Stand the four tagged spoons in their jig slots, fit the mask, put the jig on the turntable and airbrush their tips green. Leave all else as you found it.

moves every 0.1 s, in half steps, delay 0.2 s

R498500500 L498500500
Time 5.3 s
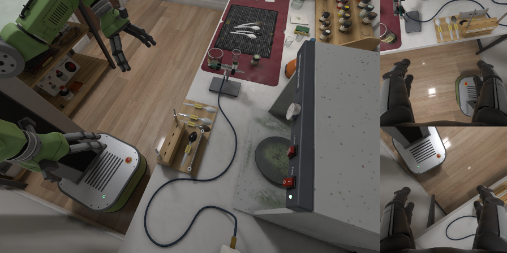C562 R416615288502598517578488561126t518426647i518574647m482574647r482426647e341573269 L449604381547584473450501414126t518574647i518426647m482426647r482574647e369572344

hold
R498502500
R498510500e500512500 L500510500e500512500
R500526500e500528500 L500526500e500528500
R500542500e500542500 L498542500e500542500
R500554500e498548500 L498552500e498548498
R498556500e498550500 L498554500e498550498
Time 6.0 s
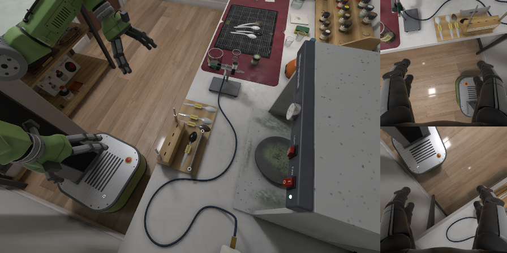C562 R416619288502598517578488561126t518426647i518574647m482574647r482426647e341575269 L449608381547584473450501414126t518574647i518426647m482426647r482574647e369575344

R498552500e498550500 L500552500e500548500
R498546500e500548500 L500546500e500548500
R498544500e500548500 L498546500e500548500
R498538500e502544500 L498538500e500546500
R500524500e502532500 L498524500e502534502
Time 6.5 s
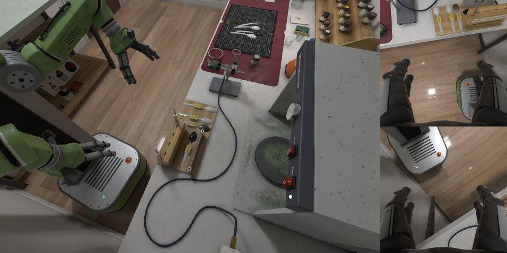C562 R416633288501598517578488561126t518426647i518574647m482574647r482426647e340588269 L449621381547584473449501414126t518574647i518426647m482426647r482574647e369587344

R500508500
hold
hold
hold
hold
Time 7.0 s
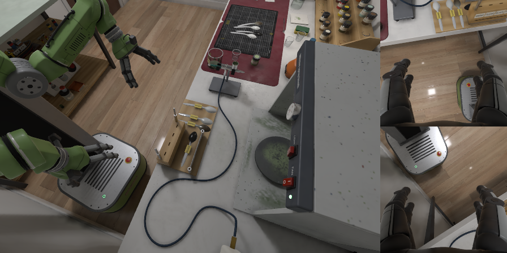C562 R416637288501598517578488561126t518426647i518574647m482574647r482426647e341594269 L449626381547584473450501414126t518574647i518426647m482426647r482574647e369594344

hold
B500504499
B499514498
B497528496
B496541494
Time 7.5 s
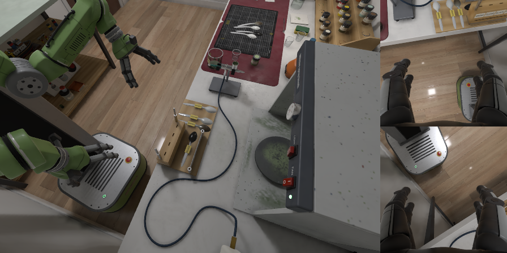C562 R416637288502598517578488561126t518426647i518574647m482574647r482426647e341594269 L450625381547584473449501414126t518574647i518426647m482426647r482574647e369594344

B496551493
B496557492
B495560492
B495559492
B496555492
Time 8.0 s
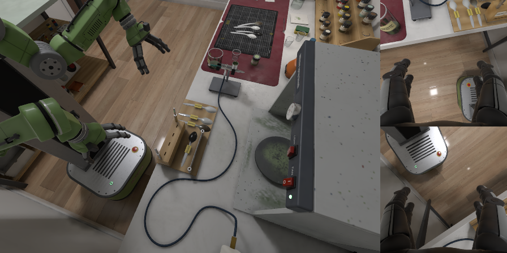C562 R424637309502599517579488560126t518426647i518574647m482574647r482426647e348594289 L460626402546584472447501415126t518574647i518426647m482426647r482574647e378594364

B496547493
B497537494
B498525497
B499512498
hold
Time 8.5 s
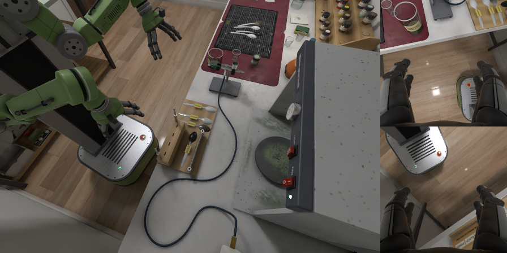C562 R433637330502599517581488558126t518426647i518574647m482574647r482426647e356594313 L471626422546584470445500416126t518574647i518426647m482426647r482574647e388594387

hold
hold
hold
hold
hold
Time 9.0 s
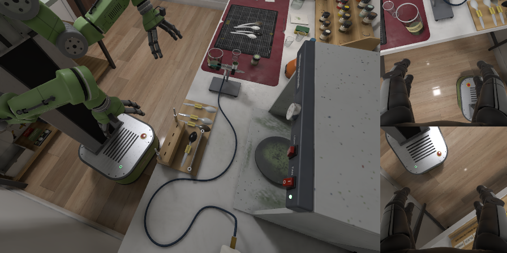C562 R433637330502598517581488557126t518426647i518574647m482574647r482426647e357594316 L471625422546584471445501416126t518574647i518426647m482426647r482574647e389594389

hold
hold
hold
hold
hold
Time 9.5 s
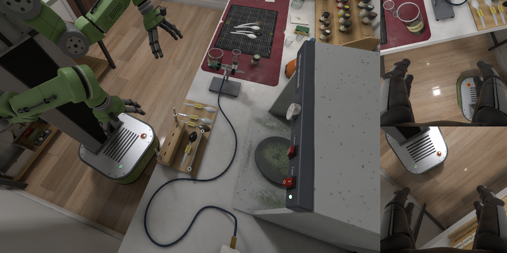C562 R433637331502598517581488557126t518426647i518574647m482574647r482426647e357594316 L471626422546584471445501416126t518574647i518426647m482426647r482574647e389594390

hold
hold
hold
hold
hold
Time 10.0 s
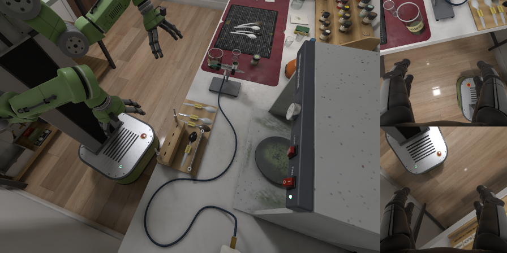C562 R433637331502598517581488557126t518426647i518574647m482574647r482426647e357594316 L471626423546584471445501416126t518574647i518426647m482426647r482574647e389594390

hold
hold
hold
hold
hold
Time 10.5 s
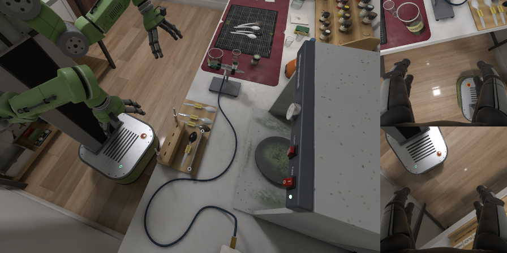C562 R433637331502598517581488557126t518426647i518574647m482574647r482426647e357594316 L471626422546584471445501416126t518574647i518426647m482426647r482574647e389594389

hold
hold
hold
hold
hold
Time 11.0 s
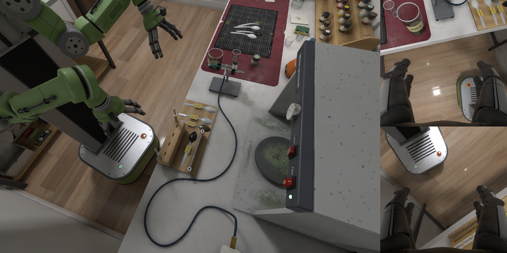C562 R433637331502598517581488557126t518426647i518574647m482574647r482426647e357594316 L471626422546584471445501416126t518574647i518426647m482426647r482574647e389594389

hold
hold
hold
hold
hold
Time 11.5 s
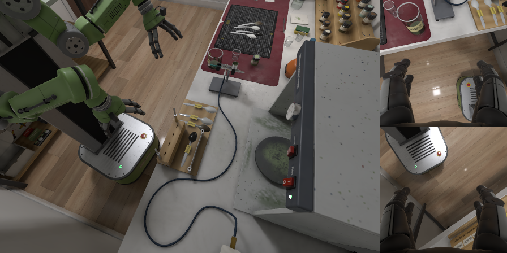C562 R433637331502598517581488557126t518426647i518574647m482574647r482426647e357594316 L471626422546584471445501416126t518574647i518426647m482426647r482574647e389594390

hold
hold
hold
hold
hold
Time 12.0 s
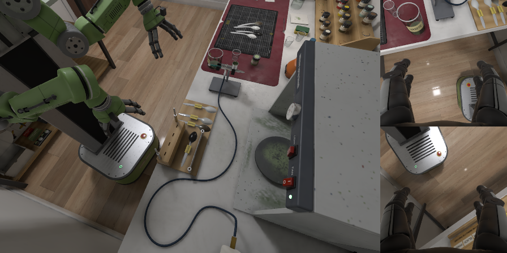C562 R433637331502598517581488557126t518426647i518574647m482574647r482426647e357594316 L471626422546584471445501416126t518574647i518426647m482426647r482574647e389594390

hold
hold
hold
hold
hold
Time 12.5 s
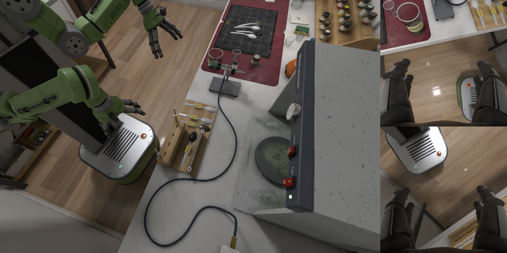C562 R433637331502598517581488557126t518426647i518574647m482574647r482426647e357594316 L471626422546584471445501416126t518574647i518426647m482426647r482574647e389594390

hold
hold
Le502506502
hold
R500500500498494496500 L503496492498500498500t500497500i500504500m500504500r500496500
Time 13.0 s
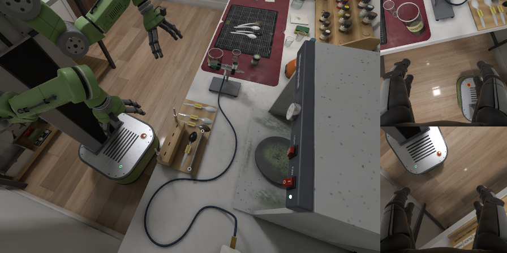C562 R433637331502598517581488557126t518426647i518574647m482574647r482426647e357594316 L471626422546584471445501416126t518574647i518426647m482426647r482574647e389594390

R503498494492466485500 L523484460493502491500t500491500i500509500m500509500r500491500
R503498490485440472500 L543472426487504486500t500488500i500512500m500512500r500488500
R506496487480426467500 L553466408484506482500t500489500i500511500m500511500r500489500
R506496487476424467500 L553464406482506480500t500492500i500511500m500511500r500489500
R508496487471424468500 L553464406482506478500t500494500i500511500m500511500r500489500
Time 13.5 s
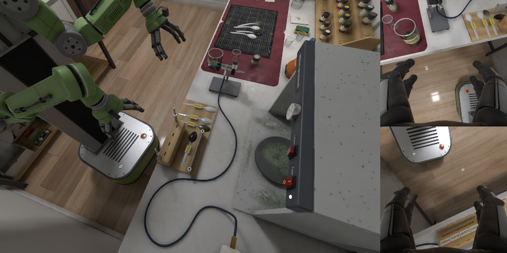C562 R434637330511599512560484579126t518426647i518574647m482574647r482426647e354595316 L478622413550579465444500417112t518564647i518436647m482436647r482564647e387594390

R507498489469424470500 L555464406480506478500t500495500i500511500m500511500r500489500
R500500500500500500500 L500500500500500500500t500495500i500511500m500511500r500489500
Lt500493500i500511496m500511496r500489496
Lt500492500i500511492m500511492r500489492
L500500500t500491499i500512486m500512486r500488486
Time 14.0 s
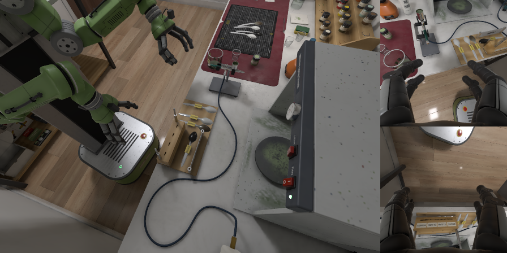C562 R436636328523597506525488596126t518426647i518574647m482574647r482426647e347595315 L485617400556572459442499419086t518554647i518452647m482452647r482548647e384595394

Lt500491496i500512487m500512487r500488487
R498498500 Lt500491493i500511491m500511491r500489491
Lt500491490i500509496m500509496r500491496
Lt500488487i500503499m500503499r500497499
Lt500489491i500503500m500503500r500497500
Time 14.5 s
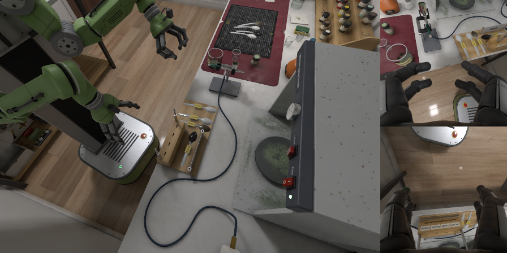C562 R435636328522597506527488595126t518426647i518574647m482574647r482426647e348595315 L485617400556572459442499419053t518540642i518471631m482471631r482529631e384595393

Lt500492494i500502500m500502500r500498500
Lt500494498
Lt500501503i500508497m500508497r500492497
Lt500506502i500501500m500501500r500499500
Lt500500499i500499500m500499500r500501500
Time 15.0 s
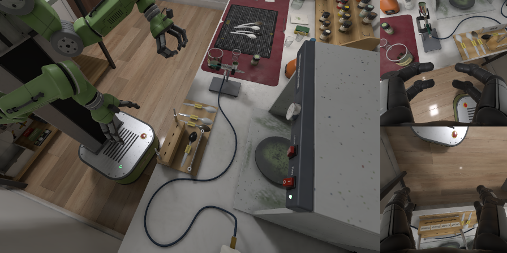C562 R435636328522597506527488595126t518426647i518574647m482574647r482426647e348595315 L485617400556572459442499419035t518526630i518475631m482475631r482525631e384595393

Lt500496497
Lt500494498
Lt500497500
hold
hold
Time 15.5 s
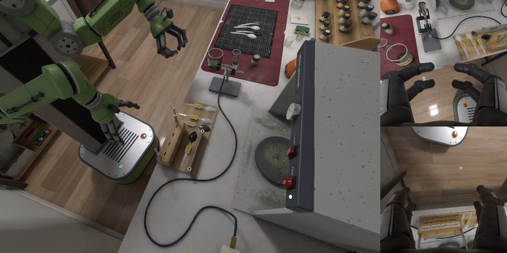C562 R435636328522597506527488595126t518426647i518574647m482574647r482426647e348595315 L485617400556572459442499419033t518525630i518476630m482476630r482524630e384595393

hold
hold
hold
hold
hold
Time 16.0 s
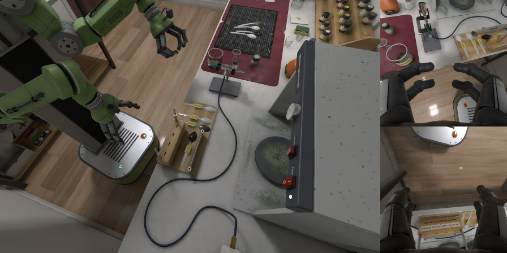C562 R435636328522597506527488595126t518426647i518574647m482574647r482426647e348595315 L485617400556572459442499419033t518524631i518476630m482476630r482524630e384595393

hold
hold
hold
hold
hold
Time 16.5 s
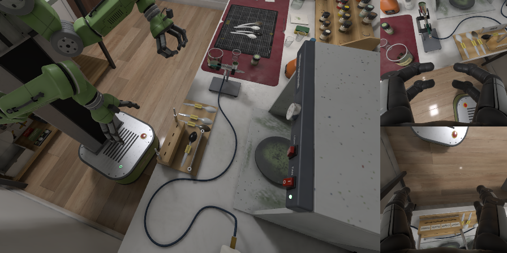C562 R435636328522597506527488595126t518426647i518574647m482574647r482426647e348595315 L485617400556572459442499419033t518524631i518476630m482476630r482524630e384595393

hold
hold
hold
hold
hold
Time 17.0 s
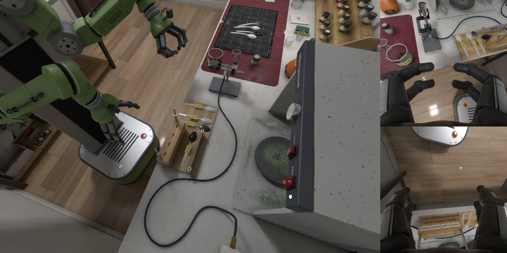C562 R435636328522597506527488595126t518426647i518574647m482574647r482426647e348595315 L485617400556572459442499419033t518524631i518476630m482476630r482524630e384595393

hold
hold
hold
hold
hold
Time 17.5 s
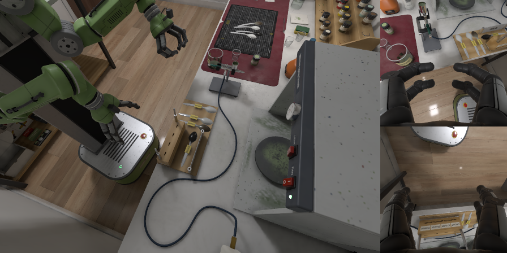C562 R435636328522597506527488595126t518426647i518574647m482574647r482426647e348595315 L485617400556572459442499419033t518524631i518476630m482476630r482524630e384595393

hold
hold
hold
hold
hold
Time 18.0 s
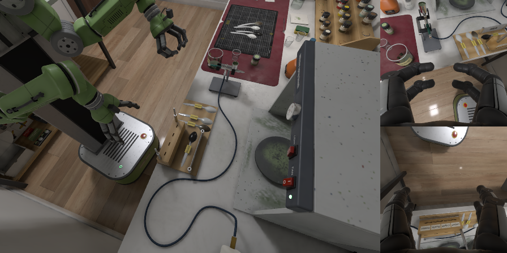C562 R435636328522597506527488595126t518426647i518574647m482574647r482426647e348595315 L485617400556572459442499419033t518524631i518476630m482476630r482524630e384595393

hold
hold
hold
hold
R502498496487472488500 L515498490491504491500
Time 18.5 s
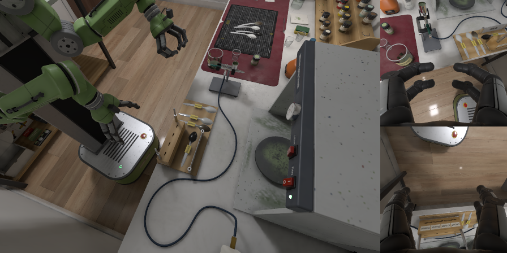C562 R435636328522597506527488595126t518426647i518574647m482574647r482426647e348595315 L485617400556572459442499419033t518524631i518476630m482476630r482524630e384595393

R505498491474442479500 L535494476482506480500
R505498489465428476500 L557486464472508467500
R505498489462428478500 L569474458463508457500
R505498489458430479500 L575456462457506451500
R508498487456432479500 L572442472456500447500
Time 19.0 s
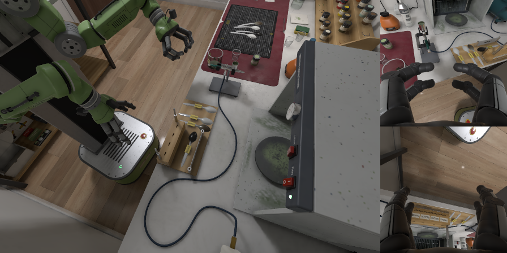C562 R437636326533594499488505599126t518426647i518574647m482574647r482426647e343595314 L494615394564555447438497422033t518524631i518476630m482476630r482524630e386597394

R508498487454432481500 L566430486456492445500
R506500487450434482500 L559422497454484446500
R505498489448436484500 L551416512455478451500
R505500489445438486500 L545416525455470454500
R508498487443442487500 L542422537454462462500
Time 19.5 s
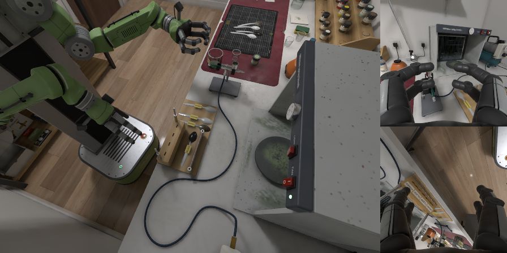C562 R440635322554583488436550559126t518426647i518574647m482574647r482426647e333594310 L513595390581494441441495419033t518524631i518476630m482476630r482524630e391603398

R507500489441444489500 L542432541455454473500
R507498489443448491500 L539454529461452487500
R505500489444454494500 L539474513466452502500
R505500489442456493500 L539500480473460521500
R505500489436454495500 L541524442483474538500
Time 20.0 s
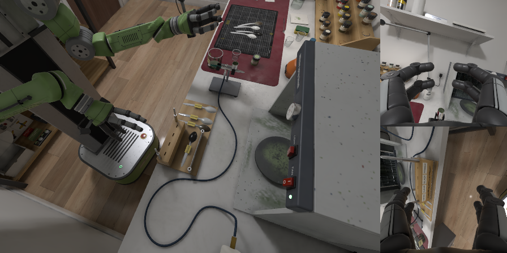C562 R442635319568571479427569499126t518426647i518574647m482574647r482426647e328593306 L523580398590464477467476409033t518524631i518475630m482476630r482525630e390605400

R508500487430456496500 L538538416494486548500
R508500487428458496500 L530538411505494545500
R508498487428460498500 L521544406511502546500
R506500487426462499500 L515546407515510546500
R507500489424466499500 L511550409519514546500
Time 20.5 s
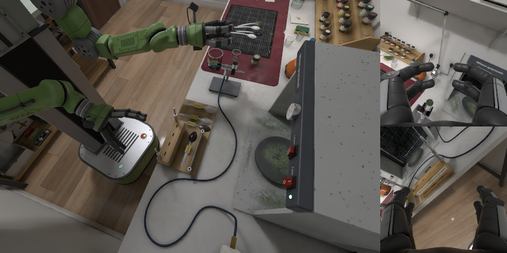C562 R445634315580553471443550435126t518426647i518574647m482574647r482426647e325593303 L533588383600494496494464407033t518524631i518475630m482475630r482525630e396608404

R507500489421470501500 L508554412523516547500
R507498491441480501500 L504558418524516549500
R502500496472490501500 L499562423528518554500
L492568433530520556500
L486568444530522558500
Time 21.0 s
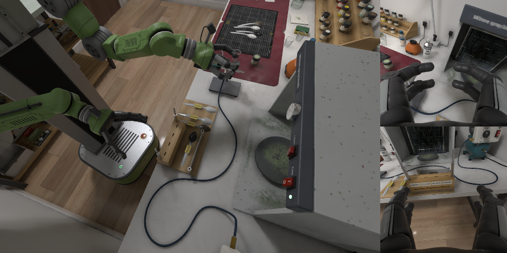C562 R447633312587535466464500407126t518426647i518574647m482574647r482426647e325593301 L535605358591541488495482402033t518524631i518475630m482475630r482525630e413604397

R498498500 L481568457529522560500
L475564471529522562500
L472562485527520564500
L468556496525518565500
L465550506521516565500
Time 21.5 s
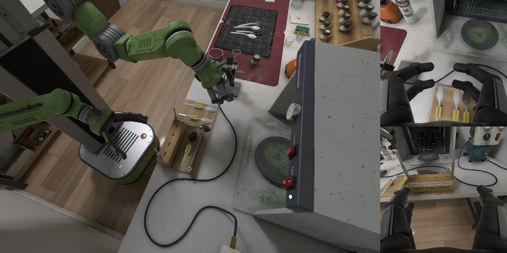C562 R447633312587535466464500407126t518426647i518574647m482574647r482426647e324593301 L530622348560579489481501402033t518524631i518475630m482475630r482525630e426598390

L462542512516512566500
L466530514513508560500
L474516513509506547500
L483508510504502531500
hold
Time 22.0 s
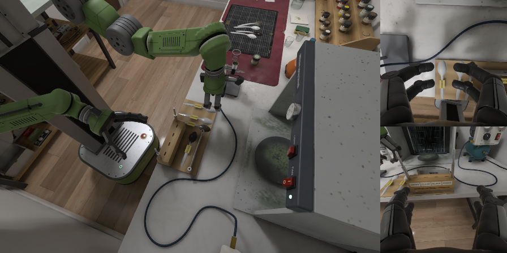C562 R447634312587535466464500407126t518426647i518574647m482574647r482426647e324593301 L520634350507600499468501405033t518524631i518475630m482475630r482525630e447584382

hold
hold
hold
hold
hold
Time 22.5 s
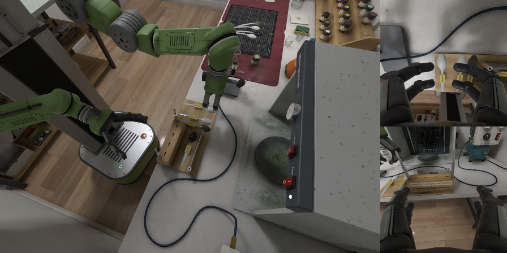C562 R447633312587535466464500407126t518426647i518574647m482574647r482426647e324593301 L519634351500600500468500405033t518524631i518475630m482475630r482525630e449582382

hold
hold
hold
hold
hold
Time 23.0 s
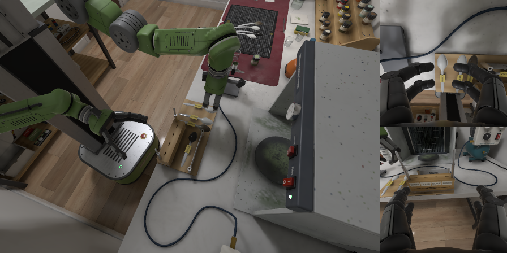C562 R447633312587535466464500407126t518426647i518574647m482574647r482426647e324593301 L519634351500600500468500405033t518524631i518475630m482475630r482525630e449582382

hold
hold
hold
hold
hold
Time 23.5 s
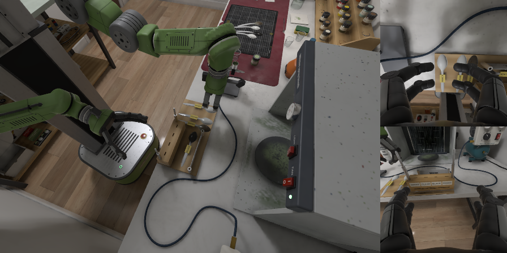C562 R447633312587535466464500407126t518426647i518574647m482574647r482426647e324593301 L519634351501600500468500405033t518524631i518475630m482475630r482525630e449582382

hold
hold
hold
hold
hold
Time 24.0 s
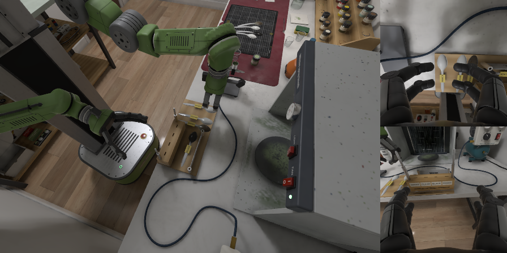C562 R447633312587535466464500407126t518426647i518574647m482574647r482426647e324593301 L519634351501600500468500405033t518524631i518475630m482475630r482525630e449582382

hold
hold
hold
hold
hold
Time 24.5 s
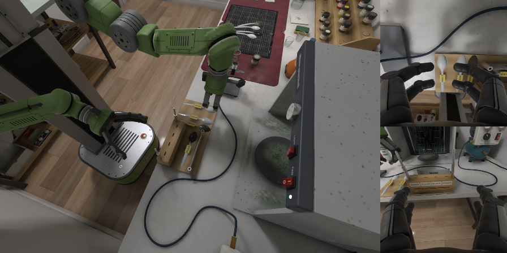C562 R447633312587535466464500407126t518426647i518574647m482574647r482426647e324593301 L519634351501600500468500405033t518524631i518475630m482475630r482525630e449582382

hold
hold
hold
hold
hold
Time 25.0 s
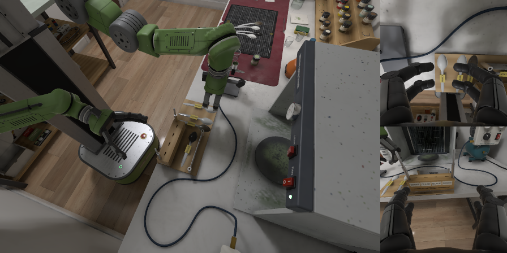C562 R447633312587535466464500407126t518426647i518574647m482574647r482426647e324593301 L519634351501600500468500405033t518524631i518475630m482475630r482525630e449582382

hold
hold
hold
hold
hold
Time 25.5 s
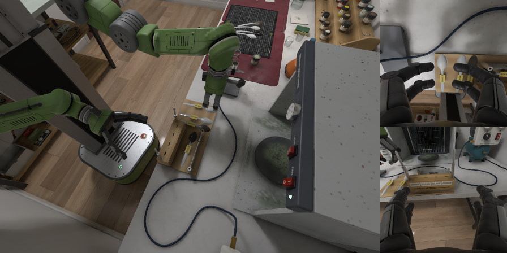C562 R447633312587535466464500407126t518426647i518574647m482574647r482426647e324593301 L519634351501600500468500405033t518524631i518475630m482475630r482525630e449582382

hold
hold
hold
hold
hold
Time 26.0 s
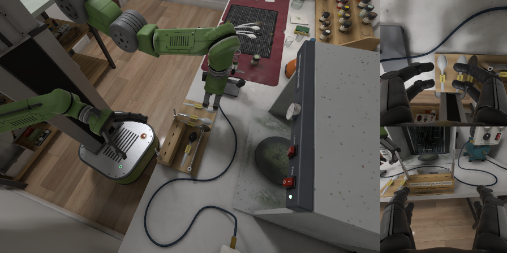C562 R447633312587535466464500407126t518426647i518574647m482574647r482426647e324593301 L519634351501600500468500405033t518524631i518475630m482475630r482525630e449582382

hold
hold
hold
hold
hold
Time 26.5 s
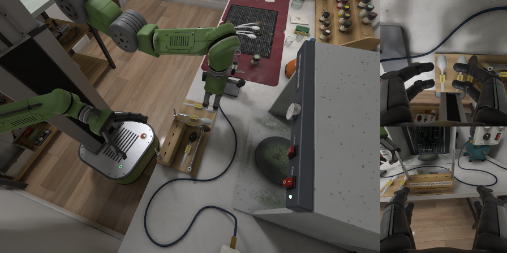C562 R447633312587535466464500407126t518426647i518574647m482574647r482426647e324593301 L519634351501600500468500405033t518524631i518475630m482475630r482525630e449582382

hold
hold
hold
hold
hold
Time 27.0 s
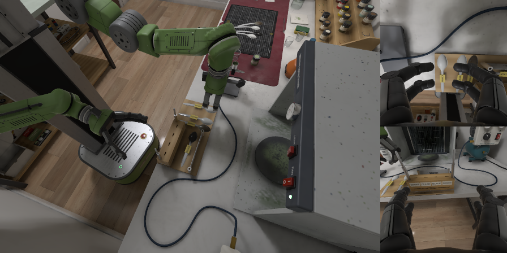C562 R447633312587535466464500407126t518426647i518574647m482574647r482426647e324593301 L519634351501600500468500405033t518524631i518475630m482475630r482525630e449582382

hold
hold
hold
hold
hold
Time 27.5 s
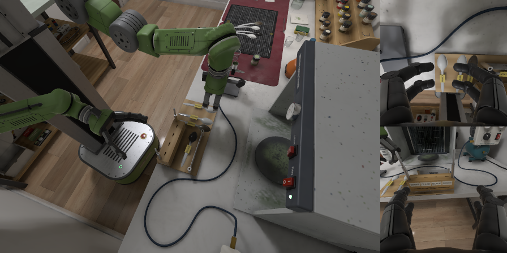C562 R447633312587535466464500407126t518426647i518574647m482574647r482426647e324593301 L519634351501600500468500405033t518524631i518475630m482475630r482525630e449582382

hold
hold
hold
hold
hold
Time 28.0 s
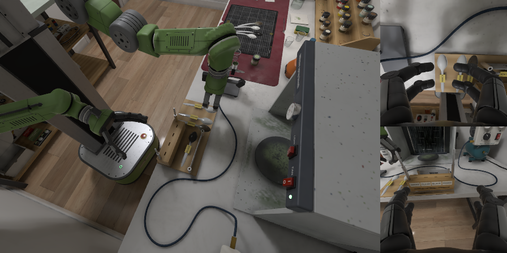C562 R447633312587535466464500407126t518426647i518574647m482574647r482426647e324593301 L519634351501600500468500405033t518524631i518475630m482475630r482525630e449582382

hold
hold
hold
hold
hold
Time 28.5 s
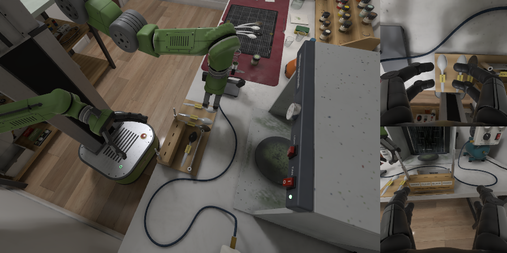C562 R447633312587535466464500407126t518426647i518574647m482574647r482426647e324593301 L519634351501600500468500405033t518524631i518475630m482475630r482525630e449582382

hold
hold
hold
R485486472507508507500e481500506 L498518504t500498500i500502501m500502501r500498501e500498500
R470474444514518516500e462494518 L495536505t500498499i500503499m500503499r500497499
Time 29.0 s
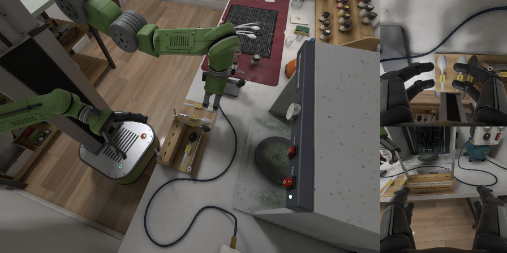C562 R447633312587535466464500407126t518426647i518574647m482574647r482426647e324593301 L519634351501600500468500405033t518524631i518475630m482475630r482525630e449582382

R460466431516522518500 L493546507t500491496i500513494m500513494r500487494
R462464431516524518500 L495544505t500499499i500503499m500503499r500497499
R462466429514526518500 L495546505t500493497i500511496m500511496r500489496
R464466431514526518500 L497546506t500503502i500495503m500495503r500505503
R462466431512526518500 L498540504i500495503m500495503r500505503
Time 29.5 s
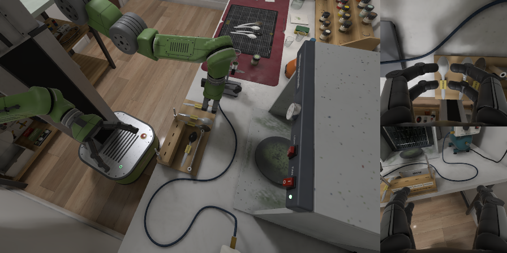C562 R439627298576550458449505414126t518426647i518574647m482574647r482426647e317590306 L518644352500600500468500405020t518519629i518483628m482483628r482517628e448585382

R462466431510526517500 L498530502
R462468431508528517500e509490527 L498520500t500502501e500514500
R462466429508530517500 L498512500
R464468427506530517500 L498506500
R465470434504530515500
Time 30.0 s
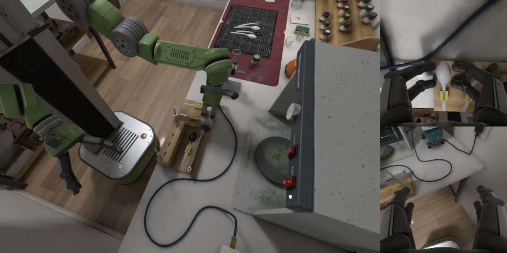C562 R429620280556565449430504428126t518426647i518574647m482574647r482426647e316585319 L518653352500600500469500405027t518521630i518479631m482479631r482521631e447588383

R477480459503520508500
R490490483
hold
hold
hold
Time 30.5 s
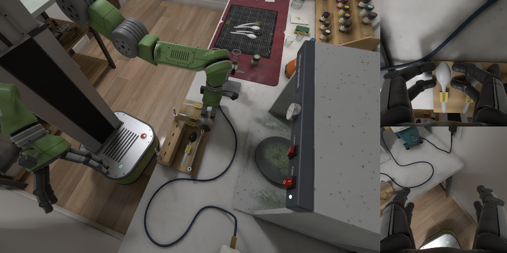C562 R423615268542571444420501441126t518426647i518574647m482574647r482426647e324585325 L518653352500600500468500405027t518522631i518479631m482478631r482521631e447589383

hold
Lt500494500i500504500m500504500r500496500
Lt500493500i500505500m500505500r500495500
Li500505500m500505500
Lt500497500i500505500m500505500r500495500
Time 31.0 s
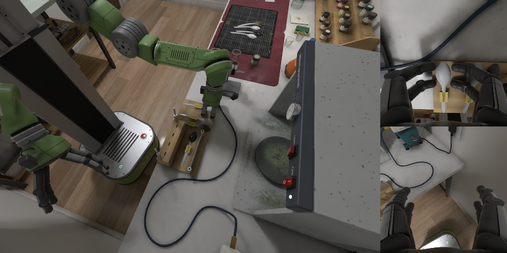C562 R423615268542571443419500441126t518426647i518574647m482574647r482426647e324585325 L518653352500600500468500405023t518519631i518480631m482480631r482520631e447589383

Lt500503500i500501500m500501500r500499500
Lt500500498i500504498m500503498r500497498
Lt500499498i500506497m500505497r500495497
hold
Lr500495498
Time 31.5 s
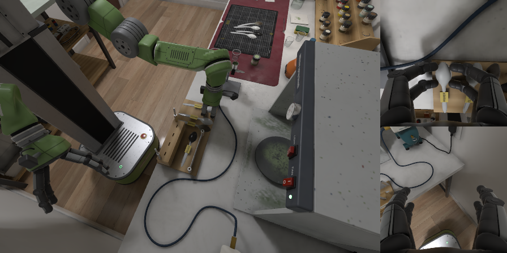C562 R423615268542571443419500441126t518426647i518574647m482574647r482426647e324585325 L518653352501600500469500405018t518517630i518483631m482483630r482517630e447589383

hold
Li500504498r500496499
hold
Lr500495499
L500496502
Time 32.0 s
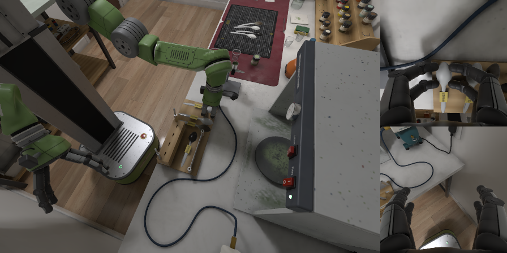C562 R423615268542571443419500441126t518426647i518574647m482574647r482426647e324585325 L518653352501600500469500405016t518516629i518484631m482485629r482517630e447589383

L500490502
L500484500t500501500i500502498m500502499r500497498
L498478500r500497498
L498470500m500501500
L497456494499500494500i500502499
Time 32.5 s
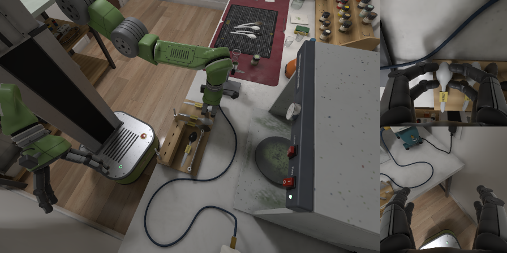C562 R423615268542571443419500441126t518426647i518574647m482574647r482426647e324585325 L518651352501600500469500405016t518516629i518484630m482485629r482517630e447588383

L489438473491500475500r500497499
L481424454485502456500
L476416445482502448500
L476414443482500446500i500501500m500502499r500497499
L477418441482500446500t500499500m500503498
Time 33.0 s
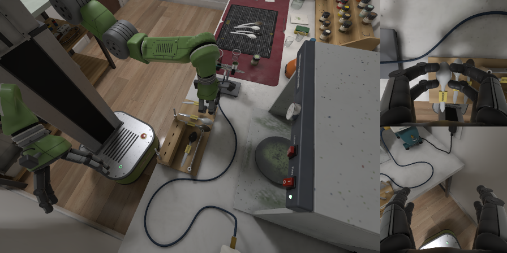C562 R423615268542571443419500441126t518426647i518574647m482574647r482426647e324585325 L516637346521597493468500405015t518516629i518486629m482484630r482516630e438591384

L475424437482500448500i500502499r500496498
L474432433480500447500
L468442428480500447500
L463454421482500448500
L460462415482500448500
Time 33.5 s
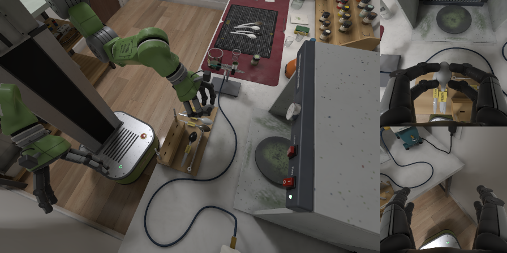C562 R423615268542571443419500441126t518426647i518574647m482574647r482426647e324585325 L512617329562575479468500405013t518516629i518487628m482484630r482516630e420599388

L456468412482502450500
L454472410482502450500
L455474406482502450500
L454478410483502452500
L452480426487502460500
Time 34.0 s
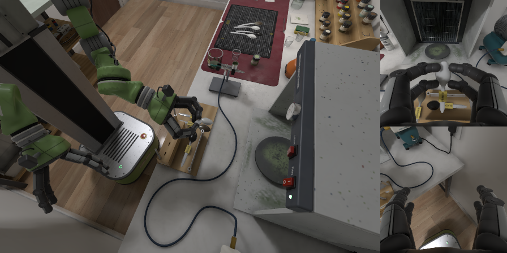C562 R423615268542571443419500441126t518426647i518574647m482574647r482426647e324585325 L502607307588538471469500405012t518516629i518487628m482484630r482516629e410604390

L450484448490502469500
L450490480492502481500
L449494504
L450500516
L456498517
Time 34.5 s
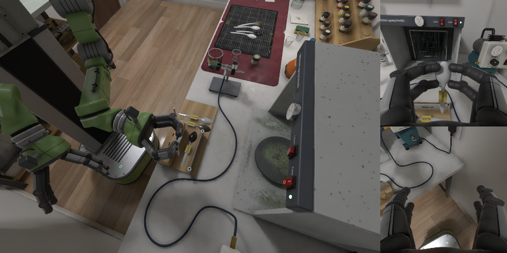C562 R423615268542571443419501441126t518426647i518574647m482574647r482426647e324585325 L490602294594510468468500405012t518516629i518487628m482484630r482515629e408606386

L475500511
Li500500501r500497499
Lt500501500i500499501m500502499r500498499
hold
hold
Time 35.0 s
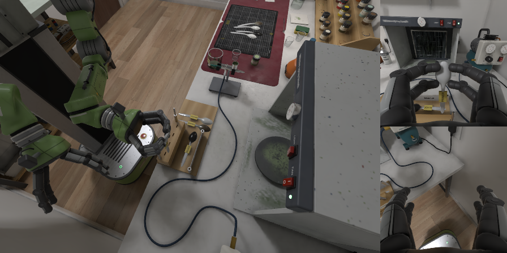C562 R423615268542571443419501441126t518426647i518574647m482574647r482426647e324585325 L483602296594510468468500405012t518515629i518487628m482484630r482515629e405606390

hold
hold
hold
Lt500499500i500500501m500503499r500497499
Li500501500
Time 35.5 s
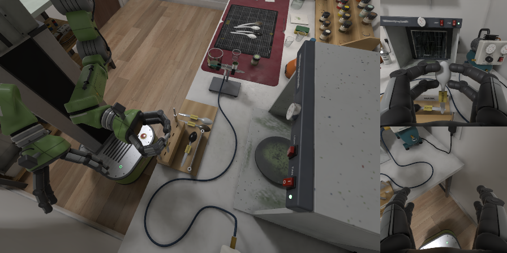C562 R423615268542571443419501441126t518426647i518574647m482574647r482426647e324585325 L483602296594510468468500405013t518516629i518487628m482484630r482515629e405606390

hold
L496500504500500498500
L485508506498500496500
L477516507498502496500
L481520506498502496500
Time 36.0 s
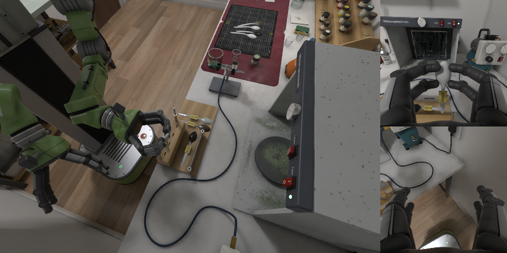C562 R423615268542571443419501441126t518426647i518574647m482574647r482426647e324585325 L482603296594509468468500405012t518516629i518488628m482485630r482516630e405606390

L489518505
hold
L500504502
hold
hold
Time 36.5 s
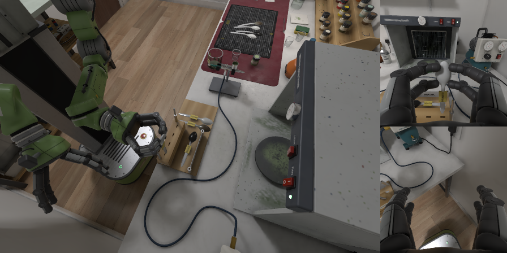C562 R423615268542571443419501441126t518426647i518574647m482574647r482426647e324585325 L479606297594507467467500406012t518516629i518488628m482485630r482516630e404607393

hold
hold
hold
hold
L498498504
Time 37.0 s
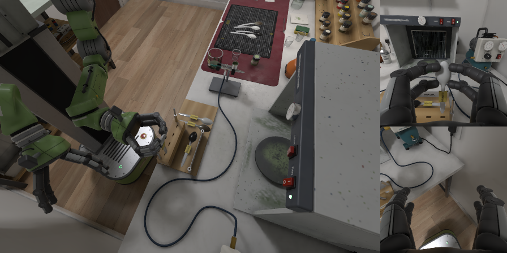C562 R423615268542571443419501441126t518426647i518574647m482574647r482426647e324585325 L479606297594507467467500406012t518516629i518488628m482485630r482516630e404607393

hold
L498496502
L494492501500498500500
L492492501
L494502501
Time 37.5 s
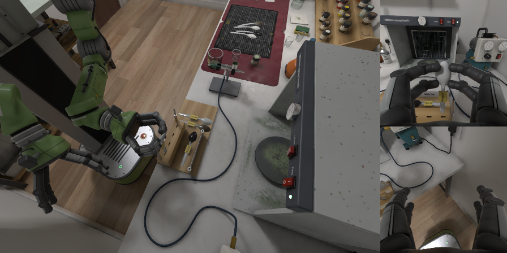C562 R423615268542571443419501441126t518426647i518574647m482574647r482426647e324585325 L479606297594507467467500406012t518516629i518488628m482485630r482516630e404607393

L498508500
hold
hold
hold
hold
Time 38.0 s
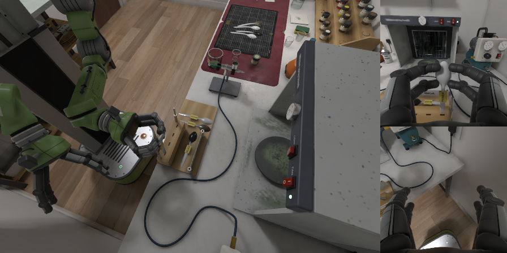C562 R423615268542571443419501441126t518426647i518574647m482574647r482426647e324585325 L478607297594507468468500405012t518516629i518488628m482485630r482516630e404607393

hold
hold
hold
hold
hold
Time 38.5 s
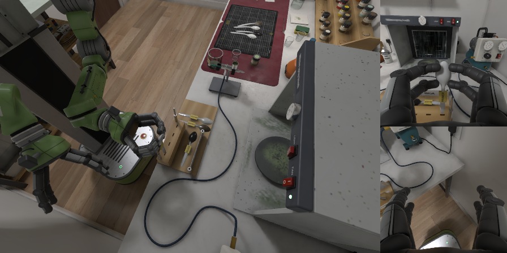C562 R423615268542571443419501441126t518426647i518574647m482574647r482426647e324585325 L478607297594507468468500405012t518516629i518488628m482485630r482516630e404607393

hold
hold
hold
hold
L498500502
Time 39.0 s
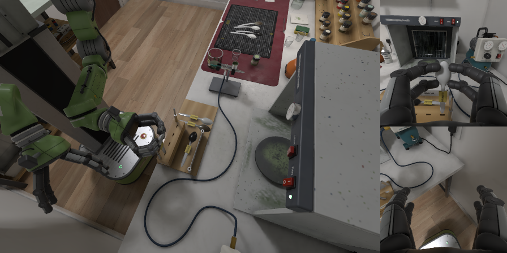C562 R423615268542571443419501441126t518426647i518574647m482574647r482426647e324585325 L478607297594507468468500405012t518516629i518488628m482485630r482516630e404607393

L496502502
L498506502
L500508502
L500508502
L500508502
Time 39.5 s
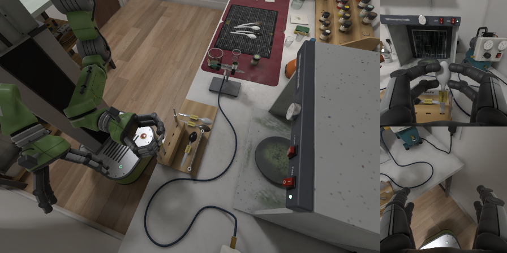C562 R423615268542571443419501441126t518426647i518574647m482574647r482426647e324585325 L478607297594507468468500405012t518516629i518488628m482485630r482516630e404607393

hold
L500502502
hold
hold
hold
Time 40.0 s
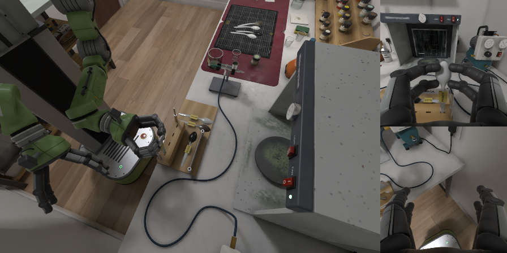C562 R423615268542571443419501441126t518426647i518574647m482574647r482426647e324585325 L478609297594507468468500405012t518516629i518488628m482485630r482516630e404607393

L500500500
L500514500
L500528502
L498536502
L498534502
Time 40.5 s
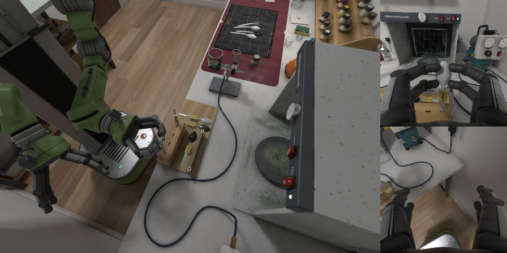C562 R423615268542571443419501441126t518426647i518574647m482574647r482426647e324585325 L478611297594507468468500405012t518516629i518488628m482485630r482516630e404608393

L500532502
L500522502
L498512502
L498502502
hold
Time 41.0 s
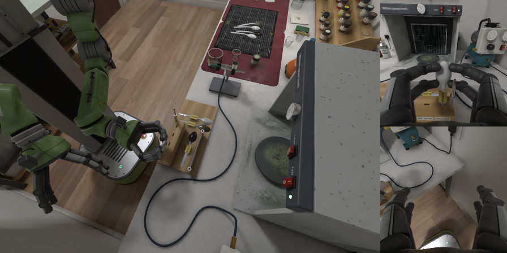C562 R423615268542571443419501441126t518426647i518574647m482574647r482426647e324585325 L478619297595507468468500405012t518516629i518488628m482485630r482516630e404608393

hold
hold
hold
hold
hold
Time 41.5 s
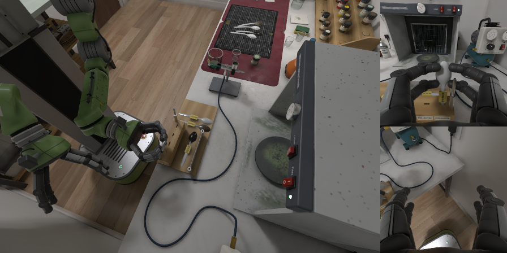C562 R423615268542571443419501441126t518426647i518574647m482574647r482426647e324585325 L478619297595507468468500405012t518516629i518488628m482485630r482516630e404608393

hold
hold
hold
hold
hold
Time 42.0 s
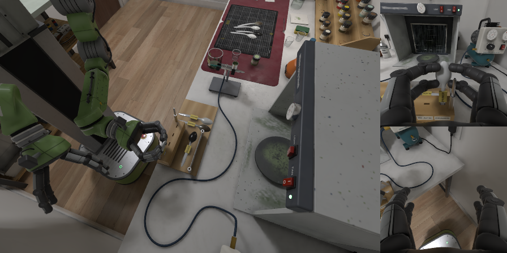C562 R423615268542571443419501441126t518426647i518574647m482574647r482426647e324585325 L478619297595507468468500405012t518516629i518488628m482485630r482516630e404608393

hold
hold
hold
hold
hold
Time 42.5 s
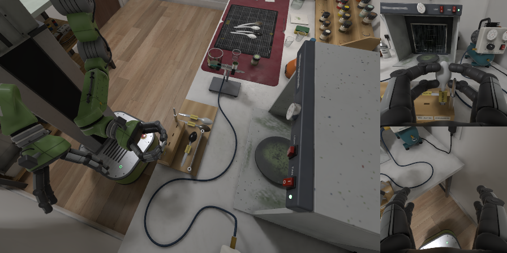C562 R423615268542571443419501441126t518426647i518574647m482574647r482426647e324585325 L478619297595507468468500405012t518516629i518488628m482485630r482516630e404608393

hold
hold
hold
hold
hold
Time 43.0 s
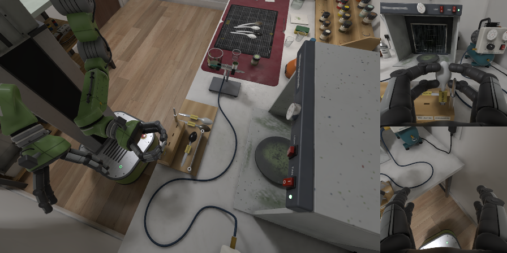C562 R423615268542571443419501441126t518426647i518574647m482574647r482426647e324585325 L478619297595507468468500405012t518516629i518488628m482485630r482516630e404608393

hold
hold
hold
hold
Lt500501500i500499500m500502499r500498499
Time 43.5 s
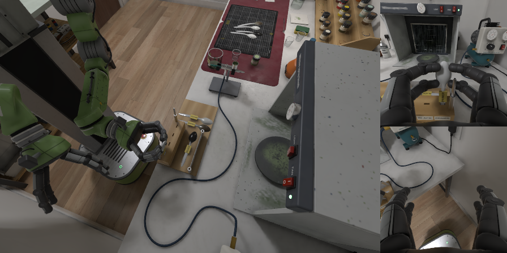C562 R423615268542571443419501441126t518426647i518574647m482574647r482426647e324585325 L478619297595507468468500405012t518516629i518488628m482485630r482516630e404608393

Lt500507501i500492501m500495500r500505500
Lt500514503i500483502m500486501r500513501
Lt500515502i500481503m500483501r500516501
Lr500515501
Lt500505500m500493501r500508501
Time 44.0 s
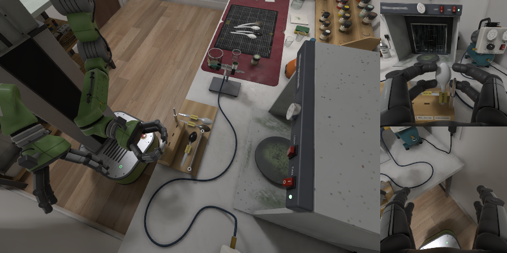C562 R423615268542571443419501441126t518426647i518574647m482574647r482426647e324585325 L478619297595507468468500405031t518525631i518478630m482478630r482522630e404608393

Lr500503500
hold
L498500502
L494500503
L487498507
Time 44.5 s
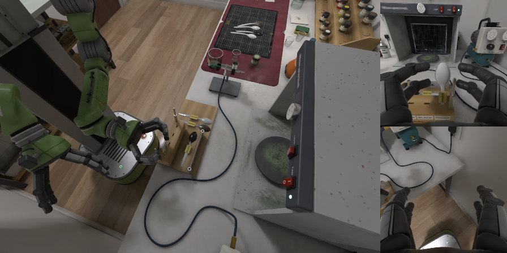C562 R423615268542571443419501441126t518426647i518574647m482574647r482426647e324585325 L478619297594507468468500405049t518532631i518468631m482468632r482533631e404608393

L481496508
L475496511
L466492512
L471478521500500502500
L489454539501500506500
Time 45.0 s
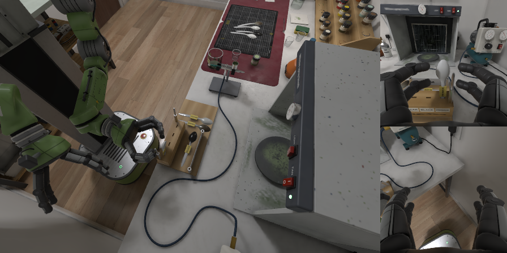C562 R423615268542571443419501441126t518426647i518574647m482574647r482426647e324585325 L473618299594507468468500405049t518532631i518468631m482468632r482533631e404608395

L517446560506498519500
L543462581514498536500
L562480594518498550500
L567486596520500557500
L566488592517498558500
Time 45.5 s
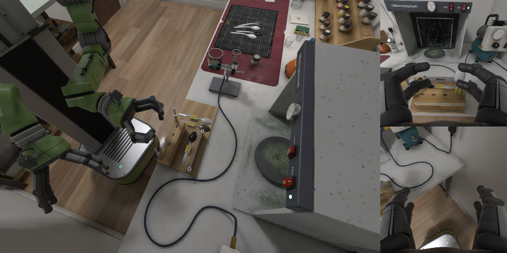C562 R423615268542571443419501441126t518426647i518574647m482574647r482426647e324585325 L478610316590531470468500405049t518532631i518468631m482468632r482533631e401606407

L561494586514496556500
L554502571508492553500e528488453
L544508555498484550500
L532514538490474547500
L522522523485464543500
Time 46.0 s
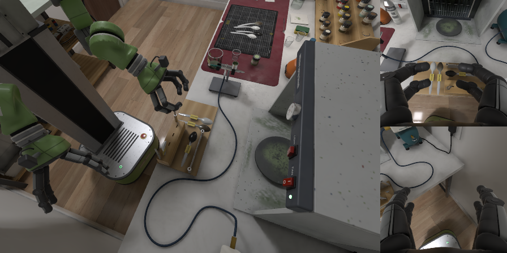C562 R423615268542571443419501441126t518426647i518574647m482574647r482426647e324585325 L491610335568569477472495404049t518532631i518468631m482468632r482533631e402602402

L515528512483458538500
L509532507482452536500
L509532507482450534500
L509532507484448534500
L509530507488448533500
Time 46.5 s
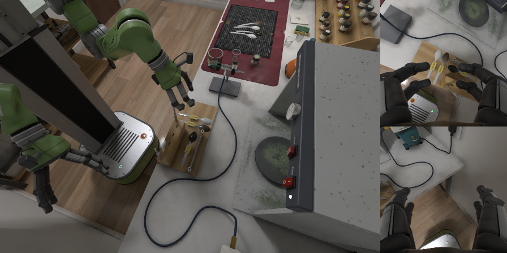C562 R423615268542571443419500441126t518426647i518574647m482574647r482426647e324585325 L495617340547587484511476403049t518532631i518468631m482468632r482533631e413599393

L509530507490448533500
L509532505492448531500
L509532505494446532500
L509530505497444530500
L509530507499444528500
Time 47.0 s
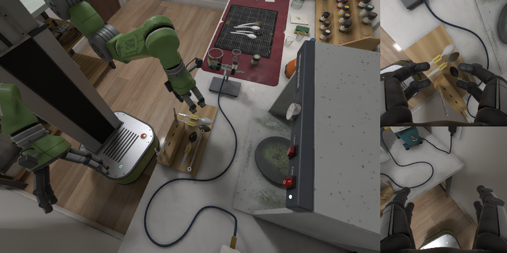C562 R423615268542571443419500441126t518426647i518574647m482574647r482426647e324585325 L497626341525596492560478423049t518532631i518468631m482468632r482533631e423597388

L509532507501444526500
L507532507503444527500
L505524505504454521500
L504512502503476510500
L500502502
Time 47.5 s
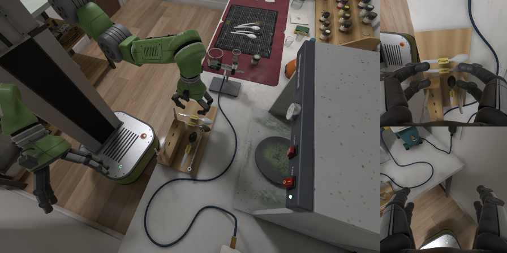C562 R423615268542571443419500441126t518426647i518574647m482574647r482426647e324585325 L499634343502600499593498463049t518532631i518468631m482468632r482533631e434593383

hold
hold
hold
L500500500500500500500
hold
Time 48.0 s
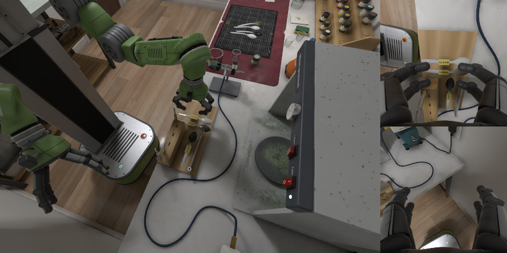C562 R423615268542571443419500441126t518426647i518574647m482574647r482426647e324585325 L500635343500600500595500468049t518532631i518468631m482468632r482533631e436592382

L498504502r500499500
L494526501t500496499i500506498m500507498r500493498
L492550501t500498499i500501499m500502499r500498499
L490562501500502500500t500494498i500508497m500509497r500491497
L492560501t500501500i500499500m500498500r500502501
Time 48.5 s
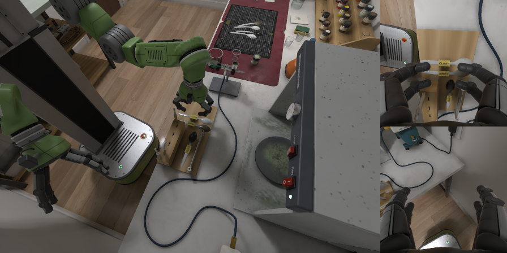C562 R423615268542571443419500441126t518426647i518574647m482574647r482426647e324585325 L499639343500600501595501469045t518531631i518470630m482470631r482530630e436593382

L494544501t500501500i500498501
L496528502
L498518502
L500516504
L505510513
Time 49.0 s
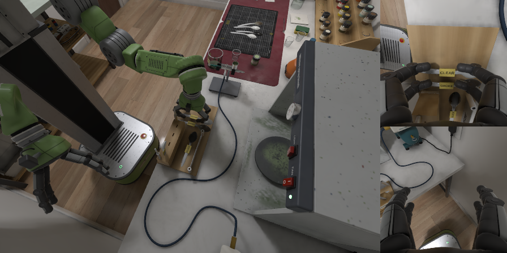C562 R423615268542571443419500441126t518426647i518574647m482574647r482426647e324585325 L498651343500600501595501468045t518530630i518470631m482470630r482530631e433598383

L509504523
L511500529
L510498531
L510498531500498500500
L509498527
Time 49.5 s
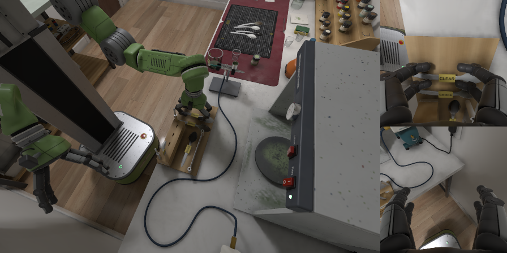C562 R423615268542571443419500441126t518426647i518574647m482574647r482426647e324585325 L500653348500600500595501468045t518530630i518469631m482470630r482530631e433599385

L504500515
L501500506
hold
hold
hold
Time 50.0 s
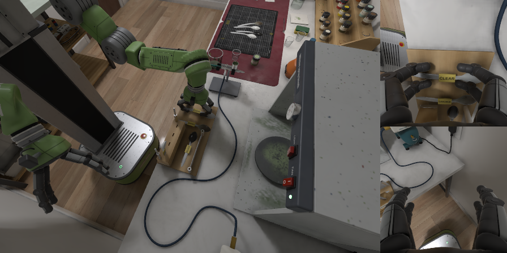C562 R423615268542571443419500441126t518426647i518574647m482574647r482426647e324585325 L502653352499600500595501469045t518530630i518469631m482470630r482530631e434599386

hold
L496494496
L495490489
L497478492
L500468496500504500500
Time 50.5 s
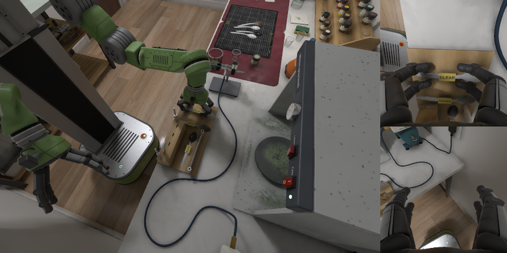C562 R423615268542571443419500441126t518426647i518574647m482574647r482426647e324585325 L501652351500600500595501469045t518530630i518469631m482470630r482530631e434599386

L506470497500524500500
L513478495500548500500
L519482494500560500500
L521480494500564500500
L521480494500562500500
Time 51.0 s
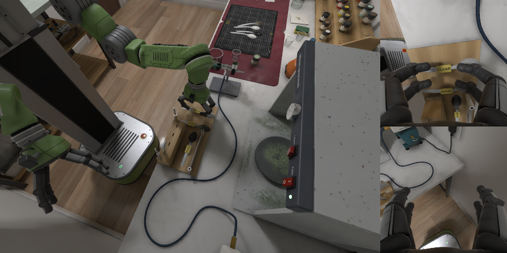C562 R423615268542571443419500441126t518426647i518574647m482574647r482426647e324585325 L503646350500600501586500448045t518530630i518469631m482469630r482530631e435596385

L519480494498562500500
L519482494498562500500
L519482494500564498500
L519482494500564498500
L519482492500562500500
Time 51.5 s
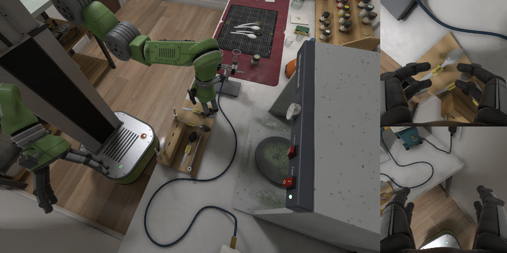C562 R423615268542571443419500441126t518426647i518574647m482574647r482426647e324585325 L509642348500600500545500411045t518530630i518469631m482469630r482530631e441592383

L521480494500562500500
L519482494500562500500
L521480494498562500500
L517482494500558500500
L510488497500538498500
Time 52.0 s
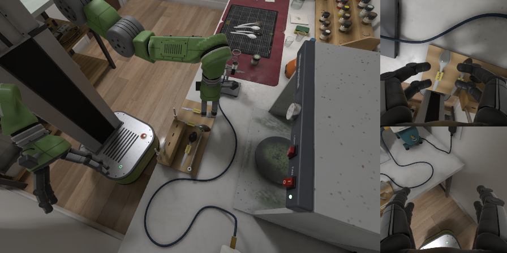C562 R423615268542571443419500441126t518426647i518574647m482574647r482426647e324585325 L514638346500600500491500400045t518530630i518469631m482469630r482530631e445586381

hold
hold
L498498500
hold
hold
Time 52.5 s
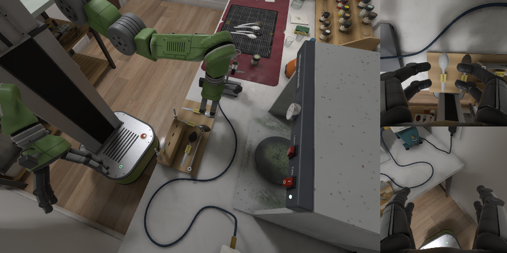C562 R423615268542571443419500441126t518426647i518574647m482574647r482426647e324585325 L516636346501600500469501405045t518530630i518469631m482469630r482530631e448583380

L500524500500502500500t500495500i500504500m500504500r500496500
L500550500t500494500i500505500m500505500r500495500
L500564502500502500500i500505500r500495500
L500560500498502500500t500499500i500503499m500503500r500497499
L500548500t500493497i500513494m500513495r500487494
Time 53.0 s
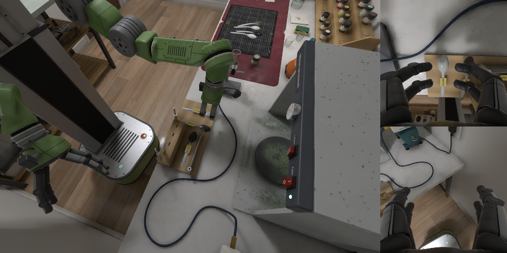C562 R423615268542571443419500441126t518426647i518574647m482574647r482426647e324585325 L516643345500600501468501405037t518526630i518473631m482473630r482527631e448585380

L498534500t500501500i500501500m500501500r500499500
L498520502t500495498i500511496m500511496r500489496
L498514502t500503502i500495503m500495503r500505503
hold
Lr500507503
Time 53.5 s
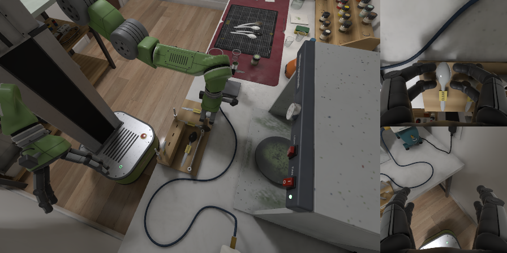C562 R423615268542571443419500441126t518426647i518574647m482574647r482426647e324585325 L517653345500600500467500406024t518522629i518482628m482481628r482518628e448588380

hold
hold
Lm500499500
Lt500496500i500501500m500501500r500499500
Lt500493500i500505500m500505500r500495500
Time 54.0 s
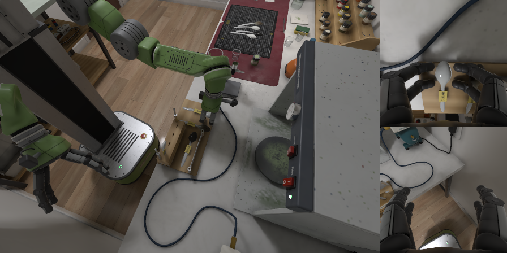C562 R423615268542571443419500441126t518426647i518574647m482574647r482426647e324585325 L517653345500600500467500406033t518524631i518476630m482476631r482524631e447588380

Lt500495500
Lt500497500i500505500m500505500r500495500
Lt500498500i500505500m500505500r500495500
Li500505500m500505500r500495500
Lt500498500i500505500m500505500r500495500
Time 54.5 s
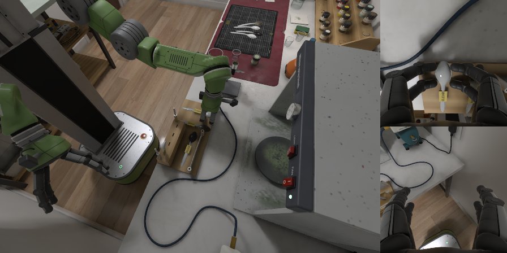C562 R423615268542571443419500441126t518426647i518574647m482574647r482426647e324585325 L517653345500600500467500406022t518519631i518481630m482481631r482519631e447588380

Lt500501500i500501500m500501500r500499500
Lt500499498i500504498m500503498r500496498
Lt500498497i500506496m500504497r500495497
Lt500498498i500505497m500505497
Lm500504498
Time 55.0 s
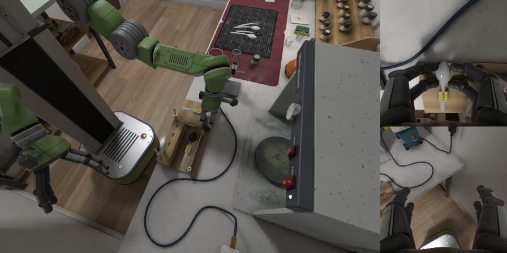C562 R423615268542571443419500441126t518426647i518574647m482574647r482426647e324585325 L517653345500600500467500406018t518517630i518484631m482484630r482517631e448588380

hold
hold
hold
hold
hold
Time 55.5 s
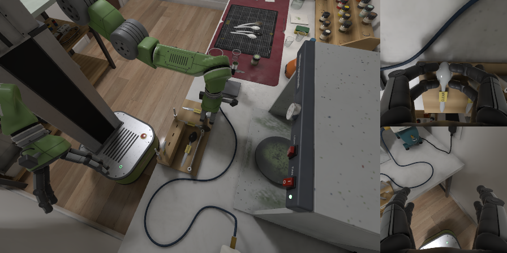C562 R423615268542571443419500441126t518426647i518574647m482574647r482426647e324585325 L517653345500600500467500406016t518516629i518484630m482485630r482517630e448588380

hold
hold
hold
hold
hold
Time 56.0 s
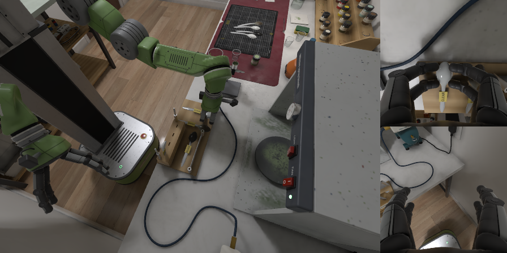C562 R423615268542571443419500441126t518426647i518574647m482574647r482426647e324585325 L517653345500600500467500406016t518516629i518484630m482485630r482517630e448588380

hold
hold
hold
hold
hold
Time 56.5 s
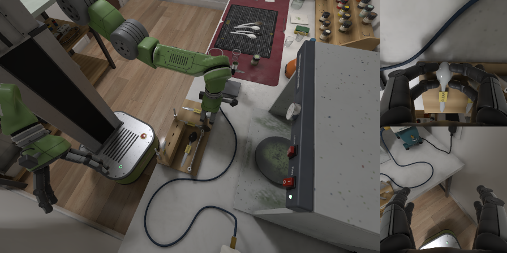C562 R423615268542571443419500441126t518426647i518574647m482574647r482426647e324585325 L517653345500600500467500406016t518516629i518484630m482485630r482517630e448588380

hold
hold
hold
hold
hold
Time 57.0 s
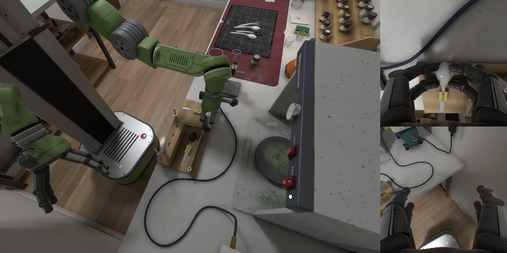C562 R423615268542571443419500441126t518426647i518574647m482574647r482426647e324585325 L517653345500600500467500406016t518516629i518484630m482485630r482517630e448588380

hold
hold
hold
hold
hold
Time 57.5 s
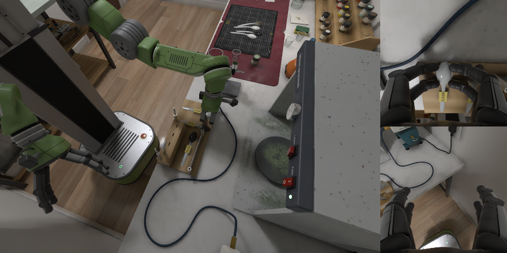C562 R423615268542571443419500441126t518426647i518574647m482574647r482426647e324585325 L517653345500600500467500406016t518516629i518484630m482485630r482517630e448588380

hold
hold
hold
hold
hold
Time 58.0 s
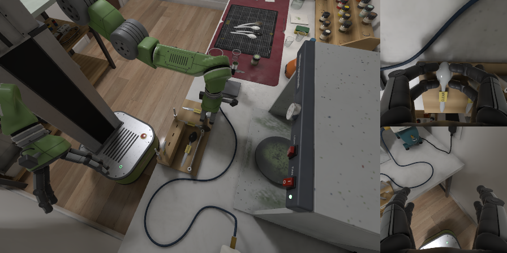C562 R423615268542571443419500441126t518426647i518574647m482574647r482426647e324585325 L517653345500600500467500406016t518516629i518484630m482485630r482517630e448588380

hold
hold
hold
hold
hold
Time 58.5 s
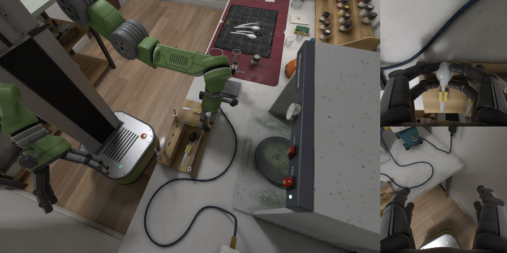C562 R423615268542571443419500441126t518426647i518574647m482574647r482426647e324585325 L517653345500600500467500406016t518516629i518484630m482485630r482517630e448588380

hold
hold
hold
hold
hold
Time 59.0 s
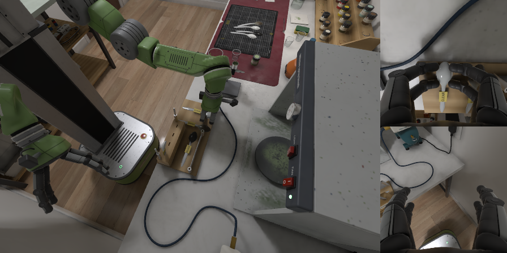C562 R423615268542571443419500441126t518426647i518574647m482574647r482426647e324585325 L517653345500600500467500406016t518516629i518484630m482485630r482517630e448588380

hold
L498498502
L498494502
L500486500
L500480500
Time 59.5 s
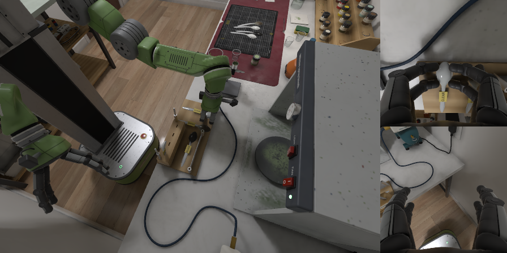C562 R423615268542571443419500441126t518426647i518574647m482574647r482426647e324585325 L516653345500600500467500406016t518516629i518484630m482485630r482517630e447588380

L498474500
L498466502m500503499r500495498
L491444491494500481500t500501501i500503499m500502500r500496499
L478422477487500458500
L465408470482500444500m500502499r500496498
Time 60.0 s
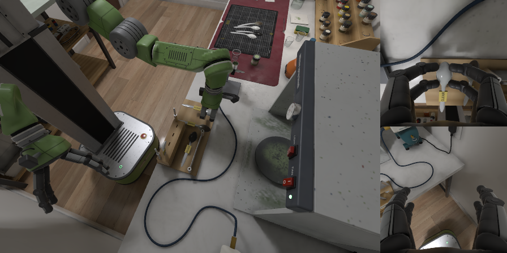C562 R423615268542571443419500441126t518426647i518574647m482574647r482426647e324585325 L517646345501600499467500406016t518516629i518484630m482485630r482517630e447587380

L463402468479500437500t500499500i500502499m500503498r500496498
L466408464477500437500i500502499m500504498r500495498
L466416460477500437500m500504498r500495498
L467426458477498437500
L465436456477498437500
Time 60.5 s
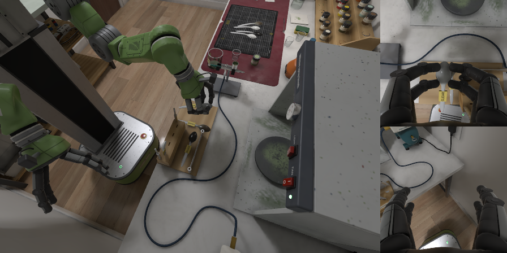C562 R423615268542571443419501441126t518426647i518574647m482574647r482426647e324585325 L510623336550585483467501406013t518516629i518487629m482485630r482516630e423597388

L465448452477500437500
L464458447477500437500
L462464445477502437500
L460468443479502439500
L455476451484502450500
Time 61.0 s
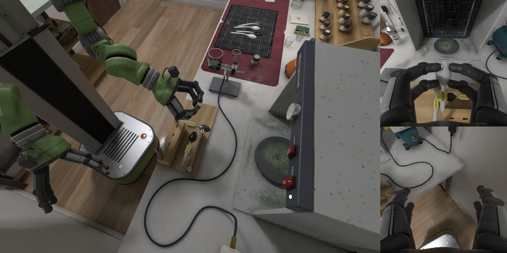C562 R423615268542571443419500441126t518426647i518574647m482574647r482426647e324585325 L503608324586543472469500405012t518516629i518488629m482485630r482516630e406604399

L452482462486502462500
L448490478491502477500
L445496490
L458498497498502496500
L480500500
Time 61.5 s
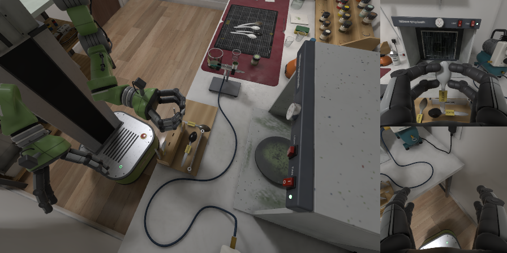C562 R423615268542571443419500441126t518426647i518574647m482574647r482426647e324585325 L491602315594509468468500405012t518516629i518488629m482485630r482516630e402608404

Lt500501500m500503498r500497498
Li500499500m500502499r500498499
hold
hold
hold
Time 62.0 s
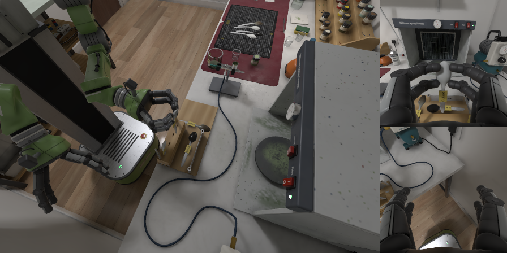C562 R423615268542571443419501441126t518426647i518574647m482574647r482426647e324585325 L487602314594508468468500405013t518516629i518488628m482485630r482516630e401608406

hold
hold
hold
hold
hold
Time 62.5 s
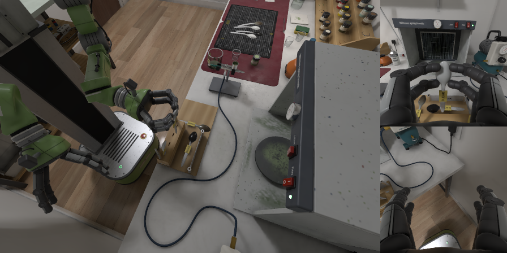C562 R423615268542571443419501441126t518426647i518574647m482574647r482426647e324585325 L487602314594508468468500405013t518516629i518488628m482485630r482516630e401608406

hold
hold
L487506505502504500500
L477512507502510500500t500499500i500501500m500504498r500496498
L479518508
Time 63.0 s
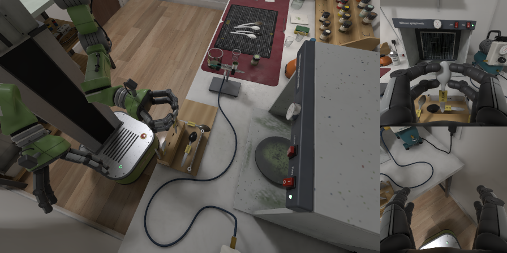C562 R423615268542571443419501441126t518426647i518574647m482574647r482426647e324585325 L487602314594508468467500405013t518516629i518487628m482485630r482516630e401608406

L487518505500506500500
L496512502
hold
hold
hold
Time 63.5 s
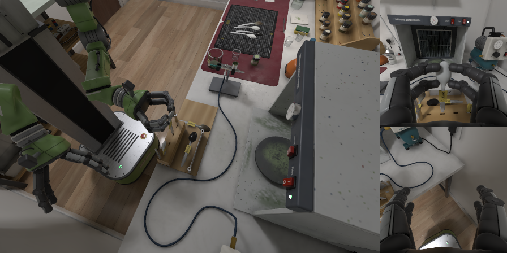C562 R423615268542571443419501441126t518426647i518574647m482574647r482426647e324585325 L484606315592509463462501407012t518516629i518488628m482485630r482516630e399608411

hold
hold
hold
hold
hold
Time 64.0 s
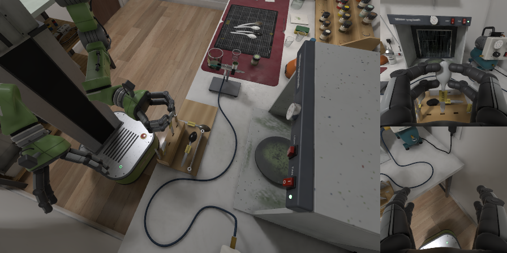C562 R423615268542571443419501441126t518426647i518574647m482574647r482426647e324585325 L484606315592509463462501407012t518516629i518488628m482485630r482516630e399608411

hold
hold
hold
hold
L498506500
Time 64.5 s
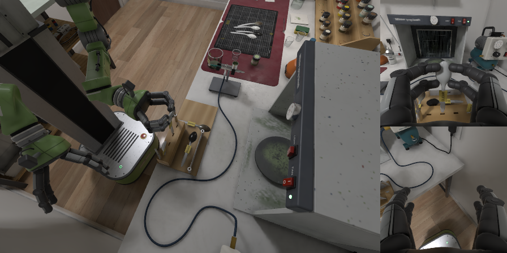C562 R423615268542571443419501441126t518426647i518574647m482574647r482426647e324585325 L484606315592509463462501407012t518516629i518488628m482485630r482516630e399608411

L500510500
L500512500
L500508502
L498508502
L500508500
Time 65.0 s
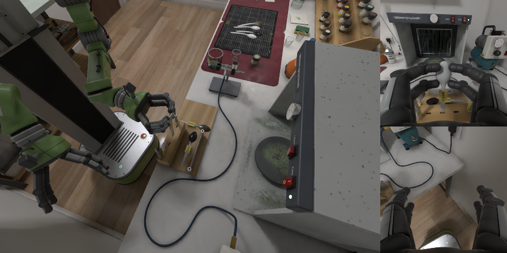C562 R423615268542571443419501441126t518426647i518574647m482574647r482426647e324585325 L484608315592509463462501407012t518516629i518488628m482485630r482516630e399608411

L500506500
hold
hold
hold
hold
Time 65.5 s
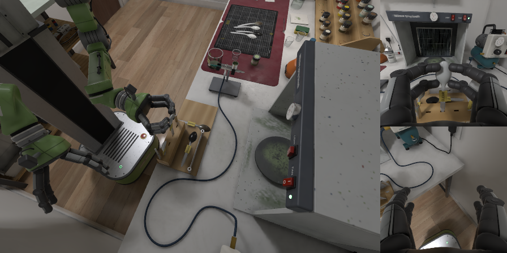C562 R423615268542571443419501441126t518426647i518574647m482574647r482426647e324585325 L484609315592509463462501407012t518516629i518488628m482485630r482516630e399608411

L500514500
L500530500
L500538502
L498536502
L498530502
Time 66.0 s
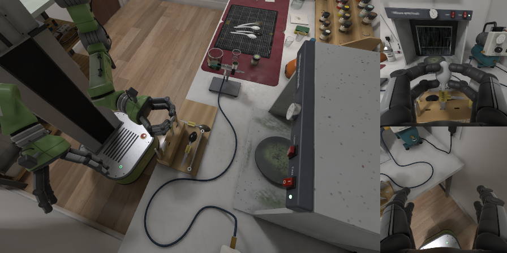C562 R423615268542571443419501441126t518426647i518574647m482574647r482426647e324585325 L484613315592509463462501407012t518516629i518488628m482485630r482516630e399608411

L500520500
L500512500
hold
hold
hold
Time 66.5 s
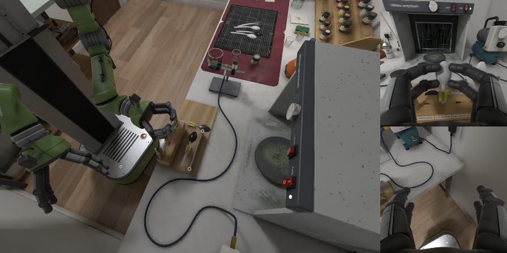C562 R423615268542571443419501441126t518426647i518574647m482574647r482426647e324585325 L484619315592509463462501407012t518516629i518488628m482485630r482516630e399609411

hold
hold
hold
hold
hold
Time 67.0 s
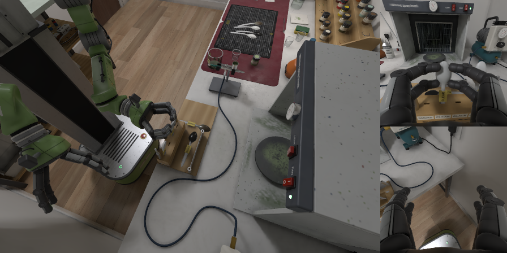C562 R423615268542571443419501441126t518426647i518574647m482574647r482426647e324585325 L484619315592509463462501407012t518516629i518488628m482485630r482516630e399609411

hold
hold
hold
hold
hold
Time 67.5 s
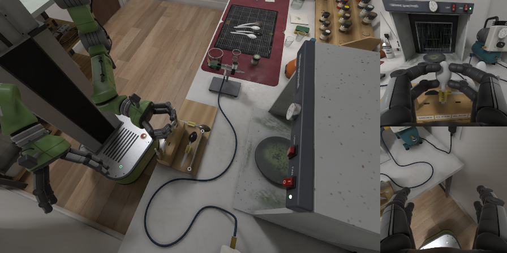C562 R423615268542571443419501441126t518426647i518574647m482574647r482426647e324585325 L484619315592509463462501407012t518516629i518488628m482485630r482516630e399609411

hold
hold
hold
hold
hold
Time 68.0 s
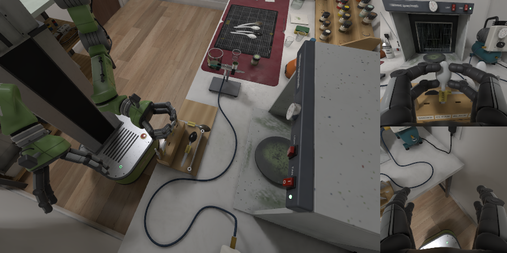C562 R423615268542571443419501441126t518426647i518574647m482574647r482426647e324585325 L484619315592509463462501407012t518516629i518488628m482485630r482516630e399609411

hold
hold
hold
hold
hold
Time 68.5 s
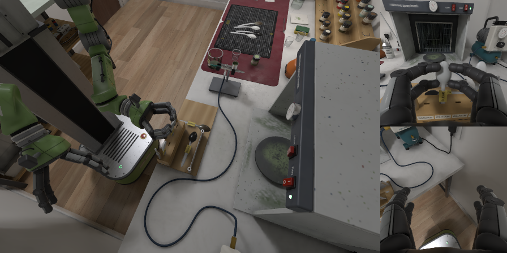C562 R423615268542571443419501441126t518426647i518574647m482574647r482426647e324585325 L484619315592509463462501407012t518516629i518488628m482485630r482516630e399609411

hold
hold
hold
Lt500501500i500499500m500503498r500497498
Lt500504500i500496501m500498499r500501499
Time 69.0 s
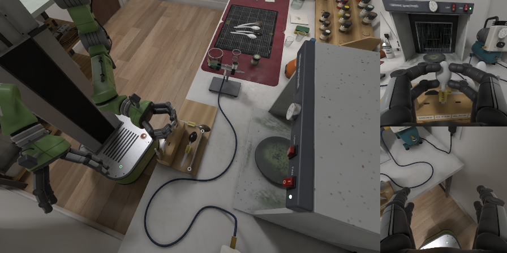C562 R423615268542571443419501441126t518426647i518574647m482574647r482426647e324585325 L484619315592509463462501407012t518516629i518488628m482485630r482516630e399609411

Lt500507502i500491502m500494500r500506500
Lt500507502i500490503m500492501r500507501
Lt500504501i500490503m500492501r500508501
Li500495501r500504501
Li500498500m500495501
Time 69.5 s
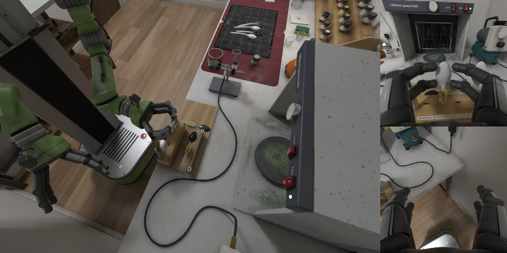C562 R423615268542571443419501441126t518426647i518574647m482574647r482426647e324585325 L484619315592509463462501407027t518522631i518480630m482481630r482521630e399609411

Lm500495501
L498500504
L493500505
L487498507
L481498508
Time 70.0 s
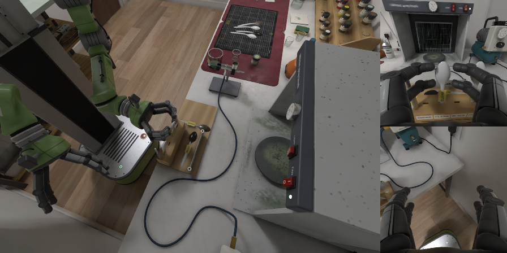C562 R423615268542571443419501441126t518426647i518574647m482574647r482426647e324585325 L483619315592509463462501407030t518523631i518477631m482477631r482523631e400609411

L473494509m500499500
L466492512m500502500
L472470517
L485438522
L503422525503498506500
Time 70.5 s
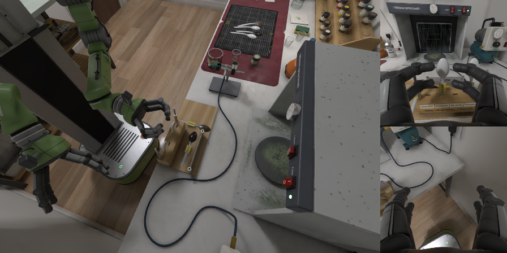C562 R423615268542571443419501441126t518426647i518574647m482574647r482426647e324585325 L477618317592509462462501407030t518523631i518477631m482475631r482523631e399608414

L520432522508498519500
L536454516514498536500
L549474510521500549500
L556486506524500557500e526492414
L556494504523500559500e548490397
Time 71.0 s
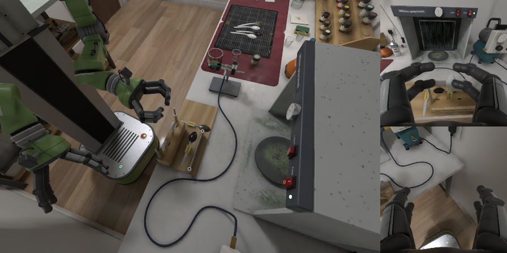C562 R423615268542571443419501441126t518426647i518574647m482574647r482426647e324585325 L481603323589528465463501407030t518523631i518477631m482476631r482523631e398605415

L556500504523500561500
L556506506523500561500
L555514510523498561500
L553520514523498561500
L553526514523496561500
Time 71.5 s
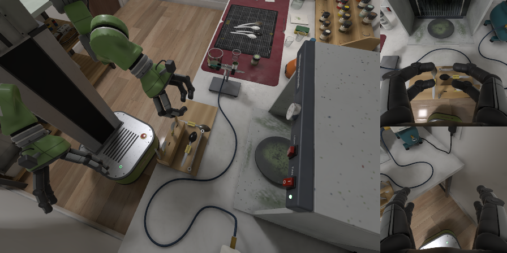C562 R423615268542571443419501441126t518426647i518574647m482574647r482426647e324585325 L495605324562574475463500407030t518523631i518477631m482476631r482523631e411601392

L553530514523494561500
L549536514521494559500
L543542513518494552500
L531554512515496540500
L519568510509498523500
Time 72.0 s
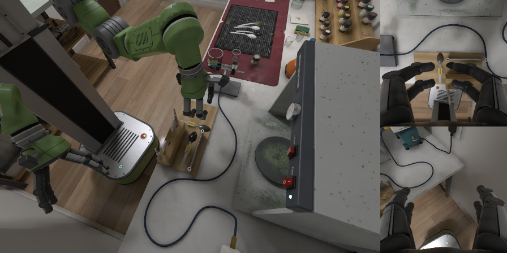C562 R423615268542571443419500441126t518426647i518574647m482574647r482426647e324585325 L508614328516599494467499406030t518523631i518477631m482476631r482523631e438583375

L505582507505500511500
L500590504
L496574502
L496540502
hold
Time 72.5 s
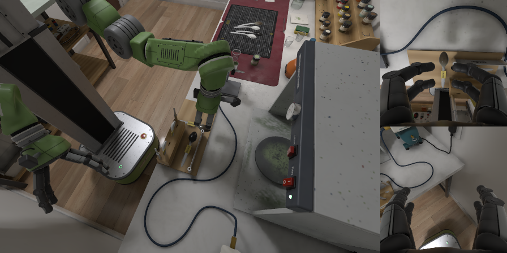C562 R423615268542571443419500441126t518426647i518574647m482574647r482426647e324585325 L511633330499600501468500405030t518523631i518477631m482476631r482523631e448580371

L498500500
hold
hold
L498528502t500501500i500499500m500499500r500501500
L498554502
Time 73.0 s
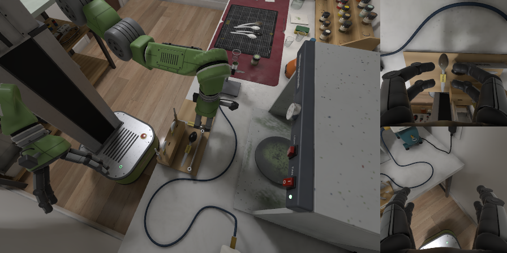C562 R423615268542571443419500441126t518426647i518574647m482574647r482426647e324585325 L511635329500600500468500405030t518523631i518477631m482476631r482523631e447583372

L498568502
L498562500t500501500
L498550500
L498534500
L498522502
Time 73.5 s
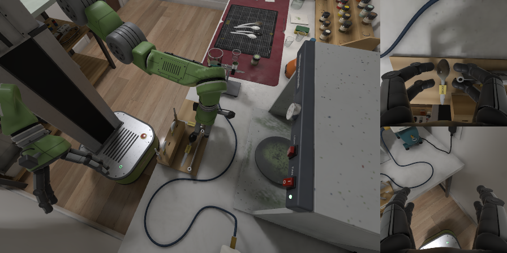C562 R423615268542571443419500441126t518426647i518574647m482574647r482426647e324585325 L511649329500600501468501405032t518524631i518476631m482476631r482524631e447586372

L498514502
L500506502
L500502502
hold
hold
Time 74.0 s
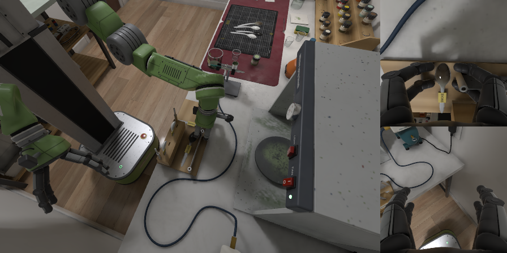C562 R423615268542571443419501441126t518426647i518574647m482574647r482426647e324585325 L511653329500600500468500405033t518524631i518476631m482476631r482524631e447587372

Li500499500
Lt500498500i500501500m500502500r500498500
Lt500495500i500505500m500505500r500495500
hold
Lt500496500i500505500m500505500r500495500
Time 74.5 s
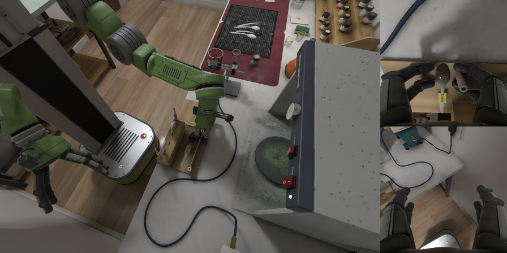C562 R423615268542571443419501441126t518426647i518574647m482574647r482426647e324585325 L511653329500600500468500405030t518523631i518477631m482477631r482523630e447587372

Li500505500m500505500r500495500
Lt500498500i500505500m500505500r500495500
Lt500498500i500505500m500500501r500500501
Lt500497500i500505500m500499500r500501500
L498502502t500496500i500500499
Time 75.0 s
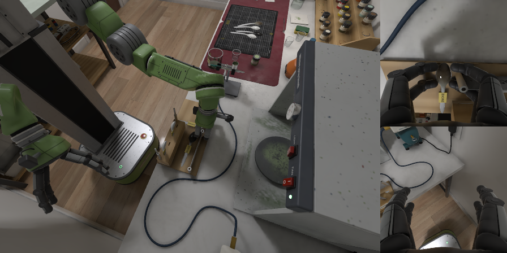C562 R423615268542571443419501441126t518426647i518574647m482574647r482426647e324585325 L511653329500600500468500405019t518518631i518484631m482482631r482518631e447587372

Lt500496500i500499500
Lt500499499i500504499m500504499r500496499
Lt500499498i500507497m500507497r500494497
Li500508497r500494498
Li500507497m500506498
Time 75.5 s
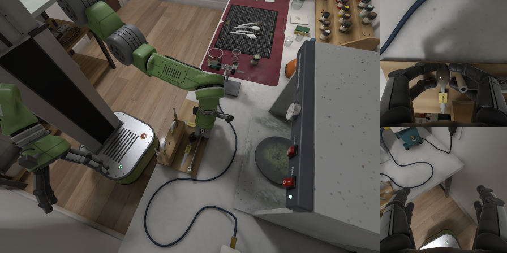C562 R423615268542571443419501441126t518426647i518574647m482574647r482426647e324585325 L511653329500600500468500405016t518516631i518484631m482482630r482518630e447587372

Lm500504499
L498498502i500505497m500505498
L498494502i500505497
L498488502
L498482502t500501500i500503498m500502499r500495498
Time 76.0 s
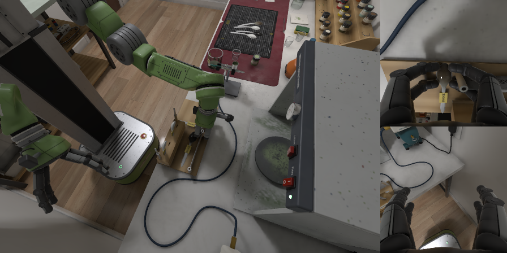C562 R423615268542571443419500441126t518426647i518574647m482574647r482426647e324585325 L511653329500600500468500405013t518515629i518486630m482484630r482519631e447587372

L498474502
L500462500498500498500t500501501i500503499
L496442504494500481500
L487422507487500458500
L481410510480502443500t500499500
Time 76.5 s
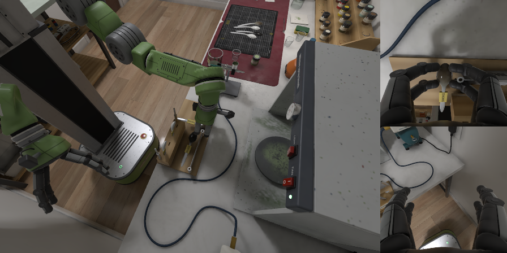C562 R423615268542571443419500441126t518426647i518574647m482574647r482426647e324585325 L511645329505600498468500405014t518516629i518486630m482484630r482519631e444588374

L481404512479500439500i500504498m500503499r500494498
L481410508479500439500m500504499
L483420504481500439500i500503498
L482430498481500439500r500496498
L481438494479500437500
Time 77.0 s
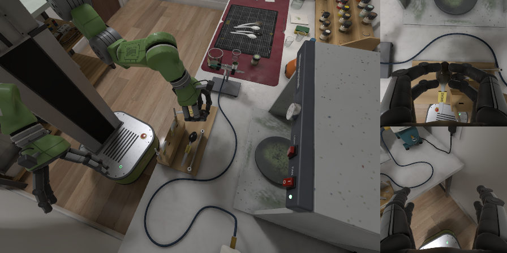C562 R423615268542571443419501441126t518426647i518574647m482574647r482426647e324585325 L508622331554582482468500405010t518515629i518489629m482485630r482517630e420600388

L477448487477500437500
L476456485479500437500
L474462481479500437500
L474466479479500439500
L468476478482502450500
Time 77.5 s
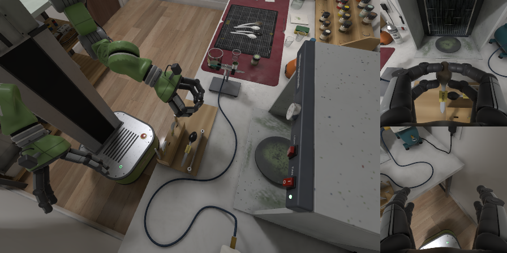C562 R423615268542571443419501441126t518426647i518574647m482574647r482426647e324585325 L504607328587540472469501405009t518515629i518490628m482485630r482516630e403606402

L460482481487502460500
L453490487491502475500
L449494490
L462498496
hold
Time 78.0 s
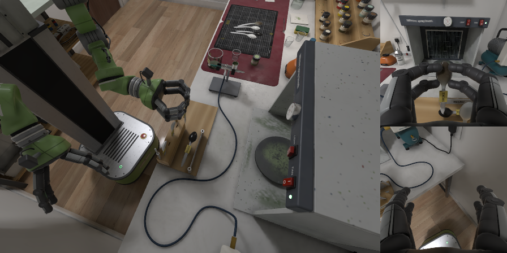C562 R423615268542571443419500441126t518426647i518574647m482574647r482426647e324585325 L495602324594510468468500405009t518515629i518490628m482485630r482516630e399608409

hold
hold
L500500500t500501500i500499501m500501499r500498499
hold
L498500498
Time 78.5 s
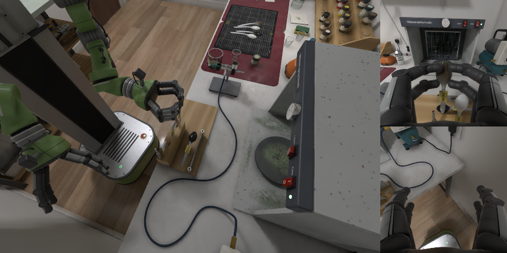C562 R423615268542571443419500441126t518426647i518574647m482574647r482426647e324585325 L492602323594510468468500405009t518515629i518490628m482485630r482516630e398608411

hold
hold
hold
L500500502
hold
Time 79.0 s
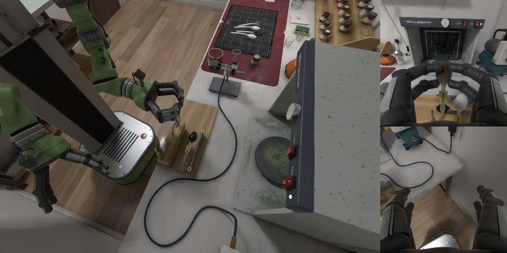C562 R423615268542571443419501441126t518426647i518574647m482574647r482426647e324585325 L491602323594510468468500405011t518516629i518489628m482485630r482516630e398608411

hold
hold
hold
hold
hold
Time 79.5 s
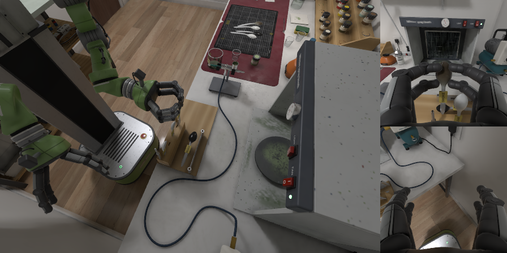C562 R423615268542571443419501441126t518426647i518574647m482574647r482426647e324585325 L491603323594510468468500405011t518516629i518489628m482485630r482516630e398608411

L487508505498500496500t500499500i500501500m500502499r500497499
L477516507497500492500m500503499
L479522508
L489520505
L496512504500500498500m500503498r500496498
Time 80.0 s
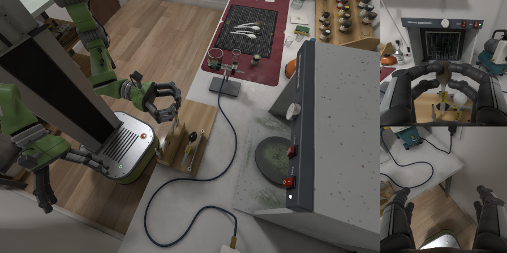C562 R423615268542571443419501441126t518426647i518574647m482574647r482426647e324585325 L489605324595506468468500405010t518515629i518489628m482485630r482516630e398608413

hold
hold
L500500500
hold
hold
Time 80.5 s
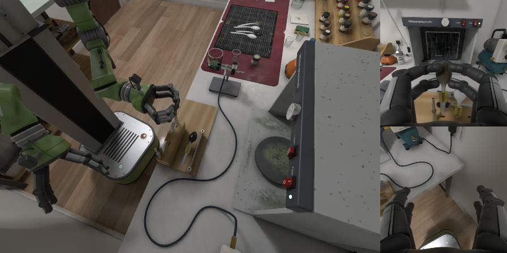C562 R423615268542571443419501441126t518426647i518574647m482574647r482426647e324585325 L488607324595505468468500405009t518515629i518490628m482485630r482516630e397608414

hold
hold
hold
hold
hold
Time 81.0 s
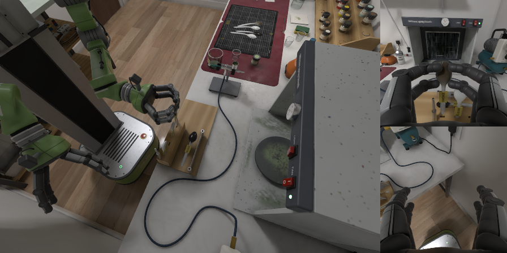C562 R423615268542571443419501441126t518426647i518574647m482574647r482426647e324585325 L488607324595505468468500405009t518515629i518490628m482485630r482516630e397608414

hold
hold
L498500504
L495502505
L496506504
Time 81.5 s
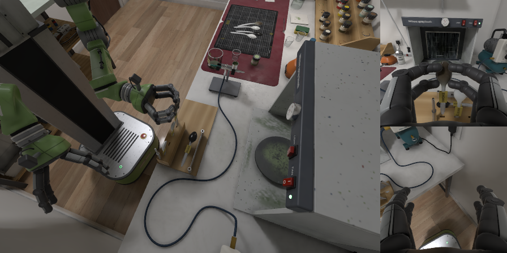C562 R423615268542571443419501441126t518426647i518574647m482574647r482426647e324585325 L488607324595505468468500405009t518515629i518490628m482485630r482516630e397608414

L498508502
L500510502
L500510502
hold
hold
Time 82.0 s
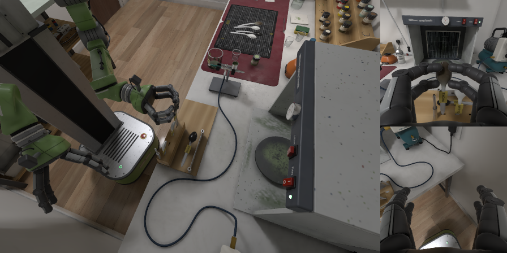C562 R423615268542571443419501441126t518426647i518574647m482574647r482426647e324585325 L487609325595505468468500405009t518515629i518490628m482485630r482516630e397608415

hold
L500500500
hold
L500510500
L500524500
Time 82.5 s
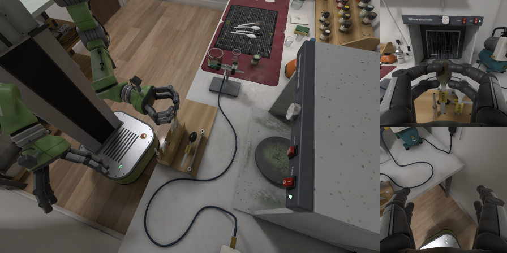C562 R423615268542571443419501441126t518426647i518574647m482574647r482426647e324585325 L487609325595505468468500405009t518515629i518490628m482485630r482516630e397608415

L498534500
L498536500
L500532502
L500526502
L500514502
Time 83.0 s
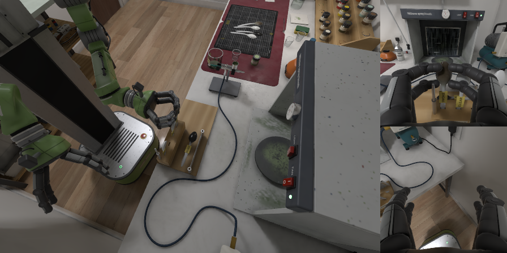C562 R423615268542571443419500441126t518426647i518574647m482574647r482426647e324585325 L487616325595505468468500405010t518515629i518490628m482485630r482516630e397608415

hold
L500502502
hold
hold
hold
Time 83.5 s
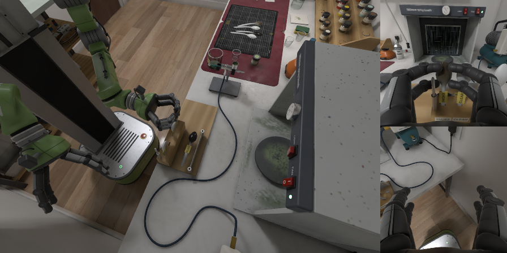C562 R423615268542571443419501441126t518426647i518574647m482574647r482426647e324585325 L487619325595505468468500405010t518515629i518490628m482485630r482516630e397609415

hold
hold
hold
hold
hold
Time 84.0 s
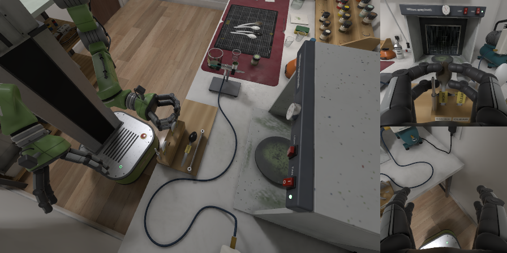C562 R423615268542571443419501441126t518426647i518574647m482574647r482426647e324585325 L487619325595505468468500405010t518515629i518490628m482485630r482516630e397609415

hold
hold
hold
hold
hold
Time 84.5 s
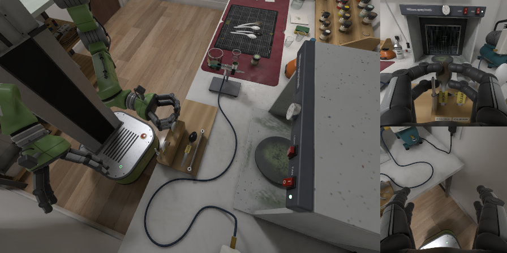C562 R423615268542571443419501441126t518426647i518574647m482574647r482426647e324585325 L487619325595505468468500405010t518515629i518490628m482485630r482516630e397609415

hold
hold
hold
hold
hold
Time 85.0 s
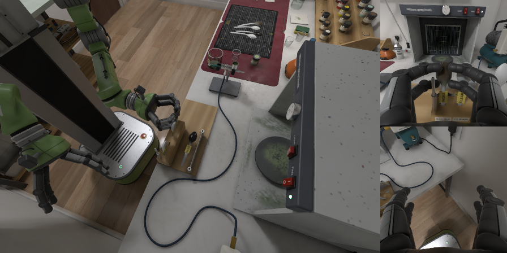C562 R423615268542571443419501441126t518426647i518574647m482574647r482426647e324585325 L487619325595505468468500405010t518515629i518490628m482485630r482516630e397609415

hold
hold
hold
hold
hold
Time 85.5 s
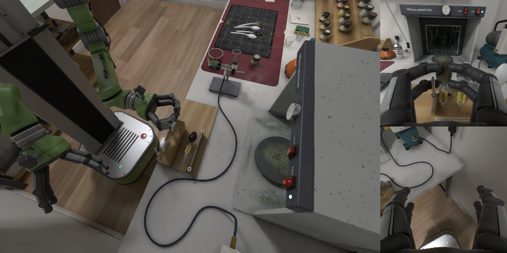C562 R423615268542571443419501441126t518426647i518574647m482574647r482426647e324585325 L487619325595505468468500405010t518515629i518490628m482485630r482516630e397609415

hold
hold
hold
hold
hold
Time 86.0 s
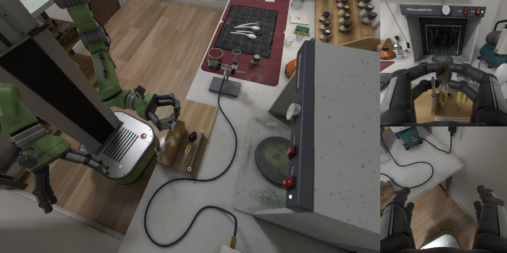C562 R423615268542571443419501441126t518426647i518574647m482574647r482426647e324585325 L487619325595505468468500405010t518515629i518490628m482485630r482516630e397609415

hold
hold
hold
hold
hold
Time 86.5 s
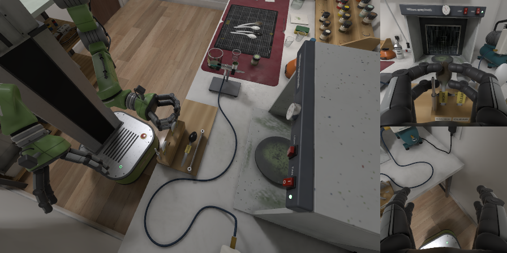C562 R423615268542571443419501441126t518426647i518574647m482574647r482426647e324585325 L487619325595505468468500405010t518515629i518490628m482485630r482516630e397609415

hold
hold
hold
hold
hold
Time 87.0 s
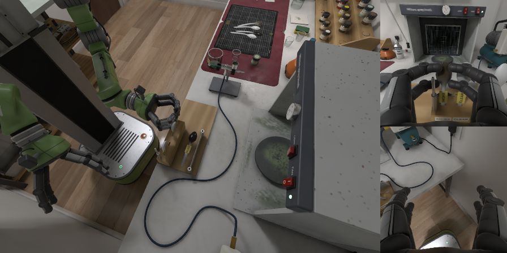C562 R423615268542571443419501441126t518426647i518574647m482574647r482426647e324585325 L487619325595505468468500405010t518515629i518490628m482485630r482516630e397609415

hold
hold
hold
hold
hold
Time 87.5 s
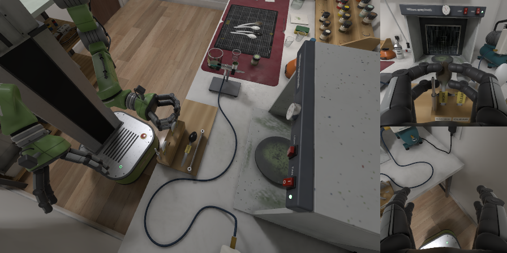C562 R423615268542571443419501441126t518426647i518574647m482574647r482426647e324585325 L487619325595505468468500405010t518515629i518490628m482485630r482516630e397609415

hold
hold
hold
Lt500502500i500497500m500499499r500499499
Lt500508501i500489501m500493500r500506500
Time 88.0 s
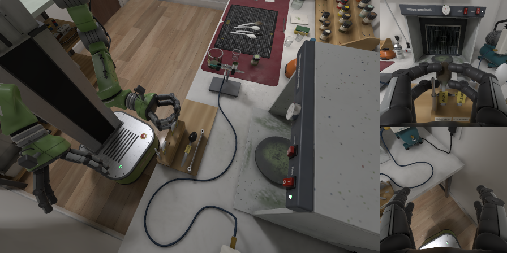C562 R423615268542571443419501441126t518426647i518574647m482574647r482426647e324585325 L487619325595505468468500405010t518515629i518490628m482485630r482516630e397609415

Lt500512502i500484502m500488501r500511501
Lt500511501i500484502m500487501r500512501
Lm500491501r500508501
Li500495501m500496501
Lm500499500r500501500
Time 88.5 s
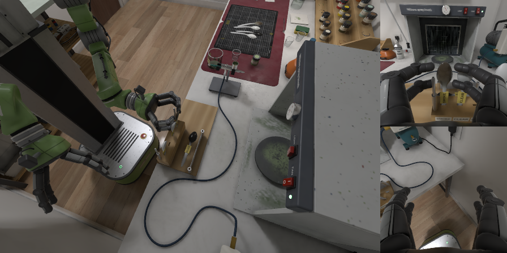C562 R423615268542571443419501441126t518426647i518574647m482574647r482426647e324585325 L487619325595505468468500405036t518527631i518475630m482474630r482526631e397609415

hold
hold
hold
hold
hold
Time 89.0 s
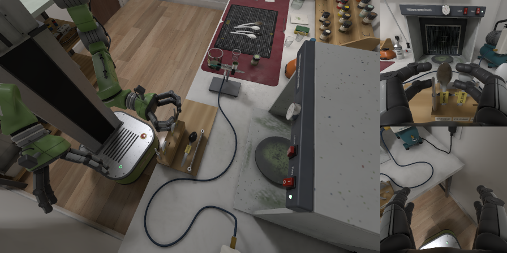C562 R423615268542571443419501441126t518426647i518574647m482574647r482426647e324585325 L487619325595505468468500405041t518528630i518472631m482472630r482528631e397609415

hold
L500498502
L502498504
L501500506
L501500506
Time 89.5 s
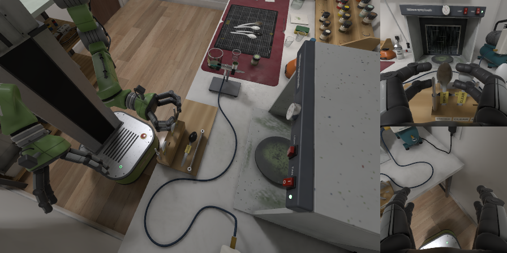C562 R423615268542571443419501441126t518426647i518574647m482574647r482426647e324585325 L487619325595505468468500405041t518528630i518472631m482472630r482528631e397609415

L501500506
hold
hold
L496500502
L490500503
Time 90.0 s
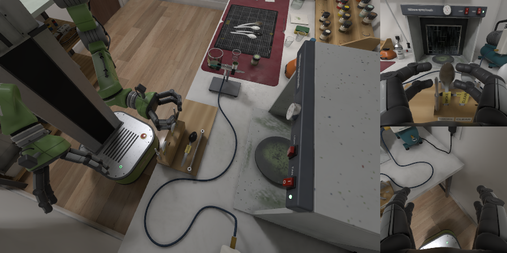C562 R423615268542571443419501441126t518426647i518574647m482574647r482426647e324585325 L488619326595505468468500405041t518528630i518472631m482472630r482528631e396608416

L483498506
L477496507
L471492511
L468486512
L475458509
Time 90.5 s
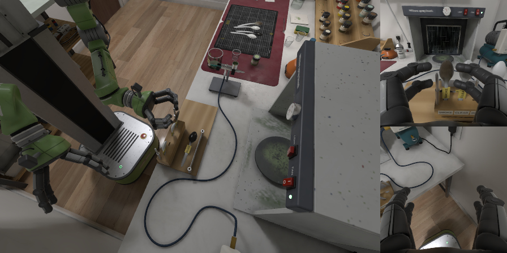C562 R423615268542571443419501441126t518426647i518574647m482574647r482426647e324585325 L484619327595505468468500405041t518528630i518472631m482472630r482528631e396608418

L485428504502500504500
L502424498504498517500
L519444494511498529500
L534466488515498544500
L542480483518500554500
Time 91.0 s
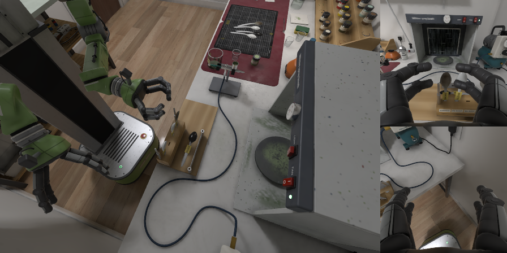C562 R423615268542571443419500441126t518426647i518574647m482574647r482426647e324585325 L480606329594513469469500405041t518528630i518472631m482472630r482528631e396606421

L545490479521502561500
L543498481521502561500
L538504482521502561500
L536510486523502563500
L532516488523502563500
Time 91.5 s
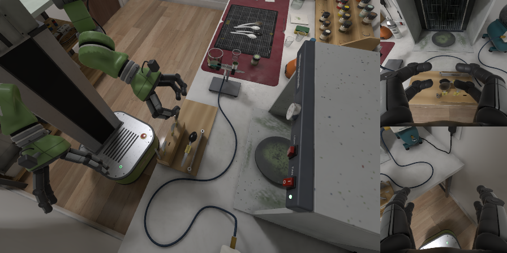C562 R423615268542571443419501441126t518426647i518574647m482574647r482426647e324585325 L491604324576560475468500405041t518528630i518472631m482472630r482528631e404604400

L525522489521500561500
L523528491521500561500
L523530491521502561500
L521536492520502557500
L515544494516500550500
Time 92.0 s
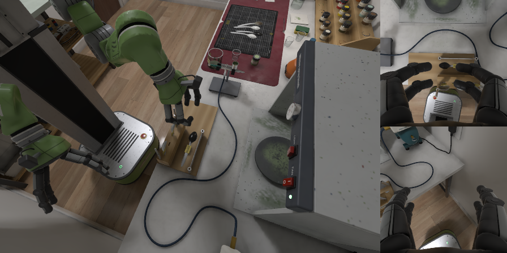C562 R423615268542571443419500441126t518426647i518574647m482574647r482426647e324585325 L497611321533594490467501406041t518528630i518472631m482472630r482528631e426590378

L506560499512500538500
L500572502506500521500
L496584504
L494584503
L494558503498500500500
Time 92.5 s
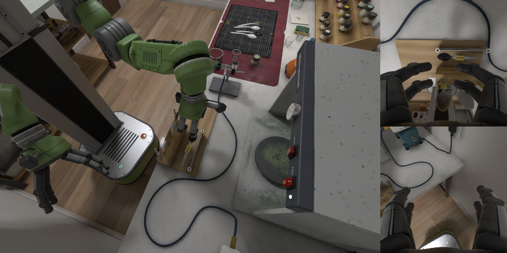C562 R423615268542571443419500441126t518426647i518574647m482574647r482426647e324585325 L499626320500600501466501406041t518528630i518472631m482472630r482528631e442580369

L496526502
L500504502
hold
hold
hold
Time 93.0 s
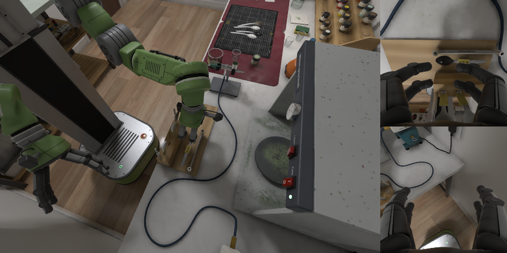C562 R423615268542571443419500441126t518426647i518574647m482574647r482426647e324585325 L499636321500600500466500406041t518528630i518472631m482472630r482528631e441585370

L498498502
hold
hold
L500496502
hold
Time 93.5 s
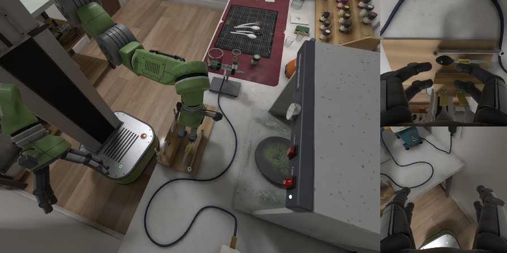C562 R423615268542571443419500441126t518426647i518574647m482574647r482426647e324585325 L499636321500600500466500406041t518528630i518472631m482472630r482528631e441586370

hold
L498500502
hold
L500512502t500503500i500497500m500497500r500504500
L500536502
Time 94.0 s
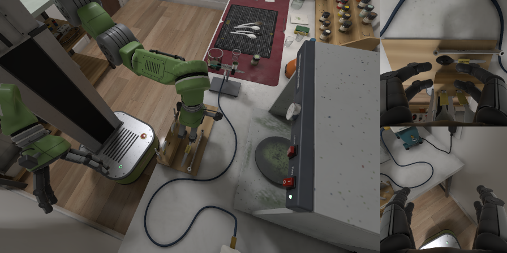C562 R423615268542571443419500441126t518426647i518574647m482574647r482426647e324585325 L499636321500600500466500406041t518528630i518472631m482472630r482528631e441586370

L502556502t500503500m500497500r500503500
L502562502
L502554502
L498536502
L498524502
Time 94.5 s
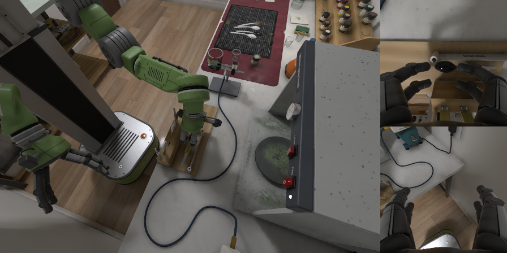C562 R423615268542571443419500441126t518426647i518574647m482574647r482426647e324585325 L499648321500600500466500406047t518531630i518469631m482469630r482531631e440589370

L498518502
L501516508
L504506517
L508500531
L511498546
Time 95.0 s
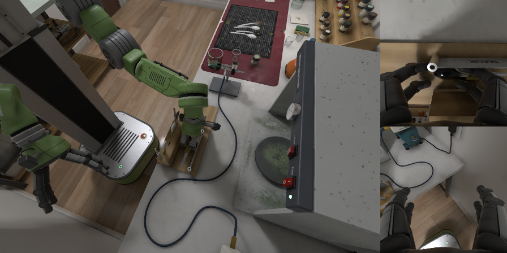C562 R423615268542571443419501441126t518426647i518574647m482574647r482426647e324585325 L499653322500600500466500406047t518531630i518469631m482469630r482531631e440590371

L514498554500498500500
L513500558
L515498560
L513500560502498500500
L511500548
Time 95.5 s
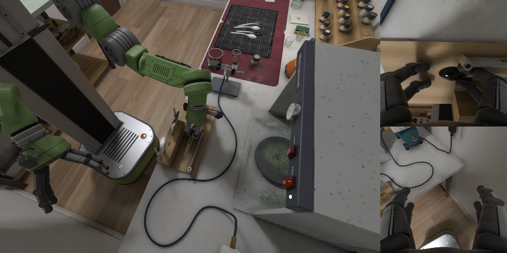C562 R423615268542571443419501441126t518426647i518574647m482574647r482426647e324585325 L503653334500600499467499406047t518531630i518469631m482469630r482531631e439592377

L505500525
hold
hold
hold
hold
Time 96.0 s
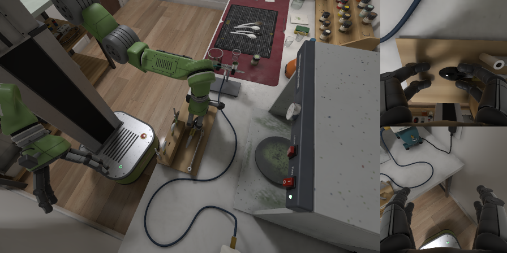C562 R423615268542571443419500441126t518426647i518574647m482574647r482426647e324585325 L505653342500600500468500405047t518531630i518469631m482469630r482531631e439593381

hold
hold
L495498491
L492498481r500501500
L490496479
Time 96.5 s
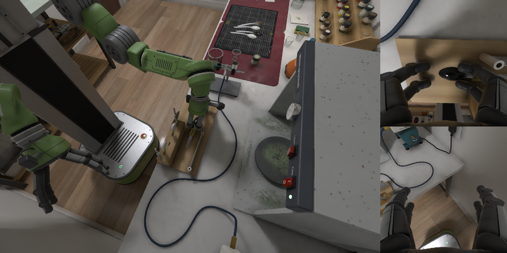C562 R423615268542571443419500441126t518426647i518574647m482574647r482426647e324585325 L505653342500600500468500405047t518531630i518469631m482469630r482531631e439593381

L492490483
L495478489
L498466496e502498498
L500454502498496500500e502496498
L498448502500488500500r500499500e504492498
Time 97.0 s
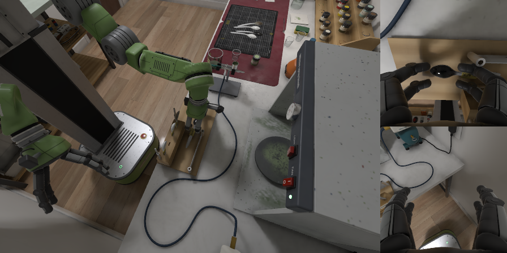C562 R423615268542571443419500441126t518426647i518574647m482574647r482426647e324585325 L503650337500600500468500405047t518532630i518469631m482469630r482532631e439593379

L500458502500470500500
L500476500500452500500
L500488502500442500500
L500492502500438500500
L500492502500438500500
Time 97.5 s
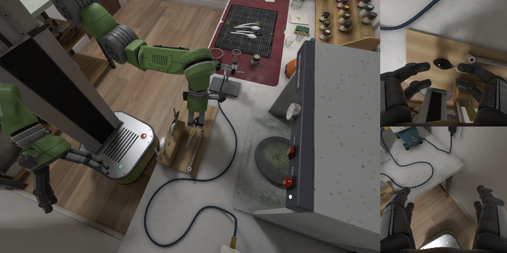C562 R423615268542571443419500441126t518426647i518574647m482574647r482426647e324585325 L503641337500600500492500400047t518532630i518469631m482469630r482531631e439592379

L498490502500438500500
L498490502500440500500
L500490502500440500500
L500490500500438500500
L498492502500438502500
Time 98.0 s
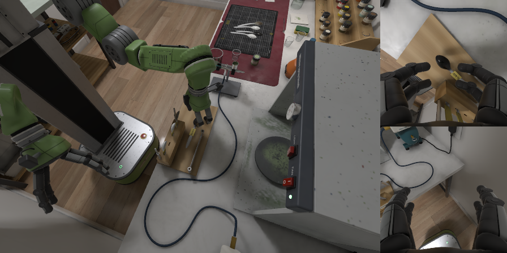C562 R423615268542571443419500441126t518426647i518574647m482574647r482426647e324585325 L503639338501600500546500411047t518532630i518469631m482469630r482531631e439592378

L498492502500440502500
L500490502500440500500
L500490502500438500500
L500490502500442500500
L500492500500464500500
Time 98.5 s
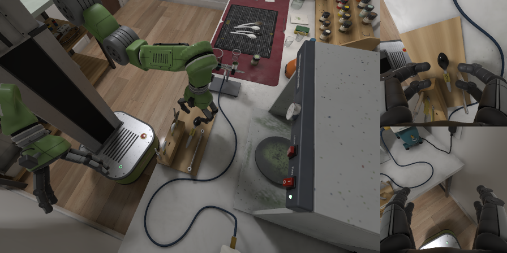C562 R423615268542571443419500441126t518426647i518574647m482574647r482426647e324585325 L503637338500600500585500448047t518532630i518469631m482469630r482531631e440592378

hold
hold
L498500502
hold
hold
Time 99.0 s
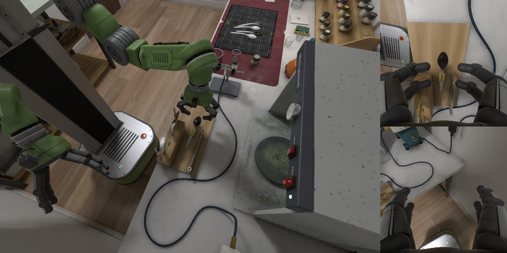C562 R423615268542571443419500441126t518426647i518574647m482574647r482426647e324585325 L504636338500600500595500468047t518532630i518469631m482469630r482531631e441592378

hold
L498526502500502500500t500499500i500502500m500501500r500498500
L498552504500504500500t500496500i500505500m500505500r500495500
L497566506500504500500
L500558504500504498500t500494500i500505500m500505500r500495500
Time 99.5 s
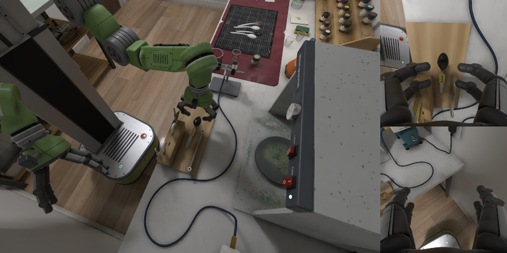C562 R423615268542571443419500441126t518426647i518574647m482574647r482426647e324585325 L503641338499600500594501466044t518530630i518470631m482470630r482530631e440594378

L498548504t500498499i500503498m500503499r500497499
L498534502t500491497i500514494m500513495r500487495
L498522502t500499500i500501500m500501500r500499500
L498514502t500495499i500510497m500510497r500490497
Lt500503502i500494503m500495503r500505503
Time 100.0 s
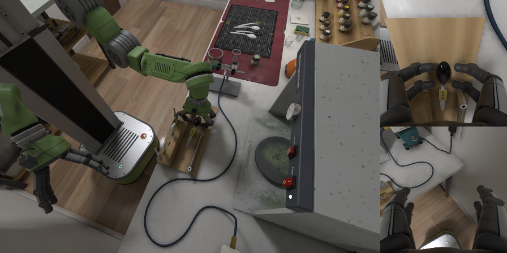C562 R423615268542571443419500441126t518426647i518574647m482574647r482426647e324585325 L503652339500600501593500464027t518523629i518480628m482479628r482521628e439597379

hold
L500498500
hold
Lr500503500
hold
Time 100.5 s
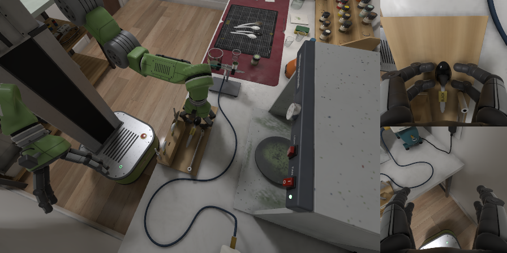C562 R423615268542571443419500441126t518426647i518574647m482574647r482426647e324585325 L503653338500600500593500465033t518524630i518476630m482477630r482523630e438597379

Lt500493500i500504500m500503500r500497500
Lt500494500i500505500m500505500
hold
Lt500498500i500505500m500505500r500495500
Lt500498500i500505500m500505500
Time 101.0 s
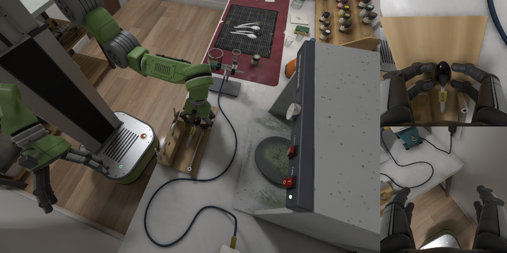C562 R423615268542571443419500441126t518426647i518574647m482574647r482426647e324585325 L503653338500600500593500464025t518519630i518479630m482479630r482521630e438597379

Lr500496500
Lt500497500i500505500m500505500r500496500
Lt500501500i500501500m500501500r500499500
Lt500499498i500504498m500503498r500497498
Lt500498498i500506497m500505498r500495498
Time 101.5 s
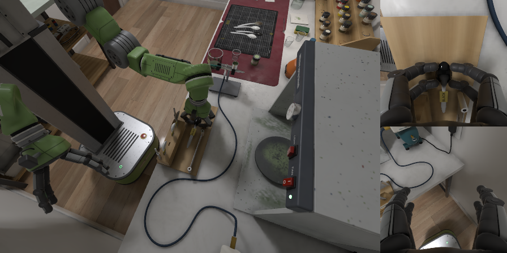C562 R423615268542571443419500441126t518426647i518574647m482574647r482426647e324585325 L503653338500600500593500464019t518518631i518483631m482484631r482517631e438597379

Li500505497m500505498r500495498
Lm500504499
Lm500503499
L498496502
L498490502
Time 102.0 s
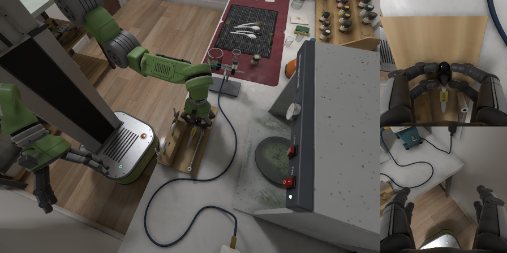C562 R423615268542571443419500441126t518426647i518574647m482574647r482426647e324585325 L503653338500600500593500465019t518518630i518483631m482485630r482517630e438597379

L500484500
L500478500
L498470500
L500458500498504498500
L506436499496512485500
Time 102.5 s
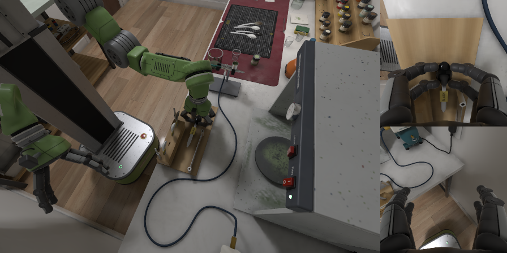C562 R423615268542571443419500441126t518426647i518574647m482574647r482426647e324585325 L503650338500600500593500465019t518518630i518483631m482485630r482517630e439597379

L512416497493518473500
L513410495492520467500
L513412495492522467500
L513420493494524465500
L511428491496526461500
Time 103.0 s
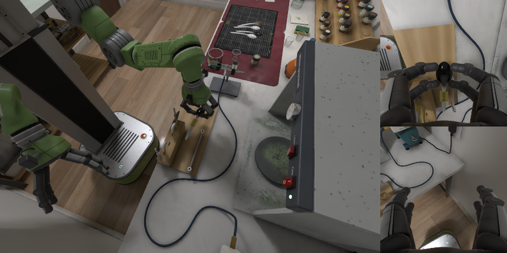C562 R423615268542571443419500441126t518426647i518574647m482574647r482426647e324585325 L507629337522597493585478452019t518518630i518483631m482485630r482517630e434597381

L509440491499530458500
L507452491501532454500
L505464489504534450500
L504472486508534449500
L502476486510534447500
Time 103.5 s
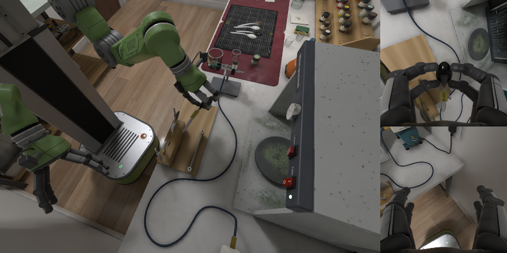C562 R423615268542571443419500441126t518426647i518574647m482574647r482426647e324585325 L510615335550585484559453435019t518518630i518483631m482485630r482517630e427600384

L498478482514532445500
L493478473517530444500
L488476464521528444500
L479478453524526446500
L472480444528524447500
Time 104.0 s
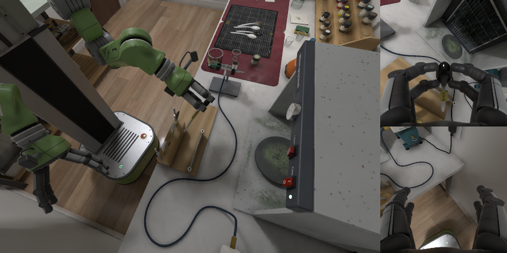C562 R423615268542571443419500441126t518426647i518574647m482574647r482426647e324585325 L511608329578557474513445417019t518518630i518483630m482485630r482517630e413606392

L465480434532522447500
L462480427536520448500
L461480423536516450500
L458482427536512454500
L456488445529508461500
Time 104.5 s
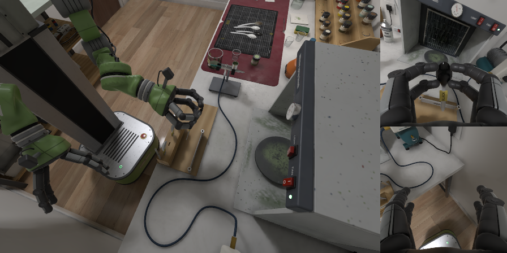C562 R423615268542571443419500441126t518426647i518574647m482574647r482426647e324585325 L504602313592526470476474406019t518518630i518484630m482485630r482517630e407608395

L454496466519506472500
L451504492510504485500
L450508510
L450512518500500498500
L456514517
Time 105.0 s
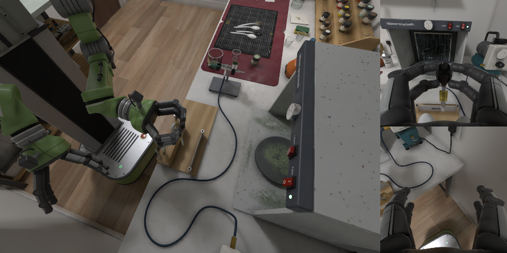C562 R423615268542571443419501441126t518426647i518574647m482574647r482426647e324585325 L491600303594509468468500405019t518518630i518483630m482485630r482517630e405609395

L473508511
hold
hold
hold
hold
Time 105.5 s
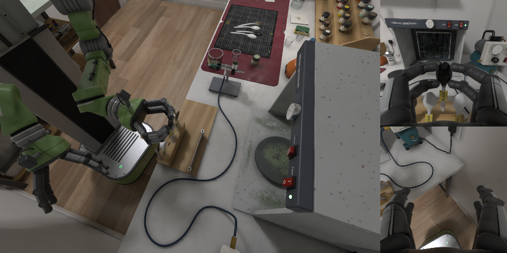C562 R423615268542571443419501441126t518426647i518574647m482574647r482426647e324585325 L485602305594508468468500405019t518518630i518483630m482485630r482517630e404609398

hold
hold
hold
hold
hold
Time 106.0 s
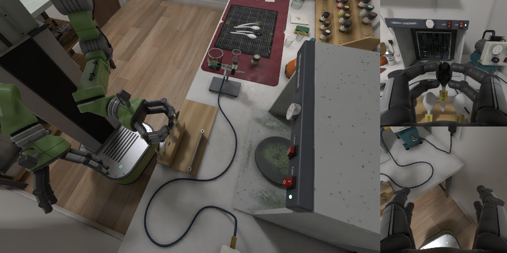C562 R423615268542571443419501441126t518426647i518574647m482574647r482426647e324585325 L485602305594508468468500405019t518518630i518483630m482485630r482517630e404609398

hold
hold
L487508505t500496498i500506498m500503499r500495498
L479516510502500502500t500494497i500510496m500507497r500492496
L481520510t500494496i500510495
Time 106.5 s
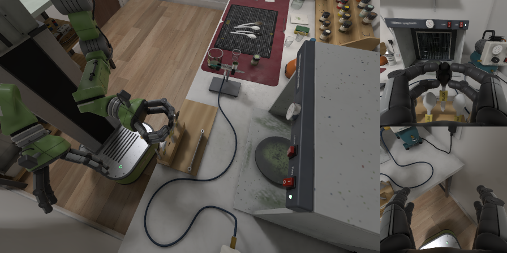C562 R423615268542571443419501441126t518426647i518574647m482574647r482426647e324585325 L485602305594508468468500405019t518518630i518483630m482485630r482517630e404609398

L489516507m500508496r500491496
L496512504t500494496
hold
L500500500
hold
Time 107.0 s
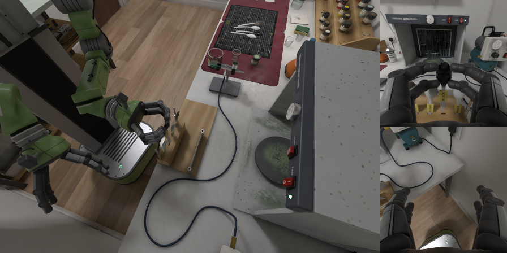C562 R423615268542571443419501441126t518426647i518574647m482574647r482426647e324585325 L481606307594510468468500405019t519518630i518483631m482485630r482516630e403609401

hold
hold
hold
hold
hold
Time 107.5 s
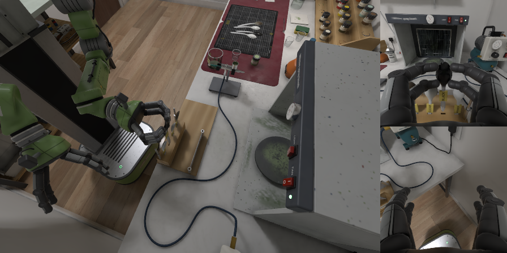C562 R423615268542571443419501441126t518426647i518574647m482574647r482426647e324585325 L481606307594510468468500405019t519518630i518483631m482485630r482516630e403609401

hold
hold
hold
hold
L496502502
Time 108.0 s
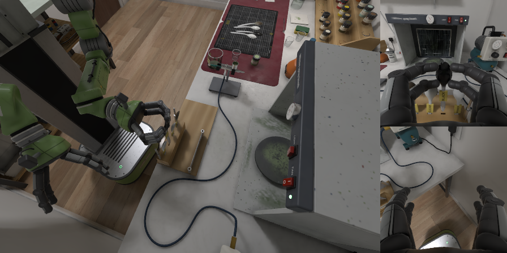C562 R423615268542571443419501441126t518426647i518574647m482574647r482426647e324585325 L481606307594510468468500405019t519518630i518483631m482485630r482516630e403609401

L494504499
L496506500
L498508502
L500510502
L500510502
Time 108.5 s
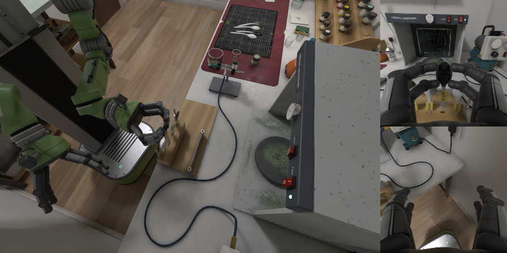C562 R423615268542571443419501441126t518426647i518574647m482574647r482426647e324585325 L481607307594510468468500405019t519518630i518483631m482485630r482516630e403609401

hold
hold
hold
hold
L500514500
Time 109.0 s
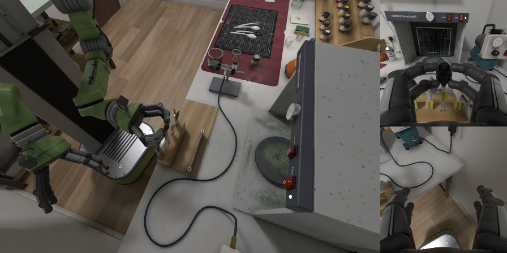C562 R423615268542571443419501441126t518426647i518574647m482574647r482426647e324585325 L481609307594510468468500405019t519518630i518483631m482485630r482516630e403610401

L500530500
L500538502
L498534502
L498530502
L500522502
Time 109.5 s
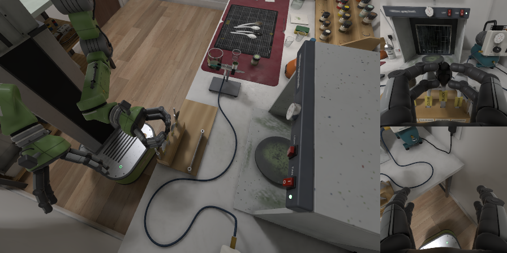C562 R423615268542571443419501441126t518426647i518574647m482574647r482426647e324585325 L481615307594510468468500405019t519518630i518483631m482485630r482516630e403610401

L500512502
hold
hold
hold
hold
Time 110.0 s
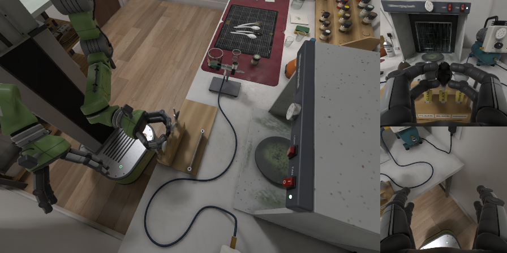C562 R423615268542571443419501441126t518426647i518574647m482574647r482426647e324585325 L481619307594510468468500405019t519518630i518483631m482485630r482516630e403610401

hold
hold
hold
hold
hold
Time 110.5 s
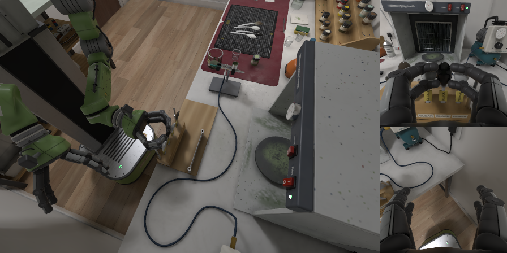C562 R423615268542571443419501441126t518426647i518574647m482574647r482426647e324585325 L481619307594510468468500405019t519518630i518483631m482485630r482516630e403610402

Lt500494497i500511494m500508495r500492496
hold
hold
hold
hold
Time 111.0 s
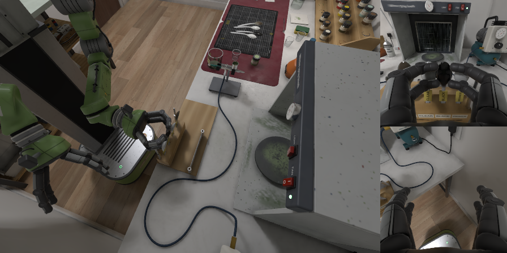C562 R423615268542571443419501441126t518426647i518574647m482574647r482426647e324585325 L481619307594510468468500405019t519518630i518483631m482485630r482516630e403610402

hold
hold
hold
hold
hold
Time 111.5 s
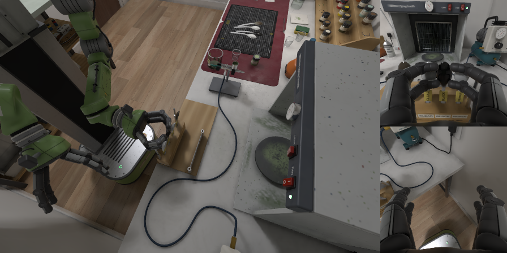C562 R423615268542571443419501441126t518426647i518574647m482574647r482426647e324585325 L481619307594510468468500405019t519518630i518483631m482486630r482516630e403610402

hold
hold
hold
hold
hold
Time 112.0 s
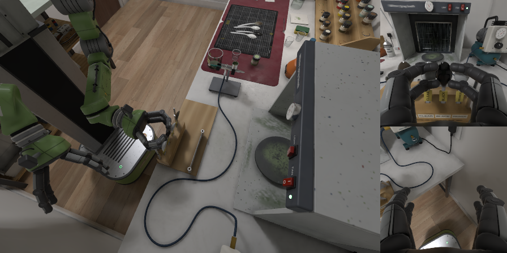C562 R423615268542571443419501441126t518426647i518574647m482574647r482426647e324585325 L481619307594510468468500405019t519518630i518483631m482486630r482516630e403610402

hold
R508502501 Lt500495498
R549522496t500506500i500494500m500494500r500506500e551544480 Lt500497499i500505498m500504498r500496499e500498500
R594540491500502500500t500512500i500488500m500488500r500512500e596568467 Lt500501500i500500501m500500501r500499500e500496500
R620544490506506501500t500511500r500511500e627556462 L498502504i500499500m500499500r500501500
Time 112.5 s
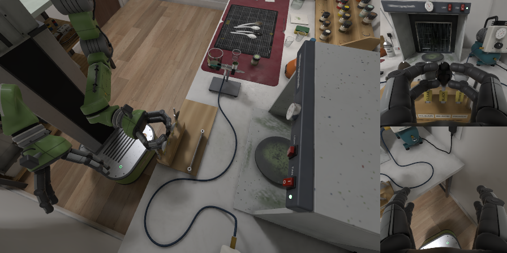C562 R426616268542571443419500441126t518427647i518573647m482573647r482427647e328588323 L480619307594509468468500405019t519518630i518483630m482486630r482516630e403610401

R622536492516512502500t500509499i500489499m500489499r500511499e635526465 L493502505t500502500i500498500m500498500r500502500
R615522497528522501500t500506500i500489500m500489500r500511500e647506465 L483498508t500503500i500497500m500497500r500503500
R610508503540530503500t500505500i500489500m500489500r500511500 L475496511t500504500i500496500m500496500r500504500
R606498504546538505500t500506500i500488500m500488500r500512500 L466492512i500495500m500493500r500506500
R606494504547544508500t500507500i500488500m500488500r500511500 L466488518
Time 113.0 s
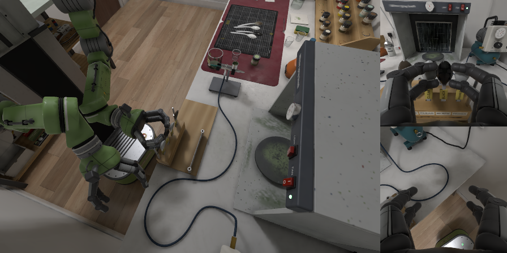C562 R453625266534579448413506452098t518441647i518556647m482556647r482444647e355596316 L478619308594510468468500405023t519521630i518481631m482483631r482519631e402610403

R604494506543548509500t500508500i500488500m500488500r500511500 L473484543502500504500r500504499
R602494506541548513500t500508500i500488500m500488500r500512500 L486482571503500508500r500501500
R595494511537546512500t500509500i500488500m500488500r500512500 L492478588503500510500r500499500
R588496520531542512500t500509500i500488500m500488500r500512500 L491478592503500510500
R571502534525534509500t500509500i500488500m500488500r500512500 L489478591503498510500
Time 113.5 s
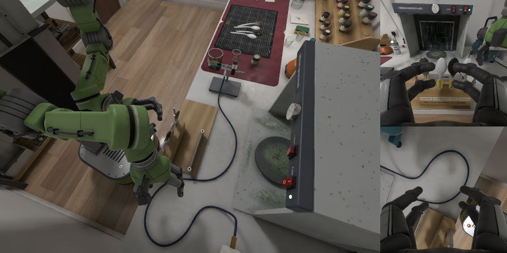C562 R482625268507597476400507498067t518454647i518537647m482537647r482463647e404579303 L472615321593515468467500405030t519523630i518477631m482477631r482524630e400608417

R555504547520528504500t500510500i500488500m500488500r500512500 L491478592505498511500
R537510561514520500500t500512500i500495500m500495500r500511500 L498474590504498515500
R526514569512516497500t500512500i500495500m500495500r500506500 L506472591506496519500
R521518577511512495500t500512500i500496500m500496500r500504500 L518470591507492523500
R521516575511512495500t500503499i500494498m500494498r500506498 L528468588509490527500e426484499
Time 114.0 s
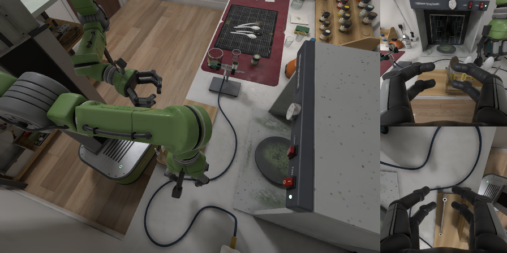C562 R495627280498600491402500521040t518468647i518524647m482524647r482478647e420568301 L471610342591527469468500405030t519523630i518477631m482477631r482523630e395602434

R520518575511512495500t500513496i500477492m500477492r500521492 L536466585510488531500
R520516571510512497500t500504500i500499500m500499500r500499500 L537464581510488533500
R513510548t500510498i500490497m500490497r500510497 L524474553508494521500
R504504521t500498502i500511504m500511504r500489504 L510488521503498508500
hold
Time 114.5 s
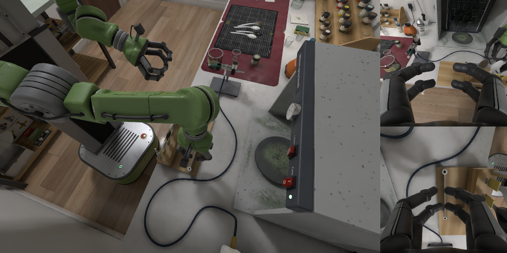C562 R501631299499600499405499532014t518482645i518511644m482511644r482489644e424568307 L479603364583551479476500403030t519523630i518477631m482477631r482523630e378597431

hold
R496498498500500498500
hold
R498498500 L496500500
L496500498
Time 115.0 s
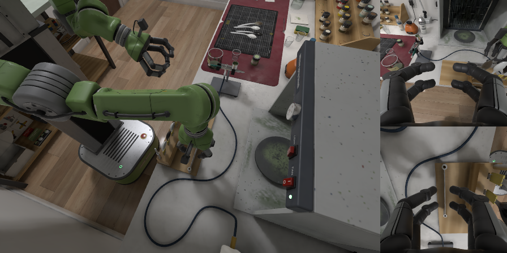C562 R501632300500600500405500532024t518480646i518520647m482520647r482481647e424569308 L480602365582553480476500403030t519523630i518477631m482477631r482523630e376597428

hold
hold
hold
L496498500
hold
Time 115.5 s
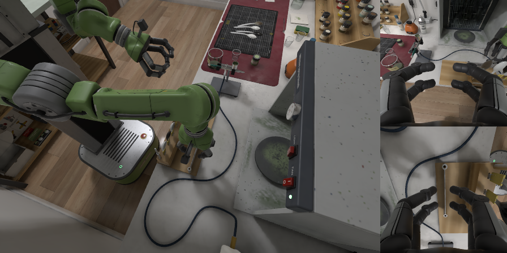C562 R501632300500600500405500532024t518480647i518520647m482520647r482480647e424569308 L479603365582553480476500403030t519523630i518477631m482477631r482523630e376597428

R496508500t500502499i500497499m500497499r500503499e500490500 Le496484504
R496524500496500500500t500505498i500492497m500492497r500508497
R494534499492500501500t500501499i500497499m500497499r500503499
R494540499490500501500t500504499i500493498m500493498r500507498
R498532500t500507498i500490497m500490497r500510497
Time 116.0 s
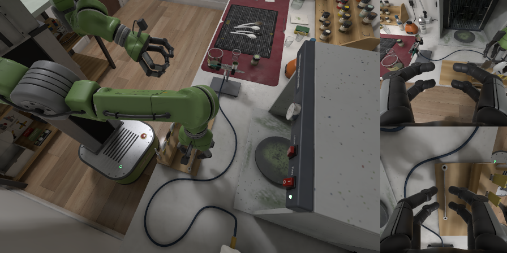C562 R501635300500600498405500532017t518483645i518516645m482516645r482485645e424568309 L479602365582553480476500403030t519523630i518477631m482477631r482523630e376595429

R496526500t500510497i500487495m500487495r500513495
R496516500t500497502i500506502m500506502r500493502
Rt500493503r500489504
Rm500512504
Rm500506502
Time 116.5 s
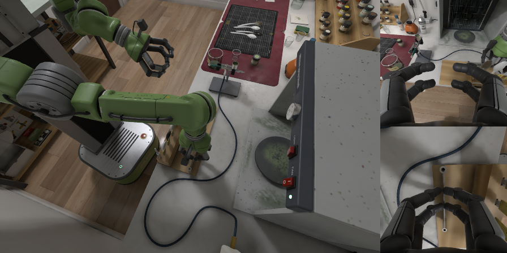C562 R500642300499600494405501532006t518487645i518509643m482510644r482490644e424570310 L479602365582553480476500403030t519523630i518477631m482477631r482523630e376595429

Ri500502501m500502501
hold
hold
R496496500
hold
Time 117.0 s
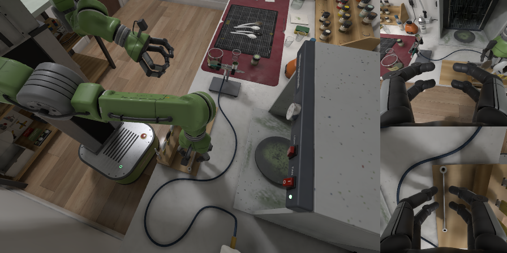C562 R500642300500600494405501532020t518482647i518518647m482518647r482482646e424570310 L479602365582553480476500403030t519523630i518477631m482477631r482523630e376595429

hold
hold
hold
Rt500504500i500496500m500496500r500504500
Rt500505500i500495500m500495500r500505500
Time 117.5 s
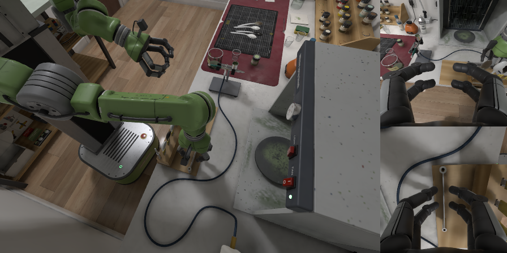C562 R500642300500600494405501532020t518482647i518518647m482518647r482482646e424570310 L479602365582553480476500403030t519523630i518477631m482477631r482523630e376595429

Rt500505500i500495500m500495500
Rt500505500i500495500m500495500r500505500
Rt500505500i500495500m500495500r500505500
Rt500505500i500495500m500495500r500505500
Rt500505500i500495500m500494500r500505500
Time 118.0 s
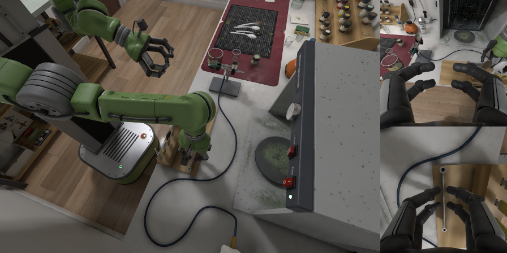C562 R500642300500600494405501532008t518489647i518512647m482513647r482488647e424570310 L479602365582553480476500403030t519523630i518477631m482477631r482523630e376595429

Rt500505500i500495500m500494500r500505500
Rt500501499i500498499m500498499r500502499
Rt500505497i500492496m500492496r500507496
Rt500509495i500486493m500486492r500513493
Rt500511495i500484492m500484492r500516492
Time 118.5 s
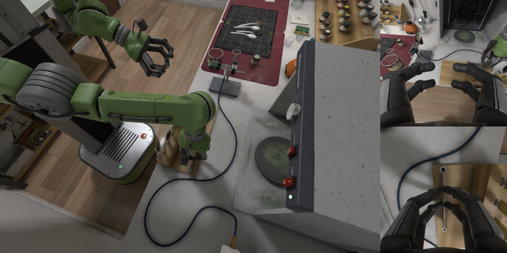C562 R500642300500600494405501532000t518493647i518508647m482508647r482492647e424570310 L479602365582553480476500403030t519523630i518477631m482477631r482523630e376595429

Rt500510495
Ri500486493
hold
R496500500t500504498i500492496m500492496r500506497
R496494498t500503499i500495498m500494498r500503499
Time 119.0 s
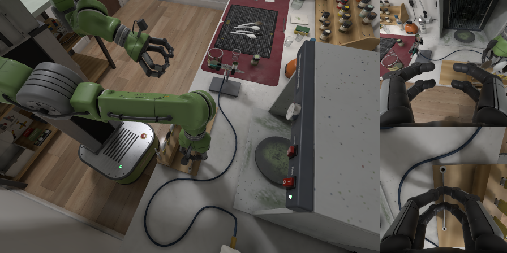C562 R500641300500600494405502532000t518496645i518504645m482505645r482497644e424570310 L479602365583553480476500403030t519523630i518477631m482477631r482523630e376595429

R496486498
R498476498m500493497r500505498
R498466500t500506497i500492496m500492496r500507497
R496456502t500507497i500490495m500490495r500508496
R494440501498500498500r500509496
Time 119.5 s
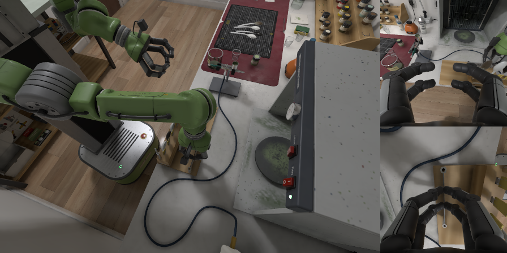C562 R500638300500600494405502532000t518494646i518506646m482506646r482495645e423570310 L479602365582553480476500403030t519523630i518477631m482477631r482523630e376595429

R490426503500498496500t500502499i500497499m500497498r500501499
R481418506501500492500t500501499
R471418509501500490500i500498499m500498498
R464418512501500488500
R462420514501500488500m500497499
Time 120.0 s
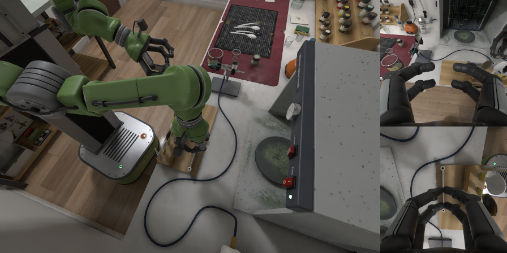C562 R497619301506600494405507532000t518493646i518506646m482507646r482494645e417570311 L479603365582553480476500403030t519523630i518477631m482477631r482523630e376595429

R458428515501500490500
R454440517i500497499
R448452518502500500500
R446464518
R446482518503500508500
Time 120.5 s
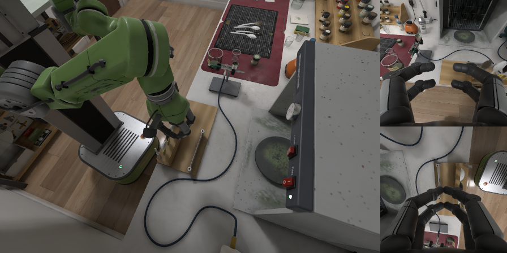C562 R488603304514599495406515532000t518493646i518506646m482507646r482494645e409570312 L479602365582553480476500403030t519523630i518477631m482477631r482523630e376595429

R450496518504500515500e473472505 Le500502500
R456508515504500517500e475470503 Le500504500
R462516512504500515500e480476502 Le500504500
R469526508505500513500e486488500 Le500504500
R479526506503500510500e492492501 Le500504500
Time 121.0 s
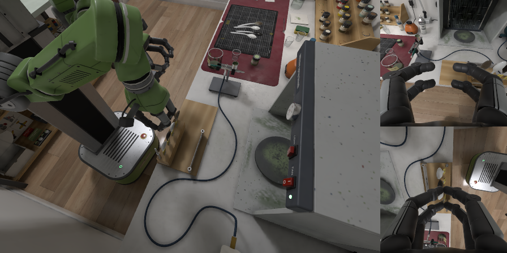C562 R475601309506600498406506532000t518493646i518506646m482507646r482494645e400566313 L479602365583553480476500403030t519523630i518477631m482477631r482523630e376595429

R488518503
hold
hold
Rm500496499r500503500
Ri500496499
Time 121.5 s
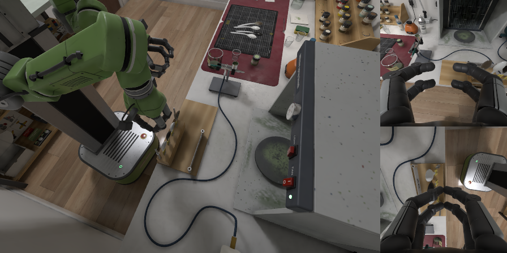C562 R472605310500600500405500532000t518493646i518506646m482507646r482494645e398565314 L479602365582553480476500403030t519523630i518477631m482477631r482523630e376596428

Rt500503499
Rm500496498
hold
Ri500496498
Rr500504498
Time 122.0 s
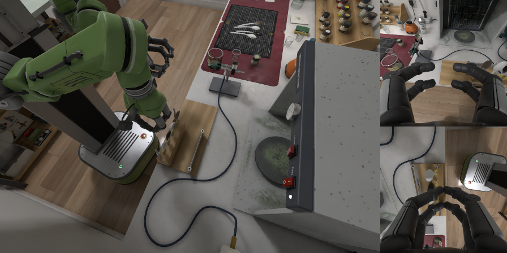C562 R472605310500600500405500532000t518493646i518506646m482507646r482494646e398564314 L479602365582553480476500403030t519523630i518477631m482477631r482523630e376596428

Rt500503499
Ri500497498r500503498
Rt500502499r500503499
hold
Rt500502499
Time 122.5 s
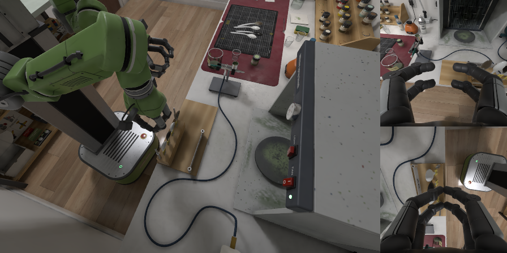C562 R472605310500600500405500532000t518494646i518506646m482507646r482494646e398564314 L479602365582553480476500403030t519523630i518477631m482477631r482523630e376596428

hold
Ri500497499
hold
hold
hold
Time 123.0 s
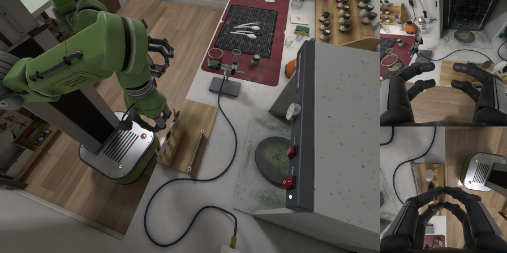C562 R472605310500600500405500532000t518493646i518507646m482507646r482494646e398564314 L479602365582553480476500403030t519523630i518477631m482477631r482523630e376596428

hold
Ri500496499
hold
hold
hold
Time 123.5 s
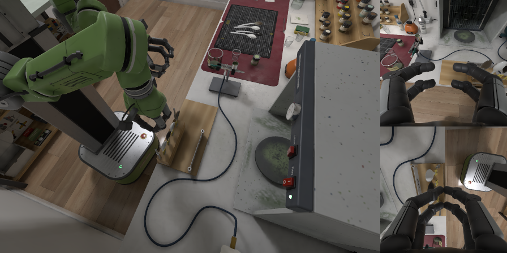C562 R472605310500600500405500532000t518493646i518506646m482507646r482494646e398564314 L479602365582553480476500403030t519523630i518477631m482477631r482523630e376596428

hold
hold
hold
hold
hold
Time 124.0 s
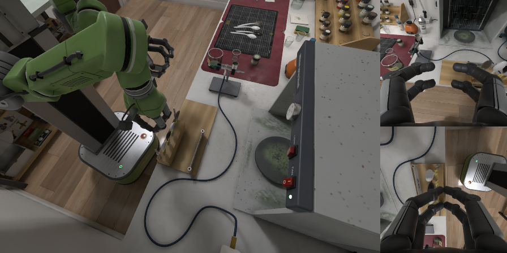C562 R472605310500600500405500532000t518493646i518506646m482507646r482494646e398564314 L479602365582553480476500403030t519523630i518477631m482477631r482523630e376596428

hold
hold
hold
hold
hold
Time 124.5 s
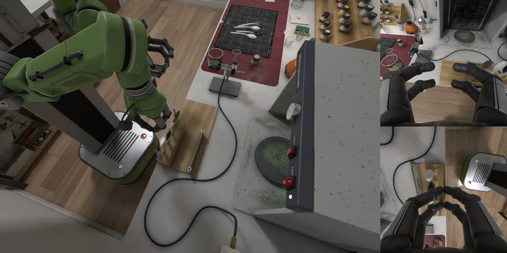C562 R472605310500600500405500532000t518493646i518506646m482507646r482494646e398564314 L479602365582553480476500403030t519523630i518477631m482477631r482523630e376596428

hold
hold
hold
hold
hold
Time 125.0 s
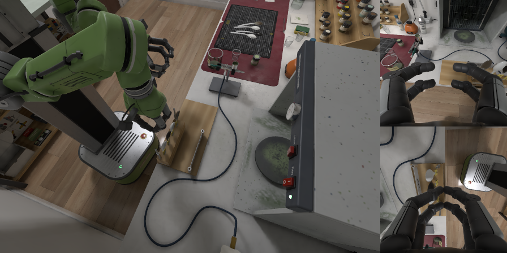C562 R472605310500600500405500532000t518493646i518506646m482507646r482494646e398564314 L479602365582553480476500403030t519523630i518477631m482477631r482523630e376596428

hold
hold
hold
hold
hold
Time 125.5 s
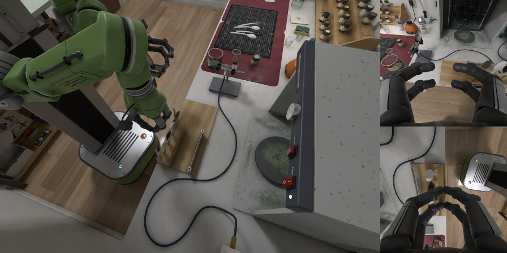C562 R472605310500600500405500532000t518493646i518506646m482507646r482494646e398564314 L479602365582553480476500403030t519523630i518477631m482477631r482523630e376596428

hold
hold
hold
hold
hold
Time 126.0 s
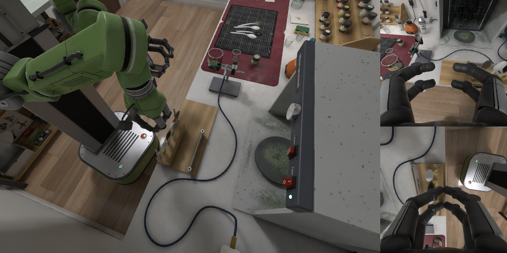C562 R472605310500600500405500532000t518493646i518506646m482507646r482494646e398564314 L479602365582553480476500403030t519523630i518477631m482477631r482523630e376596428

hold
hold
hold
hold
hold
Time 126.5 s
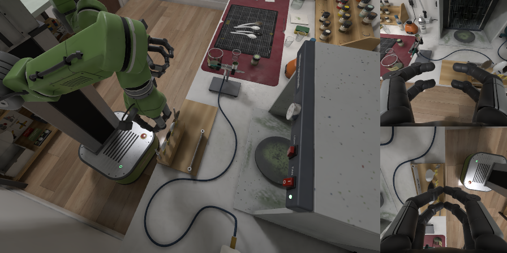C562 R472605310500600500405500532000t518493646i518506646m482507646r482494646e398564314 L479602365582553480476500403030t519523630i518477631m482477631r482523630e376596428

hold
hold
hold
hold
hold
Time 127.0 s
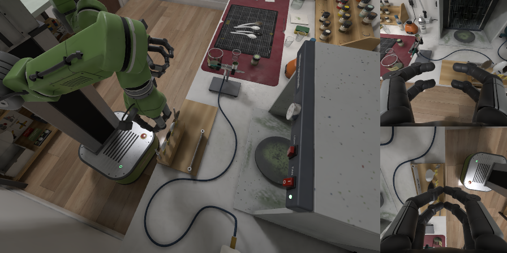C562 R472605310500600500405500532000t518493646i518506646m482507646r482494646e398564314 L479602365582553480476500403030t519523630i518477631m482477631r482523630e376596428

hold
hold
hold
hold
hold
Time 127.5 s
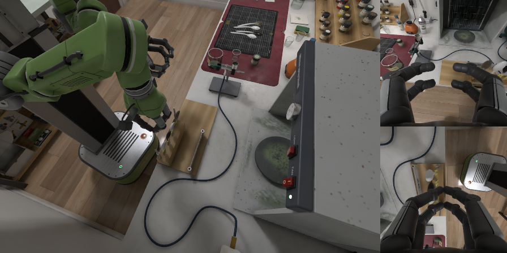C562 R472605310500600500405500532000t518493646i518506646m482507646r482494646e398564314 L479602365582553480476500403030t519523630i518477631m482477631r482523630e376596428

R529496489
R561496479t500500499i500499499m500499499r500501499
R580502471t500494500i500505500m500505500r500495500
R582512469t500490501i500511501m500511501r500489501
R580522471500500498500t500490501i500512501m500511501r500488501
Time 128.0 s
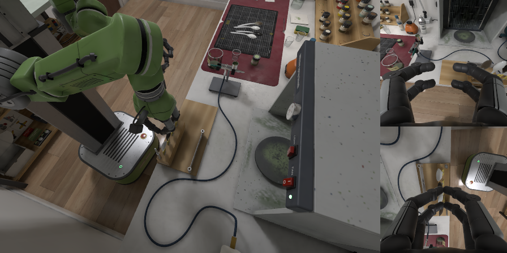C562 R480605307500600500405500532000t518493646i518506646m482507646r482493646e404563313 L479602365583553480476500403030t519523630i518477631m482477631r482523630e376596429

R571530474i500508501m500508501r500492501
R553546480
R534562486i500501500m500501500
R517580492
R509588495
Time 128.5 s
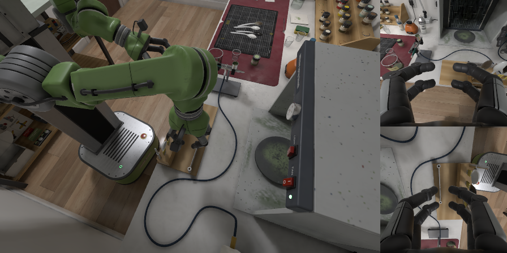C562 R497614301499600500405499532020t518482647i518518647m482518647r482482647e421559309 L479602365583553480476500403030t519523630i518477631m482477631r482523630e376596429

R504588498
R504580498
R502568500
R498558500
R496542500
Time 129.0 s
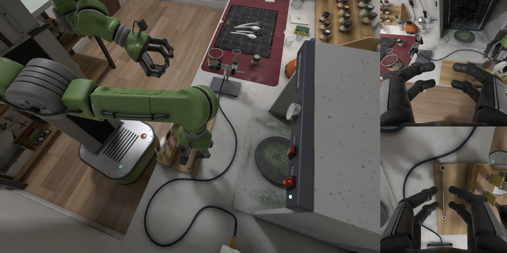C562 R500635300499600500405499532020t518482647i518518647m482518647r482482647e424566308 L479602365582553480476500403030t519523630i518477631m482477631r482523630e376596429

R498526500
hold
R498502500
hold
hold
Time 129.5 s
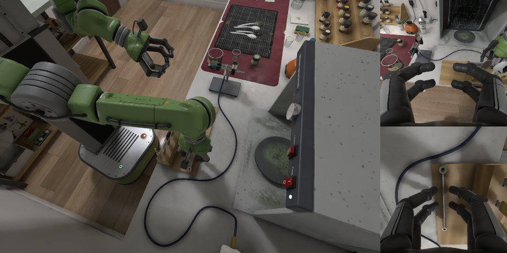C562 R500643300500600500405500532020t518482647i518518647m482518647r482482647e424568308 L479602365582553480476500403030t519523630i518477631m482477631r482523630e376596429

hold
hold
hold
hold
hold
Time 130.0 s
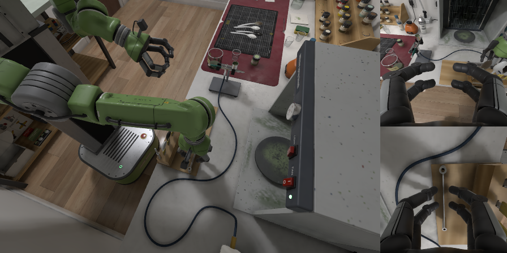C562 R500643300500600500405500532020t518482647i518518647m482518647r482482647e424568308 L479602365582553480476500403030t519523630i518477631m482477631r482523630e376596429

hold
hold
hold
hold
hold
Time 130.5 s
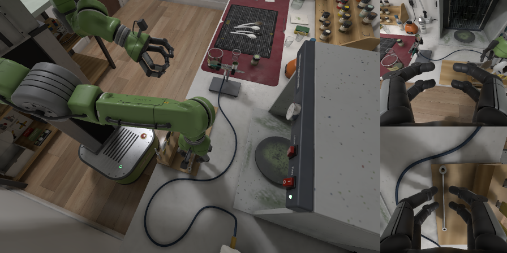C562 R500643300500600500405500532020t518482647i518518647m482518647r482482647e424568308 L479602365582553480476500403030t519523630i518477631m482477631r482523630e376596429

hold
hold
hold
hold
hold
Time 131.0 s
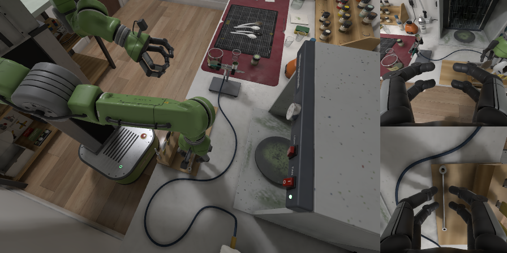C562 R500643300500600500405500532020t518482647i518518647m482518647r482482647e424568308 L479602365582553480476500403030t519523630i518477631m482477631r482523630e376596429

hold
hold
hold
hold
hold
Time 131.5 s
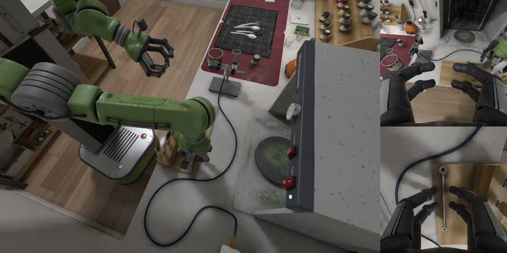C562 R500643300500600500405500532020t518482647i518518647m482518647r482482647e424568308 L479602365582553480476500403030t519523630i518477631m482477631r482523630e376596429

hold
hold
hold
hold
hold
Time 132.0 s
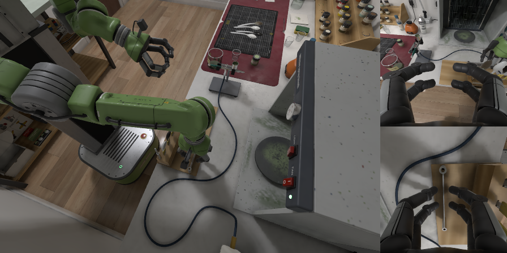C562 R500643300500600500405500532020t518482647i518518647m482518647r482482647e424568308 L479602365582553480476500403030t519523630i518477631m482477631r482523630e376596429

hold
hold
hold
hold
hold
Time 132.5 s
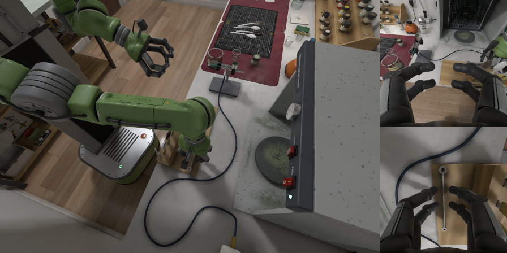C562 R500643300500600500405500532020t518482647i518518647m482518647r482482647e424568308 L479602365582553480476500403030t519523630i518477631m482477631r482523630e376596429

hold
hold
hold
hold
hold
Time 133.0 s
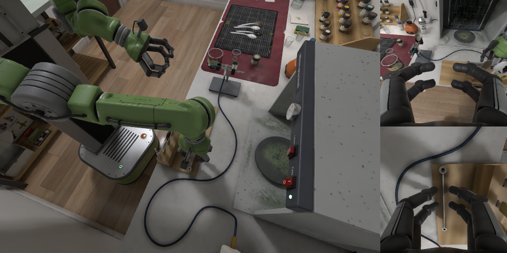C562 R500643300500600500405500532020t518482647i518518647m482518647r482482647e424568308 L479602365582553480476500403030t519523630i518477631m482477631r482523630e376596429

hold
hold
hold
hold
hold
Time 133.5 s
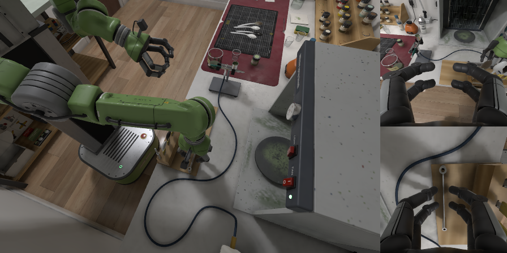C562 R500643300500600500405500532020t518482647i518518647m482518647r482482647e424568308 L479602365582553480476500403030t519523630i518477631m482477631r482523630e376596429

hold
hold
hold
hold
hold
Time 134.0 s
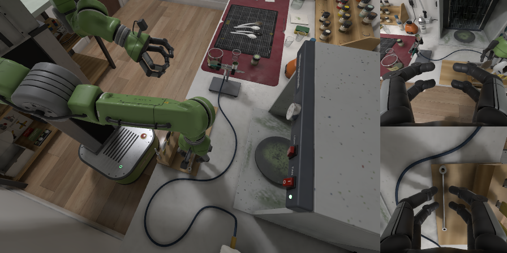C562 R500643300500600500405500532020t518482647i518518647m482518647r482482647e424568308 L479602365582553480476500403030t519523630i518477631m482477631r482523630e376596429

hold
hold
hold
hold
hold
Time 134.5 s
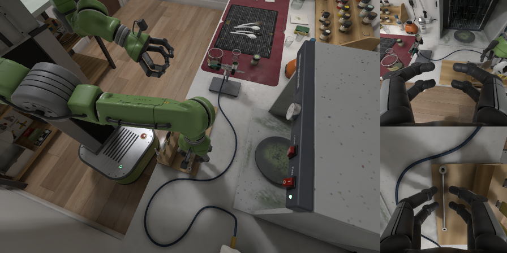C562 R500643300500600500405500532020t518482647i518518647m482518647r482482647e424568308 L479602365582553480476500403030t519523630i518477631m482477631r482523630e376596429

hold
hold
hold
hold
hold
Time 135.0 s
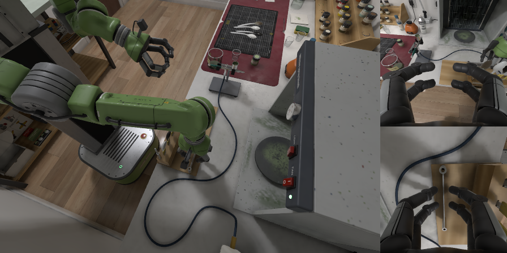C562 R500643300500600500405500532020t518482647i518518647m482518647r482482647e424568308 L479602365582553480476500403030t519523630i518477631m482477631r482523630e376596429

hold
Rt500501500i500498500m500498500r500501500
Rt500505500i500494500m500494500r500505500
R498500500
Rt500505500i500494500m500494500r500505500
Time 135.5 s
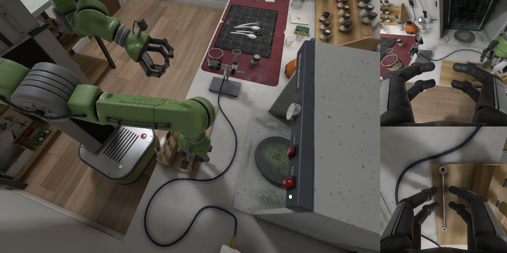C562 R500643300500600500405500532019t518482647i518517647m482517647r482482647e424568308 L479602365582553480476500403030t519523630i518477631m482477631r482523630e376596429

Rt500505500i500494500m500494500r500505500
Rt500505500i500494500m500494500r500505500
Rt500505500i500494500m500494500r500506500
Rt500505500i500495500m500495500r500506500
Rt500501500i500498499m500498499r500502499
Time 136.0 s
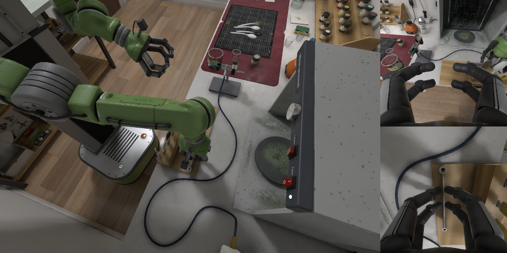C562 R500643300500600500405500532002t518491647i518508647m482508647r482490647e424568308 L479602365582553480476500403030t519523630i518477631m482477631r482523630e376596429

Rt500505497i500491495m500492495r500507496
Rt500509495i500485492m500485492r500513493
Rt500511494i500483491m500483491r500516492
Rm500484492
hold
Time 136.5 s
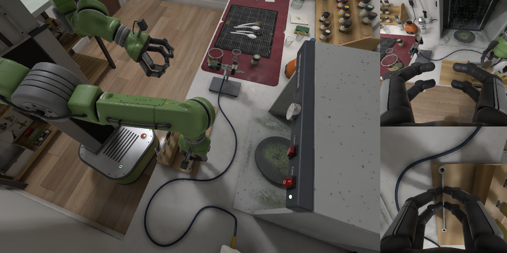C562 R500643300500600500405500532000t518493646i518506646m482506646r482493646e424568308 L479602365582553480476500403030t519523630i518477631m482477631r482523630e376596429

hold
hold
hold
hold
hold
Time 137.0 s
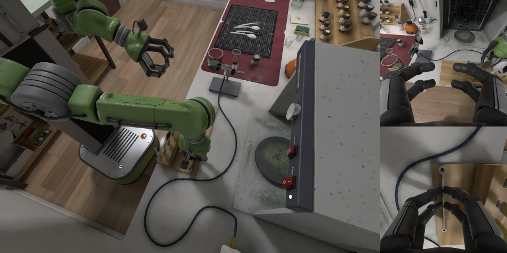C562 R500643300500600500405500532000t518493646i518506646m482506646r482493646e424568308 L479602365582553480476500403030t519523630i518477631m482477631r482523630e376596429

hold
hold
R498496500
R498492500
R498484500
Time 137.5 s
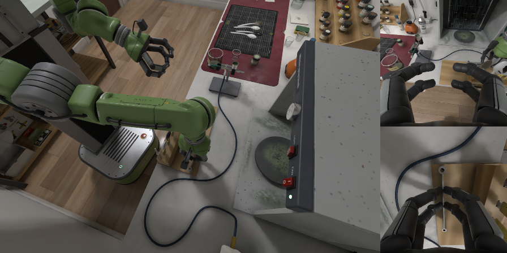C562 R500643300500600500405500532000t518493646i518506646m482506646r482493646e424568308 L479602365582553480476500403030t519523630i518477631m482477631r482523630e376596429

R496478500
R496470500
R498464500
R496448500
R494430501500500498500
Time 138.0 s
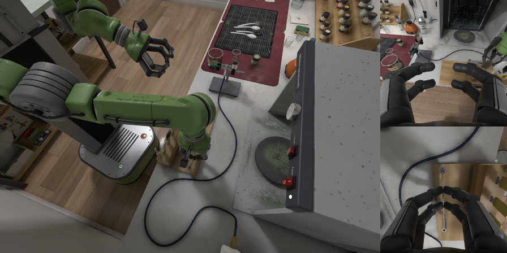C562 R500637300500600500405500532000t518493646i518506646m482506646r482493646e423568308 L479602365582553480476500403030t519523630i518477631m482477631r482523630e376596429

R485418504498500496500
R475414509497500492500
R466414512495500489500
R464416514495500487500
R462420514497500490500
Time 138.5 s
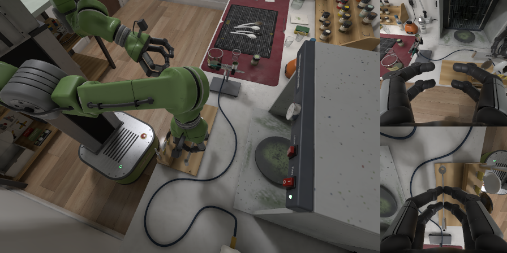C562 R497620301506600498406506532000t518493646i518506646m482506646r482493646e418567309 L479602365582553480476500403030t519523630i518477631m482477631r482523630e376596429

R458430515497500494500
R452444517498500498500e461484510 Le502502498
R446456518
R443470520502500504500
R444486518503500510500
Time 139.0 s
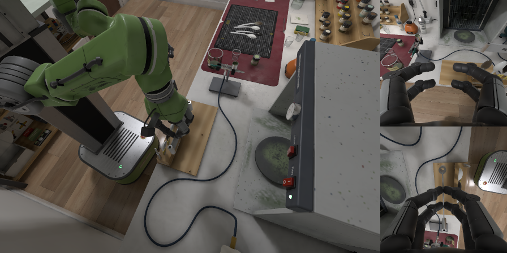C562 R487602305514599496406514532000t518493646i518506646m482506646r482493646e407567312 L479603365582553480476500403030t519523630i518477631m482477631r482523630e376596429

R450502516504500515500
R456512515504500517500
R466522512504500515500
R475528509505500513500
R483524504503500508500
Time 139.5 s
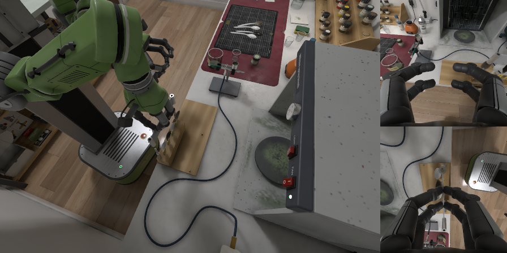C562 R474601309505600498405505532000t518493646i518506646m482506646r482493646e399565314 L479602365582553480476500403030t519523630i518477631m482477631r482523630e376596428

R490510501502500504500
R496500500
hold
hold
hold
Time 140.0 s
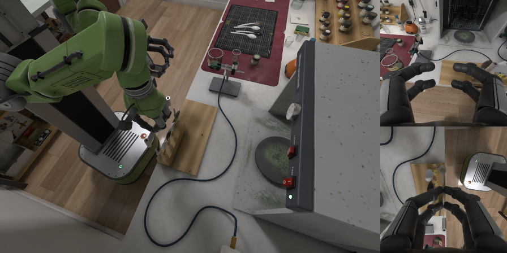C562 R472605310500600500405500532000t518493646i518506646m482506646r482493646e398566314 L479602365582553480476500403030t519523630i518477631m482477631r482523630e376596428

Rm500485493
hold
hold
hold
hold
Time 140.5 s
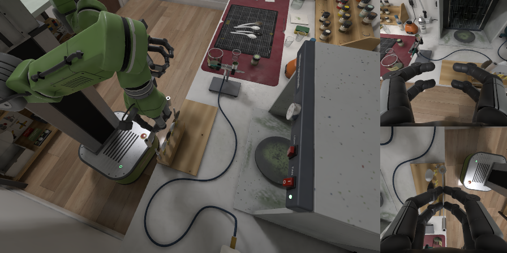C562 R472605310500600500405500532000t518493646i518506646m482506646r482493646e398566314 L479602365582553480476500403030t519523630i518477631m482477631r482523630e376596428

hold
hold
hold
hold
hold
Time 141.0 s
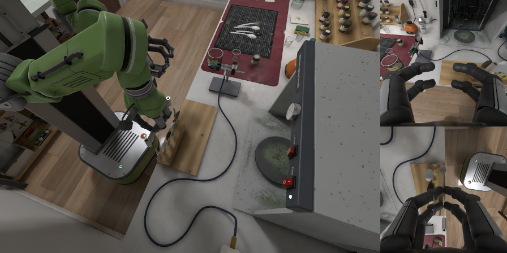C562 R472605310500600500405500532000t518493646i518506646m482506646r482493646e398566314 L479602365582553480476500403030t519523630i518477631m482477631r482523630e376596428

hold
hold
hold
hold
hold
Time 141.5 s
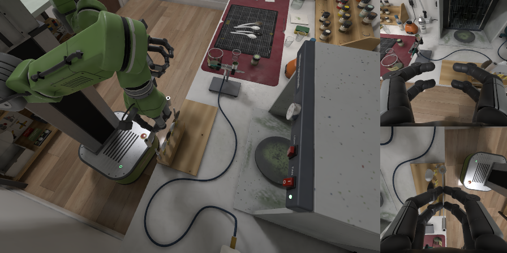C562 R472605310500600500405500532000t518493646i518506646m482506646r482493646e398566314 L479602365582553480476500403030t519523630i518477631m482477631r482523630e376596429

hold
hold
hold
hold
hold
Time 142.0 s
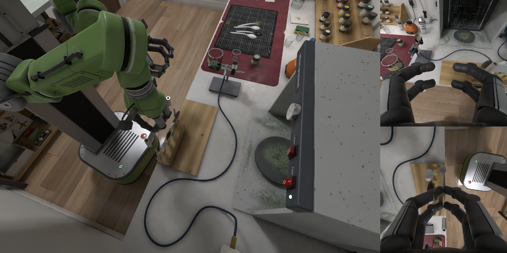C562 R472605310500600500405500532000t518493646i518506646m482506646r482493646e398566314 L479602365582553480476500403030t519523630i518477631m482477631r482523630e376596428

hold
hold
hold
hold
hold
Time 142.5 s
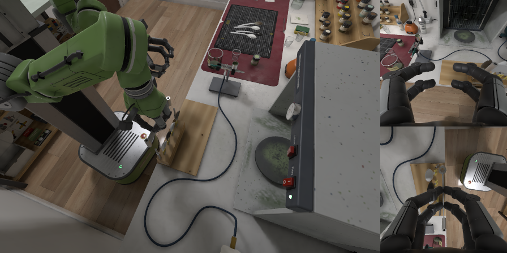C562 R472605310500600500405500532000t518493646i518506646m482506646r482493646e398566314 L479602365582553480476500403030t519523630i518477631m482477631r482523630e376596428

hold
R504502496
R511504493
R515504492
R513504491
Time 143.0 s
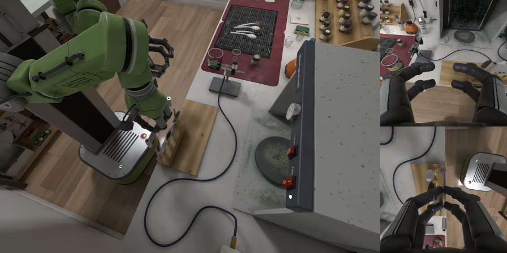C562 R472605309500600500405500532000t518493646i518506646m482506646r482493646e399566313 L479602365582553480476500403030t519523630i518477631m482477631r482523630e376596428

R507506495
R500506498498500500500
R498508500
R498510502
R498512500
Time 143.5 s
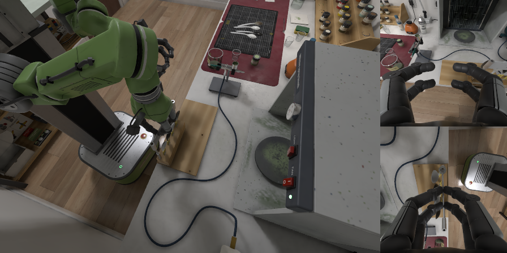C562 R475607308500600499405500532000t518493646i518506646m482506646r482493646e401566313 L479602365582553480476500403030t519523630i518477631m482477631r482523630e376596429

R498514500
hold
hold
hold
Rt500511495i500485493m500486493r500516492
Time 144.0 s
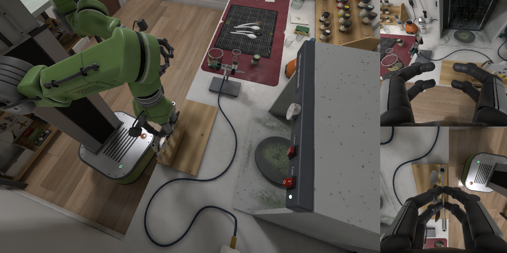C562 R475610308500600499405500532000t518493646i518506646m482506646r482493646e401568313 L479602365582553480476500403030t519523630i518477631m482477631r482523630e376596429

R496500500
R498506500
R498516500
R498522500
R496522500
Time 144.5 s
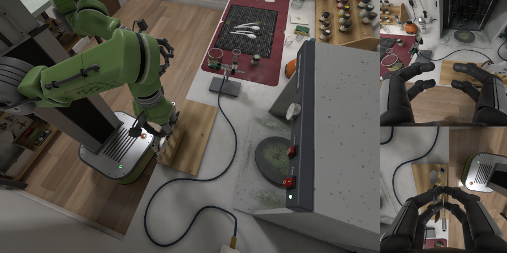C562 R475611308500600499405500532000t518493646i518506646m482506646r482493646e401569313 L479602365582553480476500403030t519523630i518477631m482477631r482523630e376596429

R498520500
R498518500
R498512500
hold
hold
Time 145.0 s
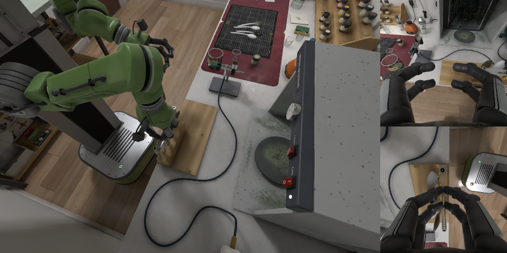C562 R475617308499600499405500532000t518493646i518506646m482506646r482493646e401572313 L479602365582553480476500403030t519523630i518477631m482477631r482523630e376596429

hold
hold
hold
Rt500508496i500488494m500489495r500512494
R496498500t500503499i500496499m500496499r500504499
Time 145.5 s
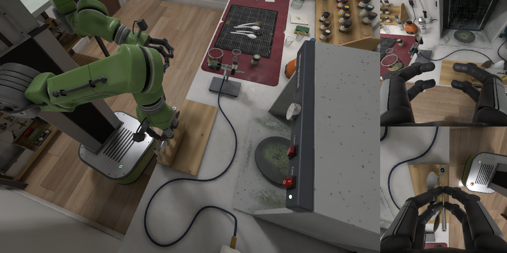C562 R475617308500600499405500532000t518493646i518506646m482506646r482493646e400573313 L479602365582553480476500403030t519523630i518477631m482477631r482523630e376596429

R494498499t500499500i500501500m500501500r500499500
R494498501t500499500i500501500m500501500r500499500
R494500501t500498499i500502499m500502499r500498499
R494498501t500498500i500502500m500502500
R494496499t500495500i500507500m500507500r500495500
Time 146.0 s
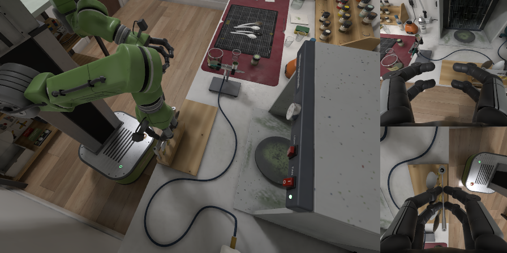C562 R475617308500600499405500532001t518491646i518507646m482507646r482491646e400573313 L479602365582553480476500403030t519523630i518477631m482477631r482523630e376596429

R496492500t500494500r500494500
R496486500t500494500r500494500
R496478502t500498500i500503500m500503500r500498500
R492468503t500501500
R487464505498496500500
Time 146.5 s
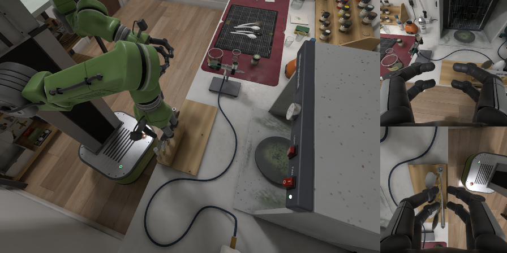C562 R474615308500600499405500532015t518483646i518514646m482514646r482484646e400572313 L479602365582553480476500403030t519523630i518477631m482477631r482523630e376596429

R475474505482484500500
R463490508464470500500
R456500511454462501500
R456502511453460503500
R463506510458458501500
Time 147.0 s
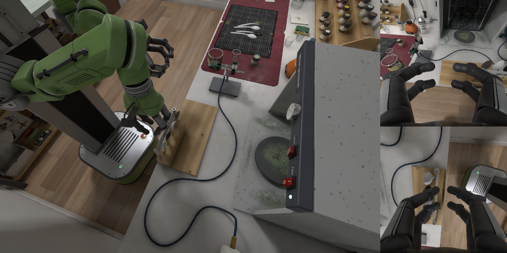C562 R467610310502598479401506514014t518485646i518515646m482515646r482485646e392570318 L479602365582553480476500403030t519523630i518477631m482477631r482523630e376596429

R467514508464458500500
R473520509470456497500e439544507
R477526509477452491500e430554498 Le498494502
R483534510481448488500e419554489
R487538511486446482500 Le496484504
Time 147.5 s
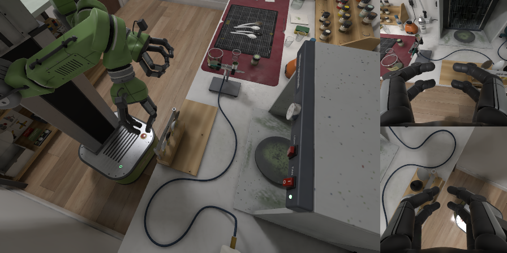C562 R461613311516588455403507478014t518485646i518515646m482515646r482485646e380575322 L479603365583553480476500403030t519523630i518477631m482477631r482523630e376597428

R489546509486446480500
R491542509484446478500
R491546509479448475500
R493548511475448475500
R493548509473450475500
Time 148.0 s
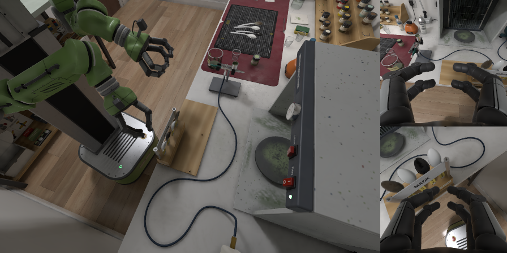C562 R459622314550576459425514435014t518485646i518515646m482515646r482485646e358587317 L479602365583553480476500403030t519523630i518477631m482477631r482523630e376595429

R493546509469454472500
R493548509465458470500
R495544511465462472500
R495530507476474481500
R498514504
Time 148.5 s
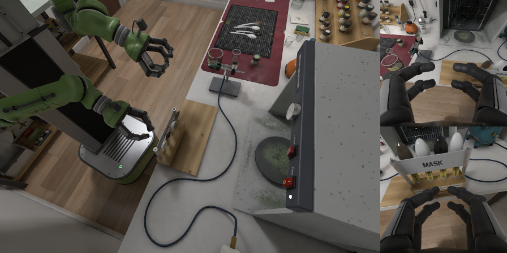C562 R458633316580551468460505408014t518485646i518515646m482515646r482485646e338593309 L479602365583553480476500403030t519523630i518477631m482477631r482523630e376595429

hold
hold
hold
hold
hold
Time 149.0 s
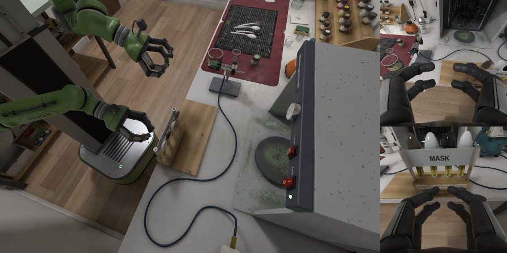C562 R458636317585544471468500405014t518485646i518515646m482515646r482485646e334594308 L479602365583553480476500403030t519523630i518477631m482477631r482523630e376595429

R502502500
hold
hold
hold
hold
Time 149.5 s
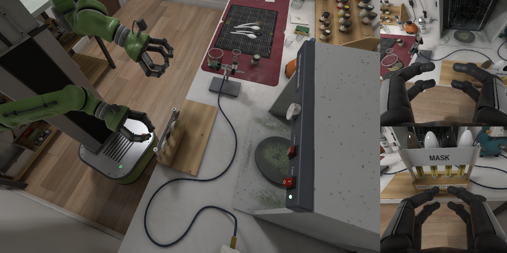C562 R458636317585544471468500405014t518485646i518515646m482515646r482485646e335595308 L479602365583553480476500403030t519523630i518477631m482477631r482523630e376595429

Rt500491503i500509503m500509503r500491503
Rt500464504i500536504m500536504r500464504
Rt500436495i500566495m500566495r500435495
Rt500432484i500575481m500575481r500427482
Rt500448477i500557477m500557477r500443477
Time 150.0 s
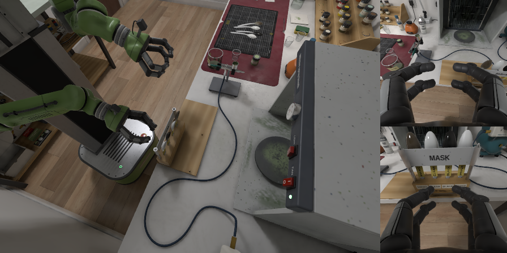C562 R458636317585544471468500405053t518464651i518534651m482534651r482466651e335595308 L479602365583553480476500403030t519523630i518477631m482477631r482523630e376595429

Rt500472483
Rt500490492r500487491
Rt500490492
hold
hold
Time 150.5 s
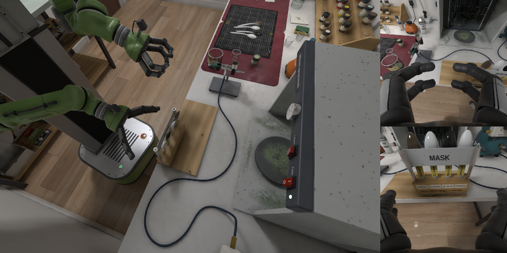C562 R458636317585544471468500405126t518403632i518601629m482601629r482398629e335595308 L479602365583553480476500403030t519523630i518477631m482477631r482523630e376595429

hold
R519514496497500494500
R537526492496500485500
R547534491494500481500
R545532491494500483500
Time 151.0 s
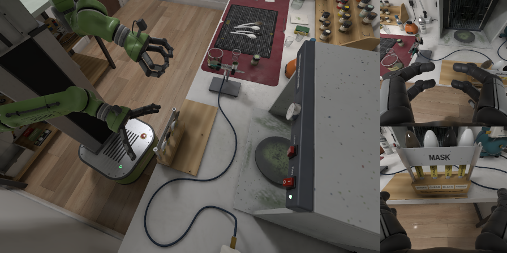C562 R461638317586541470468500405126t518399627i518601629m482601629r482398628e335595308 L479602365583553480476500403030t519523630i518477631m482477631r482523630e376595429

R539526492495500487500
R533516492499498492500
R529510489
R527506489
R525506491
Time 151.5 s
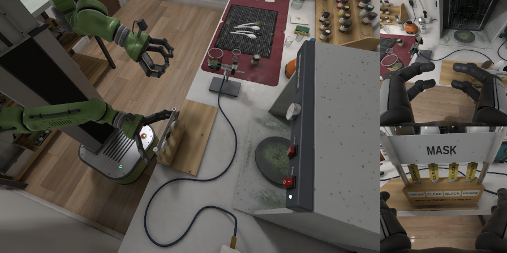C562 R471644315591530470468500405126t518399627i518601629m482601629r482398628e344602312 L479602365583553480476500403030t519523630i518477631m482477631r482523630e376595429

R525504491
R515504494
hold
hold
hold
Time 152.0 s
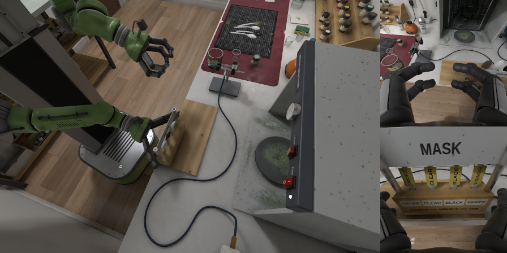C562 R477645313591530470468500405126t518399627i518601629m482601629r482398628e349603315 L479602365583553480476500403030t519523630i518477631m482477631r482523630e376595429

hold
hold
Rt500505503i500495503m500495503r500505503
Rt500510508i500489507m500489507r500512507
Rt500512509i500487508m500487508r500513508
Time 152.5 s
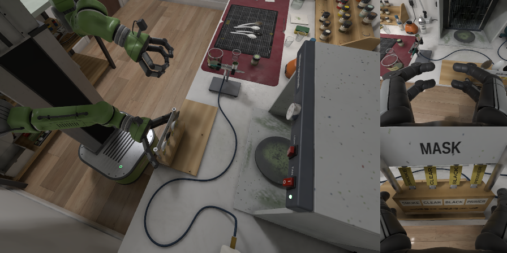C562 R477645313591530470468501405126t518399627i518601629m482601629r482398629e349603314 L479602365583553480476500403030t519523630i518477631m482477631r482523630e376595429

Rt500511509i500488508m500488508r500513508
Rt500501500i500497502m500498501r500503502
Rt500513506i500476511m500479509r500522510
R502500498498502500500t500527510i500454515m500456513r500544513
Rt500534512i500443514m500445512r500556513
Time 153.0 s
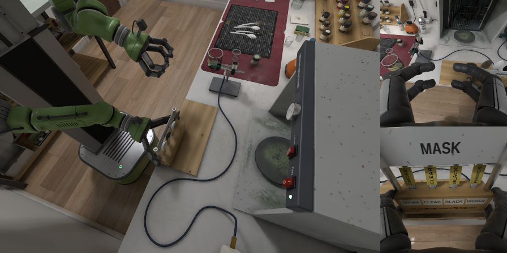C562 R477645313591530470469501405126t518408634i518594634m482591636r482409636e349603314 L479602365583553480476500403030t519523630i518477631m482477631r482523630e376595429

Rt500533512r500556513
hold
Ri500448513
hold
hold
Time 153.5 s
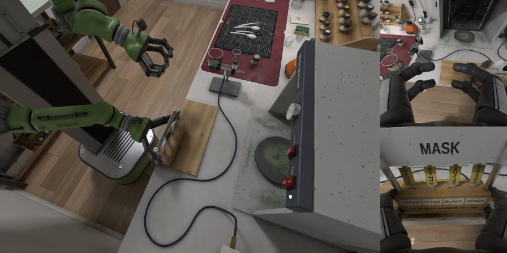C562 R477645313591530470468501405126t519410635i518588636m482587637r482411636e349603314 L479602365583553480476500403030t519523630i518477631m482477631r482523630e376595429

hold
R502500500
hold
hold
hold
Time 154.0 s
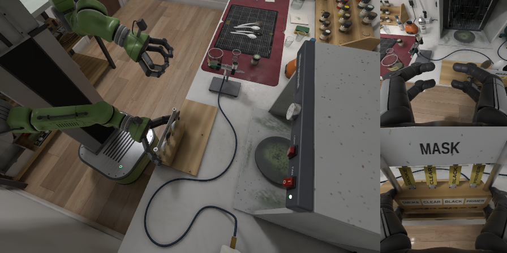C562 R477645313591530470468501405126t520410635i518588636m482587637r482411636e349603314 L479602365583553480476500403030t519523630i518477631m482477631r482523630e376595429

hold
R502496500
R502492500
R502490500t498534511i501449513m501447511r501556512
R502482500
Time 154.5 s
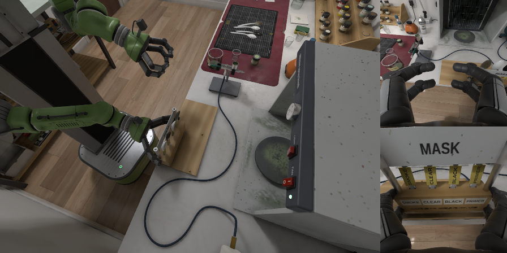C562 R477645313591530470468501405126t520410635i518588636m482587637r482411636e349603314 L479602365583553480476500403030t519523630i518477631m482477631r482523630e376595429

R502470500
R502460500
R502458500
R510464499
R531474496i501449513m501446511r501556512
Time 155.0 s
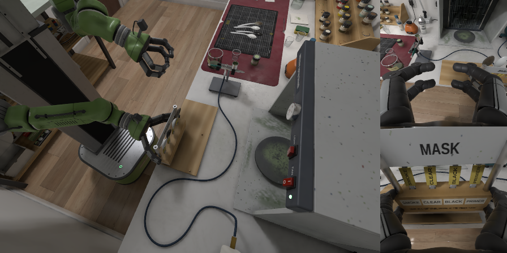C562 R477640313590530469468500405126t519410635i518588636m482587637r482411636e349601314 L479602365582553480476500403030t519523630i518477631m482477631r482523630e376595429

R547486491
R557490491
R557494491i501449513m501446511r501556512
R557494491i501449513m501446511r501556512
R555494490i501450513m501446511r501556512
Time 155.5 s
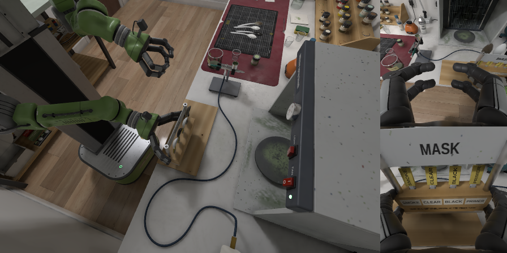C562 R488636311590530469468500405126t519410635i518588636m482587637r482411636e356601316 L479602365582553480476500403030t519523630i518477631m482477631r482523630e376595429

R557492491i501450513m501446511r501556512
R557492491i501450513m501446511r501556512
R557494491i501450513m501446511r501556512
R557494491i501450513m501446511r501556512
R557492491i501450513m501446511r501556512
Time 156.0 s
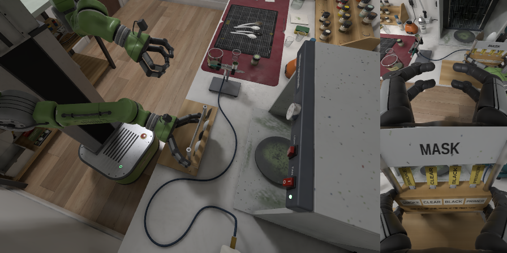C562 R505636308590529469468499405126t519410635i518588636m482587637r482411636e374599318 L479602365582553480476500403030t519523630i518477631m482477631r482523630e376595429

R547492493t498533511i501450513m502446511r501556512
R527494495i502450513m502446511r502556512
Ri502450513m502446511r502556512
Ri502450513m502446511r502556512
Ri502450513m502446511r502556512
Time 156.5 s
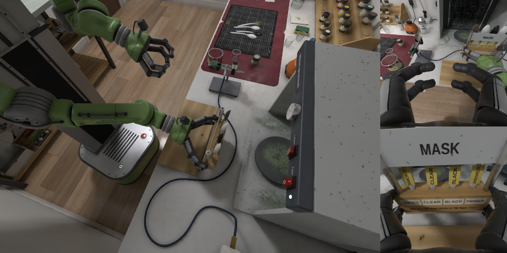C562 R515636306590530469468500405126t519410635i518588636m482587637r482411636e384597319 L480603365582553480476500403030t519523630i518477631m482477631r482523630e376595429

Ri502450513m502446511r502556512
Ri502450513m502446511r502556512
R496492502i502451513m502446511r502556512
Ri502451513m502446511r502556512
Ri502451513m502446511r502556512
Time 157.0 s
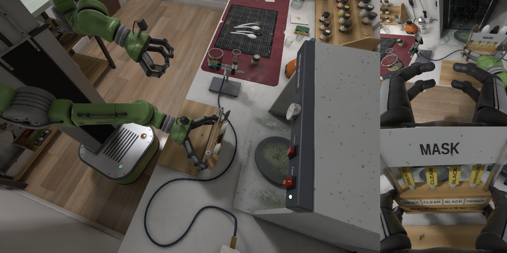C562 R515635306590530469468500405126t519410635i518588636m482587637r482411636e384597319 L479603365582553480476500403030t519523630i518477631m482477631r482523630e376595429

Ri502451513m502446511r502556512
Ri502451513m502446511r502556512
Ri502451513m502446511r502556512
Ri502451513m502446511r502556512
Ri502451513m502446511r502556512
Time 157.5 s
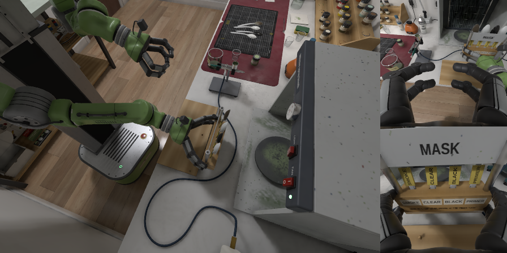C562 R515635306590530469468500405126t519410635i518588636m482587637r482411636e384597319 L479602365582553480476500403030t519523630i518477631m482477631r482523630e376595429

R494494499i502451513m502445511r502556512 B500500501
R491494495500502498500i502451513m502445511r502556512 B501500503
R487496490i502451513m502445511r502556512 B503500506
R485496486500504498500i502451513m502445511r502556512 B504499508
R482496484500504500500t497534511i502451513m502445511r502556512 B505499510
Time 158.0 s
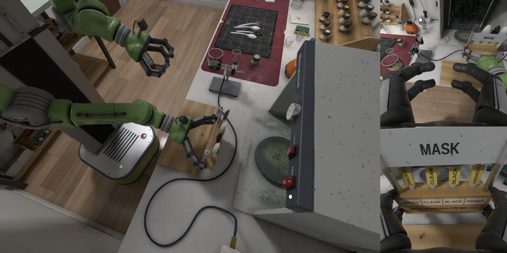C562 R515635306591529469468500405126t519410635i518588636m482587637r482411636e383597318 L480602366583553481477500403030t519523630i518477631m482477631r482523630e376595429

R478496481500506500500i502451513m502445511r502556512 B505499513
R474494477500506498500i502452513m502445511r502556512 B507499515
R471494474500506498500i502452513m502445511r502556512 B507499517
R467494472500508500500i502452513m502445511r502556512 B508499518
R465496470500510500500i502452513m502445511r502556512 B509498520
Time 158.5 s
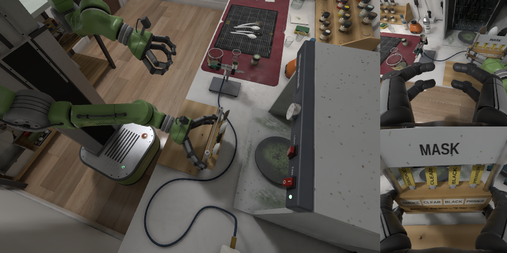C562 R515635306591529469468500405126t518410635i518588636m482588637r482411636e383598317 L482602369583553484481500402030t519523630i518477631m482477631r482523630e375595428

R463496468498510500500i502452513m502445511r502556512 B510498522
R462496465498510498500i502452513m502445511r502556512 B510498523
R460494465500510498500i502452513m502445511r502556512 B510499524
R458496465500510498500i502452513m502445511r502556512 B511498525
R460494463500510500500i502452513m502445511r502556512 B511498525
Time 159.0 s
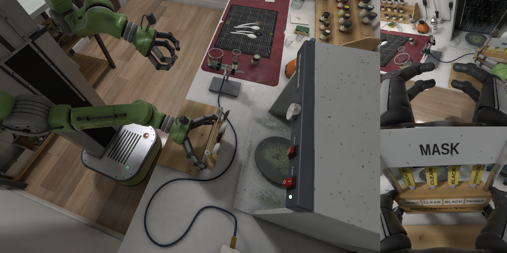C562 R514635306590529469467500405126t518410635i518588636m482588637r482411636e384599314 L485603375584553490488500401030t519523630i518477631m482477631r482523630e375595426

R458496463498510500500i502452513m502445512r502556512 B511498525
R458494463498510498500i502452513m502445512r502556512 B511499525
R458496463500510498500i502452513m502445511r502556512 B511499525
R462496465500510500500t499534512i502452513m502445511r502556512 B511498524
R462496467500510500500i502452513m502445511r502556512 B510498523
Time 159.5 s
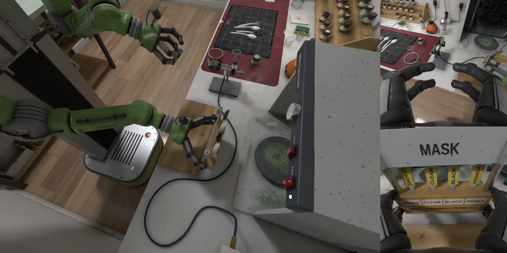C562 R514635306591529470468500405126t518410635i518588636m482588637r482411636e384600310 L489602383585553498497500400030t519523630i518477631m482477631r482523630e374595423

R463494468498510498500i502453513m502445511r502556512 B510498522
R465494468498510498500i502453513m502445511r502556512 B509499521
R467496472500508500500i502453513m502445511r502556512 B509499520
R471496474500508500500i502453513m502445511r502556512 B507499518
R472496479i502453513m502445511r502556512 B507499515
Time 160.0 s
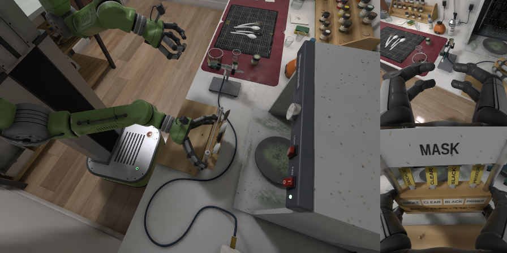C562 R515635306590529469468500405126t518410635i518588636m482587637r482411636e385600307 L491602390585553505505500400030t519523630i518477631m482477631r482523630e374595421

R476496481500506498500i502453513m502445511r502556512 B506499513
R480494484500506498500i502453513m502445511r502556512 B505499511
R485496486i502453513m502445511r502556512 B504499509
R489496491i502453513m502445511r502556512 B503499507
R491496495498502500500i502453513m502444511r502556512
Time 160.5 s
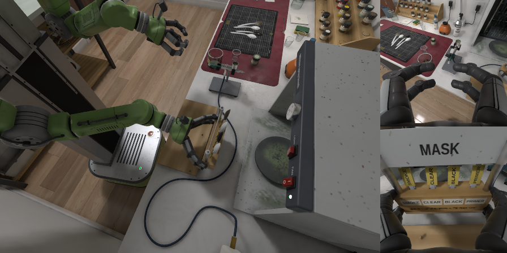C562 R515635307590530469468500405126t518410635i518588636m482587637r482411636e386600304 L493603394584553509510500401030t519523630i518477631m482477631r482523630e374595420

Ri502453513m502444511r502556512
Ri502453513m502444511r502556512
R498494500500500498500i502453513m502444512r502556513
Ri502453513m502444512r502556513
R498496500i502454513m502444511r502556512
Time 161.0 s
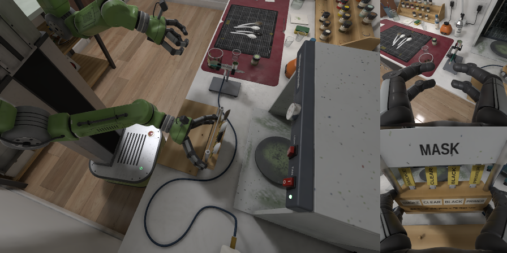C562 R515635306590530469468500405126t518410635i518588636m482587637r482411636e386600304 L493602395584553510511500401030t519523630i518477631m482477631r482523630e374595419

Ri502454513m502444511r502556512
Ri502454513m502444511r502556512
Ri502454513m502444511r502556512
Ri502454513m502444511r502556512
Ri502454513m502444511r502556512
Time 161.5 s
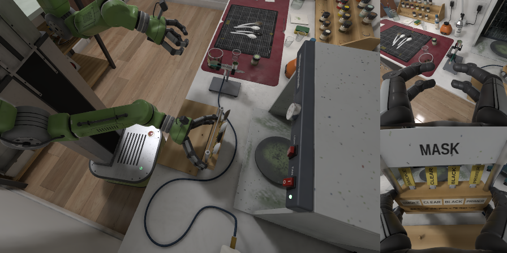C562 R515635306590529469468500405126t518410635i518588636m482587637r482411636e386600304 L493602395584553510511500401030t519523630i518477631m482477631r482523630e374595419

Rt498535512i502454513m502444511r502556512
R500496500i502454513m502444511r502556512
R521496496i502454513m502444511r502556512
R549496494i502454513m502444511r502556512
R569494492i502454513m502444511r502556512
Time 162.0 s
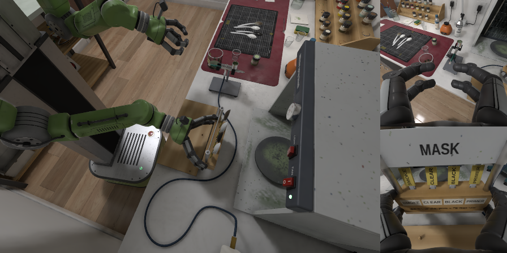C562 R516635306590529469468500405126t518410635i518588636m482587637r482411636e387600304 L493602395584553510511500401030t519523630i518477631m482477631r482523630e374595419

R574494490i502454513m502444511r502556512
R572494490i502454513m502444511r502556512
R570494490i502454513m502444511r502556512
R570494490i502454513m502444511r502556512
R570494490i502454513m502444511r502556512
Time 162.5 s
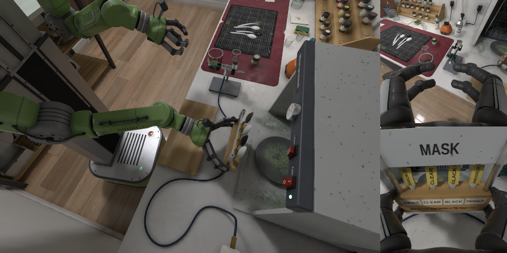C562 R535635303590529469467500405126t518410635i518588636m482587637r482411636e405600308 L493603395584553510511500401030t519523630i518477631m482477631r482523630e374595419

R572494490i502454513m502444511r502556512
R572494490i502455513m502444511r502556512
R572492490i502455513m502444511r502556512
R570494490i502455513m502444511r502556512
R568494490i502455513m502443511r502556512
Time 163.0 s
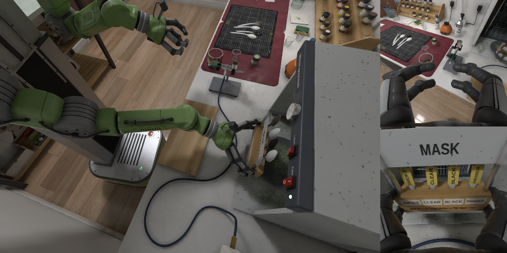C562 R552635301590529469467500405126t518410635i518588636m482587637r482411636e420598310 L493602395584553510511500401030t519523630i518477631m482477631r482523630e374595419

R565496491i502455513m502443511r502556512
R555502492i502455513m502443511r502556512
R543508493i502455513m502443511r502556512
R531512492i502455513m502443511r502556512
R525514493i502455513m502443511r502556512
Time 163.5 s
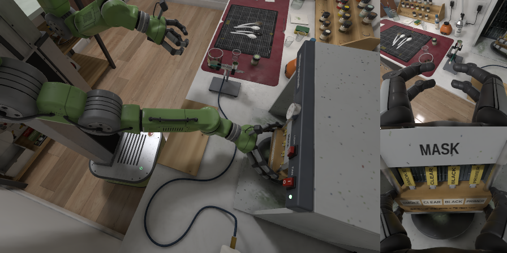C562 R569636298590529469467500405126t518410635i518588636m482587637r482411636e439592311 L493603395584553510511500401030t519523630i518477631m482477631r482523630e374595419

R515514496i502455513m502443511r502556512
R504512498i502455513m502443511r502556512
R498504500i502455513m502443511r502556512
Ri502455513m502443511r502556512
Ri502455513m502443511r502556512
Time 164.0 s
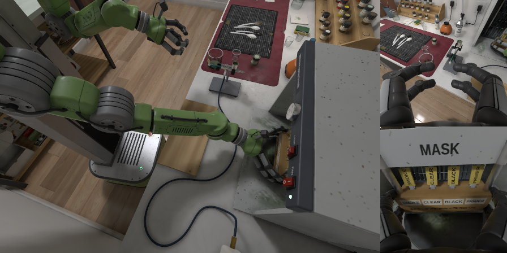C562 R574641297591529469468500405126t518410635i518588636m482587637r482411636e448589311 L493602395584553510511500401030t519523630i518477631m482477631r482523630e373595419

Ri502455513m502443511r502556512
Ri502455513m502443511r502556512
Ri502455513m502443511r502556512
Ri502456513m502443511r502556512
Ri502456513m502443511r502556512
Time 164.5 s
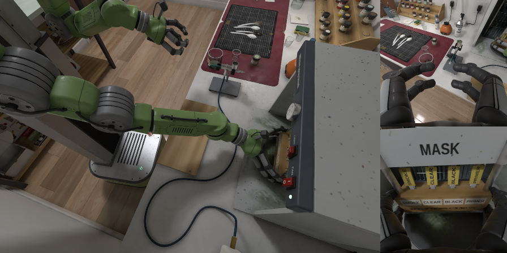C562 R574641297591529469468501405126t518410635i518588636m482587637r482411636e448589311 L493602395584553510511500401030t519523630i518477631m482477631r482523630e374595419

Ri502456513m502443511r502556512
Ri502456513m502443511r502556512
Ri502456513m502443511r502556512
Ri502456513m502443511r502556512
Ri502456513m502443511r502556512
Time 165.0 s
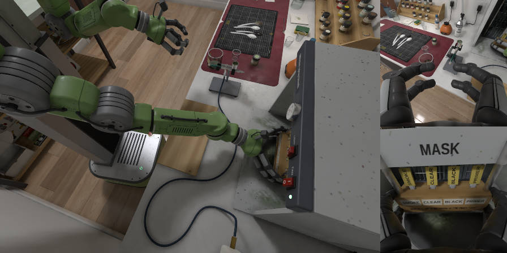C562 R574641297591529469468501405126t518410635i518589636m482587637r482411636e448589311 L493602395584553510511500401030t519523630i518477631m482477631r482523630e374595419

Ri502456513m502443511r502556512
Ri502456513m502443511r502556512
Ri502456513m502443511r502556512
Ri502456513m502443511r502556512
Ri502456513m502443511r502556512
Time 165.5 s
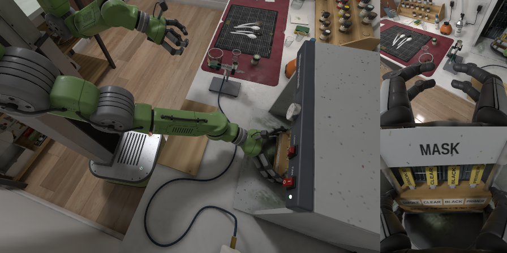C562 R574641297591529469468501405126t518410635i518589636m482587637r482411636e448589311 L493602395584553510511500401030t519523630i518477631m482477631r482523630e374595419

Ri502456513m502442511r502556512
Ri502456513m502442511r502556512
Ri502456513m502442511r502556512
Ri502456513m502442511r502556512
Ri502456513m502442511r502556512
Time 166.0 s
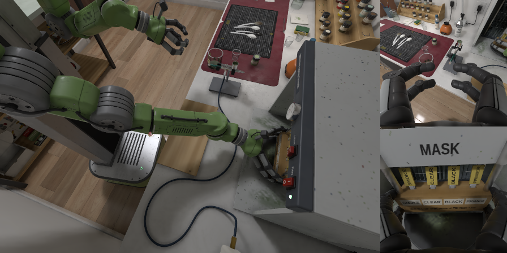C562 R574641297591529469468501405126t518410635i518589636m482587637r482411636e448589311 L493602395584553510511500401030t519523630i518477631m482477631r482523630e374595419

Ri502456513m502442511r502556512
Ri502457513m502442511r502556512
Ri502457513m502442511r502556512
Ri502457513m502442511r502556512
Ri502457513m502442511r502556512
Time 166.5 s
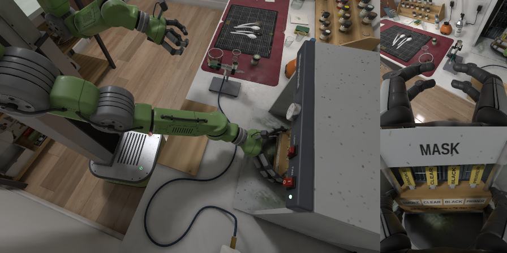C562 R574641297591529469468501405126t518410635i518589636m482587637r482411636e448589311 L493602395584553510511500401030t519523630i518477631m482477631r482523630e374595419

Ri502457513m502442511r502556512
Ri502457513m502442511r502556512
Ri502457513m502442511r502556512
Ri502457513m502442511r502556512
Ri502457513m502442511r502556512
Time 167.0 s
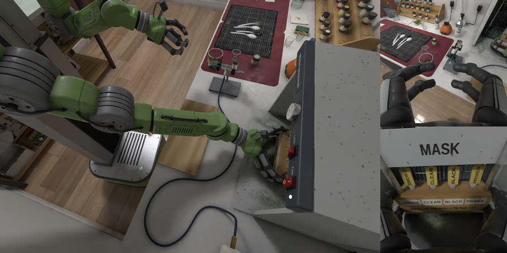C562 R574641297591529469468501405126t518410635i518589636m482587637r482411636e448589311 L493602395584553510511500401030t519523630i518477631m482477631r482523630e374595419

Ri502457513m502442511r502556512
Ri502457513m502442511r502556512
Ri502457513m502442511r502556512
Ri502457513m502442511r502556512
Ri502457513m502442511r502556512
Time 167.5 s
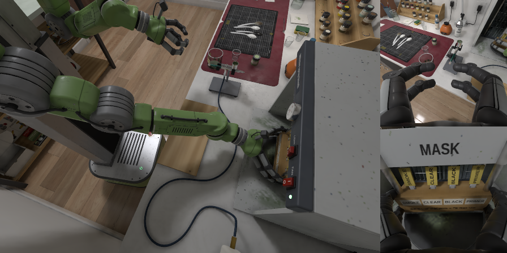C562 R574641297591529469468501405126t518410635i518589636m482587637r482411636e448589311 L493602395584553510511500401030t519523630i518477631m482477631r482523630e374595419

Ri502457513m502442511r502556512
Ri502457513m502442511r502556512
Ri502457513m502442511r502556512
Ri502457513m502442511r502556512
Ri502457513m502442511r502556512
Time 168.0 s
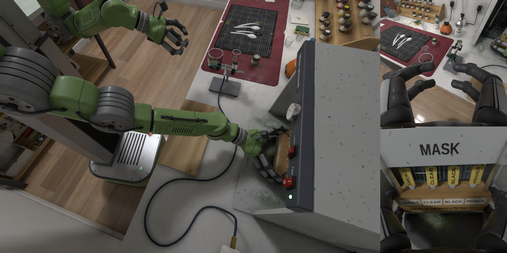C562 R574641297591529469468501405126t518410635i518589636m482587637r482411636e448589311 L493602395584553510511500401030t519523630i518477631m482477631r482523630e374595419

Ri502457513m502442511r502556512
Ri502458513m502442511r502556512
Ri502458513m502442511r502556512
Ri502458513m502441511r502556512
R498498500t498526510i501468512m501456512r501542513 L500500500498498502500t500498501i500502500m500502500r500498500
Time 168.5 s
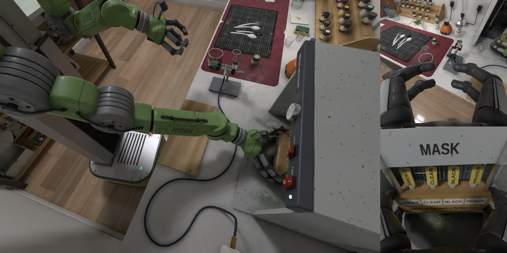C562 R574641297591529469468501405126t518410635i518589636m482587637r482411636e448589311 L493602395584553510511500401030t519523630i518477631m482477631r482523630e374595419

Rt499509505i500490506m500486507r500513507 L514502498486484513500t500498500i500504499m500503499r500497499
Rt500499500i500500501m500501500r500499500 L531502494473468525500i500502500m500502500r500498500
Rt500499499i500501500m500501499r500499499 L541502491468458533500t500498499i500503499m500503499r500497499
Rt500499499i500501500m500501499r500499499 L542502489468454533500t499500500i500499500m500500501r500500501
Rt500499498i500501500m500502499r500498499 L540504488472452531500
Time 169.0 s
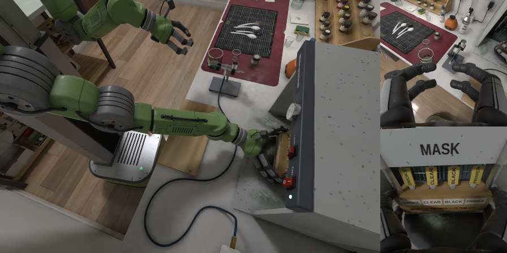C562 R574641297591529469468501405126t519408634i518592635m482590637r482409636e448588310 L497603395576563514526490404026t519521630i518480630m482479630r482521630e383598415

Rt500494495i500505498m500506497r500494497 L539504490474450529500
Rt500490492i500509495m500512493r500489494 L539504490479448528500
R496500502t500492495i500509494m500510494r500492495 L539502490481446528500
R490500501i500504497m500506496 L539504490485444524500t501500500
R483498504t500498499 L539506490487442523500
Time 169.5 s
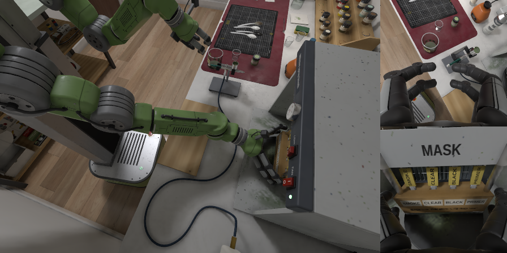C562 R574641297591529469468500405126t519402628i518600630m482599631r482399630e448588311 L507606393548584525568482429027t518521630i518479630m482479631r482521631e414596401

R473496507 L535506490488442519500
R464490512 L533506492488444513500
R446484518 L529508493489444507500
R431476522 L525508495489442505500
R419472519500500500500 L521506496488442501500
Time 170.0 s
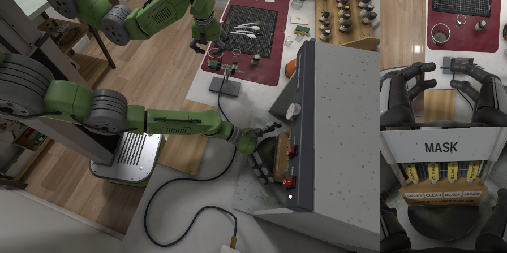C562 R569641299590529469468500405126t519399627i518602629m482602629r482398629e442592311 L517608391518593532596490473027t519521630i518479630m482479631r482521631e438584393

R416466512 L519506496486442496500
R409462500 L515506496485442492500
R405458487 L512506497485442490500
R402454481e397508484 L510506497483442490500
R400454476e397502484 L508508497481442490500
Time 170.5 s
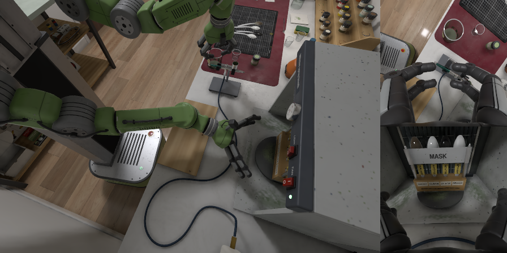C562 R545632301590530470468500405126t519399627i518602629m482602629r482398629e413598309 L522610389503597525594489532027t519521630i518479630m482479631r482521631e450576392

R400454476500502500500e399494484 L508508499481440490500
R400454474 L508508499483440492500
R400454474 L508508499483440494500
R400456476 L508508497482440496500
R400454476500500500500 L510506499482440496500
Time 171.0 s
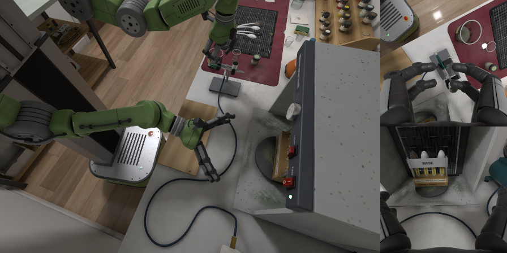C562 R522621296590531470468500405126t519399627i518602629m482602629r482398629e392596306 L524612388501599512568490573027t519521630i518479630m482479631r482521631e453577394

R406458477e408478493 L508506499484444498500
R439472485e442492497 L504504500490462501500
R477488493
Le486464502
hold
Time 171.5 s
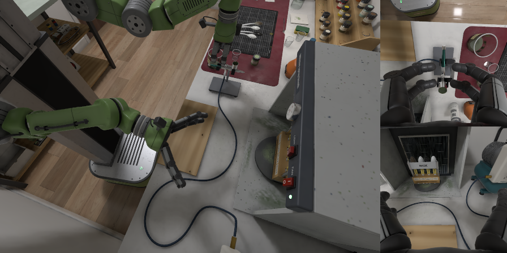C562 R502612292590531470469501405126t519399627i518602629m482602629r482398629e369591304 L526614388499600500530500595027t519521630i518479630m482479631r482521631e456579397

hold
R496500500
hold
Le485464504
L498498502
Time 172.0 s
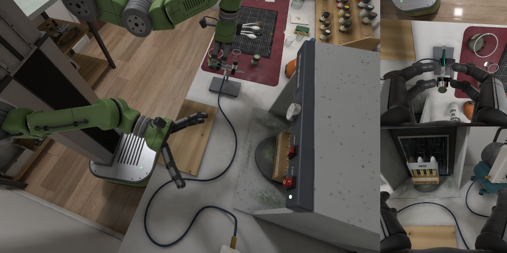C562 R502612292590531470468500405126t519399627i518602629m482602629r482398629e369591304 L527614388499600500530500595027t519521630i518479630m482479631r482521631e456579397

hold
hold
L498498500
hold
hold
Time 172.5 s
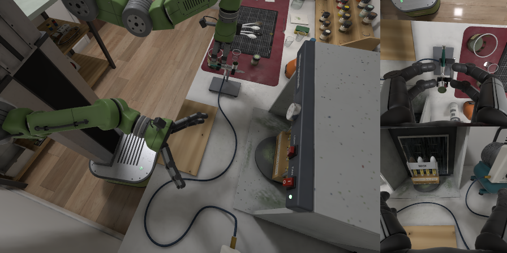C562 R502612291590531470468500405126t519399627i518602629m482602629r482398629e368591304 L527614388499600500530500595027t519521630i518479630m482479631r482521631e456579397

hold
hold
hold
hold
hold
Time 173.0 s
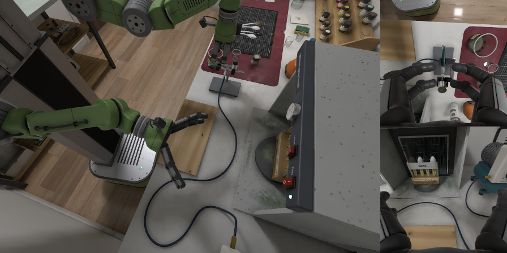C562 R502612291590531470468500405126t519399627i518602629m482602629r482398629e368591304 L527614388499600500531500595027t519521630i518479630m482479631r482521631e456579397

hold
hold
hold
hold
hold
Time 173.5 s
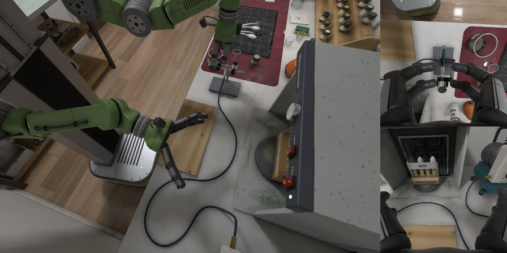C562 R502612291590531470468500405126t519399627i518602629m482602629r482398629e368591304 L527614388499600500531500595027t519521630i518479630m482479631r482521631e456579397

L496520502
L496540502500502498500e490524503
L496552502e488524503
L498546502e486516502
L496536502500502500500e492514501
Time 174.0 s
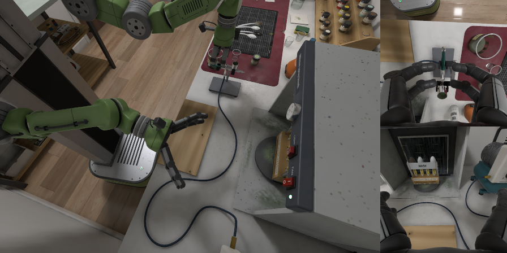C562 R502612291590531470468500405126t519399627i518602629m482602629r482398629e368591304 L526619388500600500531500595027t519521630i518479630m482479631r482521631e455582397

L498522502e496510502
Re500500500 L498514500e500512500
L498510500
L498506500
hold
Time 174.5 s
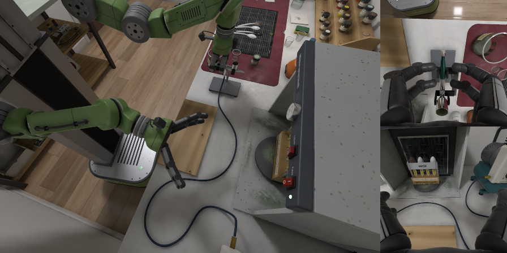C562 R502612291590531470468500405126t519399627i518602629m482602629r482398629e368591304 L526627388500600500532500595027t519521630i518479630m482479631r482521631e453585398

hold
hold
Rt500501501i500499501m500499501r500501501 Lt500499500i500501500m500502499r500499499
Rt500507506i500492505m500492505r500508505 Lt500495500i500505500m500506499r500495499
Rt500512510i500487508m500487508r500513508 Lr500495500
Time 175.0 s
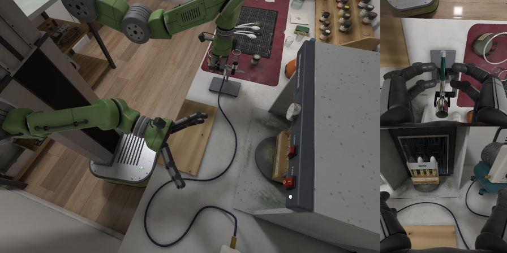C562 R502612291590531470468500405126t519399627i518602629m482602629r482398629e368591304 L526628388500600500532500595027t519521630i518479630m482479631r482521631e453586398

Li500505500m500505500r500495500
Rt500512509i500489507m500489507r500511507 Lt500497500i500505500m500505500r500496500
Rt500513509i500490507m500490507r500510507 Li500505500m500504500r500495500
Rt500512508i500487508m500487508r500513508 Lt500497500i500505500m500505500r500495500
Rt500510506i500488507m500488507r500512507 Lt500497500i500505500m500505500r500495500
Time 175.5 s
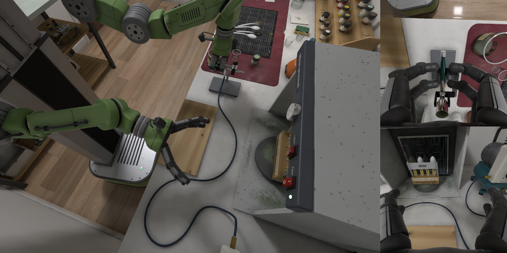C562 R502612291590531470468500405126t519413639i518588638m482588638r482412638e368591304 L526628388500600500532500595015t519516630i518485630m482486630r482515630e453586398

Rt500504501i500489504m500489504r500510504 Lt500496500i500505500m500499500r500495500
Rt500497498i500499500m500500501r500499500 Lt500496500i500505500m500499500r500501500
Rt499500500i500498501m500498501r500502501 Lt500496500i500499500r500501499
Rt500501501i500500501m500500501r500501501 Lt500500499i500502498m500503498r500497498
Rt500504502i500496503r500502501 Lt500492494i500515490m500516491r500484491
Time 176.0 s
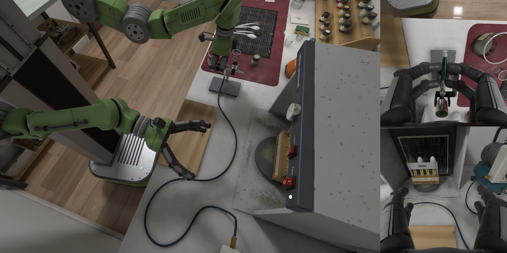C562 R502612291590531470468500405126t518422644i518575645m482576645r482424645e368591304 L526628388500600500532500595005t519511631i518490631m482487631r482511631e453586398

Rt500516505i500474508m500475507r500524507 Lt500485489i500526481m500526482r500474482
Rt500502501i500500501m500499501r500501501 Lt499481486i500529475m500529476r500471476
Rm500503499 Lt499482487i500529476m500528478
Ri500512496
Lr500471477
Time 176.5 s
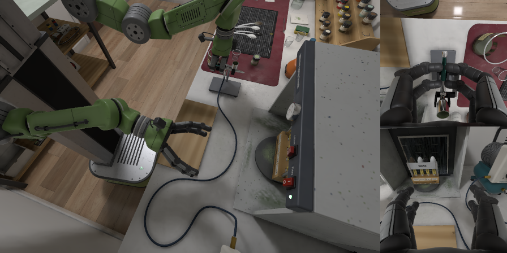C562 R502612291590531470468500405124t518429648i518568649m482569649r482431649e368591304 L526628388500600501532500595002t518509629i518491630m482489630r482509629e453586398

hold
hold
hold
hold
hold
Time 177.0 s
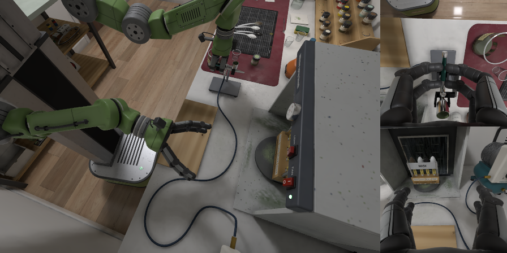C562 R502612291590531470468500405126t518426647i518573647m482574647r482427647e368591304 L526628388500600500532500595002t518509629i518491630m482489630r482509629e453586398

hold
hold
L498494500
L498488500
L498476500
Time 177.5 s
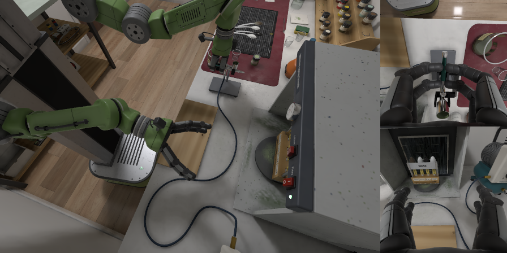C562 R502612291590531470468500405126t518426647i518574647m482574647r482427647e368591304 L526628388500600500532500595002t518509629i518491630m482489630r482509629e453586398

L498466500
L498460498
L499462490e506472497
Re502496500 L501468474e505468491
L503472458
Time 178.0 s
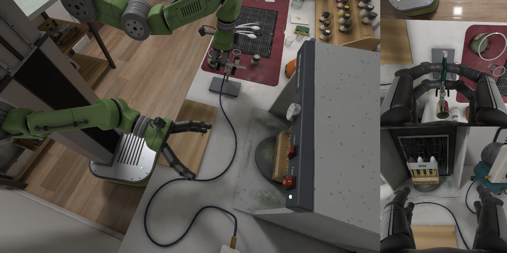C562 R502612291590531470468500405126t518426647i518574647m482574647r482427647e368591304 L526621388500600500532500595002t518509629i518491630m482489630r482509629e453583397

L502480446
R498498500 L503480440
R496492514496500498500 L503484438
R494482534493500493500 L504486434
R492476547491498491500 L504492430
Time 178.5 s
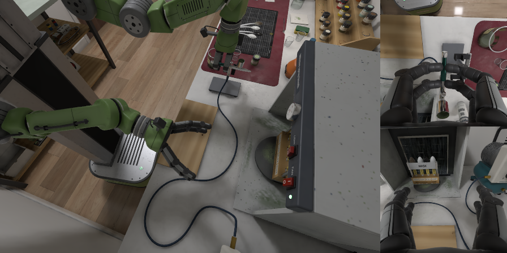C562 R502612292590531470468500405126t518426647i518574647m482574647r482427647e368590304 L527615376500600501532499595002t518509629i518491630m482489630r482509629e456577393

R490474549489498489500 L504492428
R490474549489498489500 L504494428
R492474551489498489500 L504494428498498498500
R492474551489498489500 L505496426
R492474551489498489500 L505496426
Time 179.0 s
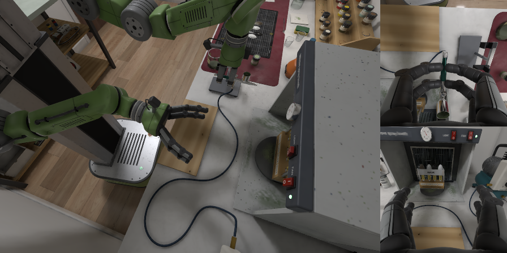C562 R500605305593519468469494405126t518426647i518574647m482574647r482427647e370593297 L529614356499600501532499595002t518509629i518491630m482489630r482509629e461574382

R492474549491498489500 L505494426
R492476549491498489500 L505494426
R492476549489498489500 L505494426
R492474549489498489500 L504496430
R494480538493500491500 L502496450
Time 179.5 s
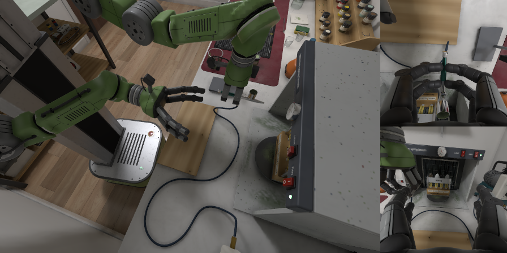C562 R498599316595508469469489405126t518426647i518574647m482574647r482426647e374594294 L531613338499600501531499595002t518509629i518491630m482489630r482509629e465570374

L501496478
R497496506498500500500 L498496498t501483486i499528476m499528479r499471476
hold
R498498502 Li499529476m499528479r499471476
hold
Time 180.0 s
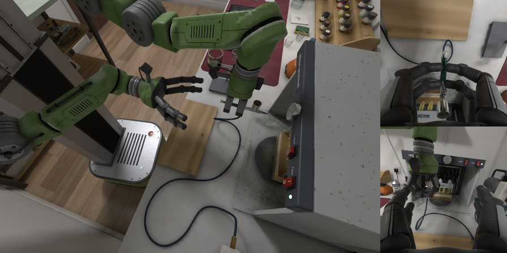C562 R498596322595503468469486406126t518426647i518574647m482574647r482426647e378595294 L532613329500600500531500595002t518509629i518491630m482489630r482509629e467567368

hold
L500500502i499529476m499528479r499471476
R500500502 Lt500484488i499529476m499528479r499471476
L500498504i499529476m499528479r499471476
Li499529475m499528478r499471475
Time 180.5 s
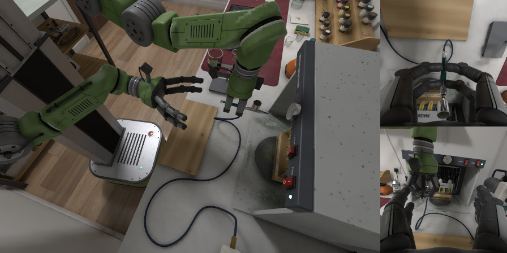C562 R498596322595503468469486406126t518426647i518574647m482574647r482426647e378595294 L532613329500600500531500595001t519509629i518491630m482490630r482510630e467567368

Li499529476m499527479r499471475
Li499528476m499527479r499471475
hold
hold
hold
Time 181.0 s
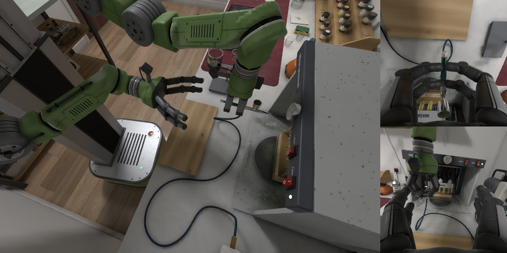C562 R498596322595503468469486406126t518426647i518574647m482574647r482426647e378595294 L532613330500600500531500595001t520509629i518492630m482490630r482510630e467567368

hold
hold
hold
hold
hold
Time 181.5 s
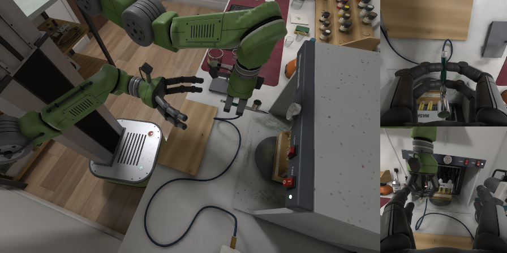C562 R498596322595503468469486406126t518426647i518574647m482574647r482426647e378595294 L532613330500600500531500595002t520509629i518491630m482490630r482510630e467567368

hold
hold
hold
hold
hold
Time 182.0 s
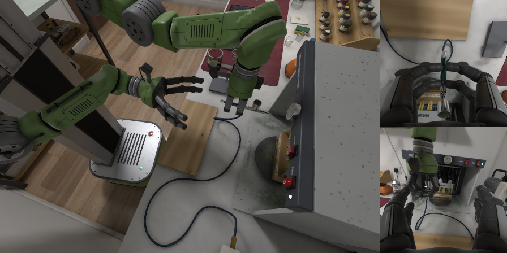C562 R498596322595503468469486406126t518426647i518574647m482574647r482426647e378595294 L532613330500600500531500595002t520509629i518491630m482490630r482510630e467567368

Lm499527479r499470474
hold
hold
hold
hold
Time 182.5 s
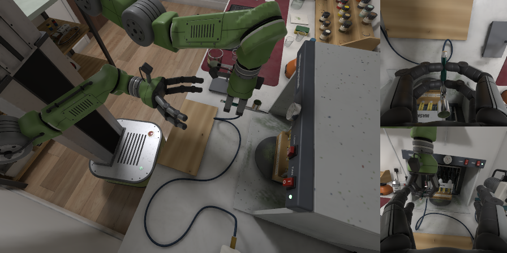C562 R498596322595503468469486406126t518426647i518574647m482574647r482426647e378595294 L532613330500600500531500595002t520509629i518491630m482490630r482510630e467567368

hold
hold
hold
hold
hold
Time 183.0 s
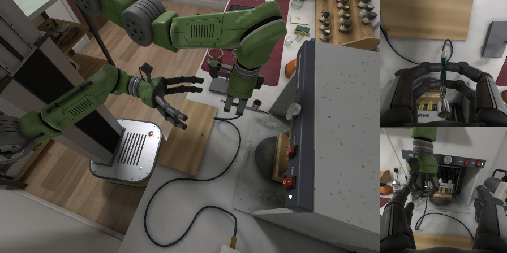C562 R498596322595503468469486406126t518426647i518574647m482574647r482426647e378595294 L532613330500600500531500595002t520509629i518491630m482490630r482510630e467567368

hold
hold
hold
hold
hold
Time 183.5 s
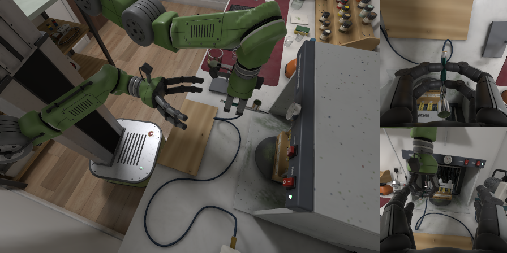C562 R498596322595503468469486406126t518426647i518574647m482574647r482426647e378595294 L532613330500600500531500595002t520509629i518491630m482490630r482510630e467567368

hold
hold
Lt498484489r500470473
hold
hold
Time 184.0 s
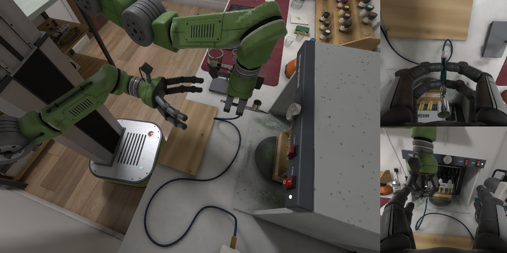C562 R498596322595503468469486406126t518426647i518574647m482574647r482426647e378595294 L532613330500600500531500595002t520509629i518491630m482490630r482510630e467567368

hold
hold
hold
hold
hold
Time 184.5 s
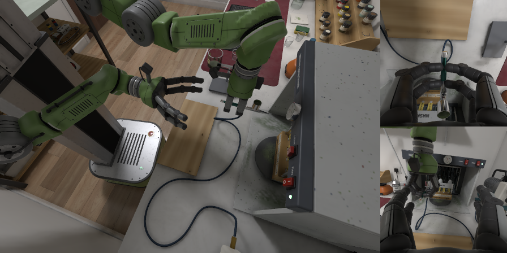C562 R498596322595503468469486406126t518426647i518574647m482574647r482426647e378595294 L532613330500600500531500595001t518509629i518492630m482490630r482509630e467567368

hold
hold
hold
hold
hold
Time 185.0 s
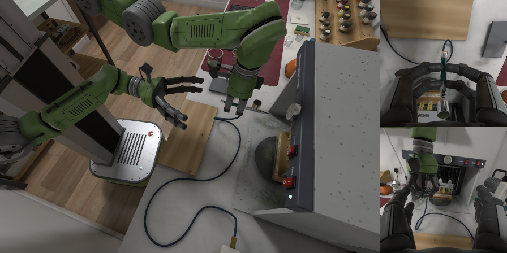C562 R498596322595503468469486406126t518426647i518574647m482574647r482426647e378595294 L532613330500600500531500595002t518509630i518492630m482490630r482510630e467567368

hold
R527498495 L498498500500498502500
R554498486 L498498498500496502500
R564500483
R560500483
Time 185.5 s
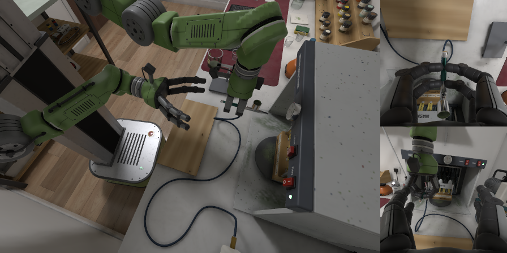C562 R503596320595503468469486406126t518426647i518574647m482574647r482426647e380596297 L532613329499600500530500595002t518509630i518492630m482490630r482510630e468566368

R554498484
R550498484
R548500485
R548500485
R548498485
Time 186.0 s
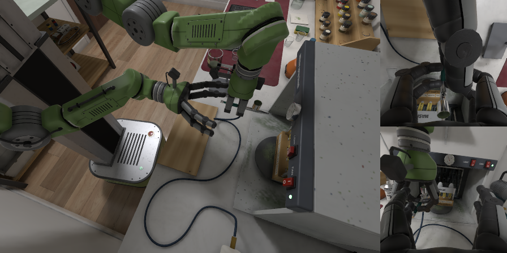C562 R517596316595503468469486406126t518426647i518574647m482574647r482426647e387597303 L532613329499600500530500595002t518509630i518492630m482490630r482510630e468566368

R546498483
R540498487
R531500490
R525500493
R521498492
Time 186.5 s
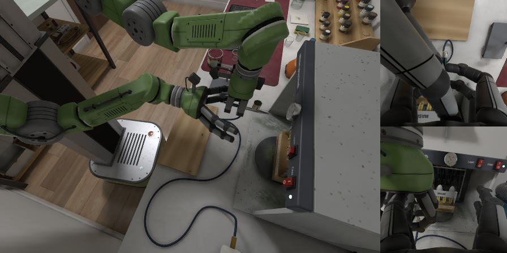C562 R529597312595503468469486406126t518426647i518574647m482574647r482426647e396598307 L532613329499600500530500595002t518509630i518492630m482490630r482510630e468566368

Lr500470472
R502498500500500502500
R498500502
hold
hold
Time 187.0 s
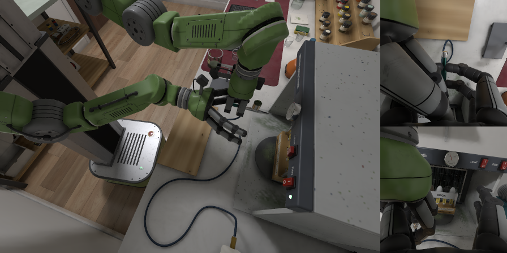C562 R533597311595503468469486406126t518426647i518574647m482574647r482426647e399598308 L532613329499600500530500595002t518509630i518492630m482490630r482510630e468566368

hold
hold
R498498502
hold
hold
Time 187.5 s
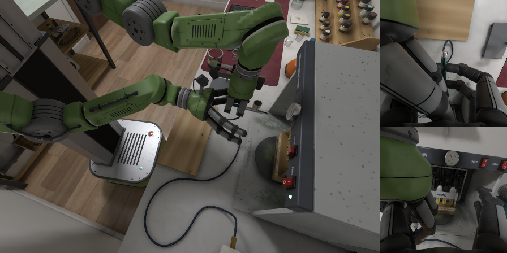C562 R533597311595504468469486406126t518426647i518574647m482574647r482426647e399597308 L532613329499600500530500595002t518509630i518492630m482490630r482510630e468566368

hold
hold
R498504502502500504500
R498508500503500506500 L498496502
R500504500503500508500 L498490502
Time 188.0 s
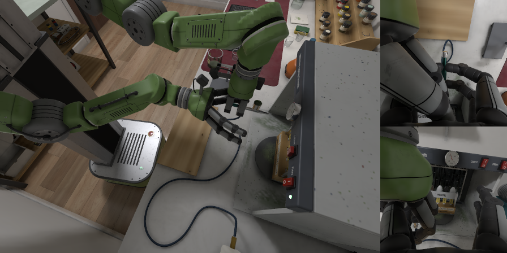C562 R533597311595505468469486406126t518426647i518574647m482574647r482426647e399597308 L532613329499600500530500595002t518509630i518492630m482490630r482510630e468566368

R500496496503500508500 L498486500
R495496489 L495486491
R490498481 L490492481
R489502475 L489494477
R489500475 L489494475
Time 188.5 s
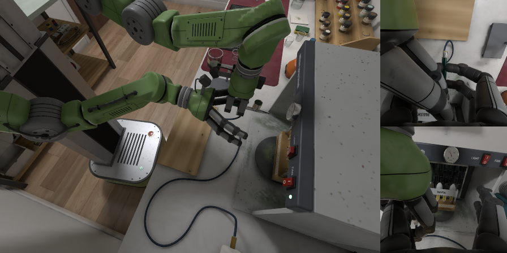C562 R533597310594510469470487406126t518426647i518574647m482574647r482426647e400596308 L532612328499600500530500595002t518509630i518492630m482490630r482509630e468565367

R489500475 L489494475t501484488i499528476m499527479r499470471
R489502475 L489496475
R489500475 L491494475
R489500475 L489496477
R489500475r500499499 L489494477
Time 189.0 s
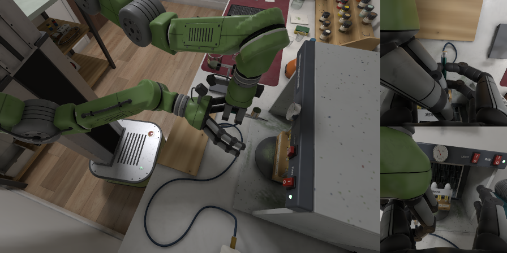C562 R530597303594510469470487405126t518426647i518574647m482574647r482426647e396596307 L529611321499600501530500595001t520509629i518491630m482490630r482510630e467564364

R489502477 L491494477t499484490i499528477m499527479r499470471
R489502475 L491496477
R489502475 L489496477
R489500475 L489494475
R489500477 L489496477i499528476m499527479r499470471
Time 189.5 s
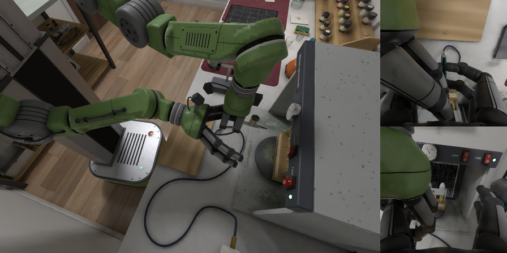C562 R528597296594510469470487405126t518426647i518574647m482574647r482426646e393595306 L527611315499600501530500595001t519508629i518491630m482490630r482509630e467562360

R489500475 L491494477
R489502477 L491496477
R489502477 L491496475
R489502477r500500501 L489496477
R489500475 L489494477
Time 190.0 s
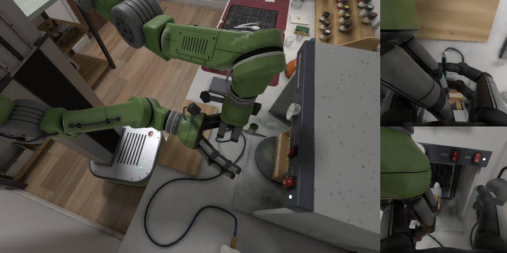C562 R526597290594510469470487405126t518426647i518574647m482574647r482426646e390594306 L525611308499600501530500595001t519508629i518491630m482490630r482509630e466560356

R489500475 L489496477
R489502477 L489496477
R489500477 L489496477
R489500477 L491494477
R491502475r500499499 L491496477
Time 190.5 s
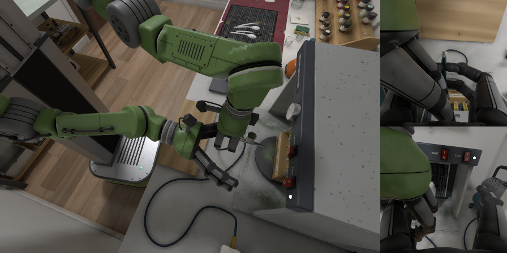C562 R524597283594510469470487405126t518426647i518574647m482574647r482426647e387593306 L523611301499600501530500595001t519508629i518491630m482490630r482509630e466556352

R491502475 L491494477
R489504477 L488498479
R492512485 L493508487
R496524498 L496518498
R503518510 L503512510
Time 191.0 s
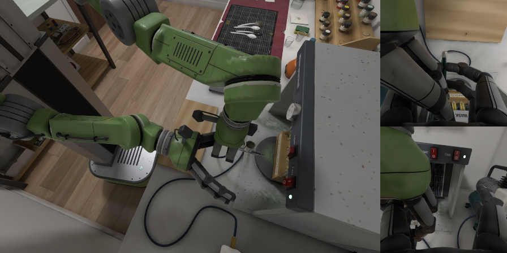C562 R522598276594510469470487405126t518426647i518574647m482574647r482426646e386590307 L520612295498600501530500595001t519508629i518491630m482490630r482509630e465552348

R504510521 L506504521
R505502527 L507496527
R505500529 L507496529
R507500527 L507494527
R505502527r500501500 L505496525
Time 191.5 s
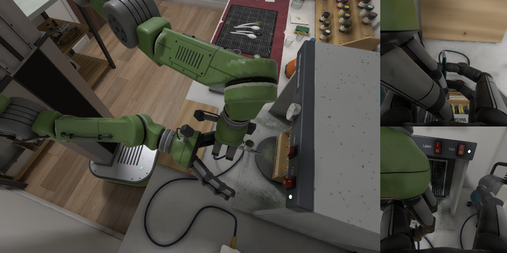C562 R523600280594510469470487406126t518426647i518574647m482574647r482425646e387593306 L522614299499600500530500595001t519508629i518491630m482490630r482509630e465556351

R505500527 L507496525i499528475m499527479r499470470
R505502527 L507496527
R507500527 L507494527
R507502527 L505496527
R505502527r500501501 L505496527
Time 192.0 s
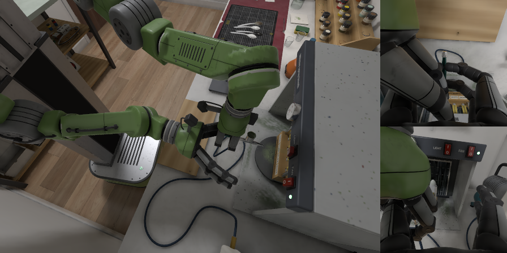C562 R525600286594510468470487406126t518426647i518574647m482574647r482426646e388595306 L524614304499600500530500595001t519508629i518491630m482490630r482509630e466559354

R505500527 L507496527
R505500527 L507494525
R507502527 L505496525
R507502525 L505496527
R505500527 L507496527
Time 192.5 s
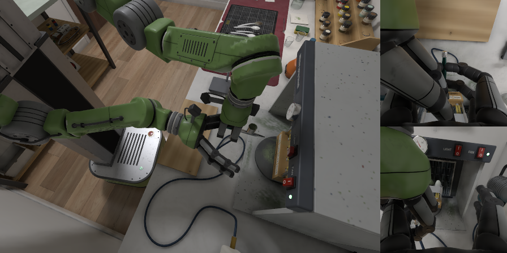C562 R527601292594510468470487406126t518426647i518574647m482574647r482426647e390596306 L526614311499600500530500595001t519508629i518491630m482490630r482509630e466562357

R505500527 L507496527
R507500525 L505494525
R507502525 L505496525
R505502525 L507496525
R505502527 L507496527
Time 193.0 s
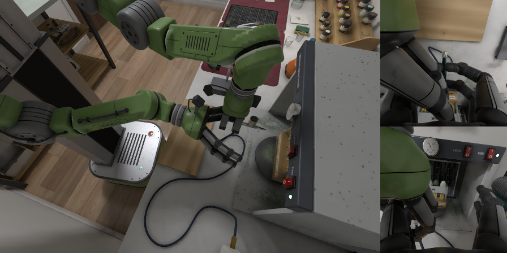C562 R529600298594510469470487406126t518426647i518574647m482574647r482426647e393596306 L528614317499600500530500595001t519508629i518491630m482490630r482509630e466564361

R507500527 L507494527
R507502527 L505496527
R505502525 L505496525
R505502525 L505496525
R505500525 L507494525
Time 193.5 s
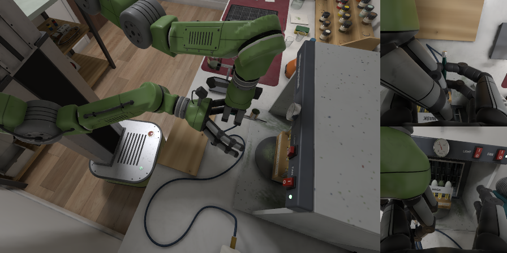C562 R531601305594510469470487406126t518426647i518574647m482574647r482426647e396597307 L530615323499600500530500595001t519508629i518491630m482490630r482509630e467566364

R507500527 L507496527
R505502523 L505496525
R502502516 L502496516
hold
hold
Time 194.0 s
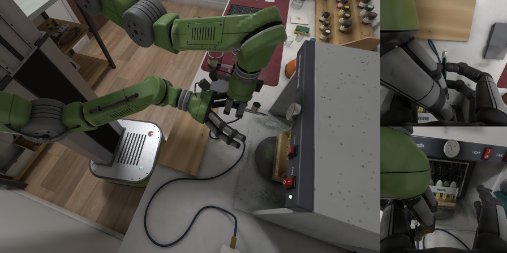C562 R533601311594510469470487406126t518426647i518574647m482574647r482426647e399597308 L532614329499600500530500595001t519508629i518491630m482490630r482509630e467567368

hold
hold
Rr500500499
R498498500 L498492502
R498490500 L498484502
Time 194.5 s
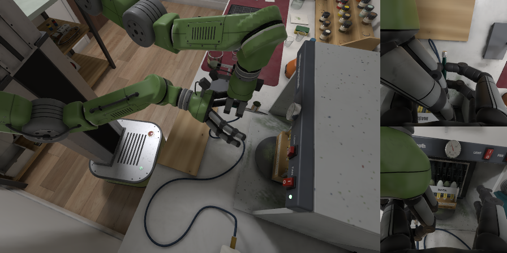C562 R533601311594510469470487405126t518426647i518574647m482574647r482426647e400597308 L532614329499600500530500595001t519508629i518491630m482490630r482509630e467567368

R496484498r500499500 L498478498
R493488489 L495482489
R490496481 L492490481
R489500477 L491494477
R489500475 L489494475
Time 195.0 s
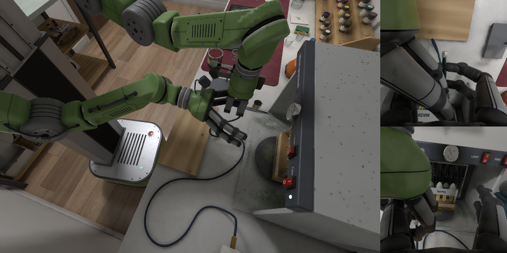C562 R532598310594510469470487406126t518426647i518574647m482574647r482426646e399596308 L531612328499600500530500595001t519508629i518491630m482490630r482509630e468566367

R491502475 L489496477t499485490m500527480r500470469
R489502477 L490496479
R489500477 L490496479
R491500477 L491494477
R491502477r500499500 L491496477
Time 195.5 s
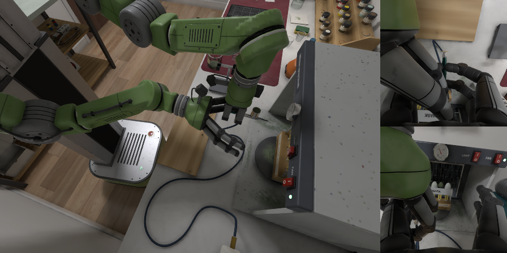C562 R530598303594510469470487405126t518426647i518574647m482574647r482426647e395596306 L529612321499600500530500595001t518509630i518491630m482490630r482509630e467564363

R489500477 L491496477
R489500477 L488496479
R489500477 L488494479
R490500479r500499499 L490494479
R491500477 L491496477
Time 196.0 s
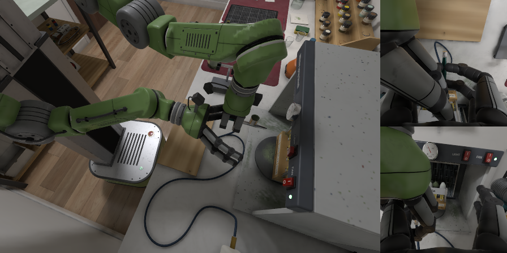C562 R528598297594510469470487405126t518426647i518574647m482574647r482426647e393595306 L527612315499600501530500595001t518509630i518491630m482490630r482509630e467563360

R491502477 L491496477
R489500477r500498499 L490494479
R489500477 L490496479
R489500477e492502501 L490496479
R491500477e494502501 L490496479
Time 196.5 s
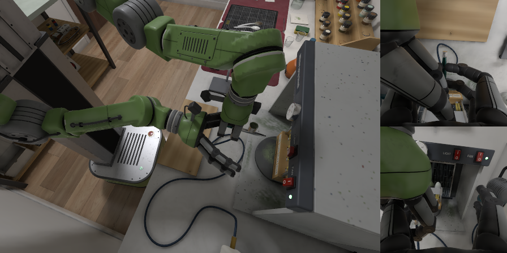C562 R526598291594510469470487405126t518426647i518574647m482574647r482426646e390595306 L525612309498600501530500595001t518509630i518491630m482490630r482509630e466561357

R490500479r500498500e494498501 L490496479
R488500479e494494501 L490494479
R489500477e494496501 L490494479
R489500477 L488496479
R491500477 L491494477
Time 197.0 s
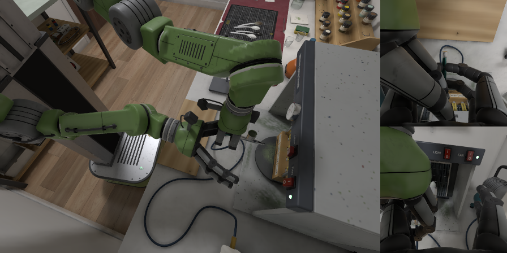C562 R524598285594510469470487405126t518426647i518574647m482574647r482426647e388594306 L523612303499600500530500595001t518509630i518491630m482490630r482509630e466558353

R491502477r500499499 L490496479
R490500479 L490494479
R488500479 L490496479
R490504481 L492498481
R493516487 L495510489
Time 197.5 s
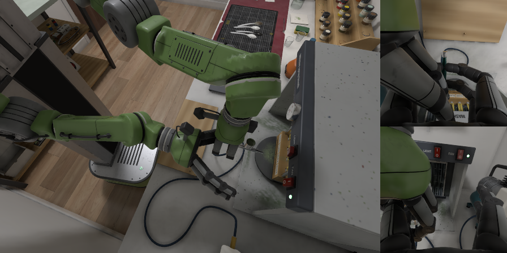C562 R522598278594510469470487405126t518426647i518574647m482574647r482426647e386592307 L521612296498600501530500595001t518509630i518491630m482490630r482509630e466553349

R498522500 L498518500
R503516512 L503512512
R505506523 L505502523
R505502527 L507496527
R505500527 L505494529
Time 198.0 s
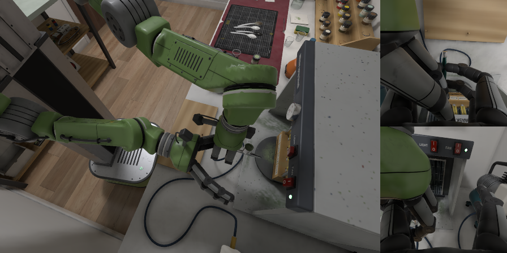C562 R522601277594510469470487405126t518426647i518574647m482574647r482426646e386593307 L521615296499600500530500595001t518509630i518491630m482490630r482509630e465553349

R505500527r500499500 L505494527
R505500527 L507496525
R505500527 L507496525i499528475m499527480r499470468
R507500527r500500499 L507496527
R507500527 L507496527
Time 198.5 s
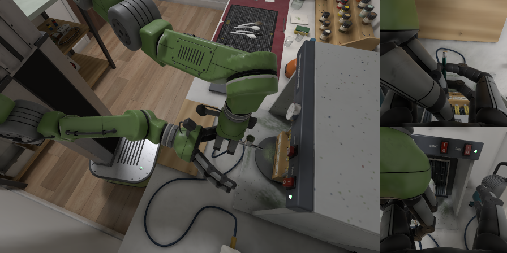C562 R524601284594510468470487406126t518426647i518574647m482574647r482426647e387595306 L523615302499600500530500595001t518509630i518491630m482490630r482509630e466558353

R505500527 L505494527
R505500527 L505494527
R505502527r500500501 L507496527
R507502527r500500501 L507496525
R505502527 L507496525
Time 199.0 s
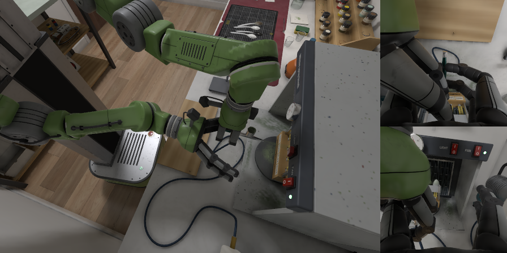C562 R526601291594510468470487406126t518426647i518574647m482574647r482426646e390597306 L525615309499600500530500595001t518509630i518491630m482490630r482509630e466562357

R505500527 L505496527
R505500527 L507494527
R507500527 L507494527
R507502525 L505496525
R505502525 L505496525
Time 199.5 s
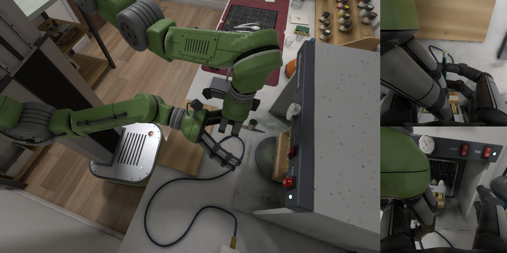C562 R528601296594510468470487406126t518426647i518574647m482574647r482426647e392597306 L527615315499600500530500595001t518509630i518491630m482490630r482509630e466564360

R505502527 L507496525
R505502527r500501500 L507496527
R507502527 L505496527
R507500525 L507494525t501485490i499528475m499527480r499470468
R505500525 L507496525i499528475m499527480r499470467
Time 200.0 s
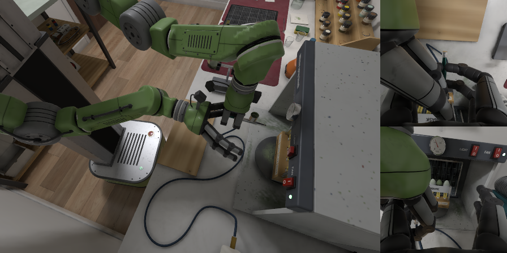C562 R530601302594510468470487406126t518426647i518574647m482574647r482426647e395598306 L529615321499600500530500595001t518509630i518491630m482490630r482509630e467566363

R505502525 L505496525i499529475m499527480r499470467
R505502525 L505496527t499485491i499529475m499527481r499470468
R505500527 L507494527i499529475m499527480r499470467
R505500523 L505496523i499529475m499527480r499470467
R502502514 L503496512
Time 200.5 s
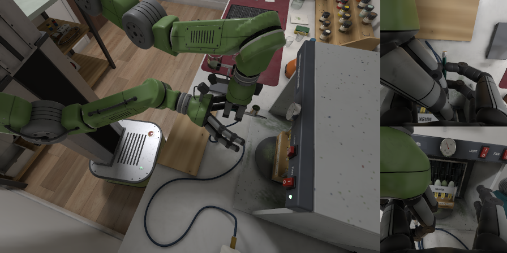C562 R532601309594510468470487406126t518426647i518574647m482574647r482426646e399598308 L531615328499600500530500595001t519509630i518491630m482490630r482509630e467568367

Lt500485490i499528474m499527480r499470467
L498494502i499528474m499527480r499470467
Rr500499500 Li499528474m499527480r499470467
Li499529474m499527480r499470467
Li499529474m499527480r499470467
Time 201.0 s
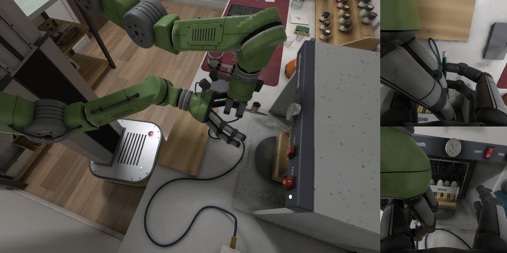C562 R533601311594510469470487406126t518426647i518574647m482574647r482426647e400598308 L532615329499600500530500595001t519509630i518491630m482490630r482509630e468568368

Li499528474m499527480r499470467
R498494500 L498488500i499528474m499527480r499470467
R498480500 L498474500i499528474m499527480r499470467
R496474496 L496468496i499529475m499527481r499470468
R493484487 L493480489i499529474m499527480r499470467
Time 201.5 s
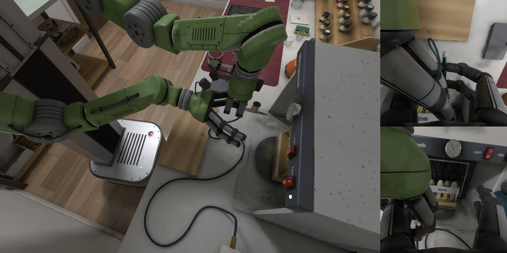C562 R533600311594510469470487405126t518426647i518574647m482574647r482426647e400598308 L532614329499600500530500595001t519509630i518491630m482490630r482509630e468568368

R490496479 L490490481i499529474m499527480r499470467
R489502477 L491496477i499528474m499527480r499470467
R489502477 L491496477i499528474m499527480r499470467
R491502477 L491496477t500485491i499529475m499527481r499470467
R491500477 L491494477i499529475m499527481r499470467
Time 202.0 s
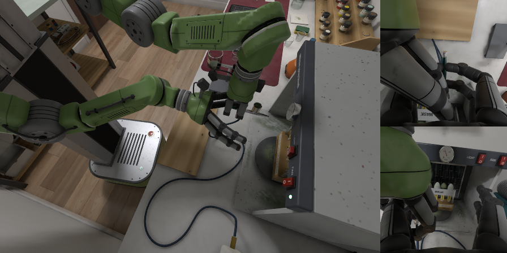C562 R531597307594510469470487405126t518426647i518574647m482574647r482426647e398597307 L531611325498600500530500595001t519509630i518491630m482490630r482509630e468566366

R489500477r500499499 L489494477i499529475m499527481r499470467
R489500477 L488496479i499529475m499527481r499470467
R489500477 L490496479i499529475m499527481r499470467
R489502475 L490496479i499529475m499527481r499470467
R491500477 L491496477i499529475m499527481r499470467
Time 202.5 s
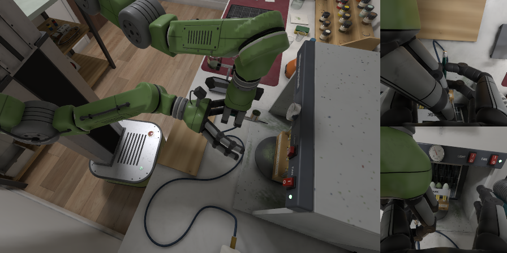C562 R529597301594510469470487405126t518426647i518574647m482574647r482427647e395597306 L528611319498600500530500596001t519509630i518491630m482490630r482509630e467564362

R489500477 L491496477i499529475m499527481r499470467
R489500477 L490494479i499529475m499527481r499470467
R489500477 L488496479i499529474m499527481r499470467
R489500477r500499500 L490494479i499529474m499527481r499470467
R489500477 L490496479i499529474m499527481r499470467
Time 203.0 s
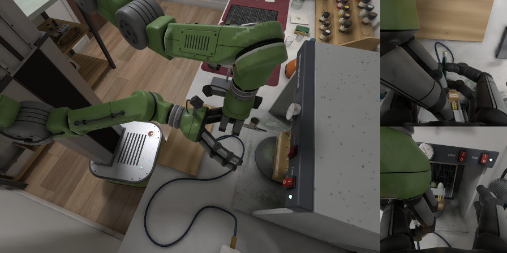C562 R527597294594510469470487405126t518426647i518574647m482574647r482426646e392596306 L526611313499600501530500595001t519509630i518491630m482490630r482509630e467562359

R491500477 L490496479i499529474m499527481r499470467
R491502477 L491496477i499529474m499527481r499470467
R490500479 L491494477i499529474m499527481r499470467
R489500477 L490494479i499529474m499527481r499470467
R489500477 L490496479i499529474m499527481r499470467
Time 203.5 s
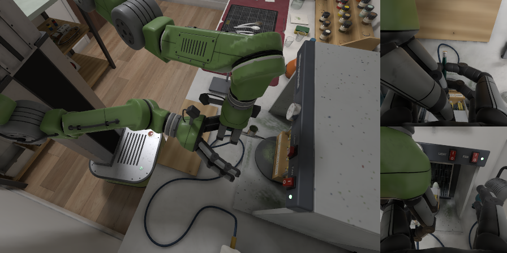C562 R525597288594510469470487405126t518426647i518574647m482574647r482426647e389595306 L524611306499600501530500595001t519509630i518491630m482490630r482509630e466560355

R489500477 L490496479i499529474m499527481r499470467
R489500477 L490494479i499529474m499527481r499470467
R490500479 L490496479i499529474m499527481r499470467
R491500477e496500502 L490494479i499529474m499527481r499470467e499488492
R490502479e496500504 L488496479i499529474m499527481r499470467e500476486
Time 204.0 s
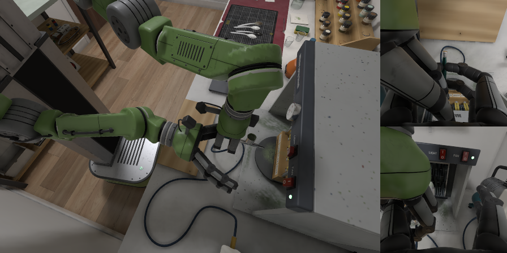C562 R523597282594510469470487405126t518426647i518574647m482574647r482426646e387594306 L522611300498600501530500595001t519509630i518491630m482490630r482509630e466557352

R489500477e496496504 L491494477i499529474m499527481r499470467e500470484
R490504481 L492500481i499529474m499527481r499470467e501476488
R493520489 L495514491i499529474m499527481r499470467e500494496
R500522504 L500516504i499529474m499527481r499470467e500506502
R502514514 L504510517e501516508
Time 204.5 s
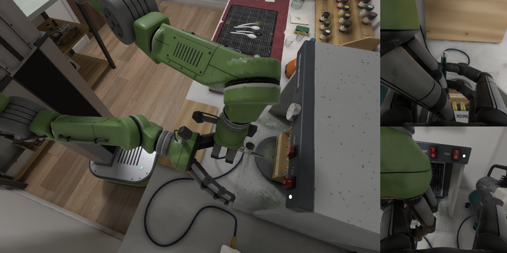C562 R521599276594510469470487405126t518426647i518574647m482574647r482426647e386593307 L520613294498600501530500595001t519509630i518491630m482490630r482509630e466551348

R505504523 L505500525e500522514
R505500527e506504499 L507494527e502524514
R505500527e506504499 L505494527e502520514
R505500527e508508497 L505496527
R505500525 L507496527
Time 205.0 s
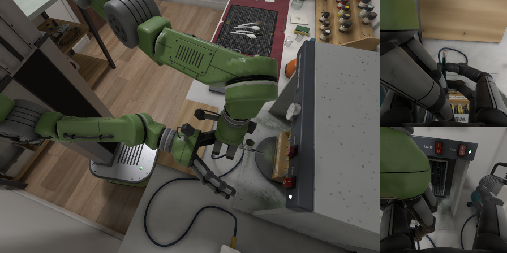C562 R523601280594510469470487406126t518426647i518574647m482574647r482425646e386595306 L522614299499600500530500595001t519509630i518491630m482490630r482509630e465555350

R507500527 L507496527
R507500527 L507496527
R507500527r500501501 L507494527
R505500527 L505496525
R505500527 L505496525
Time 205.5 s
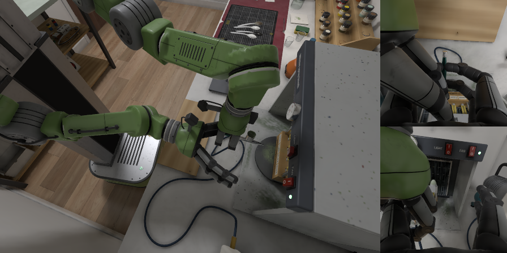C562 R525601286594510468470487406126t518426647i518574647m482574647r482425646e388597306 L524614305499600500530500595001t519509630i518491630m482490630r482509630e466559354

R505500527r500501500 L505496527
R507500525 L507494527
R507502527 L507496527
R507502525r500501500 L507496525
R505500527 L507496525
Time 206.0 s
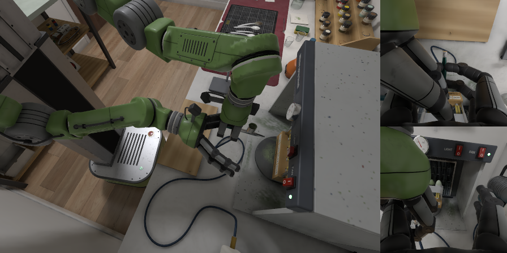C562 R527601293594510469470487406126t518426647i518574647m482574647r482426647e390598306 L526614311499600500530500595001t519509630i518491630m482490630r482509630e466562358

R505500525 L505496525
R505500527 L505494527
R505502527 L505496527
R507502527 L507496527
R507500525 L507496525
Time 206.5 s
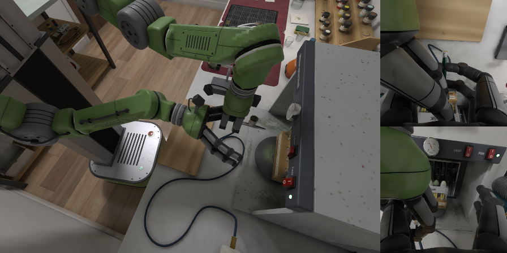C562 R529600299594510468470487406126t518426647i518574647m482574647r482426646e393599306 L528614317499600500530500595001t519509630i518491630m482490630r482509630e466564361

R505500525 L507496525
R505502525 L505496527
R507500525 L507494527
R505502525 L505496525
R505502525 L507496525
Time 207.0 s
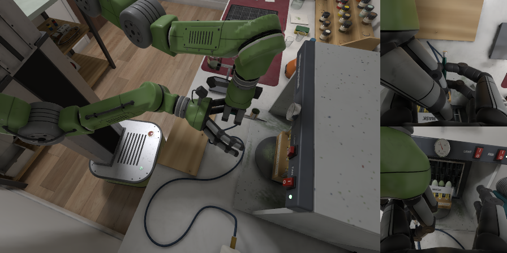C562 R531600305594510468470487406126t518426647i518574647m482574647r482426646e396599307 L530614324499600500530500595001t519509630i518491630m482490630r482509630e467566365

R505500527 L507496525
R506500521 L506494521
R501502512 L501496512
hold
hold
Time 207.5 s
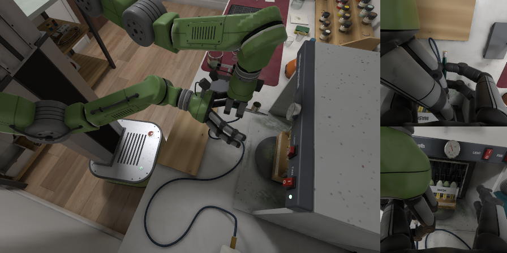C562 R533600311594510468470487406126t518426647i518574647m482574647r482426646e400599308 L532614329499600500530500595001t519509630i518491630m482490630r482509630e467567368

Lt500486491i499529473m499527481r499470466
hold
hold
R498490502 L498486502
R498482500 L498476500
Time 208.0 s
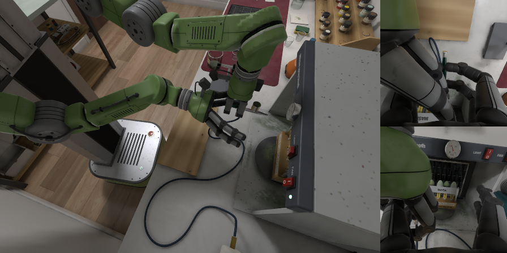C562 R533601311594510468470487406126t518426647i518574647m482574647r482426647e400599308 L532614329499600500530500595001t519509630i518491630m482490630r482509630e467567368

R495486491 L495478491
R492494481 L492490483
R489502477 L490496479
R489502475 L491496477
R489500475r500499500 L491494477
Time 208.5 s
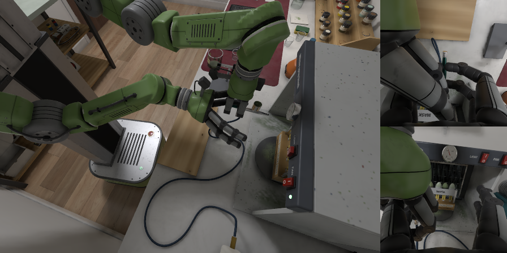C562 R532598308594510469470487405126t518426647i518574647m482574647r482427647e398598307 L531612326498600500530500595001t519509630i518491630m482490630r482509630e467565366

R489500477 L491496477
R489500477 L488496479
R491500477 L489494477
R491500477 L490494479
R491500477 L491496477
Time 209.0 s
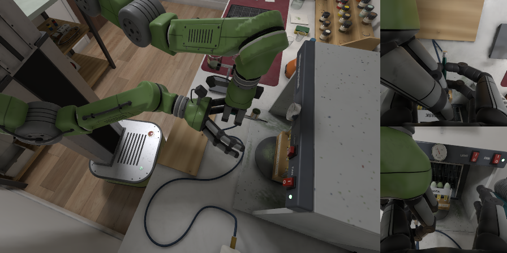C562 R530598302594510469470487405126t518426647i518574647m482574647r482426647e396598307 L529612321499600500530500595001t519509630i518491630m482490630r482509630e467564363

R489502477 L491496477
R489502477 L489496477
R489500477 L490496479
R491500477 L490494479
R491500477 L490494479
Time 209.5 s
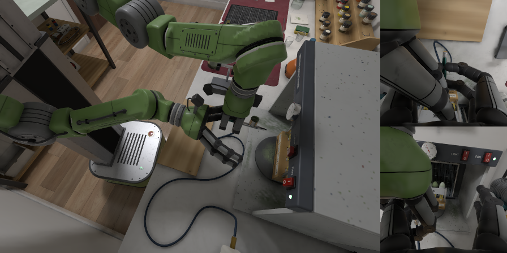C562 R528598296594510469470487405126t518426647i518574647m482574647r482427647e393598306 L527612314499600501530500595001t519509630i518491630m482490630r482509630e467562360

R489500477r500499499 L490496479
R489500477 L490496479
R489500477 L488496479
R491500477 L491494477
R489500477r500499500 L490496479
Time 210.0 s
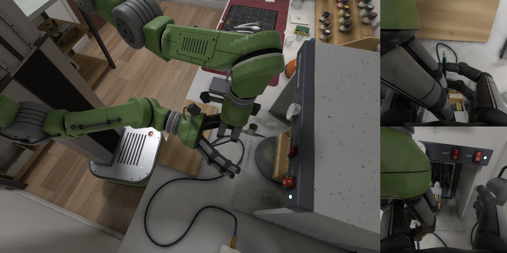C562 R526598289594510469470487405126t518426647i518574647m482574647r482426646e389597306 L525612308499600500530500595001t519509630i518491630m482490630r482509630e466560356

R491500477 L490494479
R491500477 L490496479
R489500477r500499500 L491496477
R489500477 L490496479
R491500477 L490494479
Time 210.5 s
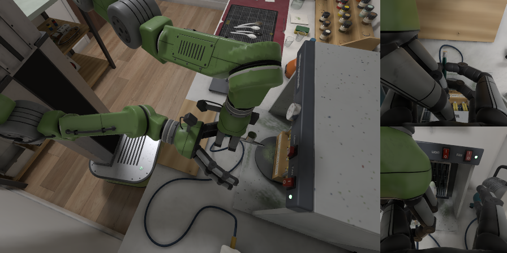C562 R524598283594510469470487405126t518426647i518574647m482574647r482426647e387595306 L523612301498600501530500595001t519509630i518491630m482490630r482509630e466556352

R491502477 L490496479
R491500477 L491494477
R490502479 L490496479
R491512487r500500499 L493508489
R496522498 L496518500
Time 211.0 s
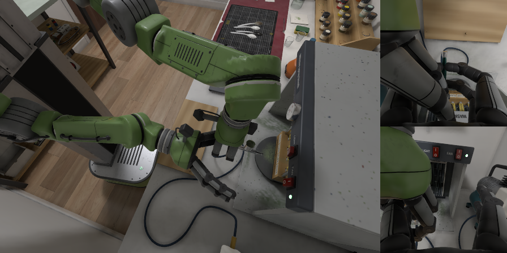C562 R522598277594510469470487405126t518426647i518574647m482574647r482426647e386593307 L521612296498600501530500596001t519509630i518491630m482490630r482509630e466553349

R501518510 L503514510t499486492i499529473r499470465
R506508521 L506502521
R505502525 L507496527
R505500527r500499500 L507496529
R505500527 L507494527
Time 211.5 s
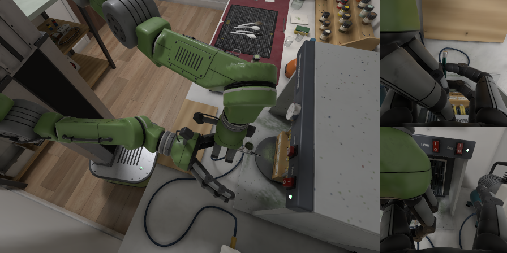C562 R522601279594510469470487405126t518426647i518574647m482574647r482426646e386595307 L521615297499600500530500595001t519509630i518492630m482490630r482509630e465554349

R505500527 L505494525
R505500527 L505494525
R505502527 L507496527
R507500527 L507496527
R507502527 L507496527
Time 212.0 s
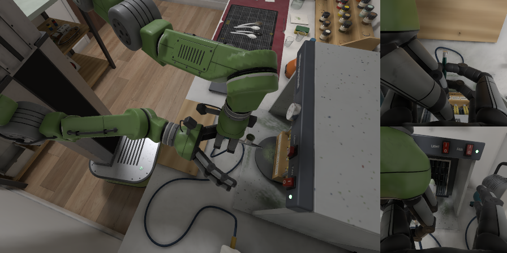C562 R524601285594510468470487406126t518426647i518574647m482574647r482426646e388597306 L523615304499600500530500595001t518509630i518492630m482490630r482509630e466559354

R505500527r500500501 L507494527
R505500527 L507494527
R505500525 L505496525
R505502525r500501500 L505496525
R507502527r500501500 L505496525
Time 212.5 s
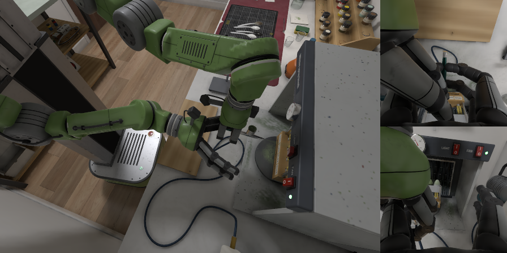C562 R526601291594510468470487406126t518426647i518574647m482574647r482425647e390598306 L525615310499600500530500595001t518509630i518492630m482490630r482509630e466562357

R507502527 L507496527
R507500527 L507496527i499529473m499527482r499470465
R505500525 L507494527
R505500525r500501500 L505494525
R505502525 L505496525
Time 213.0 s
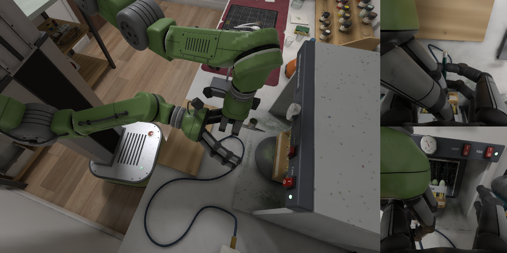C562 R528601297594510469470487406126t518426647i518574647m482574647r482426647e393599306 L527615316499600500530500595001t518509630i518492630m482490630r482509630e466564360

R507502527 L507496525
R507502527 L507496527
R505502527 L507496527
R505500525 L505496527
R505500525 L505494525
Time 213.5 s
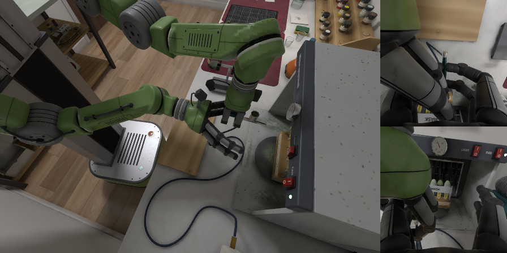C562 R530601303594510468470487406126t518426647i518574647m482574647r482426646e396599306 L529615322499600500530500595001t518509630i518492630m482489630r482509630e467566364

R505502525 L505496525
R507502525 L507496525
R505502523 L507496525
R502502516
hold
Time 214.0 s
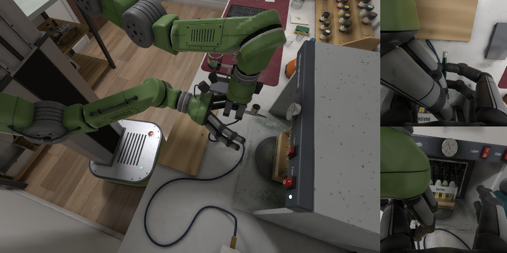C562 R532601309594510468470487406126t518426647i518574647m482574647r482426646e399599308 L531615328499600500530500595001t518509630i518492630m482489630r482509630e467567367

hold
hold
hold
hold
R498486502 L498480502
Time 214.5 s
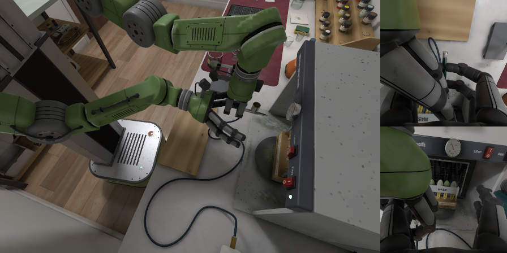C562 R533601311594510468470487406126t518426647i518574647m482574647r482427647e400599308 L532615329499600500530500595001t518509630i518492630m482490630r482509630e467567368

R498474500 L498468502i499529473m499527482r499470465
R495476491r500499500 L495472493i499529473m499527482r499470465
R490492481 L492488483i499529473m499527482r499470465
R489500477 L491494477i499529473m499527482r499470465
R491500475 L491494475i499529473m499527482r499470465
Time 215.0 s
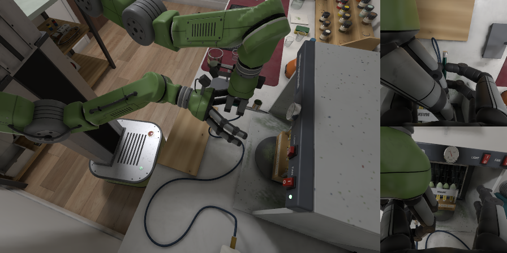C562 R532597310594510469470487405126t518426647i518574647m482574647r482426647e400598308 L531611328499600500530500595001t518509630i518492630m482490630r482509630e468566367

R491500475 L491494477i499529473m499527482r499470465
R489500477 L490496479i499529473m499527482r499470465
R489502477 L488496479i499529473m499527482r499470465
R489500477 L489494477i499529473m499527482r499470465
R489500477 L491496477i499529473m499527482r499470465
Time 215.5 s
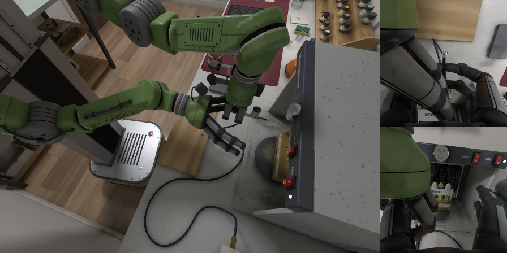C562 R530597303594510469470487405126t518426647i518574647m482574647r482426647e396598307 L529611322498600500530500595001t518509630i518492630m482490630r482509630e467564364

R491500477r500499499 L491496477i499529473m499527482r499470465
R491502477 L490496479i499529473m499527482r499470465
R491500477 L490496479i499529473m499527482r499470465
R489500477 L490496479i499529473m499527482r499470465
R489500477 L491494477i499529473m499527482r499470465
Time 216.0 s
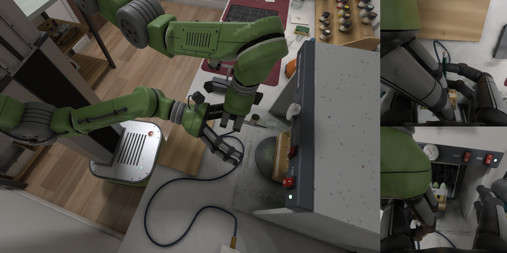C562 R528597297594510469470487405126t518426647i518574647m482574647r482426647e393598306 L527611316498600501530500595001t518509630i518492630m482490630r482509630e467563361

R489500477 L488496479t501486492i499529473m499527482r499470465
R491500477 L490494479i499529473m499527482r499470465
R489500477 L490496479i499529473m499527482r499470465
R489500477 L490496479i499529473m499527482r499470465
R491500477 L491494477t499486493i499529473m499526482r499470465
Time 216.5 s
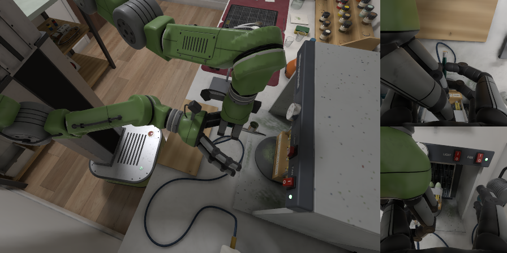C562 R526597290594510469470487405126t518426647i518574647m482574647r482426646e390597306 L525611309498600501530500595001t520509630i518492630m482490630r482509630e466560356

R491500477 L490496479i499529473m499526482r499470465
R488500479e494500501 L490496479i499529473m499526482r499470465
R489500477r500499500e494500501 L490496479t500486492i499529472m499527482r499470464
R489500477e494498501 L491494477i499529472m499527482r499470464
R491500477e496494502 L490494479i499529472m499527482r499470464
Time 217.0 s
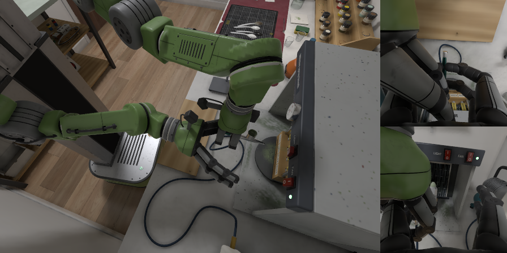C562 R524597285594510469470487405126t518426647i518574647m482574647r482426646e388596306 L523611303499600501530500596001t519509630i518492630m482490630r482509630e466558354

R490502479e496494502 L490496479i499529472m499526482r499470464
R490500479e496494504 L490494479i499529472m499526482r499470464
R489502477e496494504 L488496479i499529472m499526482r499470464
R490502479e498494504 L490496479i499529472m499526482r499470464
R491514487e500502502 L493508487i499529472m499526482r499470464e499486492
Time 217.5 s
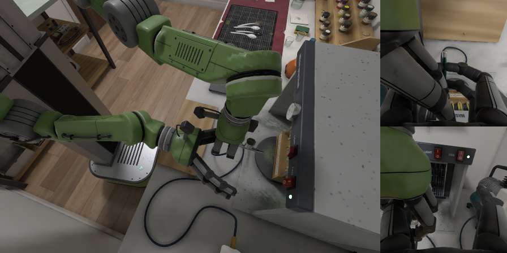C562 R522597279594510469470487405126t518426647i518574647m482574647r482426647e386595307 L521611297499600501530500595001t519509630i518491630m482490630r482509630e466554350

R496522498e502510500 L498518498i499529472m499526482r499470464e500494500
R501518510r500499500 L503514512i499529472m499526482r499470464e501508508
R506508519 L505502523i499529472m499526482r499470464e500520514
R507502525 L507496527i499529472m499526482r499470464e500524514
R505500527 L505494527i499529472m499526482r499470464e502520514
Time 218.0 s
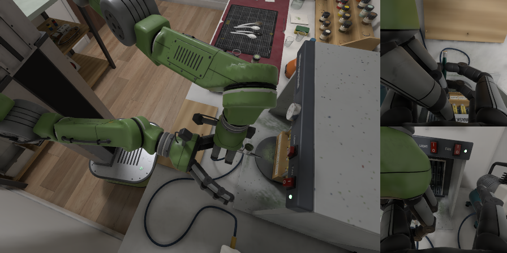C562 R522601277594510469470487405126t518426647i518574647m482574647r482425647e386595307 L521615296498600500530500595001t519509630i518491630m482490630r482509630e465552348

R505500527r500501500e504504498 L505494525i499529472m499526482r499470464e503518512
R505500525e508504497 L505494525i499529472m499526482r499470464e501508506
R505502527e506502499 L507496527i499529472m499526482r499470464e505514513
R507500527e510506497 L507494527i499529472m499526482r499470464e503508508
R507502527e508504499 L507496527i499529472m499526482r499470464e503516512
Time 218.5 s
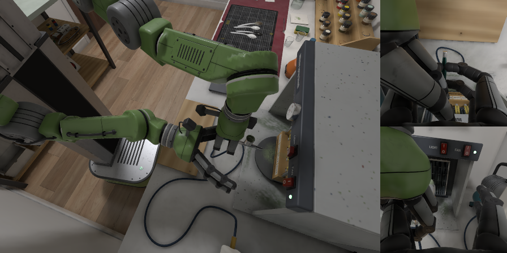C562 R524601283594510469470487405126t518426647i518574647m482574647r482426647e387597306 L523614302499600500530500595001t519509630i518491630m482490630r482509630e466557352

R507500527e510506499 L507494527i499529472m499527482r499470464e503506506
R505502527e506502499 L505498527i499529472m499526482r499470464e503512512
R505500527 L507494527i499529472m499526482r499470464e503510512
R505502525 L505496527i499529472m499526482r499470464e503510512
R507502527r500501500e508498501 L507496525i499529472m499527482r499470464e505508513
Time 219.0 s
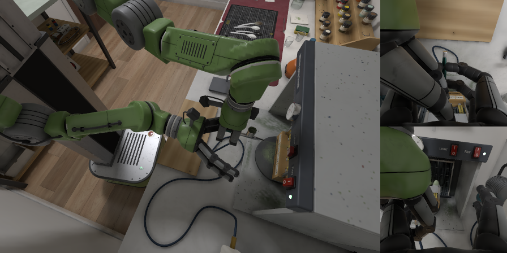C562 R526600290594510469470487406126t518426647i518574647m482574647r482426647e389598306 L525614308499600500530500595001t519509630i518491630m482490630r482509630e466561356

R507502527e512506501 L507496527i499529472m499526482r499470464e503502506
R507502527e510506501 L507496527i499529472m499526482r499470464e505508513
R505500525e512508501 L507494527e501504508
R505502525e508502501 L505496525e505508513
R505500525e514504502 L505494525e503502506
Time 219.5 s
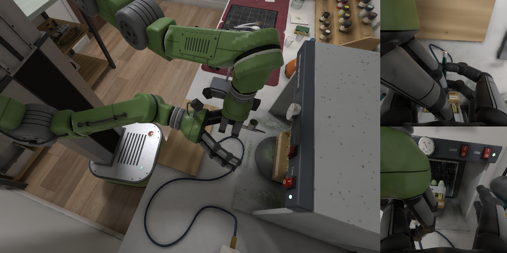C562 R528601296594510468470487406126t518426647i518574647m482574647r482426646e392599306 L527615314499600500530500595001t519509630i518491630m482490630r482509630e466563360

R505502527e508500501 L505496527e505508513
R505500527e514502504 L507494527e503502508
R507502527e508500501 L507496527e505508513
R507502525 L507496525
R505502525r500500501 L507496525
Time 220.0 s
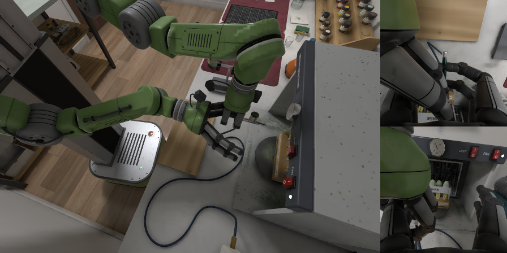C562 R530600302594510468470487406126t518426647i518574647m482574647r482426646e395600306 L529614321499600500530500595001t519509630i518491630m482490630r482509630e467565363

R505500525 L507494525
R505502525 L505496527
R505502527 L505496527
R505500525 L505494523
R504502517r500502501 L502496514
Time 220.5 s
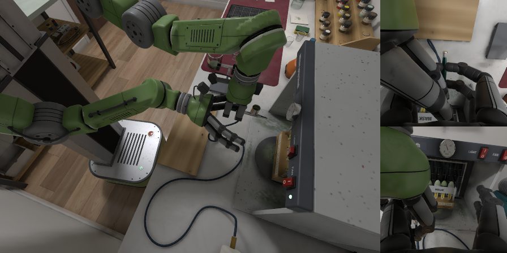C562 R532601308594510468470487406126t518426647i518574647m482574647r482425647e398600307 L531615327499600500530500595001t519509630i518491630m482490630r482509630e467567366

Rr500501500
L498496502
hold
hold
hold
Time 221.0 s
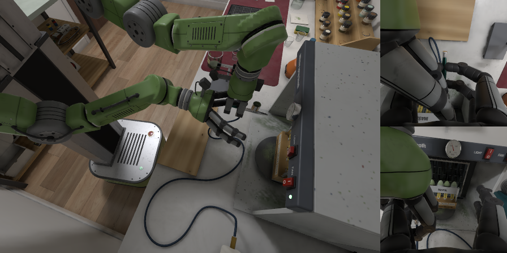C562 R533601311594510469470487405126t518426647i518574647m482574647r482427647e400600308 L532614329499600500530500595001t519509630i518491630m482490630r482509630e468567368

hold
Rr500500499
R498496500 L498492502
R498488500 L498482502
R496482496 L496478498
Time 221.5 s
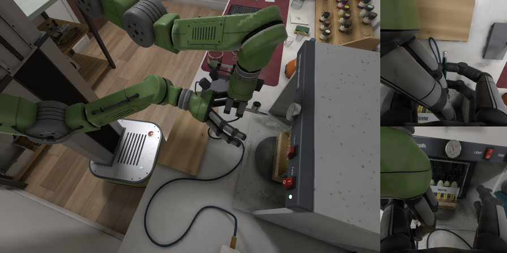C562 R533601311594510469470487405126t518426647i518574647m482574647r482427647e400600308 L532614329498600500530500595001t519509630i518491630m482490630r482509630e468567368

R493488487 L495482489
R490496481 L492490481
R489502477 L491496477
R489502475r500500501 L489496475
R489500475 L491494477
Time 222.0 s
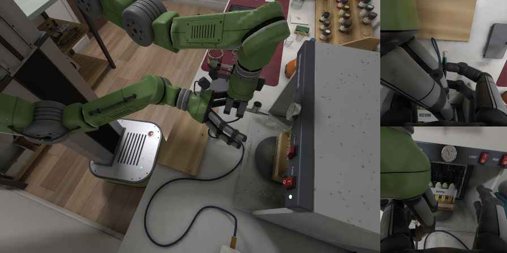C562 R532598308594510469470487406126t518426647i518574647m482574647r482426646e399599308 L531612327499600500530500595001t519509630i518491630m482490630r482509630e468566367

R489500477 L490496479
R489500477 L490496479
R489502477 L491496477
R491502477 L489496477
R491500477 L488494479
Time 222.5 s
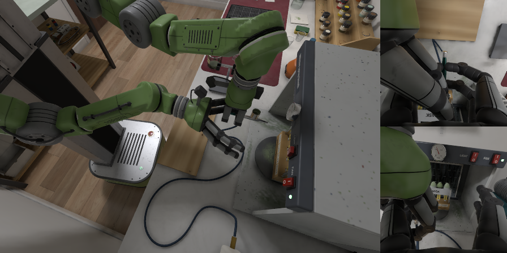C562 R530598301594510469470487405126t518426647i518574647m482574647r482426647e395599306 L529612320499600501530500595001t519509630i518491630m482490630r482509630e467564362

R489500477 L490494479
R489500477 L490496479
R491500477 L491496477
R491500477 L491496477
R489500477 L490496479
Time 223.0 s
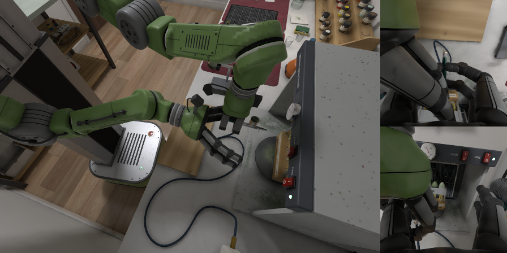C562 R528598296594510469470487405126t518426647i518574647m482574647r482426647e392598306 L527612314499600500530500595001t519509630i518491630m482490630r482509630e467563360

R489500477r500499499 L490494479
R489502477 L490496479t499487493i499529472m499526483
R491500477 L490494479
R491500477 L488496479
R489500477r500499500 L490496479
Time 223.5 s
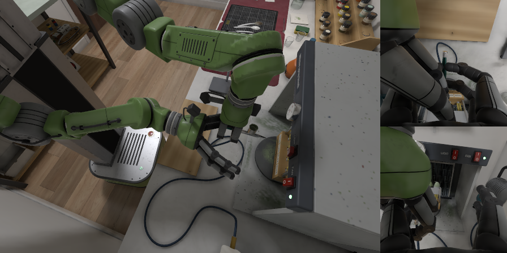C562 R526598290594510469470487405126t518426647i518574647m482574647r482426647e390598306 L525612308499600501530500595001t519509630i518492630m482490630r482509630e466561356

R489500477 L490496479
R489500477 L491494477
R491500477 L491494477
R491500477 L490496479
R491502477 L490496479
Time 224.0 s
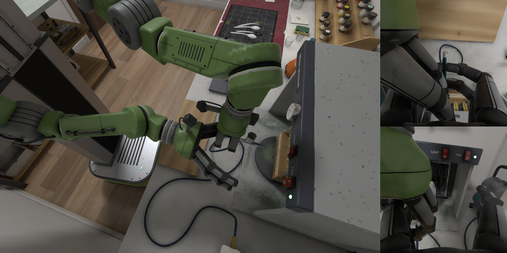C562 R524598283594510469470487405126t518426647i518574647m482574647r482426647e388596306 L523612302498600501530500595001t518509630i518492630m482490630r482509630e466558353

R488502479 L490496479
R488500479 L490494479
R490504481 L490500481
R493516489 L495510489
R498524502e502518500 L498518502e500496498
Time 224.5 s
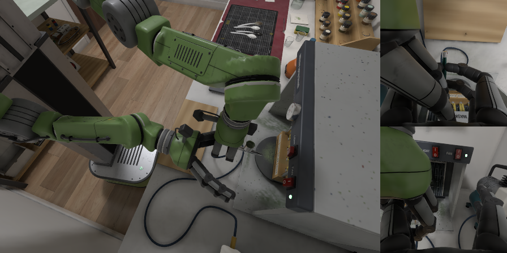C562 R522598277594510469470487405126t518426647i518574647m482574647r482426647e386594307 L521612295498600501530500595001t518509630i518492630m482490630r482509630e466554349

R503516512e504520498 L502510516e501508508
R506506521 L505500525e500518514
R507500527e506506499 L507496527e502524514
R507500527e506500499 L507496527e503520512
R505500527 L507494527e503516512
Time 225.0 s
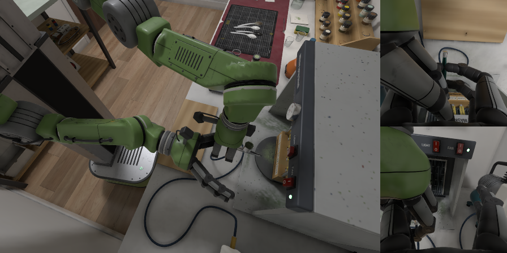C562 R522601279594510469470487405126t518426647i518574647m482574647r482425646e386597307 L521615297498600500530500595001t518509630i518492630m482490630r482509630e465554350

R505500525 L505494527e503514512
R505500527 L505496527e503514512
R507500527e506502499 L507494525e505512513
R507500527r500501500e510512499 L507496527e503504506
R507500527 L507496527
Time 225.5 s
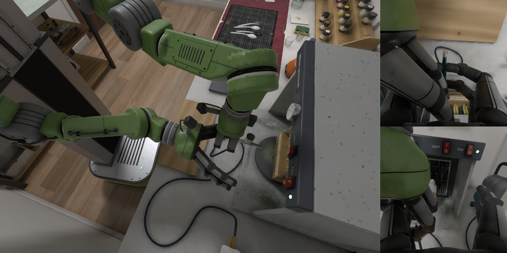C562 R524601285594510469470487405126t518426647i518574647m482574647r482425646e388598306 L523615304499600500530500595001t518509630i518492630m482490630r482509630e466559353

R505502527 L505496527
R505502527 L507496527
R505502525 L507496525
R507500525 L507494525
R507500525 L507496527
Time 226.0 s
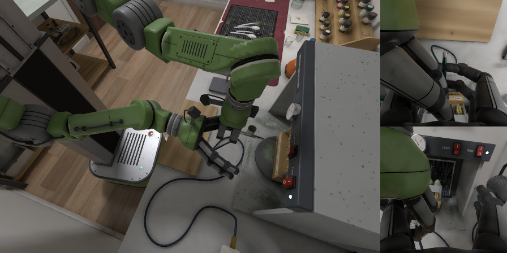C562 R527601292594510468470487406126t518426647i518574647m482574647r482426646e391600306 L526615310499600500530500595001t518509630i518492630m482490630r482509630e466562358

R505502527 L505496527
R505502527 L505496525
R505500527r500501501 L507496525
R507500527 L507494527
R507500527 L507494527
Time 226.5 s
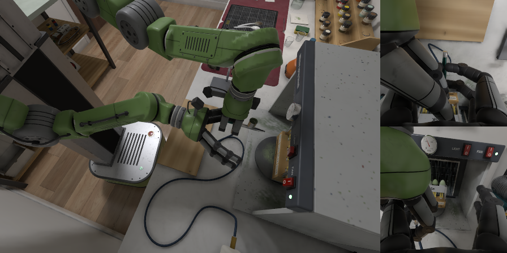C562 R528601297594510468470487406126t518426647i518574647m482574647r482426646e393600306 L527615316499600500530500595001t518509630i518492630m482490630r482509630e466564360

R505502525 L505496525
R505502525 L505496525
R505502525r500501500 L505496527
R507502527 L507496527
R507500525 L507494525i499529472m499526483r499470464
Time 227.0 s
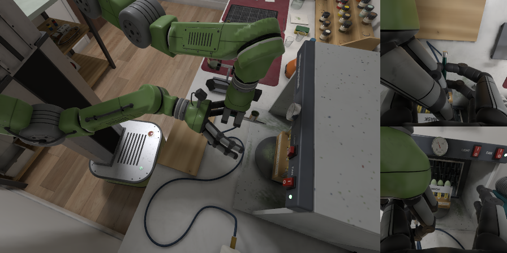C562 R530601304594510469470487406126t518426647i518574647m482574647r482426647e396601307 L530615322499600500530500595001t518509630i518492630m482489630r482509630e467565364

R507500525 L507496525i499529472m499526483r499470464
R505502525 L505496525i499529472m499526483r499470464
R503502523 L503496523i499529472m499526483r499470464
Lt501486493i499529472m499526483r499470464
R500500504 L499496506i499529472m499526483r499470464
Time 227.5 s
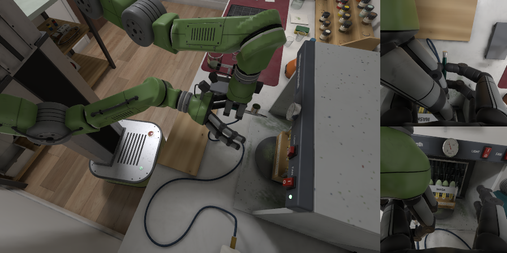C562 R533601310594510468470487406126t518426647i518574647m482574647r482426646e399601308 L532615328499600500530500595001t518509630i518492630m482489630r482509630e467566367

Li499529472m499526483r499470464
Li499529472m499526483r499470464
Lt499487493i499529471m499526483r499470463
R498492500 L498486500i499529471m499526483r499470463
R498478500 L498472500i499529471m499526483r499470463
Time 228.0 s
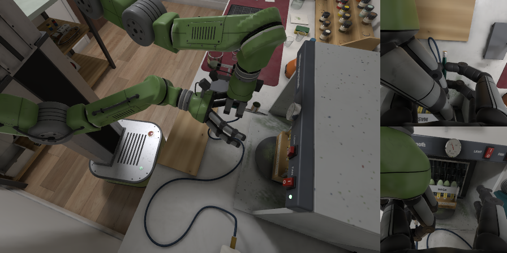C562 R533601311594510469470487405126t518426647i518574647m482574647r482426646e400601308 L532615329499600500530500595001t519508630i518491630m482490630r482509630e467567368

R496476496 L496470496i499529472m499526483r499470464
R492486485 L493480487i499529472m499526483r499470464
R489496477 L490492479i499529472m499526483r499470464
R489500475 L491494477i499529472m499526483r499470464
R491502477 L491496477i499529471m499526483r499470463
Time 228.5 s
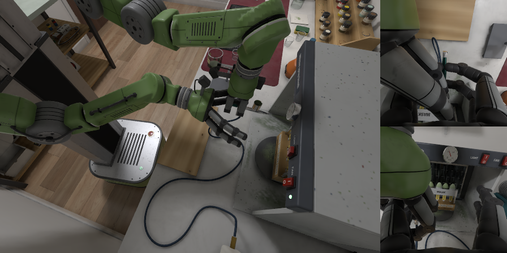C562 R532597309594510469470487405126t518426647i518574647m482574647r482426647e399600308 L531611327499600500530500595001t519509630i518491630m482489630r482509630e468564367

R491502477 L491496477i499529471m499526483r499470463
R489500477 L491496477i499529471m499526483r499470463
R489500475 L489494477i499529471m499526483r499470463
R489500477r500499500 L488494479i499529471m499526483r499470463
R489500477 L490496479i499529471m499526483r499470463
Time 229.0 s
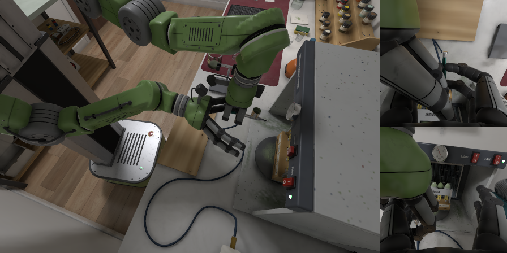C562 R530597303594510469470487405126t518426647i518574647m482574647r482427647e396600307 L529611321498600500530500595001t519509630i518491630m482489630r482509630e467563364

R491502477 L490496479i499529471m499526483r499470463
R491502477 L491496477i499529471m499526483r499470463
R489500477 L491494477i499529471m499526483r499470463
R489500477 L491494477i499529471m499526483r499470463
R491500477 L490494479i499529471m499526483r499470463
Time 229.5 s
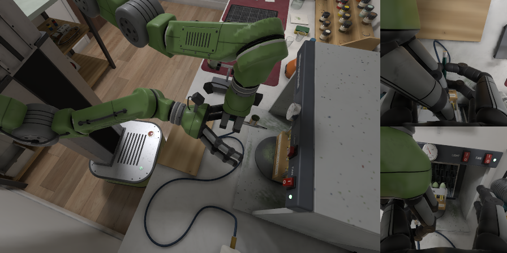C562 R528597297594510469470487405126t518426647i518574647m482574647r482427647e393599306 L527611315498600501530500595001t519509630i518491630m482490630r482509630e467562360

R491500477 L490494479i499529471m499526483r499470463
R489502477 L490496479i499529471m499526483r499470463
R489500477 L490496479i499529471m499526483r499470463
R489500477r500499499 L488496479i499529471m499526483r499470463
R491500477 L490494479i499529471m499526483r499470463
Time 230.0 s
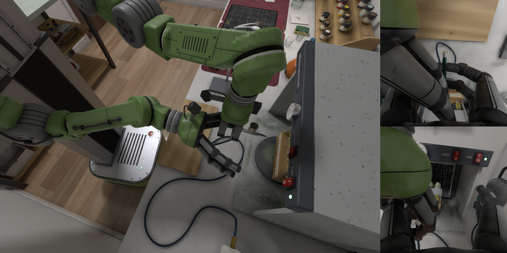C562 R526597290594510469470487405126t518426647i518574647m482574647r482426647e390599306 L525611309498600501530500595001t519509630i518491630m482489630r482509630e466560357

R491500477 L490494479i499529471m499526483r499470463
R489502477 L490496479i499529471m499526483r499470463
R489500477r500499500 L491496477i499529471m498526483r499470463
R491500477 L491496477i499529471m498526483r499470463
R491500477 L490496479i499529471m498526483r499470463
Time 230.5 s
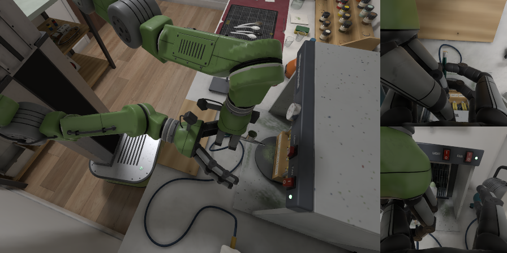C562 R524597284594510469470487405126t518426647i518574647m482574647r482426646e388597306 L523611303498600501530500595001t519509630i518491630m482490630r482509630e466557353

R489500477 L490496479i499529471m498526483r499470463
R488500479 L490494479i499529471m498526483r499470463
R491500477 L488494479i499529471m498526483r499470463
R492508483 L492502485i499529471m498526483r499470463
R495522491 L495516493i499529471m498526483r499470463
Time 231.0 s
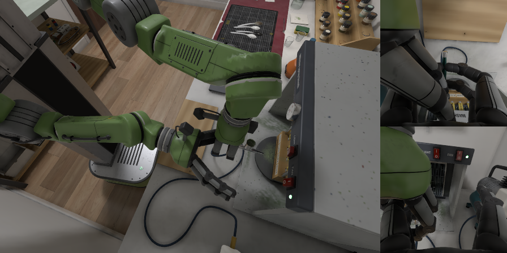C562 R522597277594510469470487405126t518426647i518574647m482574647r482426647e386595307 L521611296499600501530500595001t519509630i518491630m482490630r482509630e465553349

R499522506 L501516506i499529471m498526483r499470463
R504512517 L504508517i499529471m498526483r499470463
R505502525 L507498525i499529471m498526483r499470463
R505500527 L507496527i499529471m498526483r499470463
R505500527 L505494527i499529471m498526483r499470463
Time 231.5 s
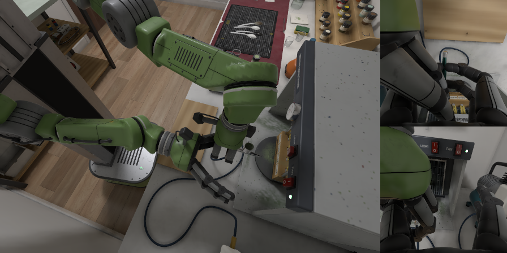C562 R522601278594510469470487405126t518426647i518574647m482574647r482426647e386597307 L521615296498600500530500595001t519509630i518491630m482490630r482509630e465554349

R505500527 L505494527i499529471m498526483r499470463
R505500525 L507496527i499529471m498526483r499470463
R507500525 L507496527i499529471m498526483r499470463
R507500527r500501500 L507496527i499529471m498526483r499470463
R505500527r500501500 L507494527i499529471m498526483r499470463
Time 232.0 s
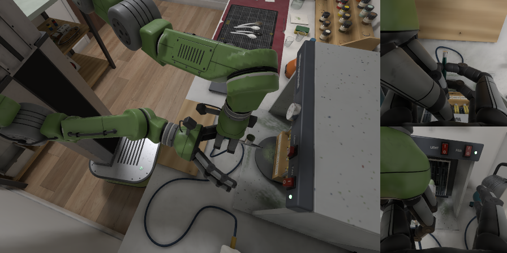C562 R524601284594510468470487406126t518426647i518574647m482574647r482425646e387598306 L523614303499600500530500595001t519509630i518491630m482489630r482509630e466558353

R505502527 L505496525i499529471m498526483r499470463
R505500527r500501500 L507496527i499529471m498526483r499470463
R507502527 L507496527i499529471m498526483r499470463
R507500527 L507494527i499529471m498526483r499470463
R505502527 L505496525i499529471m498526483r499470463
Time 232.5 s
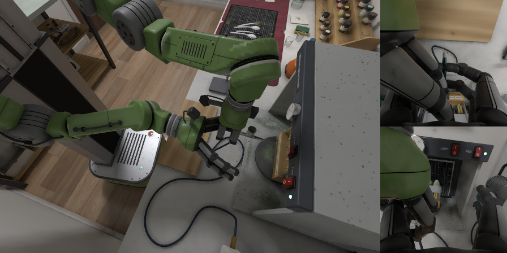C562 R526601290594510468470487406126t518426647i518574647m482574647r482426646e390600306 L525615309499600500530500595001t519509630i518491630m482489630r482509630e466561356

R505500525 L507496525i499529471m498526483r499470463
R507500525 L507496527i499529471m498526483r499470463
R505500527r500500501 L505494527i499529471m498526483r499470463
R505502527 L505496525i499529471m498526483r499470463
R505500525 L507496525i499529471m498526483r499470463
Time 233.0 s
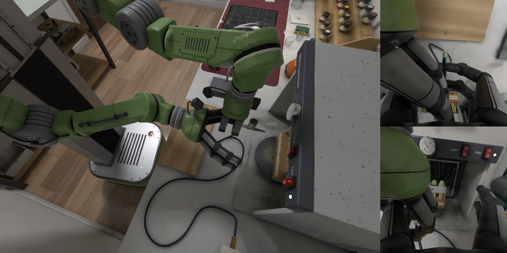C562 R528601297594510468470487406126t518426647i518574647m482574647r482426646e393600306 L527614316499600500530500595001t519509630i518491630m482490630r482509630e466564361

R507502525 L507496527i499529471m498526483r499470463
R507502525 L505494527i499529471m498526483r499470463
R505500527r500501500 L505496525i499529471m498526483r499470463
R505500525 L507494525i499529471m498526483r499470463
R507500525r500501500 L507496525i499529471m498526483r499470463
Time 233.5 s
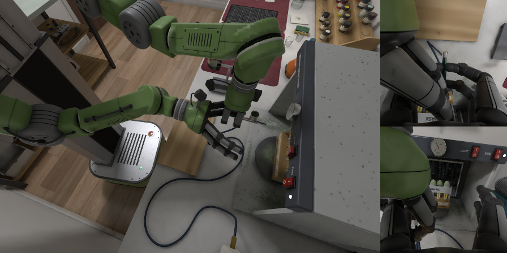C562 R530601303594510469470487405126t518426647i518574647m482574647r482425647e395601306 L529614321499600500530500595001t519509630i518491630m482490630r482509630e467565363

R507500525 L507496525i499529471m498526483r499470463
R505502525 L505496525i499529471m498526483r499470463
R505502525 L505496527i499529471m498526483r499470463
R504500521 L504494521i499529471m498526483r499470463
Li499529471m498526483r499470463
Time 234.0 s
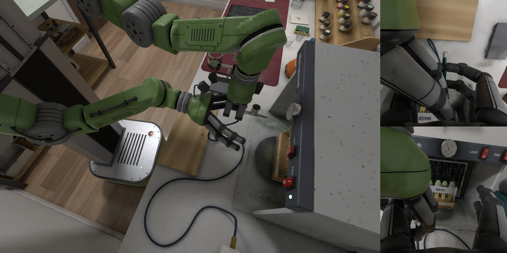C562 R532601310594510468470487406126t518426647i518574647m482574647r482426647e399601308 L532615328499600500530500595001t519509630i518491630m482489630r482509630e467567367

Li499529471m498526483r499470463
L498496500i499529471m498526483r499470463
Li499529471m498526483r499470463
Li498529471m498526484r499470464
R498494500 L498488502i498529471m498526484r499470464
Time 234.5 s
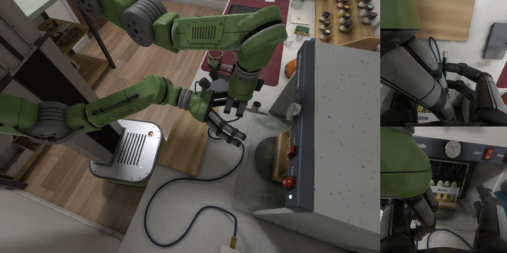C562 R533600311594510469470487406126t518426647i518574647m482574647r482427647e400601308 L532614329499600500530500595001t519509630i518491630m482490630r482509630e467567368

R498484500 L498478502i498529471m498526484r499470464
R495484493 L497478494i498529471m498526483r499470463
R492492483 L492488485i498529471m498526483r499470463
R491500477r500499500 L490494479i498529471m498526483r499470463
R489500475r500499499 L491496477i498529471m498526483r499470463
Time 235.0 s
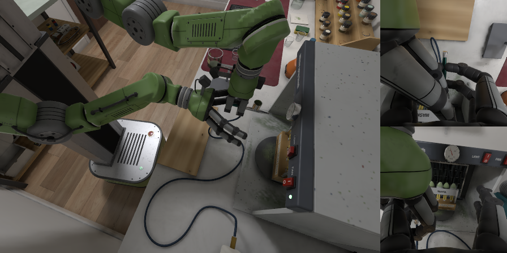C562 R533598310594510469470487405126t518426647i518574647m482574647r482427647e400600308 L532612328499600500530500595001t519509630i518491630m482489630r482509630e468566367

R489500475 L491496477i498529471m498526483r499470463
R489502477 L489496477i498529471m498526484r499470464
R491500477 L491494477i498529471m498526484r499470464
R489500477 L491494477i498529471m498526483r499470463
R489500477 L490496479i498529471m498526483r499470463
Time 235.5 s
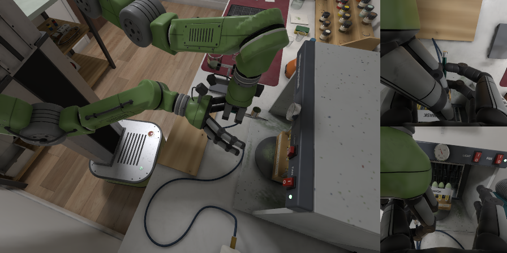C562 R531598304594510469470487405126t518426647i518574647m482574647r482427646e397600307 L529612322499600500530500595001t519509630i518491630m482490630r482509630e467564364

R489500477r500498500 L490496479i498529471m498526484r499470464
R489500477 L490496479i498529471m498526484r499470464
R491500477 L491494477i498529471m498526484r499470464
R491500477 L491494477i498529471m498526484r499470464
R489500477 L488496479i498529471m498526483r499470463
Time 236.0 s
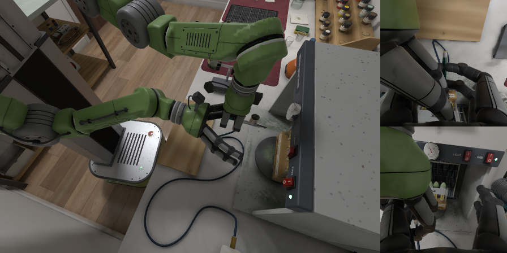C562 R528598298594510468470487406126t518426647i518574647m482574647r482426647e394600306 L528612316499600501530500595001t519509630i518491630m482490630r482509630e467563361

R489500477 L488496479i498529471m498526483r499470463
R489500477 L488496479i498529471m498526483r499470463
R491500477 L490494479i498529471m498526484r499470464
R491500477 L491494477i498529471m498526484r499470464
R491500477r500499499 L491496477i498529471m498526483r499470463
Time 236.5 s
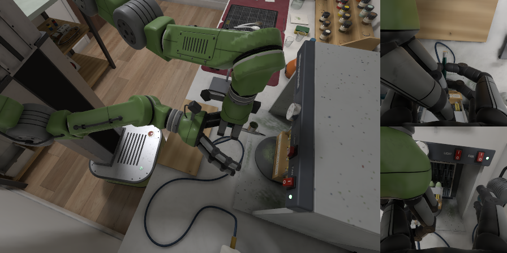C562 R526598291594510469470487405126t518426647i518574647m482574647r482426647e391599306 L525612310498600501530500595001t519509630i518491630m482490630r482509630e466561357

R489500477 L491496477i498529471m498526483r499470463
R489500477 L490496479t501486493i498529471m498526484r499470464
R489500477 L490494479i498529471m498526484r499470464
R491500477e496500502 L490494479i498529471m498526484r499470464
R491500477e496500502 L490494479i498529471m498526484r499470463
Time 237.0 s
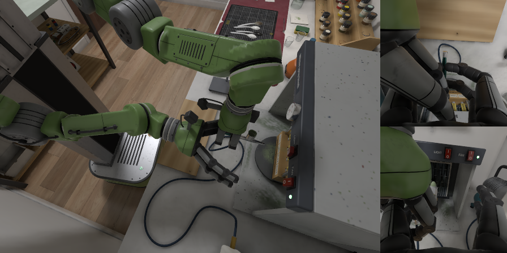C562 R524598285594510469470487405126t518426647i518574647m482574647r482426646e388598306 L523612303498600501530500596001t519508630i518491630m482490630r482509630e466558354

R488502479e496498502 L490496479t499487493i498529471m498526484r499470463
R489500477e496494504 L490494479i498529471m498526484r499470463
R491500477e498494504 L490494479i498529471m498526484r499470463
R491500477e498492504 L490496479i498529471m498526484r499470463
R492510485r500499500e498498502 L494506485i498529471m498526484r499470463
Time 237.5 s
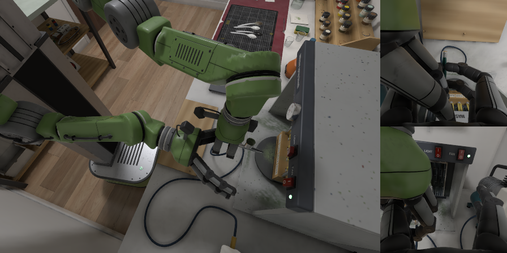C562 R522598279594510469470487405126t518426647i518574647m482574647r482426646e386597306 L521612297499600501530500595001t519509630i518491630m482490631r482509630e466555350

R495520495e500508500 L496516496i498529471m498526484r499470463e500496496
R499522508 L501516508i498529471m498526484r499470464
R504508519 L506504519i498529471m498526484r499470463
R507502525 L507498527i498529471m498526484r499470463
R507500527 L507494529i498529471m498526484r499470463
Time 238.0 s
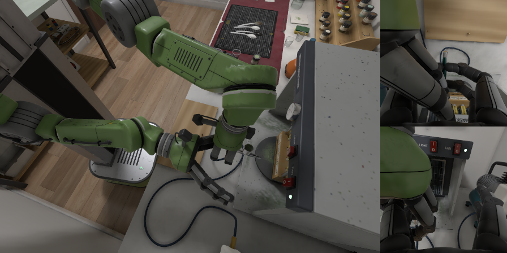C562 R522601277594510469470487405126t518426647i518574647m482574647r482426647e386597307 L521615295498600500530500595001t519509630i518491630m482490631r482509630e465553348

R505500527r500499500 L505494527i498529471m498526484r499470463
R505500527 L505496525i498529471m498526484r499470463
R505500525 L505494525i498529471m498526484r499470463
R505500525 L507496527i498529471m498526484r499470463
R507500527 L507494527i498529471m498526484r499470463
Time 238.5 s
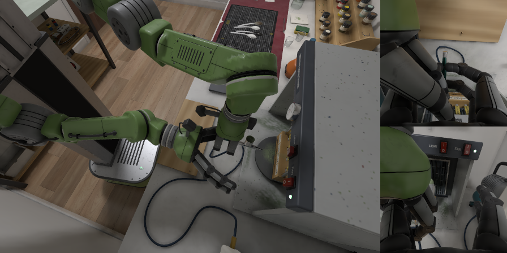C562 R524601283594510469470487406126t518426647i518574647m482574647r482426647e387599306 L523615302499600500530500595001t519509630i518491630m482490631r482509630e465558352

R507500527r500501500 L507494527i498529471m498526484r499470463
R505500527r500501500 L505496527i498529471m498526484r499470463
R505500527 L505496527i498529471m498526484r499470463
R507500527 L507494525i498529471m498526484r499470464
R507502525 L507496525i498529471m498526484r499470464
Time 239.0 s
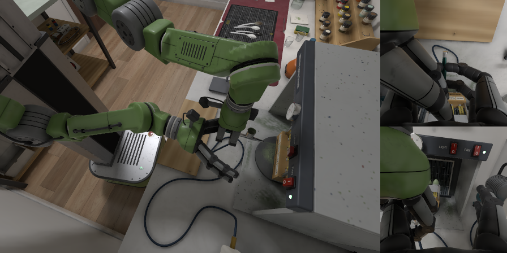C562 R526601290594510469470487406126t518426647i518574647m482574647r482426646e390601306 L525615309499600500530500595001t519509630i518491630m482490631r482509630e466562357

R507502525 L507496525i498529471m498526484r499470464
R505500527 L507496527i498529471m498526484r499470463
R505500527 L505496527i498529471m498526484r499470463
R505500527 L505494527i498529471m498526484r499470464
R505502525 L505496527i498529471m498526484r499470464
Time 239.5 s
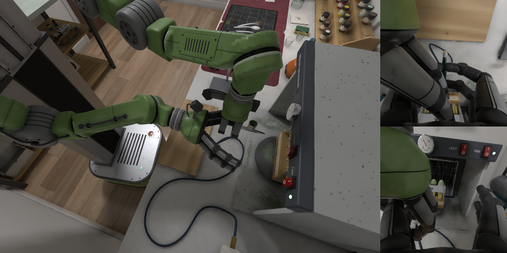C562 R528601296594510468470487406126t518426647i518574647m482574647r482426647e392601306 L527615314499600500530500595001t519509630i518491630m482490631r482509630e466563359

R507502525 L507496525i498529471m498526484r499470464
R507502525 L507496525i498529471m498526484r499470464
R507500527r500501500 L507494525i498529471m498526484r499470464
R505500527 L507494527i498529471m498526484r499470463
R505500525 L505496527i498529471m498526484r499470463
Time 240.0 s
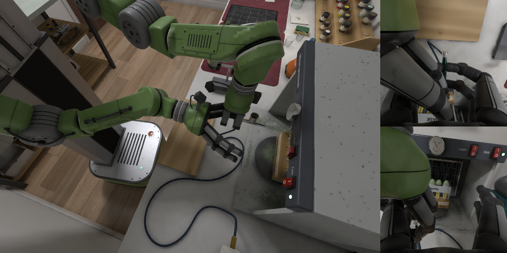C562 R530601303594510468470487406126t518426647i518574647m482574647r482426647e396602306 L529615321499600500530500595001t519509630i518491630m482490631r482509630e467565364

R505502525 L505496525i498529471m498526484r499470464
R505500525 L507494525i498529471m498526484r499470464
R507500525 L507496525i498529471m498526484r499470464
R505502525 L505496525i498529471m498526484r499470464
R502502518r500501501 L504496519i498529471m498526484r499470464
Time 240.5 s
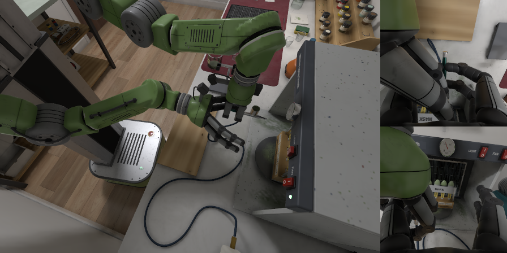C562 R532601308594510468470487406126t518426647i518574647m482574647r482426646e398602307 L531615327499600500530500595001t519509630i518491630m482489631r482509630e467566366

Li498529471m498526484r499470464
Li498529471m498526484r499470464
Li498529471m498526484r499470464
Li498529471m498526484r499470464
R498500500 Li498529471m498526484r499470464
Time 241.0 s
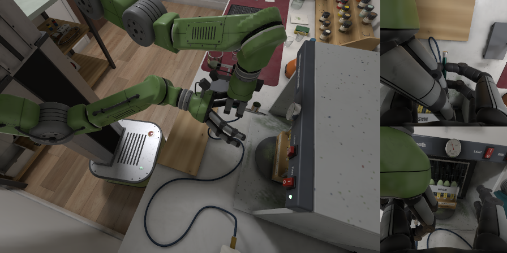C562 R533601311594510468470487406126t518426647i518574647m482574647r482426647e400602308 L532615329499600500530500595001t519509630i518491630m482490631r482509630e467567368

R498488500 L498482502i498529471m498526484r499470464
R498474500 L498470500i498529471m498526484r499470464
R495478491 L495472491i498529471m498526484r499470464
R492490483 L492484483i498529471m498526484r499470464
R489500477r500499500 L488494479i498529471m498526484r499470464
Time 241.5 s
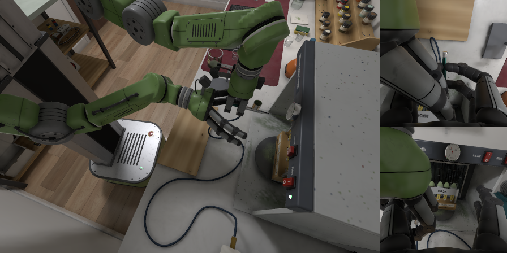C562 R533598311594510469470487405126t518426647i518574647m482574647r482426647e400601308 L532612329499600500530500595001t519509630i518491630m482490631r482509630e468566368

R489500475 L489496477i498529471m498526484r499470464
R491500475 L491496477i498529471m498526483r499470463
R491500475r500500499 L491494477i498529471m498526484r499470463
R491500477 L491494477i498529471m498526484r499470464
R489500477 L489496477i498529471m498526484r499470464
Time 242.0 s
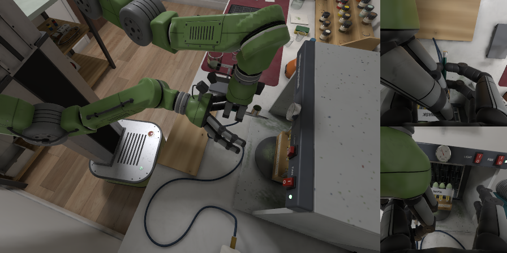C562 R531597305594510469470487405126t518426647i518574647m482574647r482426647e397601307 L530611323499600501530500595001t519509630i518491630m482490631r482509630e467564365

R489502477 L488496479i498529471m498526484r499470464
R489500477 L490496479i498529471m498526484r499470464
R489500477r500499500 L490496479i498529471m498526484r499470464
R491500477 L490496479i498529471m498526484r499470464
R491500477r500499500 L491494477i498529471m498526484r499470464
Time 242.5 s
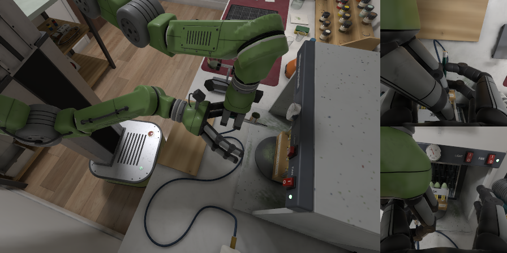C562 R529597299594510469470487405126t518426647i518574647m482574647r482427646e394600306 L528611317499600500530500595001t519509630i518491630m482490631r482509630e467563361

R489500477r500499500 L491494477i498529471m498526484r499470463
R489500477 L491496477i498529471m498526484r499470463
R491500477 L490494479i498529471m498526484r499470463
R491500477 L490496479i498529471m498526484r499470463
R489500477 L490494479i498529471m498526484r499470463
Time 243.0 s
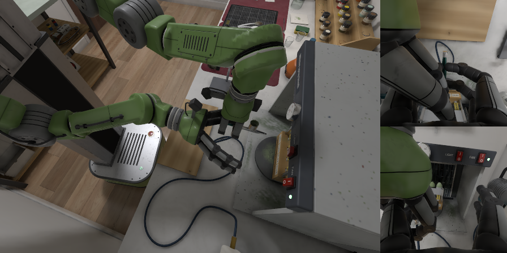C562 R527597292594510469470487405126t518426647i518574647m482574647r482426647e391600306 L526611311498600501530500595001t519509630i518491630m482490631r482509630e466561358

R489500477 L488496479i498529471m498526484r499470464
R489500477 L490494479i498529471m498526484r499470463
R491500477 L490496479i498529471m498526484r499470463
R491498477 L491494477i498529471m498526484r499470463
R489500477 L491496477i498529471m498526484r499470463
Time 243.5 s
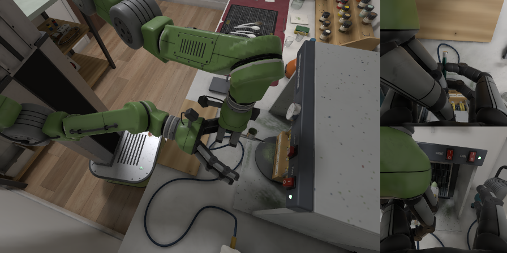C562 R525597286594510469470487405126t518426647i518574647m482574647r482426647e389599306 L524611305498600501530500595001t519509630i518491630m482490631r482509630e466559354

R489500477 L490494479i498529471m498526484r499470463
R491500477r500499499 L490494479i498529471m498526484r499470463
R491500477 L490496479i498529471m498526484r499470463
R491500477 L490496479i498529471m498526484r499470463
R490502479 L490496481i498529471m498526484r499470464
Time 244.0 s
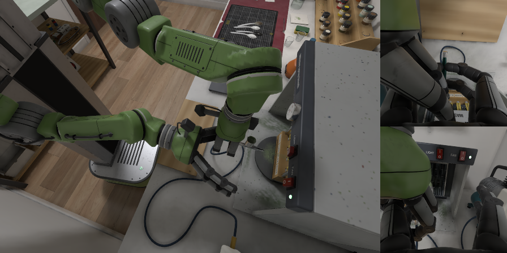C562 R523598280594510469470487405126t518426647i518574647m482574647r482426647e387597306 L522611298498600501530500595001t519509630i518491630m482490631r482509630e466555351

R491512487 L493506487i498529471m498526484r499470463
R495520495 L496516496i498529471m498526484r499470463
R501520508 L501516510i498529471m498526484r499470463
R504508519 L506504521i498529471m498526484r499470463
R505502525r500499500 L507496527i498529471m498526484r499470463
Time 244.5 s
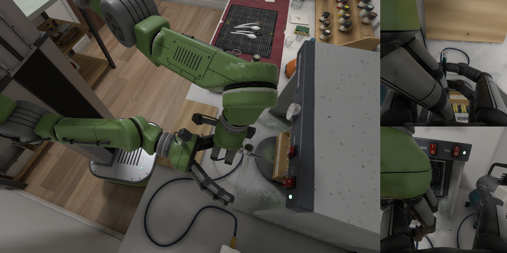C562 R521600276594510469470487405126t518426647i518574647m482574647r482426646e386597307 L520614295498600501530500595001t519509630i518491630m482490631r482509630e465553348

R505500527 L507494527i498529471m498526484r499470464
R505500527 L507494527i498529471m498526484r499470463
R505500527 L505496527i498529471m498526484r499470463
R507500527 L507494525i498529471m498526483r499470463
R507500527 L507494525i498529471m498526484r499470463
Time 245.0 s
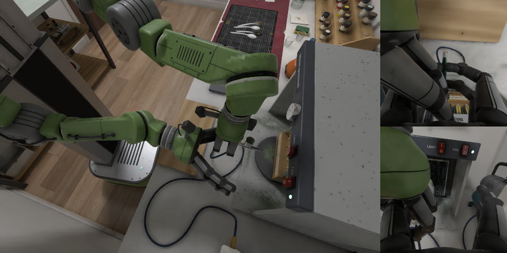C562 R523601282594510468470487406126t518426647i518574647m482574647r482425646e387599306 L522614301499600500530500595001t519509630i518491630m482490631r482509630e466557352

R507500527r500500501 L507496527i498529471m498526484r499470463
R505500527 L505494527i498529471m498526484r499470463
R505502527r500501501 L505496527i498529471m498526484r499470463
R505500525r500501500 L505494525i498529471m498526484r499470463
R507500525 L507496525i498529471m498526483r499470463
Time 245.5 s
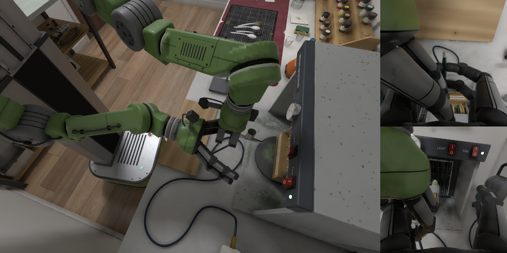C562 R525601288594510469470487406126t518426647i518574647m482574647r482425647e389600306 L524614307499600500530500595001t519509630i518491630m482490631r482509630e466561355

R507500525 L507496525i498529471m498526483r499470463
R507502527 L507496527i498529471m498526483r499470463
R505500527 L507494527i498529471m498526484r499470463
R505500527r500501500 L505496527i498529471m498526484r499470463
R505502525 L505496527i498529470m498526483r499470463
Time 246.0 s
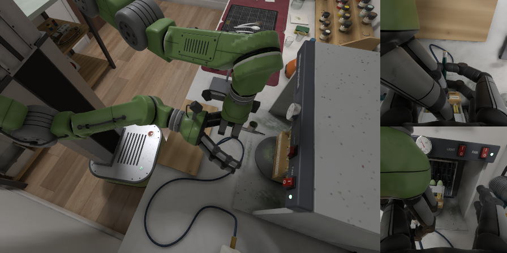C562 R528601295594510469470487405126t518426647i518574647m482574647r482426647e392601306 L527614313499600500530500595001t519509630i518491630m482490631r482509630e466563359

R507500525 L507496527i498529470m498526483r499470463
R507500525 L507496527i498529470m498526483r499470463
R507502527 L507496525i498529470m498526483r499470463
R505502527 L505496525i498529470m498526483r499470463
R505500527 L505496525i498529470m498526483r499470463
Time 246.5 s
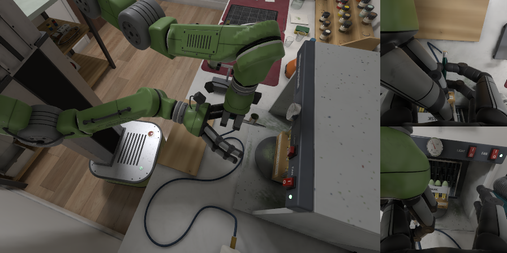C562 R530601301594510468470487406126t518426647i518574647m482574647r482425646e395601306 L529614319499600500530500595001t519509630i518491630m482489631r482509630e467565362

R505500525r500501500 L505494525i498529470m498526483r499470463
R505500525 L507494525i498529470m498526483r499470463
R505502525 L507496527i498529470m498526483r499470463
R507502525 L507496527i498529470m498526483r499470463
R505500525 L505496525i498529470m498526483r499470463
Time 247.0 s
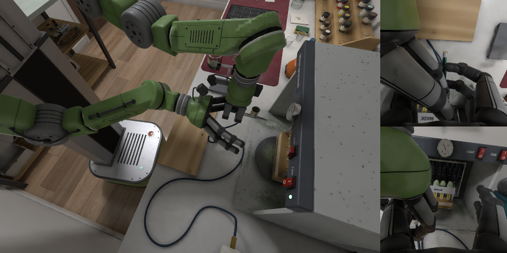C562 R531601307594510468470487406126t518426647i518574647m482574647r482426646e398601307 L531614325499600500530500595001t519509630i518491630m482489631r482509630e467566365

R502500516 L502496516i498529470m498526483r499470463
Rr500501501 Li498529470m498526483r499470463
Li498529470m498526483r499470463
Li498529470m498526483r499470463
Li498529470m498526483r499470463
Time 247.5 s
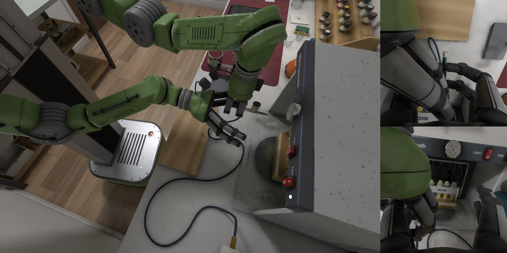C562 R533601311594510468470487406126t518426647i518574647m482574647r482426646e400601308 L532614329499600500530500595001t519509630i518491630m482490631r482509630e467567368

Li498529470m498526483r499470463
R498498502496500498500 L500498502i498529470m498526483r499470463
R496494502495500493500 Li498529470m498526483r499470463
R496490502495500491500 Li498529471m498526484r499470464
R497486506497500492500 L497496506i498529471m498526484r499470464
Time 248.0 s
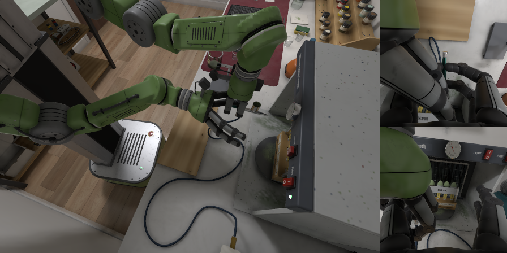C562 R533600311595509468470487406126t518426647i518574647m482574647r482426647e400602308 L532615329499600500530500595001t519509630i518491630m482490630r482509630e468567368

R505486525 L503492525i498529471m498526484r499470464
R513486546498500498500 L513492546i498529471m498526484r499470464
R517490558r500499500 L517492558i498529471m498526484r499470464
R517494558 L516500556i498529471m498526484r499470464
R510498537 L510500535i498529471m498526484r499470464
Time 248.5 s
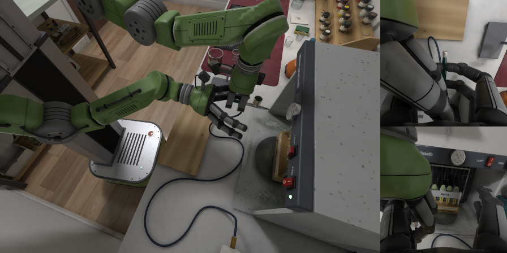C562 R534597317595504468469486406126t518426647i518574647m482574647r482426647e402602309 L534614335499600500530500595001t519509630i518491630m482490630r482509630e468568370

R502498514 L502500514i498529471m498526484r499470464
Rr500501500 Li498529471m498526484r499470464
Li498529471m498526484r499470464
L496496500i498529471m498526484r499470464
Li498529471m498526484r499470464
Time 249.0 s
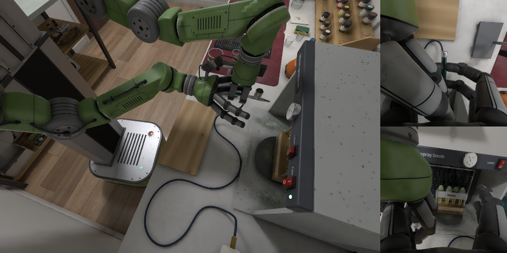C562 R536597323595504468469486406126t518426647i518574647m482574647r482426647e407602312 L536614341499600500530500595001t519509630i518491630m482490630r482509630e469568374

Li498529471m498526484r499470464
Li498529471m498526484r499470464
Li498529471m498526484r499470464
Li498529471m498526484r499470464
Li498529471m498526484r499470464
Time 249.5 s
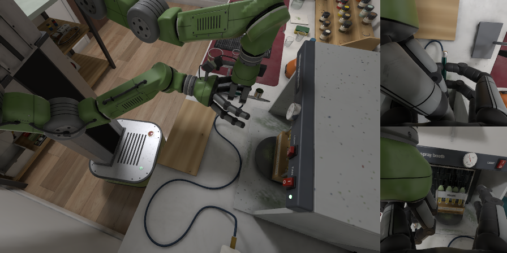C562 R536597323595504468469486406126t518426647i518574647m482574647r482426647e407602312 L536614341499600500530500595001t519509630i518491630m482490630r482509630e469568374

Li498529471m498526484r499470464
Li498529471m498526484r499470464
Li498529471m498526484r499470464
Li498529471m498526484r499470464
Li498529471m498526484r499470464
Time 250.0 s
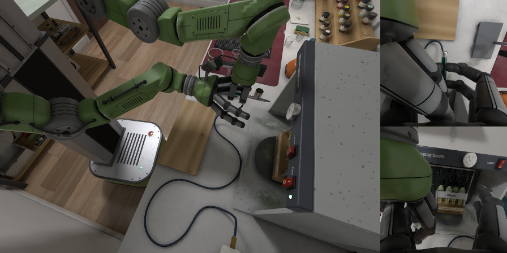C562 R536597323595504468469486406126t518426647i518574647m482574647r482426647e407602312 L536614341499600500530500595001t519509630i518491630m482490630r482509630e469568374

Li498529471m498526484r499470464
Li498529471m498526484r499470464
Li498529471m498526484r499470464
Li498529471m498526484r499470464
Li498529470m498526484r499470463
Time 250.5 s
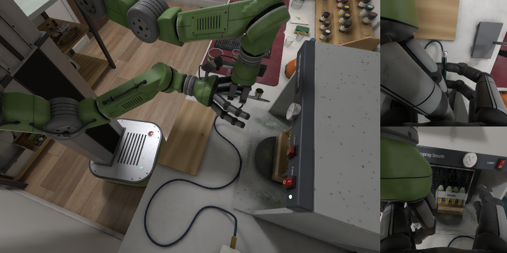C562 R536597323595504468469486406126t518426647i518574647m482574647r482426647e407602312 L536614341499600500530500595001t519509630i518491630m482490630r482509630e469568374

Li498529470m498526484r499470463
Li498529471m498526484r499470464
Li498529471m498526484r499470464
Li498529471m498526484r499470464
Li498529470m498526484r499470463
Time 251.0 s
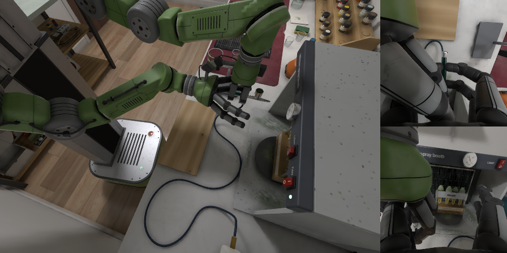C562 R536597323595504468469486406126t518426647i518574647m482574647r482426647e407602312 L536614341499600500530500595001t519509630i518491630m482490630r482509630e469568374

Li498529470m498526484r499470464
Li498529470m498526484r499470464
Li498529470m498526484r499470464
Li498529470m498526484r499470464
R490498503 Li498529470m498526484r499470464
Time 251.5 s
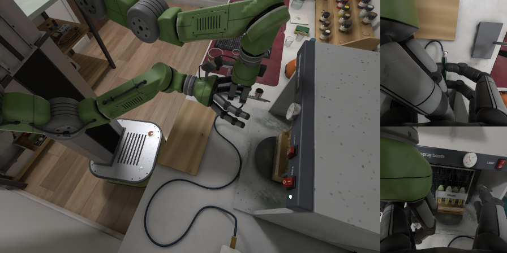C562 R536597323595504468469486406126t518426647i518574647m482574647r482426647e407602312 L536614341499600500530500595001t519509630i518491630m482490630r482509630e469568374

R462498514 Li498529470m498526484r499470464
R433498524 Li498529470m498526484r499470464
R416498529 Li498529470m498526484r499470464
R414498528 Li498529470m498526484r499470464
R414500528 Li498529470m498526484r499470464
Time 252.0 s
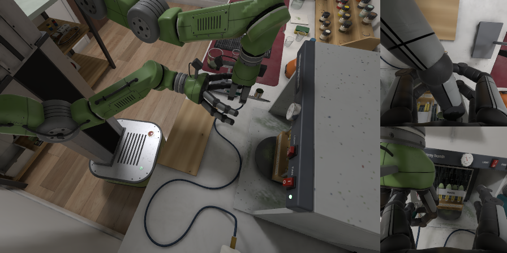C562 R525597327595504468469486406126t518426647i518574647m482574647r482426647e399602309 L536614341499600500530500595001t519509630i518491630m482490630r482509630e469568374

R417500525500500500500 L497498508i498529470m498526484r499470464
R420498511504500504500 L492498533i498529470m498526484r499470464
R422496493509498511500e454494460 L487498561i498529470m498526484r499470464
R425496469514498520500e445490453 L483500575i498529470m498526484r499470464
R426496447517498528500 L481498576i498529470m498526484r499470464
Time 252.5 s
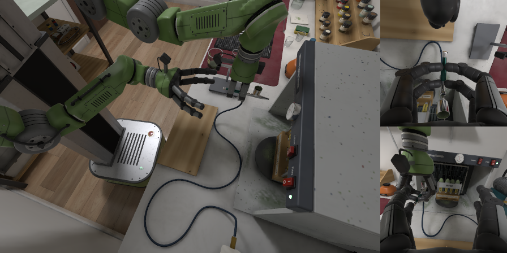C562 R507597331595507469470487405126t518426647i518574647m482574647r482426647e389602303 L535614345499600500530500595001t519509630i518491630m482490630r482509630e468569375

R429494433520498533500 L483498577i498529470m498526484r499470464
R430496429520498533500 L483500577i498529470m498526484r499470464
R431494432520498533500e428476482 L483500575i498529470m498526484r499470464e478496538
R437494438519498530500e436490501 L483500575i498529470m498526484r499470464e476492535
R462496463512500519500e467502508 L484502571i498529470m498526484r499470464e478496532
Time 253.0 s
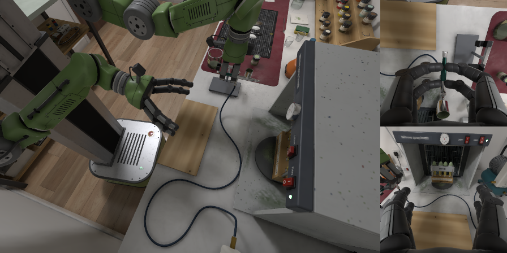C562 R488597316590535475475496403126t518426647i518574647m482574647r482426647e372596291 L531614364500600500530500595001t519509630i518491630m482490630r482509630e462574386

R485500488e489502507 L486508565i498529470m498526484r499470464
Re504500502 L489512557i498529470m498526484r499470464
L490516553i498529470m498526484r499470464
R498500500500500500500 L488518549502502500500i498529470m498526484r499470464
L489516543i498529470m498526484r499470464
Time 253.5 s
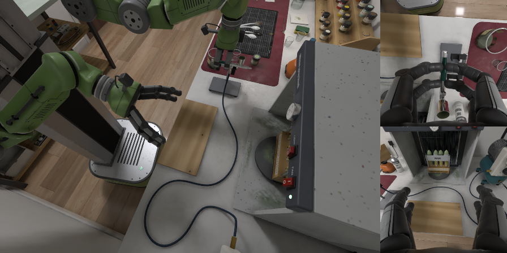C562 R482597310586547479476500403126t518426647i518574647m482574647r482426647e363594291 L528616381499600500530501595001t519509630i518491630m482490630r482509630e456574394

L491508527i498529470m498526484r499470464
R498498500 L495502509i498529470m498526484r499470464
Li498529470m498526484r499470464
Li498529470m498526484r499470464
Li498529470m498526484r499470464
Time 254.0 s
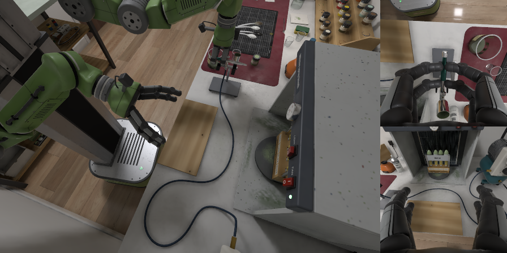C562 R482597310586547479476500403126t518426647i518574647m482574647r482426647e363594291 L526619388499600500531500595001t519509630i518492630m482490630r482509630e453577398

Li498529470m498526484r499470464
L498496500i498529470m498526484r499470464
Li498529470m498526484r499470464
Li498529470m498526484r499470464
L498498500i498529470m498526484r499470464
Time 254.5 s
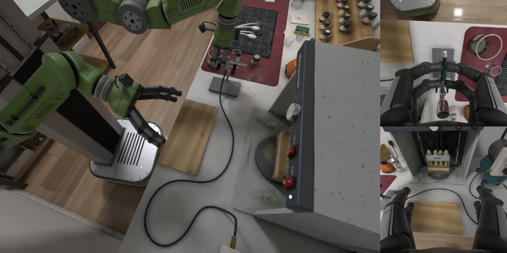C562 R482597310586547479476500403126t518426647i518574647m482574647r482426647e363594291 L526619388499600501531500595001t519509630i518491630m482490630r482509630e453577398

Li498529470m498526484r499470464
Li498529470m498526484r499470464
Li498529470m498526484r499470464
Li498529470m498526484r499470464
Li498529470m498526484r499470464
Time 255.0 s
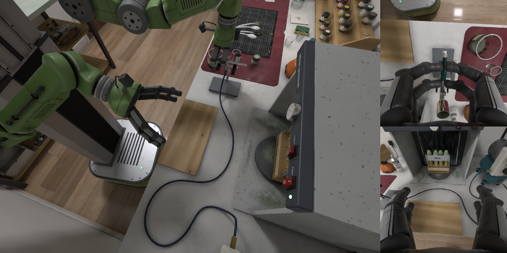C562 R482597310586547479476500403126t518426647i518574647m482574647r482426647e363594291 L526619388499600501531500595001t519509630i518491630m482490630r482509630e453577397

L498498500i498529470m498526484r499470464
L498504500i498529470m498526484r499470464
L498512500i498529470m498526484r499470464
L498518500500498500500i498529470m498526484r499470464
L498520500i498529470m498526484r499470464
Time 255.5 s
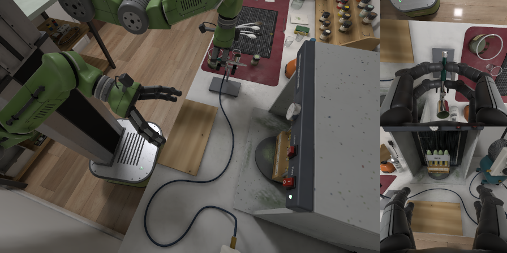C562 R482597310586547479476500403126t518426647i518574647m482574647r482426647e363594291 L526619388499600501531500595001t519509630i518492630m482490630r482509630e453577397

L498522500i498529470m498526484r499470464
L498522502i498529470m498526484r499470464
L498518502i498529470m498526484r499470464
L498512502i498529470m498526484r499470464
L498508500i498529470m498526484r499470464
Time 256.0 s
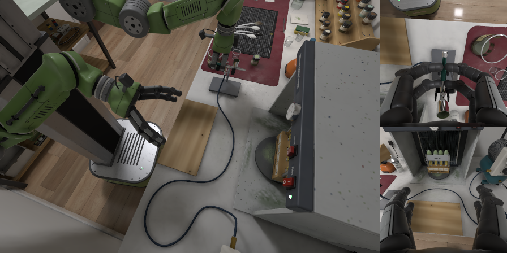C562 R482597310586547479476500403126t518426647i518574647m482574647r482426647e363594291 L526625388498600501530500595001t519509630i518492630m482490630r482509630e453580397

L498508500i498529470m498526484r499470464
Li498529470m498526484r499470464
Li498529470m498526484r499470464
Li498529470m498526484r499470464
Li498529470m498526484r499470464
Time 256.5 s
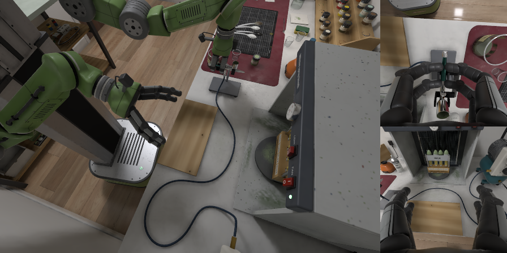C562 R482597310586547479476500403126t518426647i518574647m482574647r482426647e363594291 L526628388499600501530500595001t519509630i518492630m482489630r482509630e452582398

Li498529470m498526484r499470464
Lt500490495i499524479m498520489r499474477
Lt500497499i499510494m499508497r499489493
Lt500501500i500500501m500501500r500500501
L498500500t500501500i500499500m500499500r500501500
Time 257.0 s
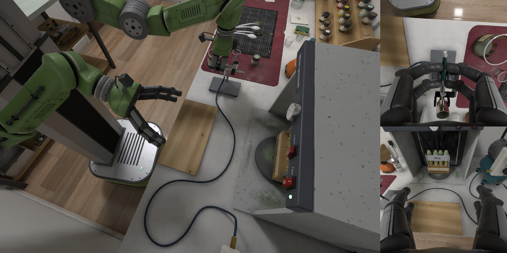C562 R482597310586547479476500403126t518426647i518574647m482574647r482426647e363594291 L526627388499600501530500595002t519509630i518492631m482489631r482509630e452582398

L498500500t500501499i500498499r500502499
Lt500502499i500498499m500498499r500502499
Lt500506499i500493499m500495499r500505499
Lt500513500i500487500m500488499r500512500
Li500487500m500488500
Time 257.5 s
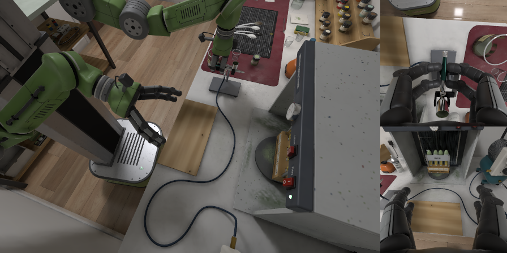C562 R482597310586547479476500403126t518426647i518574647m482574647r482426647e363594291 L526628388499600501530500595007t519512630i518489631m482487631r482512630e452582398

Lt500507501i500491500m500492500
Li500496500r500504501
Li500499500
hold
hold
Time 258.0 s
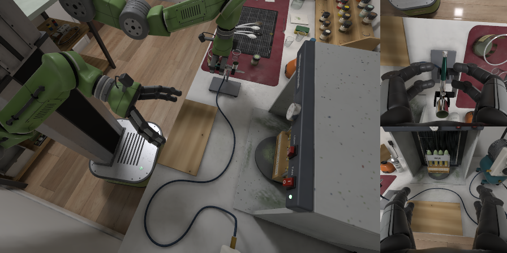C562 R482597310586547479476500403126t518426647i518574647m482574647r482426647e363594291 L526628388499600501530500595032t519524631i518476631m482476630r482524631e452582398

hold
hold
hold
hold
hold
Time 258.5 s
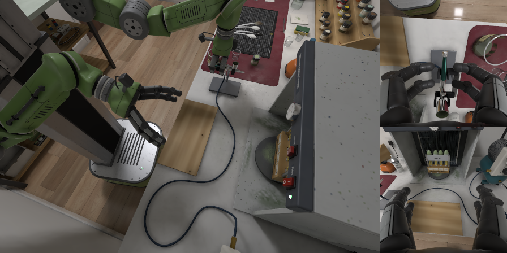C562 R482597310586547479476500403126t518426647i518574647m482574647r482426647e363594291 L526628388499600501530500595032t519524631i518476631m482476630r482524631e452582398

hold
hold
hold
hold
L498492502
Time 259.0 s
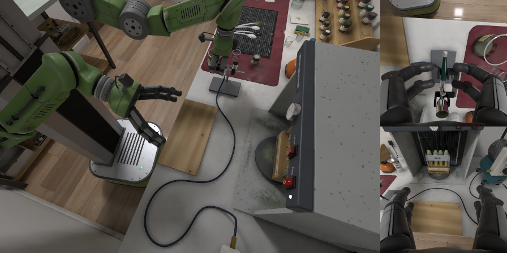C562 R482597310586547479476500403126t518426647i518574647m482574647r482426647e363594291 L526628388499600501530500595032t519524631i518476631m482476630r482524631e452582398

L498484500
L498480500
L498478500
L498474502
L498466502
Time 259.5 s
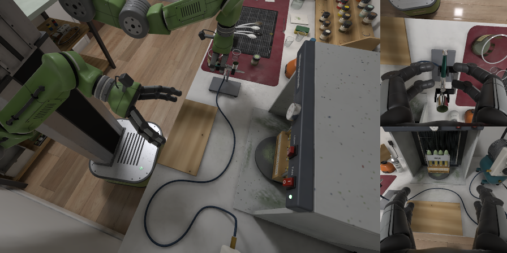C562 R482597310586547479476500403126t518426647i518574647m482574647r482426647e363594291 L526624388499600501530500595032t519524631i518476631m482476630r482524631e452580398

L498464500
L496460500
L479456506498500498500
L460452512497500494500
L440460511492500479500
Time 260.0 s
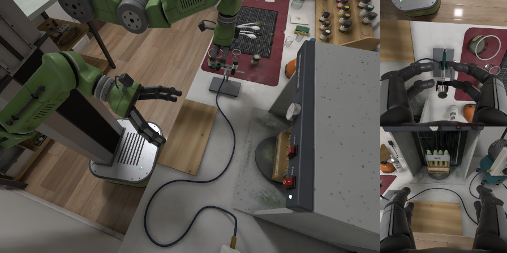C562 R482597310586547479476500403126t518426647i518574647m482574647r482426647e363594291 L526616388499600500530500595032t519524631i518476631m482476630r482524631e453576397

L427470508488500464500e385550519
Re502498500 L421480505485500456500
L423484503483500454500
L423488503483500452500
L421490503483500452500
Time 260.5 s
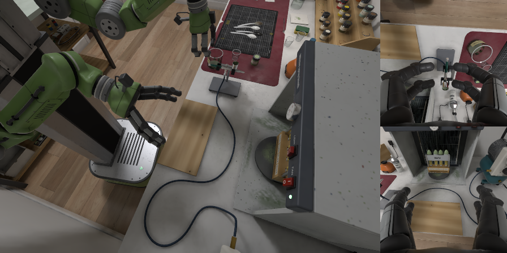C562 R481597310586547479476500403126t518426647i518574647m482574647r482426647e363594291 L508607390530595490530501595032t519524631i518476631m482476630r482524631e424588402

L437490501486500462500
L468494498492500481500
L492498499
hold
hold
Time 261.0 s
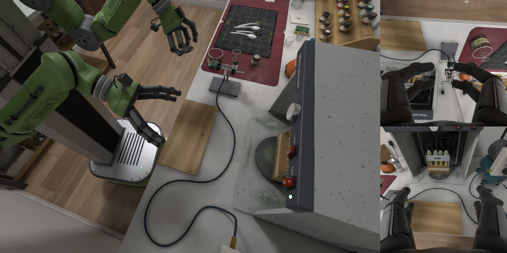C562 R481597310586547479476500403126t518426647i518574647m482574647r482426647e363594291 L497605390554582482530501595032t519524631i518476631m482476630r482524631e401597404

hold
L500500500
hold
hold
hold
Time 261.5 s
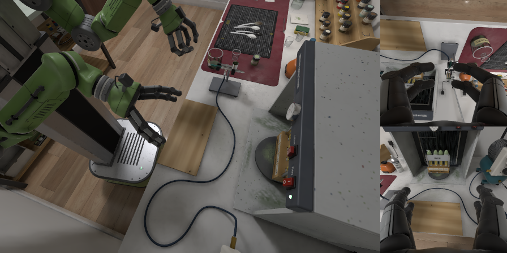C562 R482597310586547479476500403126t518426647i518574647m482574647r482426647e363594291 L498605390553583482530501595032t519524631i518476631m482476630r482524631e401597404

hold
hold
hold
hold
hold
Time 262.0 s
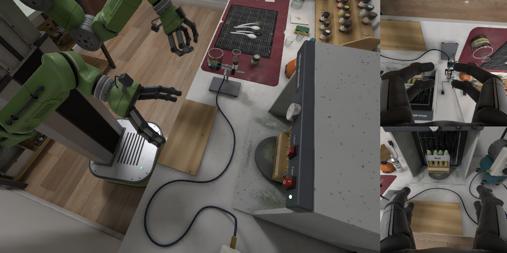C562 R482597310586547479476500403126t518426647i518574647m482574647r482426647e363594291 L498605390553583482530501595032t519524631i518476631m482476630r482524631e401597404

hold
hold
hold
hold
hold
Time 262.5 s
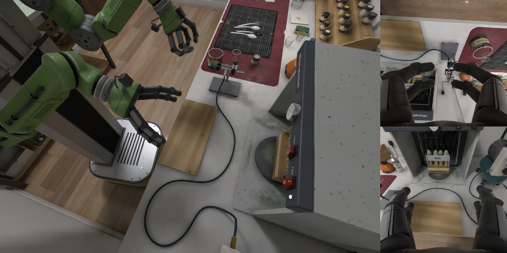C562 R482597310586547479476500403126t518426647i518574647m482574647r482426647e363594291 L498605390553583482530501595032t519524631i518476631m482476630r482524631e401597404

hold
hold
hold
hold
hold
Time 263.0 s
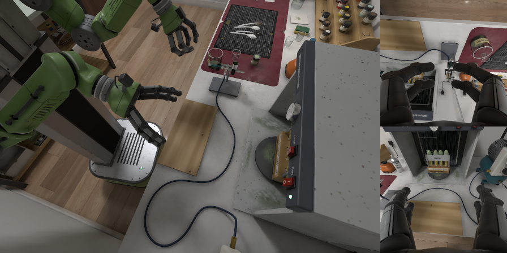C562 R482597310586547479476500403126t518426647i518574647m482574647r482426647e363594291 L498605390553583482530501595032t519524631i518476631m482476630r482524631e401597404

hold
hold
hold
hold
hold
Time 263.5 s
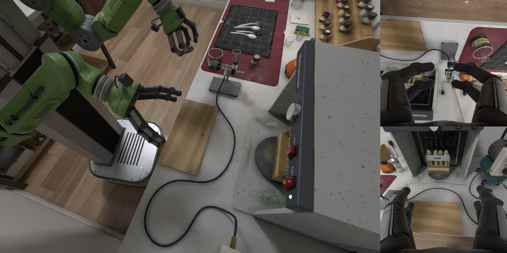C562 R482597310586547479476500403126t518426647i518574647m482574647r482426647e363594291 L498605390553583482530501595032t519524631i518476631m482476630r482524631e401597404

hold
hold
hold
hold
hold
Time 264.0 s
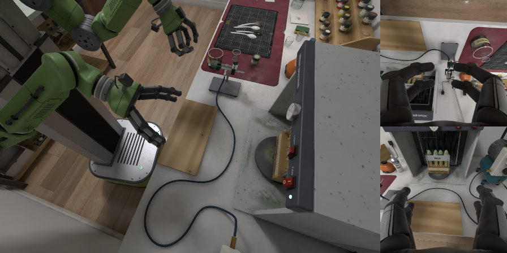C562 R482597310586547479476500403126t518426647i518574647m482574647r482426647e363594291 L498605390553583482530501595032t519524631i518476631m482476630r482524631e401597404

done
